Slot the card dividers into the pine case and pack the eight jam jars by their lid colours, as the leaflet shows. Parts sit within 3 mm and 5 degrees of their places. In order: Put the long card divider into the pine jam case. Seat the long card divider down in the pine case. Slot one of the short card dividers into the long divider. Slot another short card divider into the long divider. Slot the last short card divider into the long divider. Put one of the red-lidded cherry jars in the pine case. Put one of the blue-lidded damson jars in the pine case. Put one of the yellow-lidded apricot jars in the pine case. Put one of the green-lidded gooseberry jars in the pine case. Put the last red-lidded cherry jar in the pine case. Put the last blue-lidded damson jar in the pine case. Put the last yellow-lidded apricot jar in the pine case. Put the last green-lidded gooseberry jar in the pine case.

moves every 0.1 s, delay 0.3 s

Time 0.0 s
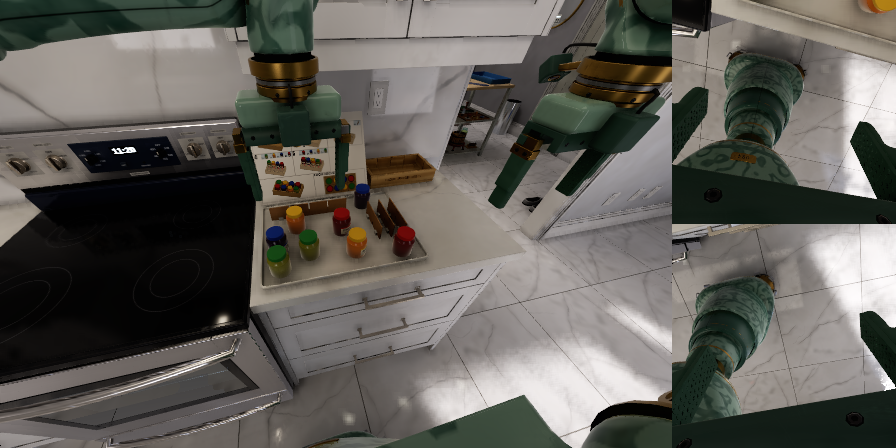C543 R571548318499600500597500524110e612484258 L487549321500600499597501524110e426501282 E486543

hold
R500502500e504507502 L500502500
R500509500e505515504 L500509500e500506500
R500518501e504522505 L500518501e499512501
R500525501e504526505 L500525501e498518503
R499525500e505528505 L499526500e497520504
R500522499e506528504 L499522500e497519503
R500519499e506528504 L500519499e498518503
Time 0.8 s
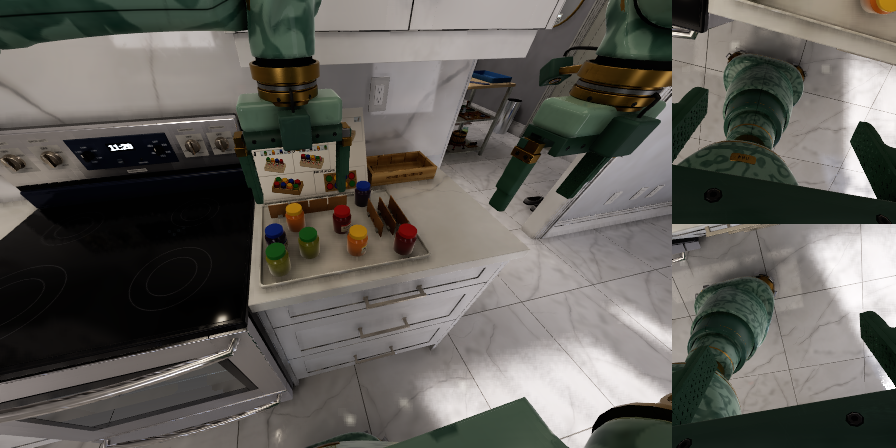C543 R572550316499600500597501524110e614487259 L488551319499600499597501524110e426500281 E486543

R500519499e508532506 L501519499e498518503
R500518499e510536507 L500518499e498517503
R501512499e510534506 L500511499e499513501
Re507520504
R500499499
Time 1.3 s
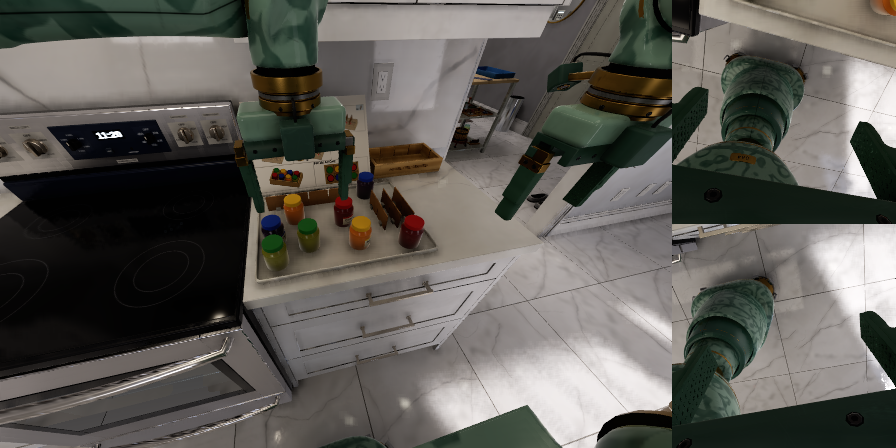C543 R573549312499600500597501525110e620491257 L489550315499600499597501524110e426497279 E486543

L500499498
hold
hold
L500500500
R501500499501501500500
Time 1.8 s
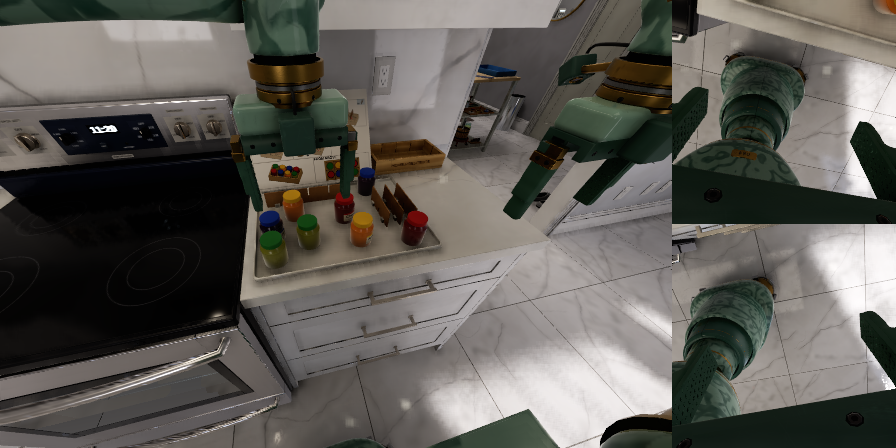C543 R573548312499600500597501525110e621495258 L489549314499600499597501524110e426497278 E486543

R503501499501502501500
R505503499501503503500
R507506500501504504500
R508508500502504505500
R508510499502505506500
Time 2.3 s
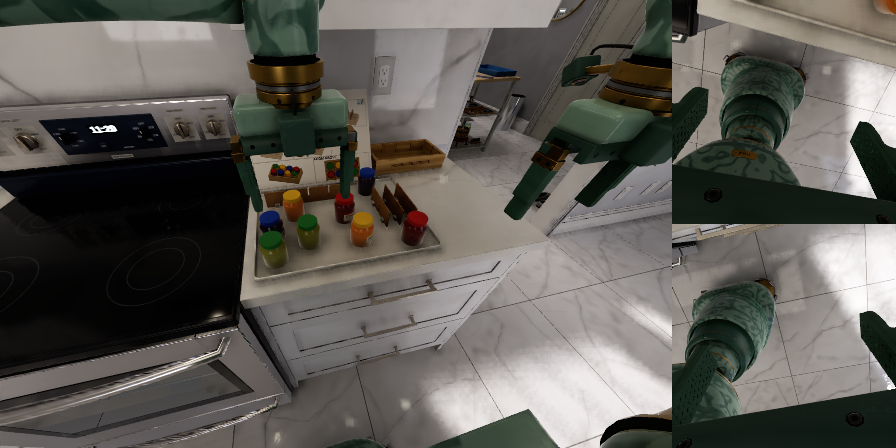C543 R574549311497600501598502522110e623497257 L489549314499600499597501524110e426497278 E486543

R507512499501506507500
R505514500501505508500
R501517502501504508500e513529497
R496519502501503509500e512533501
R491520502501502509500e511536505
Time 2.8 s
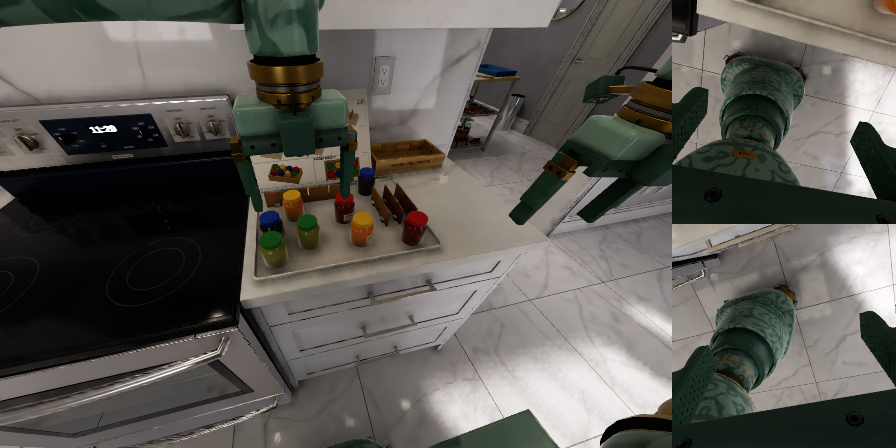C543 R578556312484599505598515513110e630509253 L489549314499600499597501524110e426497278 E486543

R485520503501500509500e509537510
R479519504501498509500e505536517
R472518505501496508500e503534521
R468516505502494507500e499530526
R464513503502492505500e495524531
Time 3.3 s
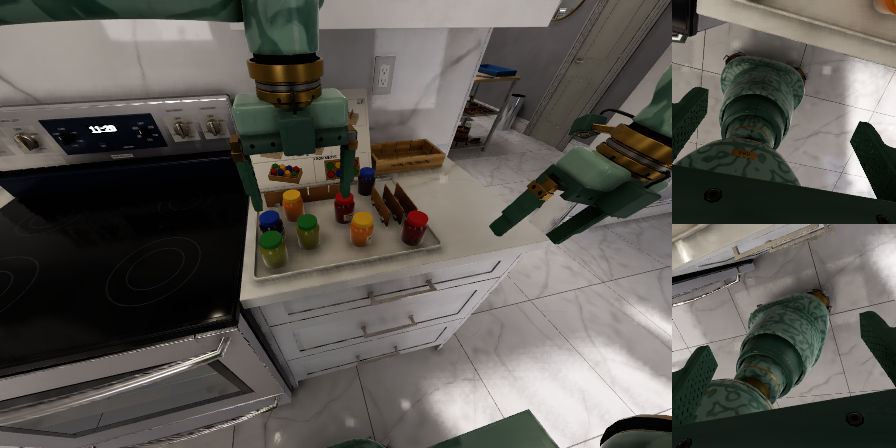C543 R570566314468594506594531513110e635527257 L489549314499600499597501524110e426497278 E486543

R462510502503491503500
R463508501504491501500e489513534
R464506500505490499500e487504534 Le500500500
R466504498505489498500e485497533
R468503497506489496500e483489533
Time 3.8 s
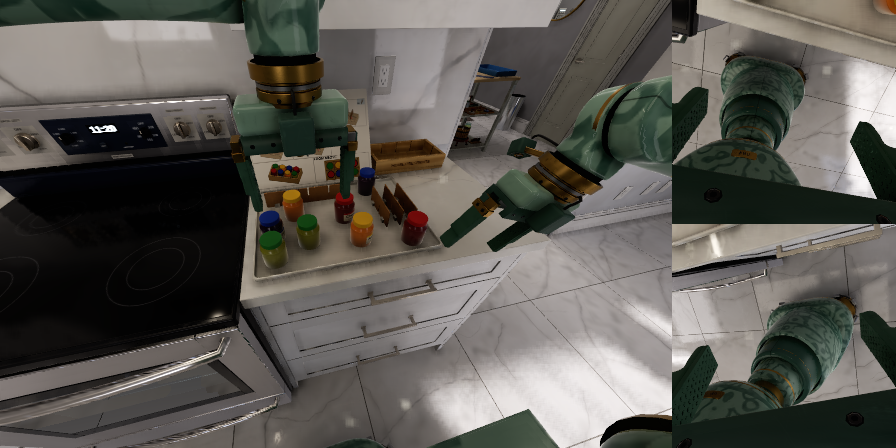C543 R553573315462592505589536527110e632540273 L489549314499600499597501524110e426497278 E486543

R473502498507490494500e483483529
R480502498507492493500e484481524
R485502498507493493500e485480519 Le501500500
R489502499507494493500e486478514
R492501499507495493500e488479511
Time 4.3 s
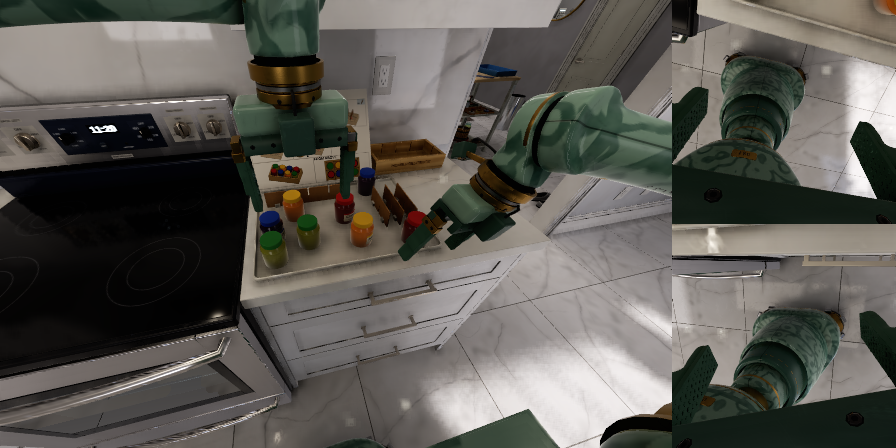C543 R537575315471595509586522547110e623534289 L489549314499600499597501524110e426497278 E486543

R495500500506496493500e488479509
R498500501505497493500e490482507
R500500501505497495500e492485503
R501500501504498496500
R501499500502499497500
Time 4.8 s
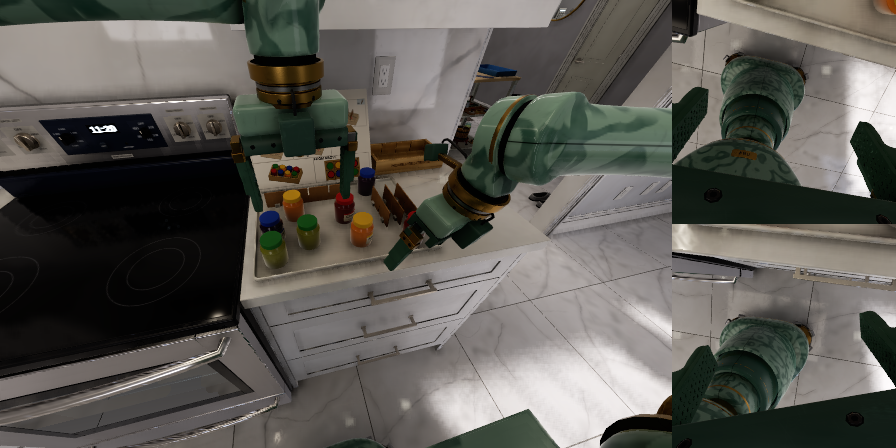C543 R534575315481597518583506555110e616523295 L489549314499600499597501524110e426497278 E486543

R500499500501500498500e497493501
hold
R500500500
hold
hold
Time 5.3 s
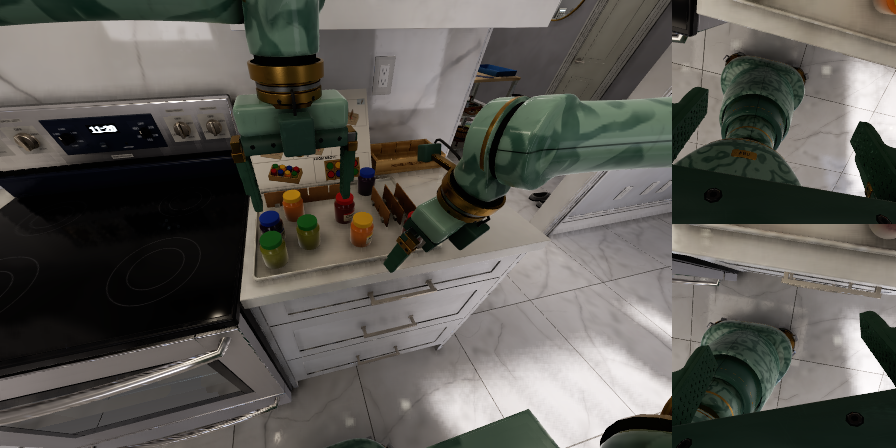C543 R535575315486597521583500556110e615519295 L489549314499600499597501524110e426497278 E486543

hold
B500496504
B500489510
B500483516
B500477522
B500470527
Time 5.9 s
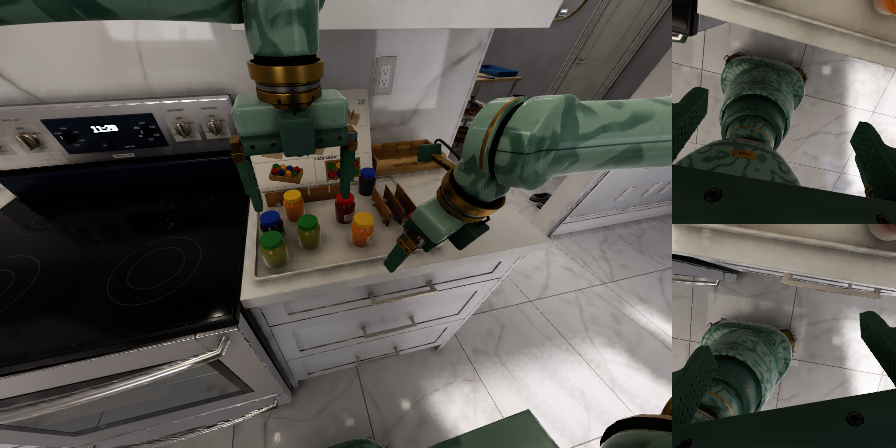C543 R535575316486597521583500556110e615519295 L489549314500600499597501524110e426497279 E486543

B501465532
B501460537
B501455542
B502451545
B502449547
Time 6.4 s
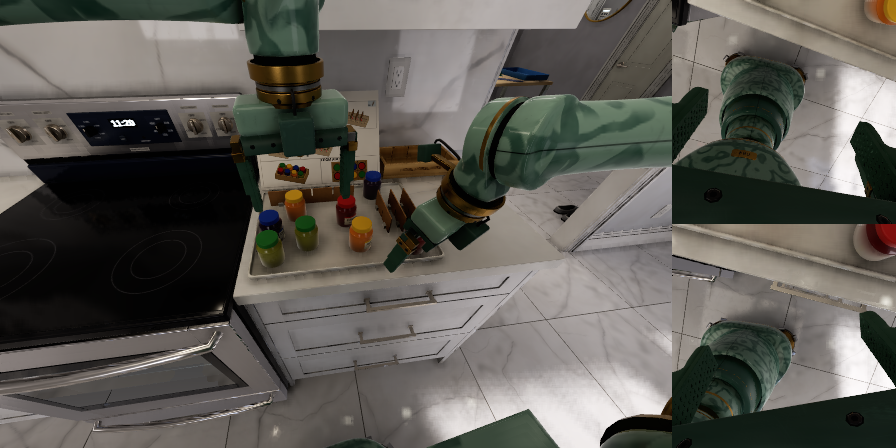C543 R535575316486597521583500556110e615519296 L489549314499600499597501524110e426497278 E486543

B502446550
B502445551
B502444552
B502445551
B502446550
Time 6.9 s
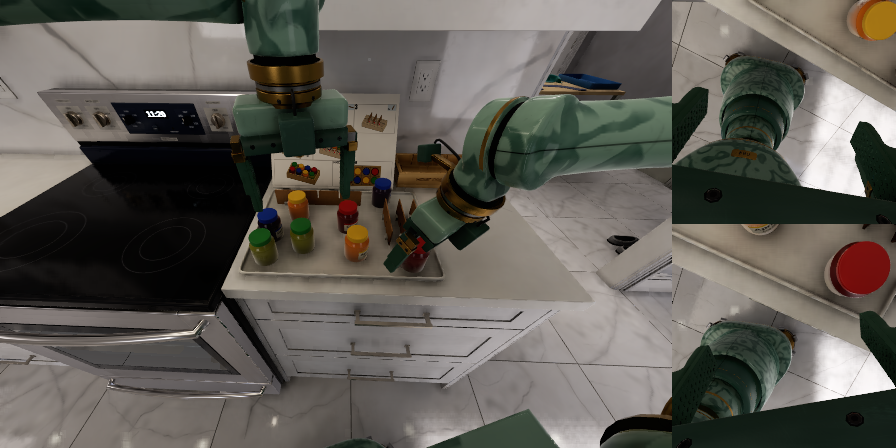C543 R535575316486597521583500556110e613519293 L489549314499600499597501524110e425497279 E486543

B502447549
B501449547
B501453543
B501458539
B501463535
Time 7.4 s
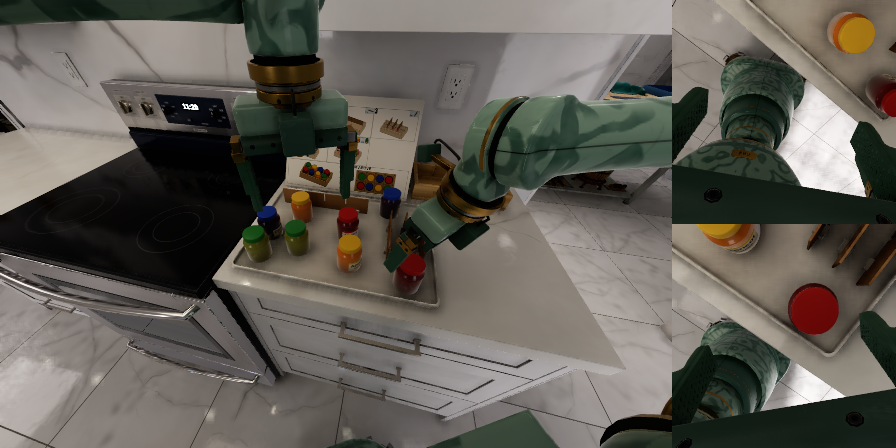C543 R535575315486597521583500556110e614519295 L489549314499600499597501524110e426497278 E486543

B501468530
B500474524
B500480519
B500486512
B500493506
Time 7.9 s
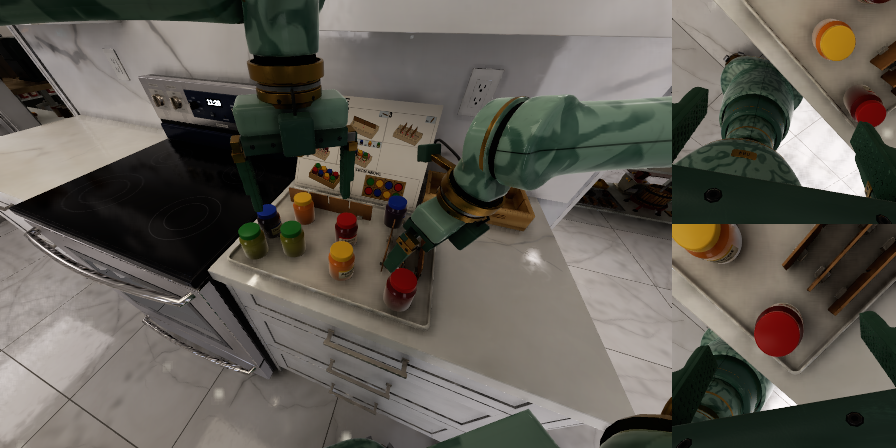C543 R535575315485597521583500556110e614519294 L489549314499600499597501524110e425497278 E486543

hold
hold
hold
hold
hold
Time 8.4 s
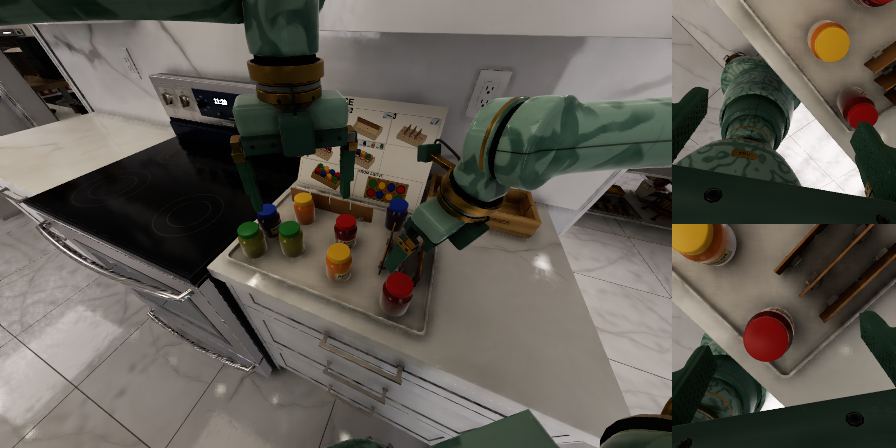C543 R535575316486597521583500556110e615519295 L489549314499600499597501524110e427497278 E486543

E492492
E476476
E464465
E467468
hold
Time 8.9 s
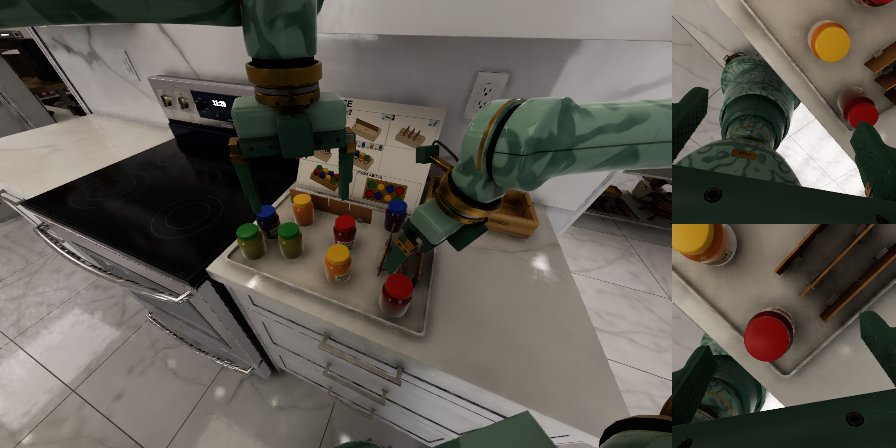C540 R530576317485597520580500560110e611520301 L485550313499600499596501529110e424498274 E483540

hold
hold
hold
hold
hold
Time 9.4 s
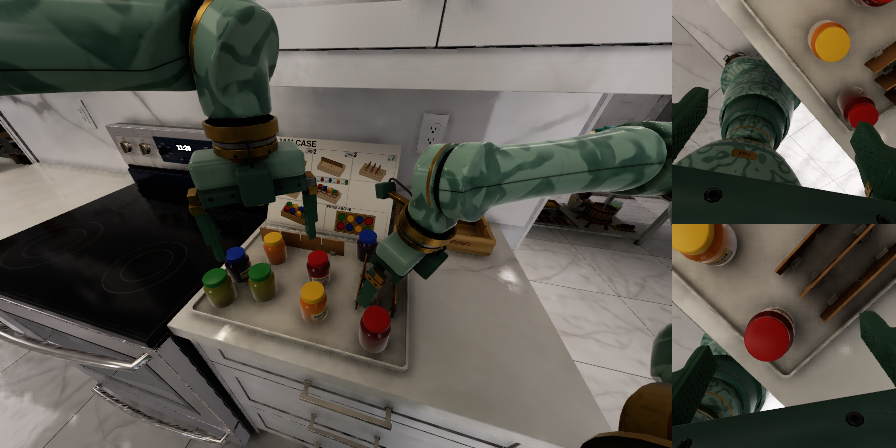C535 R522578318483597519574500568110e604522310 L477552310500600499592501538110e420500266 E478535

R492501507500500500495 L491500493
R483502517501499501485 L482500487
R472504527501498501500 L472499481
R465505535501498502490 L466499477
R461506538502498502500 L464499474
R460506540502498502490 L463500473
R460506540502498502500 L463500474
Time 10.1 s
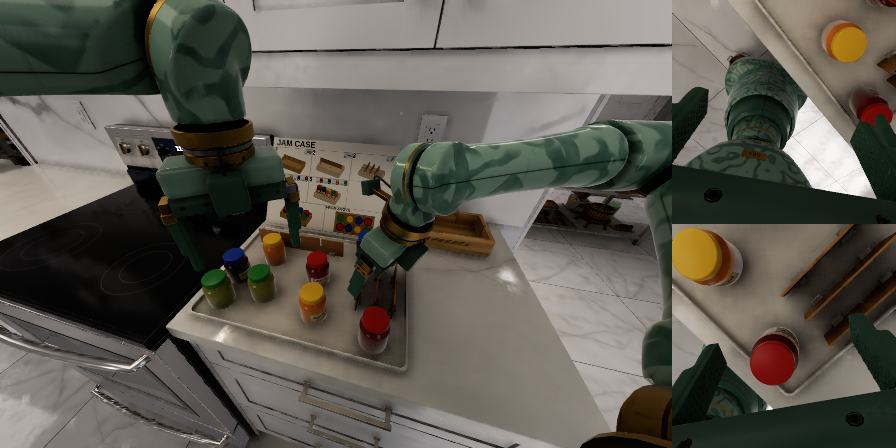C535 R512580329481596519572500569085e595521316 L467552303500600500593500538110e409499259 E478535

R461506540502498502489 L463499474
R461506540503498502500 L464499474
R460506540503498503490 L464499474
R461506540502498503500 L463500473499500500500
R463506538502498502496 L463500473
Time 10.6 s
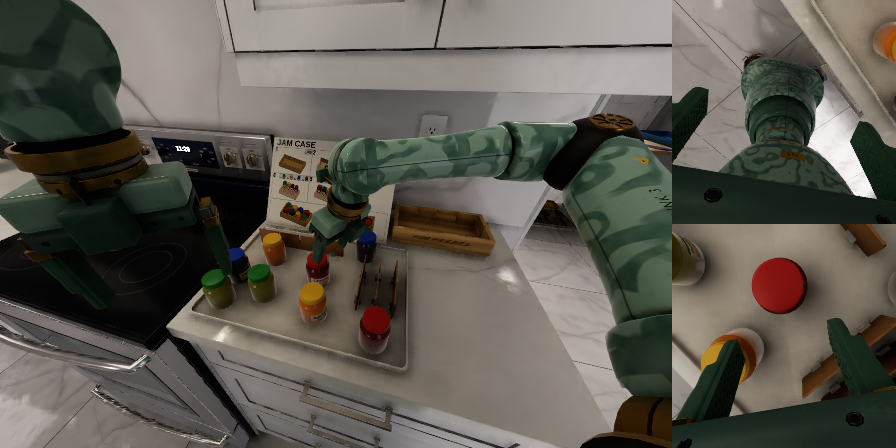C535 R493583348479596521570500571064e574524325 L449552291500600500593500538110e391501244 E478535

R470504530502498502500 L463500474
R479503521 L463499474
R490501511 L464499474
L466499474
L471499478
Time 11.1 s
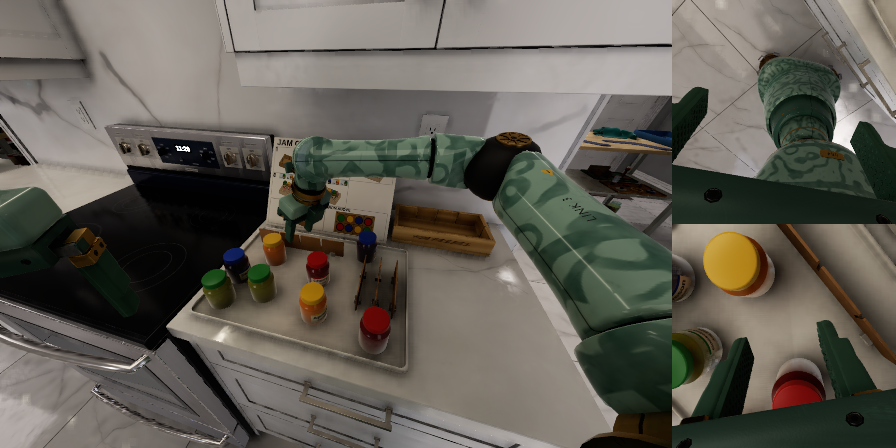C535 R475586366475594522567501574050e556531329 L430552278500600500593500538110e379506224 E478535

R500499500501500500500 L479499484
L489500492
hold
L500499499500500500500
L500499499
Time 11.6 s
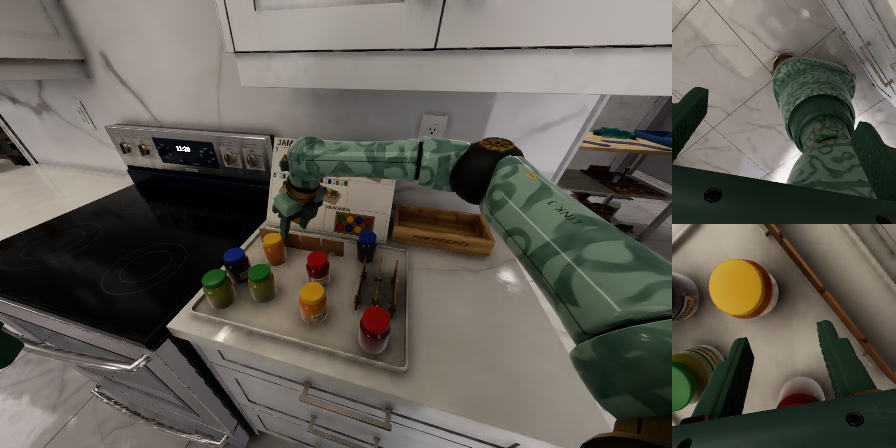C535 R473586368475594523567500574050e554531329 L415552267500600500592500538110e373512210 E478535

hold
hold
hold
R499500503500497500497
R497501508500493500500
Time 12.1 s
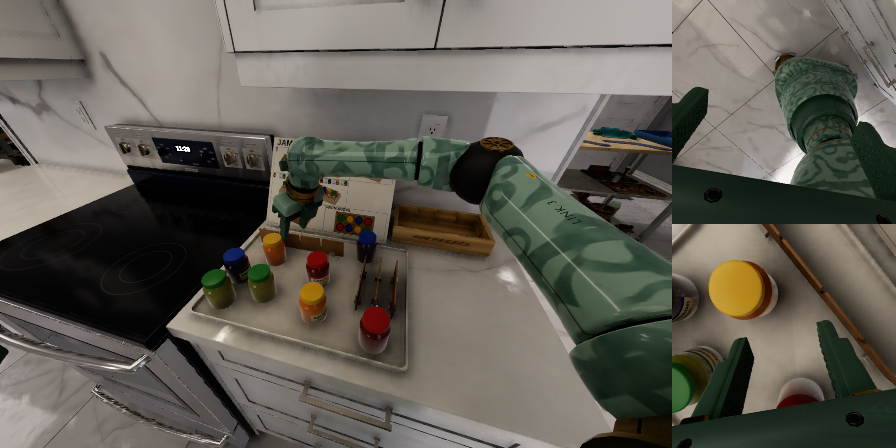C535 R473586368475594523567500574050e554531329 L414552267500600500592500538110e373512209 E478535

R494501513500488500496
R492501517501485501492
R491503520501484501500
R491504520501483500495
R492505518501483500500
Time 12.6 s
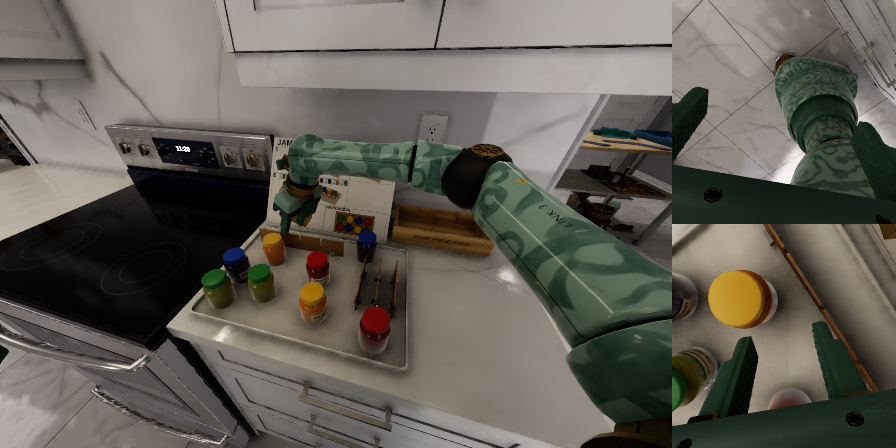C535 R471587374472594518555500584039e551535329 L414552267500600500592500538110e373512209 E478535

R493509515501484500491
R495518513501488500500
R496525510501492500500
R497528506
R499525502
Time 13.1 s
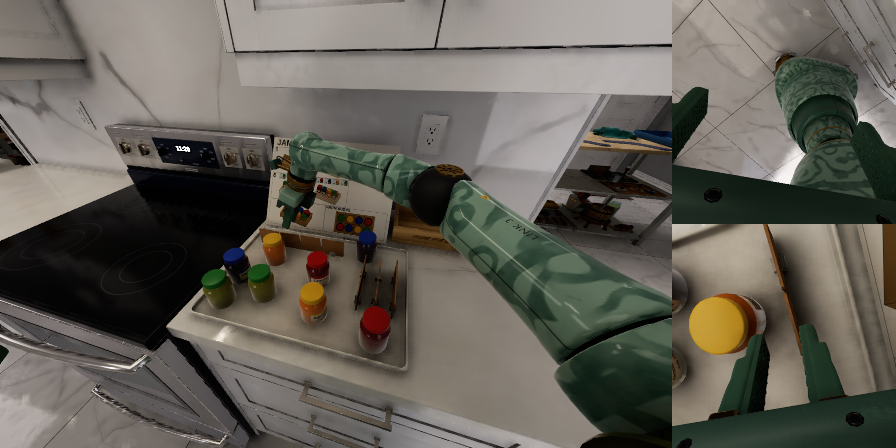C535 R467593383467594509527500596025e538542328 L414552267500600500592500538110e373512209 E478535

R500521501
R500517500
R500510499500500500500
hold
hold
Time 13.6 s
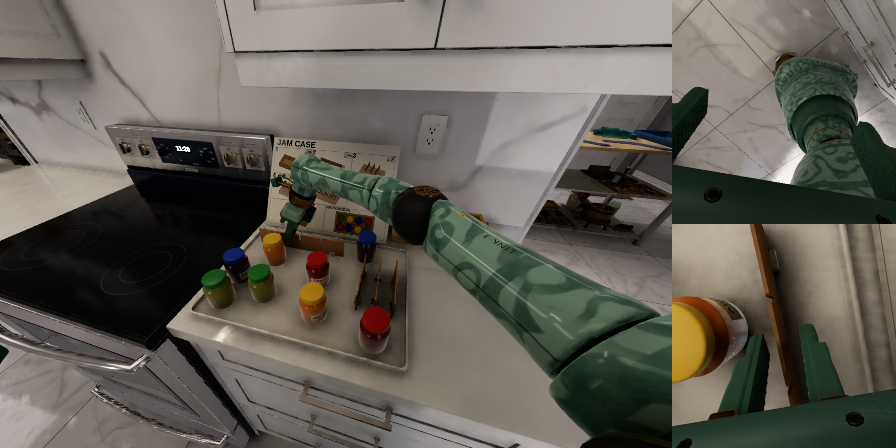C535 R466605384467594509525500597025e534549326 L414552267500600500592500538110e373512209 E478535

R500499500500500500475
hold
hold
hold
hold
hold
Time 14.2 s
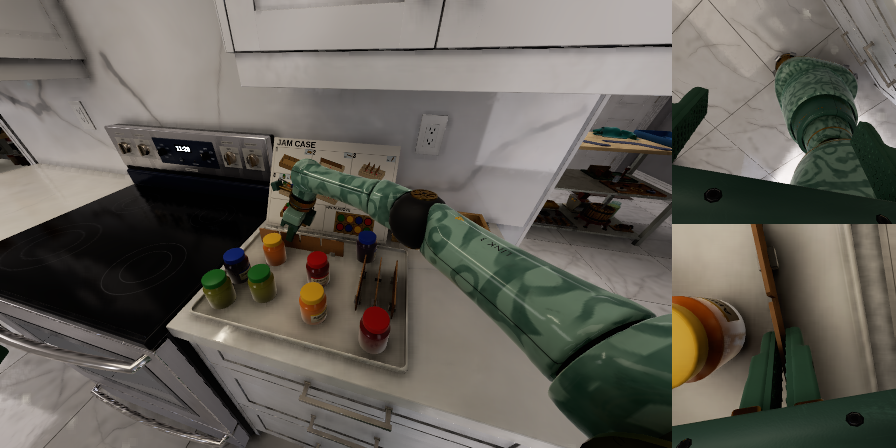C535 R466605384467594508525500597002e533550326 L414552267500600500592500538110e373512209 E478535

R502489500e505491502
R503476500
R506461497
R509453494
R515454490
R521460486
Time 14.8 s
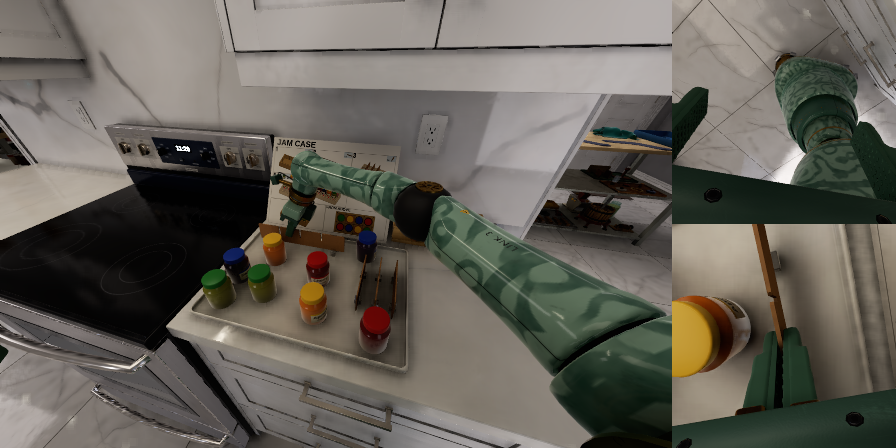C535 R468594383467594509525499597002e537544327 L414552267500600500592500538110e373512209 E478535

R531475480e547483504
R540490475e557488501
R546499472
R549503472
R550504473
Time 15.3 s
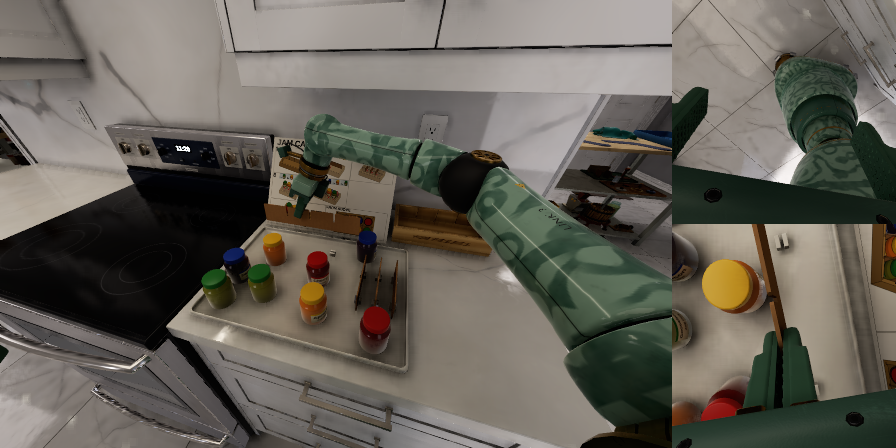C535 R482581374467594510525499597002e558535329 L414552267501600500592500538110e373512209 E478535

R551503474499500499500
R551503476
R552503478499500498500
R553503481
R554502484
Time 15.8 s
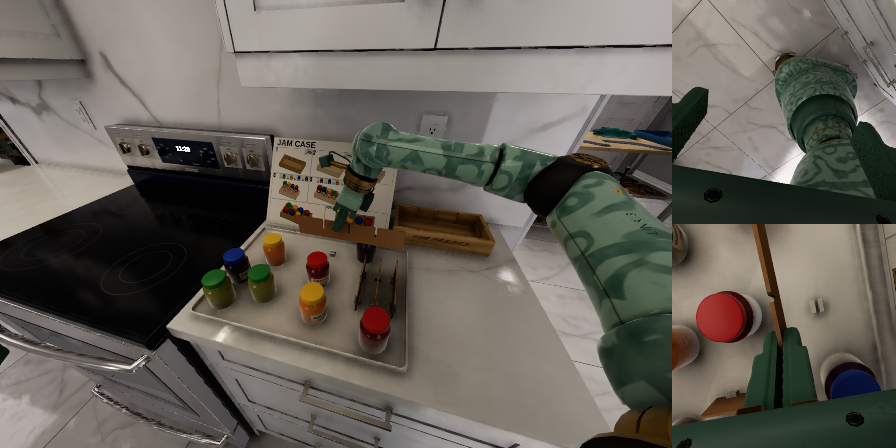C535 R509583361467594510526499597002e588536323 L414552267501600500592500538110e373512209 E478535

R555499488
R555495493499499499500
R552490499
R549489504
R543496509
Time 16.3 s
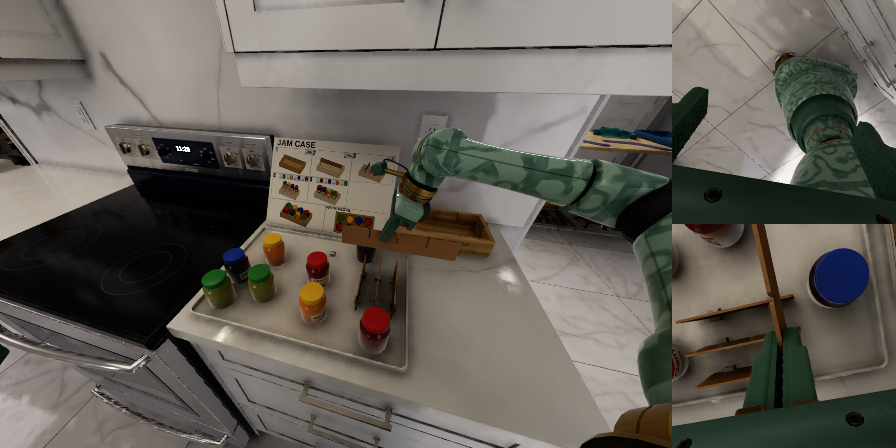C535 R534582355468594509525500597002e610539308 L414552267500600500592500538110e373512209 E478535

R537505513500501498500
R534516519
R533521525500500499500
R532517533
R530509540
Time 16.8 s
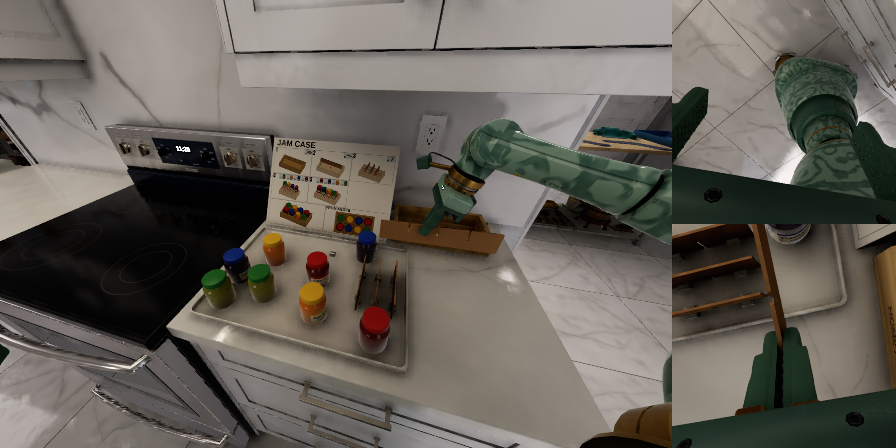C535 R557584362469595508525500597002e618540300 L414552267500600500592500538110e373512209 E478535

R526503546e480495523
R521500549501501499500
R516497551501501498500
R512499549 L500499500
R508500541
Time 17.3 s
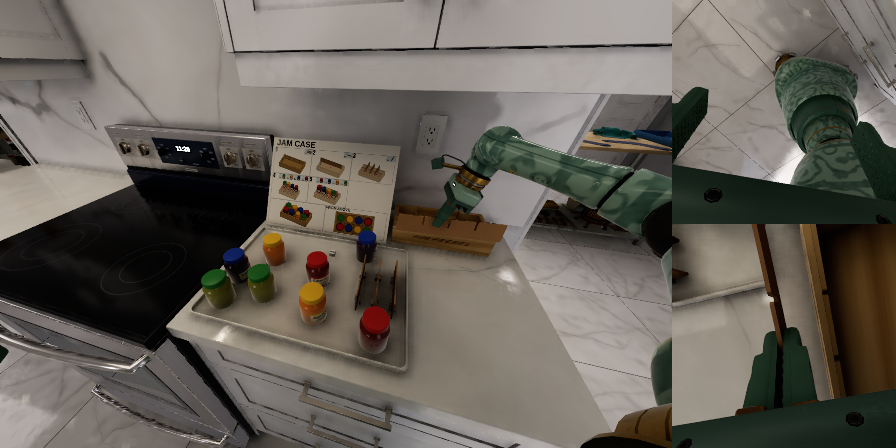C535 R571587384469595507525501597002e610540309 L414551267500600500592500538110e373512209 E478535

R504500530
R502499516
hold
hold
hold
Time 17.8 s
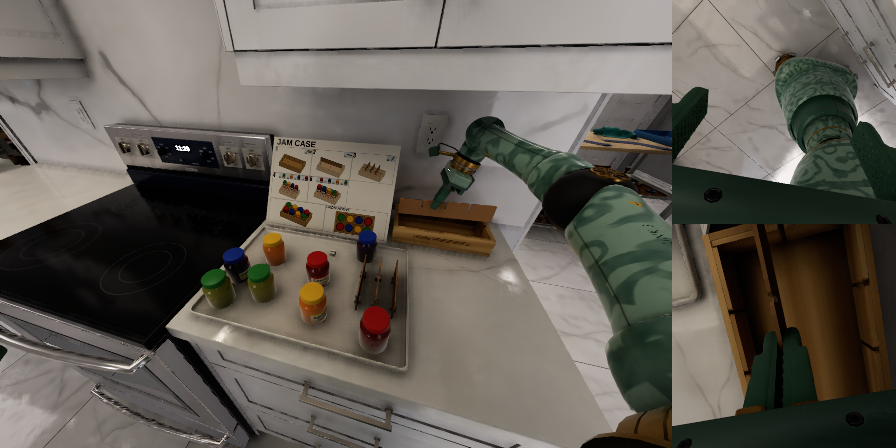C535 R574587400470595507525500597002e588539323 L415551267500600500592500538110e373512209 E478535

hold
hold
hold
R499499500
hold
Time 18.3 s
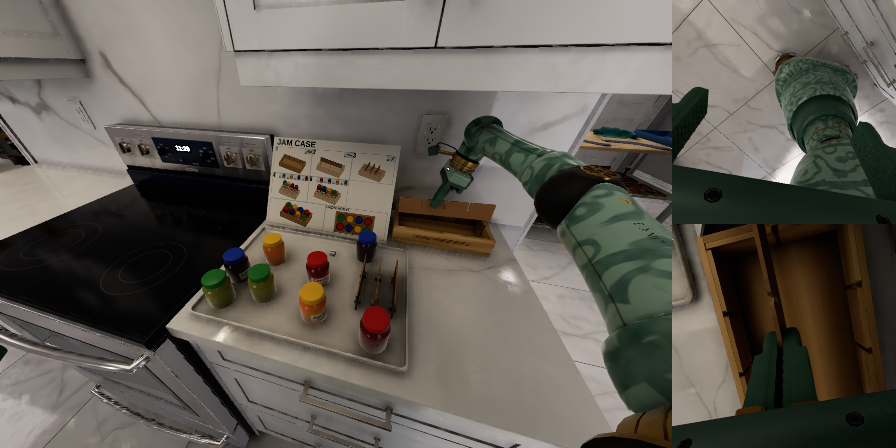C535 R574587400470595508525500597002e588539323 L414551267500600500592500538110e373512209 E478535

hold
hold
R504501505
R505504507
R502508504
R501508501500500500500
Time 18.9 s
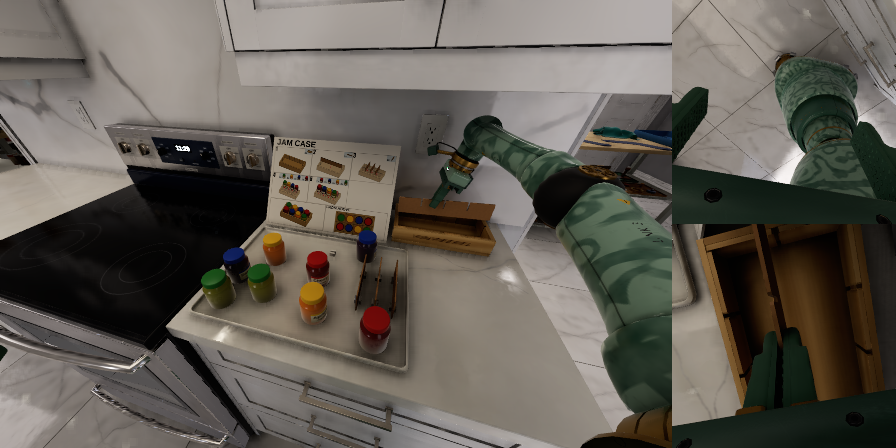C535 R575587401470595508525500597002e584539325 L414551267500600500592500538110e373512210 E478535

R501508499
R500508500
R499506500
R496504501500500501500
R498503500500500502500
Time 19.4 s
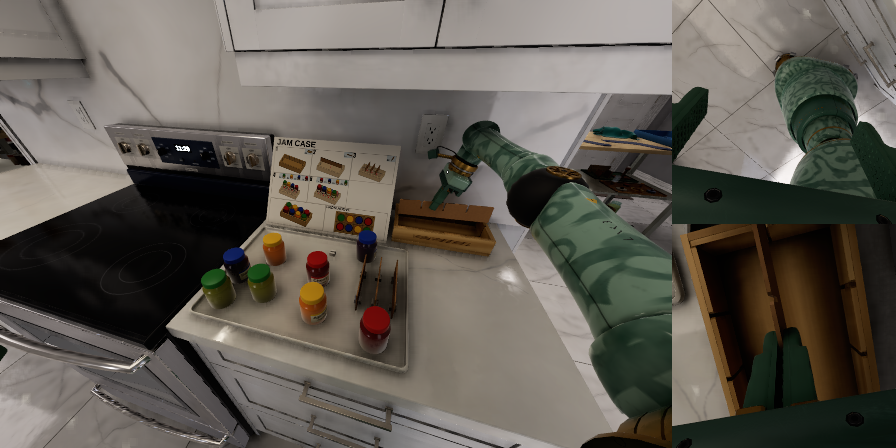C535 R575591402470595508525500597002e579541326 L414551267500600500592500538110e373512209 E478535

R500504499501500503500
R502505499
R504505499501500502500
hold
hold
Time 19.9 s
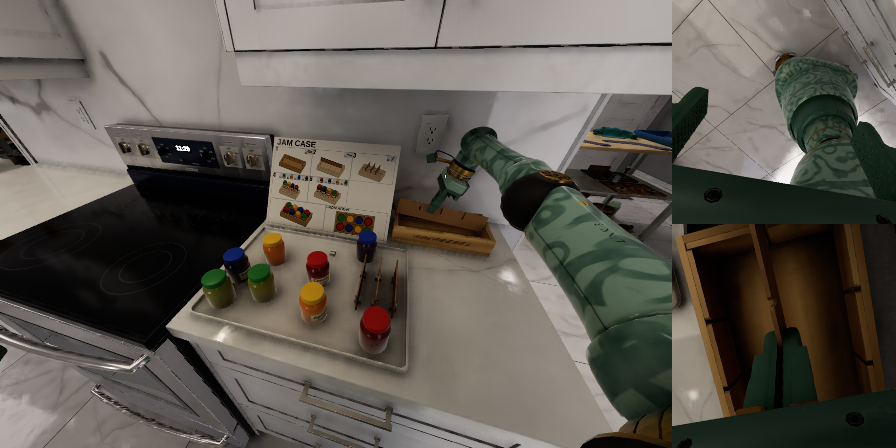C535 R575593402467594509525500597002e581543326 L414551267500600500592500538110e373512209 E478535

hold
hold
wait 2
R501500499
hold
hold
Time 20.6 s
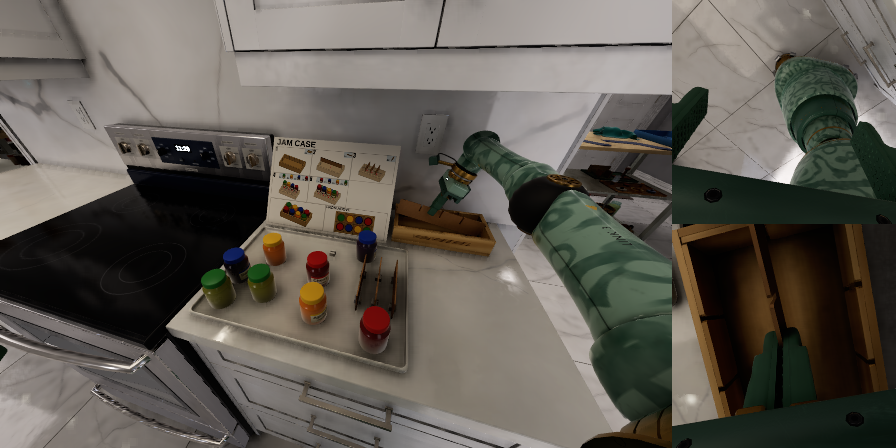C535 R575594402466594509525500597002e581544326 L414551267500600500592500538110e373512209 E478535

R501504499
R501508499
R501512500
R501516500
R501520500
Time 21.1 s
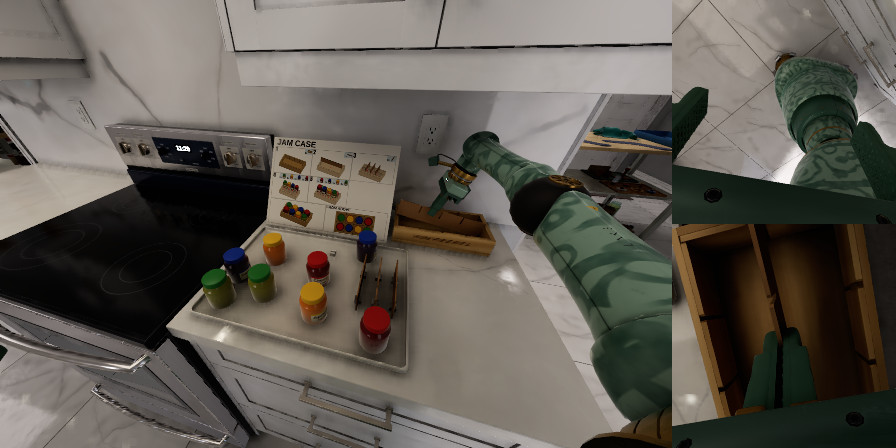C535 R575595402466594509525499597002e582544326 L415551267500600500592500538110e374512210 E478535

R501524500e493511503
R502526500e489511503
R502527500497500499520e491511501
Re496511500
Re498510500 Le501497499
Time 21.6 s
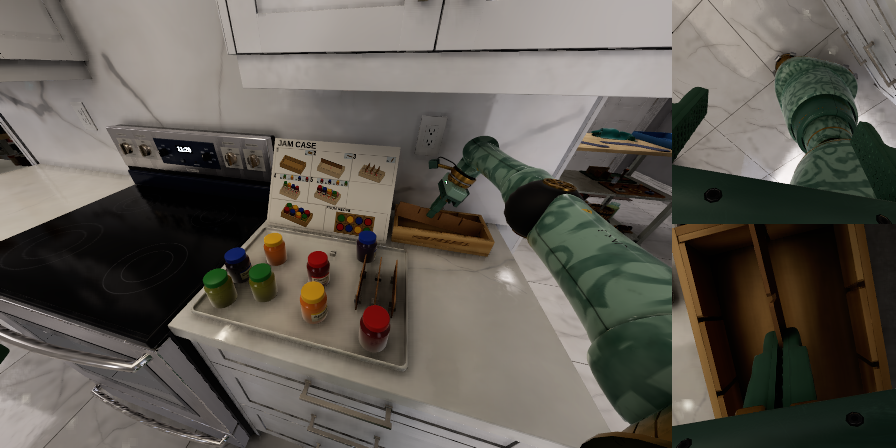C535 R575597404465593511525498597002e580546328 L414552268501600500592499538110e374512211 E478535

Re498500499
hold
hold
R500501501500500500500
R500501501
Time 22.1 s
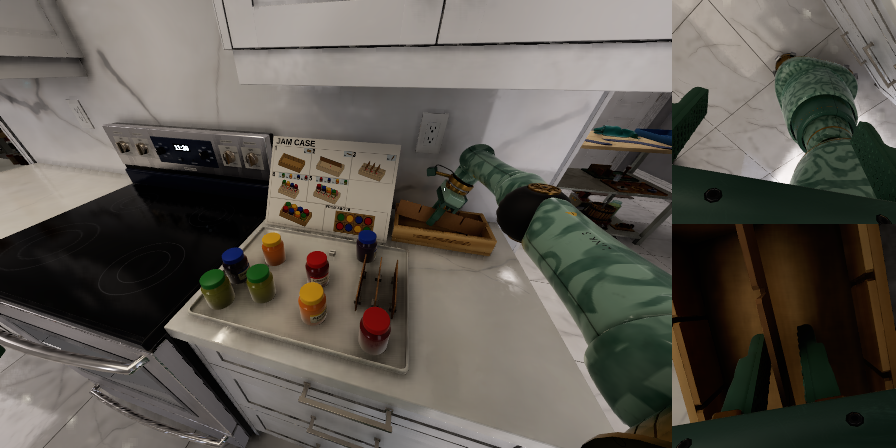C535 R576602402465593509525500597022e578548327 L415551267500600500592500538110e374511210 E478535

Re501500499
hold
R500500499
hold
hold
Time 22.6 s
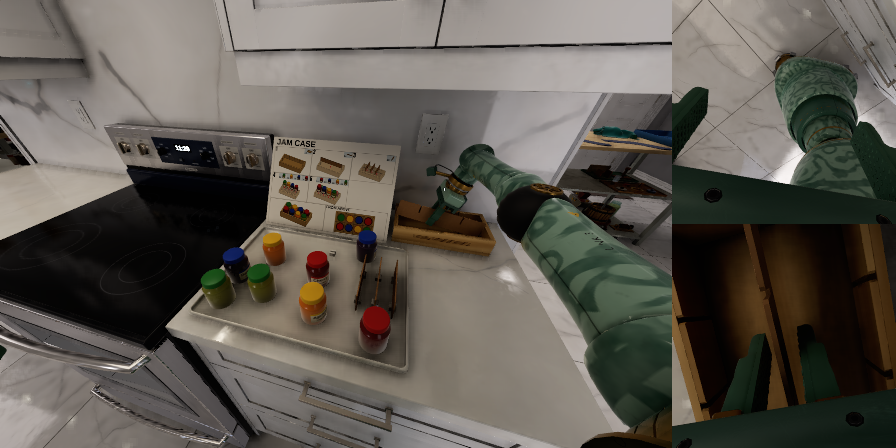C535 R575603402465593509525500597022e578548327 L414551267500600500592500538110e374511209 E478535

R500496499501500502500
R500491499502500505500
R500486500502500508500
R499483500502500510500
R498485500502500508500
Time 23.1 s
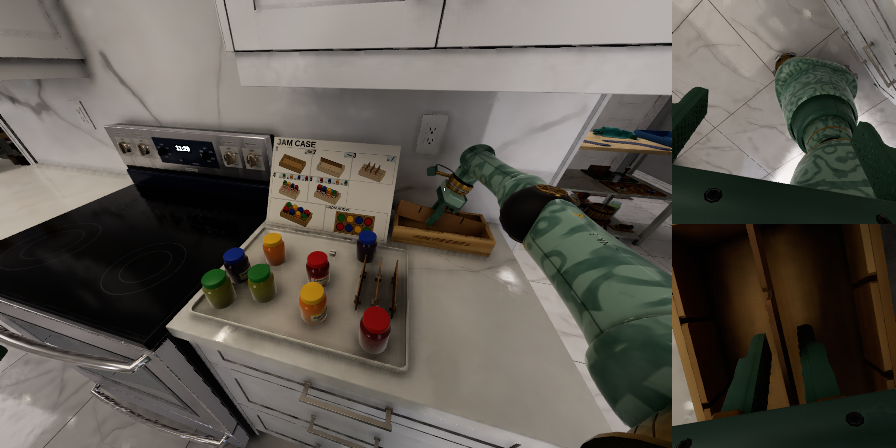C535 R575601402461592510525500597022e581548326 L414551267500600500592500538110e374511209 E478535

R500489499502500506500
Re502499500
hold
hold
R499500500500500500478
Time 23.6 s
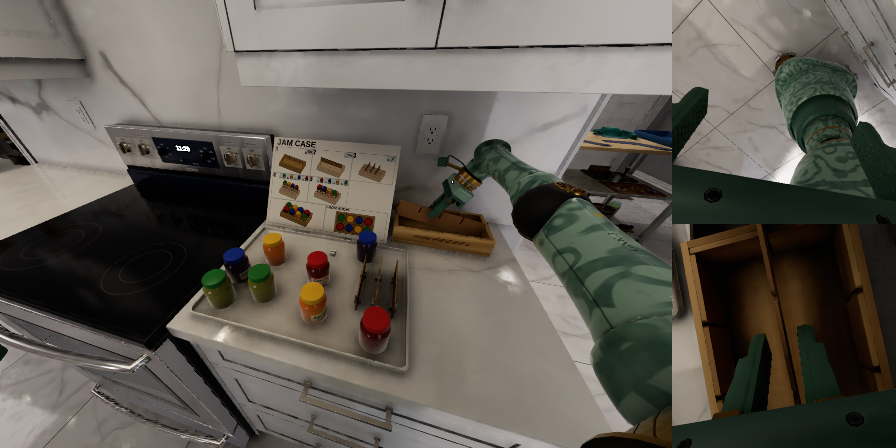C535 R575595402451586513525500597022e583547325 L414552267500600500592500538110e373511209 E478535

hold
hold
hold
R500498499500500499500
R500495500499500496500
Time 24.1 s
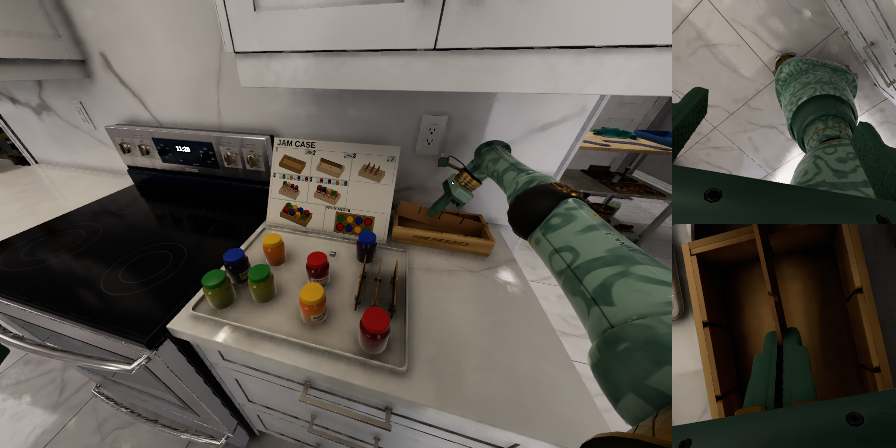C535 R575596402451586513525500597002e582546326 L414552267500600500592500538110e373511209 E478535

R499491500498500493500
R497488500497500489500
R498487500497500487500
R502487499497500489500
R505489498498500493500
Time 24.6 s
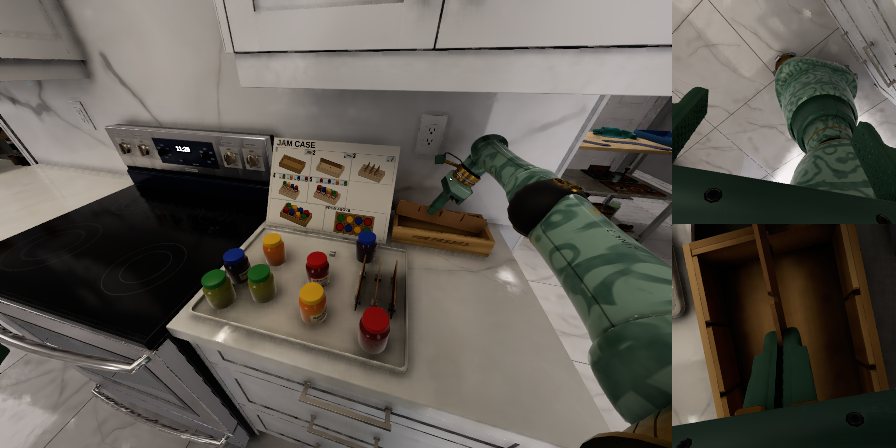C535 R574593402460591510525500597002e581544326 L414552267500600500592500538110e373511209 E478535

R504494498499500496500
hold
R501500499
hold
hold
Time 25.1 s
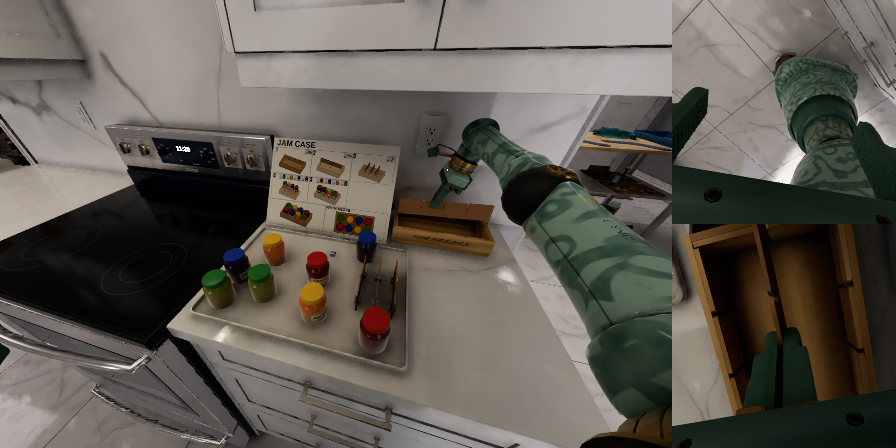C535 R575588402471595508525500597002e577540327 L414552267500600500592500538110e373511209 E478535

R500502499500500502500
R500504499
R500506500
R499507500501500501500
R498506500
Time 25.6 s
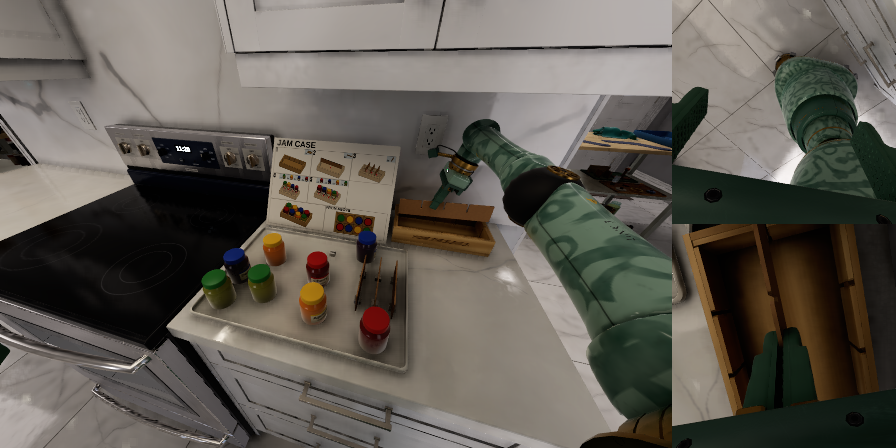C535 R575589402470595507525500597002e578541327 L414552267500600500592500538110e373511209 E478535

R498504500
R498503500500500502500
R499504500501500503500
R500505500501499503500
R501505499
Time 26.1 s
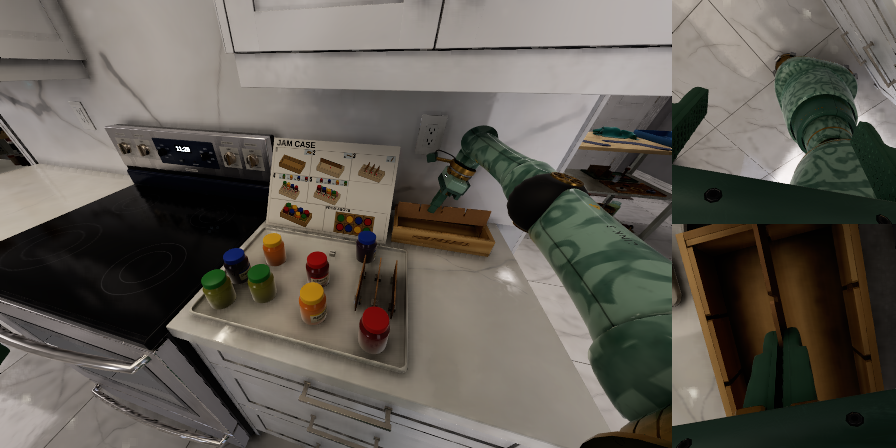C535 R575593402468594508525500597002e580543326 L414552267500600500592500538110e373511209 E478535

R501503499500500501500
hold
hold
R500503499
R500508500
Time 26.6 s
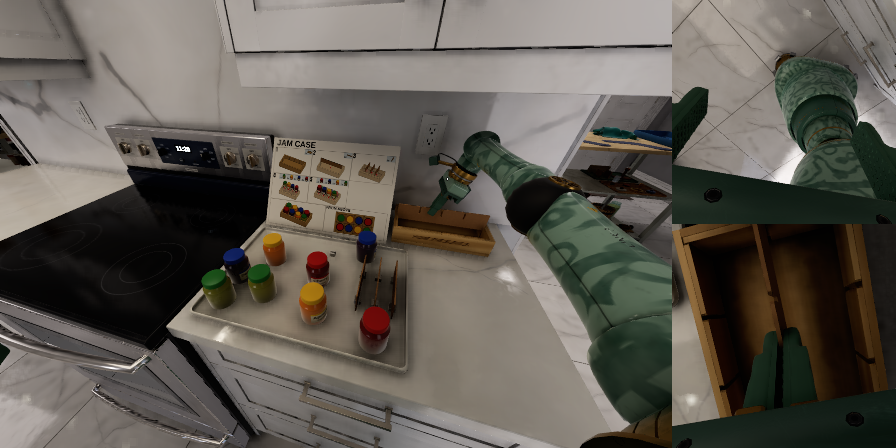C535 R575595402465593509525500597002e580544326 L414552267500600500592500538110e374511209 E478535

R500511500
R500512499
R500512499
R501510500
R500508500
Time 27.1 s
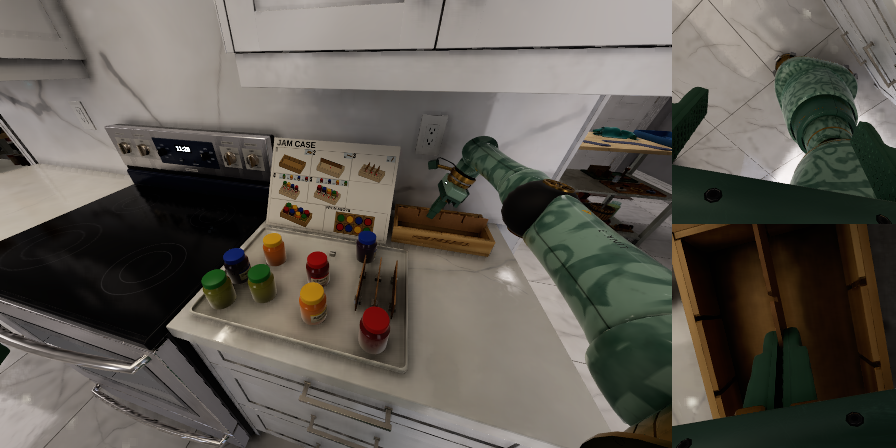C535 R575599402465593509525500597002e580546326 L414552267500600500592500538110e374511209 E478535

R500506499500500500520
hold
hold
hold
hold
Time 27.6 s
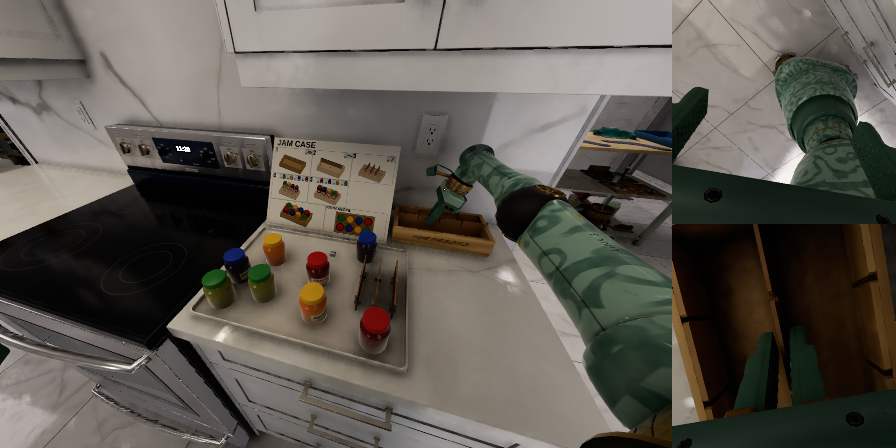C535 R575603402465593509525500597022e578548327 L414552267500600500592500538110e374511209 E478535

hold
hold
R500488500e509496498
R500475499e515490496
R500462497500501500500
R497455495500503500500
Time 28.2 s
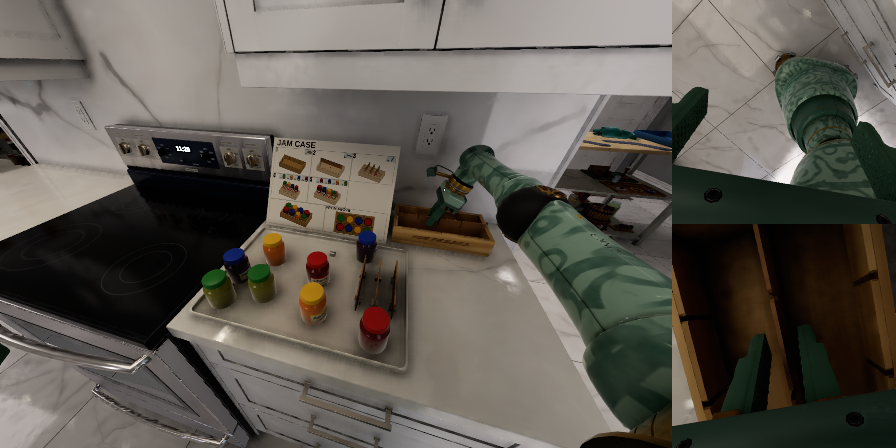C535 R575601402465593509525500597022e580547326 L414552267500600500592500538110e373511209 E478535

R493464489498507499500
R489478482497511499500
R486493475496515499500
R484501471496517498503
R482504469495518498500
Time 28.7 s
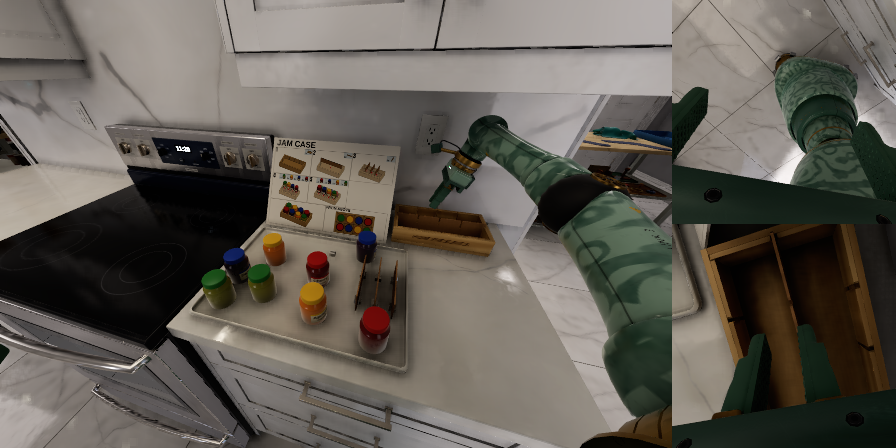C535 R572583397468594511537502593022e594541320 L414552267500600499592500538110e374511209 E478535

R482503469495519499500
R482502469495519499500
R482502469495518498500
R482502469495518498500e509494492
R483502470495519498503
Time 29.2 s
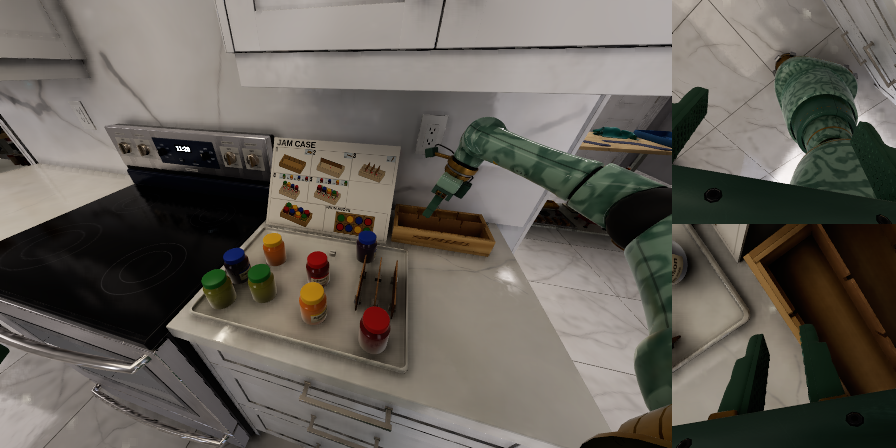C535 R563585381476596513566506575025e608541310 L414552267500600499592500538110e373511209 E478535

R483502470495519499500
R482502470494518498500
R483502470494518498500
R482502469495518498500
R482502469495519498500
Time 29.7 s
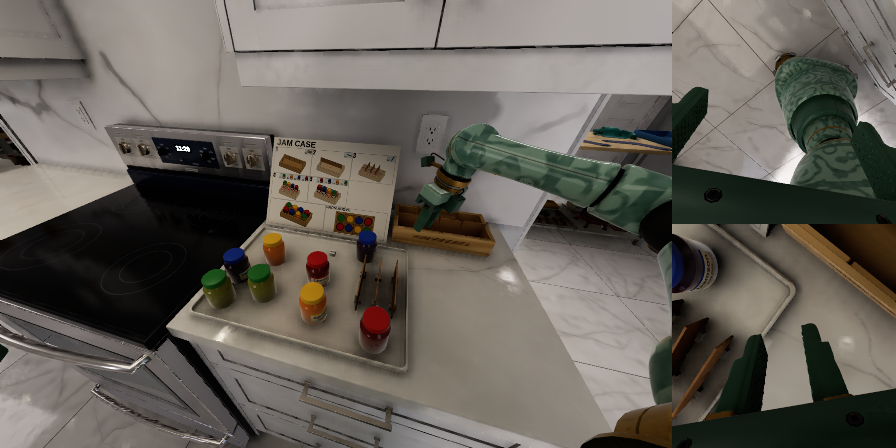C535 R554586367484598513586507551028e612539307 L414551267500600500592500538110e373511209 E478535

R483501469495519498500
R483502469495519498500
R482501469495518498503
R482501469494518498500
R482501469494518498500
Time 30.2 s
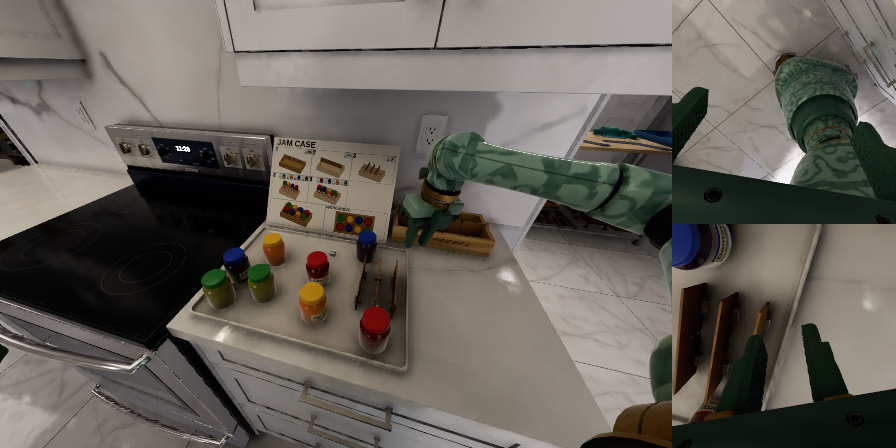C535 R545587351492599509598506518028e611537307 L414551267500600500592500538110e374511209 E478535

R483501470495518498500
R484501471495518498500
R487501476496514498500
R490500483497510499500
R495500491
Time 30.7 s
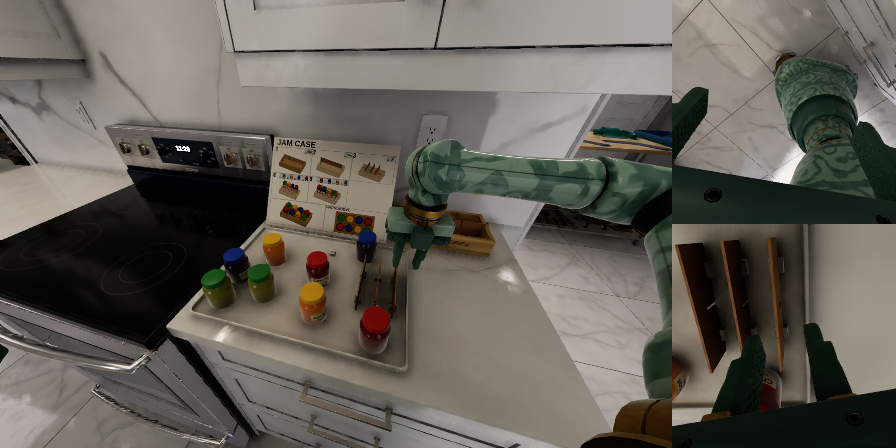C535 R536587335498600503599502484031e606534311 L414551267500600500592500538110e374511209 E478535

hold
R500500500500500500500
hold
R500501500500500500497
R500507499
R500514498500500500496
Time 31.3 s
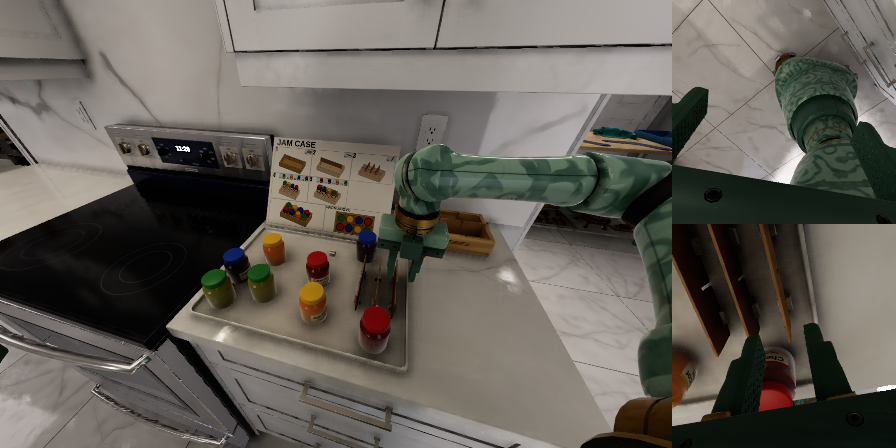C535 R533588331500600500597500475031e604533313 L414551267500600500592500538110e373511209 E478535

R499522498
R499527499
R500526499
R500522499
R500518499
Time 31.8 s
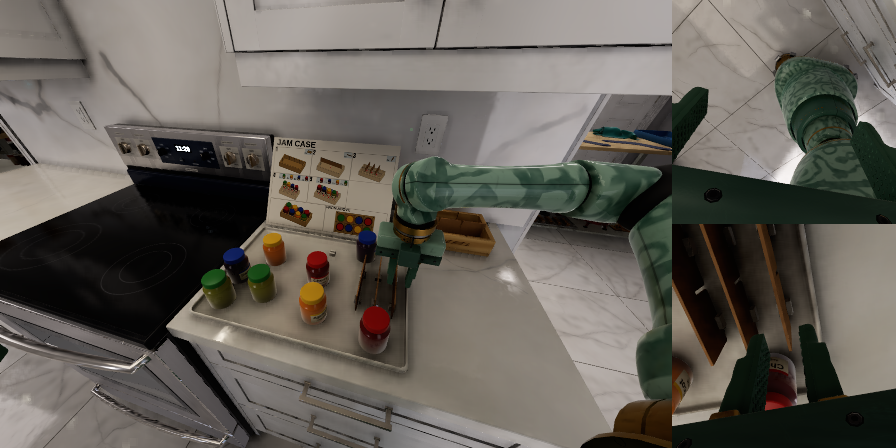C535 R533595330500600500597500475024e604536314 L414551267500600500592500538110e374511209 E478535

R500514499
R500508500e501500500
hold
hold
R500499499500500500476
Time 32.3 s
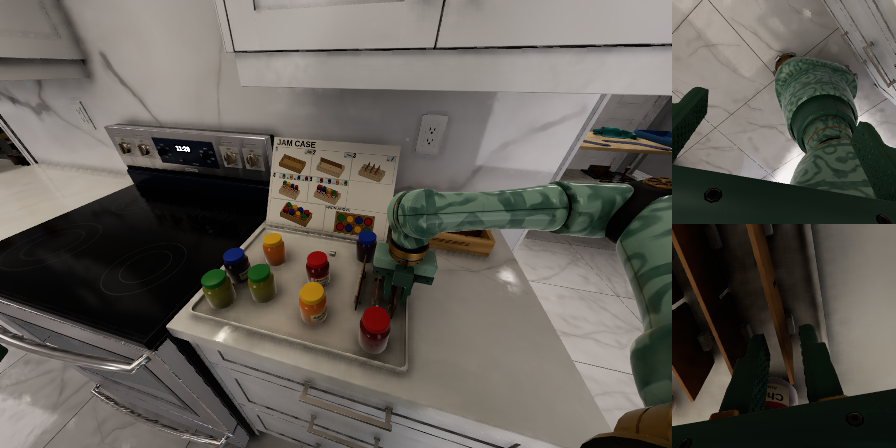C535 R533606330500600500597500475024e603540314 L414551267500600500592500538110e374511209 E478535

hold
hold
hold
hold
hold
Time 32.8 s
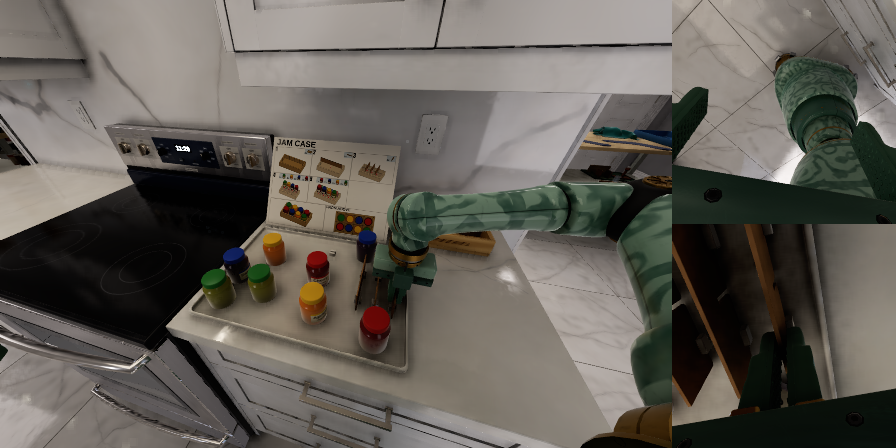C535 R533605330500600500597500475002e603539314 L414551267500600500592500538110e374511209 E478535

R501489500
R502477501
R504464503
R509458507
R519464516499500499500
R529475526
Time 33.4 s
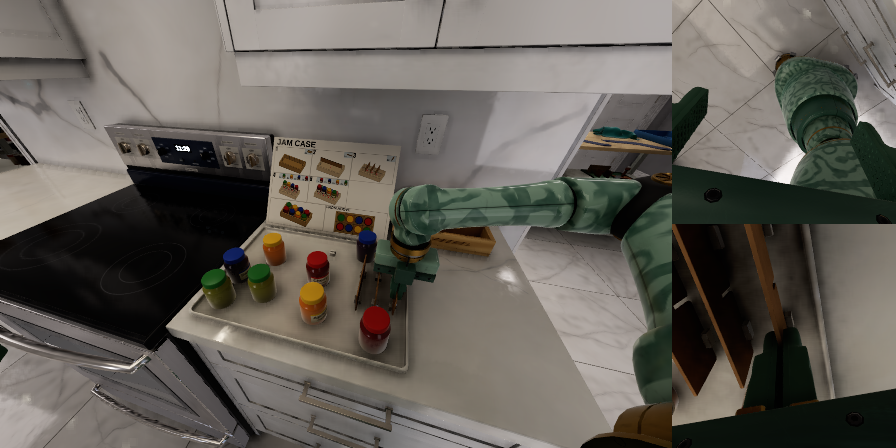C535 R534597331499600501597501475002e605536313 L414551267500600500592500538110e374511209 E478535

R536490532
R540499535499500500500
R541502537
R541502537
R542501537500501499500
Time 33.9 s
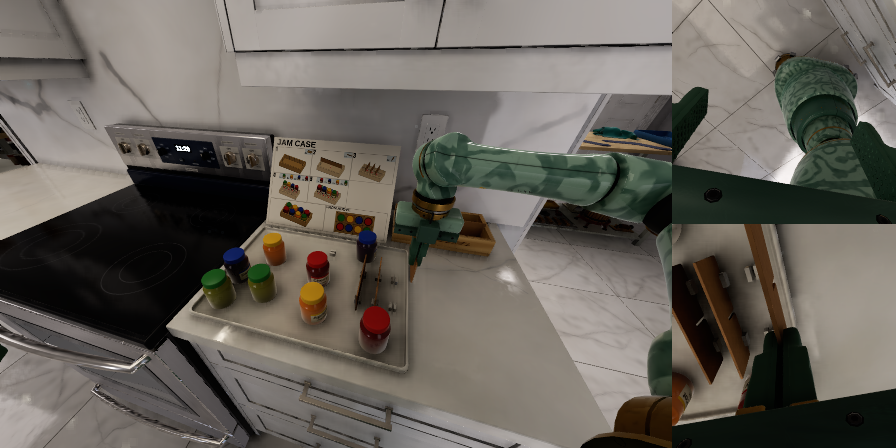C535 R549586344499600498597500476002e611535307 L414551267500600500592500538110e374511209 E478535

R542499537
R541496536500500499500
R539493535
R539493535500500499500
R540496535
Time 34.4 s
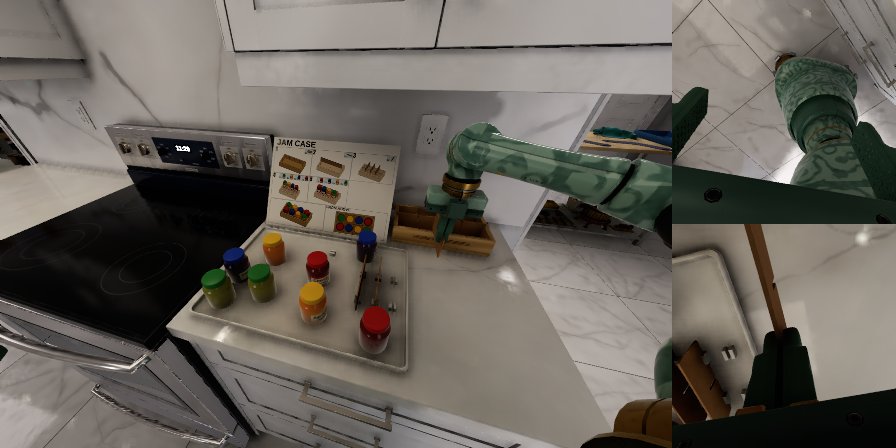C535 R568586361499600497597500475002e613537306 L414551267500600500592500538110e373511209 E478535

R541501536500500499500
R539504535
R531504528500500499500
R521502519
R511501510
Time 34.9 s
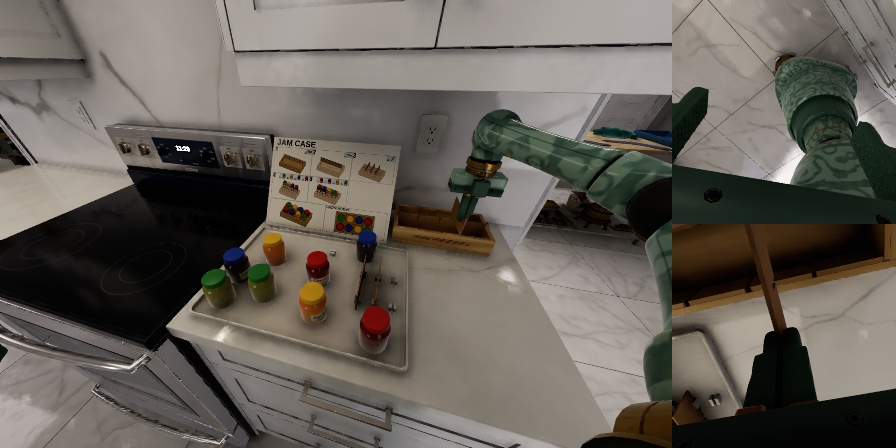C535 R591584381498600495597500475002e604537313 L414551267500600500592500538110e373511209 E478535

hold
R501500500
hold
hold
R500503499
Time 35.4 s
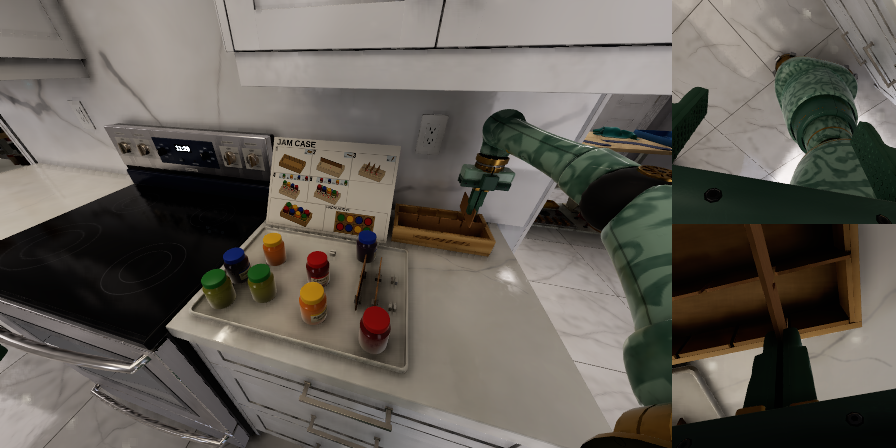C535 R597585387499600495597499475002e599537317 L414551267500600500592500538110e374511209 E478535

R500506499
R501508499e501499500
R500508500
R500509500
R500509500
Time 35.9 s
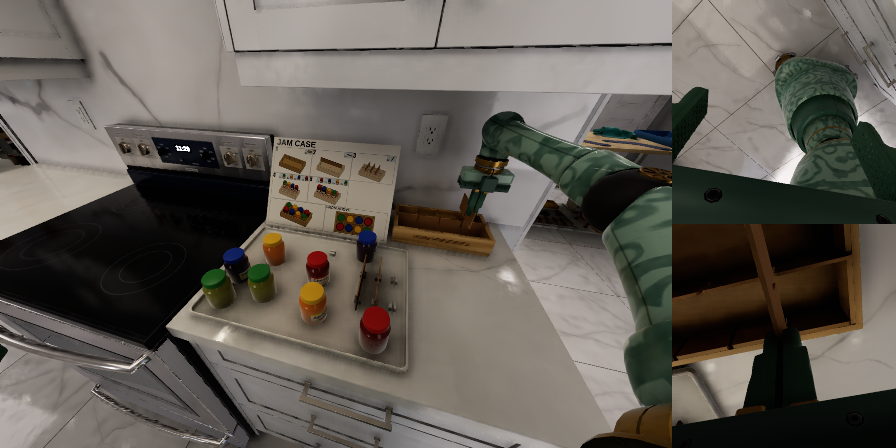C535 R597587386499600495597499475002e599537317 L414551267500600500592500538110e374511209 E478535

R501506501
R501503502
R500503501502500500500
R500506499504500499500
R500507498504500499500
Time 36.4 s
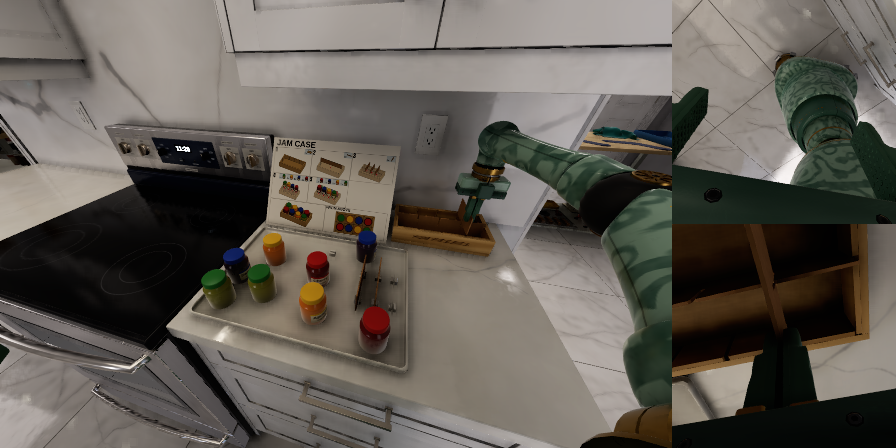C535 R597591387499600495597500475002e599539317 L414552267500600500592500538110e373511209 E478535

R500506497503500500500
hold
R500500499
hold
hold
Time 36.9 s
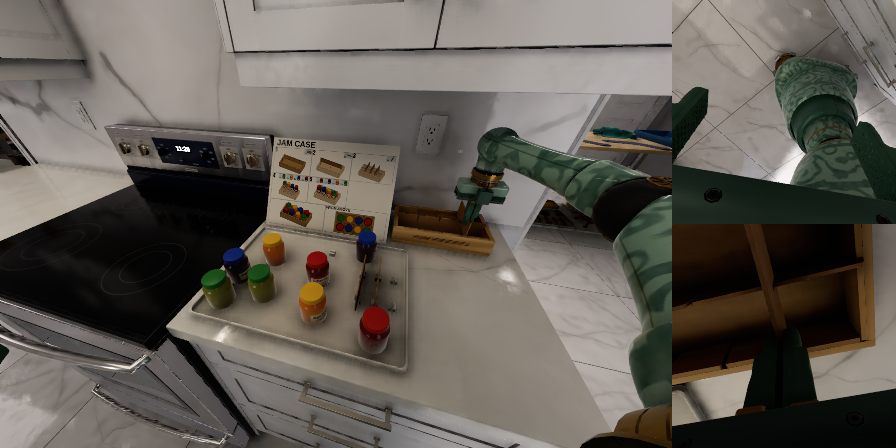C535 R597594386500600500597500475002e604540314 L414552267500600500592500538110e373511209 E478535

R500504499
R500508499
R500512500
R500513500
R500513499
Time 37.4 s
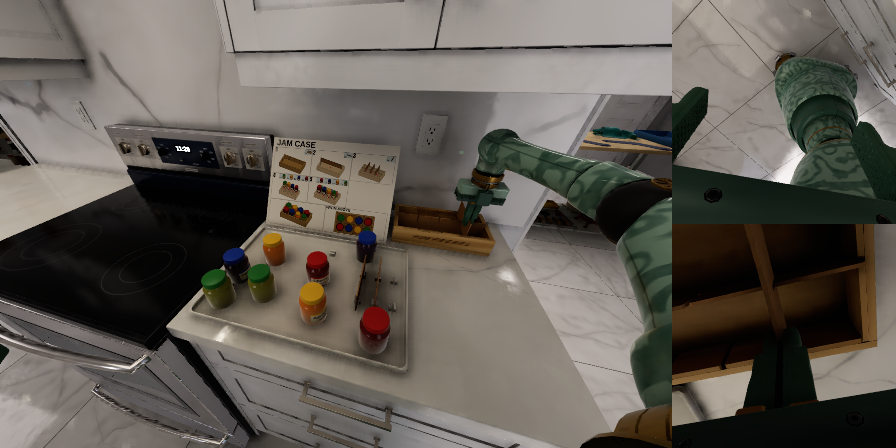C535 R597596386500600500597500475002e604541314 L414552267500600500592500538110e374511209 E478535

R501510500
R501508500
R500505499500500499520
R500502499
hold
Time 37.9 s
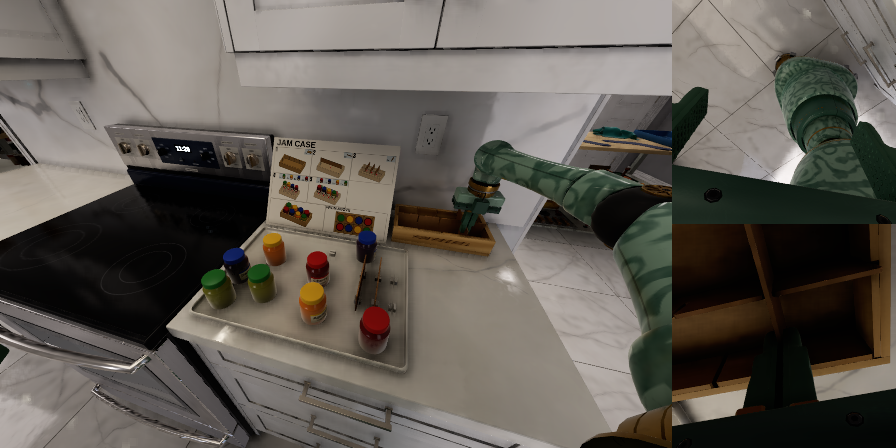C535 R597602387500600500597500475002e603543314 L414552267500600500592500538110e373511209 E478535

hold
hold
hold
R500488500
R499476499
R496465497
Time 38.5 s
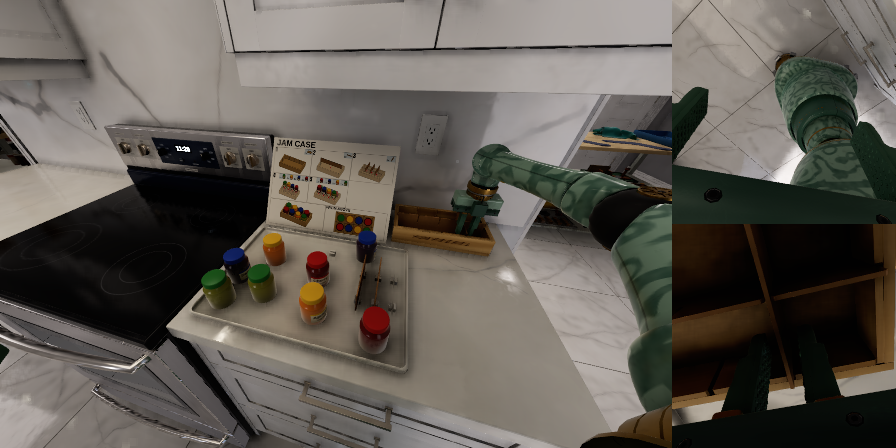C535 R597603386501600500597499475022e603543314 L414552267500600500592500538110e373511209 E478535

R491462493
R480473485
R468487476500500500503
R459497469
R455500466499500501500
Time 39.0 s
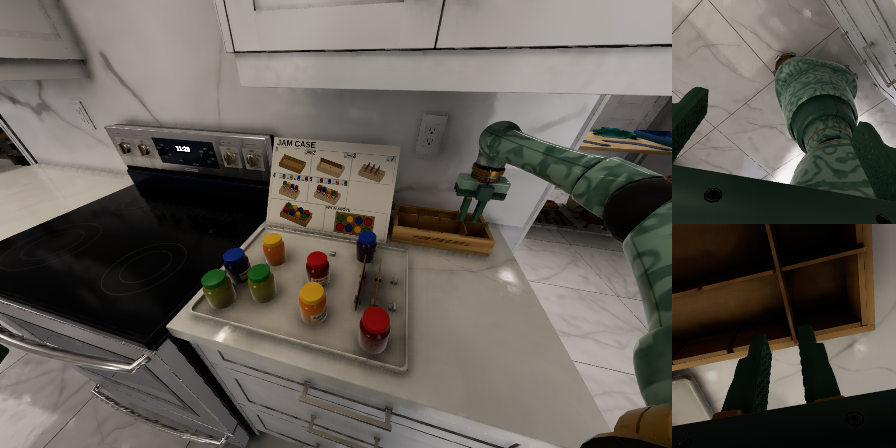C535 R593588383501600501597499475022e606538312 L414552267500600500592500538110e374511209 E478535

R454501465
R453500465e504495496
R453500465
R453500465499500501504
R453501464
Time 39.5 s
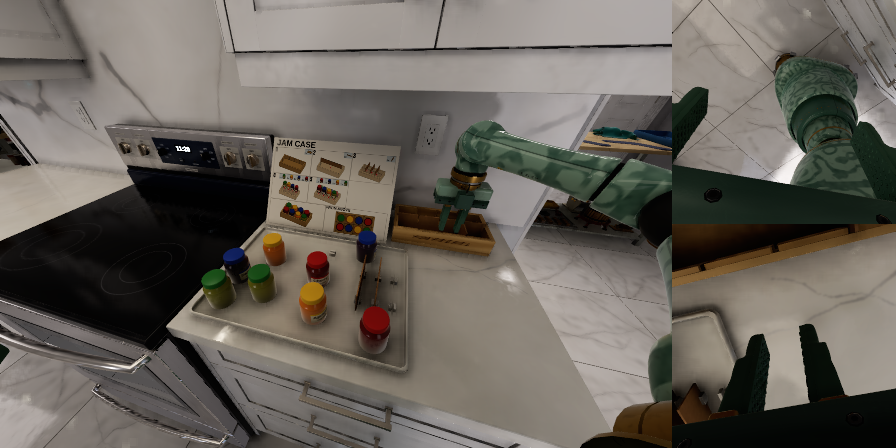C535 R570587367501600501597499475025e611537307 L414552267500600499592500538110e373511209 E478535

R453501464
R452501464
R452500465499500501500
R453500465
R456500466499500501503
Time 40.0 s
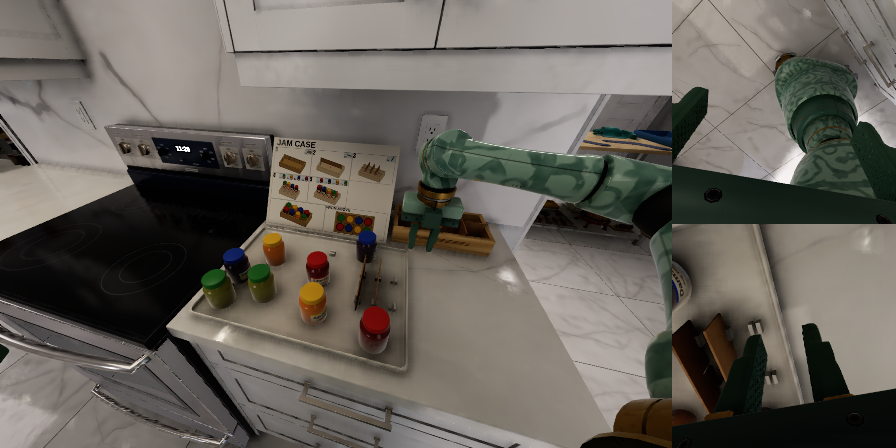C535 R543587347501600501597499475029e607534311 L414552267500600499592500538110e373511209 E478535

R465501473
R475500481
R486500490
R495500496
R500500499499500501500
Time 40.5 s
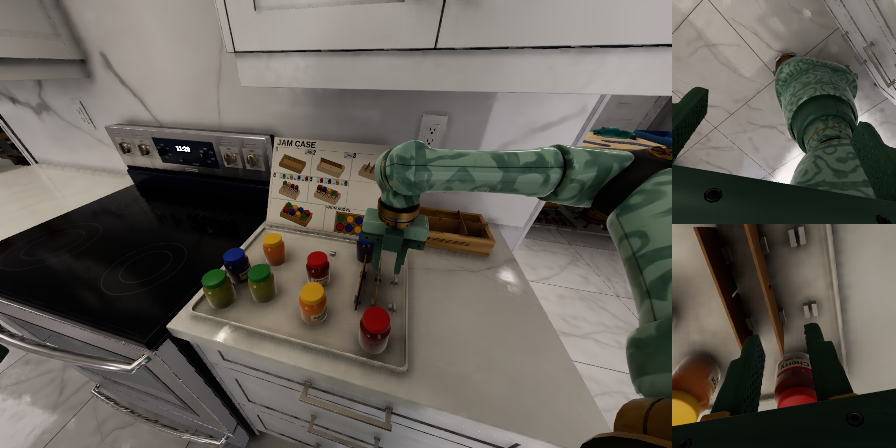C535 R524587334501600501597499475032e596530318 L414552267500600500592500538110e374511209 E478535

hold
hold
R499507499500500500497
R499515498500500500492
R499524498
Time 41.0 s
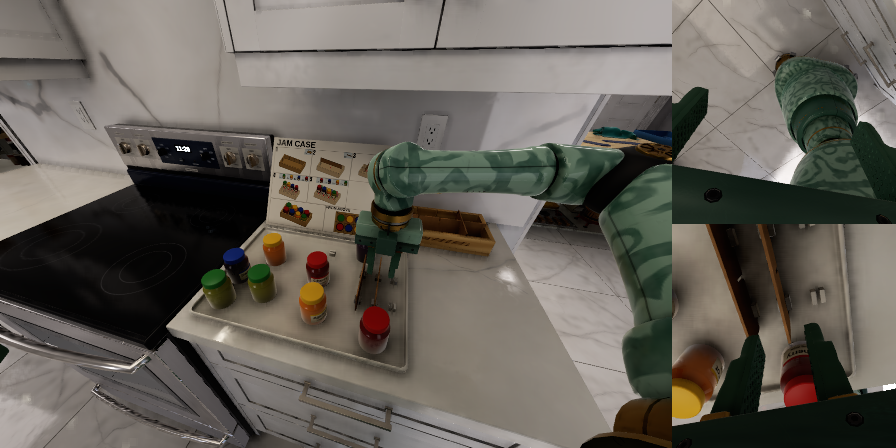C535 R524588333500600500597500475032e595530319 L414552267500600500592500538110e373511209 E478535

R500527499
R500526499
R500522499
R500518499
R500514499
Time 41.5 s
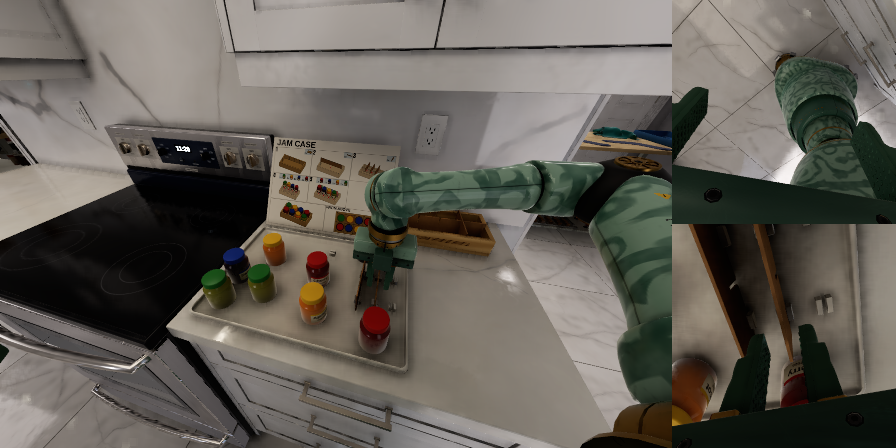C535 R524601333500600500597500475024e594536320 L414552267500600500592500538110e374511209 E478535

R500508500
hold
hold
R500499499500500500476
hold
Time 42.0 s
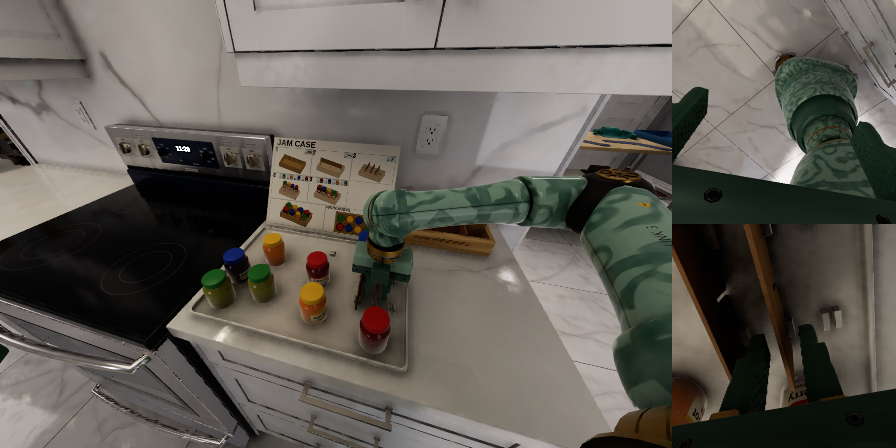C535 R524606333500600500597500475024e594539320 L414552267500600500592500538110e374511209 E478535

hold
hold
hold
hold
R501488500
R502475502
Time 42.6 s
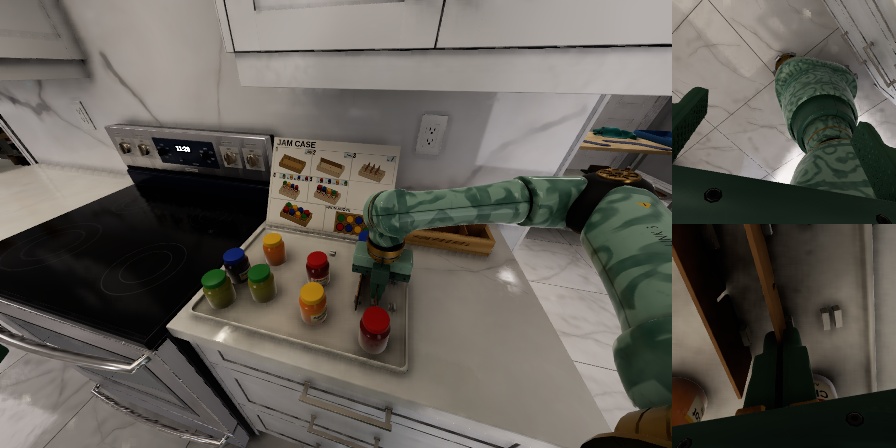C535 R523606333500600500597500475002e594539320 L414552267500600500592500538110e374511209 E478535

R508464508
R516461515
R526469526
R534482534499500500500
R539492540
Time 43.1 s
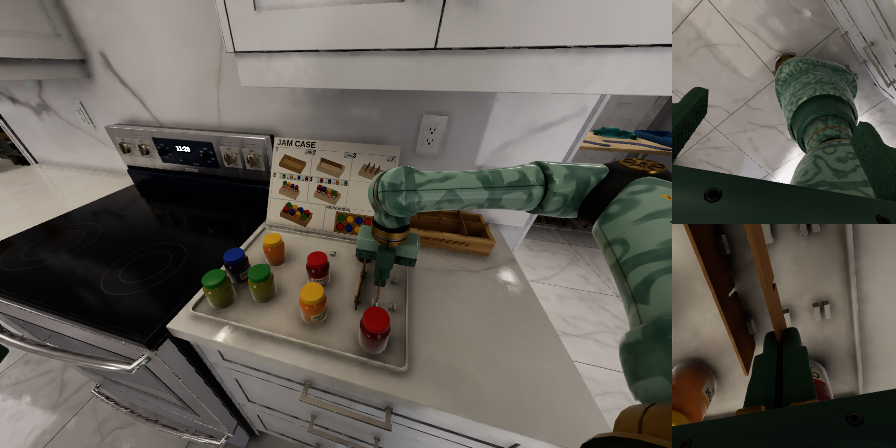C535 R527592336500600500597500475002e597533318 L414552267500600500592500538110e374511209 E478535

R541496541
R541498541500500499500
R541499541500500499500
R541497541500500499500
R540494540
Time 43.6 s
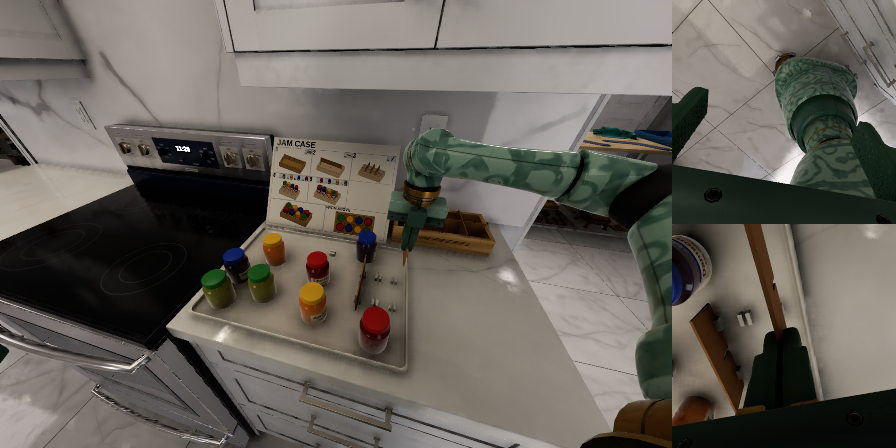C535 R549587358499600497597500475002e604535313 L414552267500600500592500538110e373511209 E478535

R539493539500500500500
R538494538499500499500
R539499539
R537504538500500499500
R530505531
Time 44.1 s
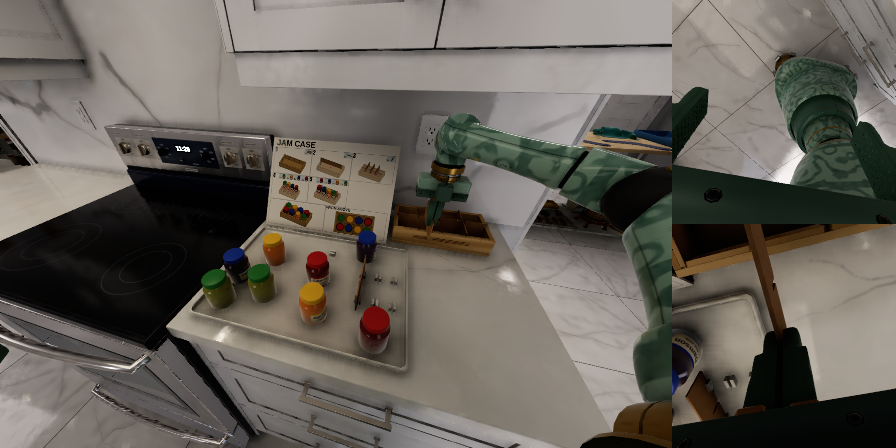C535 R567584377498600495597500475002e601535315 L414552267500600500592500538110e373511209 E478535

R522503522
R512501511
hold
hold
R500500500
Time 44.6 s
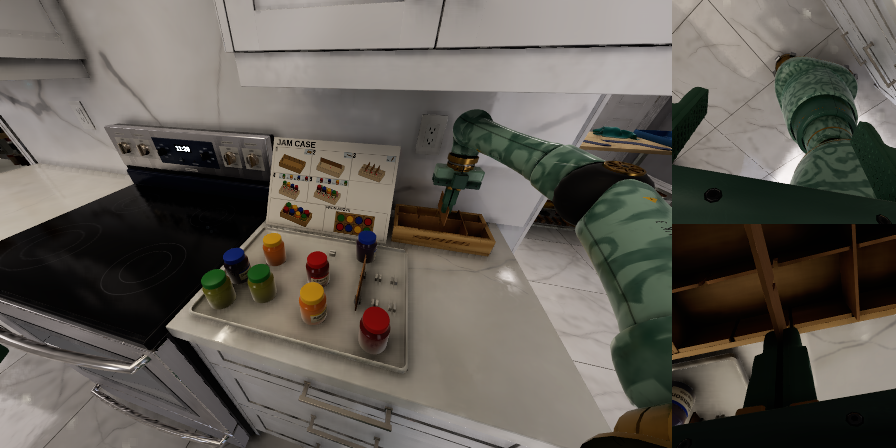C535 R581585390498600495597500475002e591537321 L414552267500600500592500538110e374511209 E478535

hold
hold
R500503500
R501506501
R501508501
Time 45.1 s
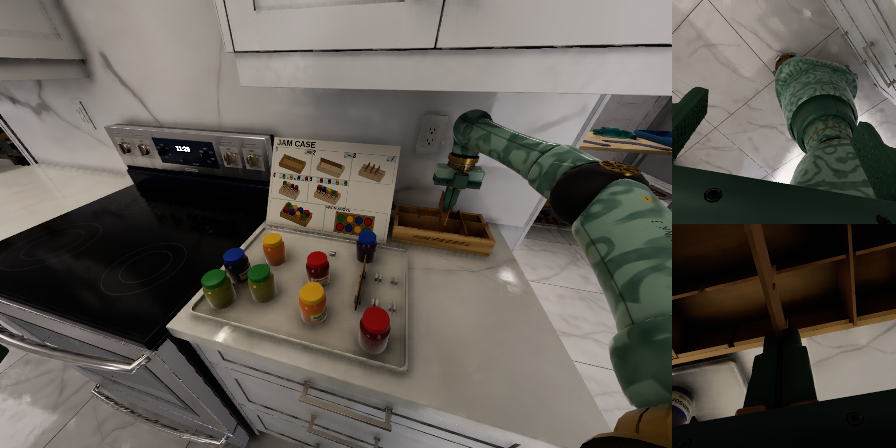C535 R581585391499600495597500475002e591537322 L414552267500600500592500538110e374511209 E478535

R500508500
R500509499
R501509499
R501506501
R501503502
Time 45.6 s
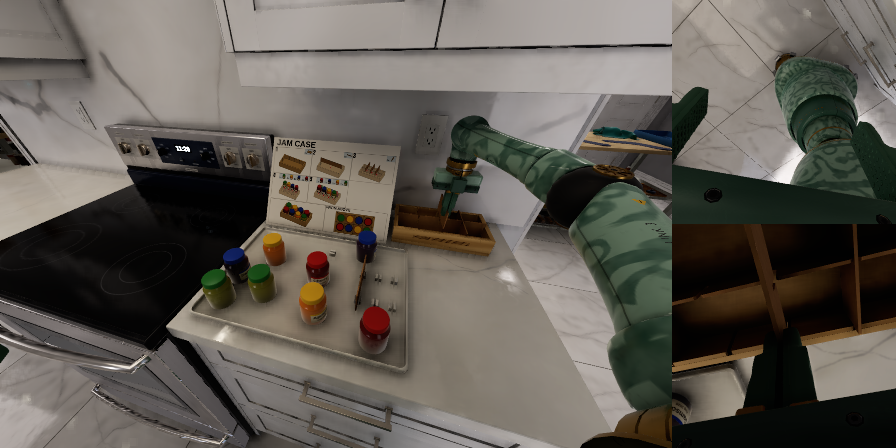C535 R581590391499600495597500475002e591539322 L414552267500600500592500538110e374511209 E478535

R500503501502500500500
R500505499503500499500e510498494
R500506498504500499500
R500506498
hold
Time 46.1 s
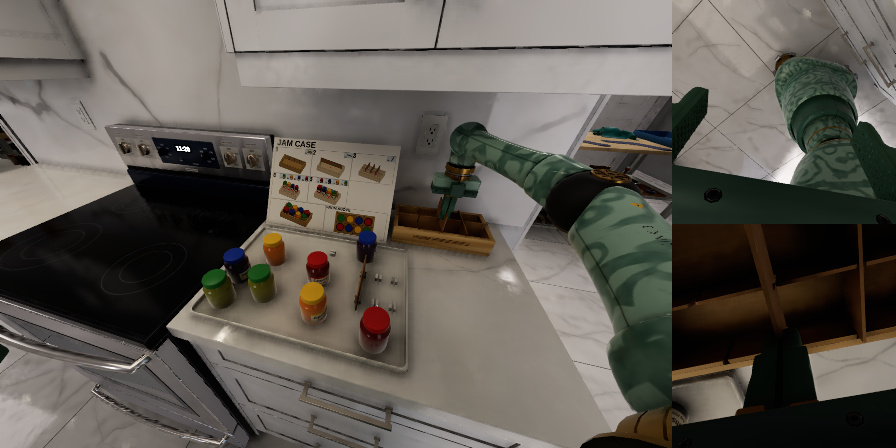C535 R581593391500600498597499475002e592540321 L414552267500600500592500538110e373511209 E478535

hold
R500499499
hold
R500500499
R500504500
R500508500
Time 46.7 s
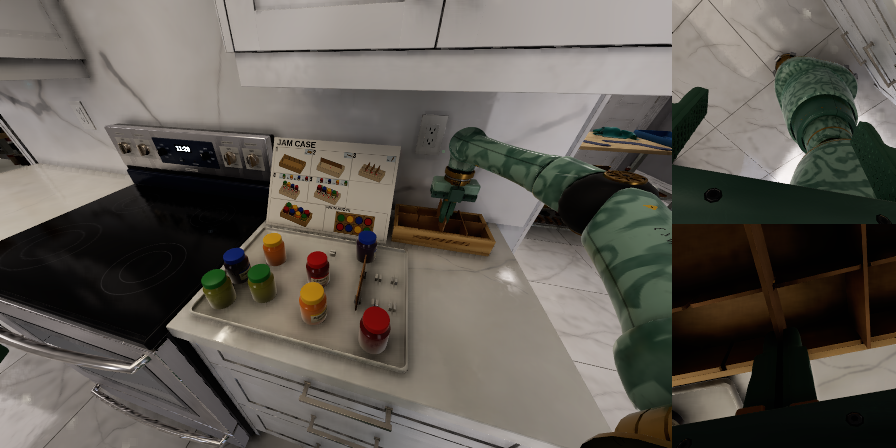C535 R581594391500600499597500475002e595540320 L414552267500600500592500538110e374511209 E478535

R500512500
R500513500501500500500
R501512499
R500510499
R500507500
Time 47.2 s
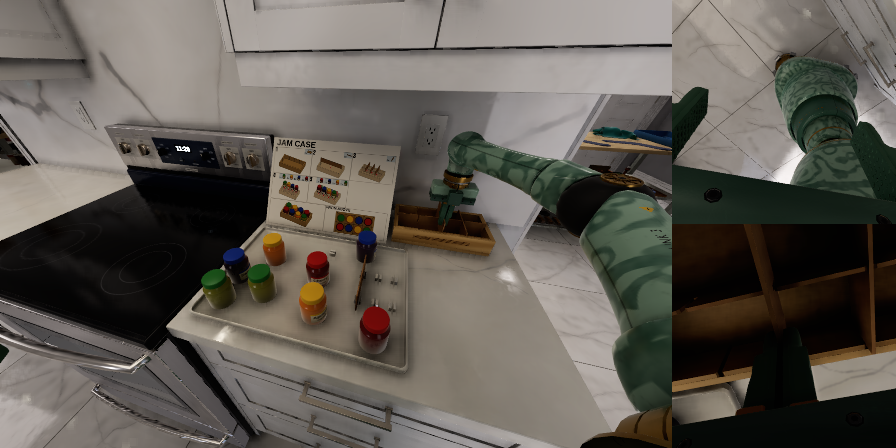C535 R581598391500600499597499475002e595542320 L414552267500600500592500538110e374511209 E478535

R500505500500500500520
hold
hold
hold
hold
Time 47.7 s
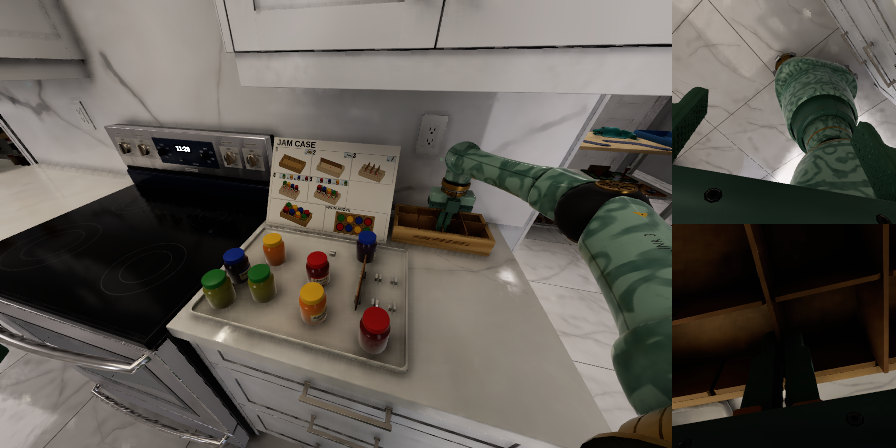C535 R581603391500600500597500475022e595543320 L414552267500600500592500538110e374511209 E478535

hold
R500489499
R499478497
R497468490
R493465481500500500503
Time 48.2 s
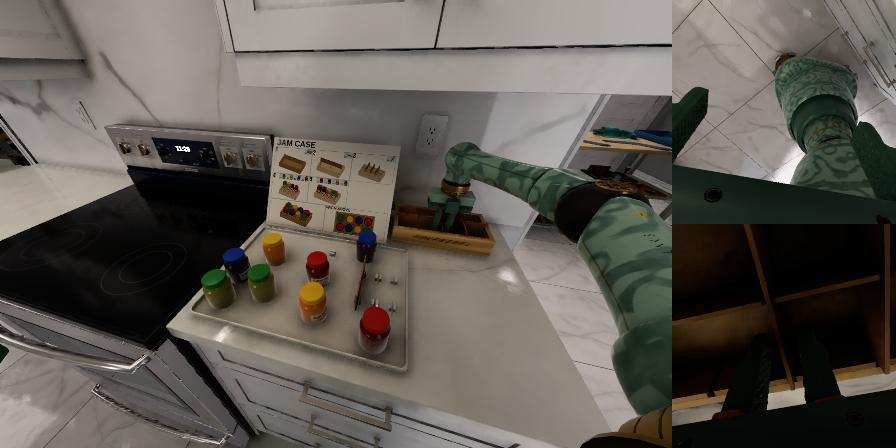C535 R581603391500600500597500475022e595543320 L414552267500600500592500538110e373511209 E478535

R486472470
R477484461
R469493458
R464498459
R460500462
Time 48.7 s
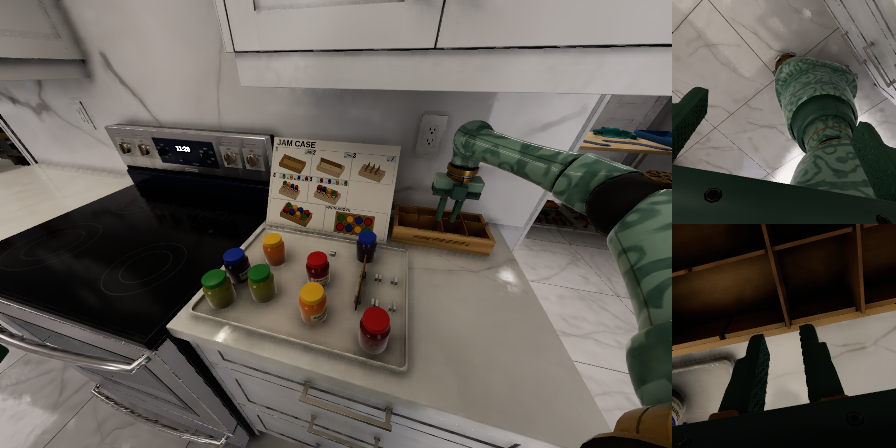C535 R575588379500600501597500475025e605537313 L414552267500600499592500538110e373511209 E478535

R458500464499500501503
R456500465e496493503
R456501467
R454501468
R453501469
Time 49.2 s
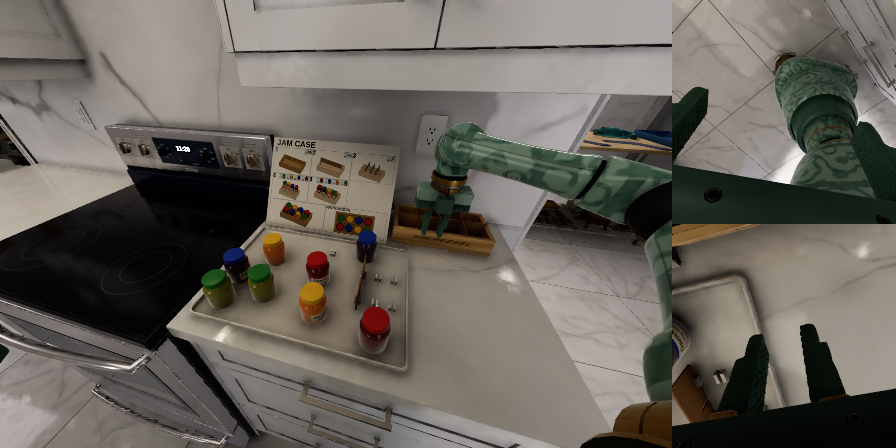C535 R555587360501600501597500475028e608536310 L414552267500600499592500538110e373511209 E478535

R452500470498500501500
R453500471498500501504
R453500473
R455500474
R464500480
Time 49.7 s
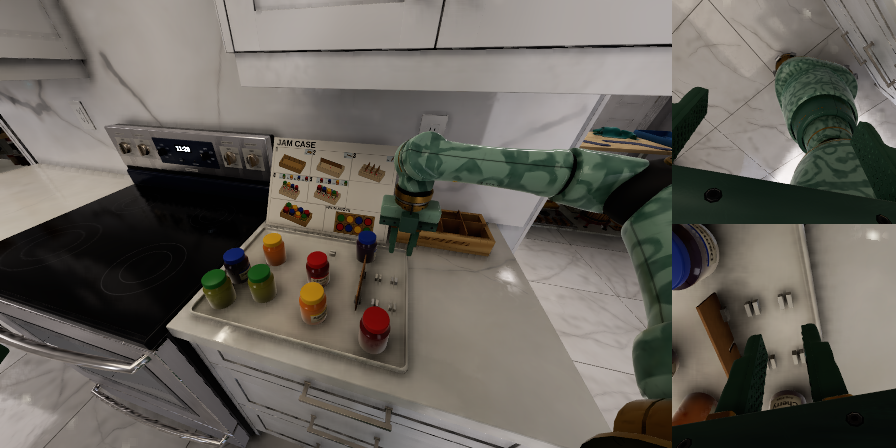C535 R530587345500600500597500475031e598532317 L414552267500600499592500538110e374511209 E478535

R475500486
R487500493
hold
R500500499
hold
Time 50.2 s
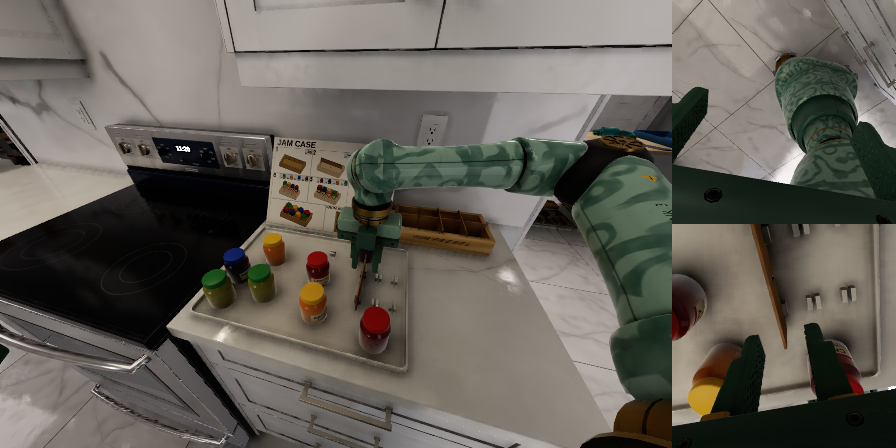C535 R514588336500600500597500475032e585529323 L414552267500600500592500538110e374511209 E478535

R500501499500500500497
R500507499
R500515499500500500495
R500523499
R500527499
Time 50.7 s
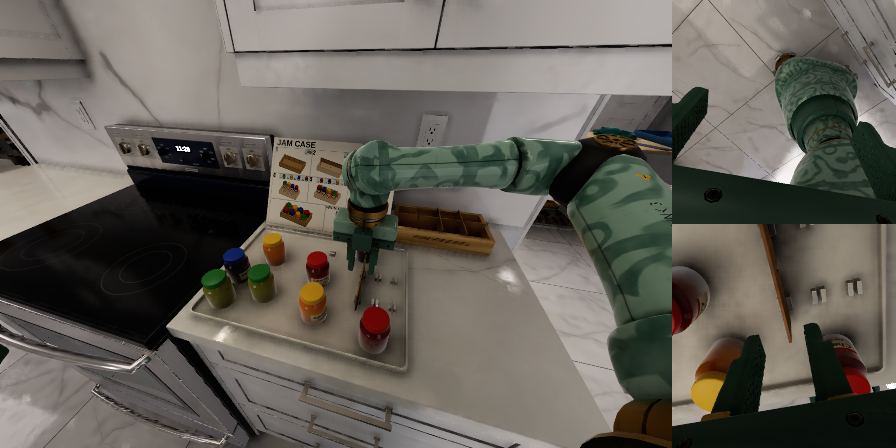C535 R514589336500600500597500475029e585529323 L414552267500600500592500538110e374511209 E478535

R500525499
R500521499
R500518499
R500514499
R500508500
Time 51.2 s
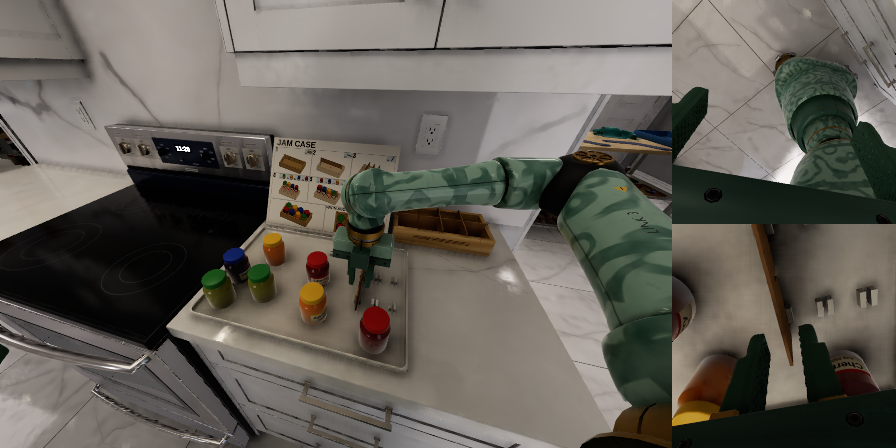C535 R514600336500600500597499475024e585536324 L414552267500600500592500538110e374511209 E478535

hold
hold
R500499499500500501476
hold
hold
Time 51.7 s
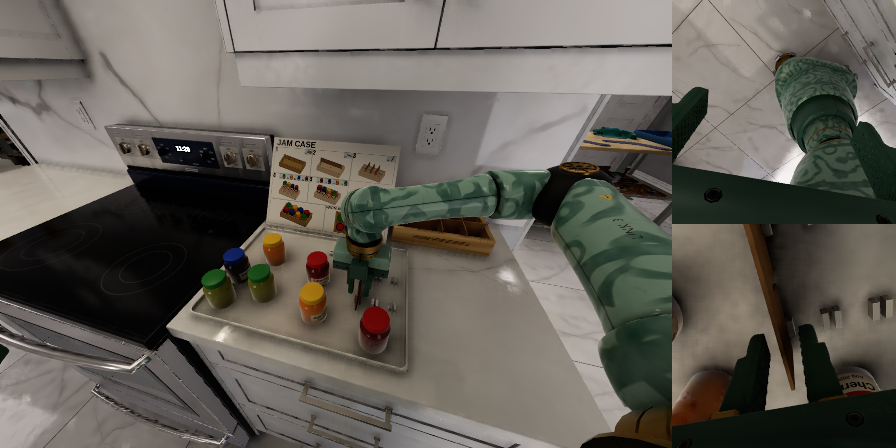C535 R514606335500600500597500475024e584538325 L414552267500600500592500538110e374511209 E478535

hold
hold
hold
R500489500
R500476500
R500461500
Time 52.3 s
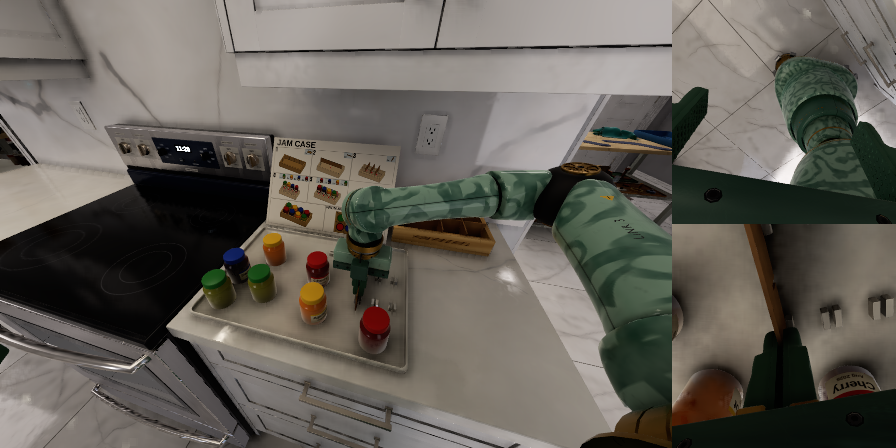C535 R514606335500600500597500475002e585538324 L414552267500600500592500538110e374511209 E478535

R502452499500500499500
R508452498
R516460498
R528475500
R539492503
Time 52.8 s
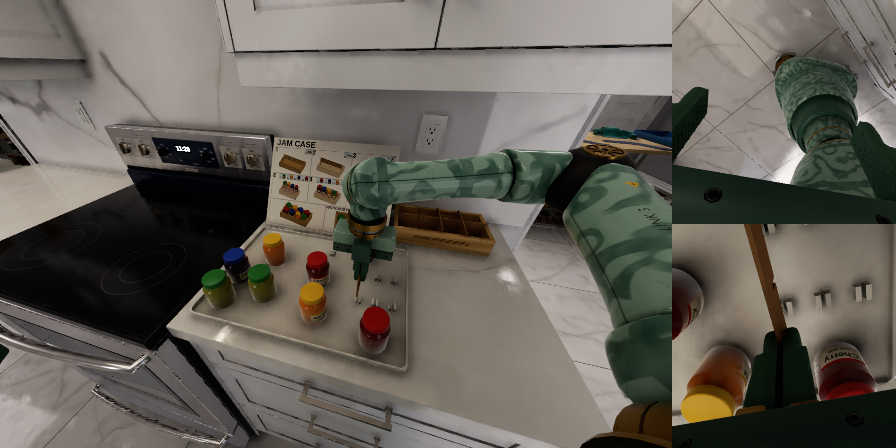C535 R514588335500600500597500475002e587528322 L414552267500600500592500538110e374511209 E478535

R545506512499500500500
R547513521
R544515529499500499500
R540513535499500499500
R535510541
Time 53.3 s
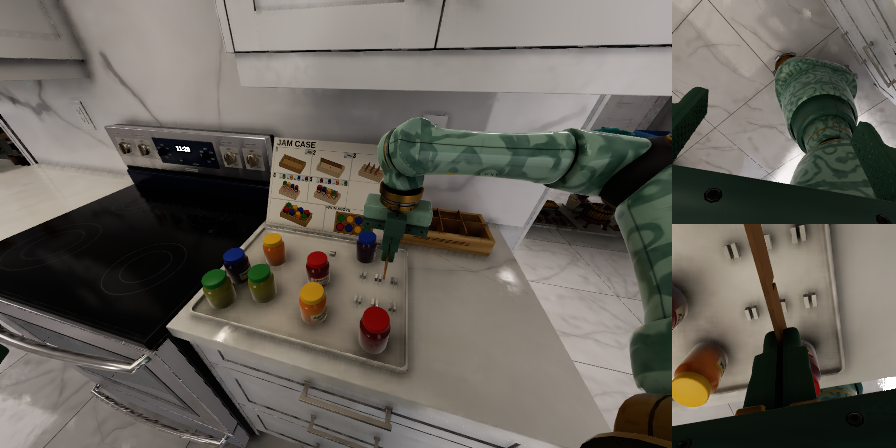C535 R532582338499600499597501475002e602530314 L414552267500600500592500538110e373511209 E478535

R531506545500500500500
R528500547
R525496549500500500500
R522493551
R520493551500500499500
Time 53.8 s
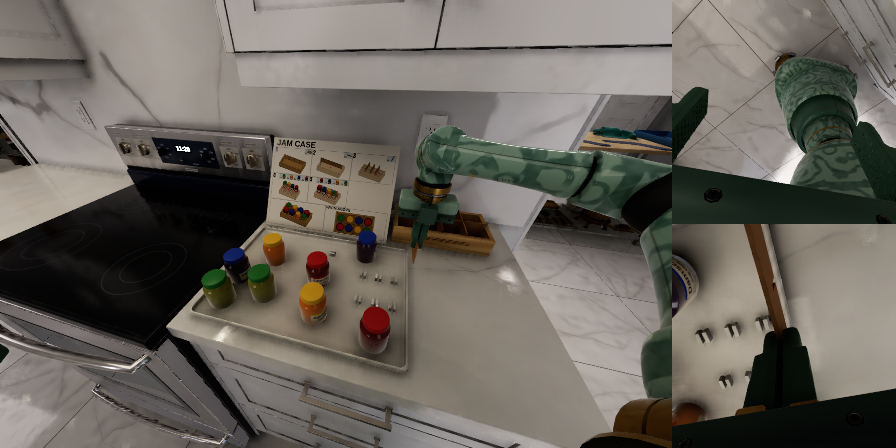C535 R553587361499600496597500475002e605535312 L414552267500600500592500538110e373511209 E478535

R519497552
R517501550
R512503540501500499500
R507503528
R503501514
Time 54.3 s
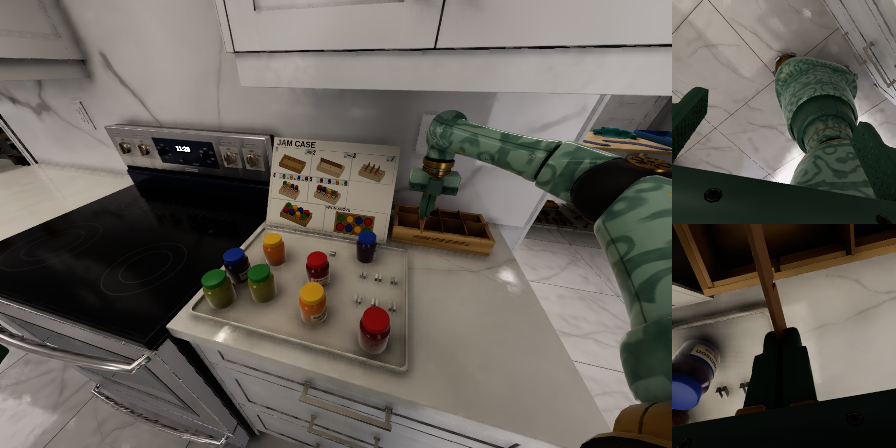C535 R564585387498600494597500475002e589535322 L414552267500600500592500538110e373511209 E478535

R501499505501500500500
hold
hold
hold
hold
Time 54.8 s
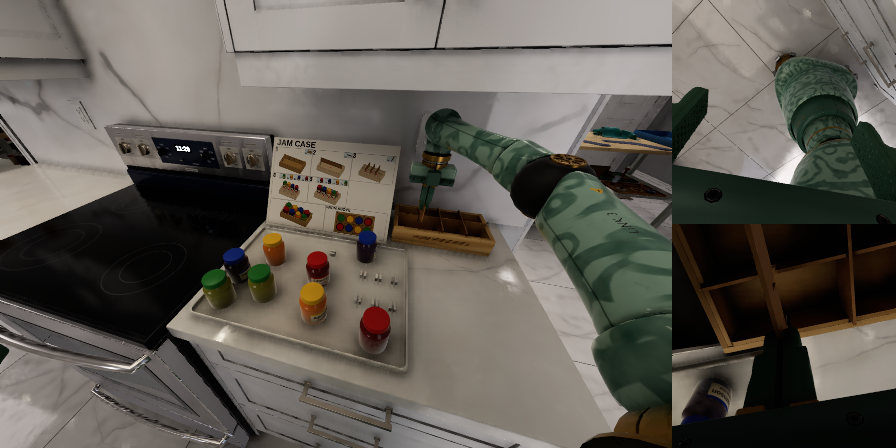C535 R566585395499600495597500475002e578536326 L414552267500600500592500538110e373511209 E478535

R500503500
R500506500
R500508500
R500508500
R500509500
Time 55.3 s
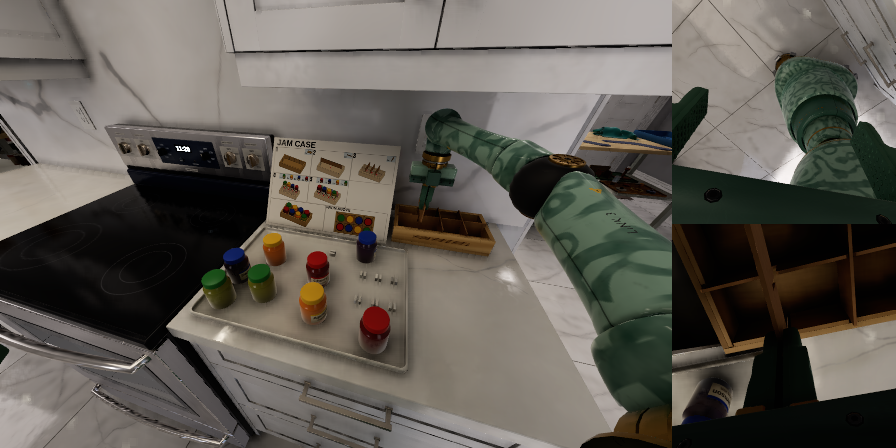C535 R566586395499600495597500475002e578537327 L414552267500600500592500538110e373511209 E478535

R500508500
R501506501
R501503502
R500504501502500499500
R499505499504500498500
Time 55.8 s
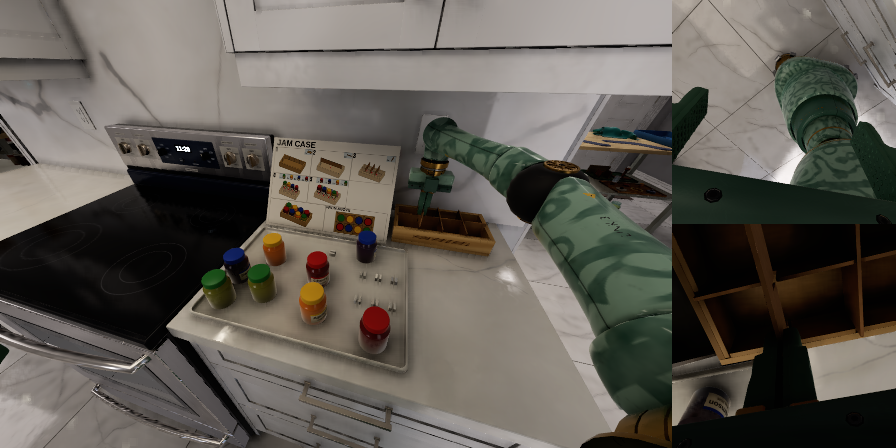C535 R566591395499600495597500475002e578539327 L414552267500600500592500538110e373511209 E478535

R500506498504499499500
R500505498
R500503498501500500500
hold
R500500499
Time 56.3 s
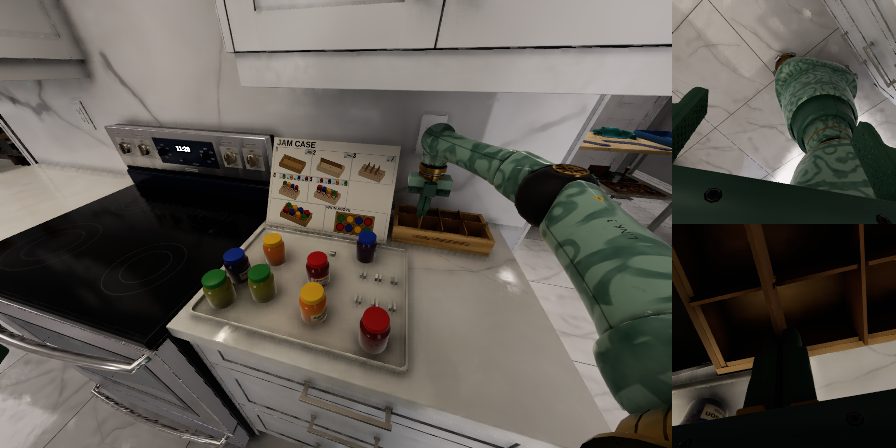C535 R566594395500600499597499476002e583540325 L414552267500600500592500538110e373511209 E478535

hold
hold
R500503500
R500508500
R500512499
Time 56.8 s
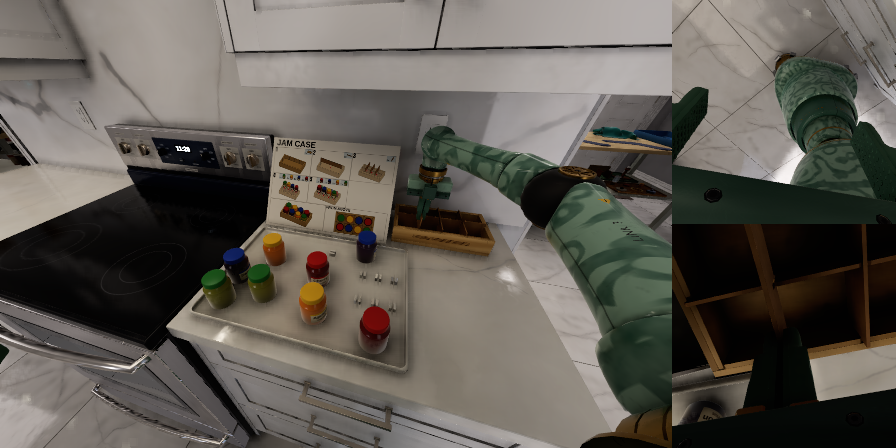C535 R565594395501600500597499475002e584540325 L414552267500600500592500538110e373511209 E478535

R500513499
R501512499
R500510500
R500507500
R500505500500500500520
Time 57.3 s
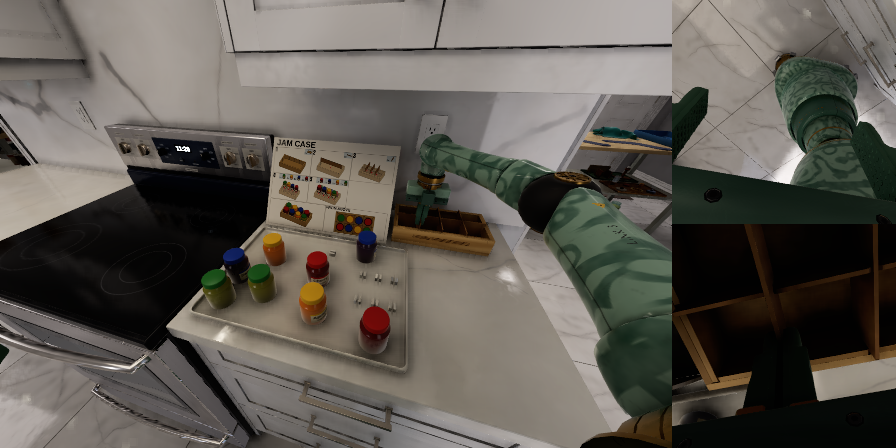C535 R565600395501600500597499475002e584543325 L414552267500600500592500538110e373511209 E478535

hold
hold
hold
hold
hold
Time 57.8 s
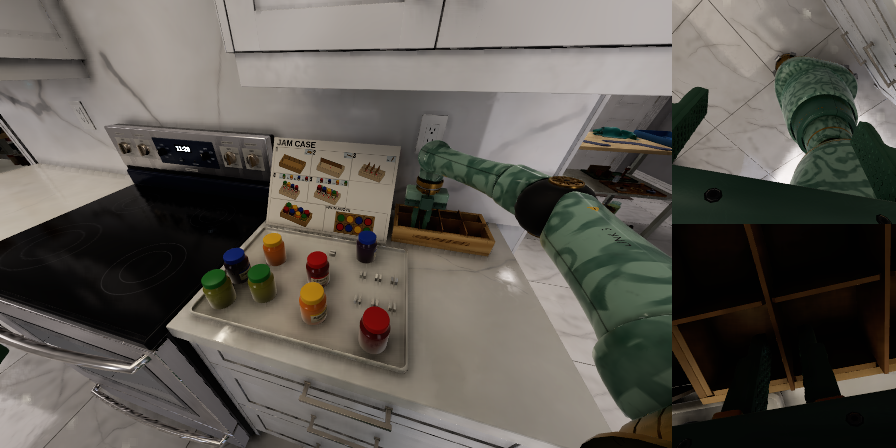C535 R566603395501600500597499475022e583544325 L414552267500600500592500538110e374511209 E478535

R500488499
R499476497501500500503
R496466489502499500500e517480493
R490464480504499500507
R480473470506498499500
R470486463508498499507
R463495461509498499500
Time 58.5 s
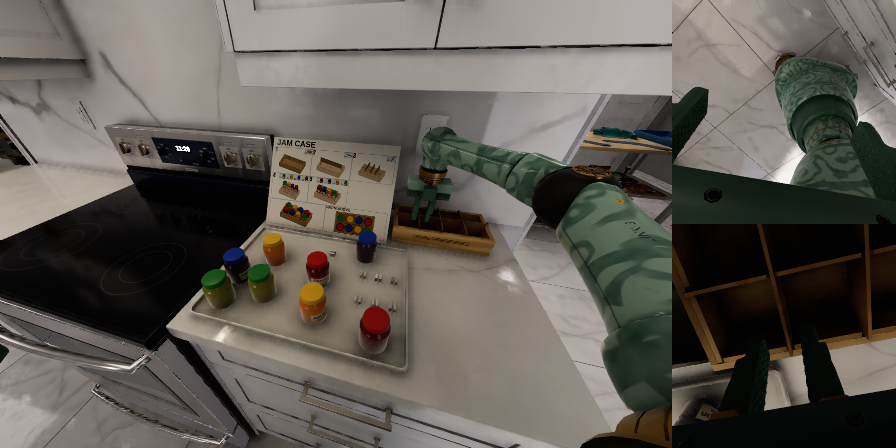C535 R563590391501600503597500476032e590537322 L414552267500600499592500538110e374511209 E478535

R458498462509497499507
R454499465508497499500
R452499467508498499507
R451499470509498499500
R450499471509497499506
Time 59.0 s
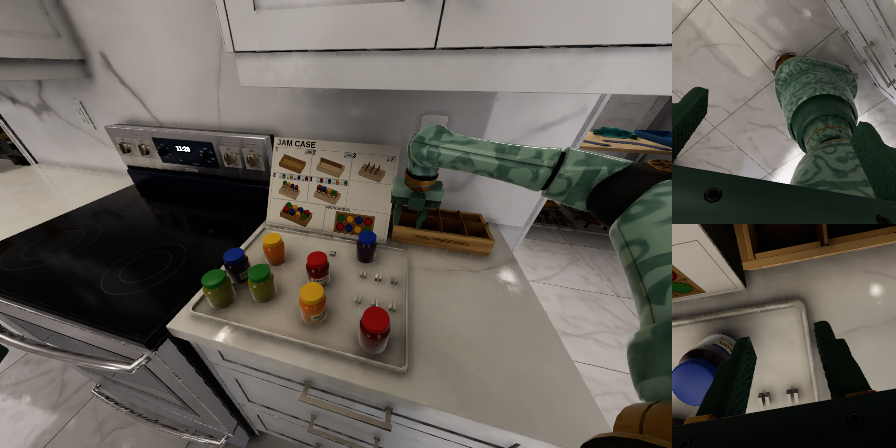C535 R544587372504598520598500480046e599534317 L414551267500600499592500538110e373511209 E478535

R450499472509497499500
R449499474509497499507
R449499475509497499500
R449499476509497499507
R449499476509497499500
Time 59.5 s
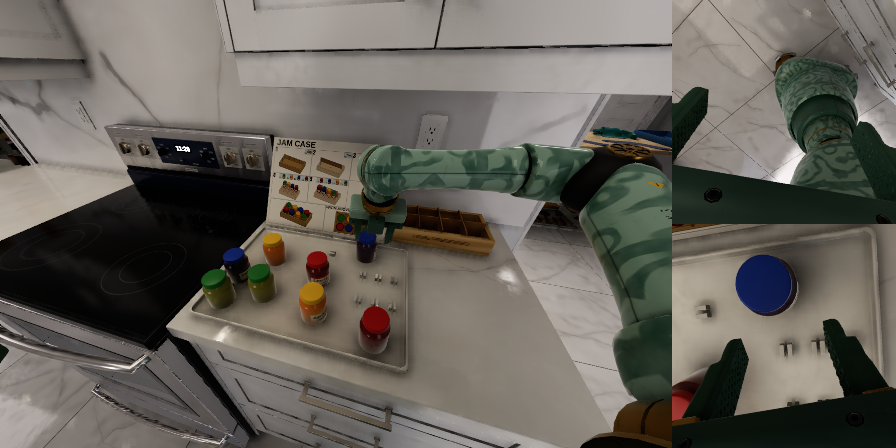C535 R515586357505592539599501485066e586530323 L414551267500600499592500538110e374511209 E478535

R451499478509498499503
R461499482507498499500
R473498488505498499500
R487499494
hold
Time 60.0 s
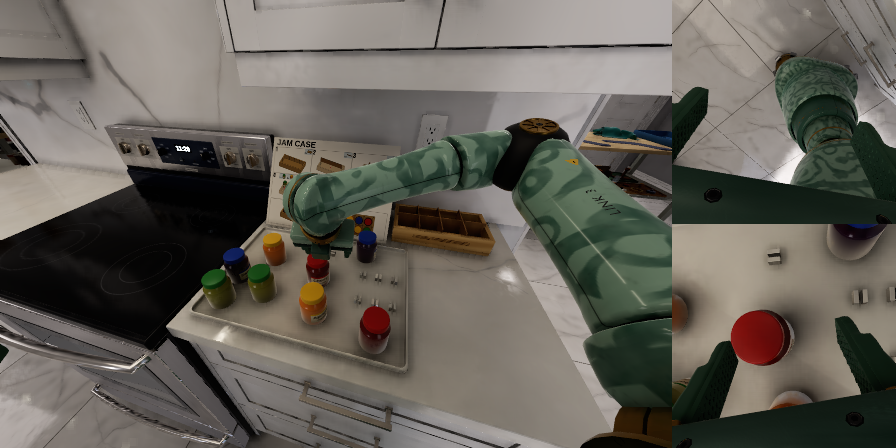C535 R493586347506585552599500489076e560524327 L414552267500600500592500538110e374511209 E478535

hold
hold
R501506504
R501513510
R502517513
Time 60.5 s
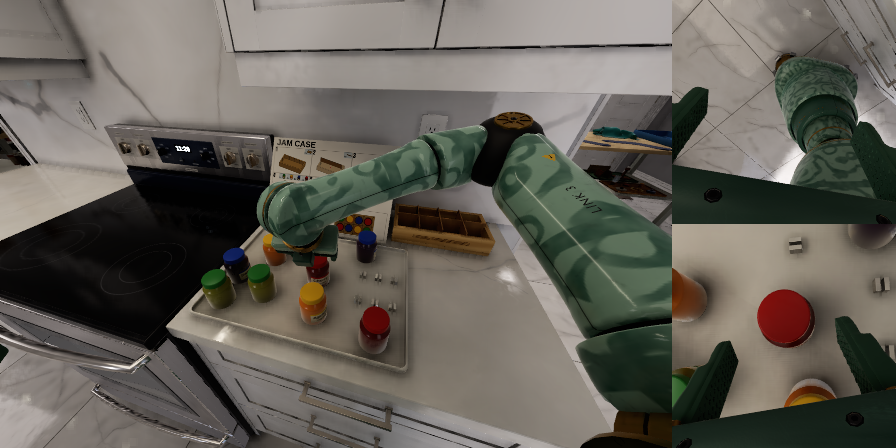C535 R489586345506584554599500490076e555523327 L414551267500600500592500538110e374511209 E478535

R502517512
R502515511501500501500
R501512508
R501507504
hold
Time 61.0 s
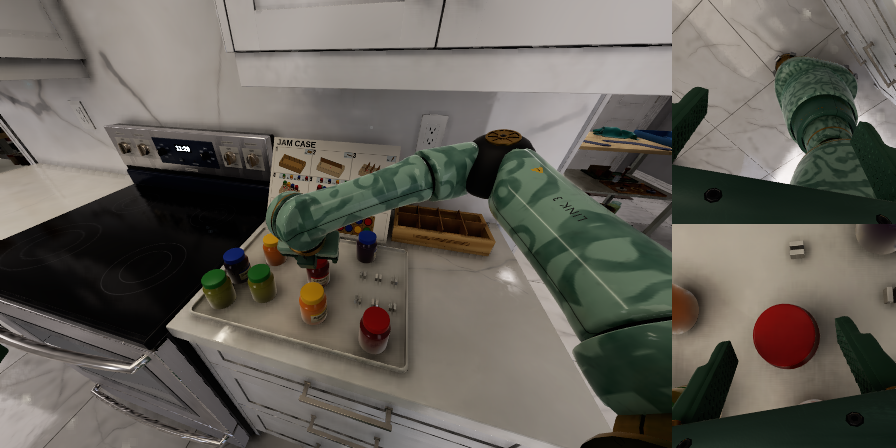C535 R490594351506584554599500490076e557530329 L414551267500600500592500538110e374511209 E478535

hold
R500499500500500500460
hold
hold
R500500499
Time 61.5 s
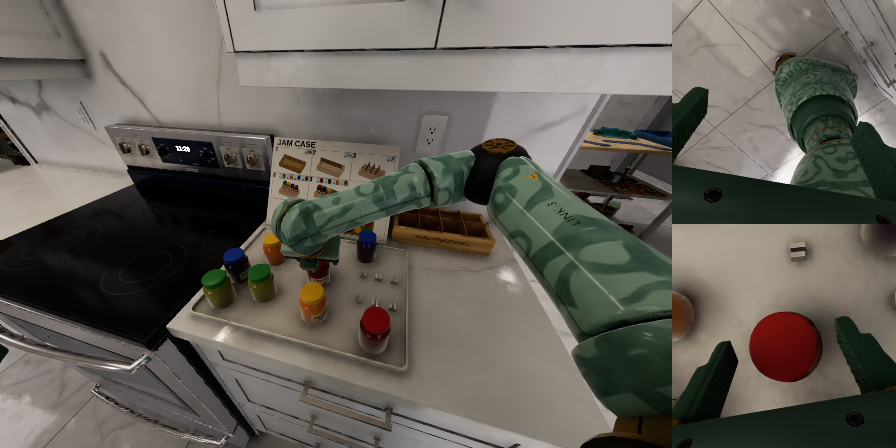C535 R490596353505584554599500490048e557532329 L414551267500600500592500538110e374511209 E478535

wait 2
R501490500
R503478500
R508463503
R515455506501499500500
R526457511501498500500
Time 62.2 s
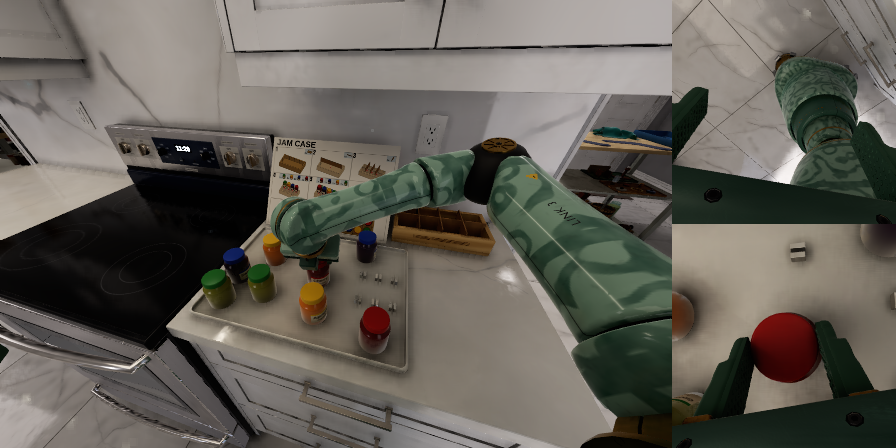C535 R490593352505584554599500490048e558529328 L414552267500600499592500538110e374511209 E478535

R536464515501497499500
R543474519500497499500
R546481520500497500500
R548488520501497500500
R549493520501497500500
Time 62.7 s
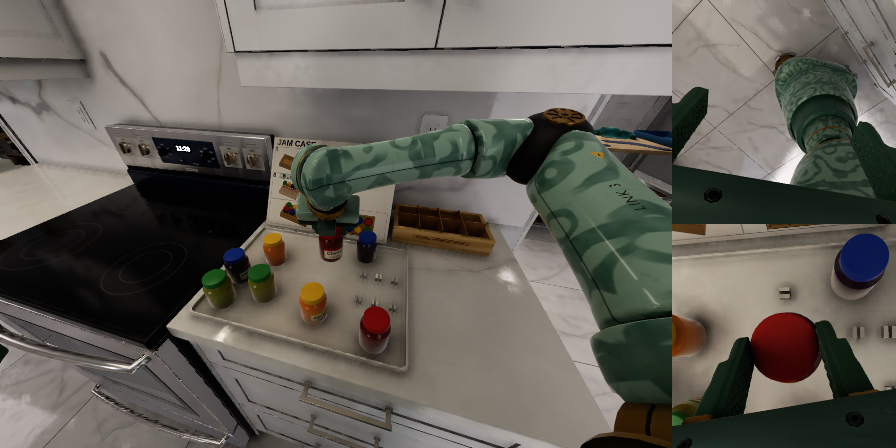C535 R505573359503584554600500494048e575522324 L414551267500600500592500538110e374511209 E478535

R550497521501497499500
R549501521500497499500
R548505521501497500500
R548509520501497500500
R548510519501497500500
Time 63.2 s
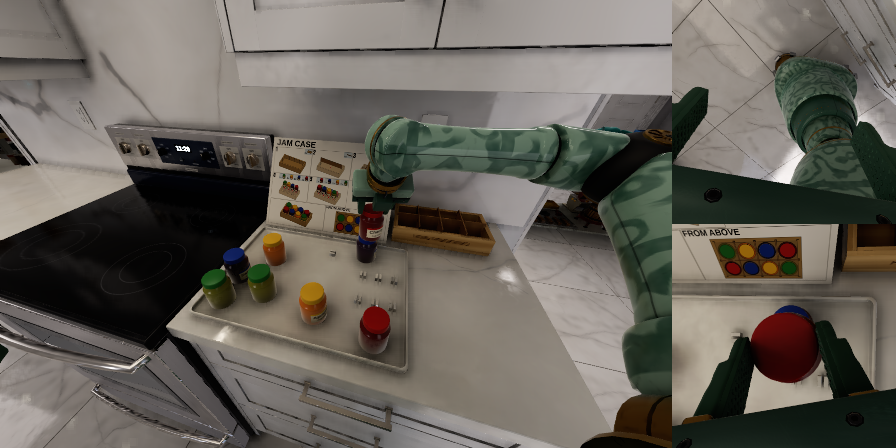C535 R528570369500584554600500500048e599529316 L414551267500600500592500538110e373511209 E478535

R548510519500497499500
R548505520500497499500
R549500521501497500500
R549498520501497500500
R550498520501497499500
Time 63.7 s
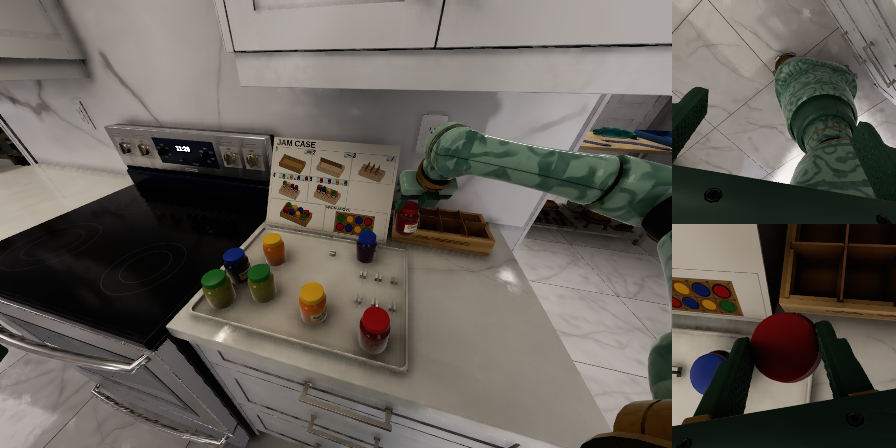C535 R556576381497584554600500506048e613537305 L414551267500600500592500538110e373511209 E478535

R549499520500497499500
R549499520500497500500
R549500520501497500500
R549499520501497499500
R548500520501497499500e498498503
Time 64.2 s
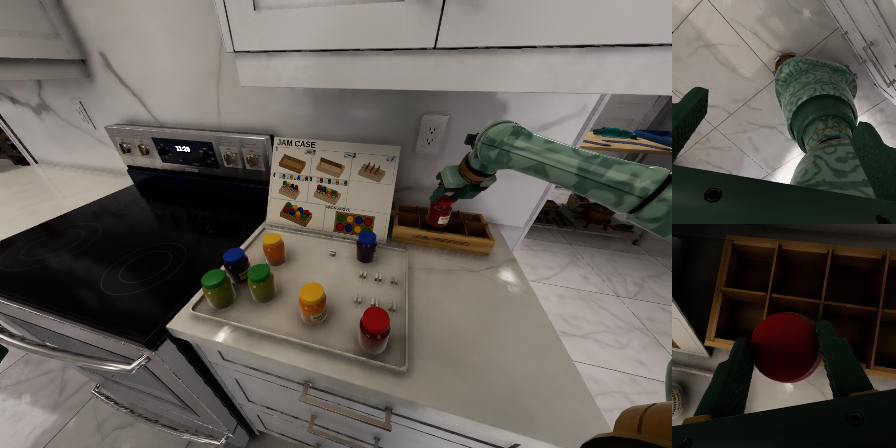C535 R582576392493584553599500513048e619540298 L414551267500600500592500538110e373511209 E478535

R545501519500497500500e495496507
R536501515500498500500
R525500510501499499500
R511499505501499499500
R503498501
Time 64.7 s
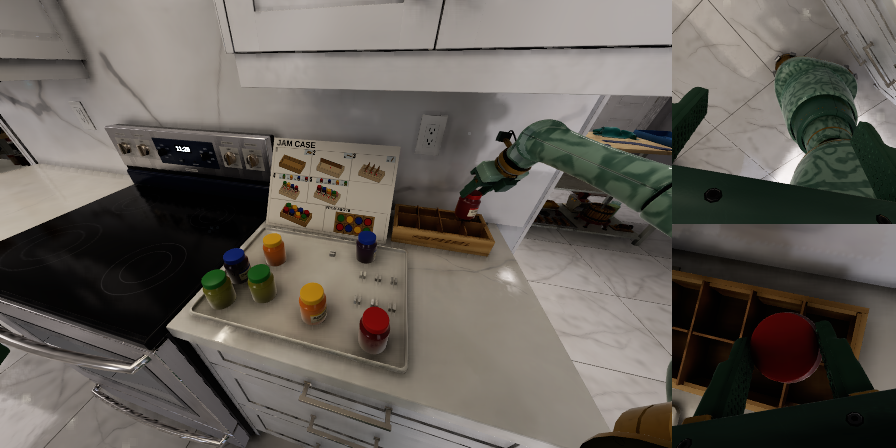C535 R605577401490584553598501518048e618540300 L414552267500600500592500538110e373511209 E478535

hold
hold
hold
hold
R499498499
hold
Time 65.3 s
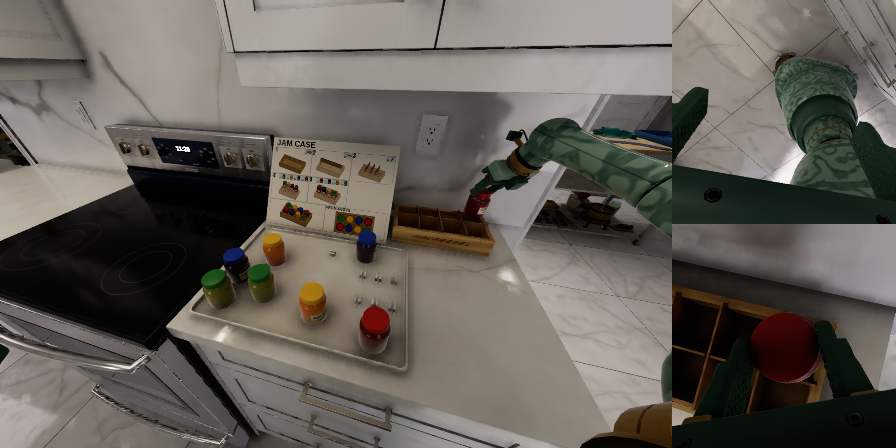C535 R609577403490584553598500519048e617540301 L414552267500600500592500538110e373511209 E478535

R499498500
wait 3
R500501498500500501500
R501504497
R501508497500500501500
R501512498
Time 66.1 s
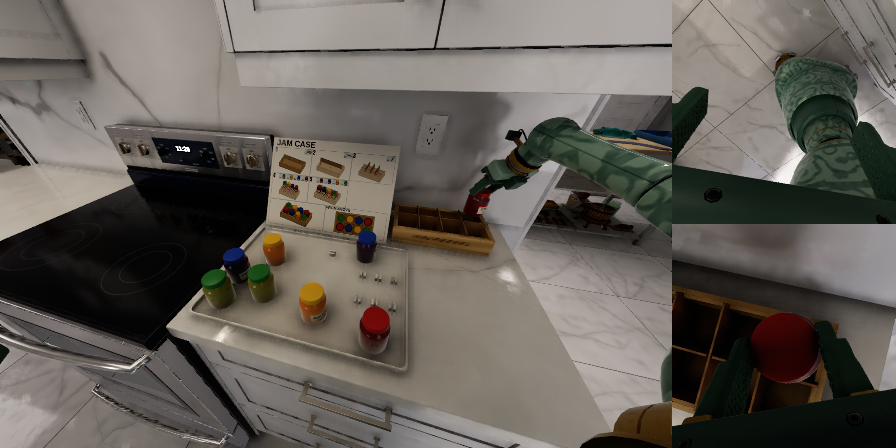C535 R609578403489584553598501519048e617540301 L414552267500600500592500538110e373511209 E478535

R501517499
R500520499
R500522499
R500521499
R500516499
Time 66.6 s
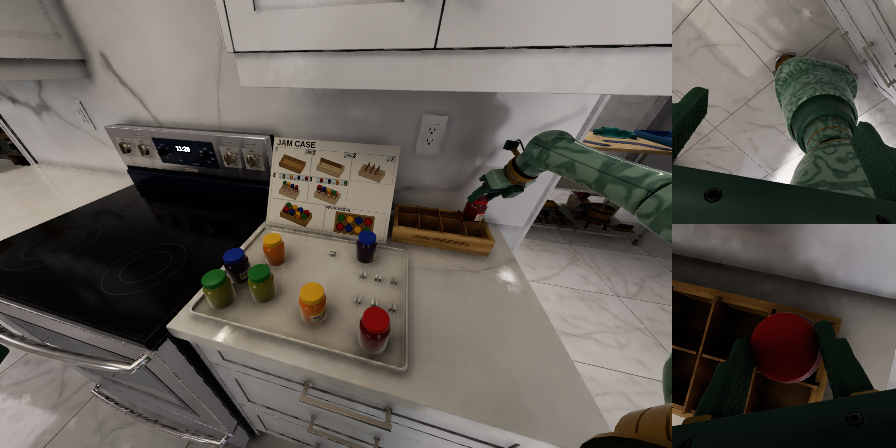C535 R609587403489584553598501519048e618542301 L414552267500600500592500538110e373511209 E478535

R500512499500500500510
R500506499500500500506
hold
hold
hold
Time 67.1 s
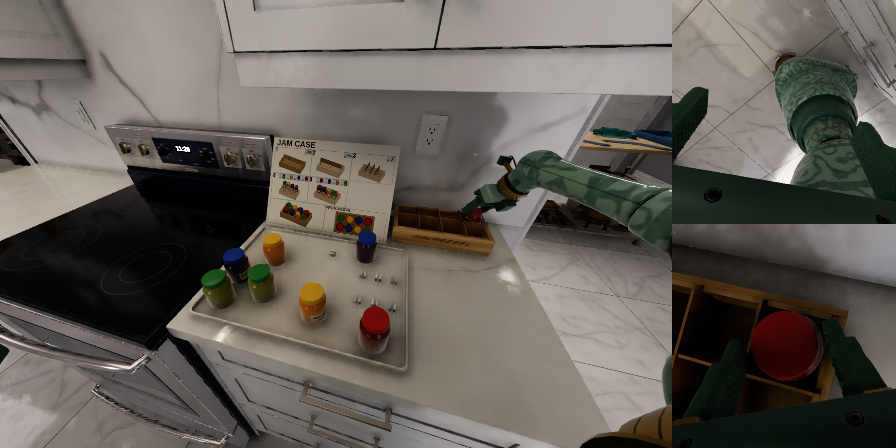C535 R609594403489584553598501519054e618544301 L414552267500600500592500538110e373511209 E478535

hold
hold
hold
R501500499
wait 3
R499488500
R497477499
R488468496500499500500
R477466492499498500500
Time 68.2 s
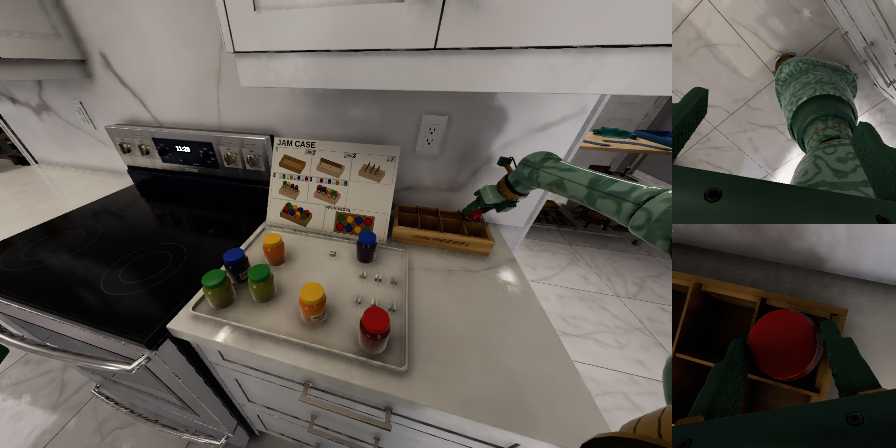C535 R609592402489584553598501519054e618543300 L414552267500600500592500538110e373511209 E478535

R464475489499497500500
R453488486499496500503
R448497484499496499500
R446500483499495500500e500496501
R445502482499495500500
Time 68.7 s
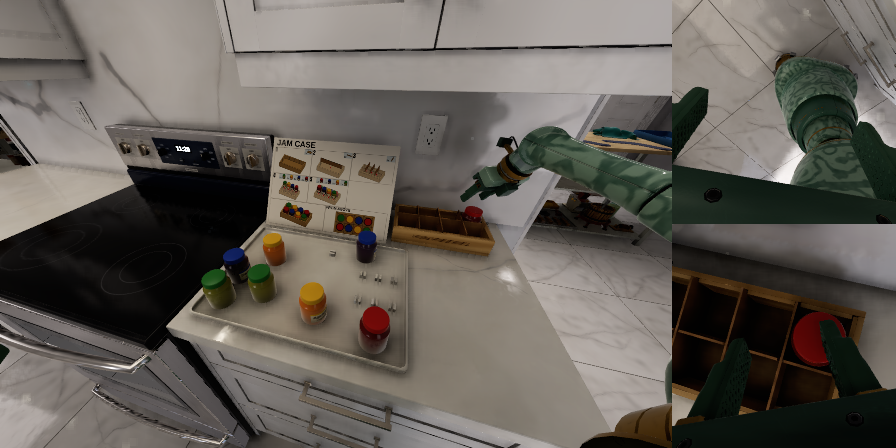C535 R598580399487584552598501522055e619541299 L414552267500600500592500538110e373511209 E478535

R445502482499495500503
R446503483499495500500
R446502483499495500500
R446502483499495500500
R446502482498495500500e483493517
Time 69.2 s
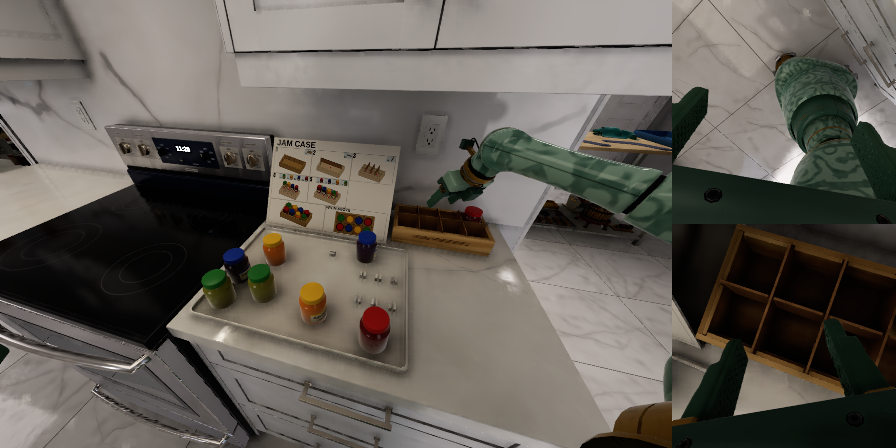C535 R567580389484585550595500531060e616540302 L414552267500600499592500538110e374511209 E478535

R447502483498495500500
R447501483499495500504
R447503482499495500500
R446502482499495500500
R447502483499495500500e470493520
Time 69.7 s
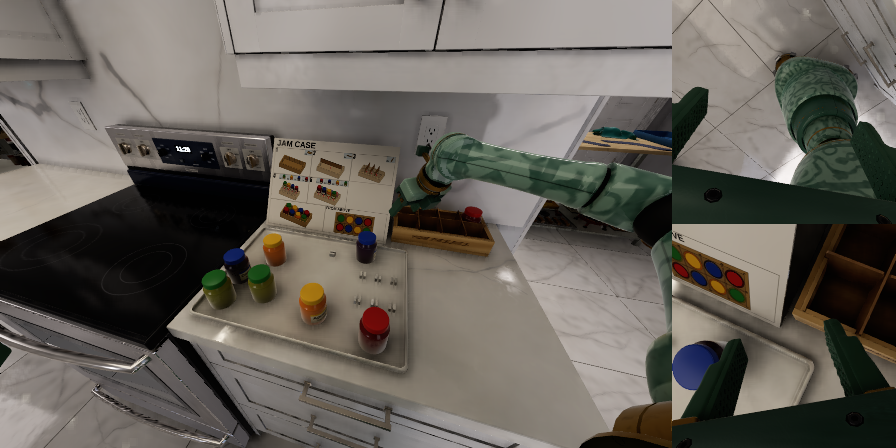C535 R538582381481586547592500539063e607538312 L414552268500600500592500538110e373511209 E478535

R447501483499495500500e467490519
R447501483499495500500
R446501482499495500504
R447502482499496500500
R447501483499496500500
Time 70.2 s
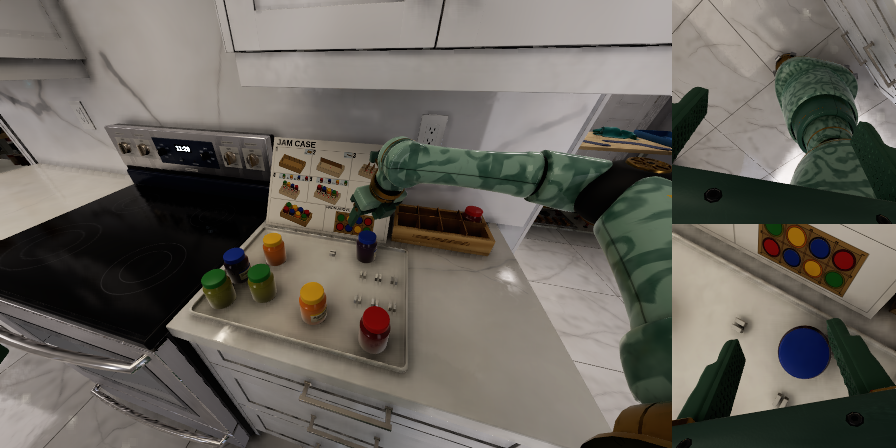C535 R510582372478587544589499546064e590534322 L414552267500600500592500538110e374511209 E478535

R448502483499495500500
R448502483499495500500
R447501482499495500500
R446501482499495500504
R447502483500495500500
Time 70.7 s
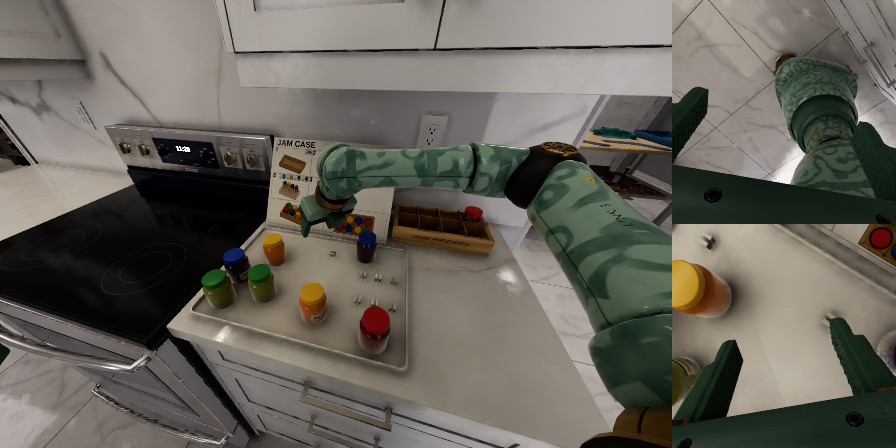C535 R482584363475588540585500553068e567532328 L414552267500600500592500538110e374511209 E478535

R447502483500495500500
R448501483499496500500
R451501484499496500500
R461501487500496501500
R473500491500497501503
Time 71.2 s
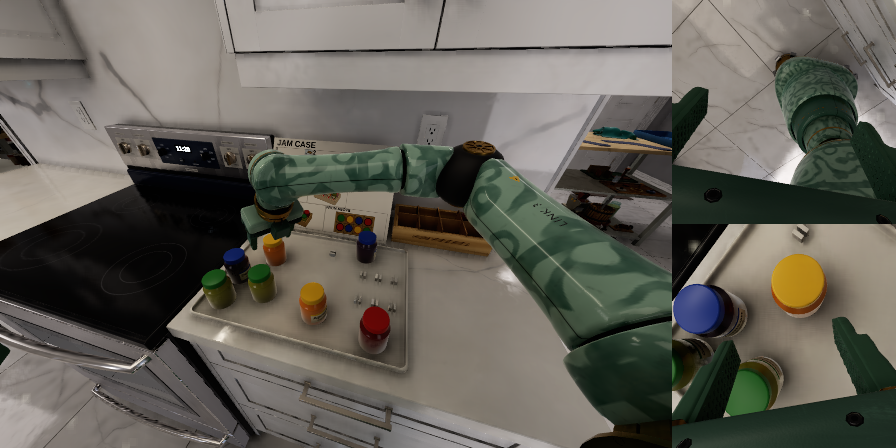C535 R456585355473589537580499560072e540533327 L414552267500600500592500538110e374511209 E478535

R487500497
hold
hold
R501499500
hold
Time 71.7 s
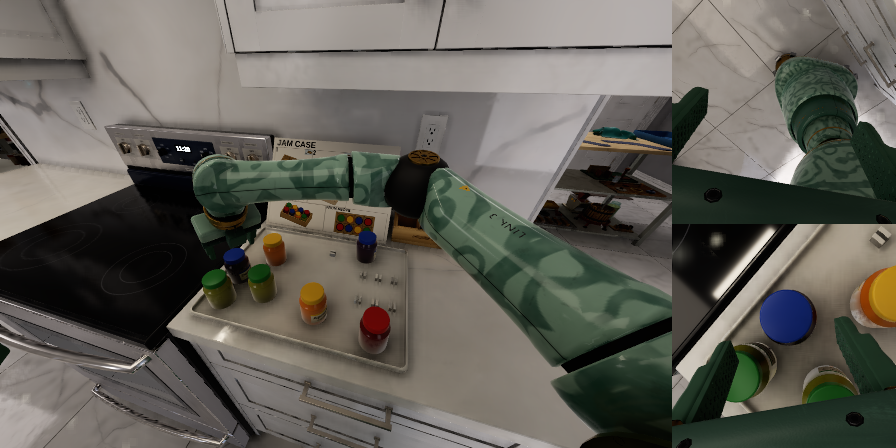C535 R441586350472589535578500563075e529534324 L414552267500600500592500538110e374511209 E478535

hold
R499507503
R497514507
R495518509e493508498
R495518508e493509498
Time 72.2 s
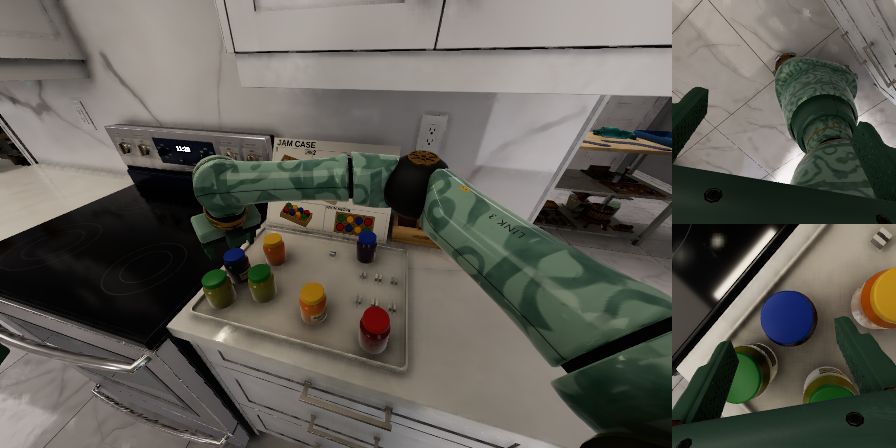C535 R441586351471589535578500563075e529535324 L414552267500600500592500538110e374511209 E478535

R495516506
R496513505
R498507503
hold
hold
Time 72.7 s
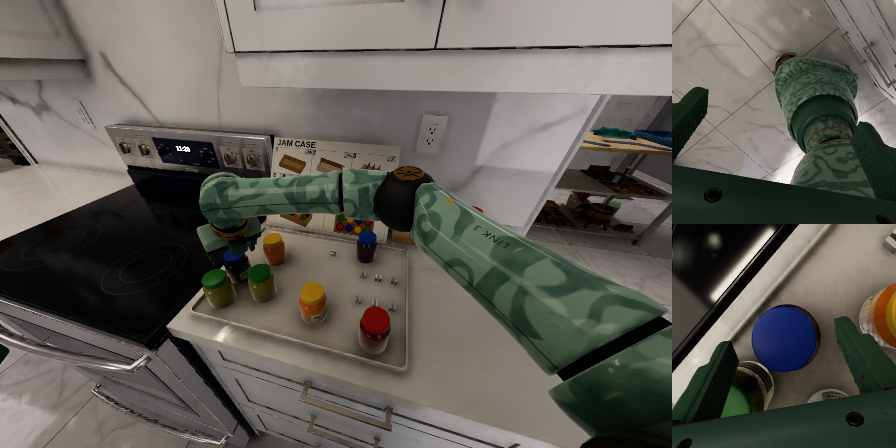C535 R438596355471589535578500563075e525540323 L414552267500600500592500538110e374511209 E478535

R500500500501500500461
R500500500
R500500500500500500500
R501499500
hold
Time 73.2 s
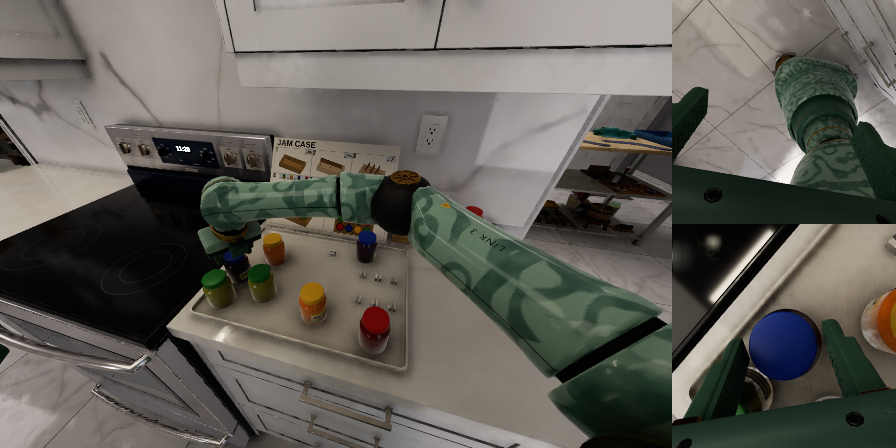C535 R438596355471589536577500563048e525541323 L414552267500600500592500538110e374511209 E478535

hold
hold
R501489500
R502476499
R506461498
R511452496500501500500
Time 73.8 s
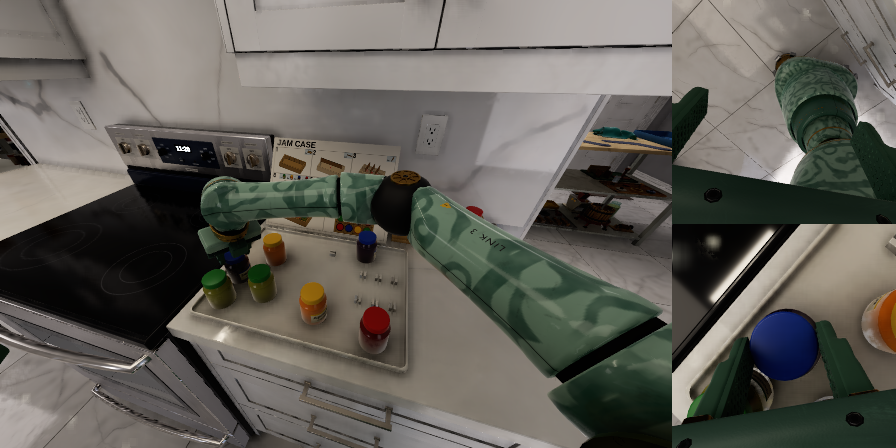C535 R438595355471589535578500563048e525540323 L414552267500600500592500538110e374511209 E478535

R521450494500503500500
R530456492500504500500
R542469491500504500500
R549482491500505500500e547479506
R554494492500506500500
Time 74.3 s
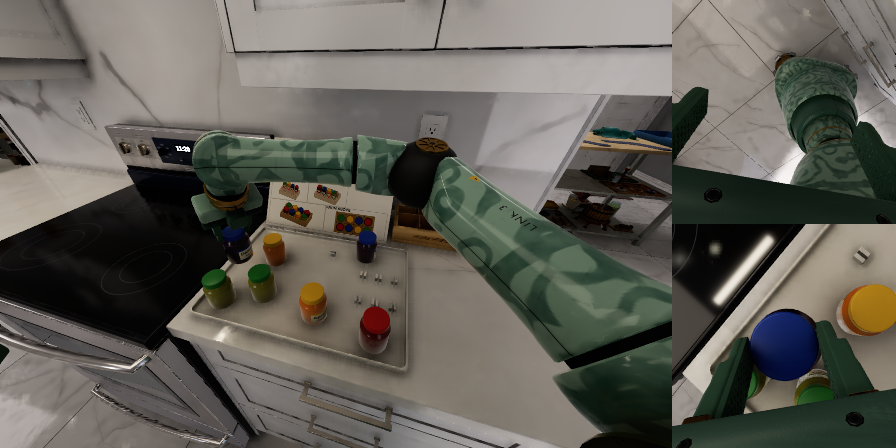C535 R446573353472589536580500561048e534527324 L414552267500600500592500538110e374511209 E478535

R555501492499506499500
R557504494499506499500
R557505496499506499500
R556505498500506499500
R556505500500507499500
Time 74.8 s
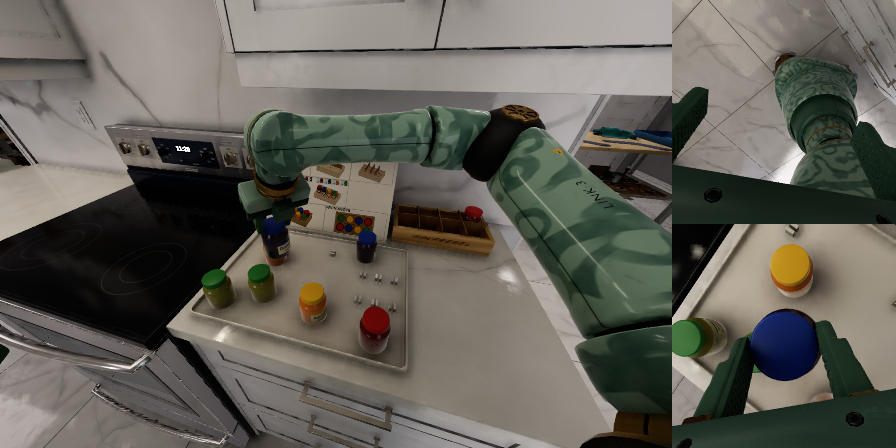C535 R473570349476589539585500553048e559521326 L414552267501600500592500538110e374511209 E478535

R556505503500507500500
R556505506500506500500
R556505508500506499500
R555505510500506499500
R554505513500506500500
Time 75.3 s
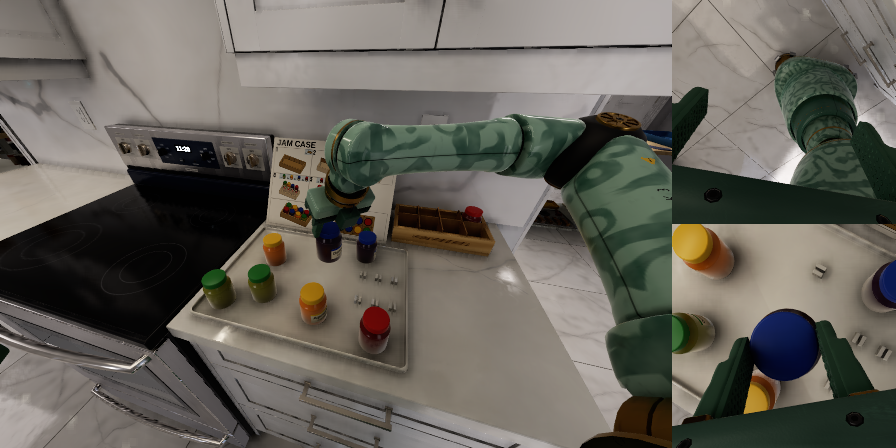C535 R502573350480589541590500543048e586524322 L414552267501600500592500538110e374511209 E478535

R554506516500507500500
R553508518500507499500
R551510520500506499500
R550513523500506499500
R548513524500506500500
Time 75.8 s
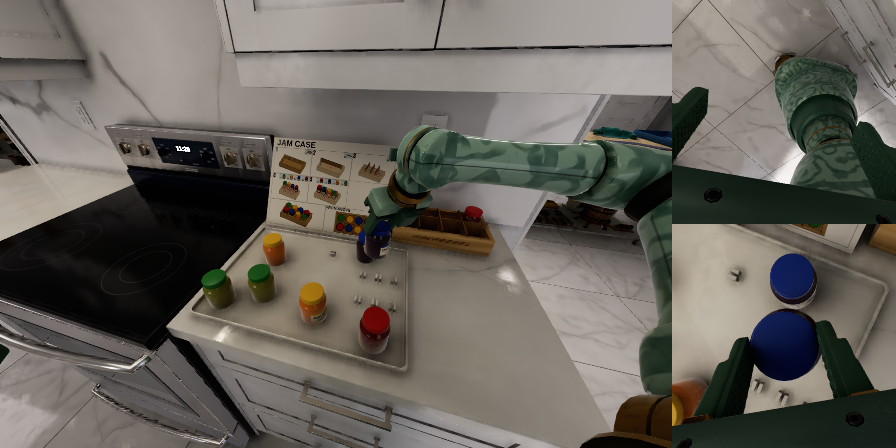C535 R530576358485589543595500533048e607532310 L414552267500600500592500538110e373511209 E478535

R545510525501506500500
R542504526501506500500
R536494524500505499500
R529484520500504499500
R523482517501504500500
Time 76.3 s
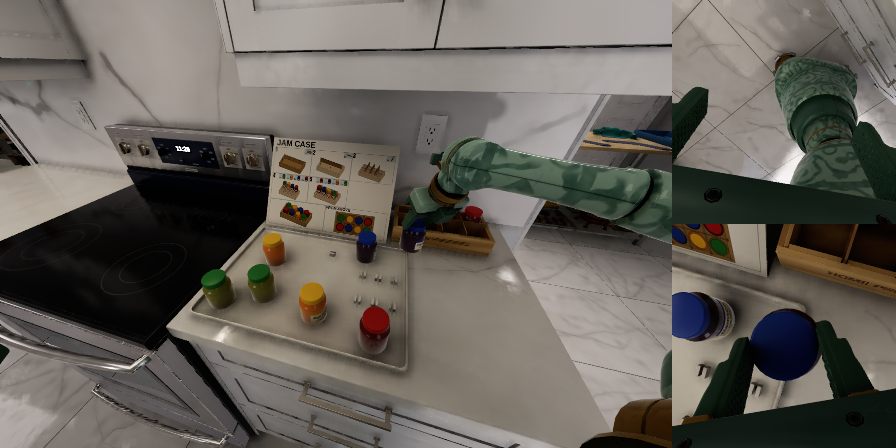C535 R555582371490589544597500523048e617539301 L414552267500600500592500538110e373511209 E478535

R522485517501503500500
R527492522500504500500
R533498529500505500500e497496505
R537502535501506500500e495496507
R538502538501506499500
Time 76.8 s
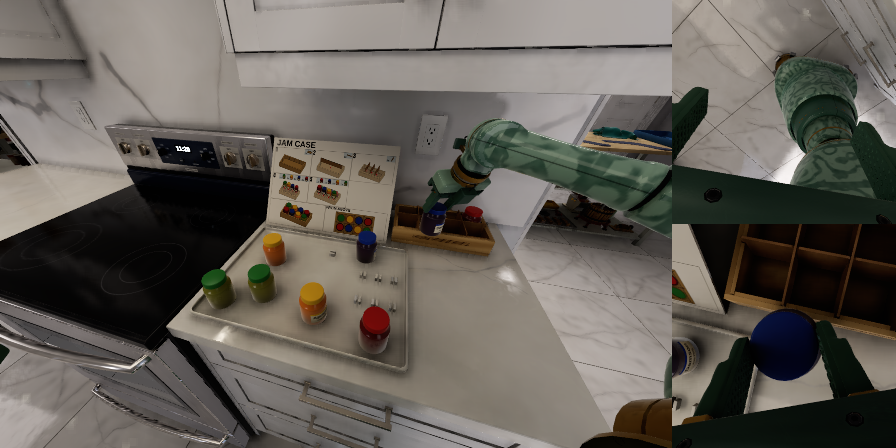C535 R569576381493589544599500516048e618538300 L414552267500600500592500538110e373511209 E478535

R537503539501506499500
R534502538501506500500
R527502530501505500500
R518500521501503499500
R509499511
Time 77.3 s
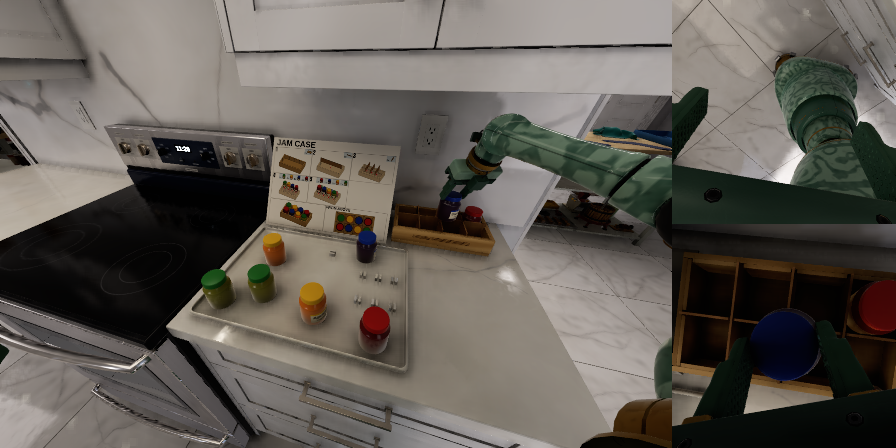C535 R589578401497589545600500506048e611537307 L414552267500600500592500538110e373511209 E478535

hold
hold
hold
R500505500500500501500
R500511500
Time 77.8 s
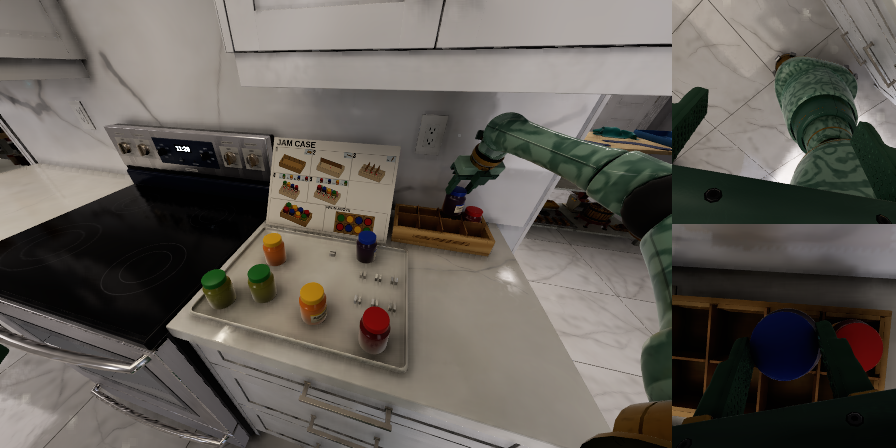C535 R594578407499589545600499503048e607536311 L414552267500600500592500538110e373511209 E478535

R500517499500500501500
R500520498
R500522499
R500522499
R500517499
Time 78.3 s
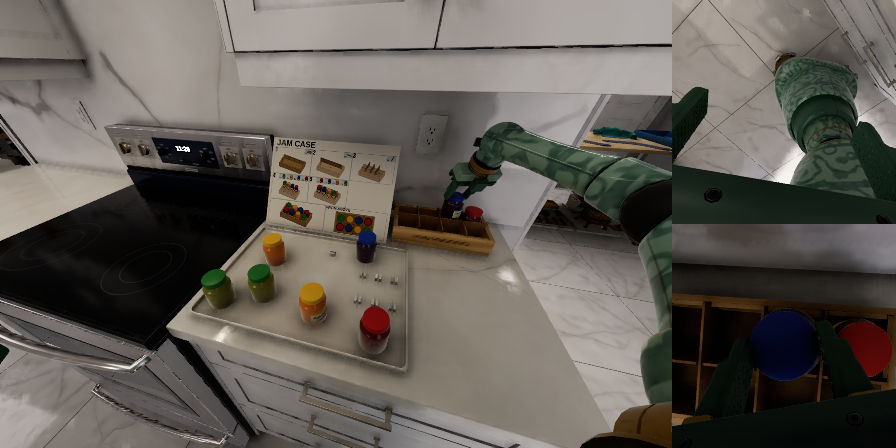C535 R594585407498589545600501503048e608539310 L414552267500600500592500538110e373511209 E478535

R500512499500500500510
R500506499500500500505
hold
hold
hold
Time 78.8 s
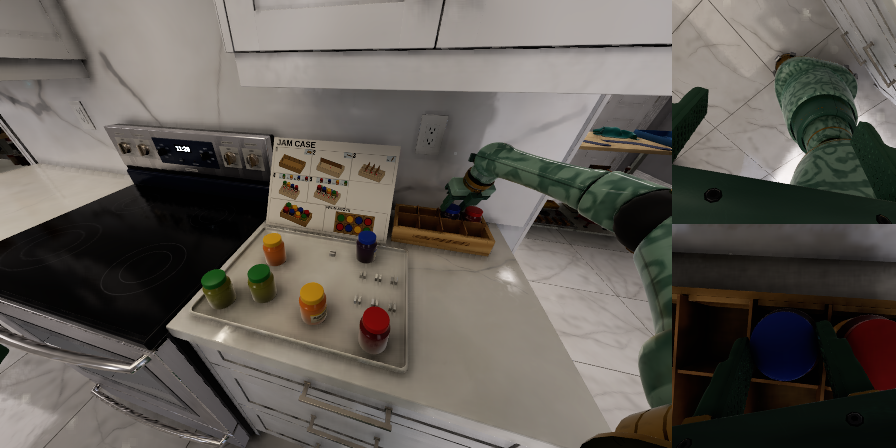C535 R594594407498589545600501503053e608542311 L414552267500600500592500538110e373511209 E478535

hold
R499489499
R498478499e500489499
R493470497501501500500
R485469495501501500503
R472479491500501500500
R460491488500502500504
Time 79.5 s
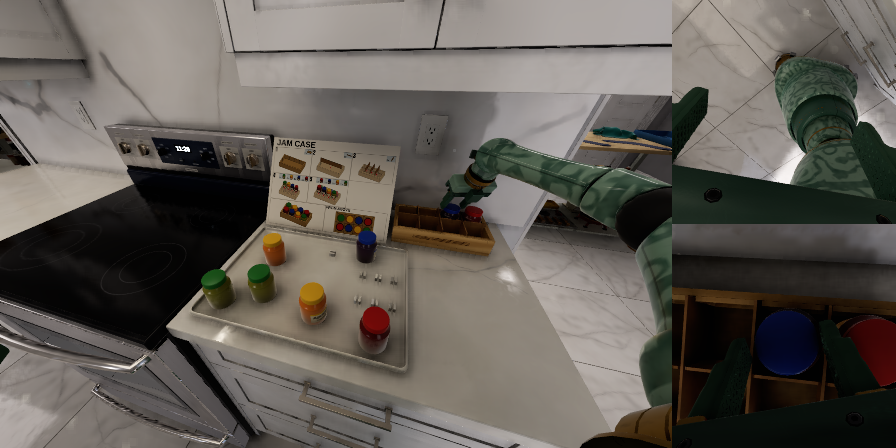C535 R593588407498589545600501503053e608539310 L414552267500600500592500538110e373511209 E478535

R452498485501502500500
R449499484501502500500
R449496484501502501500
R449494484501502501504e487491510
R449495484500502500500e484489511
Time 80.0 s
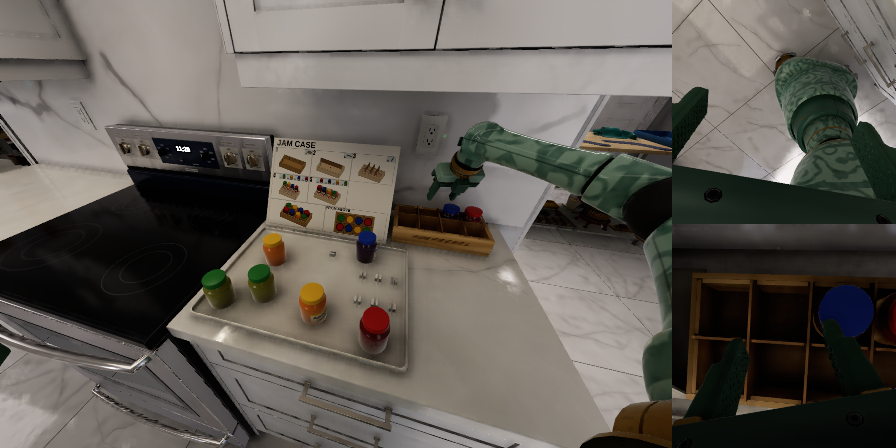C535 R575581401500588547600500500057e607536311 L414552267500600499592500538110e373511209 E478535

R450499484500502500500
R449503484500502500500
R450505483501502500503
R449505483501502500500
R449504483
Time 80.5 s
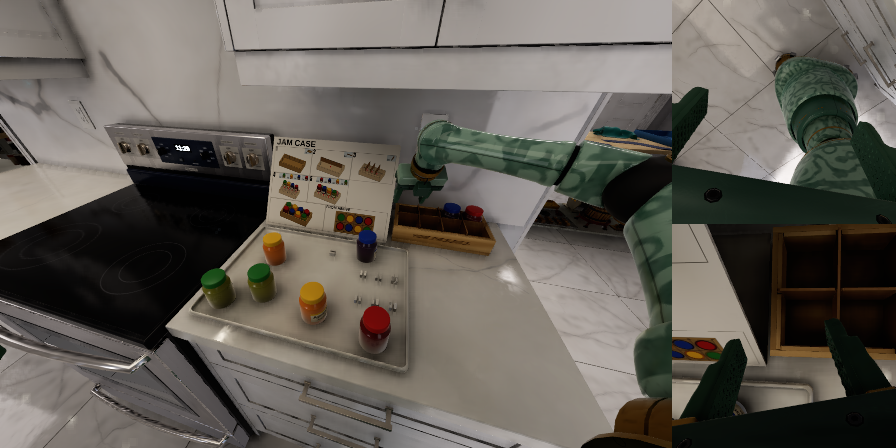C535 R548579393502587549600500495061e598531317 L415551267500600500593500538110e374511209 E478535

R449503484500502500500
R449503484501502501504
R449503483501502501500e459491511
R449503483501502500500e455490509
R449502483501502500500
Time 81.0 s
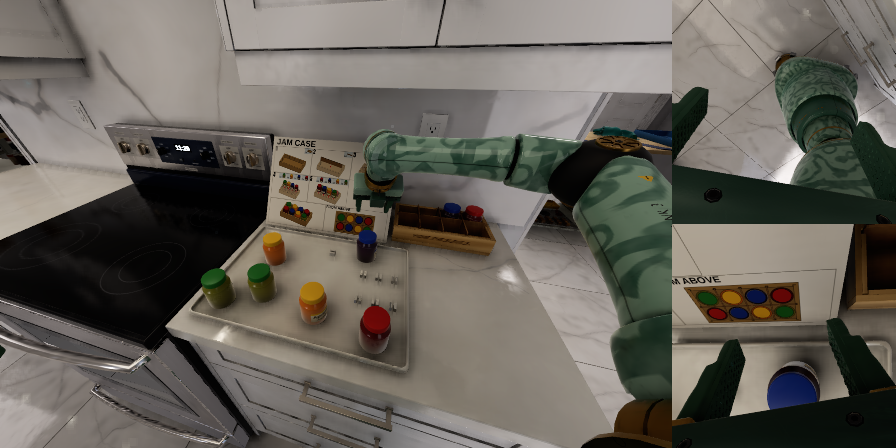C535 R518581383505586550600500491068e581528324 L415551267500600500592500538110e374511209 E478535

R449503483501502500504
R450503484501502500500
R450503484501502500500
R450502484501502500500
R449502484501502500503
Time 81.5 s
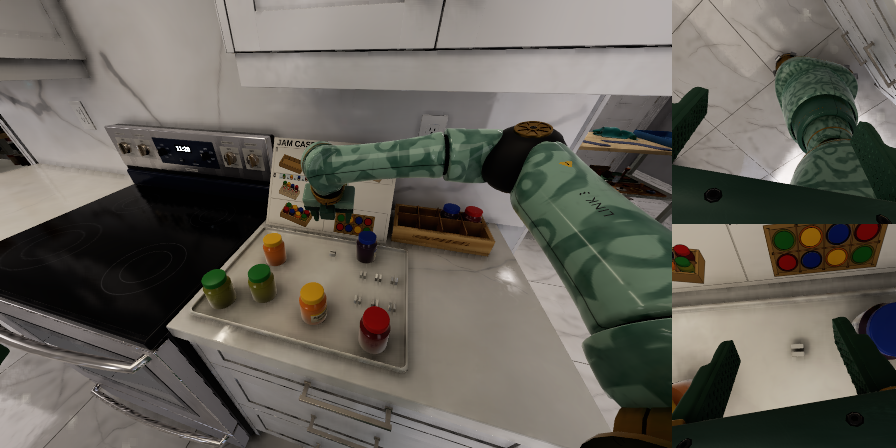C535 R493583376507585552599500487072e556525328 L414552267500600499592500538110e374511209 E478535

R450503484
R453503484501501501500
R463502488501502501500
R475500492
R488500496
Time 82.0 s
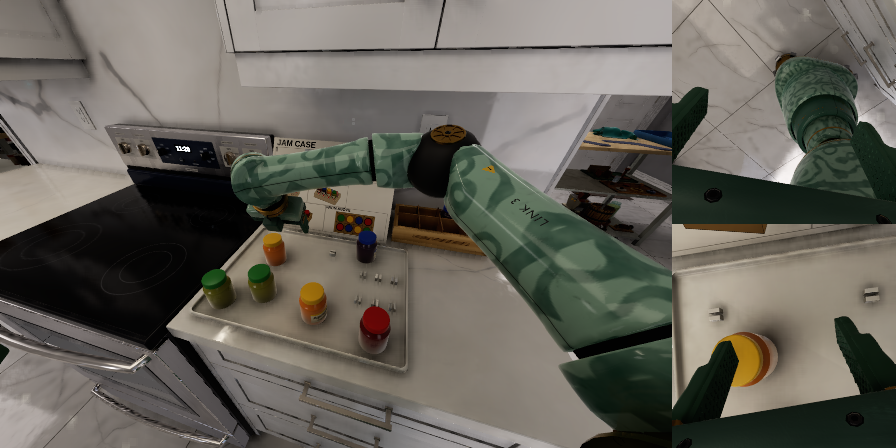C535 R464585367509584553599500483075e529528323 L414552267500600500592500538110e374511209 E478535

R496500498
hold
hold
R502506505
R503512509
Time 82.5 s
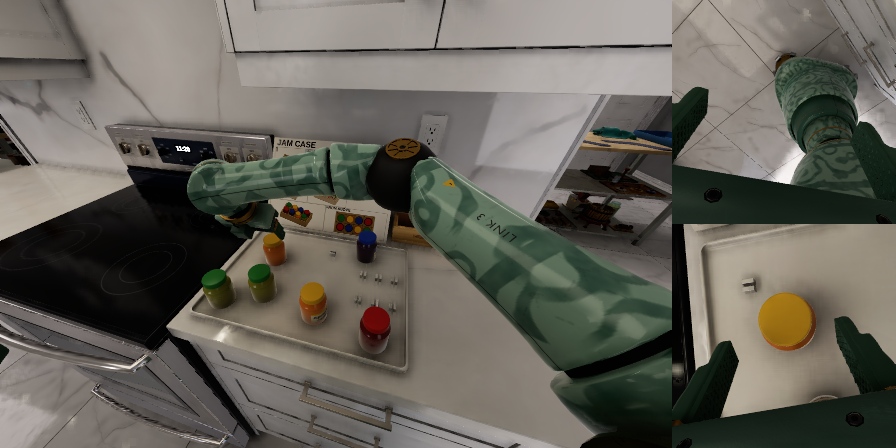C535 R457586365510584553598500482075e522529320 L414552267500600500592500538110e374511209 E478535

R503516511
R502517511
R502515509
R502512507
R502506504
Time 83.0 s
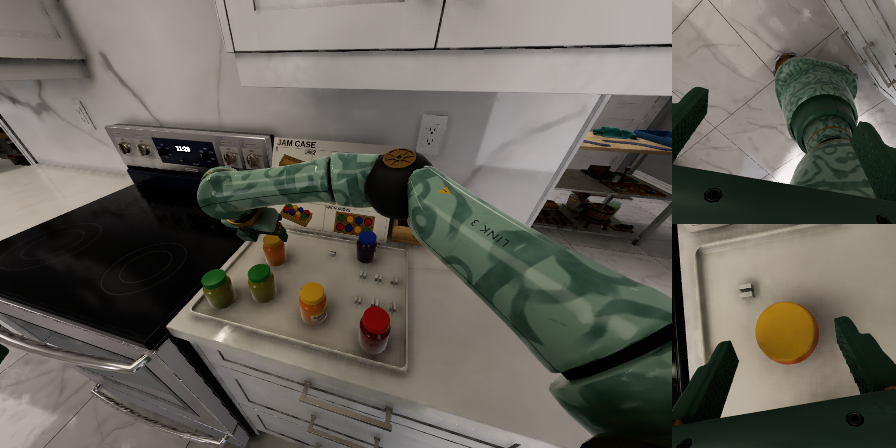C535 R458592369510584553598500482075e521534321 L414552267500600500592500538110e374511209 E478535

R501502501
R500500500
R500500500500500500461
hold
hold
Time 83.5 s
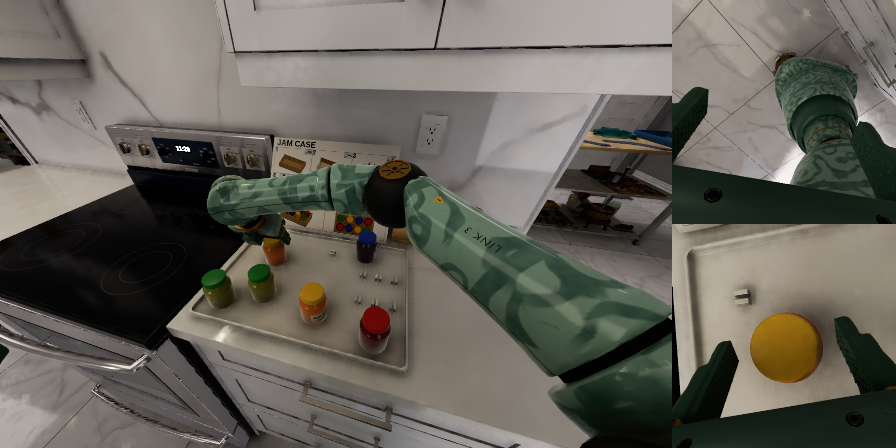C535 R458595371510584553598500482075e521536321 L414552267500600500592500538110e374511209 E478535

R500499499
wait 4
R500499498
hold
hold
hold
R501489500
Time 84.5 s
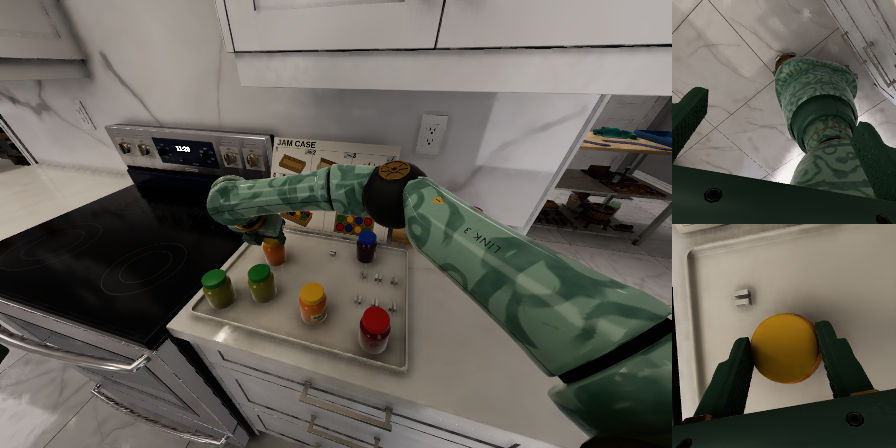C535 R458595371510584553598500482048e521536321 L414552267500600500592500538110e374511209 E478535

R503477500
R511464500
R520457500501501500500e520470504
R533462500501502500500e532471507
R544473501500502499500e543475508
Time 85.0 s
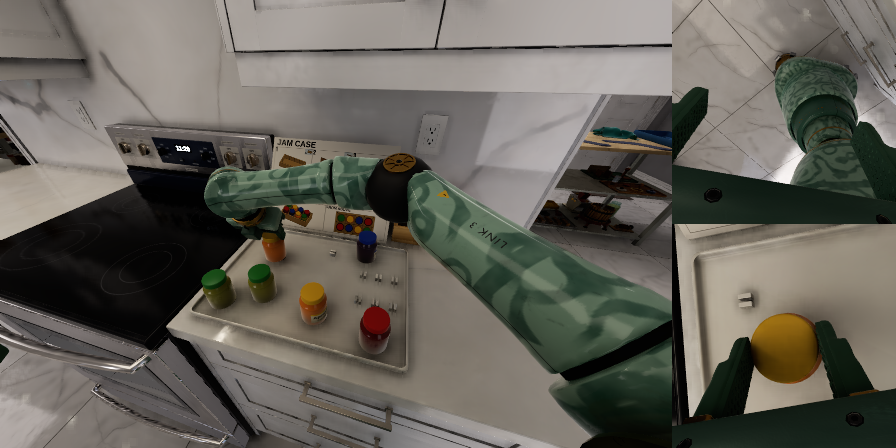C535 R461585371509584553598500482048e524532322 L414552267500600500592500538110e374511209 E478535

R551483502500503500500
R554487503500503500500
R555490503500503499500
R555490503500503499500
R554491504500503500500
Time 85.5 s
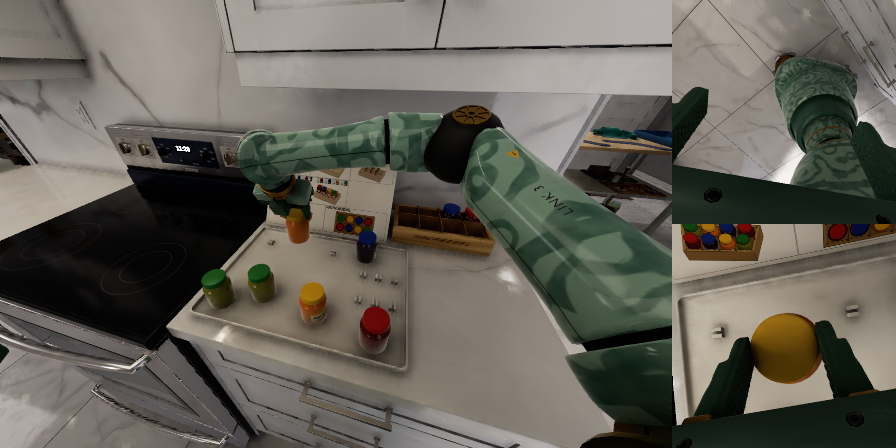C535 R482574372511584554598501479048e546520325 L414552267500600500592500538110e373511209 E478535

R555492506500503500500
R555494507500503499500
R555495508500503499500
R554496509500503499500
R554498511500503500500
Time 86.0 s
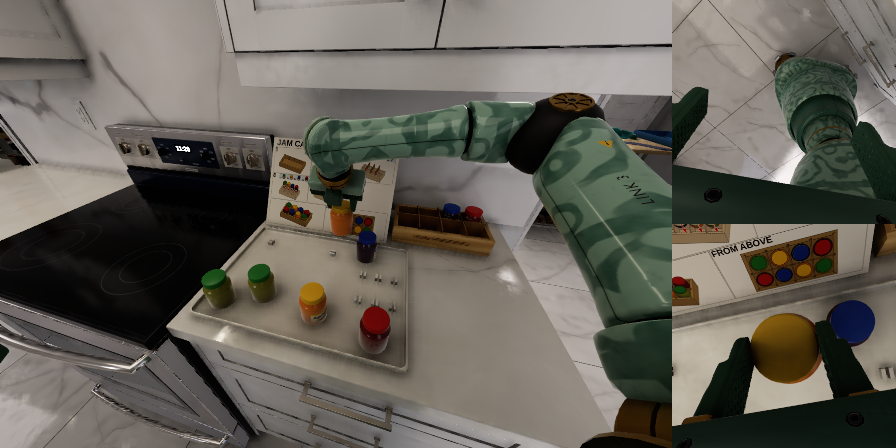C535 R511571375514584553597500474048e572518324 L414552267500600500592500538110e373511209 E478535

R553503512500503500500
R551509513500503500500
R549513515500503499500
R548513518500503499500
R548508521500503500500
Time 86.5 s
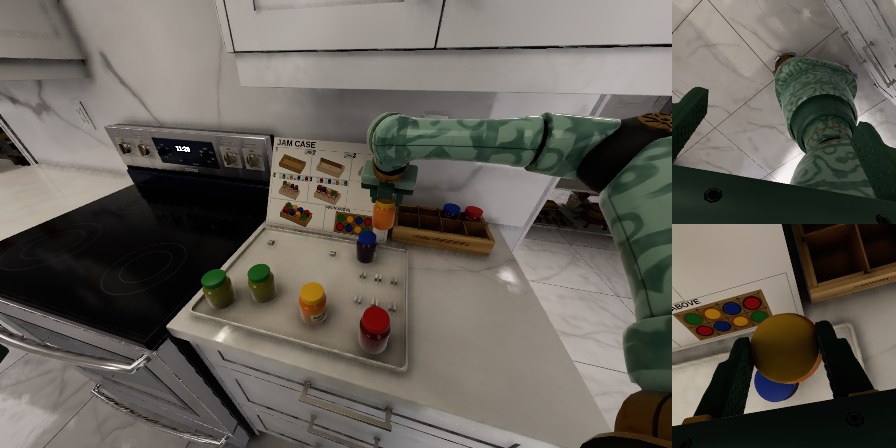C535 R541573381517584551595500469048e593524318 L414552267500600500592500538110e373511209 E478535

R548502524
R545499528501502500500
R542499532501503499500e503503497
R536500536501503499500
R530500538501503500500
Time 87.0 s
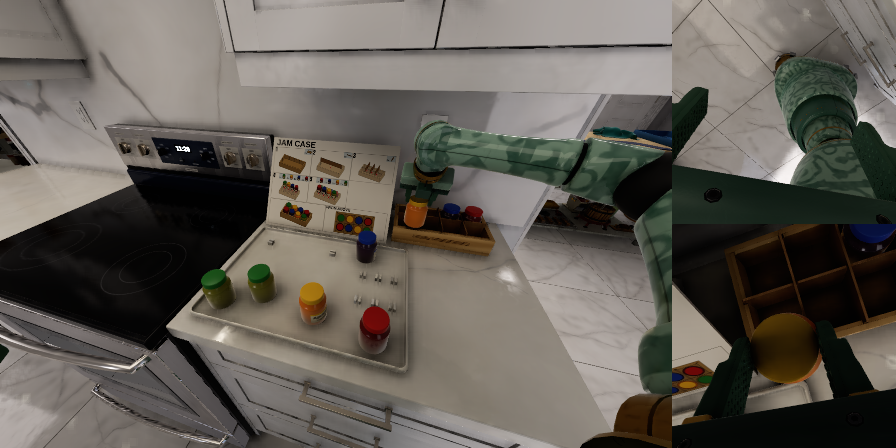C535 R566577394519584550594500465048e604531313 L414552267500600500592500538110e373511209 E478535

R521501532
R512500523
R504499511501500499500
R500498503
hold
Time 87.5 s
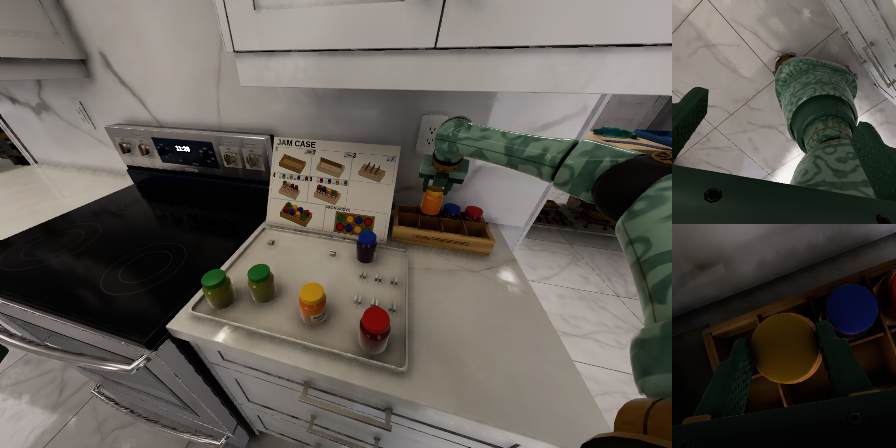C535 R578578409521584550592500462048e598532317 L414552267500600500592500538110e373511209 E478535

hold
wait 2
R499498500
R499498500
hold
hold
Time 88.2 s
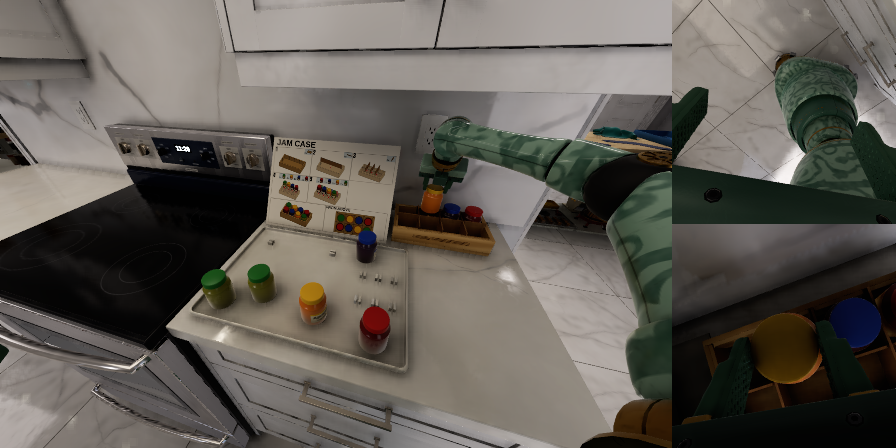C535 R578578411521584550592500462048e597533317 L414552267500600500592500538110e373511209 E478535

R501500500
R502501500499501501500
R502506499
R501511499500500500500
R500516499
R500520499
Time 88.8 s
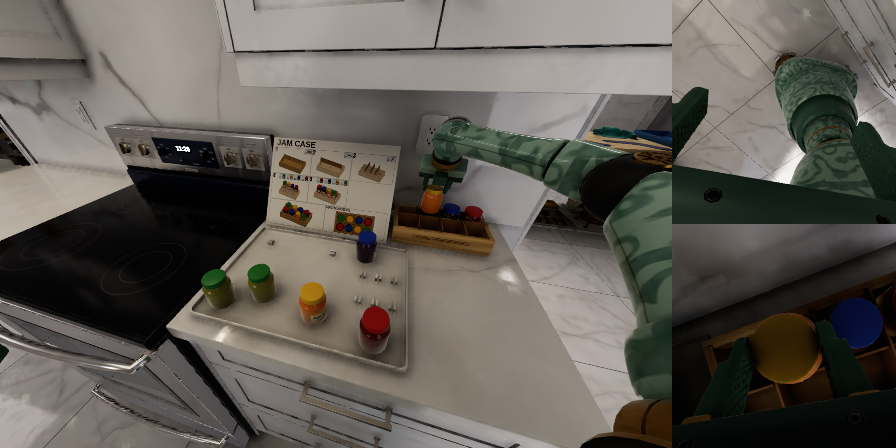C535 R579580411521585549592500461048e597533318 L414552267500600500592500538110e374511209 E478535

R500522499
R500521499
R500516499
R500512499500500500510
R500505499500500500505
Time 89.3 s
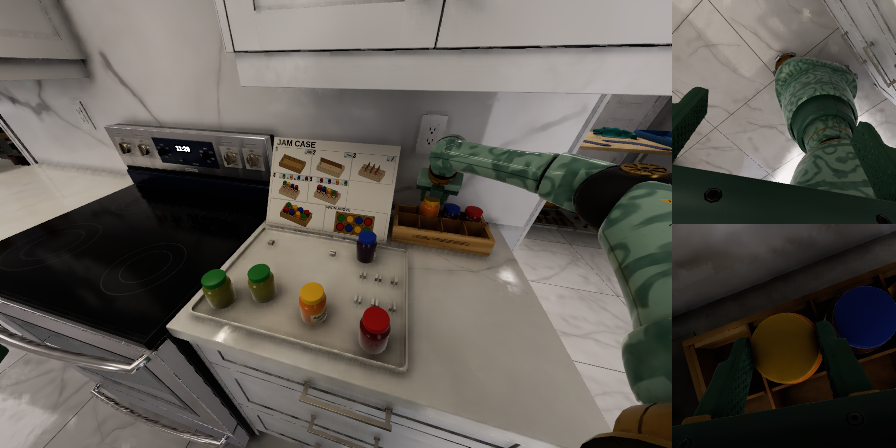C535 R579590411521584549592500461048e597537318 L414552267500600500592500538110e373511209 E478535

R500502499
hold
hold
hold
hold
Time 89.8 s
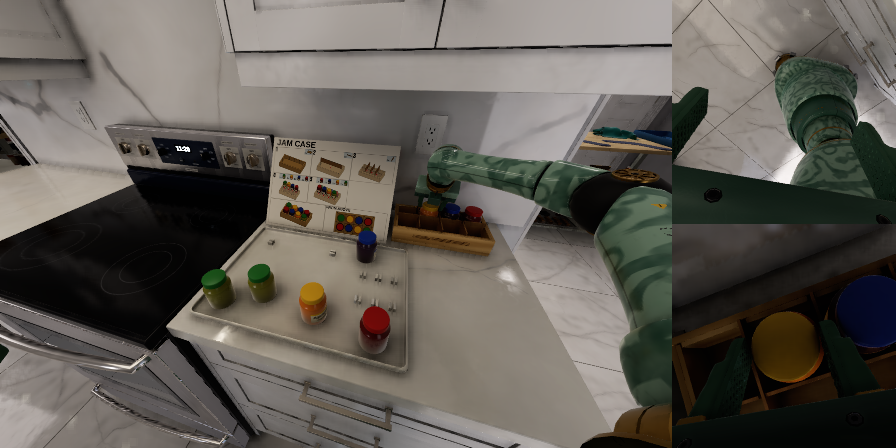C535 R579593411521584549592500461053e597539318 L414552267500600500592500538110e374511209 E478535

hold
hold
hold
R501499500
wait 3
R500488499
R498476498500499500500e502488497
R492466492500497500500
R483465486500495500503
R470475477500491500500
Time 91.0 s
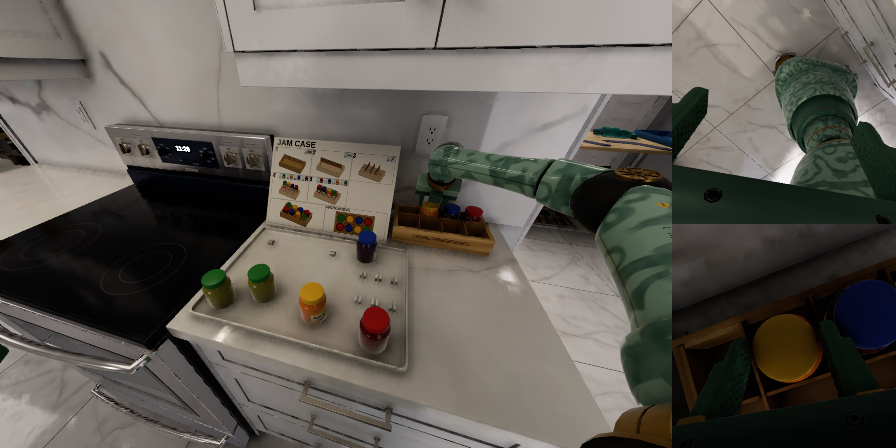C535 R579589411521584549592500462053e598536318 L414552267500600499592500538110e373511209 E478535

R460488469500488500500
R454496465500486500500
R452499465500486500504e505496497
R451501464499485500500e501495499
R450502465499485501500e497497502
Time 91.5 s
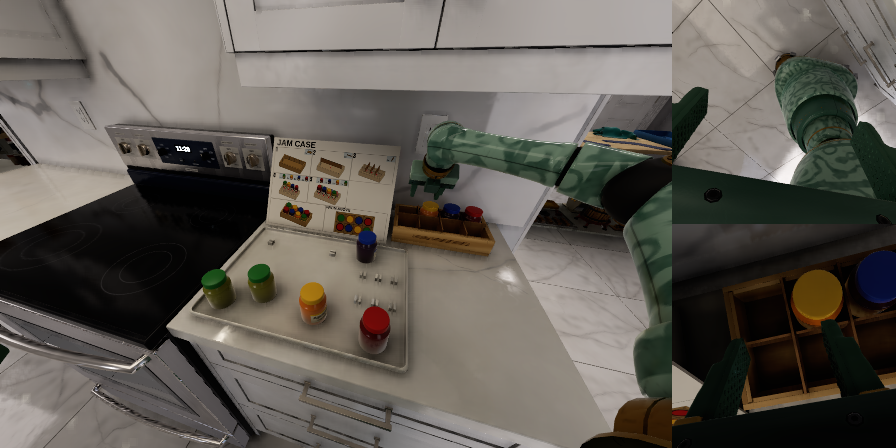C535 R562578398512584553598500478056e603533314 L414552267500600499592500538110e373511209 E478535

R449503465499485501500e493498504
R449504466500485500503e490497507
R449504467500485500500e486496509
R449504468499485501500e482495509
R449504469499486501500
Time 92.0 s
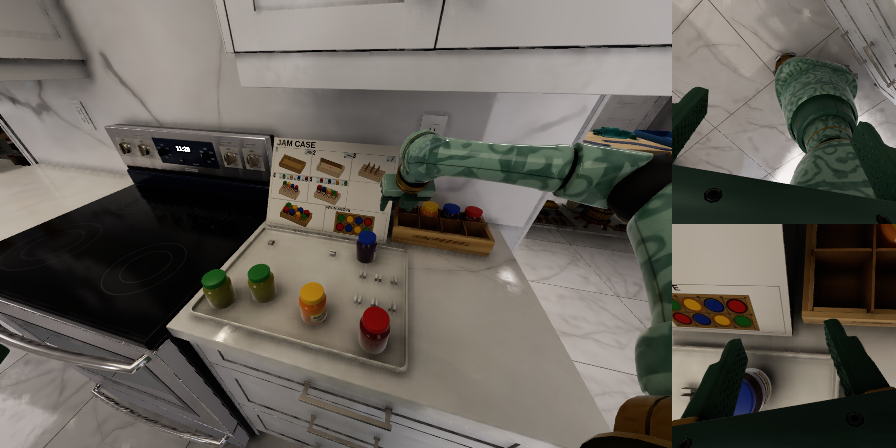C535 R536579381498584554600500505063e601531315 L414552267500600499592500538110e373511209 E478535

R448503469500486500503
R448503470500485500500
R447503470500485501500
R447503471499485501500
R448503472499485500504
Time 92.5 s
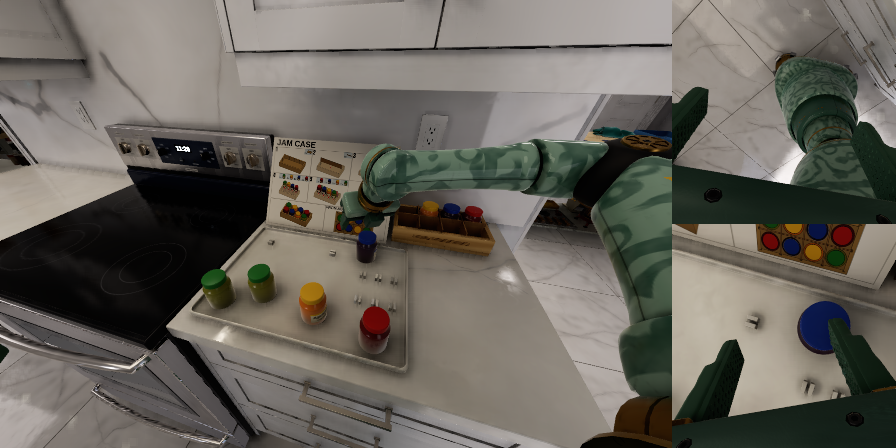C535 R509581365484584552595499531066e589528321 L414552267500600500592500538110e374511209 E478535

R447503473500485500500
R446503473500485501500e460498508
R446502474500486501500
R446502475500486501504
R446503476500485501500
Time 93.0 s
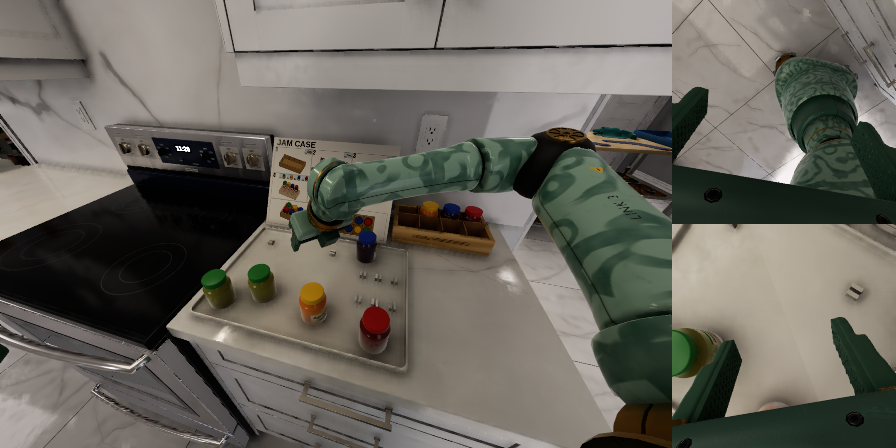C535 R481583350471584545584500555070e569527327 L414552267500600500592500538110e374511209 E478535

R446503477500485501500
R446502478501486501500
R448502479501486501500
R458501484500489501500
R471501490500492501503
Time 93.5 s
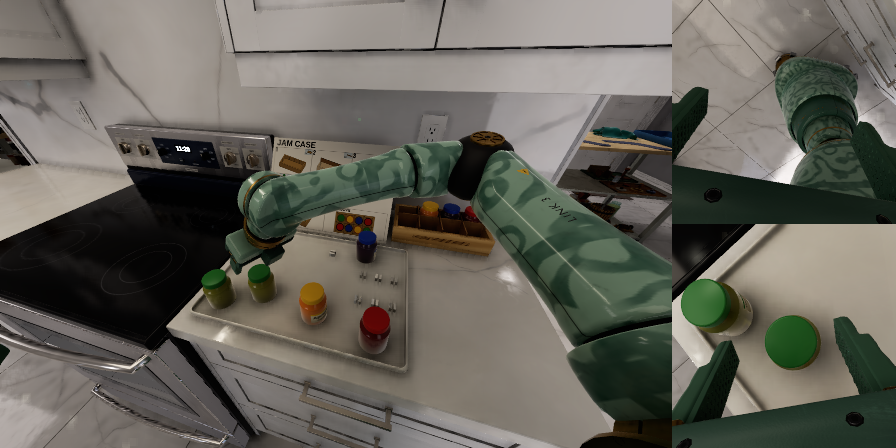C535 R449585337459584535565500576074e545530328 L414552267500600499592500538110e374511209 E478535

R486499495
hold
R500499500
hold
hold
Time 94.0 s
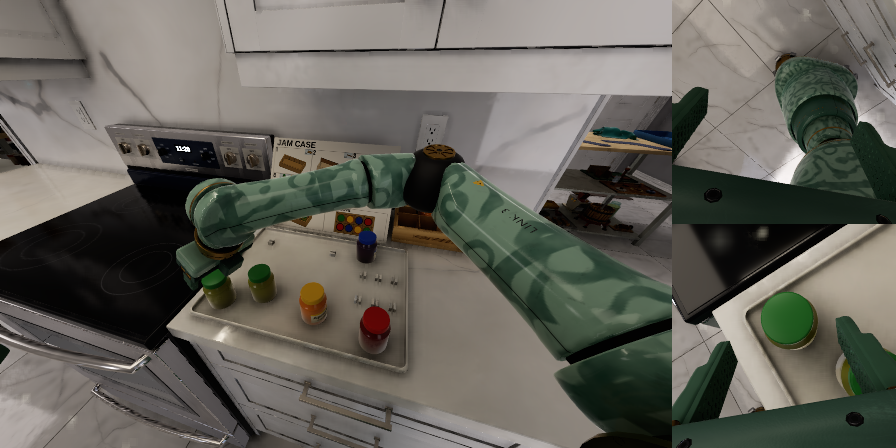C535 R438586333455584531557500582077e534533326 L414552267500600500592500538110e374511209 E478535

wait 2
R498507503
R494514507
R492518508
R492518508
R492516507
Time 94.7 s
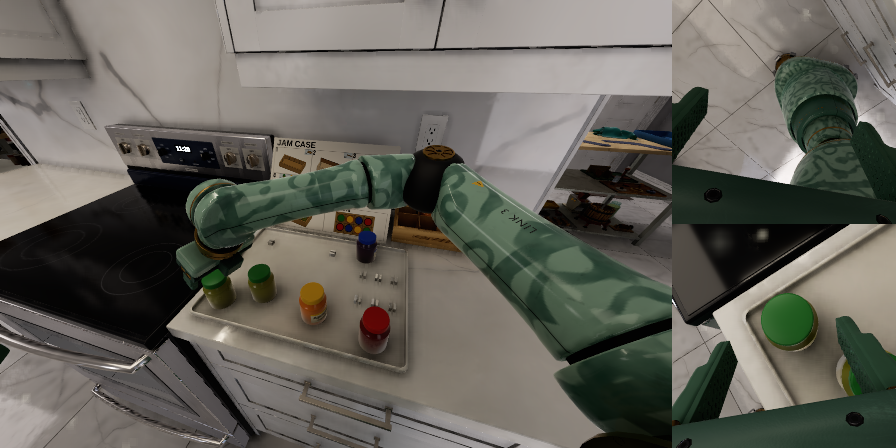C535 R437589334455584531557500582077e533535326 L414552267500600500592500538110e373511209 E478535

R493513504
R496507502
hold
hold
R501499500500499500460
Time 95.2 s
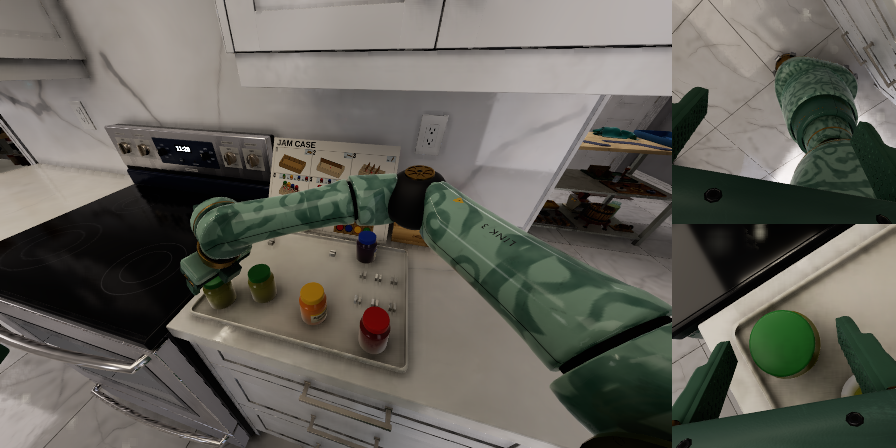C535 R433596337455584531557500582077e530541325 L414552267500600500592500538110e374511209 E478535

R501499500500499500460
R500499500500500500477
hold
hold
hold
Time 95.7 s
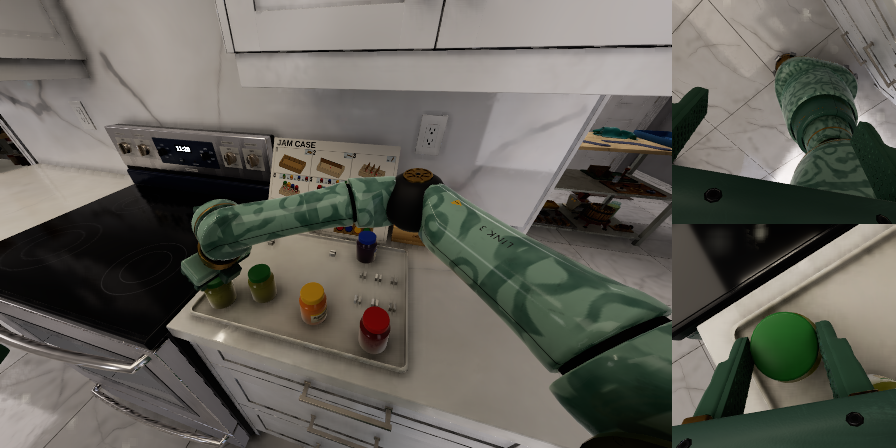C535 R433596338455584531556500583048e530541325 L414552267500600500592500538110e374511209 E478535

R501489499
R502476499
R506461498
R512452497
R522451494500501500500e521466501
R531457492e528466501
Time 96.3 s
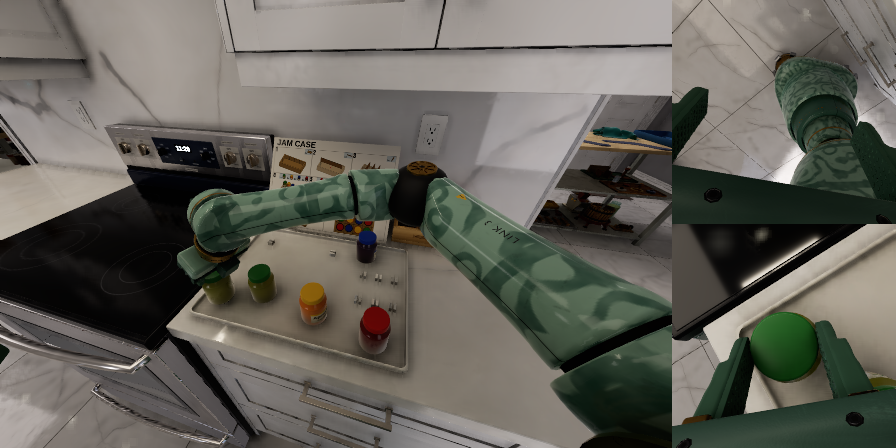C535 R435585337455584531557500582048e531536325 L414552267500600500592500538110e374511209 E478535

R541470491500502500500e538476503
R549485490500502500500e545487505
R554495491500502500500e550493503
R556500493500502499500e551495500
R557501495500502499500
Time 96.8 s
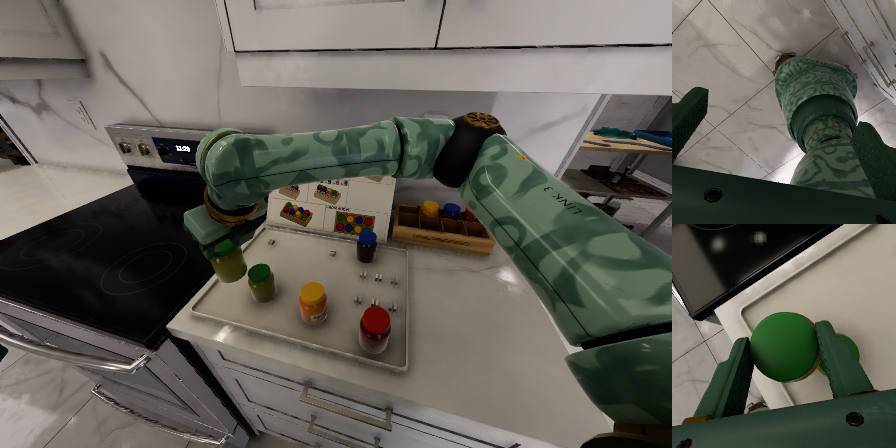C535 R452569333456584532559500581048e548522326 L414551267501600500592500538110e374511209 E478535

R557503497500502499500
R556502501500502500500
R556502504500502500500
R556502507500503499500
R555503510
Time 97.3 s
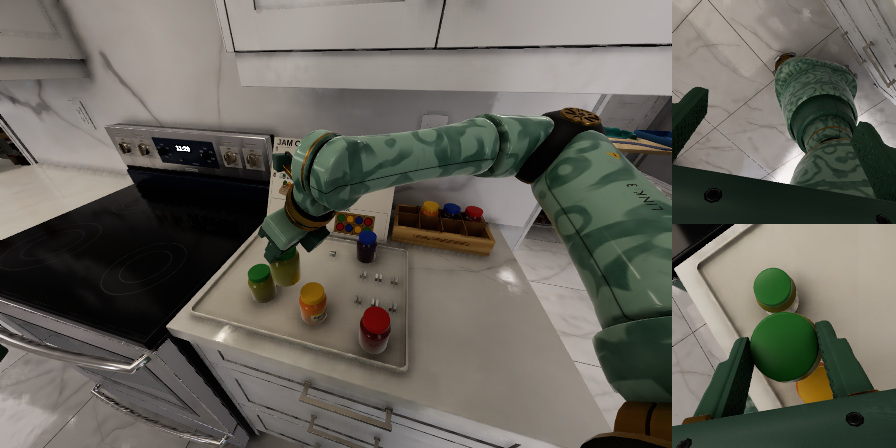C535 R484570332457583534561500579048e577523324 L414551267501600500592500538110e374511209 E478535

R553504514500502499500
R553505518500503500500
R552506523
R550507527500502499500
R546507531500503499500
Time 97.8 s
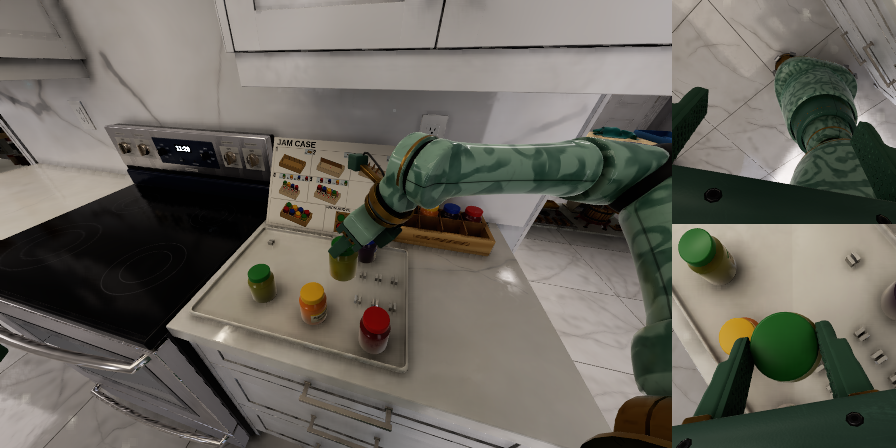C535 R509572338458584535564500577048e604531312 L414551267501600500592500538110e373511209 E478535

R543506534
R541506538500503500500
R539506540
R535506542501502499500
R532505545501503499500
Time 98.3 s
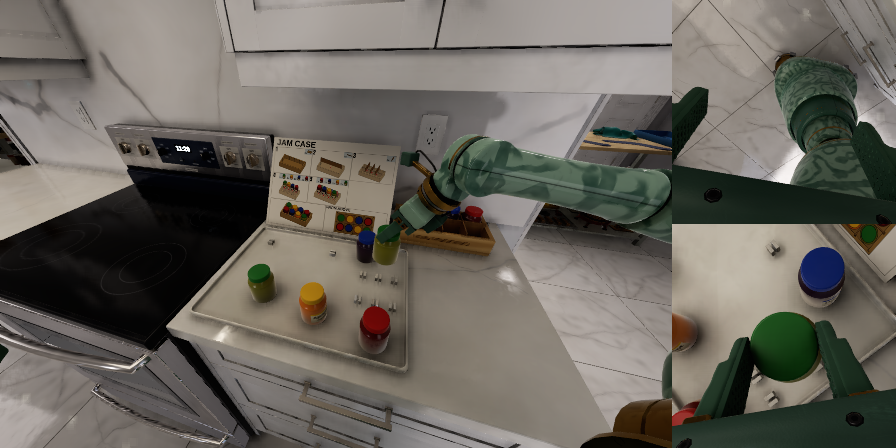C535 R533576355460584536567500574048e618539300 L414551267500600500592500538110e373511209 E478535

R528501547e494496509
R526496547500503500500
R522490545
R519489543501502499500
R517493546501502499500
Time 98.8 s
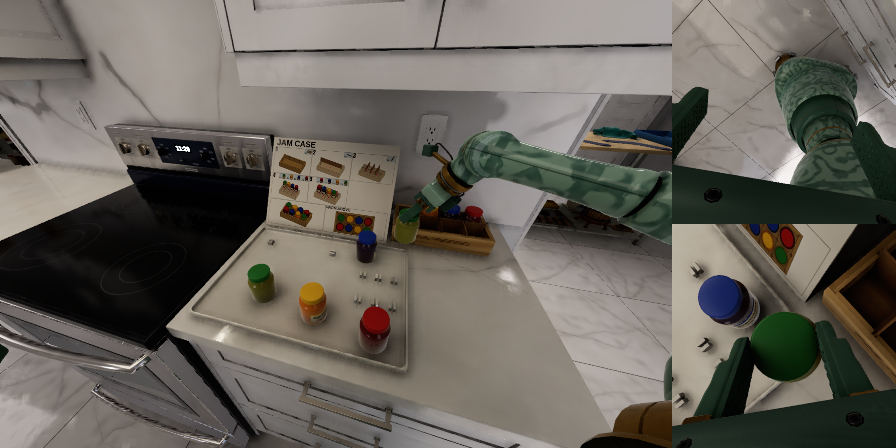C535 R551577381461585537570501572048e616539302 L414551267500600500592500538110e373511209 E478535

R516499548501503500500
R514497549501503500500
R513491547
R509491537500502499500
R505496525
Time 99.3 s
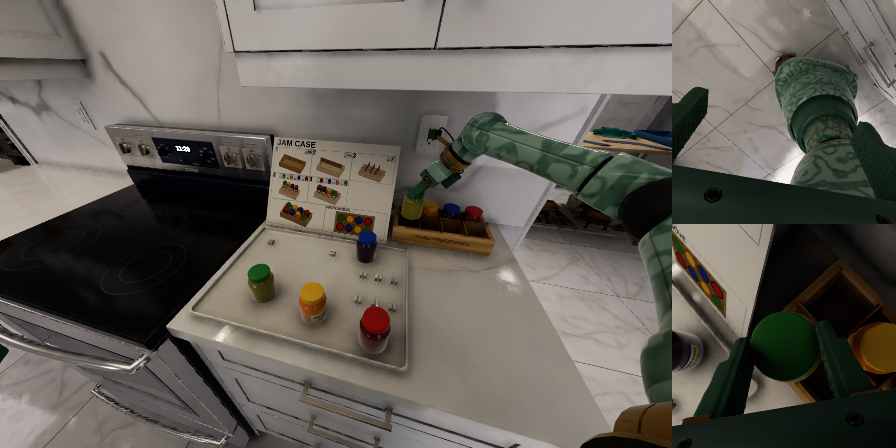C535 R559575403463584538572500570048e604537313 L414551267500600500592500538110e373511209 E478535

R502506514
R500513507501501500500
R500510502
hold
hold
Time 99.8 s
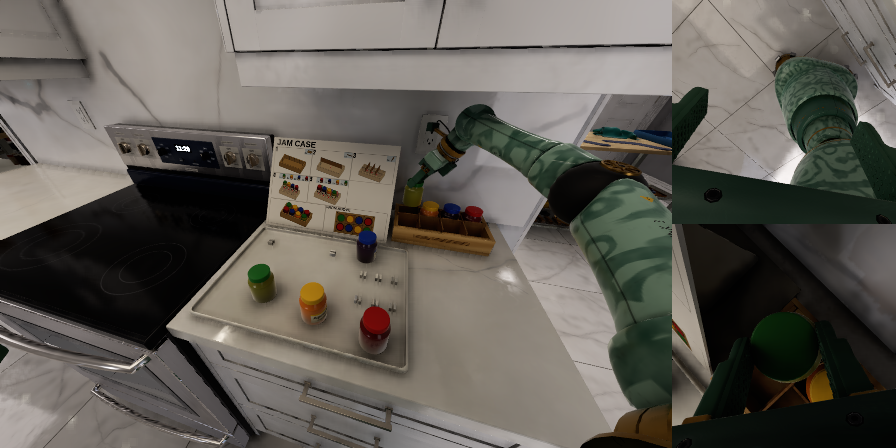C535 R562577415464585539573500568048e590538322 L414551267500600500592500538110e373511209 E478535

R499498499
hold
hold
R500500499501500501500
R500502498
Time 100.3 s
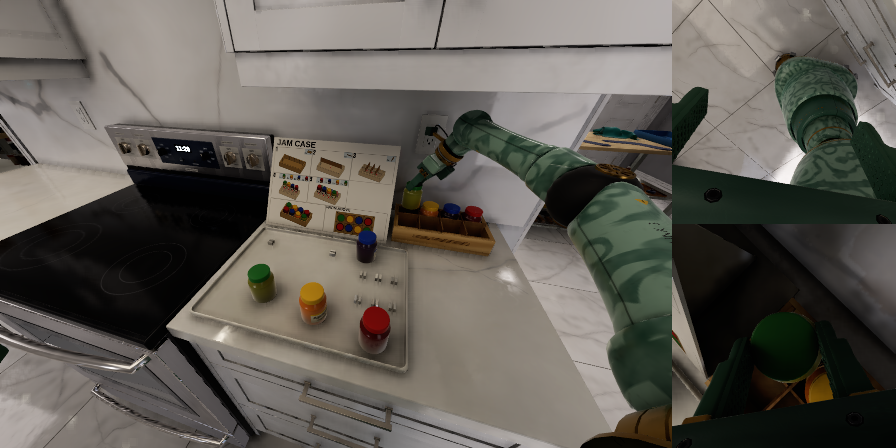C535 R562577415464585539573499568048e590538322 L414551267500600500592500538110e373511209 E478535

R501506499501500501500
R500510499
R500511499
R500510499
R501506499
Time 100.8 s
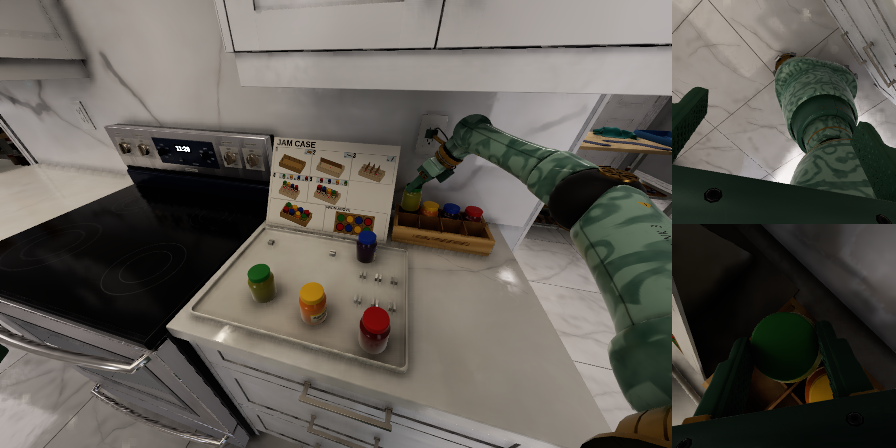C535 R562581415463584540573500568048e592540321 L414551267500600500592500538110e373511209 E478535

hold
R500498499
hold
hold
hold
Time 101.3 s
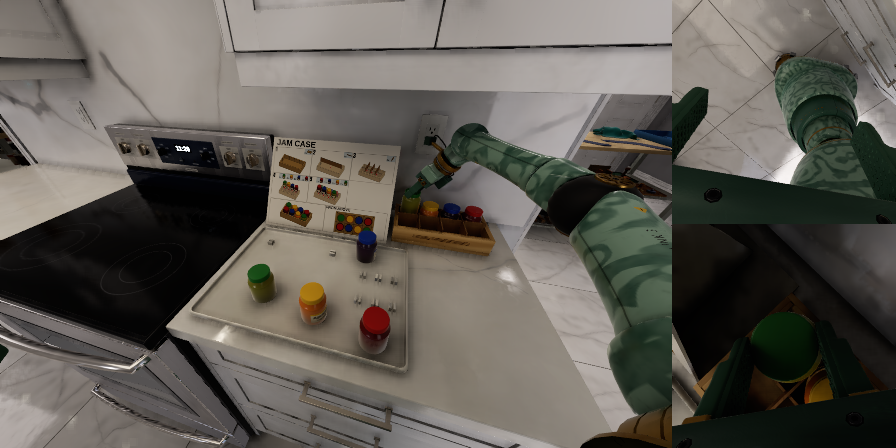C535 R562584415463584540573500568048e592541321 L414551267500600500592500538110e373511209 E478535

R500505499
R500512499e501502500
R500518499
R499517499
R500514499
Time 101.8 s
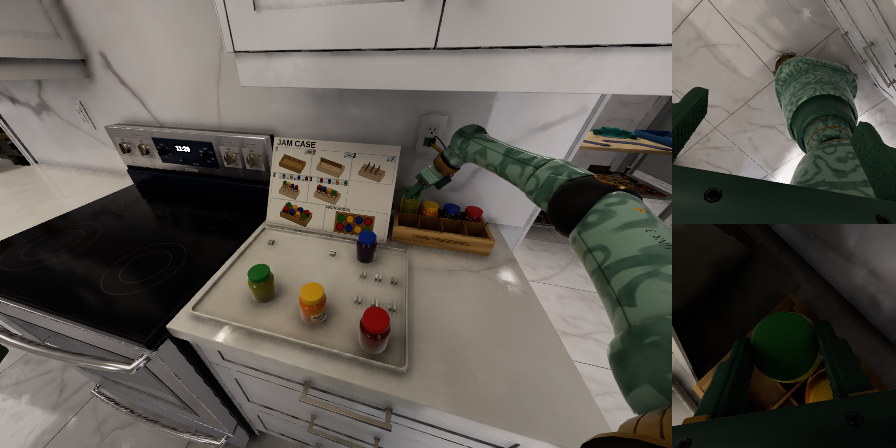C535 R562586415463584540573500568048e592542321 L414551267500600500592500538110e374511209 E478535

R500510499500500500510
R500506499500500500506
hold
hold
hold
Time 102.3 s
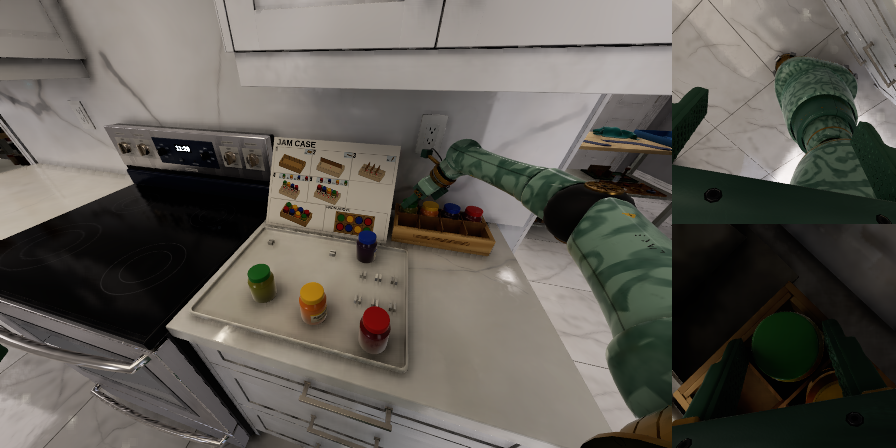C535 R562593415463584540573500568054e592545321 L414551267500600500592500538110e374511209 E478535

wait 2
R500488499
R500476497
R497467491500497500500
R493465483500494500503
R487476469500489500500
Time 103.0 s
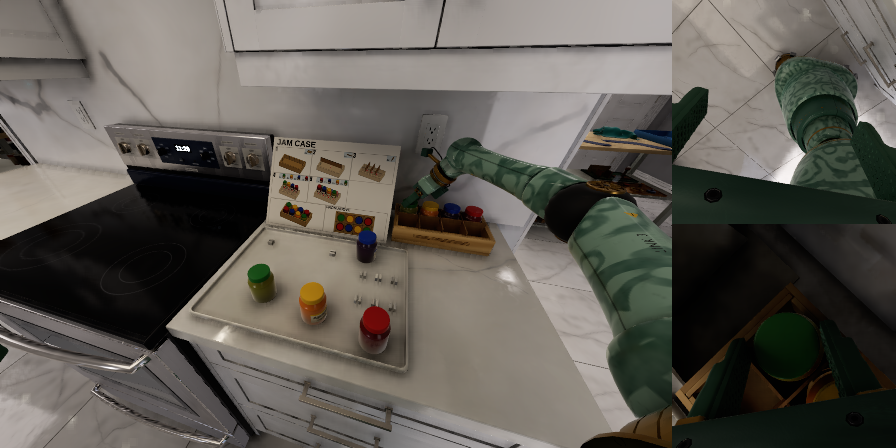C535 R562589415463584540573500568054e593543321 L414551267500600499592500538110e374511209 E478535

R483489455500485500500e531495480
R481499447500482500500e532499476
R479502444499481500505
R479504443499480500500
R479504443499480501503
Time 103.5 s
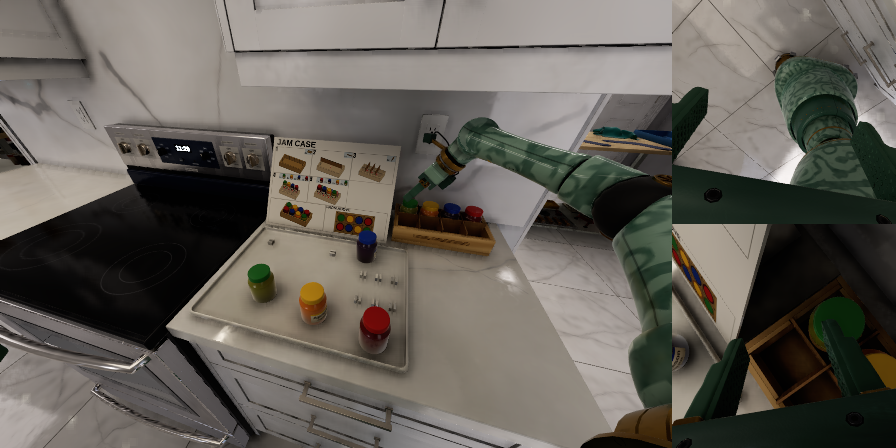C535 R555579398456584533558499582057e606539312 L414552267500600499592500538110e373511209 E478535

R479505444499480501500
R479505443499480500500
R479504443499480500500
R480504443499481500505
R480505443499481500500
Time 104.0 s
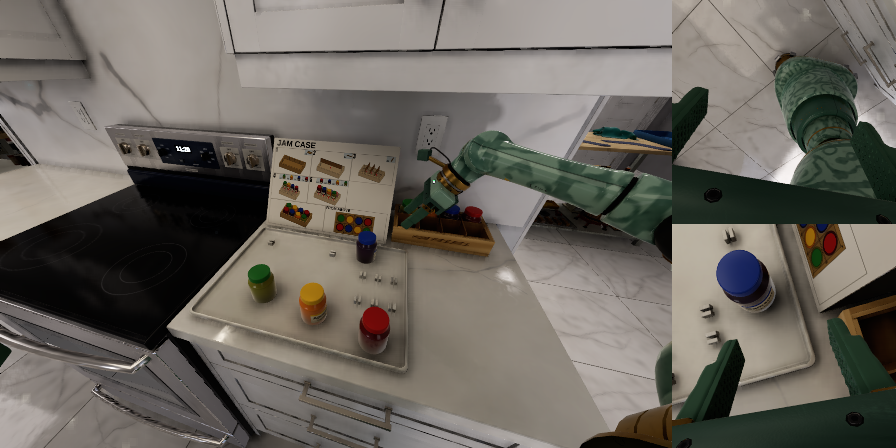C535 R543582365447584514523499597065e616542302 L414552267500600499592500538110e373511209 E478535

R480504443499480500500
R480504443499480500500
R481504444499481500505
R481504444499481500500
R482504446499481500500
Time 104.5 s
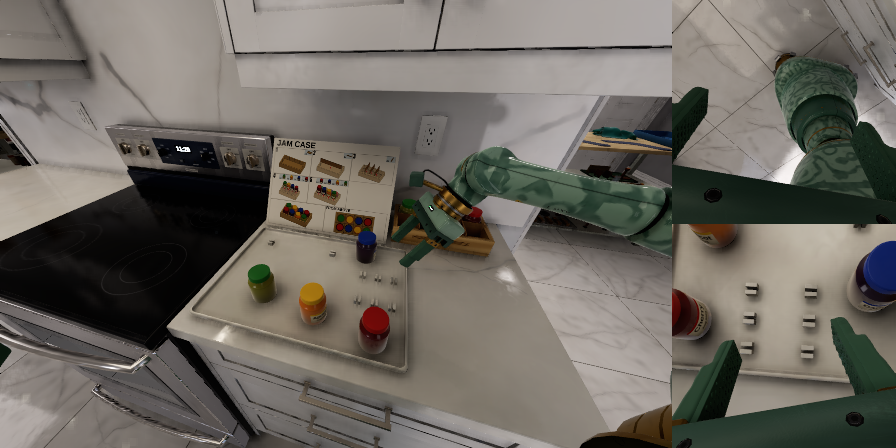C535 R532584336446584495489499599075e621543297 L414552267500600499592500538110e373511209 E478535

R486504456499484500500
R490503469499489500500
R495501484
R498500494499498500500
hold
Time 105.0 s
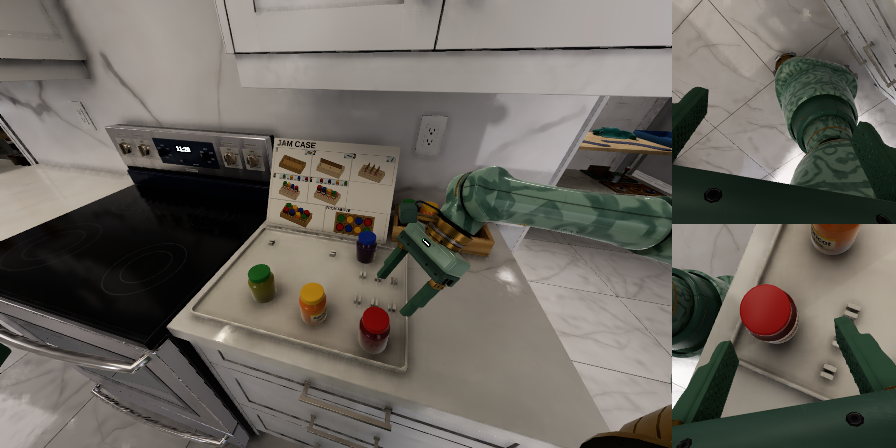C535 R525586316449584482465499594075e620543297 L414552267500600500592500538110e373511209 E478535

hold
R496506498
R491514496e497501506
R488518495e494499509
R488518495500500501500e494502508
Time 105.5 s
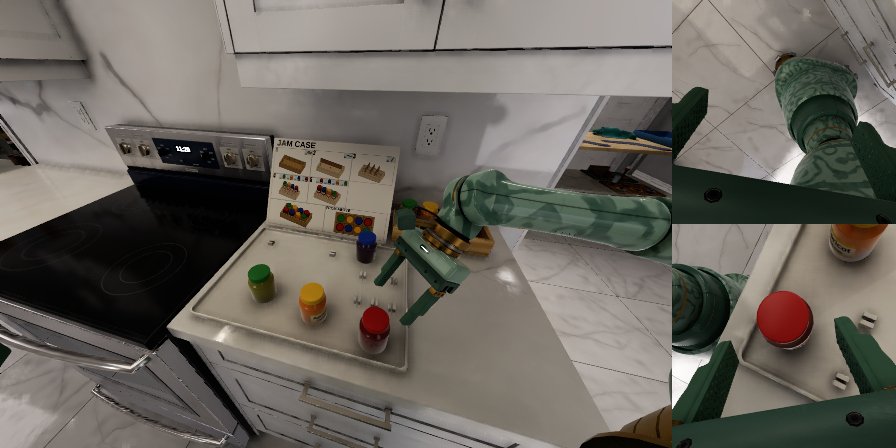C535 R524587314450584480463500593075e619543298 L414552267500600500592500538110e373511209 E478535

R490516495
R492513496
R496507498
hold
hold
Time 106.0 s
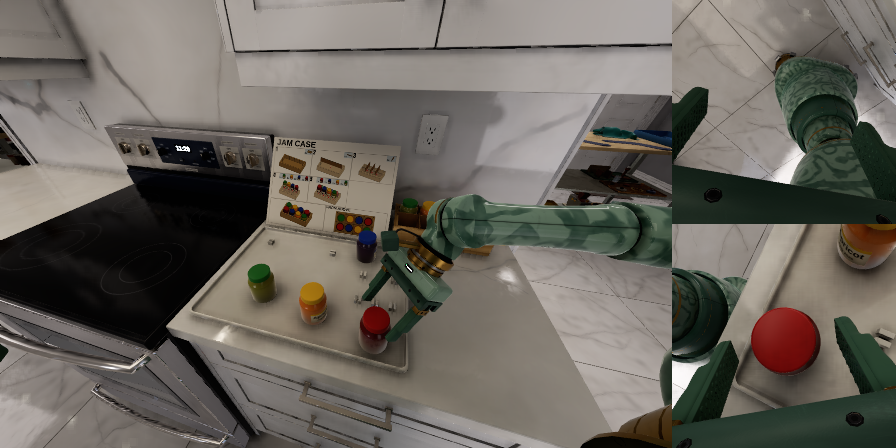C535 R518596311449584480463500593075e616544302 L414551267500600500592500538110e373511209 E478535

R500499499500500500461
hold
R500500500
hold
hold
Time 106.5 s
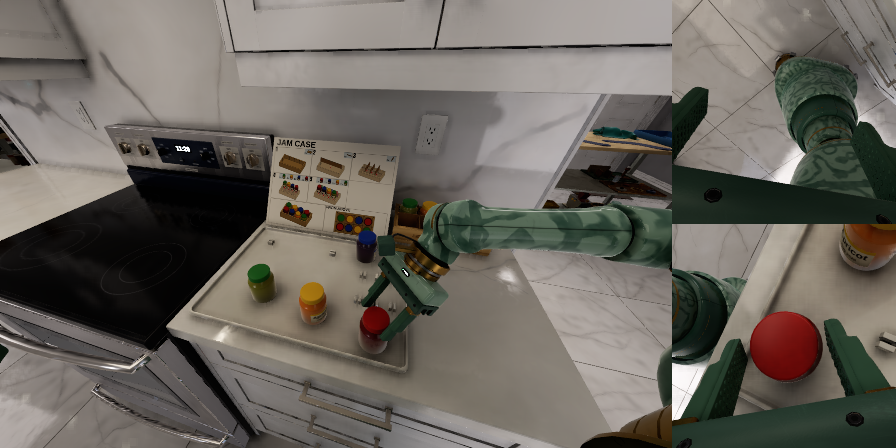C535 R518596311449584480463500593048e616544303 L414551267500600500592500538110e373511209 E478535

hold
R500490500
R501478501
R502464504500501500500
R504456509500502500500
R509461521500504500500
R514473533500507500500
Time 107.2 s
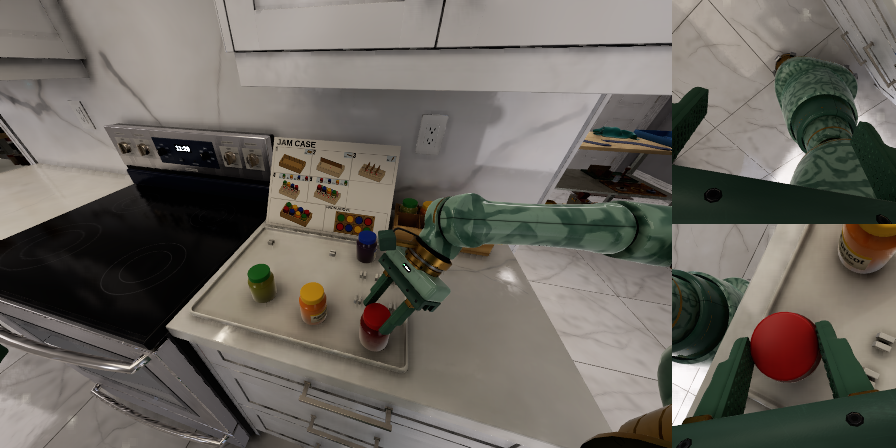C535 R519590312449584480463500593048e616542302 L414551267500600499592500538110e374511209 E478535

R518488543500509500500
R521497549501511500500
R522502550501511500500
R523503550500511500500
R522503550500511500500
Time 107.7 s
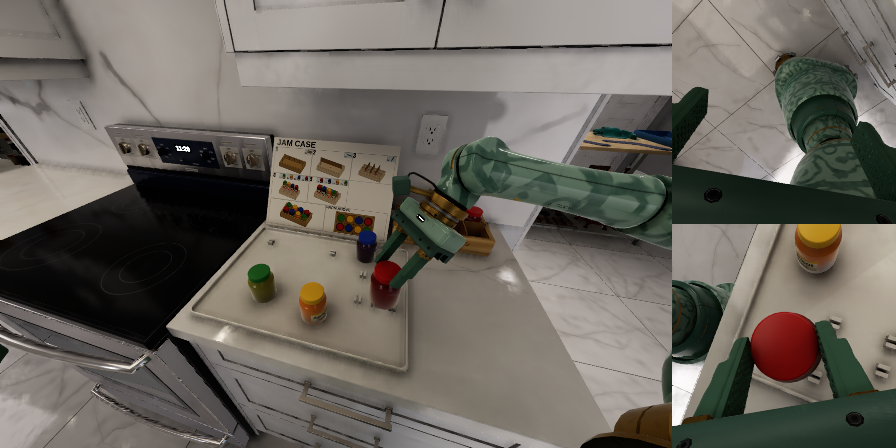C535 R525577327448584485474501597048e617540301 L414551267500600500592500538110e373511209 E478535

R522502551501511500500
R523500551501511500500e494496507
R523500550500511500500
R523499551501512500500
R522500551501512499500
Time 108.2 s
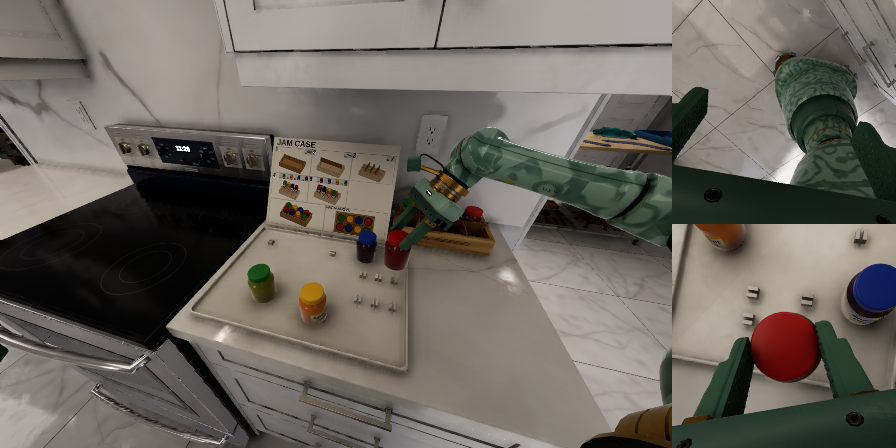C535 R537578354446584496493501600048e615540303 L414551267500600500592500538110e374511209 E478535

R522496551501511499500
R522494550500511500500
R521493547501511500500
R520495543501510500500
R516499534501508500500
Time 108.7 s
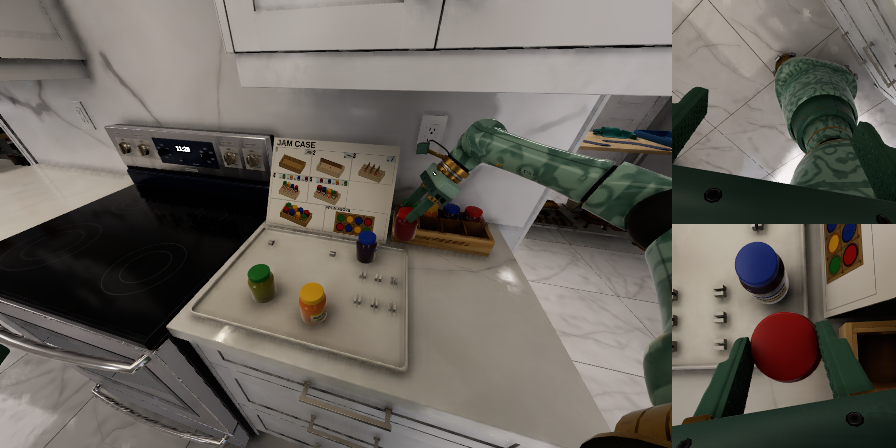C535 R550577383446584507515501599048e606539312 L414552267500600500592500538110e373511209 E478535

R511503524500506500500
R506503513
R502500504501501499500
R500499500
hold
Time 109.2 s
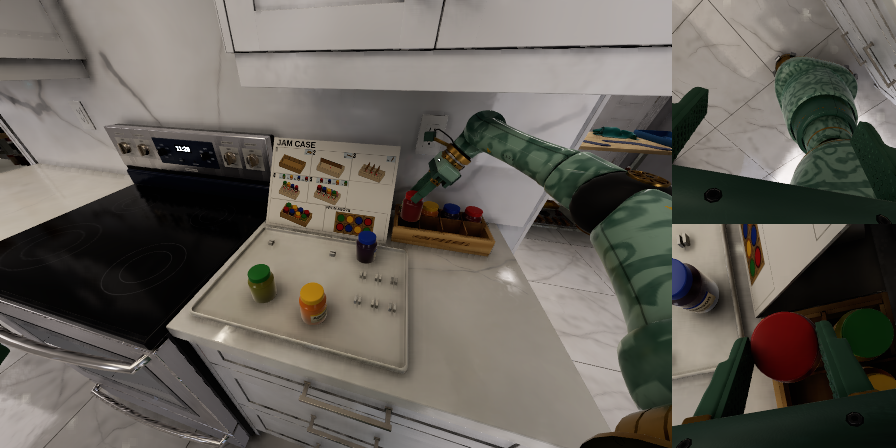C535 R557578399447584514526501596048e595539319 L414552267500600500592500538110e373511209 E478535

R499499499500500501500
R499500500
R500501500501500502500
R500506500
R500511499
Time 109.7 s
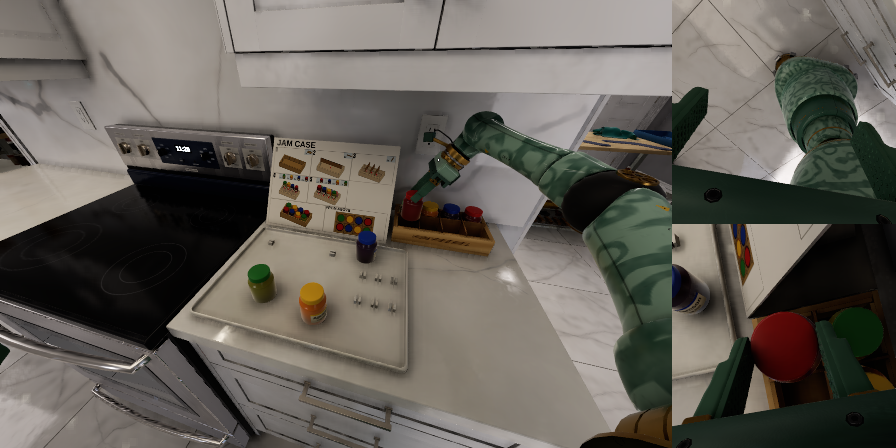C535 R557578399448584514527500596048e595539319 L414552267500600500592500538110e373511209 E478535

R500517499
R500520499e502505499
R500522499
R501521499
R501517499
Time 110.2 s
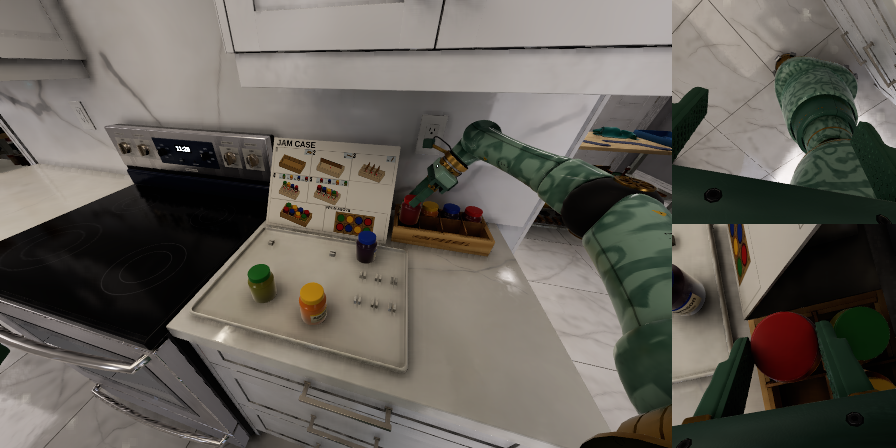C535 R557585399446583515527500596048e596542319 L414552267500600500592500538110e373511209 E478535

R501512499500500500510
R500505499500500500506
hold
hold
hold
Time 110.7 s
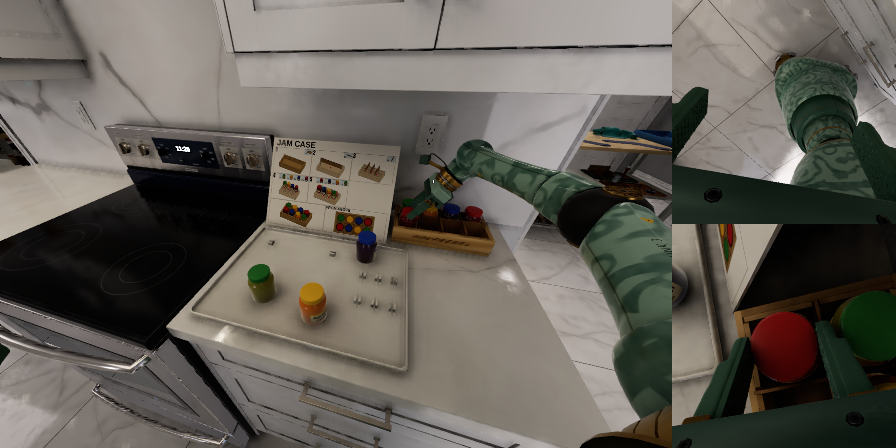C535 R557594399446583515527500596054e596545319 L414552267500600500592500538110e373511209 E478535

hold
R500489500
R498477498500501500503
R493467493500505500500
R487465486500508500506
R479474479500512500500
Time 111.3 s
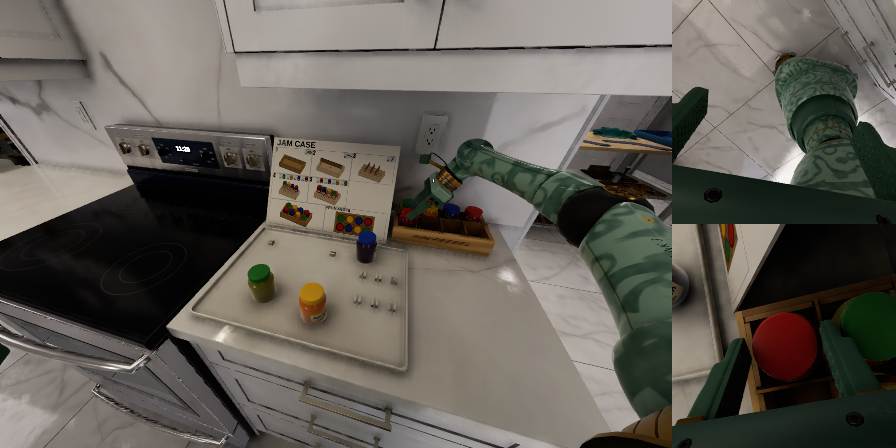C535 R557589399446583515527500596054e597544319 L414552267500600499592500538110e373511209 E478535

R473486474500516500511
R470496471499517500500e520493483
R469503469499518501505
R469507468499518501500
R469509468499518501504
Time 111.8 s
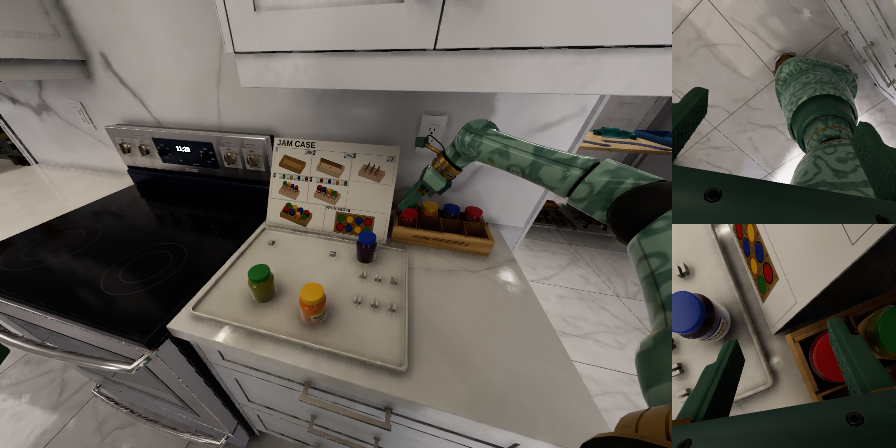C535 R546579388453584528550499587065e608538310 L414552267500600499592500538110e373511209 E478535

R469511469499518501500
R471512470499517500500
R477510476499513500500
R484506484499509501500
R493503492499505501500
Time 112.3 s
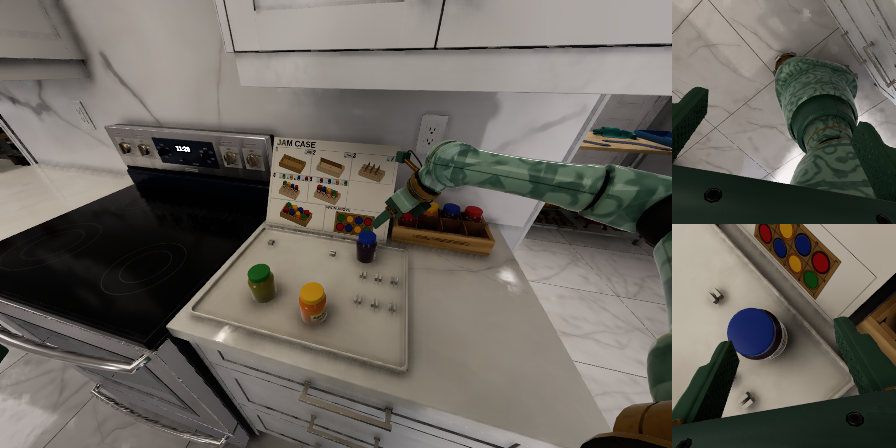C535 R530584372464584542576500566074e610538309 L414551267500600500592500538110e374511209 E478535

R498501497500502500503
hold
hold
hold
hold
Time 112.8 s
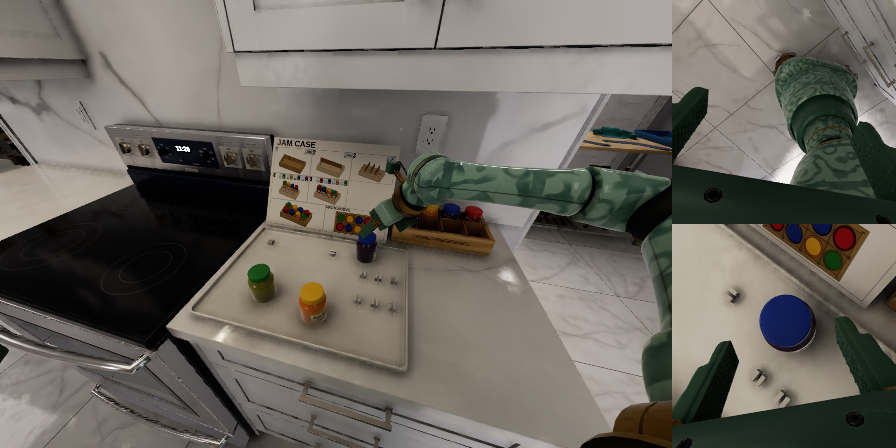C535 R526586368468584545581500558077e608537311 L414551267500600500592500538110e374511209 E478535

R498507503
R496515507
R494519509
R494518509e491501507
R494516508500500500500e491501507
R496513506
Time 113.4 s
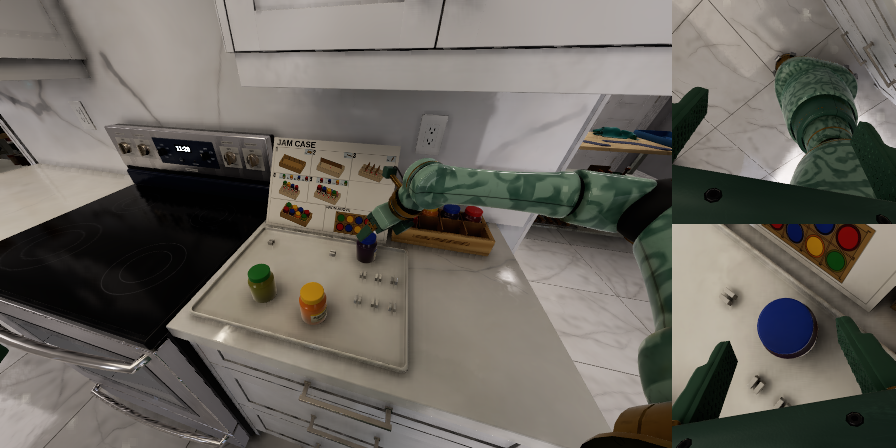C535 R523592371468584544581500559077e606539312 L414552267500600500592500538110e374511209 E478535

R498508503
hold
R500499500
R500499500500500500460
R500499500500500500460
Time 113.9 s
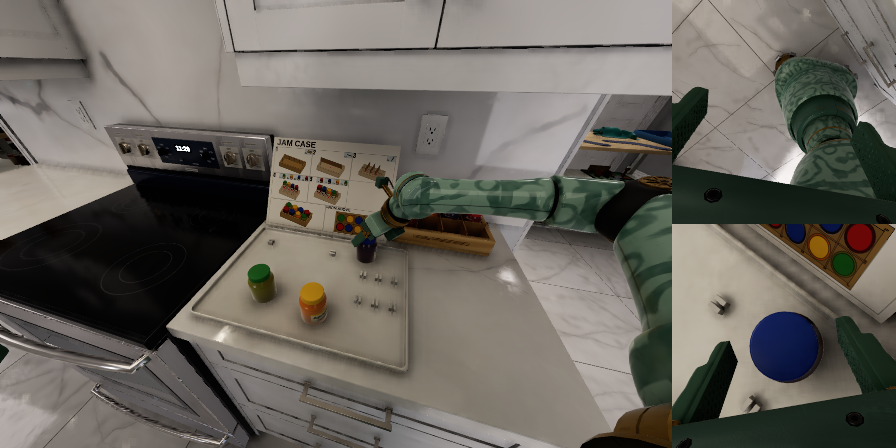C535 R522597374468584544581500559077e603540315 L414552267500600500592500538110e374511209 E478535

R500500500500500500477
hold
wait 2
R501488499
R502475500
R508462501500501500500
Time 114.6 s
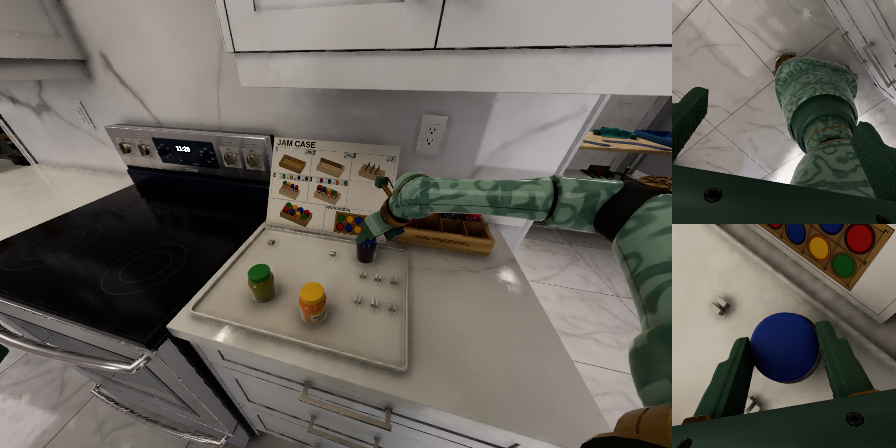C535 R522597374468584544581500559048e602540315 L414552267500600500592500538110e374511209 E478535

R518457501500502500500
R533466502501503500500
R546480505501505500500
R554491507500505500500
R557494509500506500500
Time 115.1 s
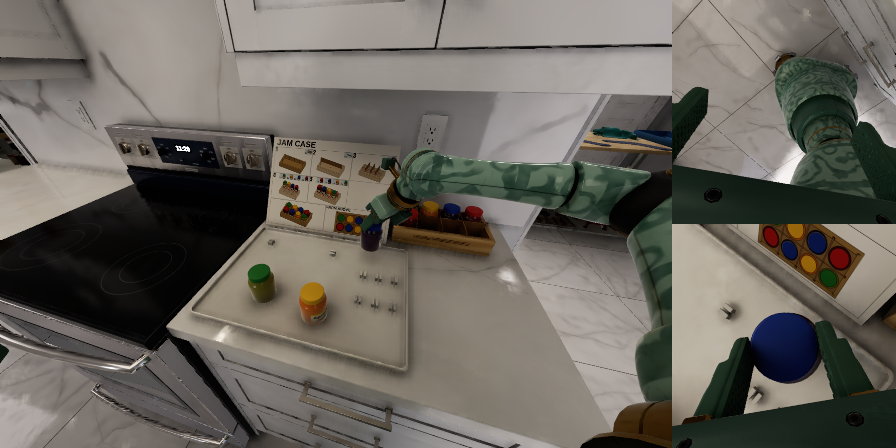C535 R530580374469584545583500556048e608535310 L414552267500600500592500538110e374511209 E478535

R557493510500506500500
R556491512500506499500
R553493517501506499500
R547498522501506499500
R535502526500505500500
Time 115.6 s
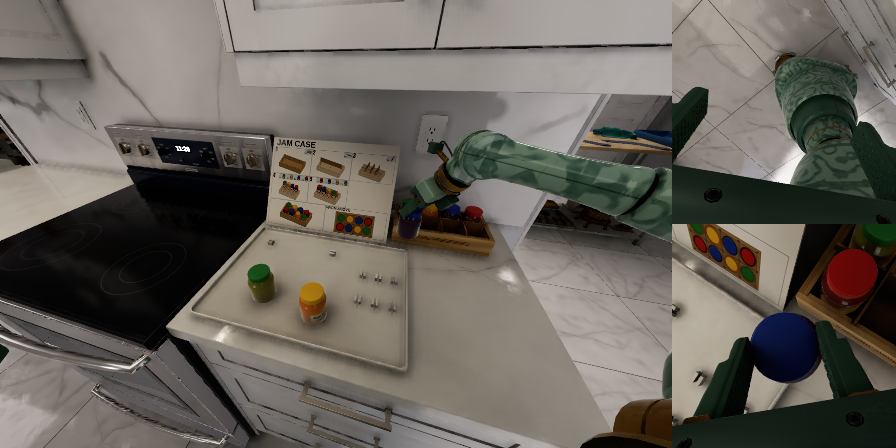C535 R556577378473584547587501549048e620539298 L414552267500600500592500538110e373511209 E478535

R521502528500504500500
R506503527501503499500e488493516
R497501522501503499500
R495499512
R497500503
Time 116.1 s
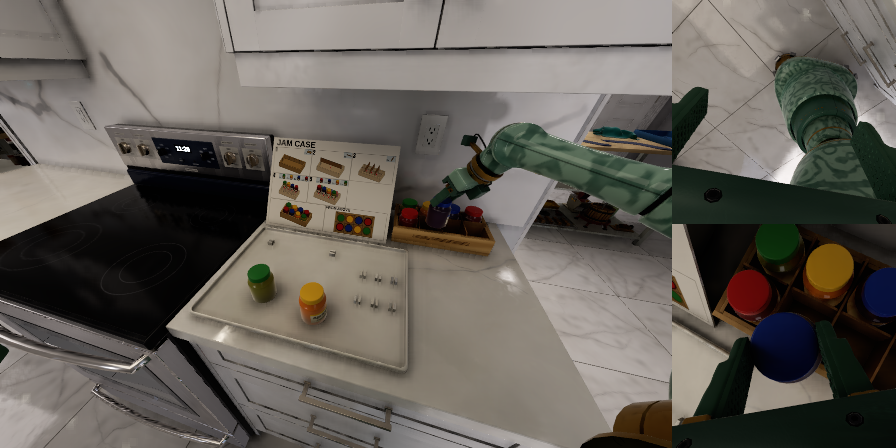C535 R574578392478584549591500541048e618539300 L414552267500600500592500538110e373511209 E478535

R499499500
hold
hold
hold
hold
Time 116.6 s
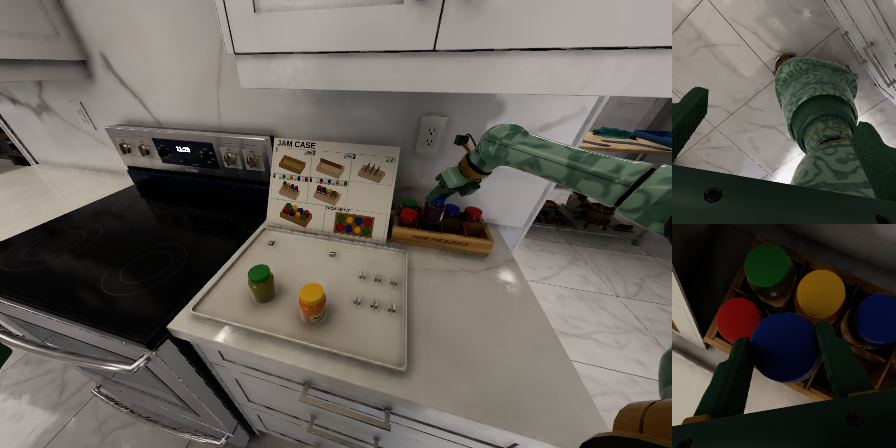C535 R573578396479584550592499539048e616538303 L414552267500600500592500538110e373512209 E478535

R499498499
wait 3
R501501498
R503504497
R503508498
R501512499
R500517499
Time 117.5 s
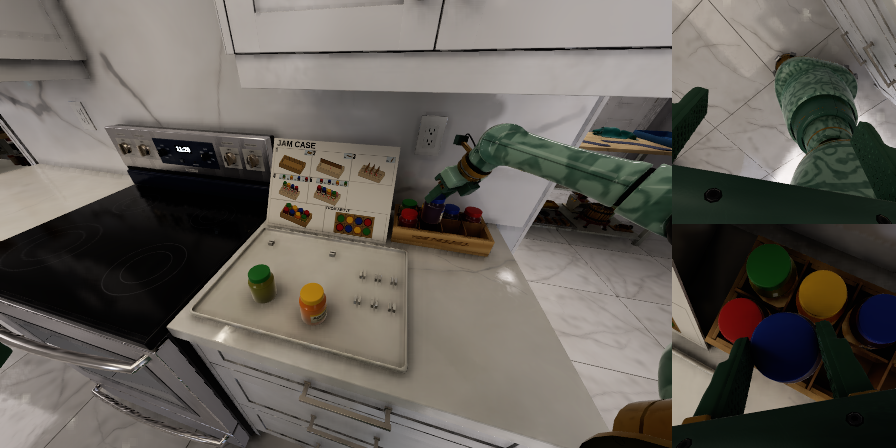C535 R573579395479584550592499539048e616539302 L414552267500600500592500538110e373511209 E478535

R499520499
R500522499
R500521499
R500517499
R500512499499500500510
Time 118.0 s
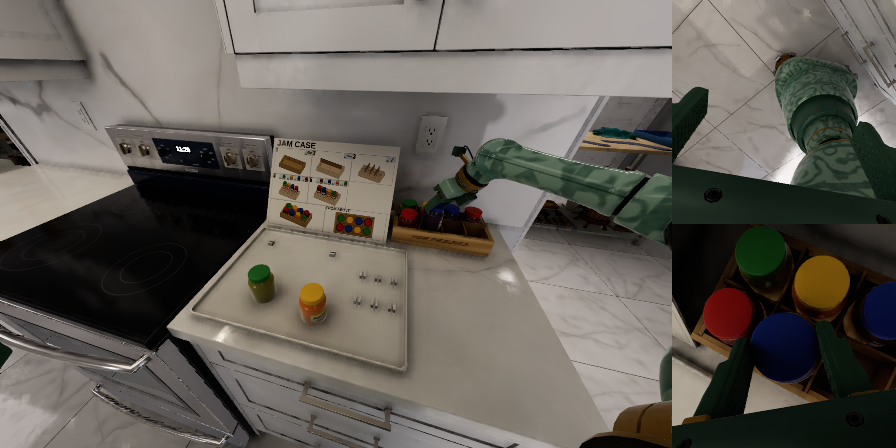C535 R573588395479584550592499539048e616541302 L414552267500600500592500538110e373512209 E478535

R500505499499500500505
hold
R500500499
hold
hold
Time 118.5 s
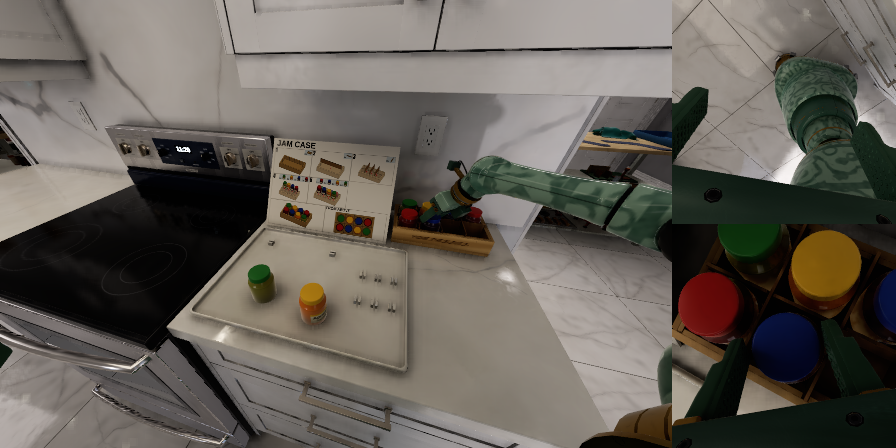C535 R573595395479585549592500539053e616542303 L414552267500600500592500538110e373512209 E478535

hold
hold
hold
R501500500
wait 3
R500488499
R499477498
R494468494
R487467488500501500504
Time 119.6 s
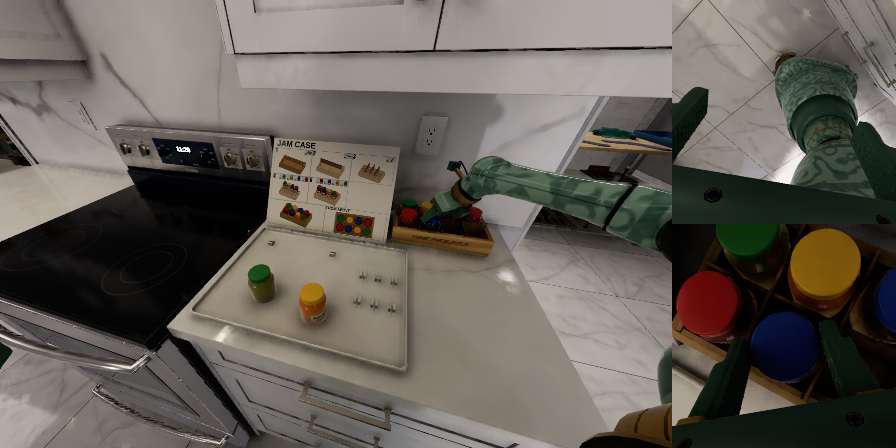C535 R574593395479585549592500539053e616542303 L414552267500600500592500538110e373511209 E478535

R476475478
R467488470500502500506
R461498465500503500500
R459502464500503501508e499496500 Le501500500
R458503463500502501500
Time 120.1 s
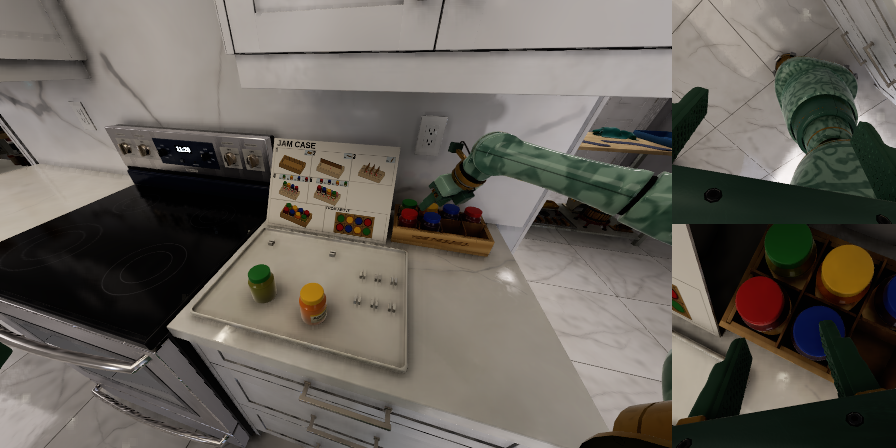C535 R564580387480584550593499538053e618540301 L414552268500600500592500538110e373512209 E478535

R458503463499502501500
R458504462499502500500
R458504462499502500505
R459504463499502500500
R459504463499503501500e477488521
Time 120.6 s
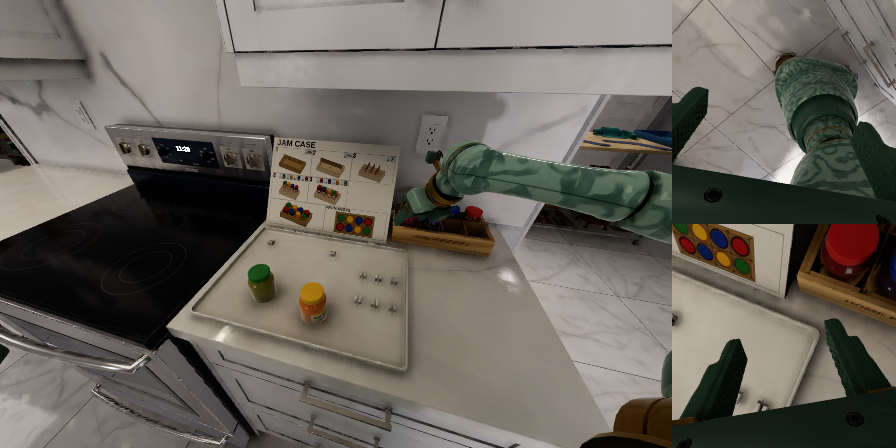C535 R540581366483584552595499532066e615537303 L414552267500600500592500538110e374511209 E478535

R459504463e471484523 Le499503502
R460503463500502500504
R460504463499503500500
R459504463499503500503
R459504463499502500500
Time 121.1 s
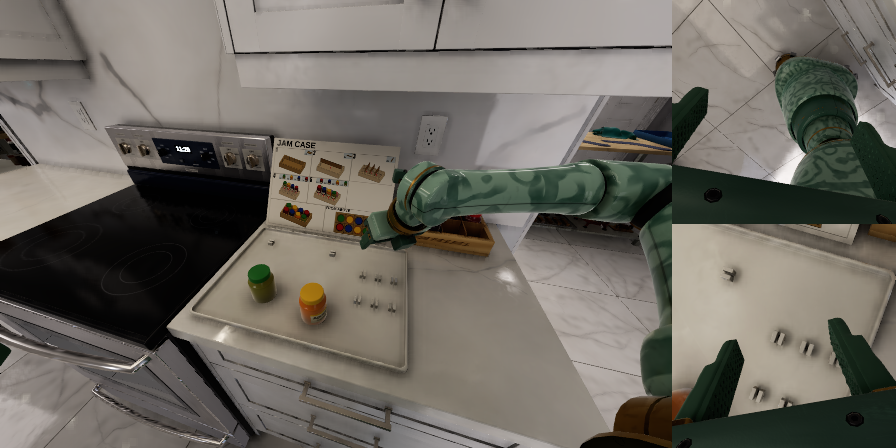C535 R521583349485584553596500528070e601531315 L414552267500600500592500538110e373512209 E478535

R460503463499502501500
R461503464499503501500
R463504466499502500503
R470503473500502500500
R480501481
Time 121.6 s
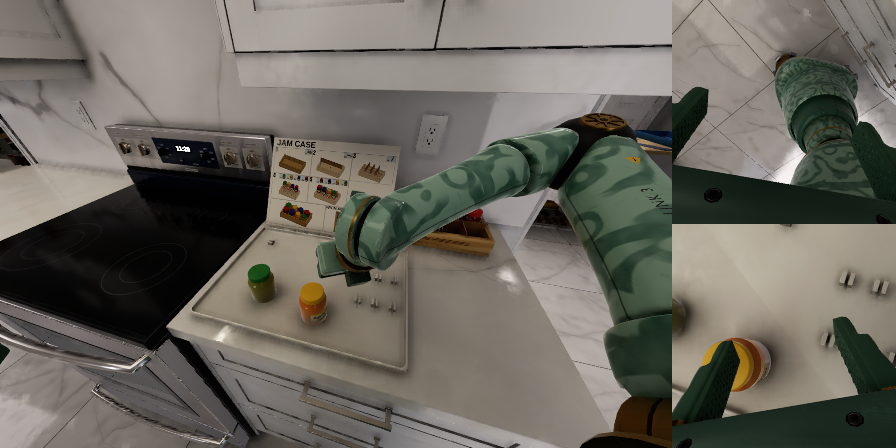C535 R497585328488584553597500522076e572521325 L414552267500600500592500538110e373512209 E478535

R490500490
R497500496
hold
hold
R499506505
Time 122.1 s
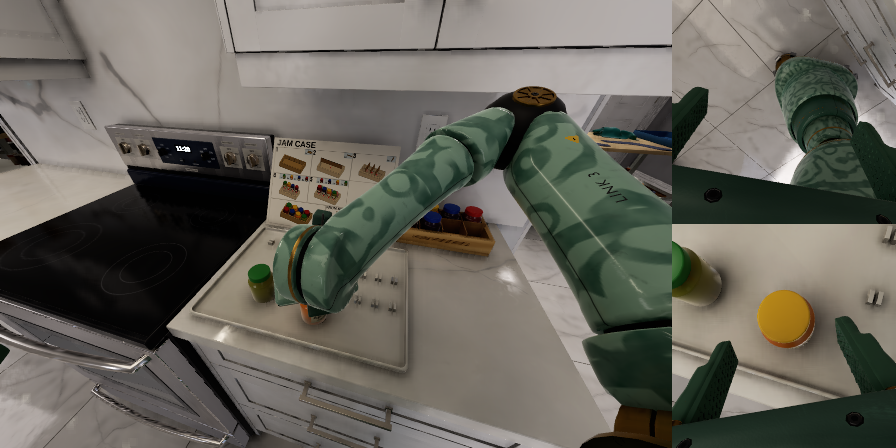C535 R490586321489584554598500521076e556516325 L414552267500600500592500538110e373512209 E478535

R498513510
R498517513
R498517513
R498515511
R499512508
R499507504
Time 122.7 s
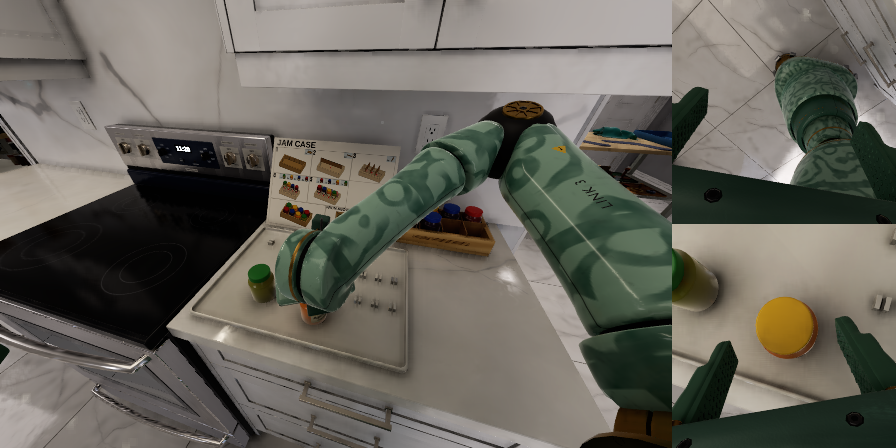C535 R489592326489584553598500521076e556523327 L414552267500600500592500538110e373512209 E478535

hold
R500500499
R501500499500500500460
hold
hold
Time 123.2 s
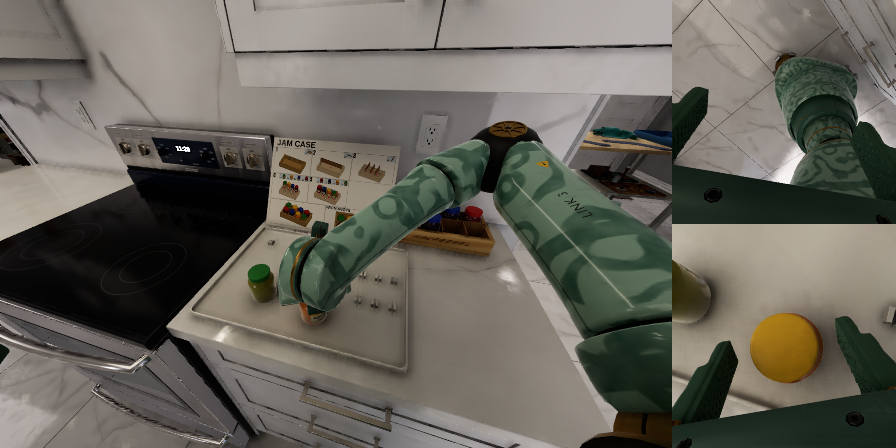C535 R488596328488584553598500521076e557526328 L414552267500600500592500538110e373512209 E478535

hold
hold
hold
R500489500
R502478500
R508465503500501500500
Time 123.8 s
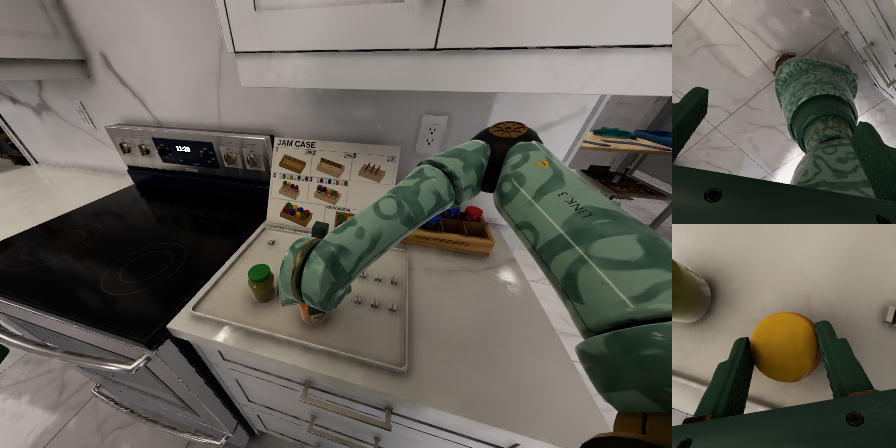C535 R488596328488584554598500521048e557526328 L414552267500600500592500538110e373512209 E478535

R517460505500502500500
R530467510501503500500
R542479514501504500500
R549489517501505500500
R552495518500506500500
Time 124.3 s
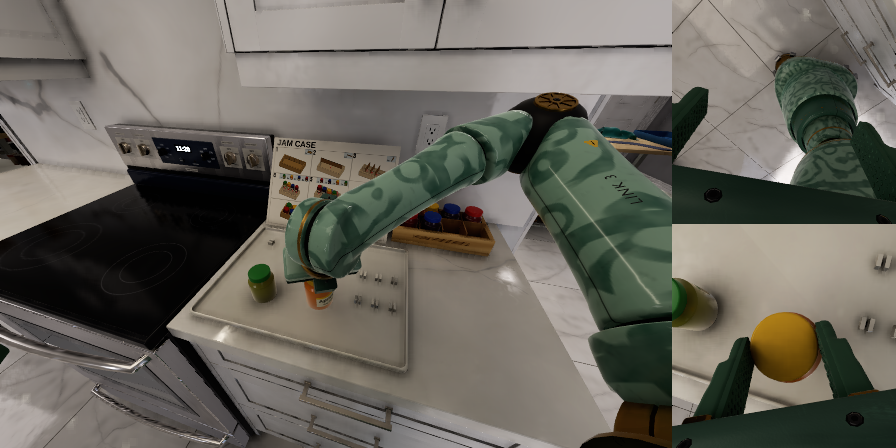C535 R498580331490584553598500518048e568516324 L414552267500600500592500538110e374512209 E478535

R552498518500506499500
R552498518501506499500
R552498519501506500500
R552498520501506500500
R552498521501506499500
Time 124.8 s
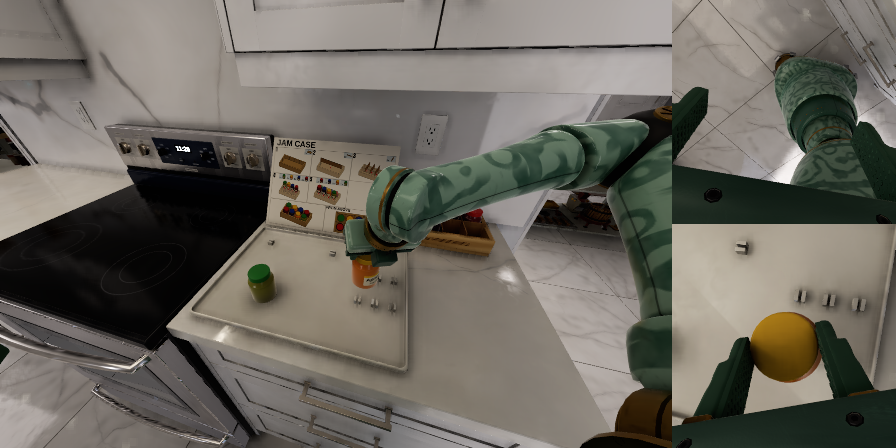C535 R525578340495584554600500509048e596522316 L414552267501600500592500538110e373512209 E478535

R552498521501506499500
R551498521500506499500
R551498522500506499500
R551498524501506499500
R550498524501506499500
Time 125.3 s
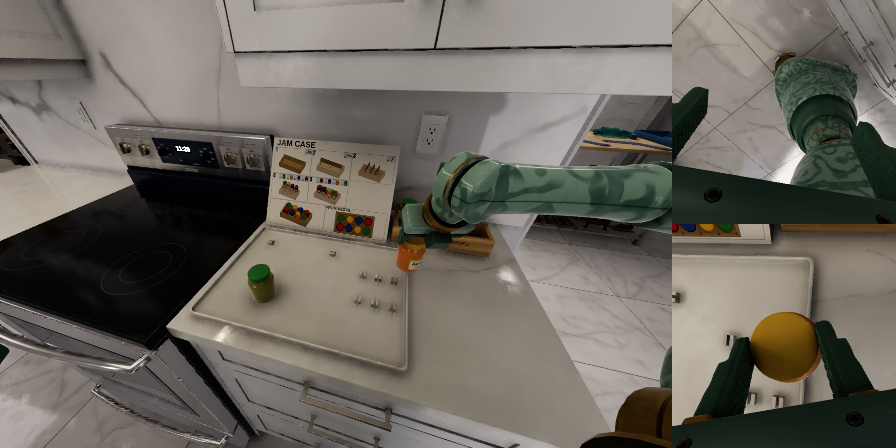C535 R549578350500584554600500500048e618535299 L414552267500600500592500538110e373512209 E478535

R549498525501506500500
R548497527501506500500
R547498530500506499500
R544498533500506499500
R538498536501505499500
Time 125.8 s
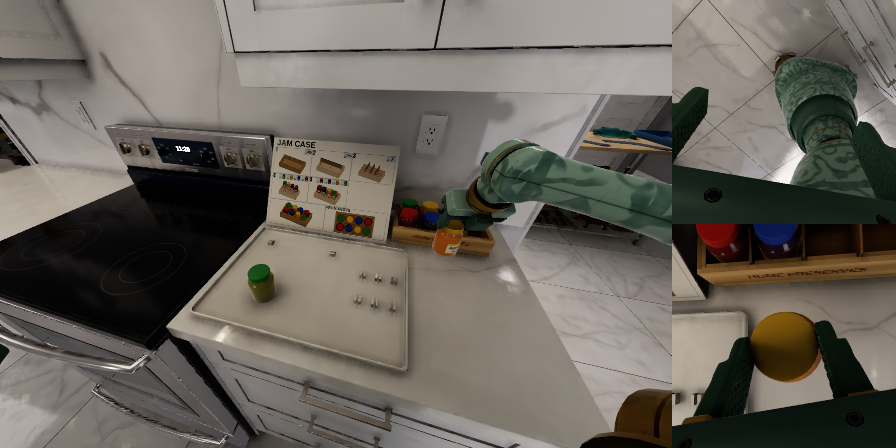C535 R574577363505584554599500490048e626542287 L414552267500600500592500538110e373512209 E478535

R531499539501505499500
R518500539501505500500
R505501535501504500500
R495500528501503499500e484488522 Le500500500
R490500520501502499500e486489519
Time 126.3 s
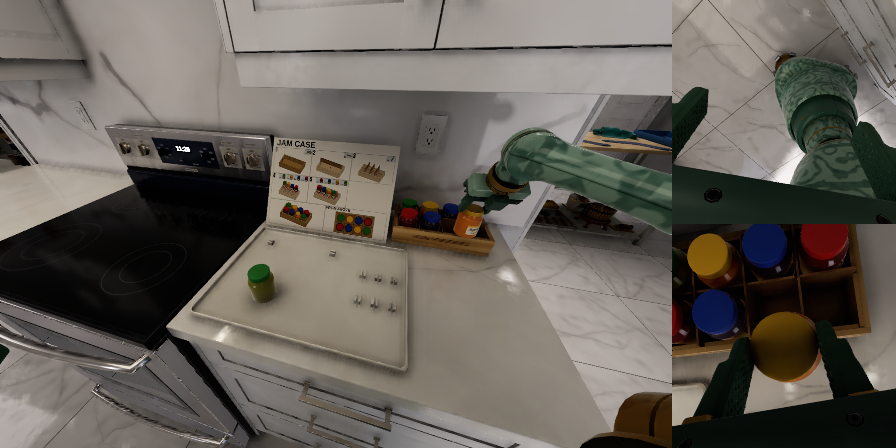C535 R592578384511584552598500480048e624540292 L414552267500600500592500538110e373512209 E478535

R492498511501501500500
hold
hold
hold
hold
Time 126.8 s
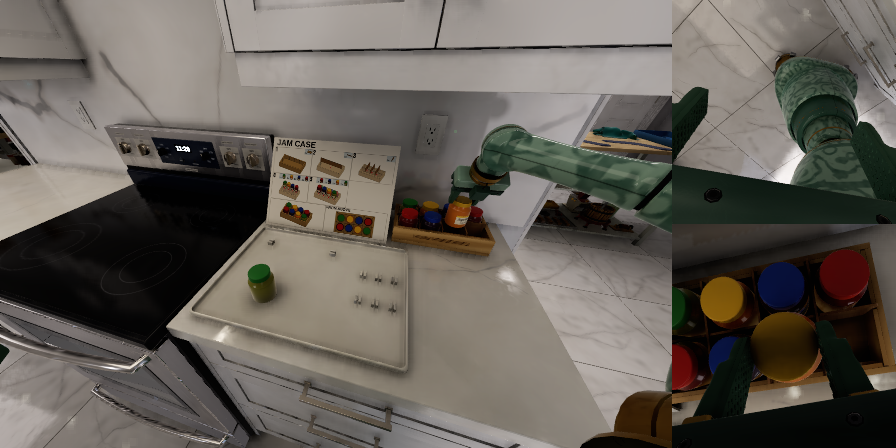C535 R590578391513584553597499477048e618537299 L414552267500600500592500538110e373512209 E478535

hold
R499498500
hold
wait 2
R500500499
R500502498501501501500
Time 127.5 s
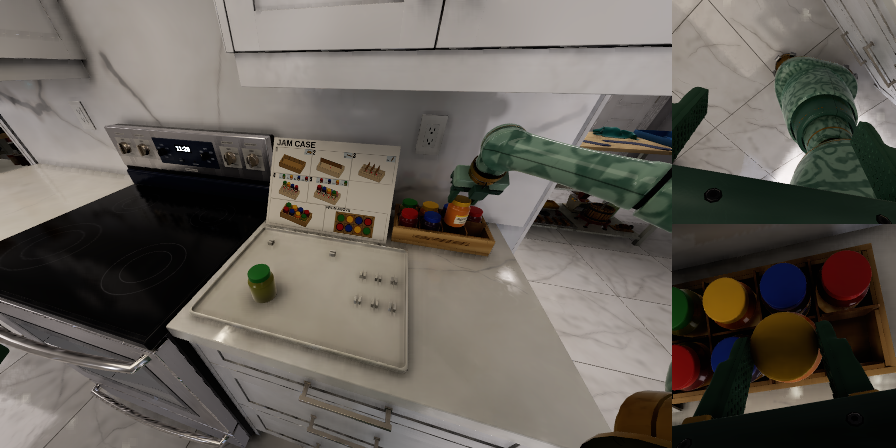C535 R590578392513584553597499477048e618537299 L414552267500600500592500538110e373512209 E478535

R501506498
R501511499
R500517499
R499521499
R500522499
R500521499
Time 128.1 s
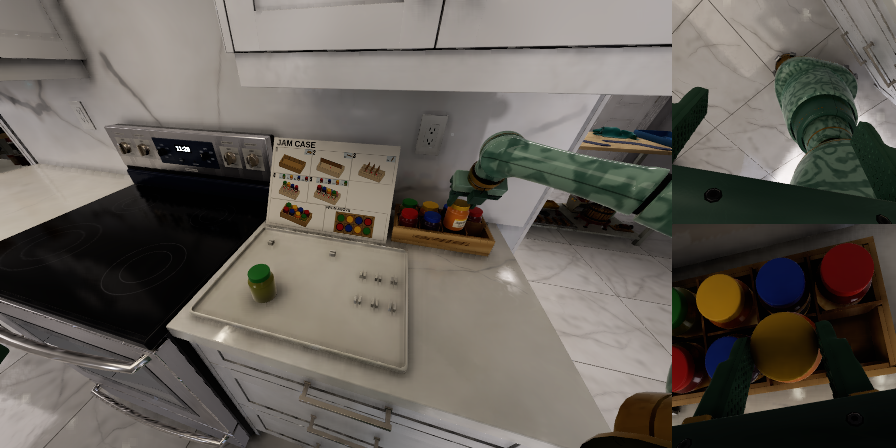C535 R590583391513584553597500476048e619538299 L414552267500600500592500538110e373512209 E478535

R500517498
R500511499500499500510
R500505499500499500506
R500501499500500500500
hold
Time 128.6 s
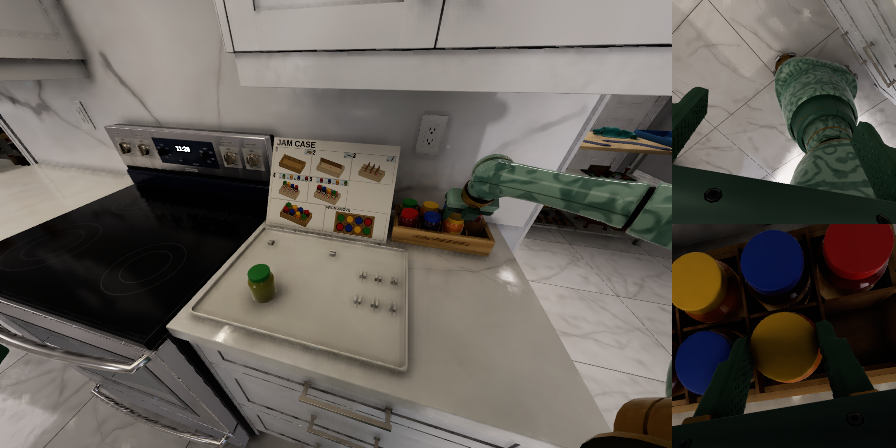C535 R590594391513584553597500477053e619540299 L414552267500600500592500538110e373512209 E478535

hold
hold
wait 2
R500489500
R498478499
R491468496500498500500
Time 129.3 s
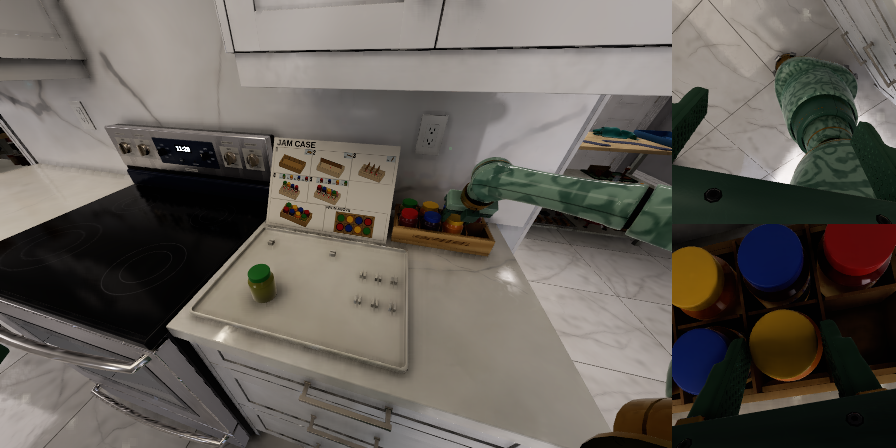C535 R590594391513584553597500477054e619540299 L414552267500600500592500538110e373512209 E478535

R483466492500495500503
R469474487500491500500
R457487483500488500500e498493502 Le500500500
R451497480500486500500
R449501479500486500503
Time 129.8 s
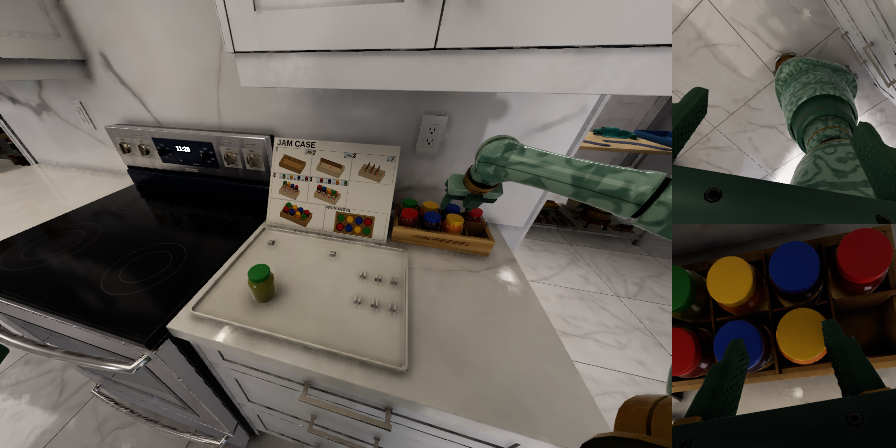C535 R582580388508584554599500484057e619538299 L414552267500600500592500538110e373512209 E478535

R448503478499486500500
R448503478499485500500
R448503478499485501500
R448503478500485501504e485492513
R448503478500485501500e483490515
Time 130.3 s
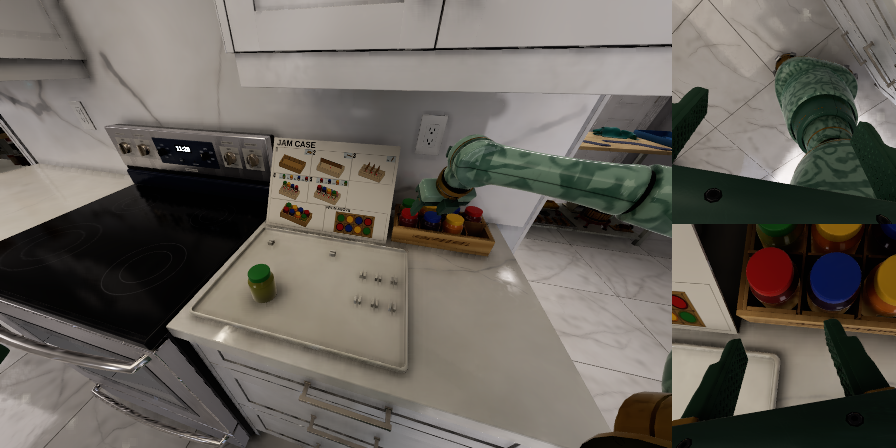C535 R556580377495584554600500510060e615535303 L414552267500600500592500538110e373512209 E478535

R449503477500485500500
R449503477499486500500
R449502478499486501504
R448503477500485501500
R449503477500485500500
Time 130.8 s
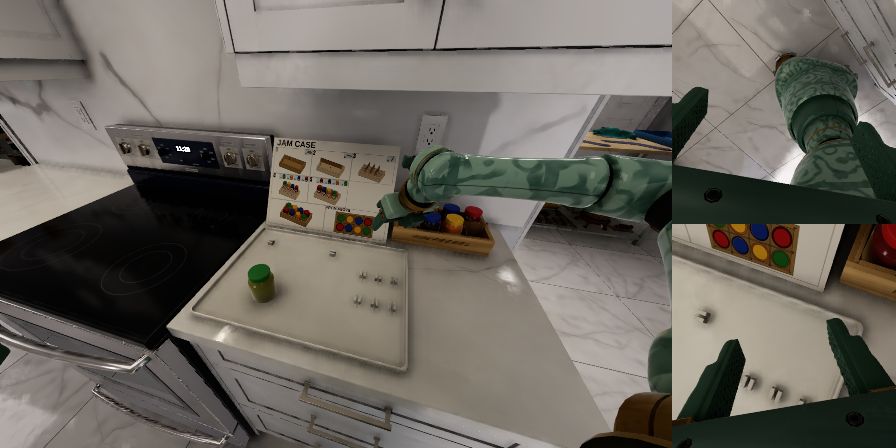C535 R525582365480584550593500538068e606531311 L414552267500600500592500538110e373512209 E478535

R449502477500485500500e469492516
R449502477500485501503e467491516
R450502477500485501500e465496514
R450502477500486500500e464497514
R450503477500486500500
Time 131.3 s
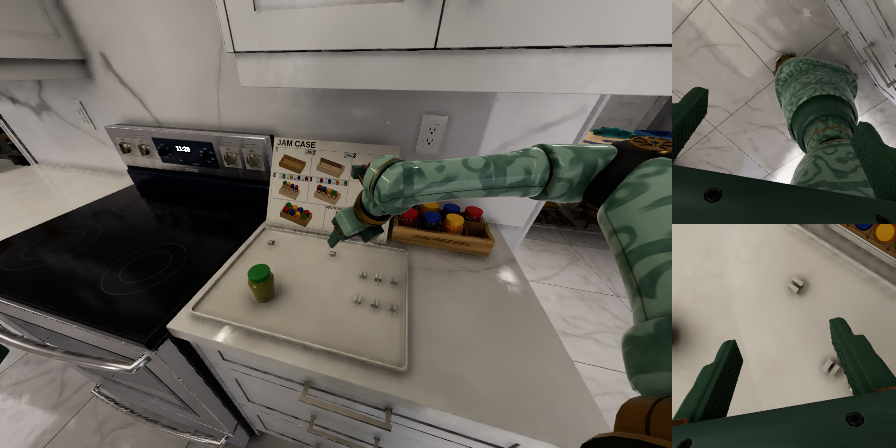C535 R498584353467584543579500561071e590527321 L414552267500600500592500538110e373512209 E478535

R449502477500485501504
R450503478500485501500
R453502479500487501500
R463501483500490501500
R474500488500492501500
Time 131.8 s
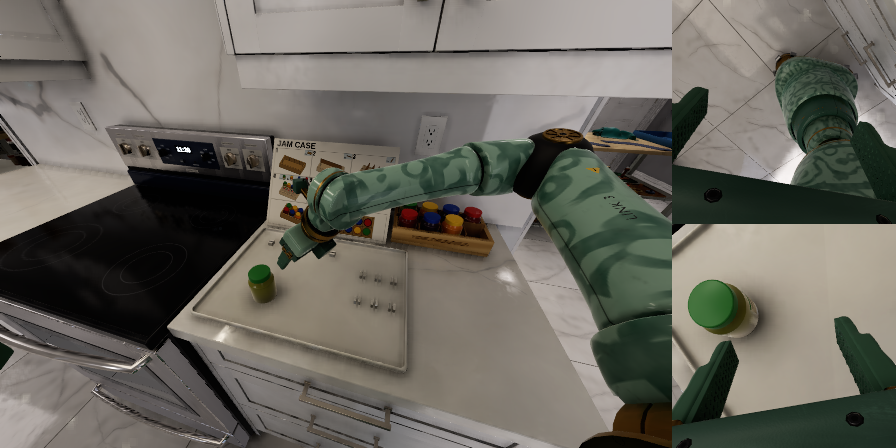C535 R471586342457584533560500580075e569528327 L414552268500600499592500538110e373512209 E478535

R488500494
hold
R500499500
hold
R500500500
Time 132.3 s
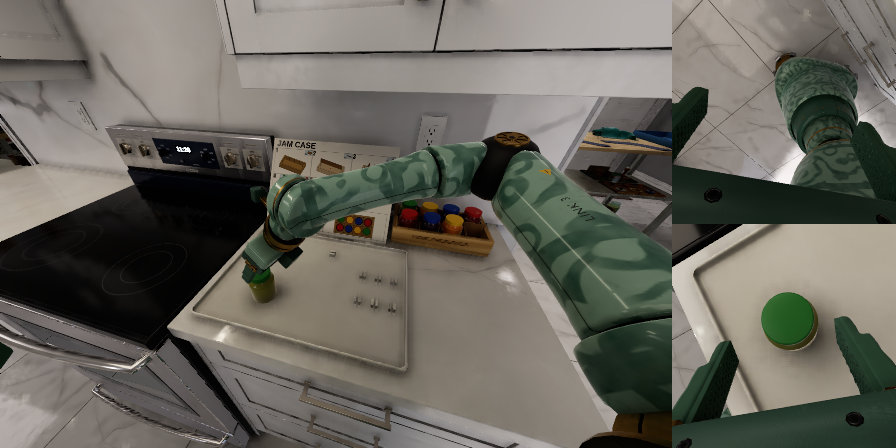C535 R462587337454584529553500585075e559529329 L414552268500600500592500538110e373512209 E478535

R497507503
R494514506
R492518507
R491518507
R491516506
R493513505
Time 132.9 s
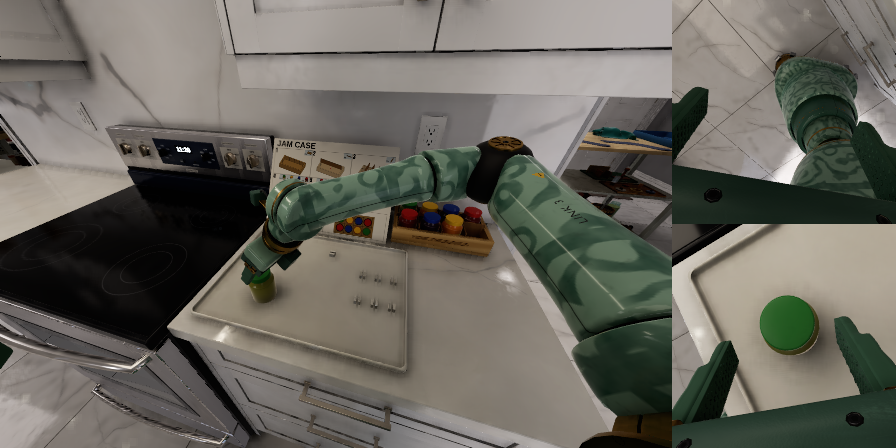C535 R459592340454584529553500585075e556533329 L414552268500600500592500538110e373512209 E478535

R497507503
hold
hold
R500499499500500500461
hold
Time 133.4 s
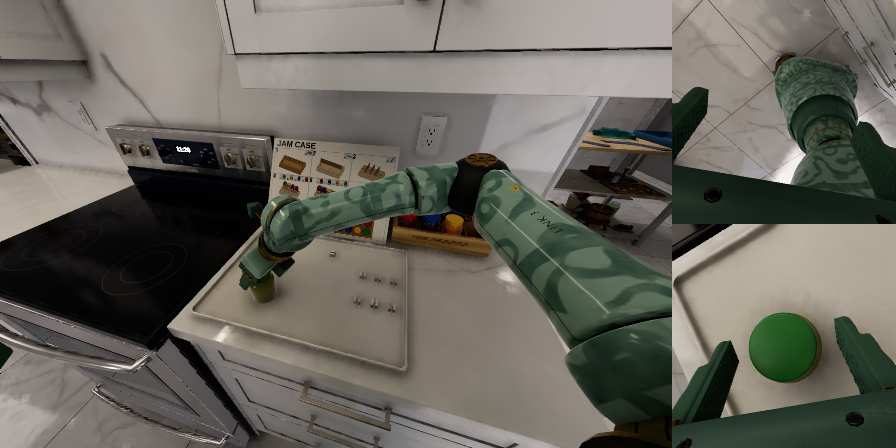C535 R457597342454584529553500585075e553537329 L414552268500600500592500538110e373512209 E478535

hold
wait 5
R501500500
hold
hold
R501489500
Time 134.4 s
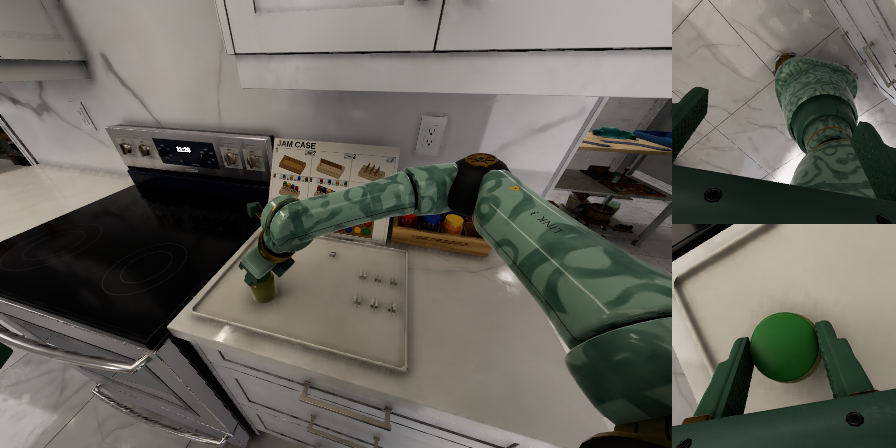C535 R457597342454584529553500585048e553537330 L414552268500600500592500538110e373512209 E478535

R503477500
R507462501e508474497
R515456501
R530463503500502500500
R543475505500503500500
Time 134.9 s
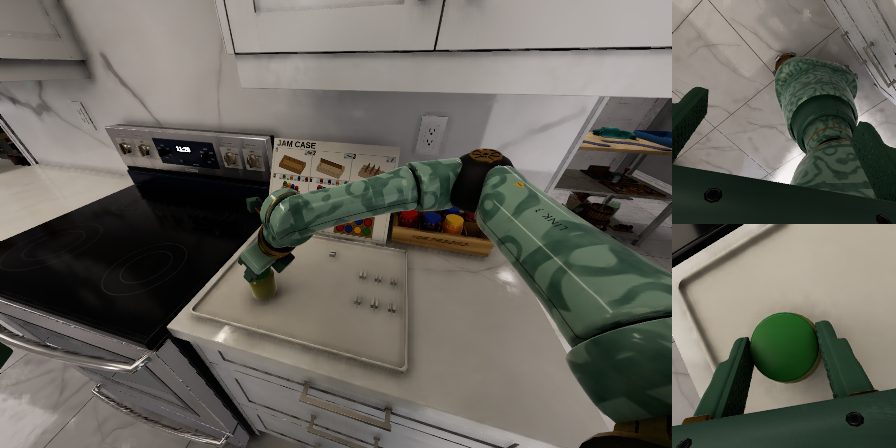C535 R458591342454584528553500585048e555531329 L414552267500600500592500538110e373512209 E478535

R552488506500503500500
R555496506500503500500
R556500506500503500500
R556501507500503500500
R556501508500504499500
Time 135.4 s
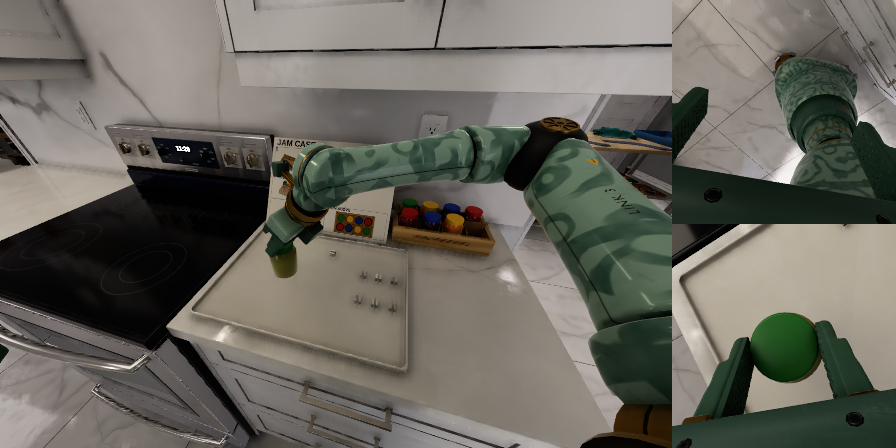C535 R477577344455584530556500583048e577525325 L414552267500600500592500538110e373512209 E478535

R556501508500504499500
R556501508501503500500
R557501508501503500500
R557500508500504499500
R557500509500504499500
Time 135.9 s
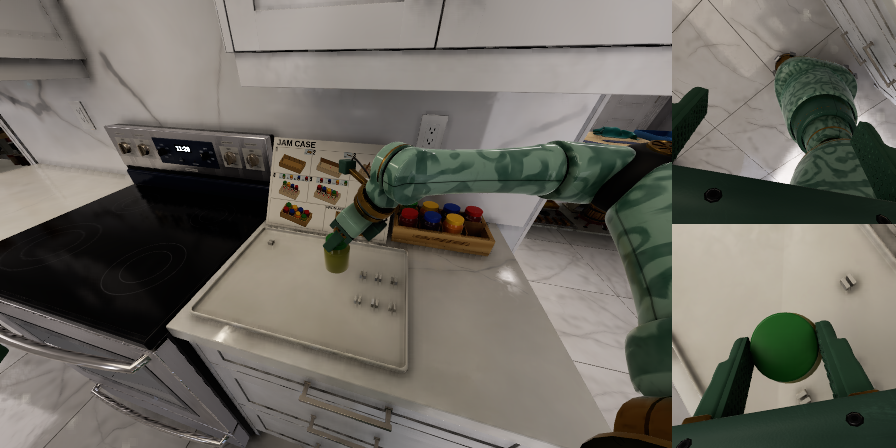C535 R509578348457584533561500579048e604532313 L414552267501600500592500538110e373512209 E478535

R556500510500503500500
R557501510500503500500
R557501511500504499500
R556501512500504499500
R556501512500504499500
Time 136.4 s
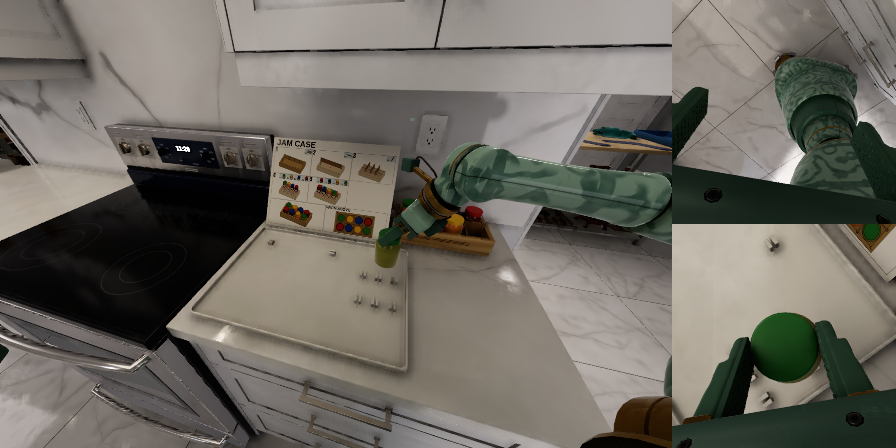C535 R539578353458584535565501576048e622540294 L414552267500600500592500538110e373512209 E478535

R556501513501504500500
R556501514501504500500e508510478
R556500515500503499500e505509483
R554498516500503499500e502507489
R553496518500504499500e502502495
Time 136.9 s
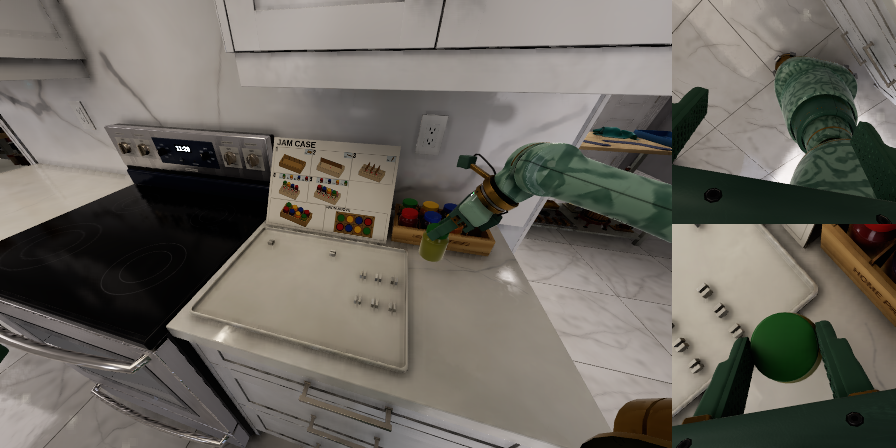C535 R568579359461584538570501572048e630545279 L414551267500600500592500538110e373512209 E478535

R551493520500504499500e499499502
R548492523500504500500
R541494526
R533499527500503499500
R523501529501503499500
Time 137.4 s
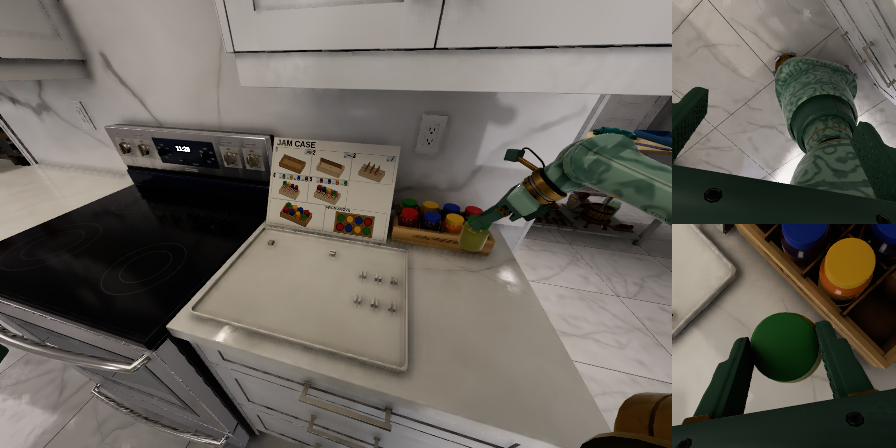C535 R593578368463584539573501568048e630546278 L414551267500600500592500538110e373512209 E478535

R513502530501503499500
R503501528
R497500522
R496498513500501500500
hold
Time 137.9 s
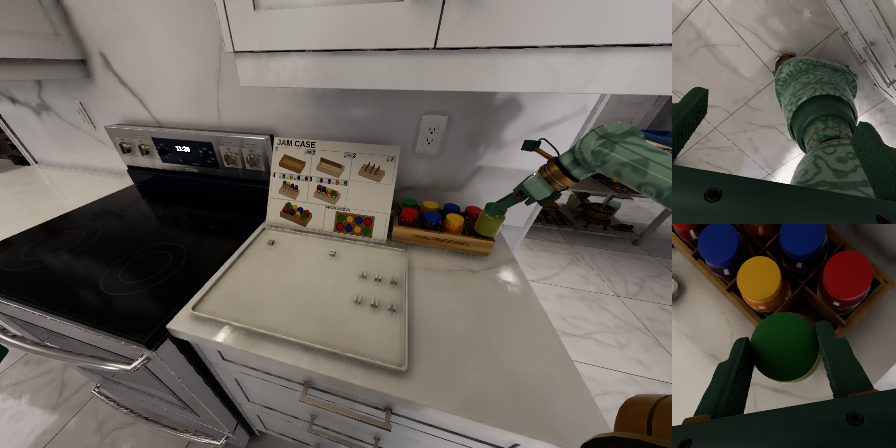C535 R606578384465584540576500565048e625541289 L414551267500600500592500538110e373512209 E478535

R499498500
hold
hold
hold
R499499499
hold
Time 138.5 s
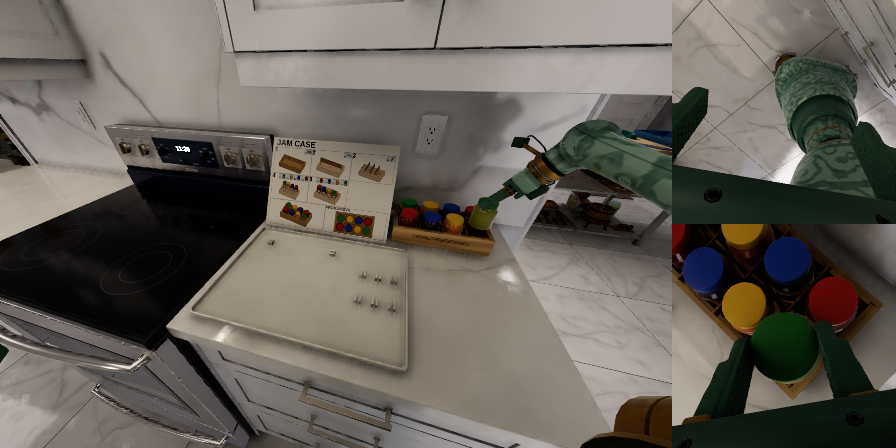C535 R605578387465585541576500564048e623540293 L414551267500600500592500538110e373512209 E478535

hold
hold
R499500498501500501500
R499502498501500502500
R499506498
R500511499
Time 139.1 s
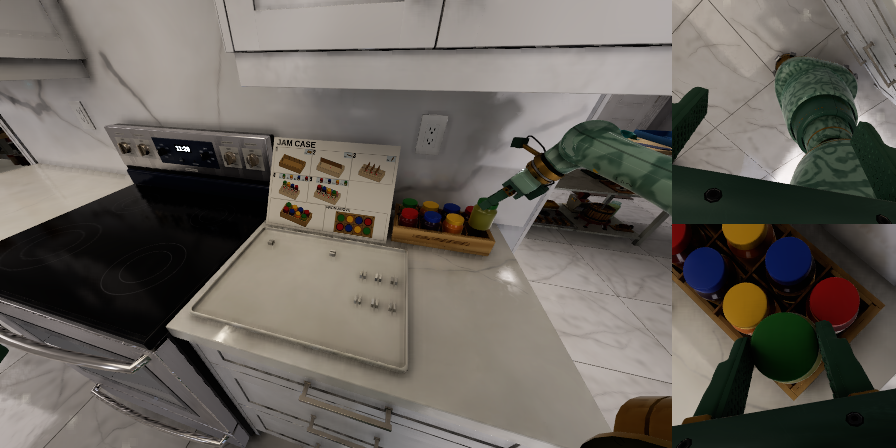C535 R605578387465584541576501564048e623541292 L414551267500600500592500538110e373512209 E478535

R500517499
R500520499
R500522499
R500521499
R500517499
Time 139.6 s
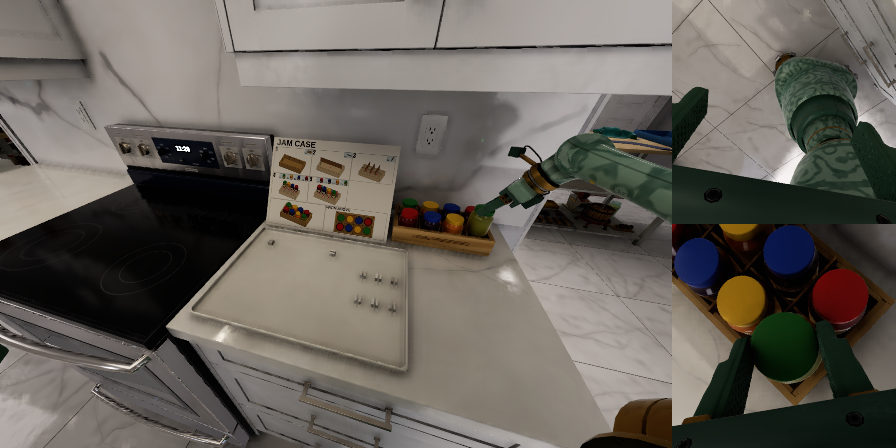C535 R604586387464584541576501564048e624542291 L414551267500600500592500538110e373512209 E478535

R500511499500500500510
R500505499500500500505
hold
hold
hold
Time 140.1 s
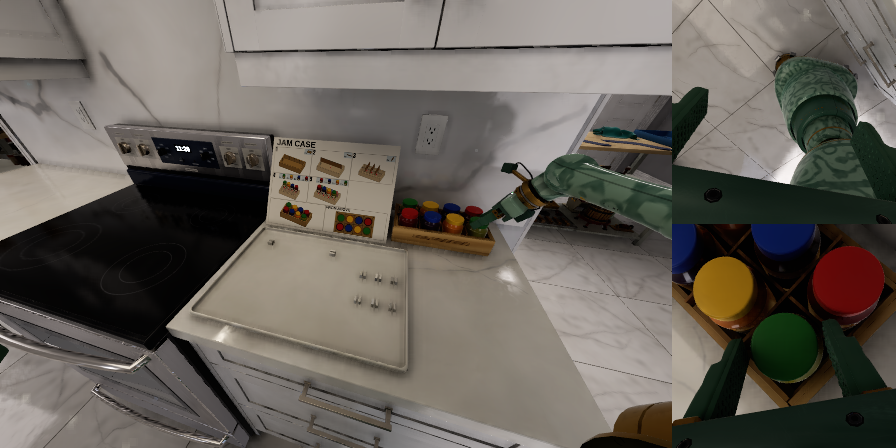C535 R604594387464584541576501564053e624543292 L414551267500600500592500538110e373512209 E478535

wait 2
R500490499
R500479497500500500503
R498469490
R496465481500500500504
R492473468
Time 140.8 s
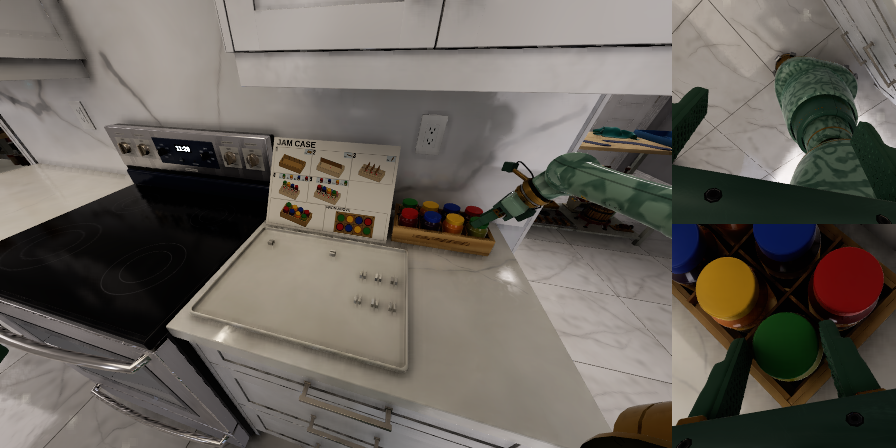C535 R604590386464584541576501565055e624543291 L414552267500600500592500538110e373512209 E478535

R490486457500500500505e516514464 Le500500500
R488493451
R487495449500500500504
R488490450
R489484454
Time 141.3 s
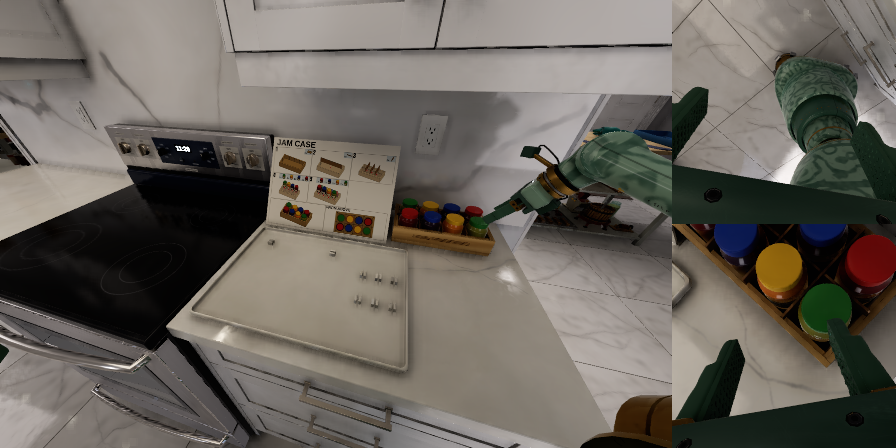C535 R599578366464583542577500564068e631547276 L414551267500600499592500538110e373512209 E478535

R491483465e503506478
R494486477e501504489
R497492489e500502497
hold
hold
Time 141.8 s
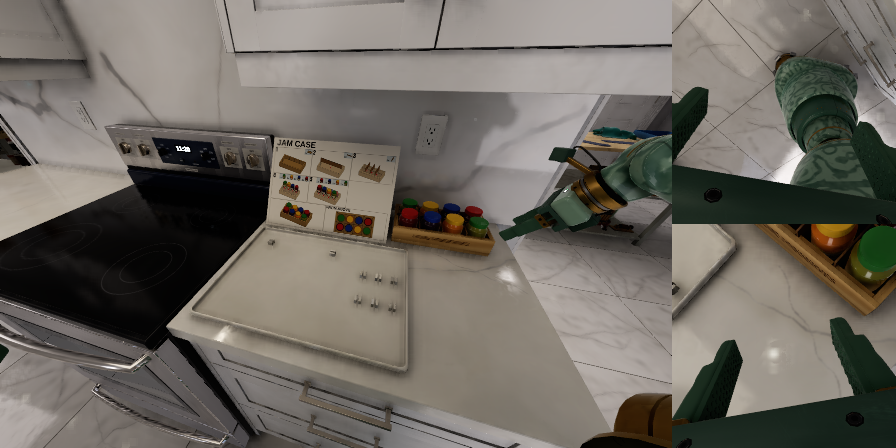C535 R595571348465583542577500564068e634552261 L414552267500600500592500538110e373512209 E478535

hold
hold
hold
hold
hold
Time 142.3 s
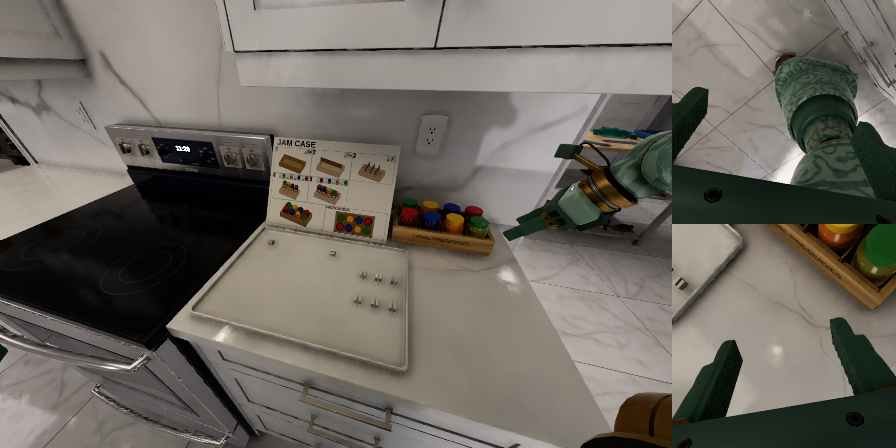C535 R595571348464584542577501564068e634552261 L414551267500600500592500538110e373512209 E478535

R500499499
hold
hold
hold
hold
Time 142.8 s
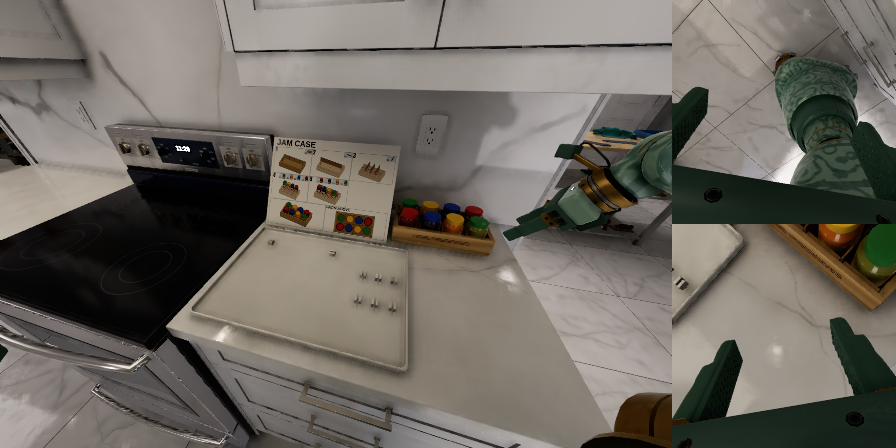C535 R595571348464584542577501564068e634552260 L414551267500600500592500538110e373512209 E478535

done
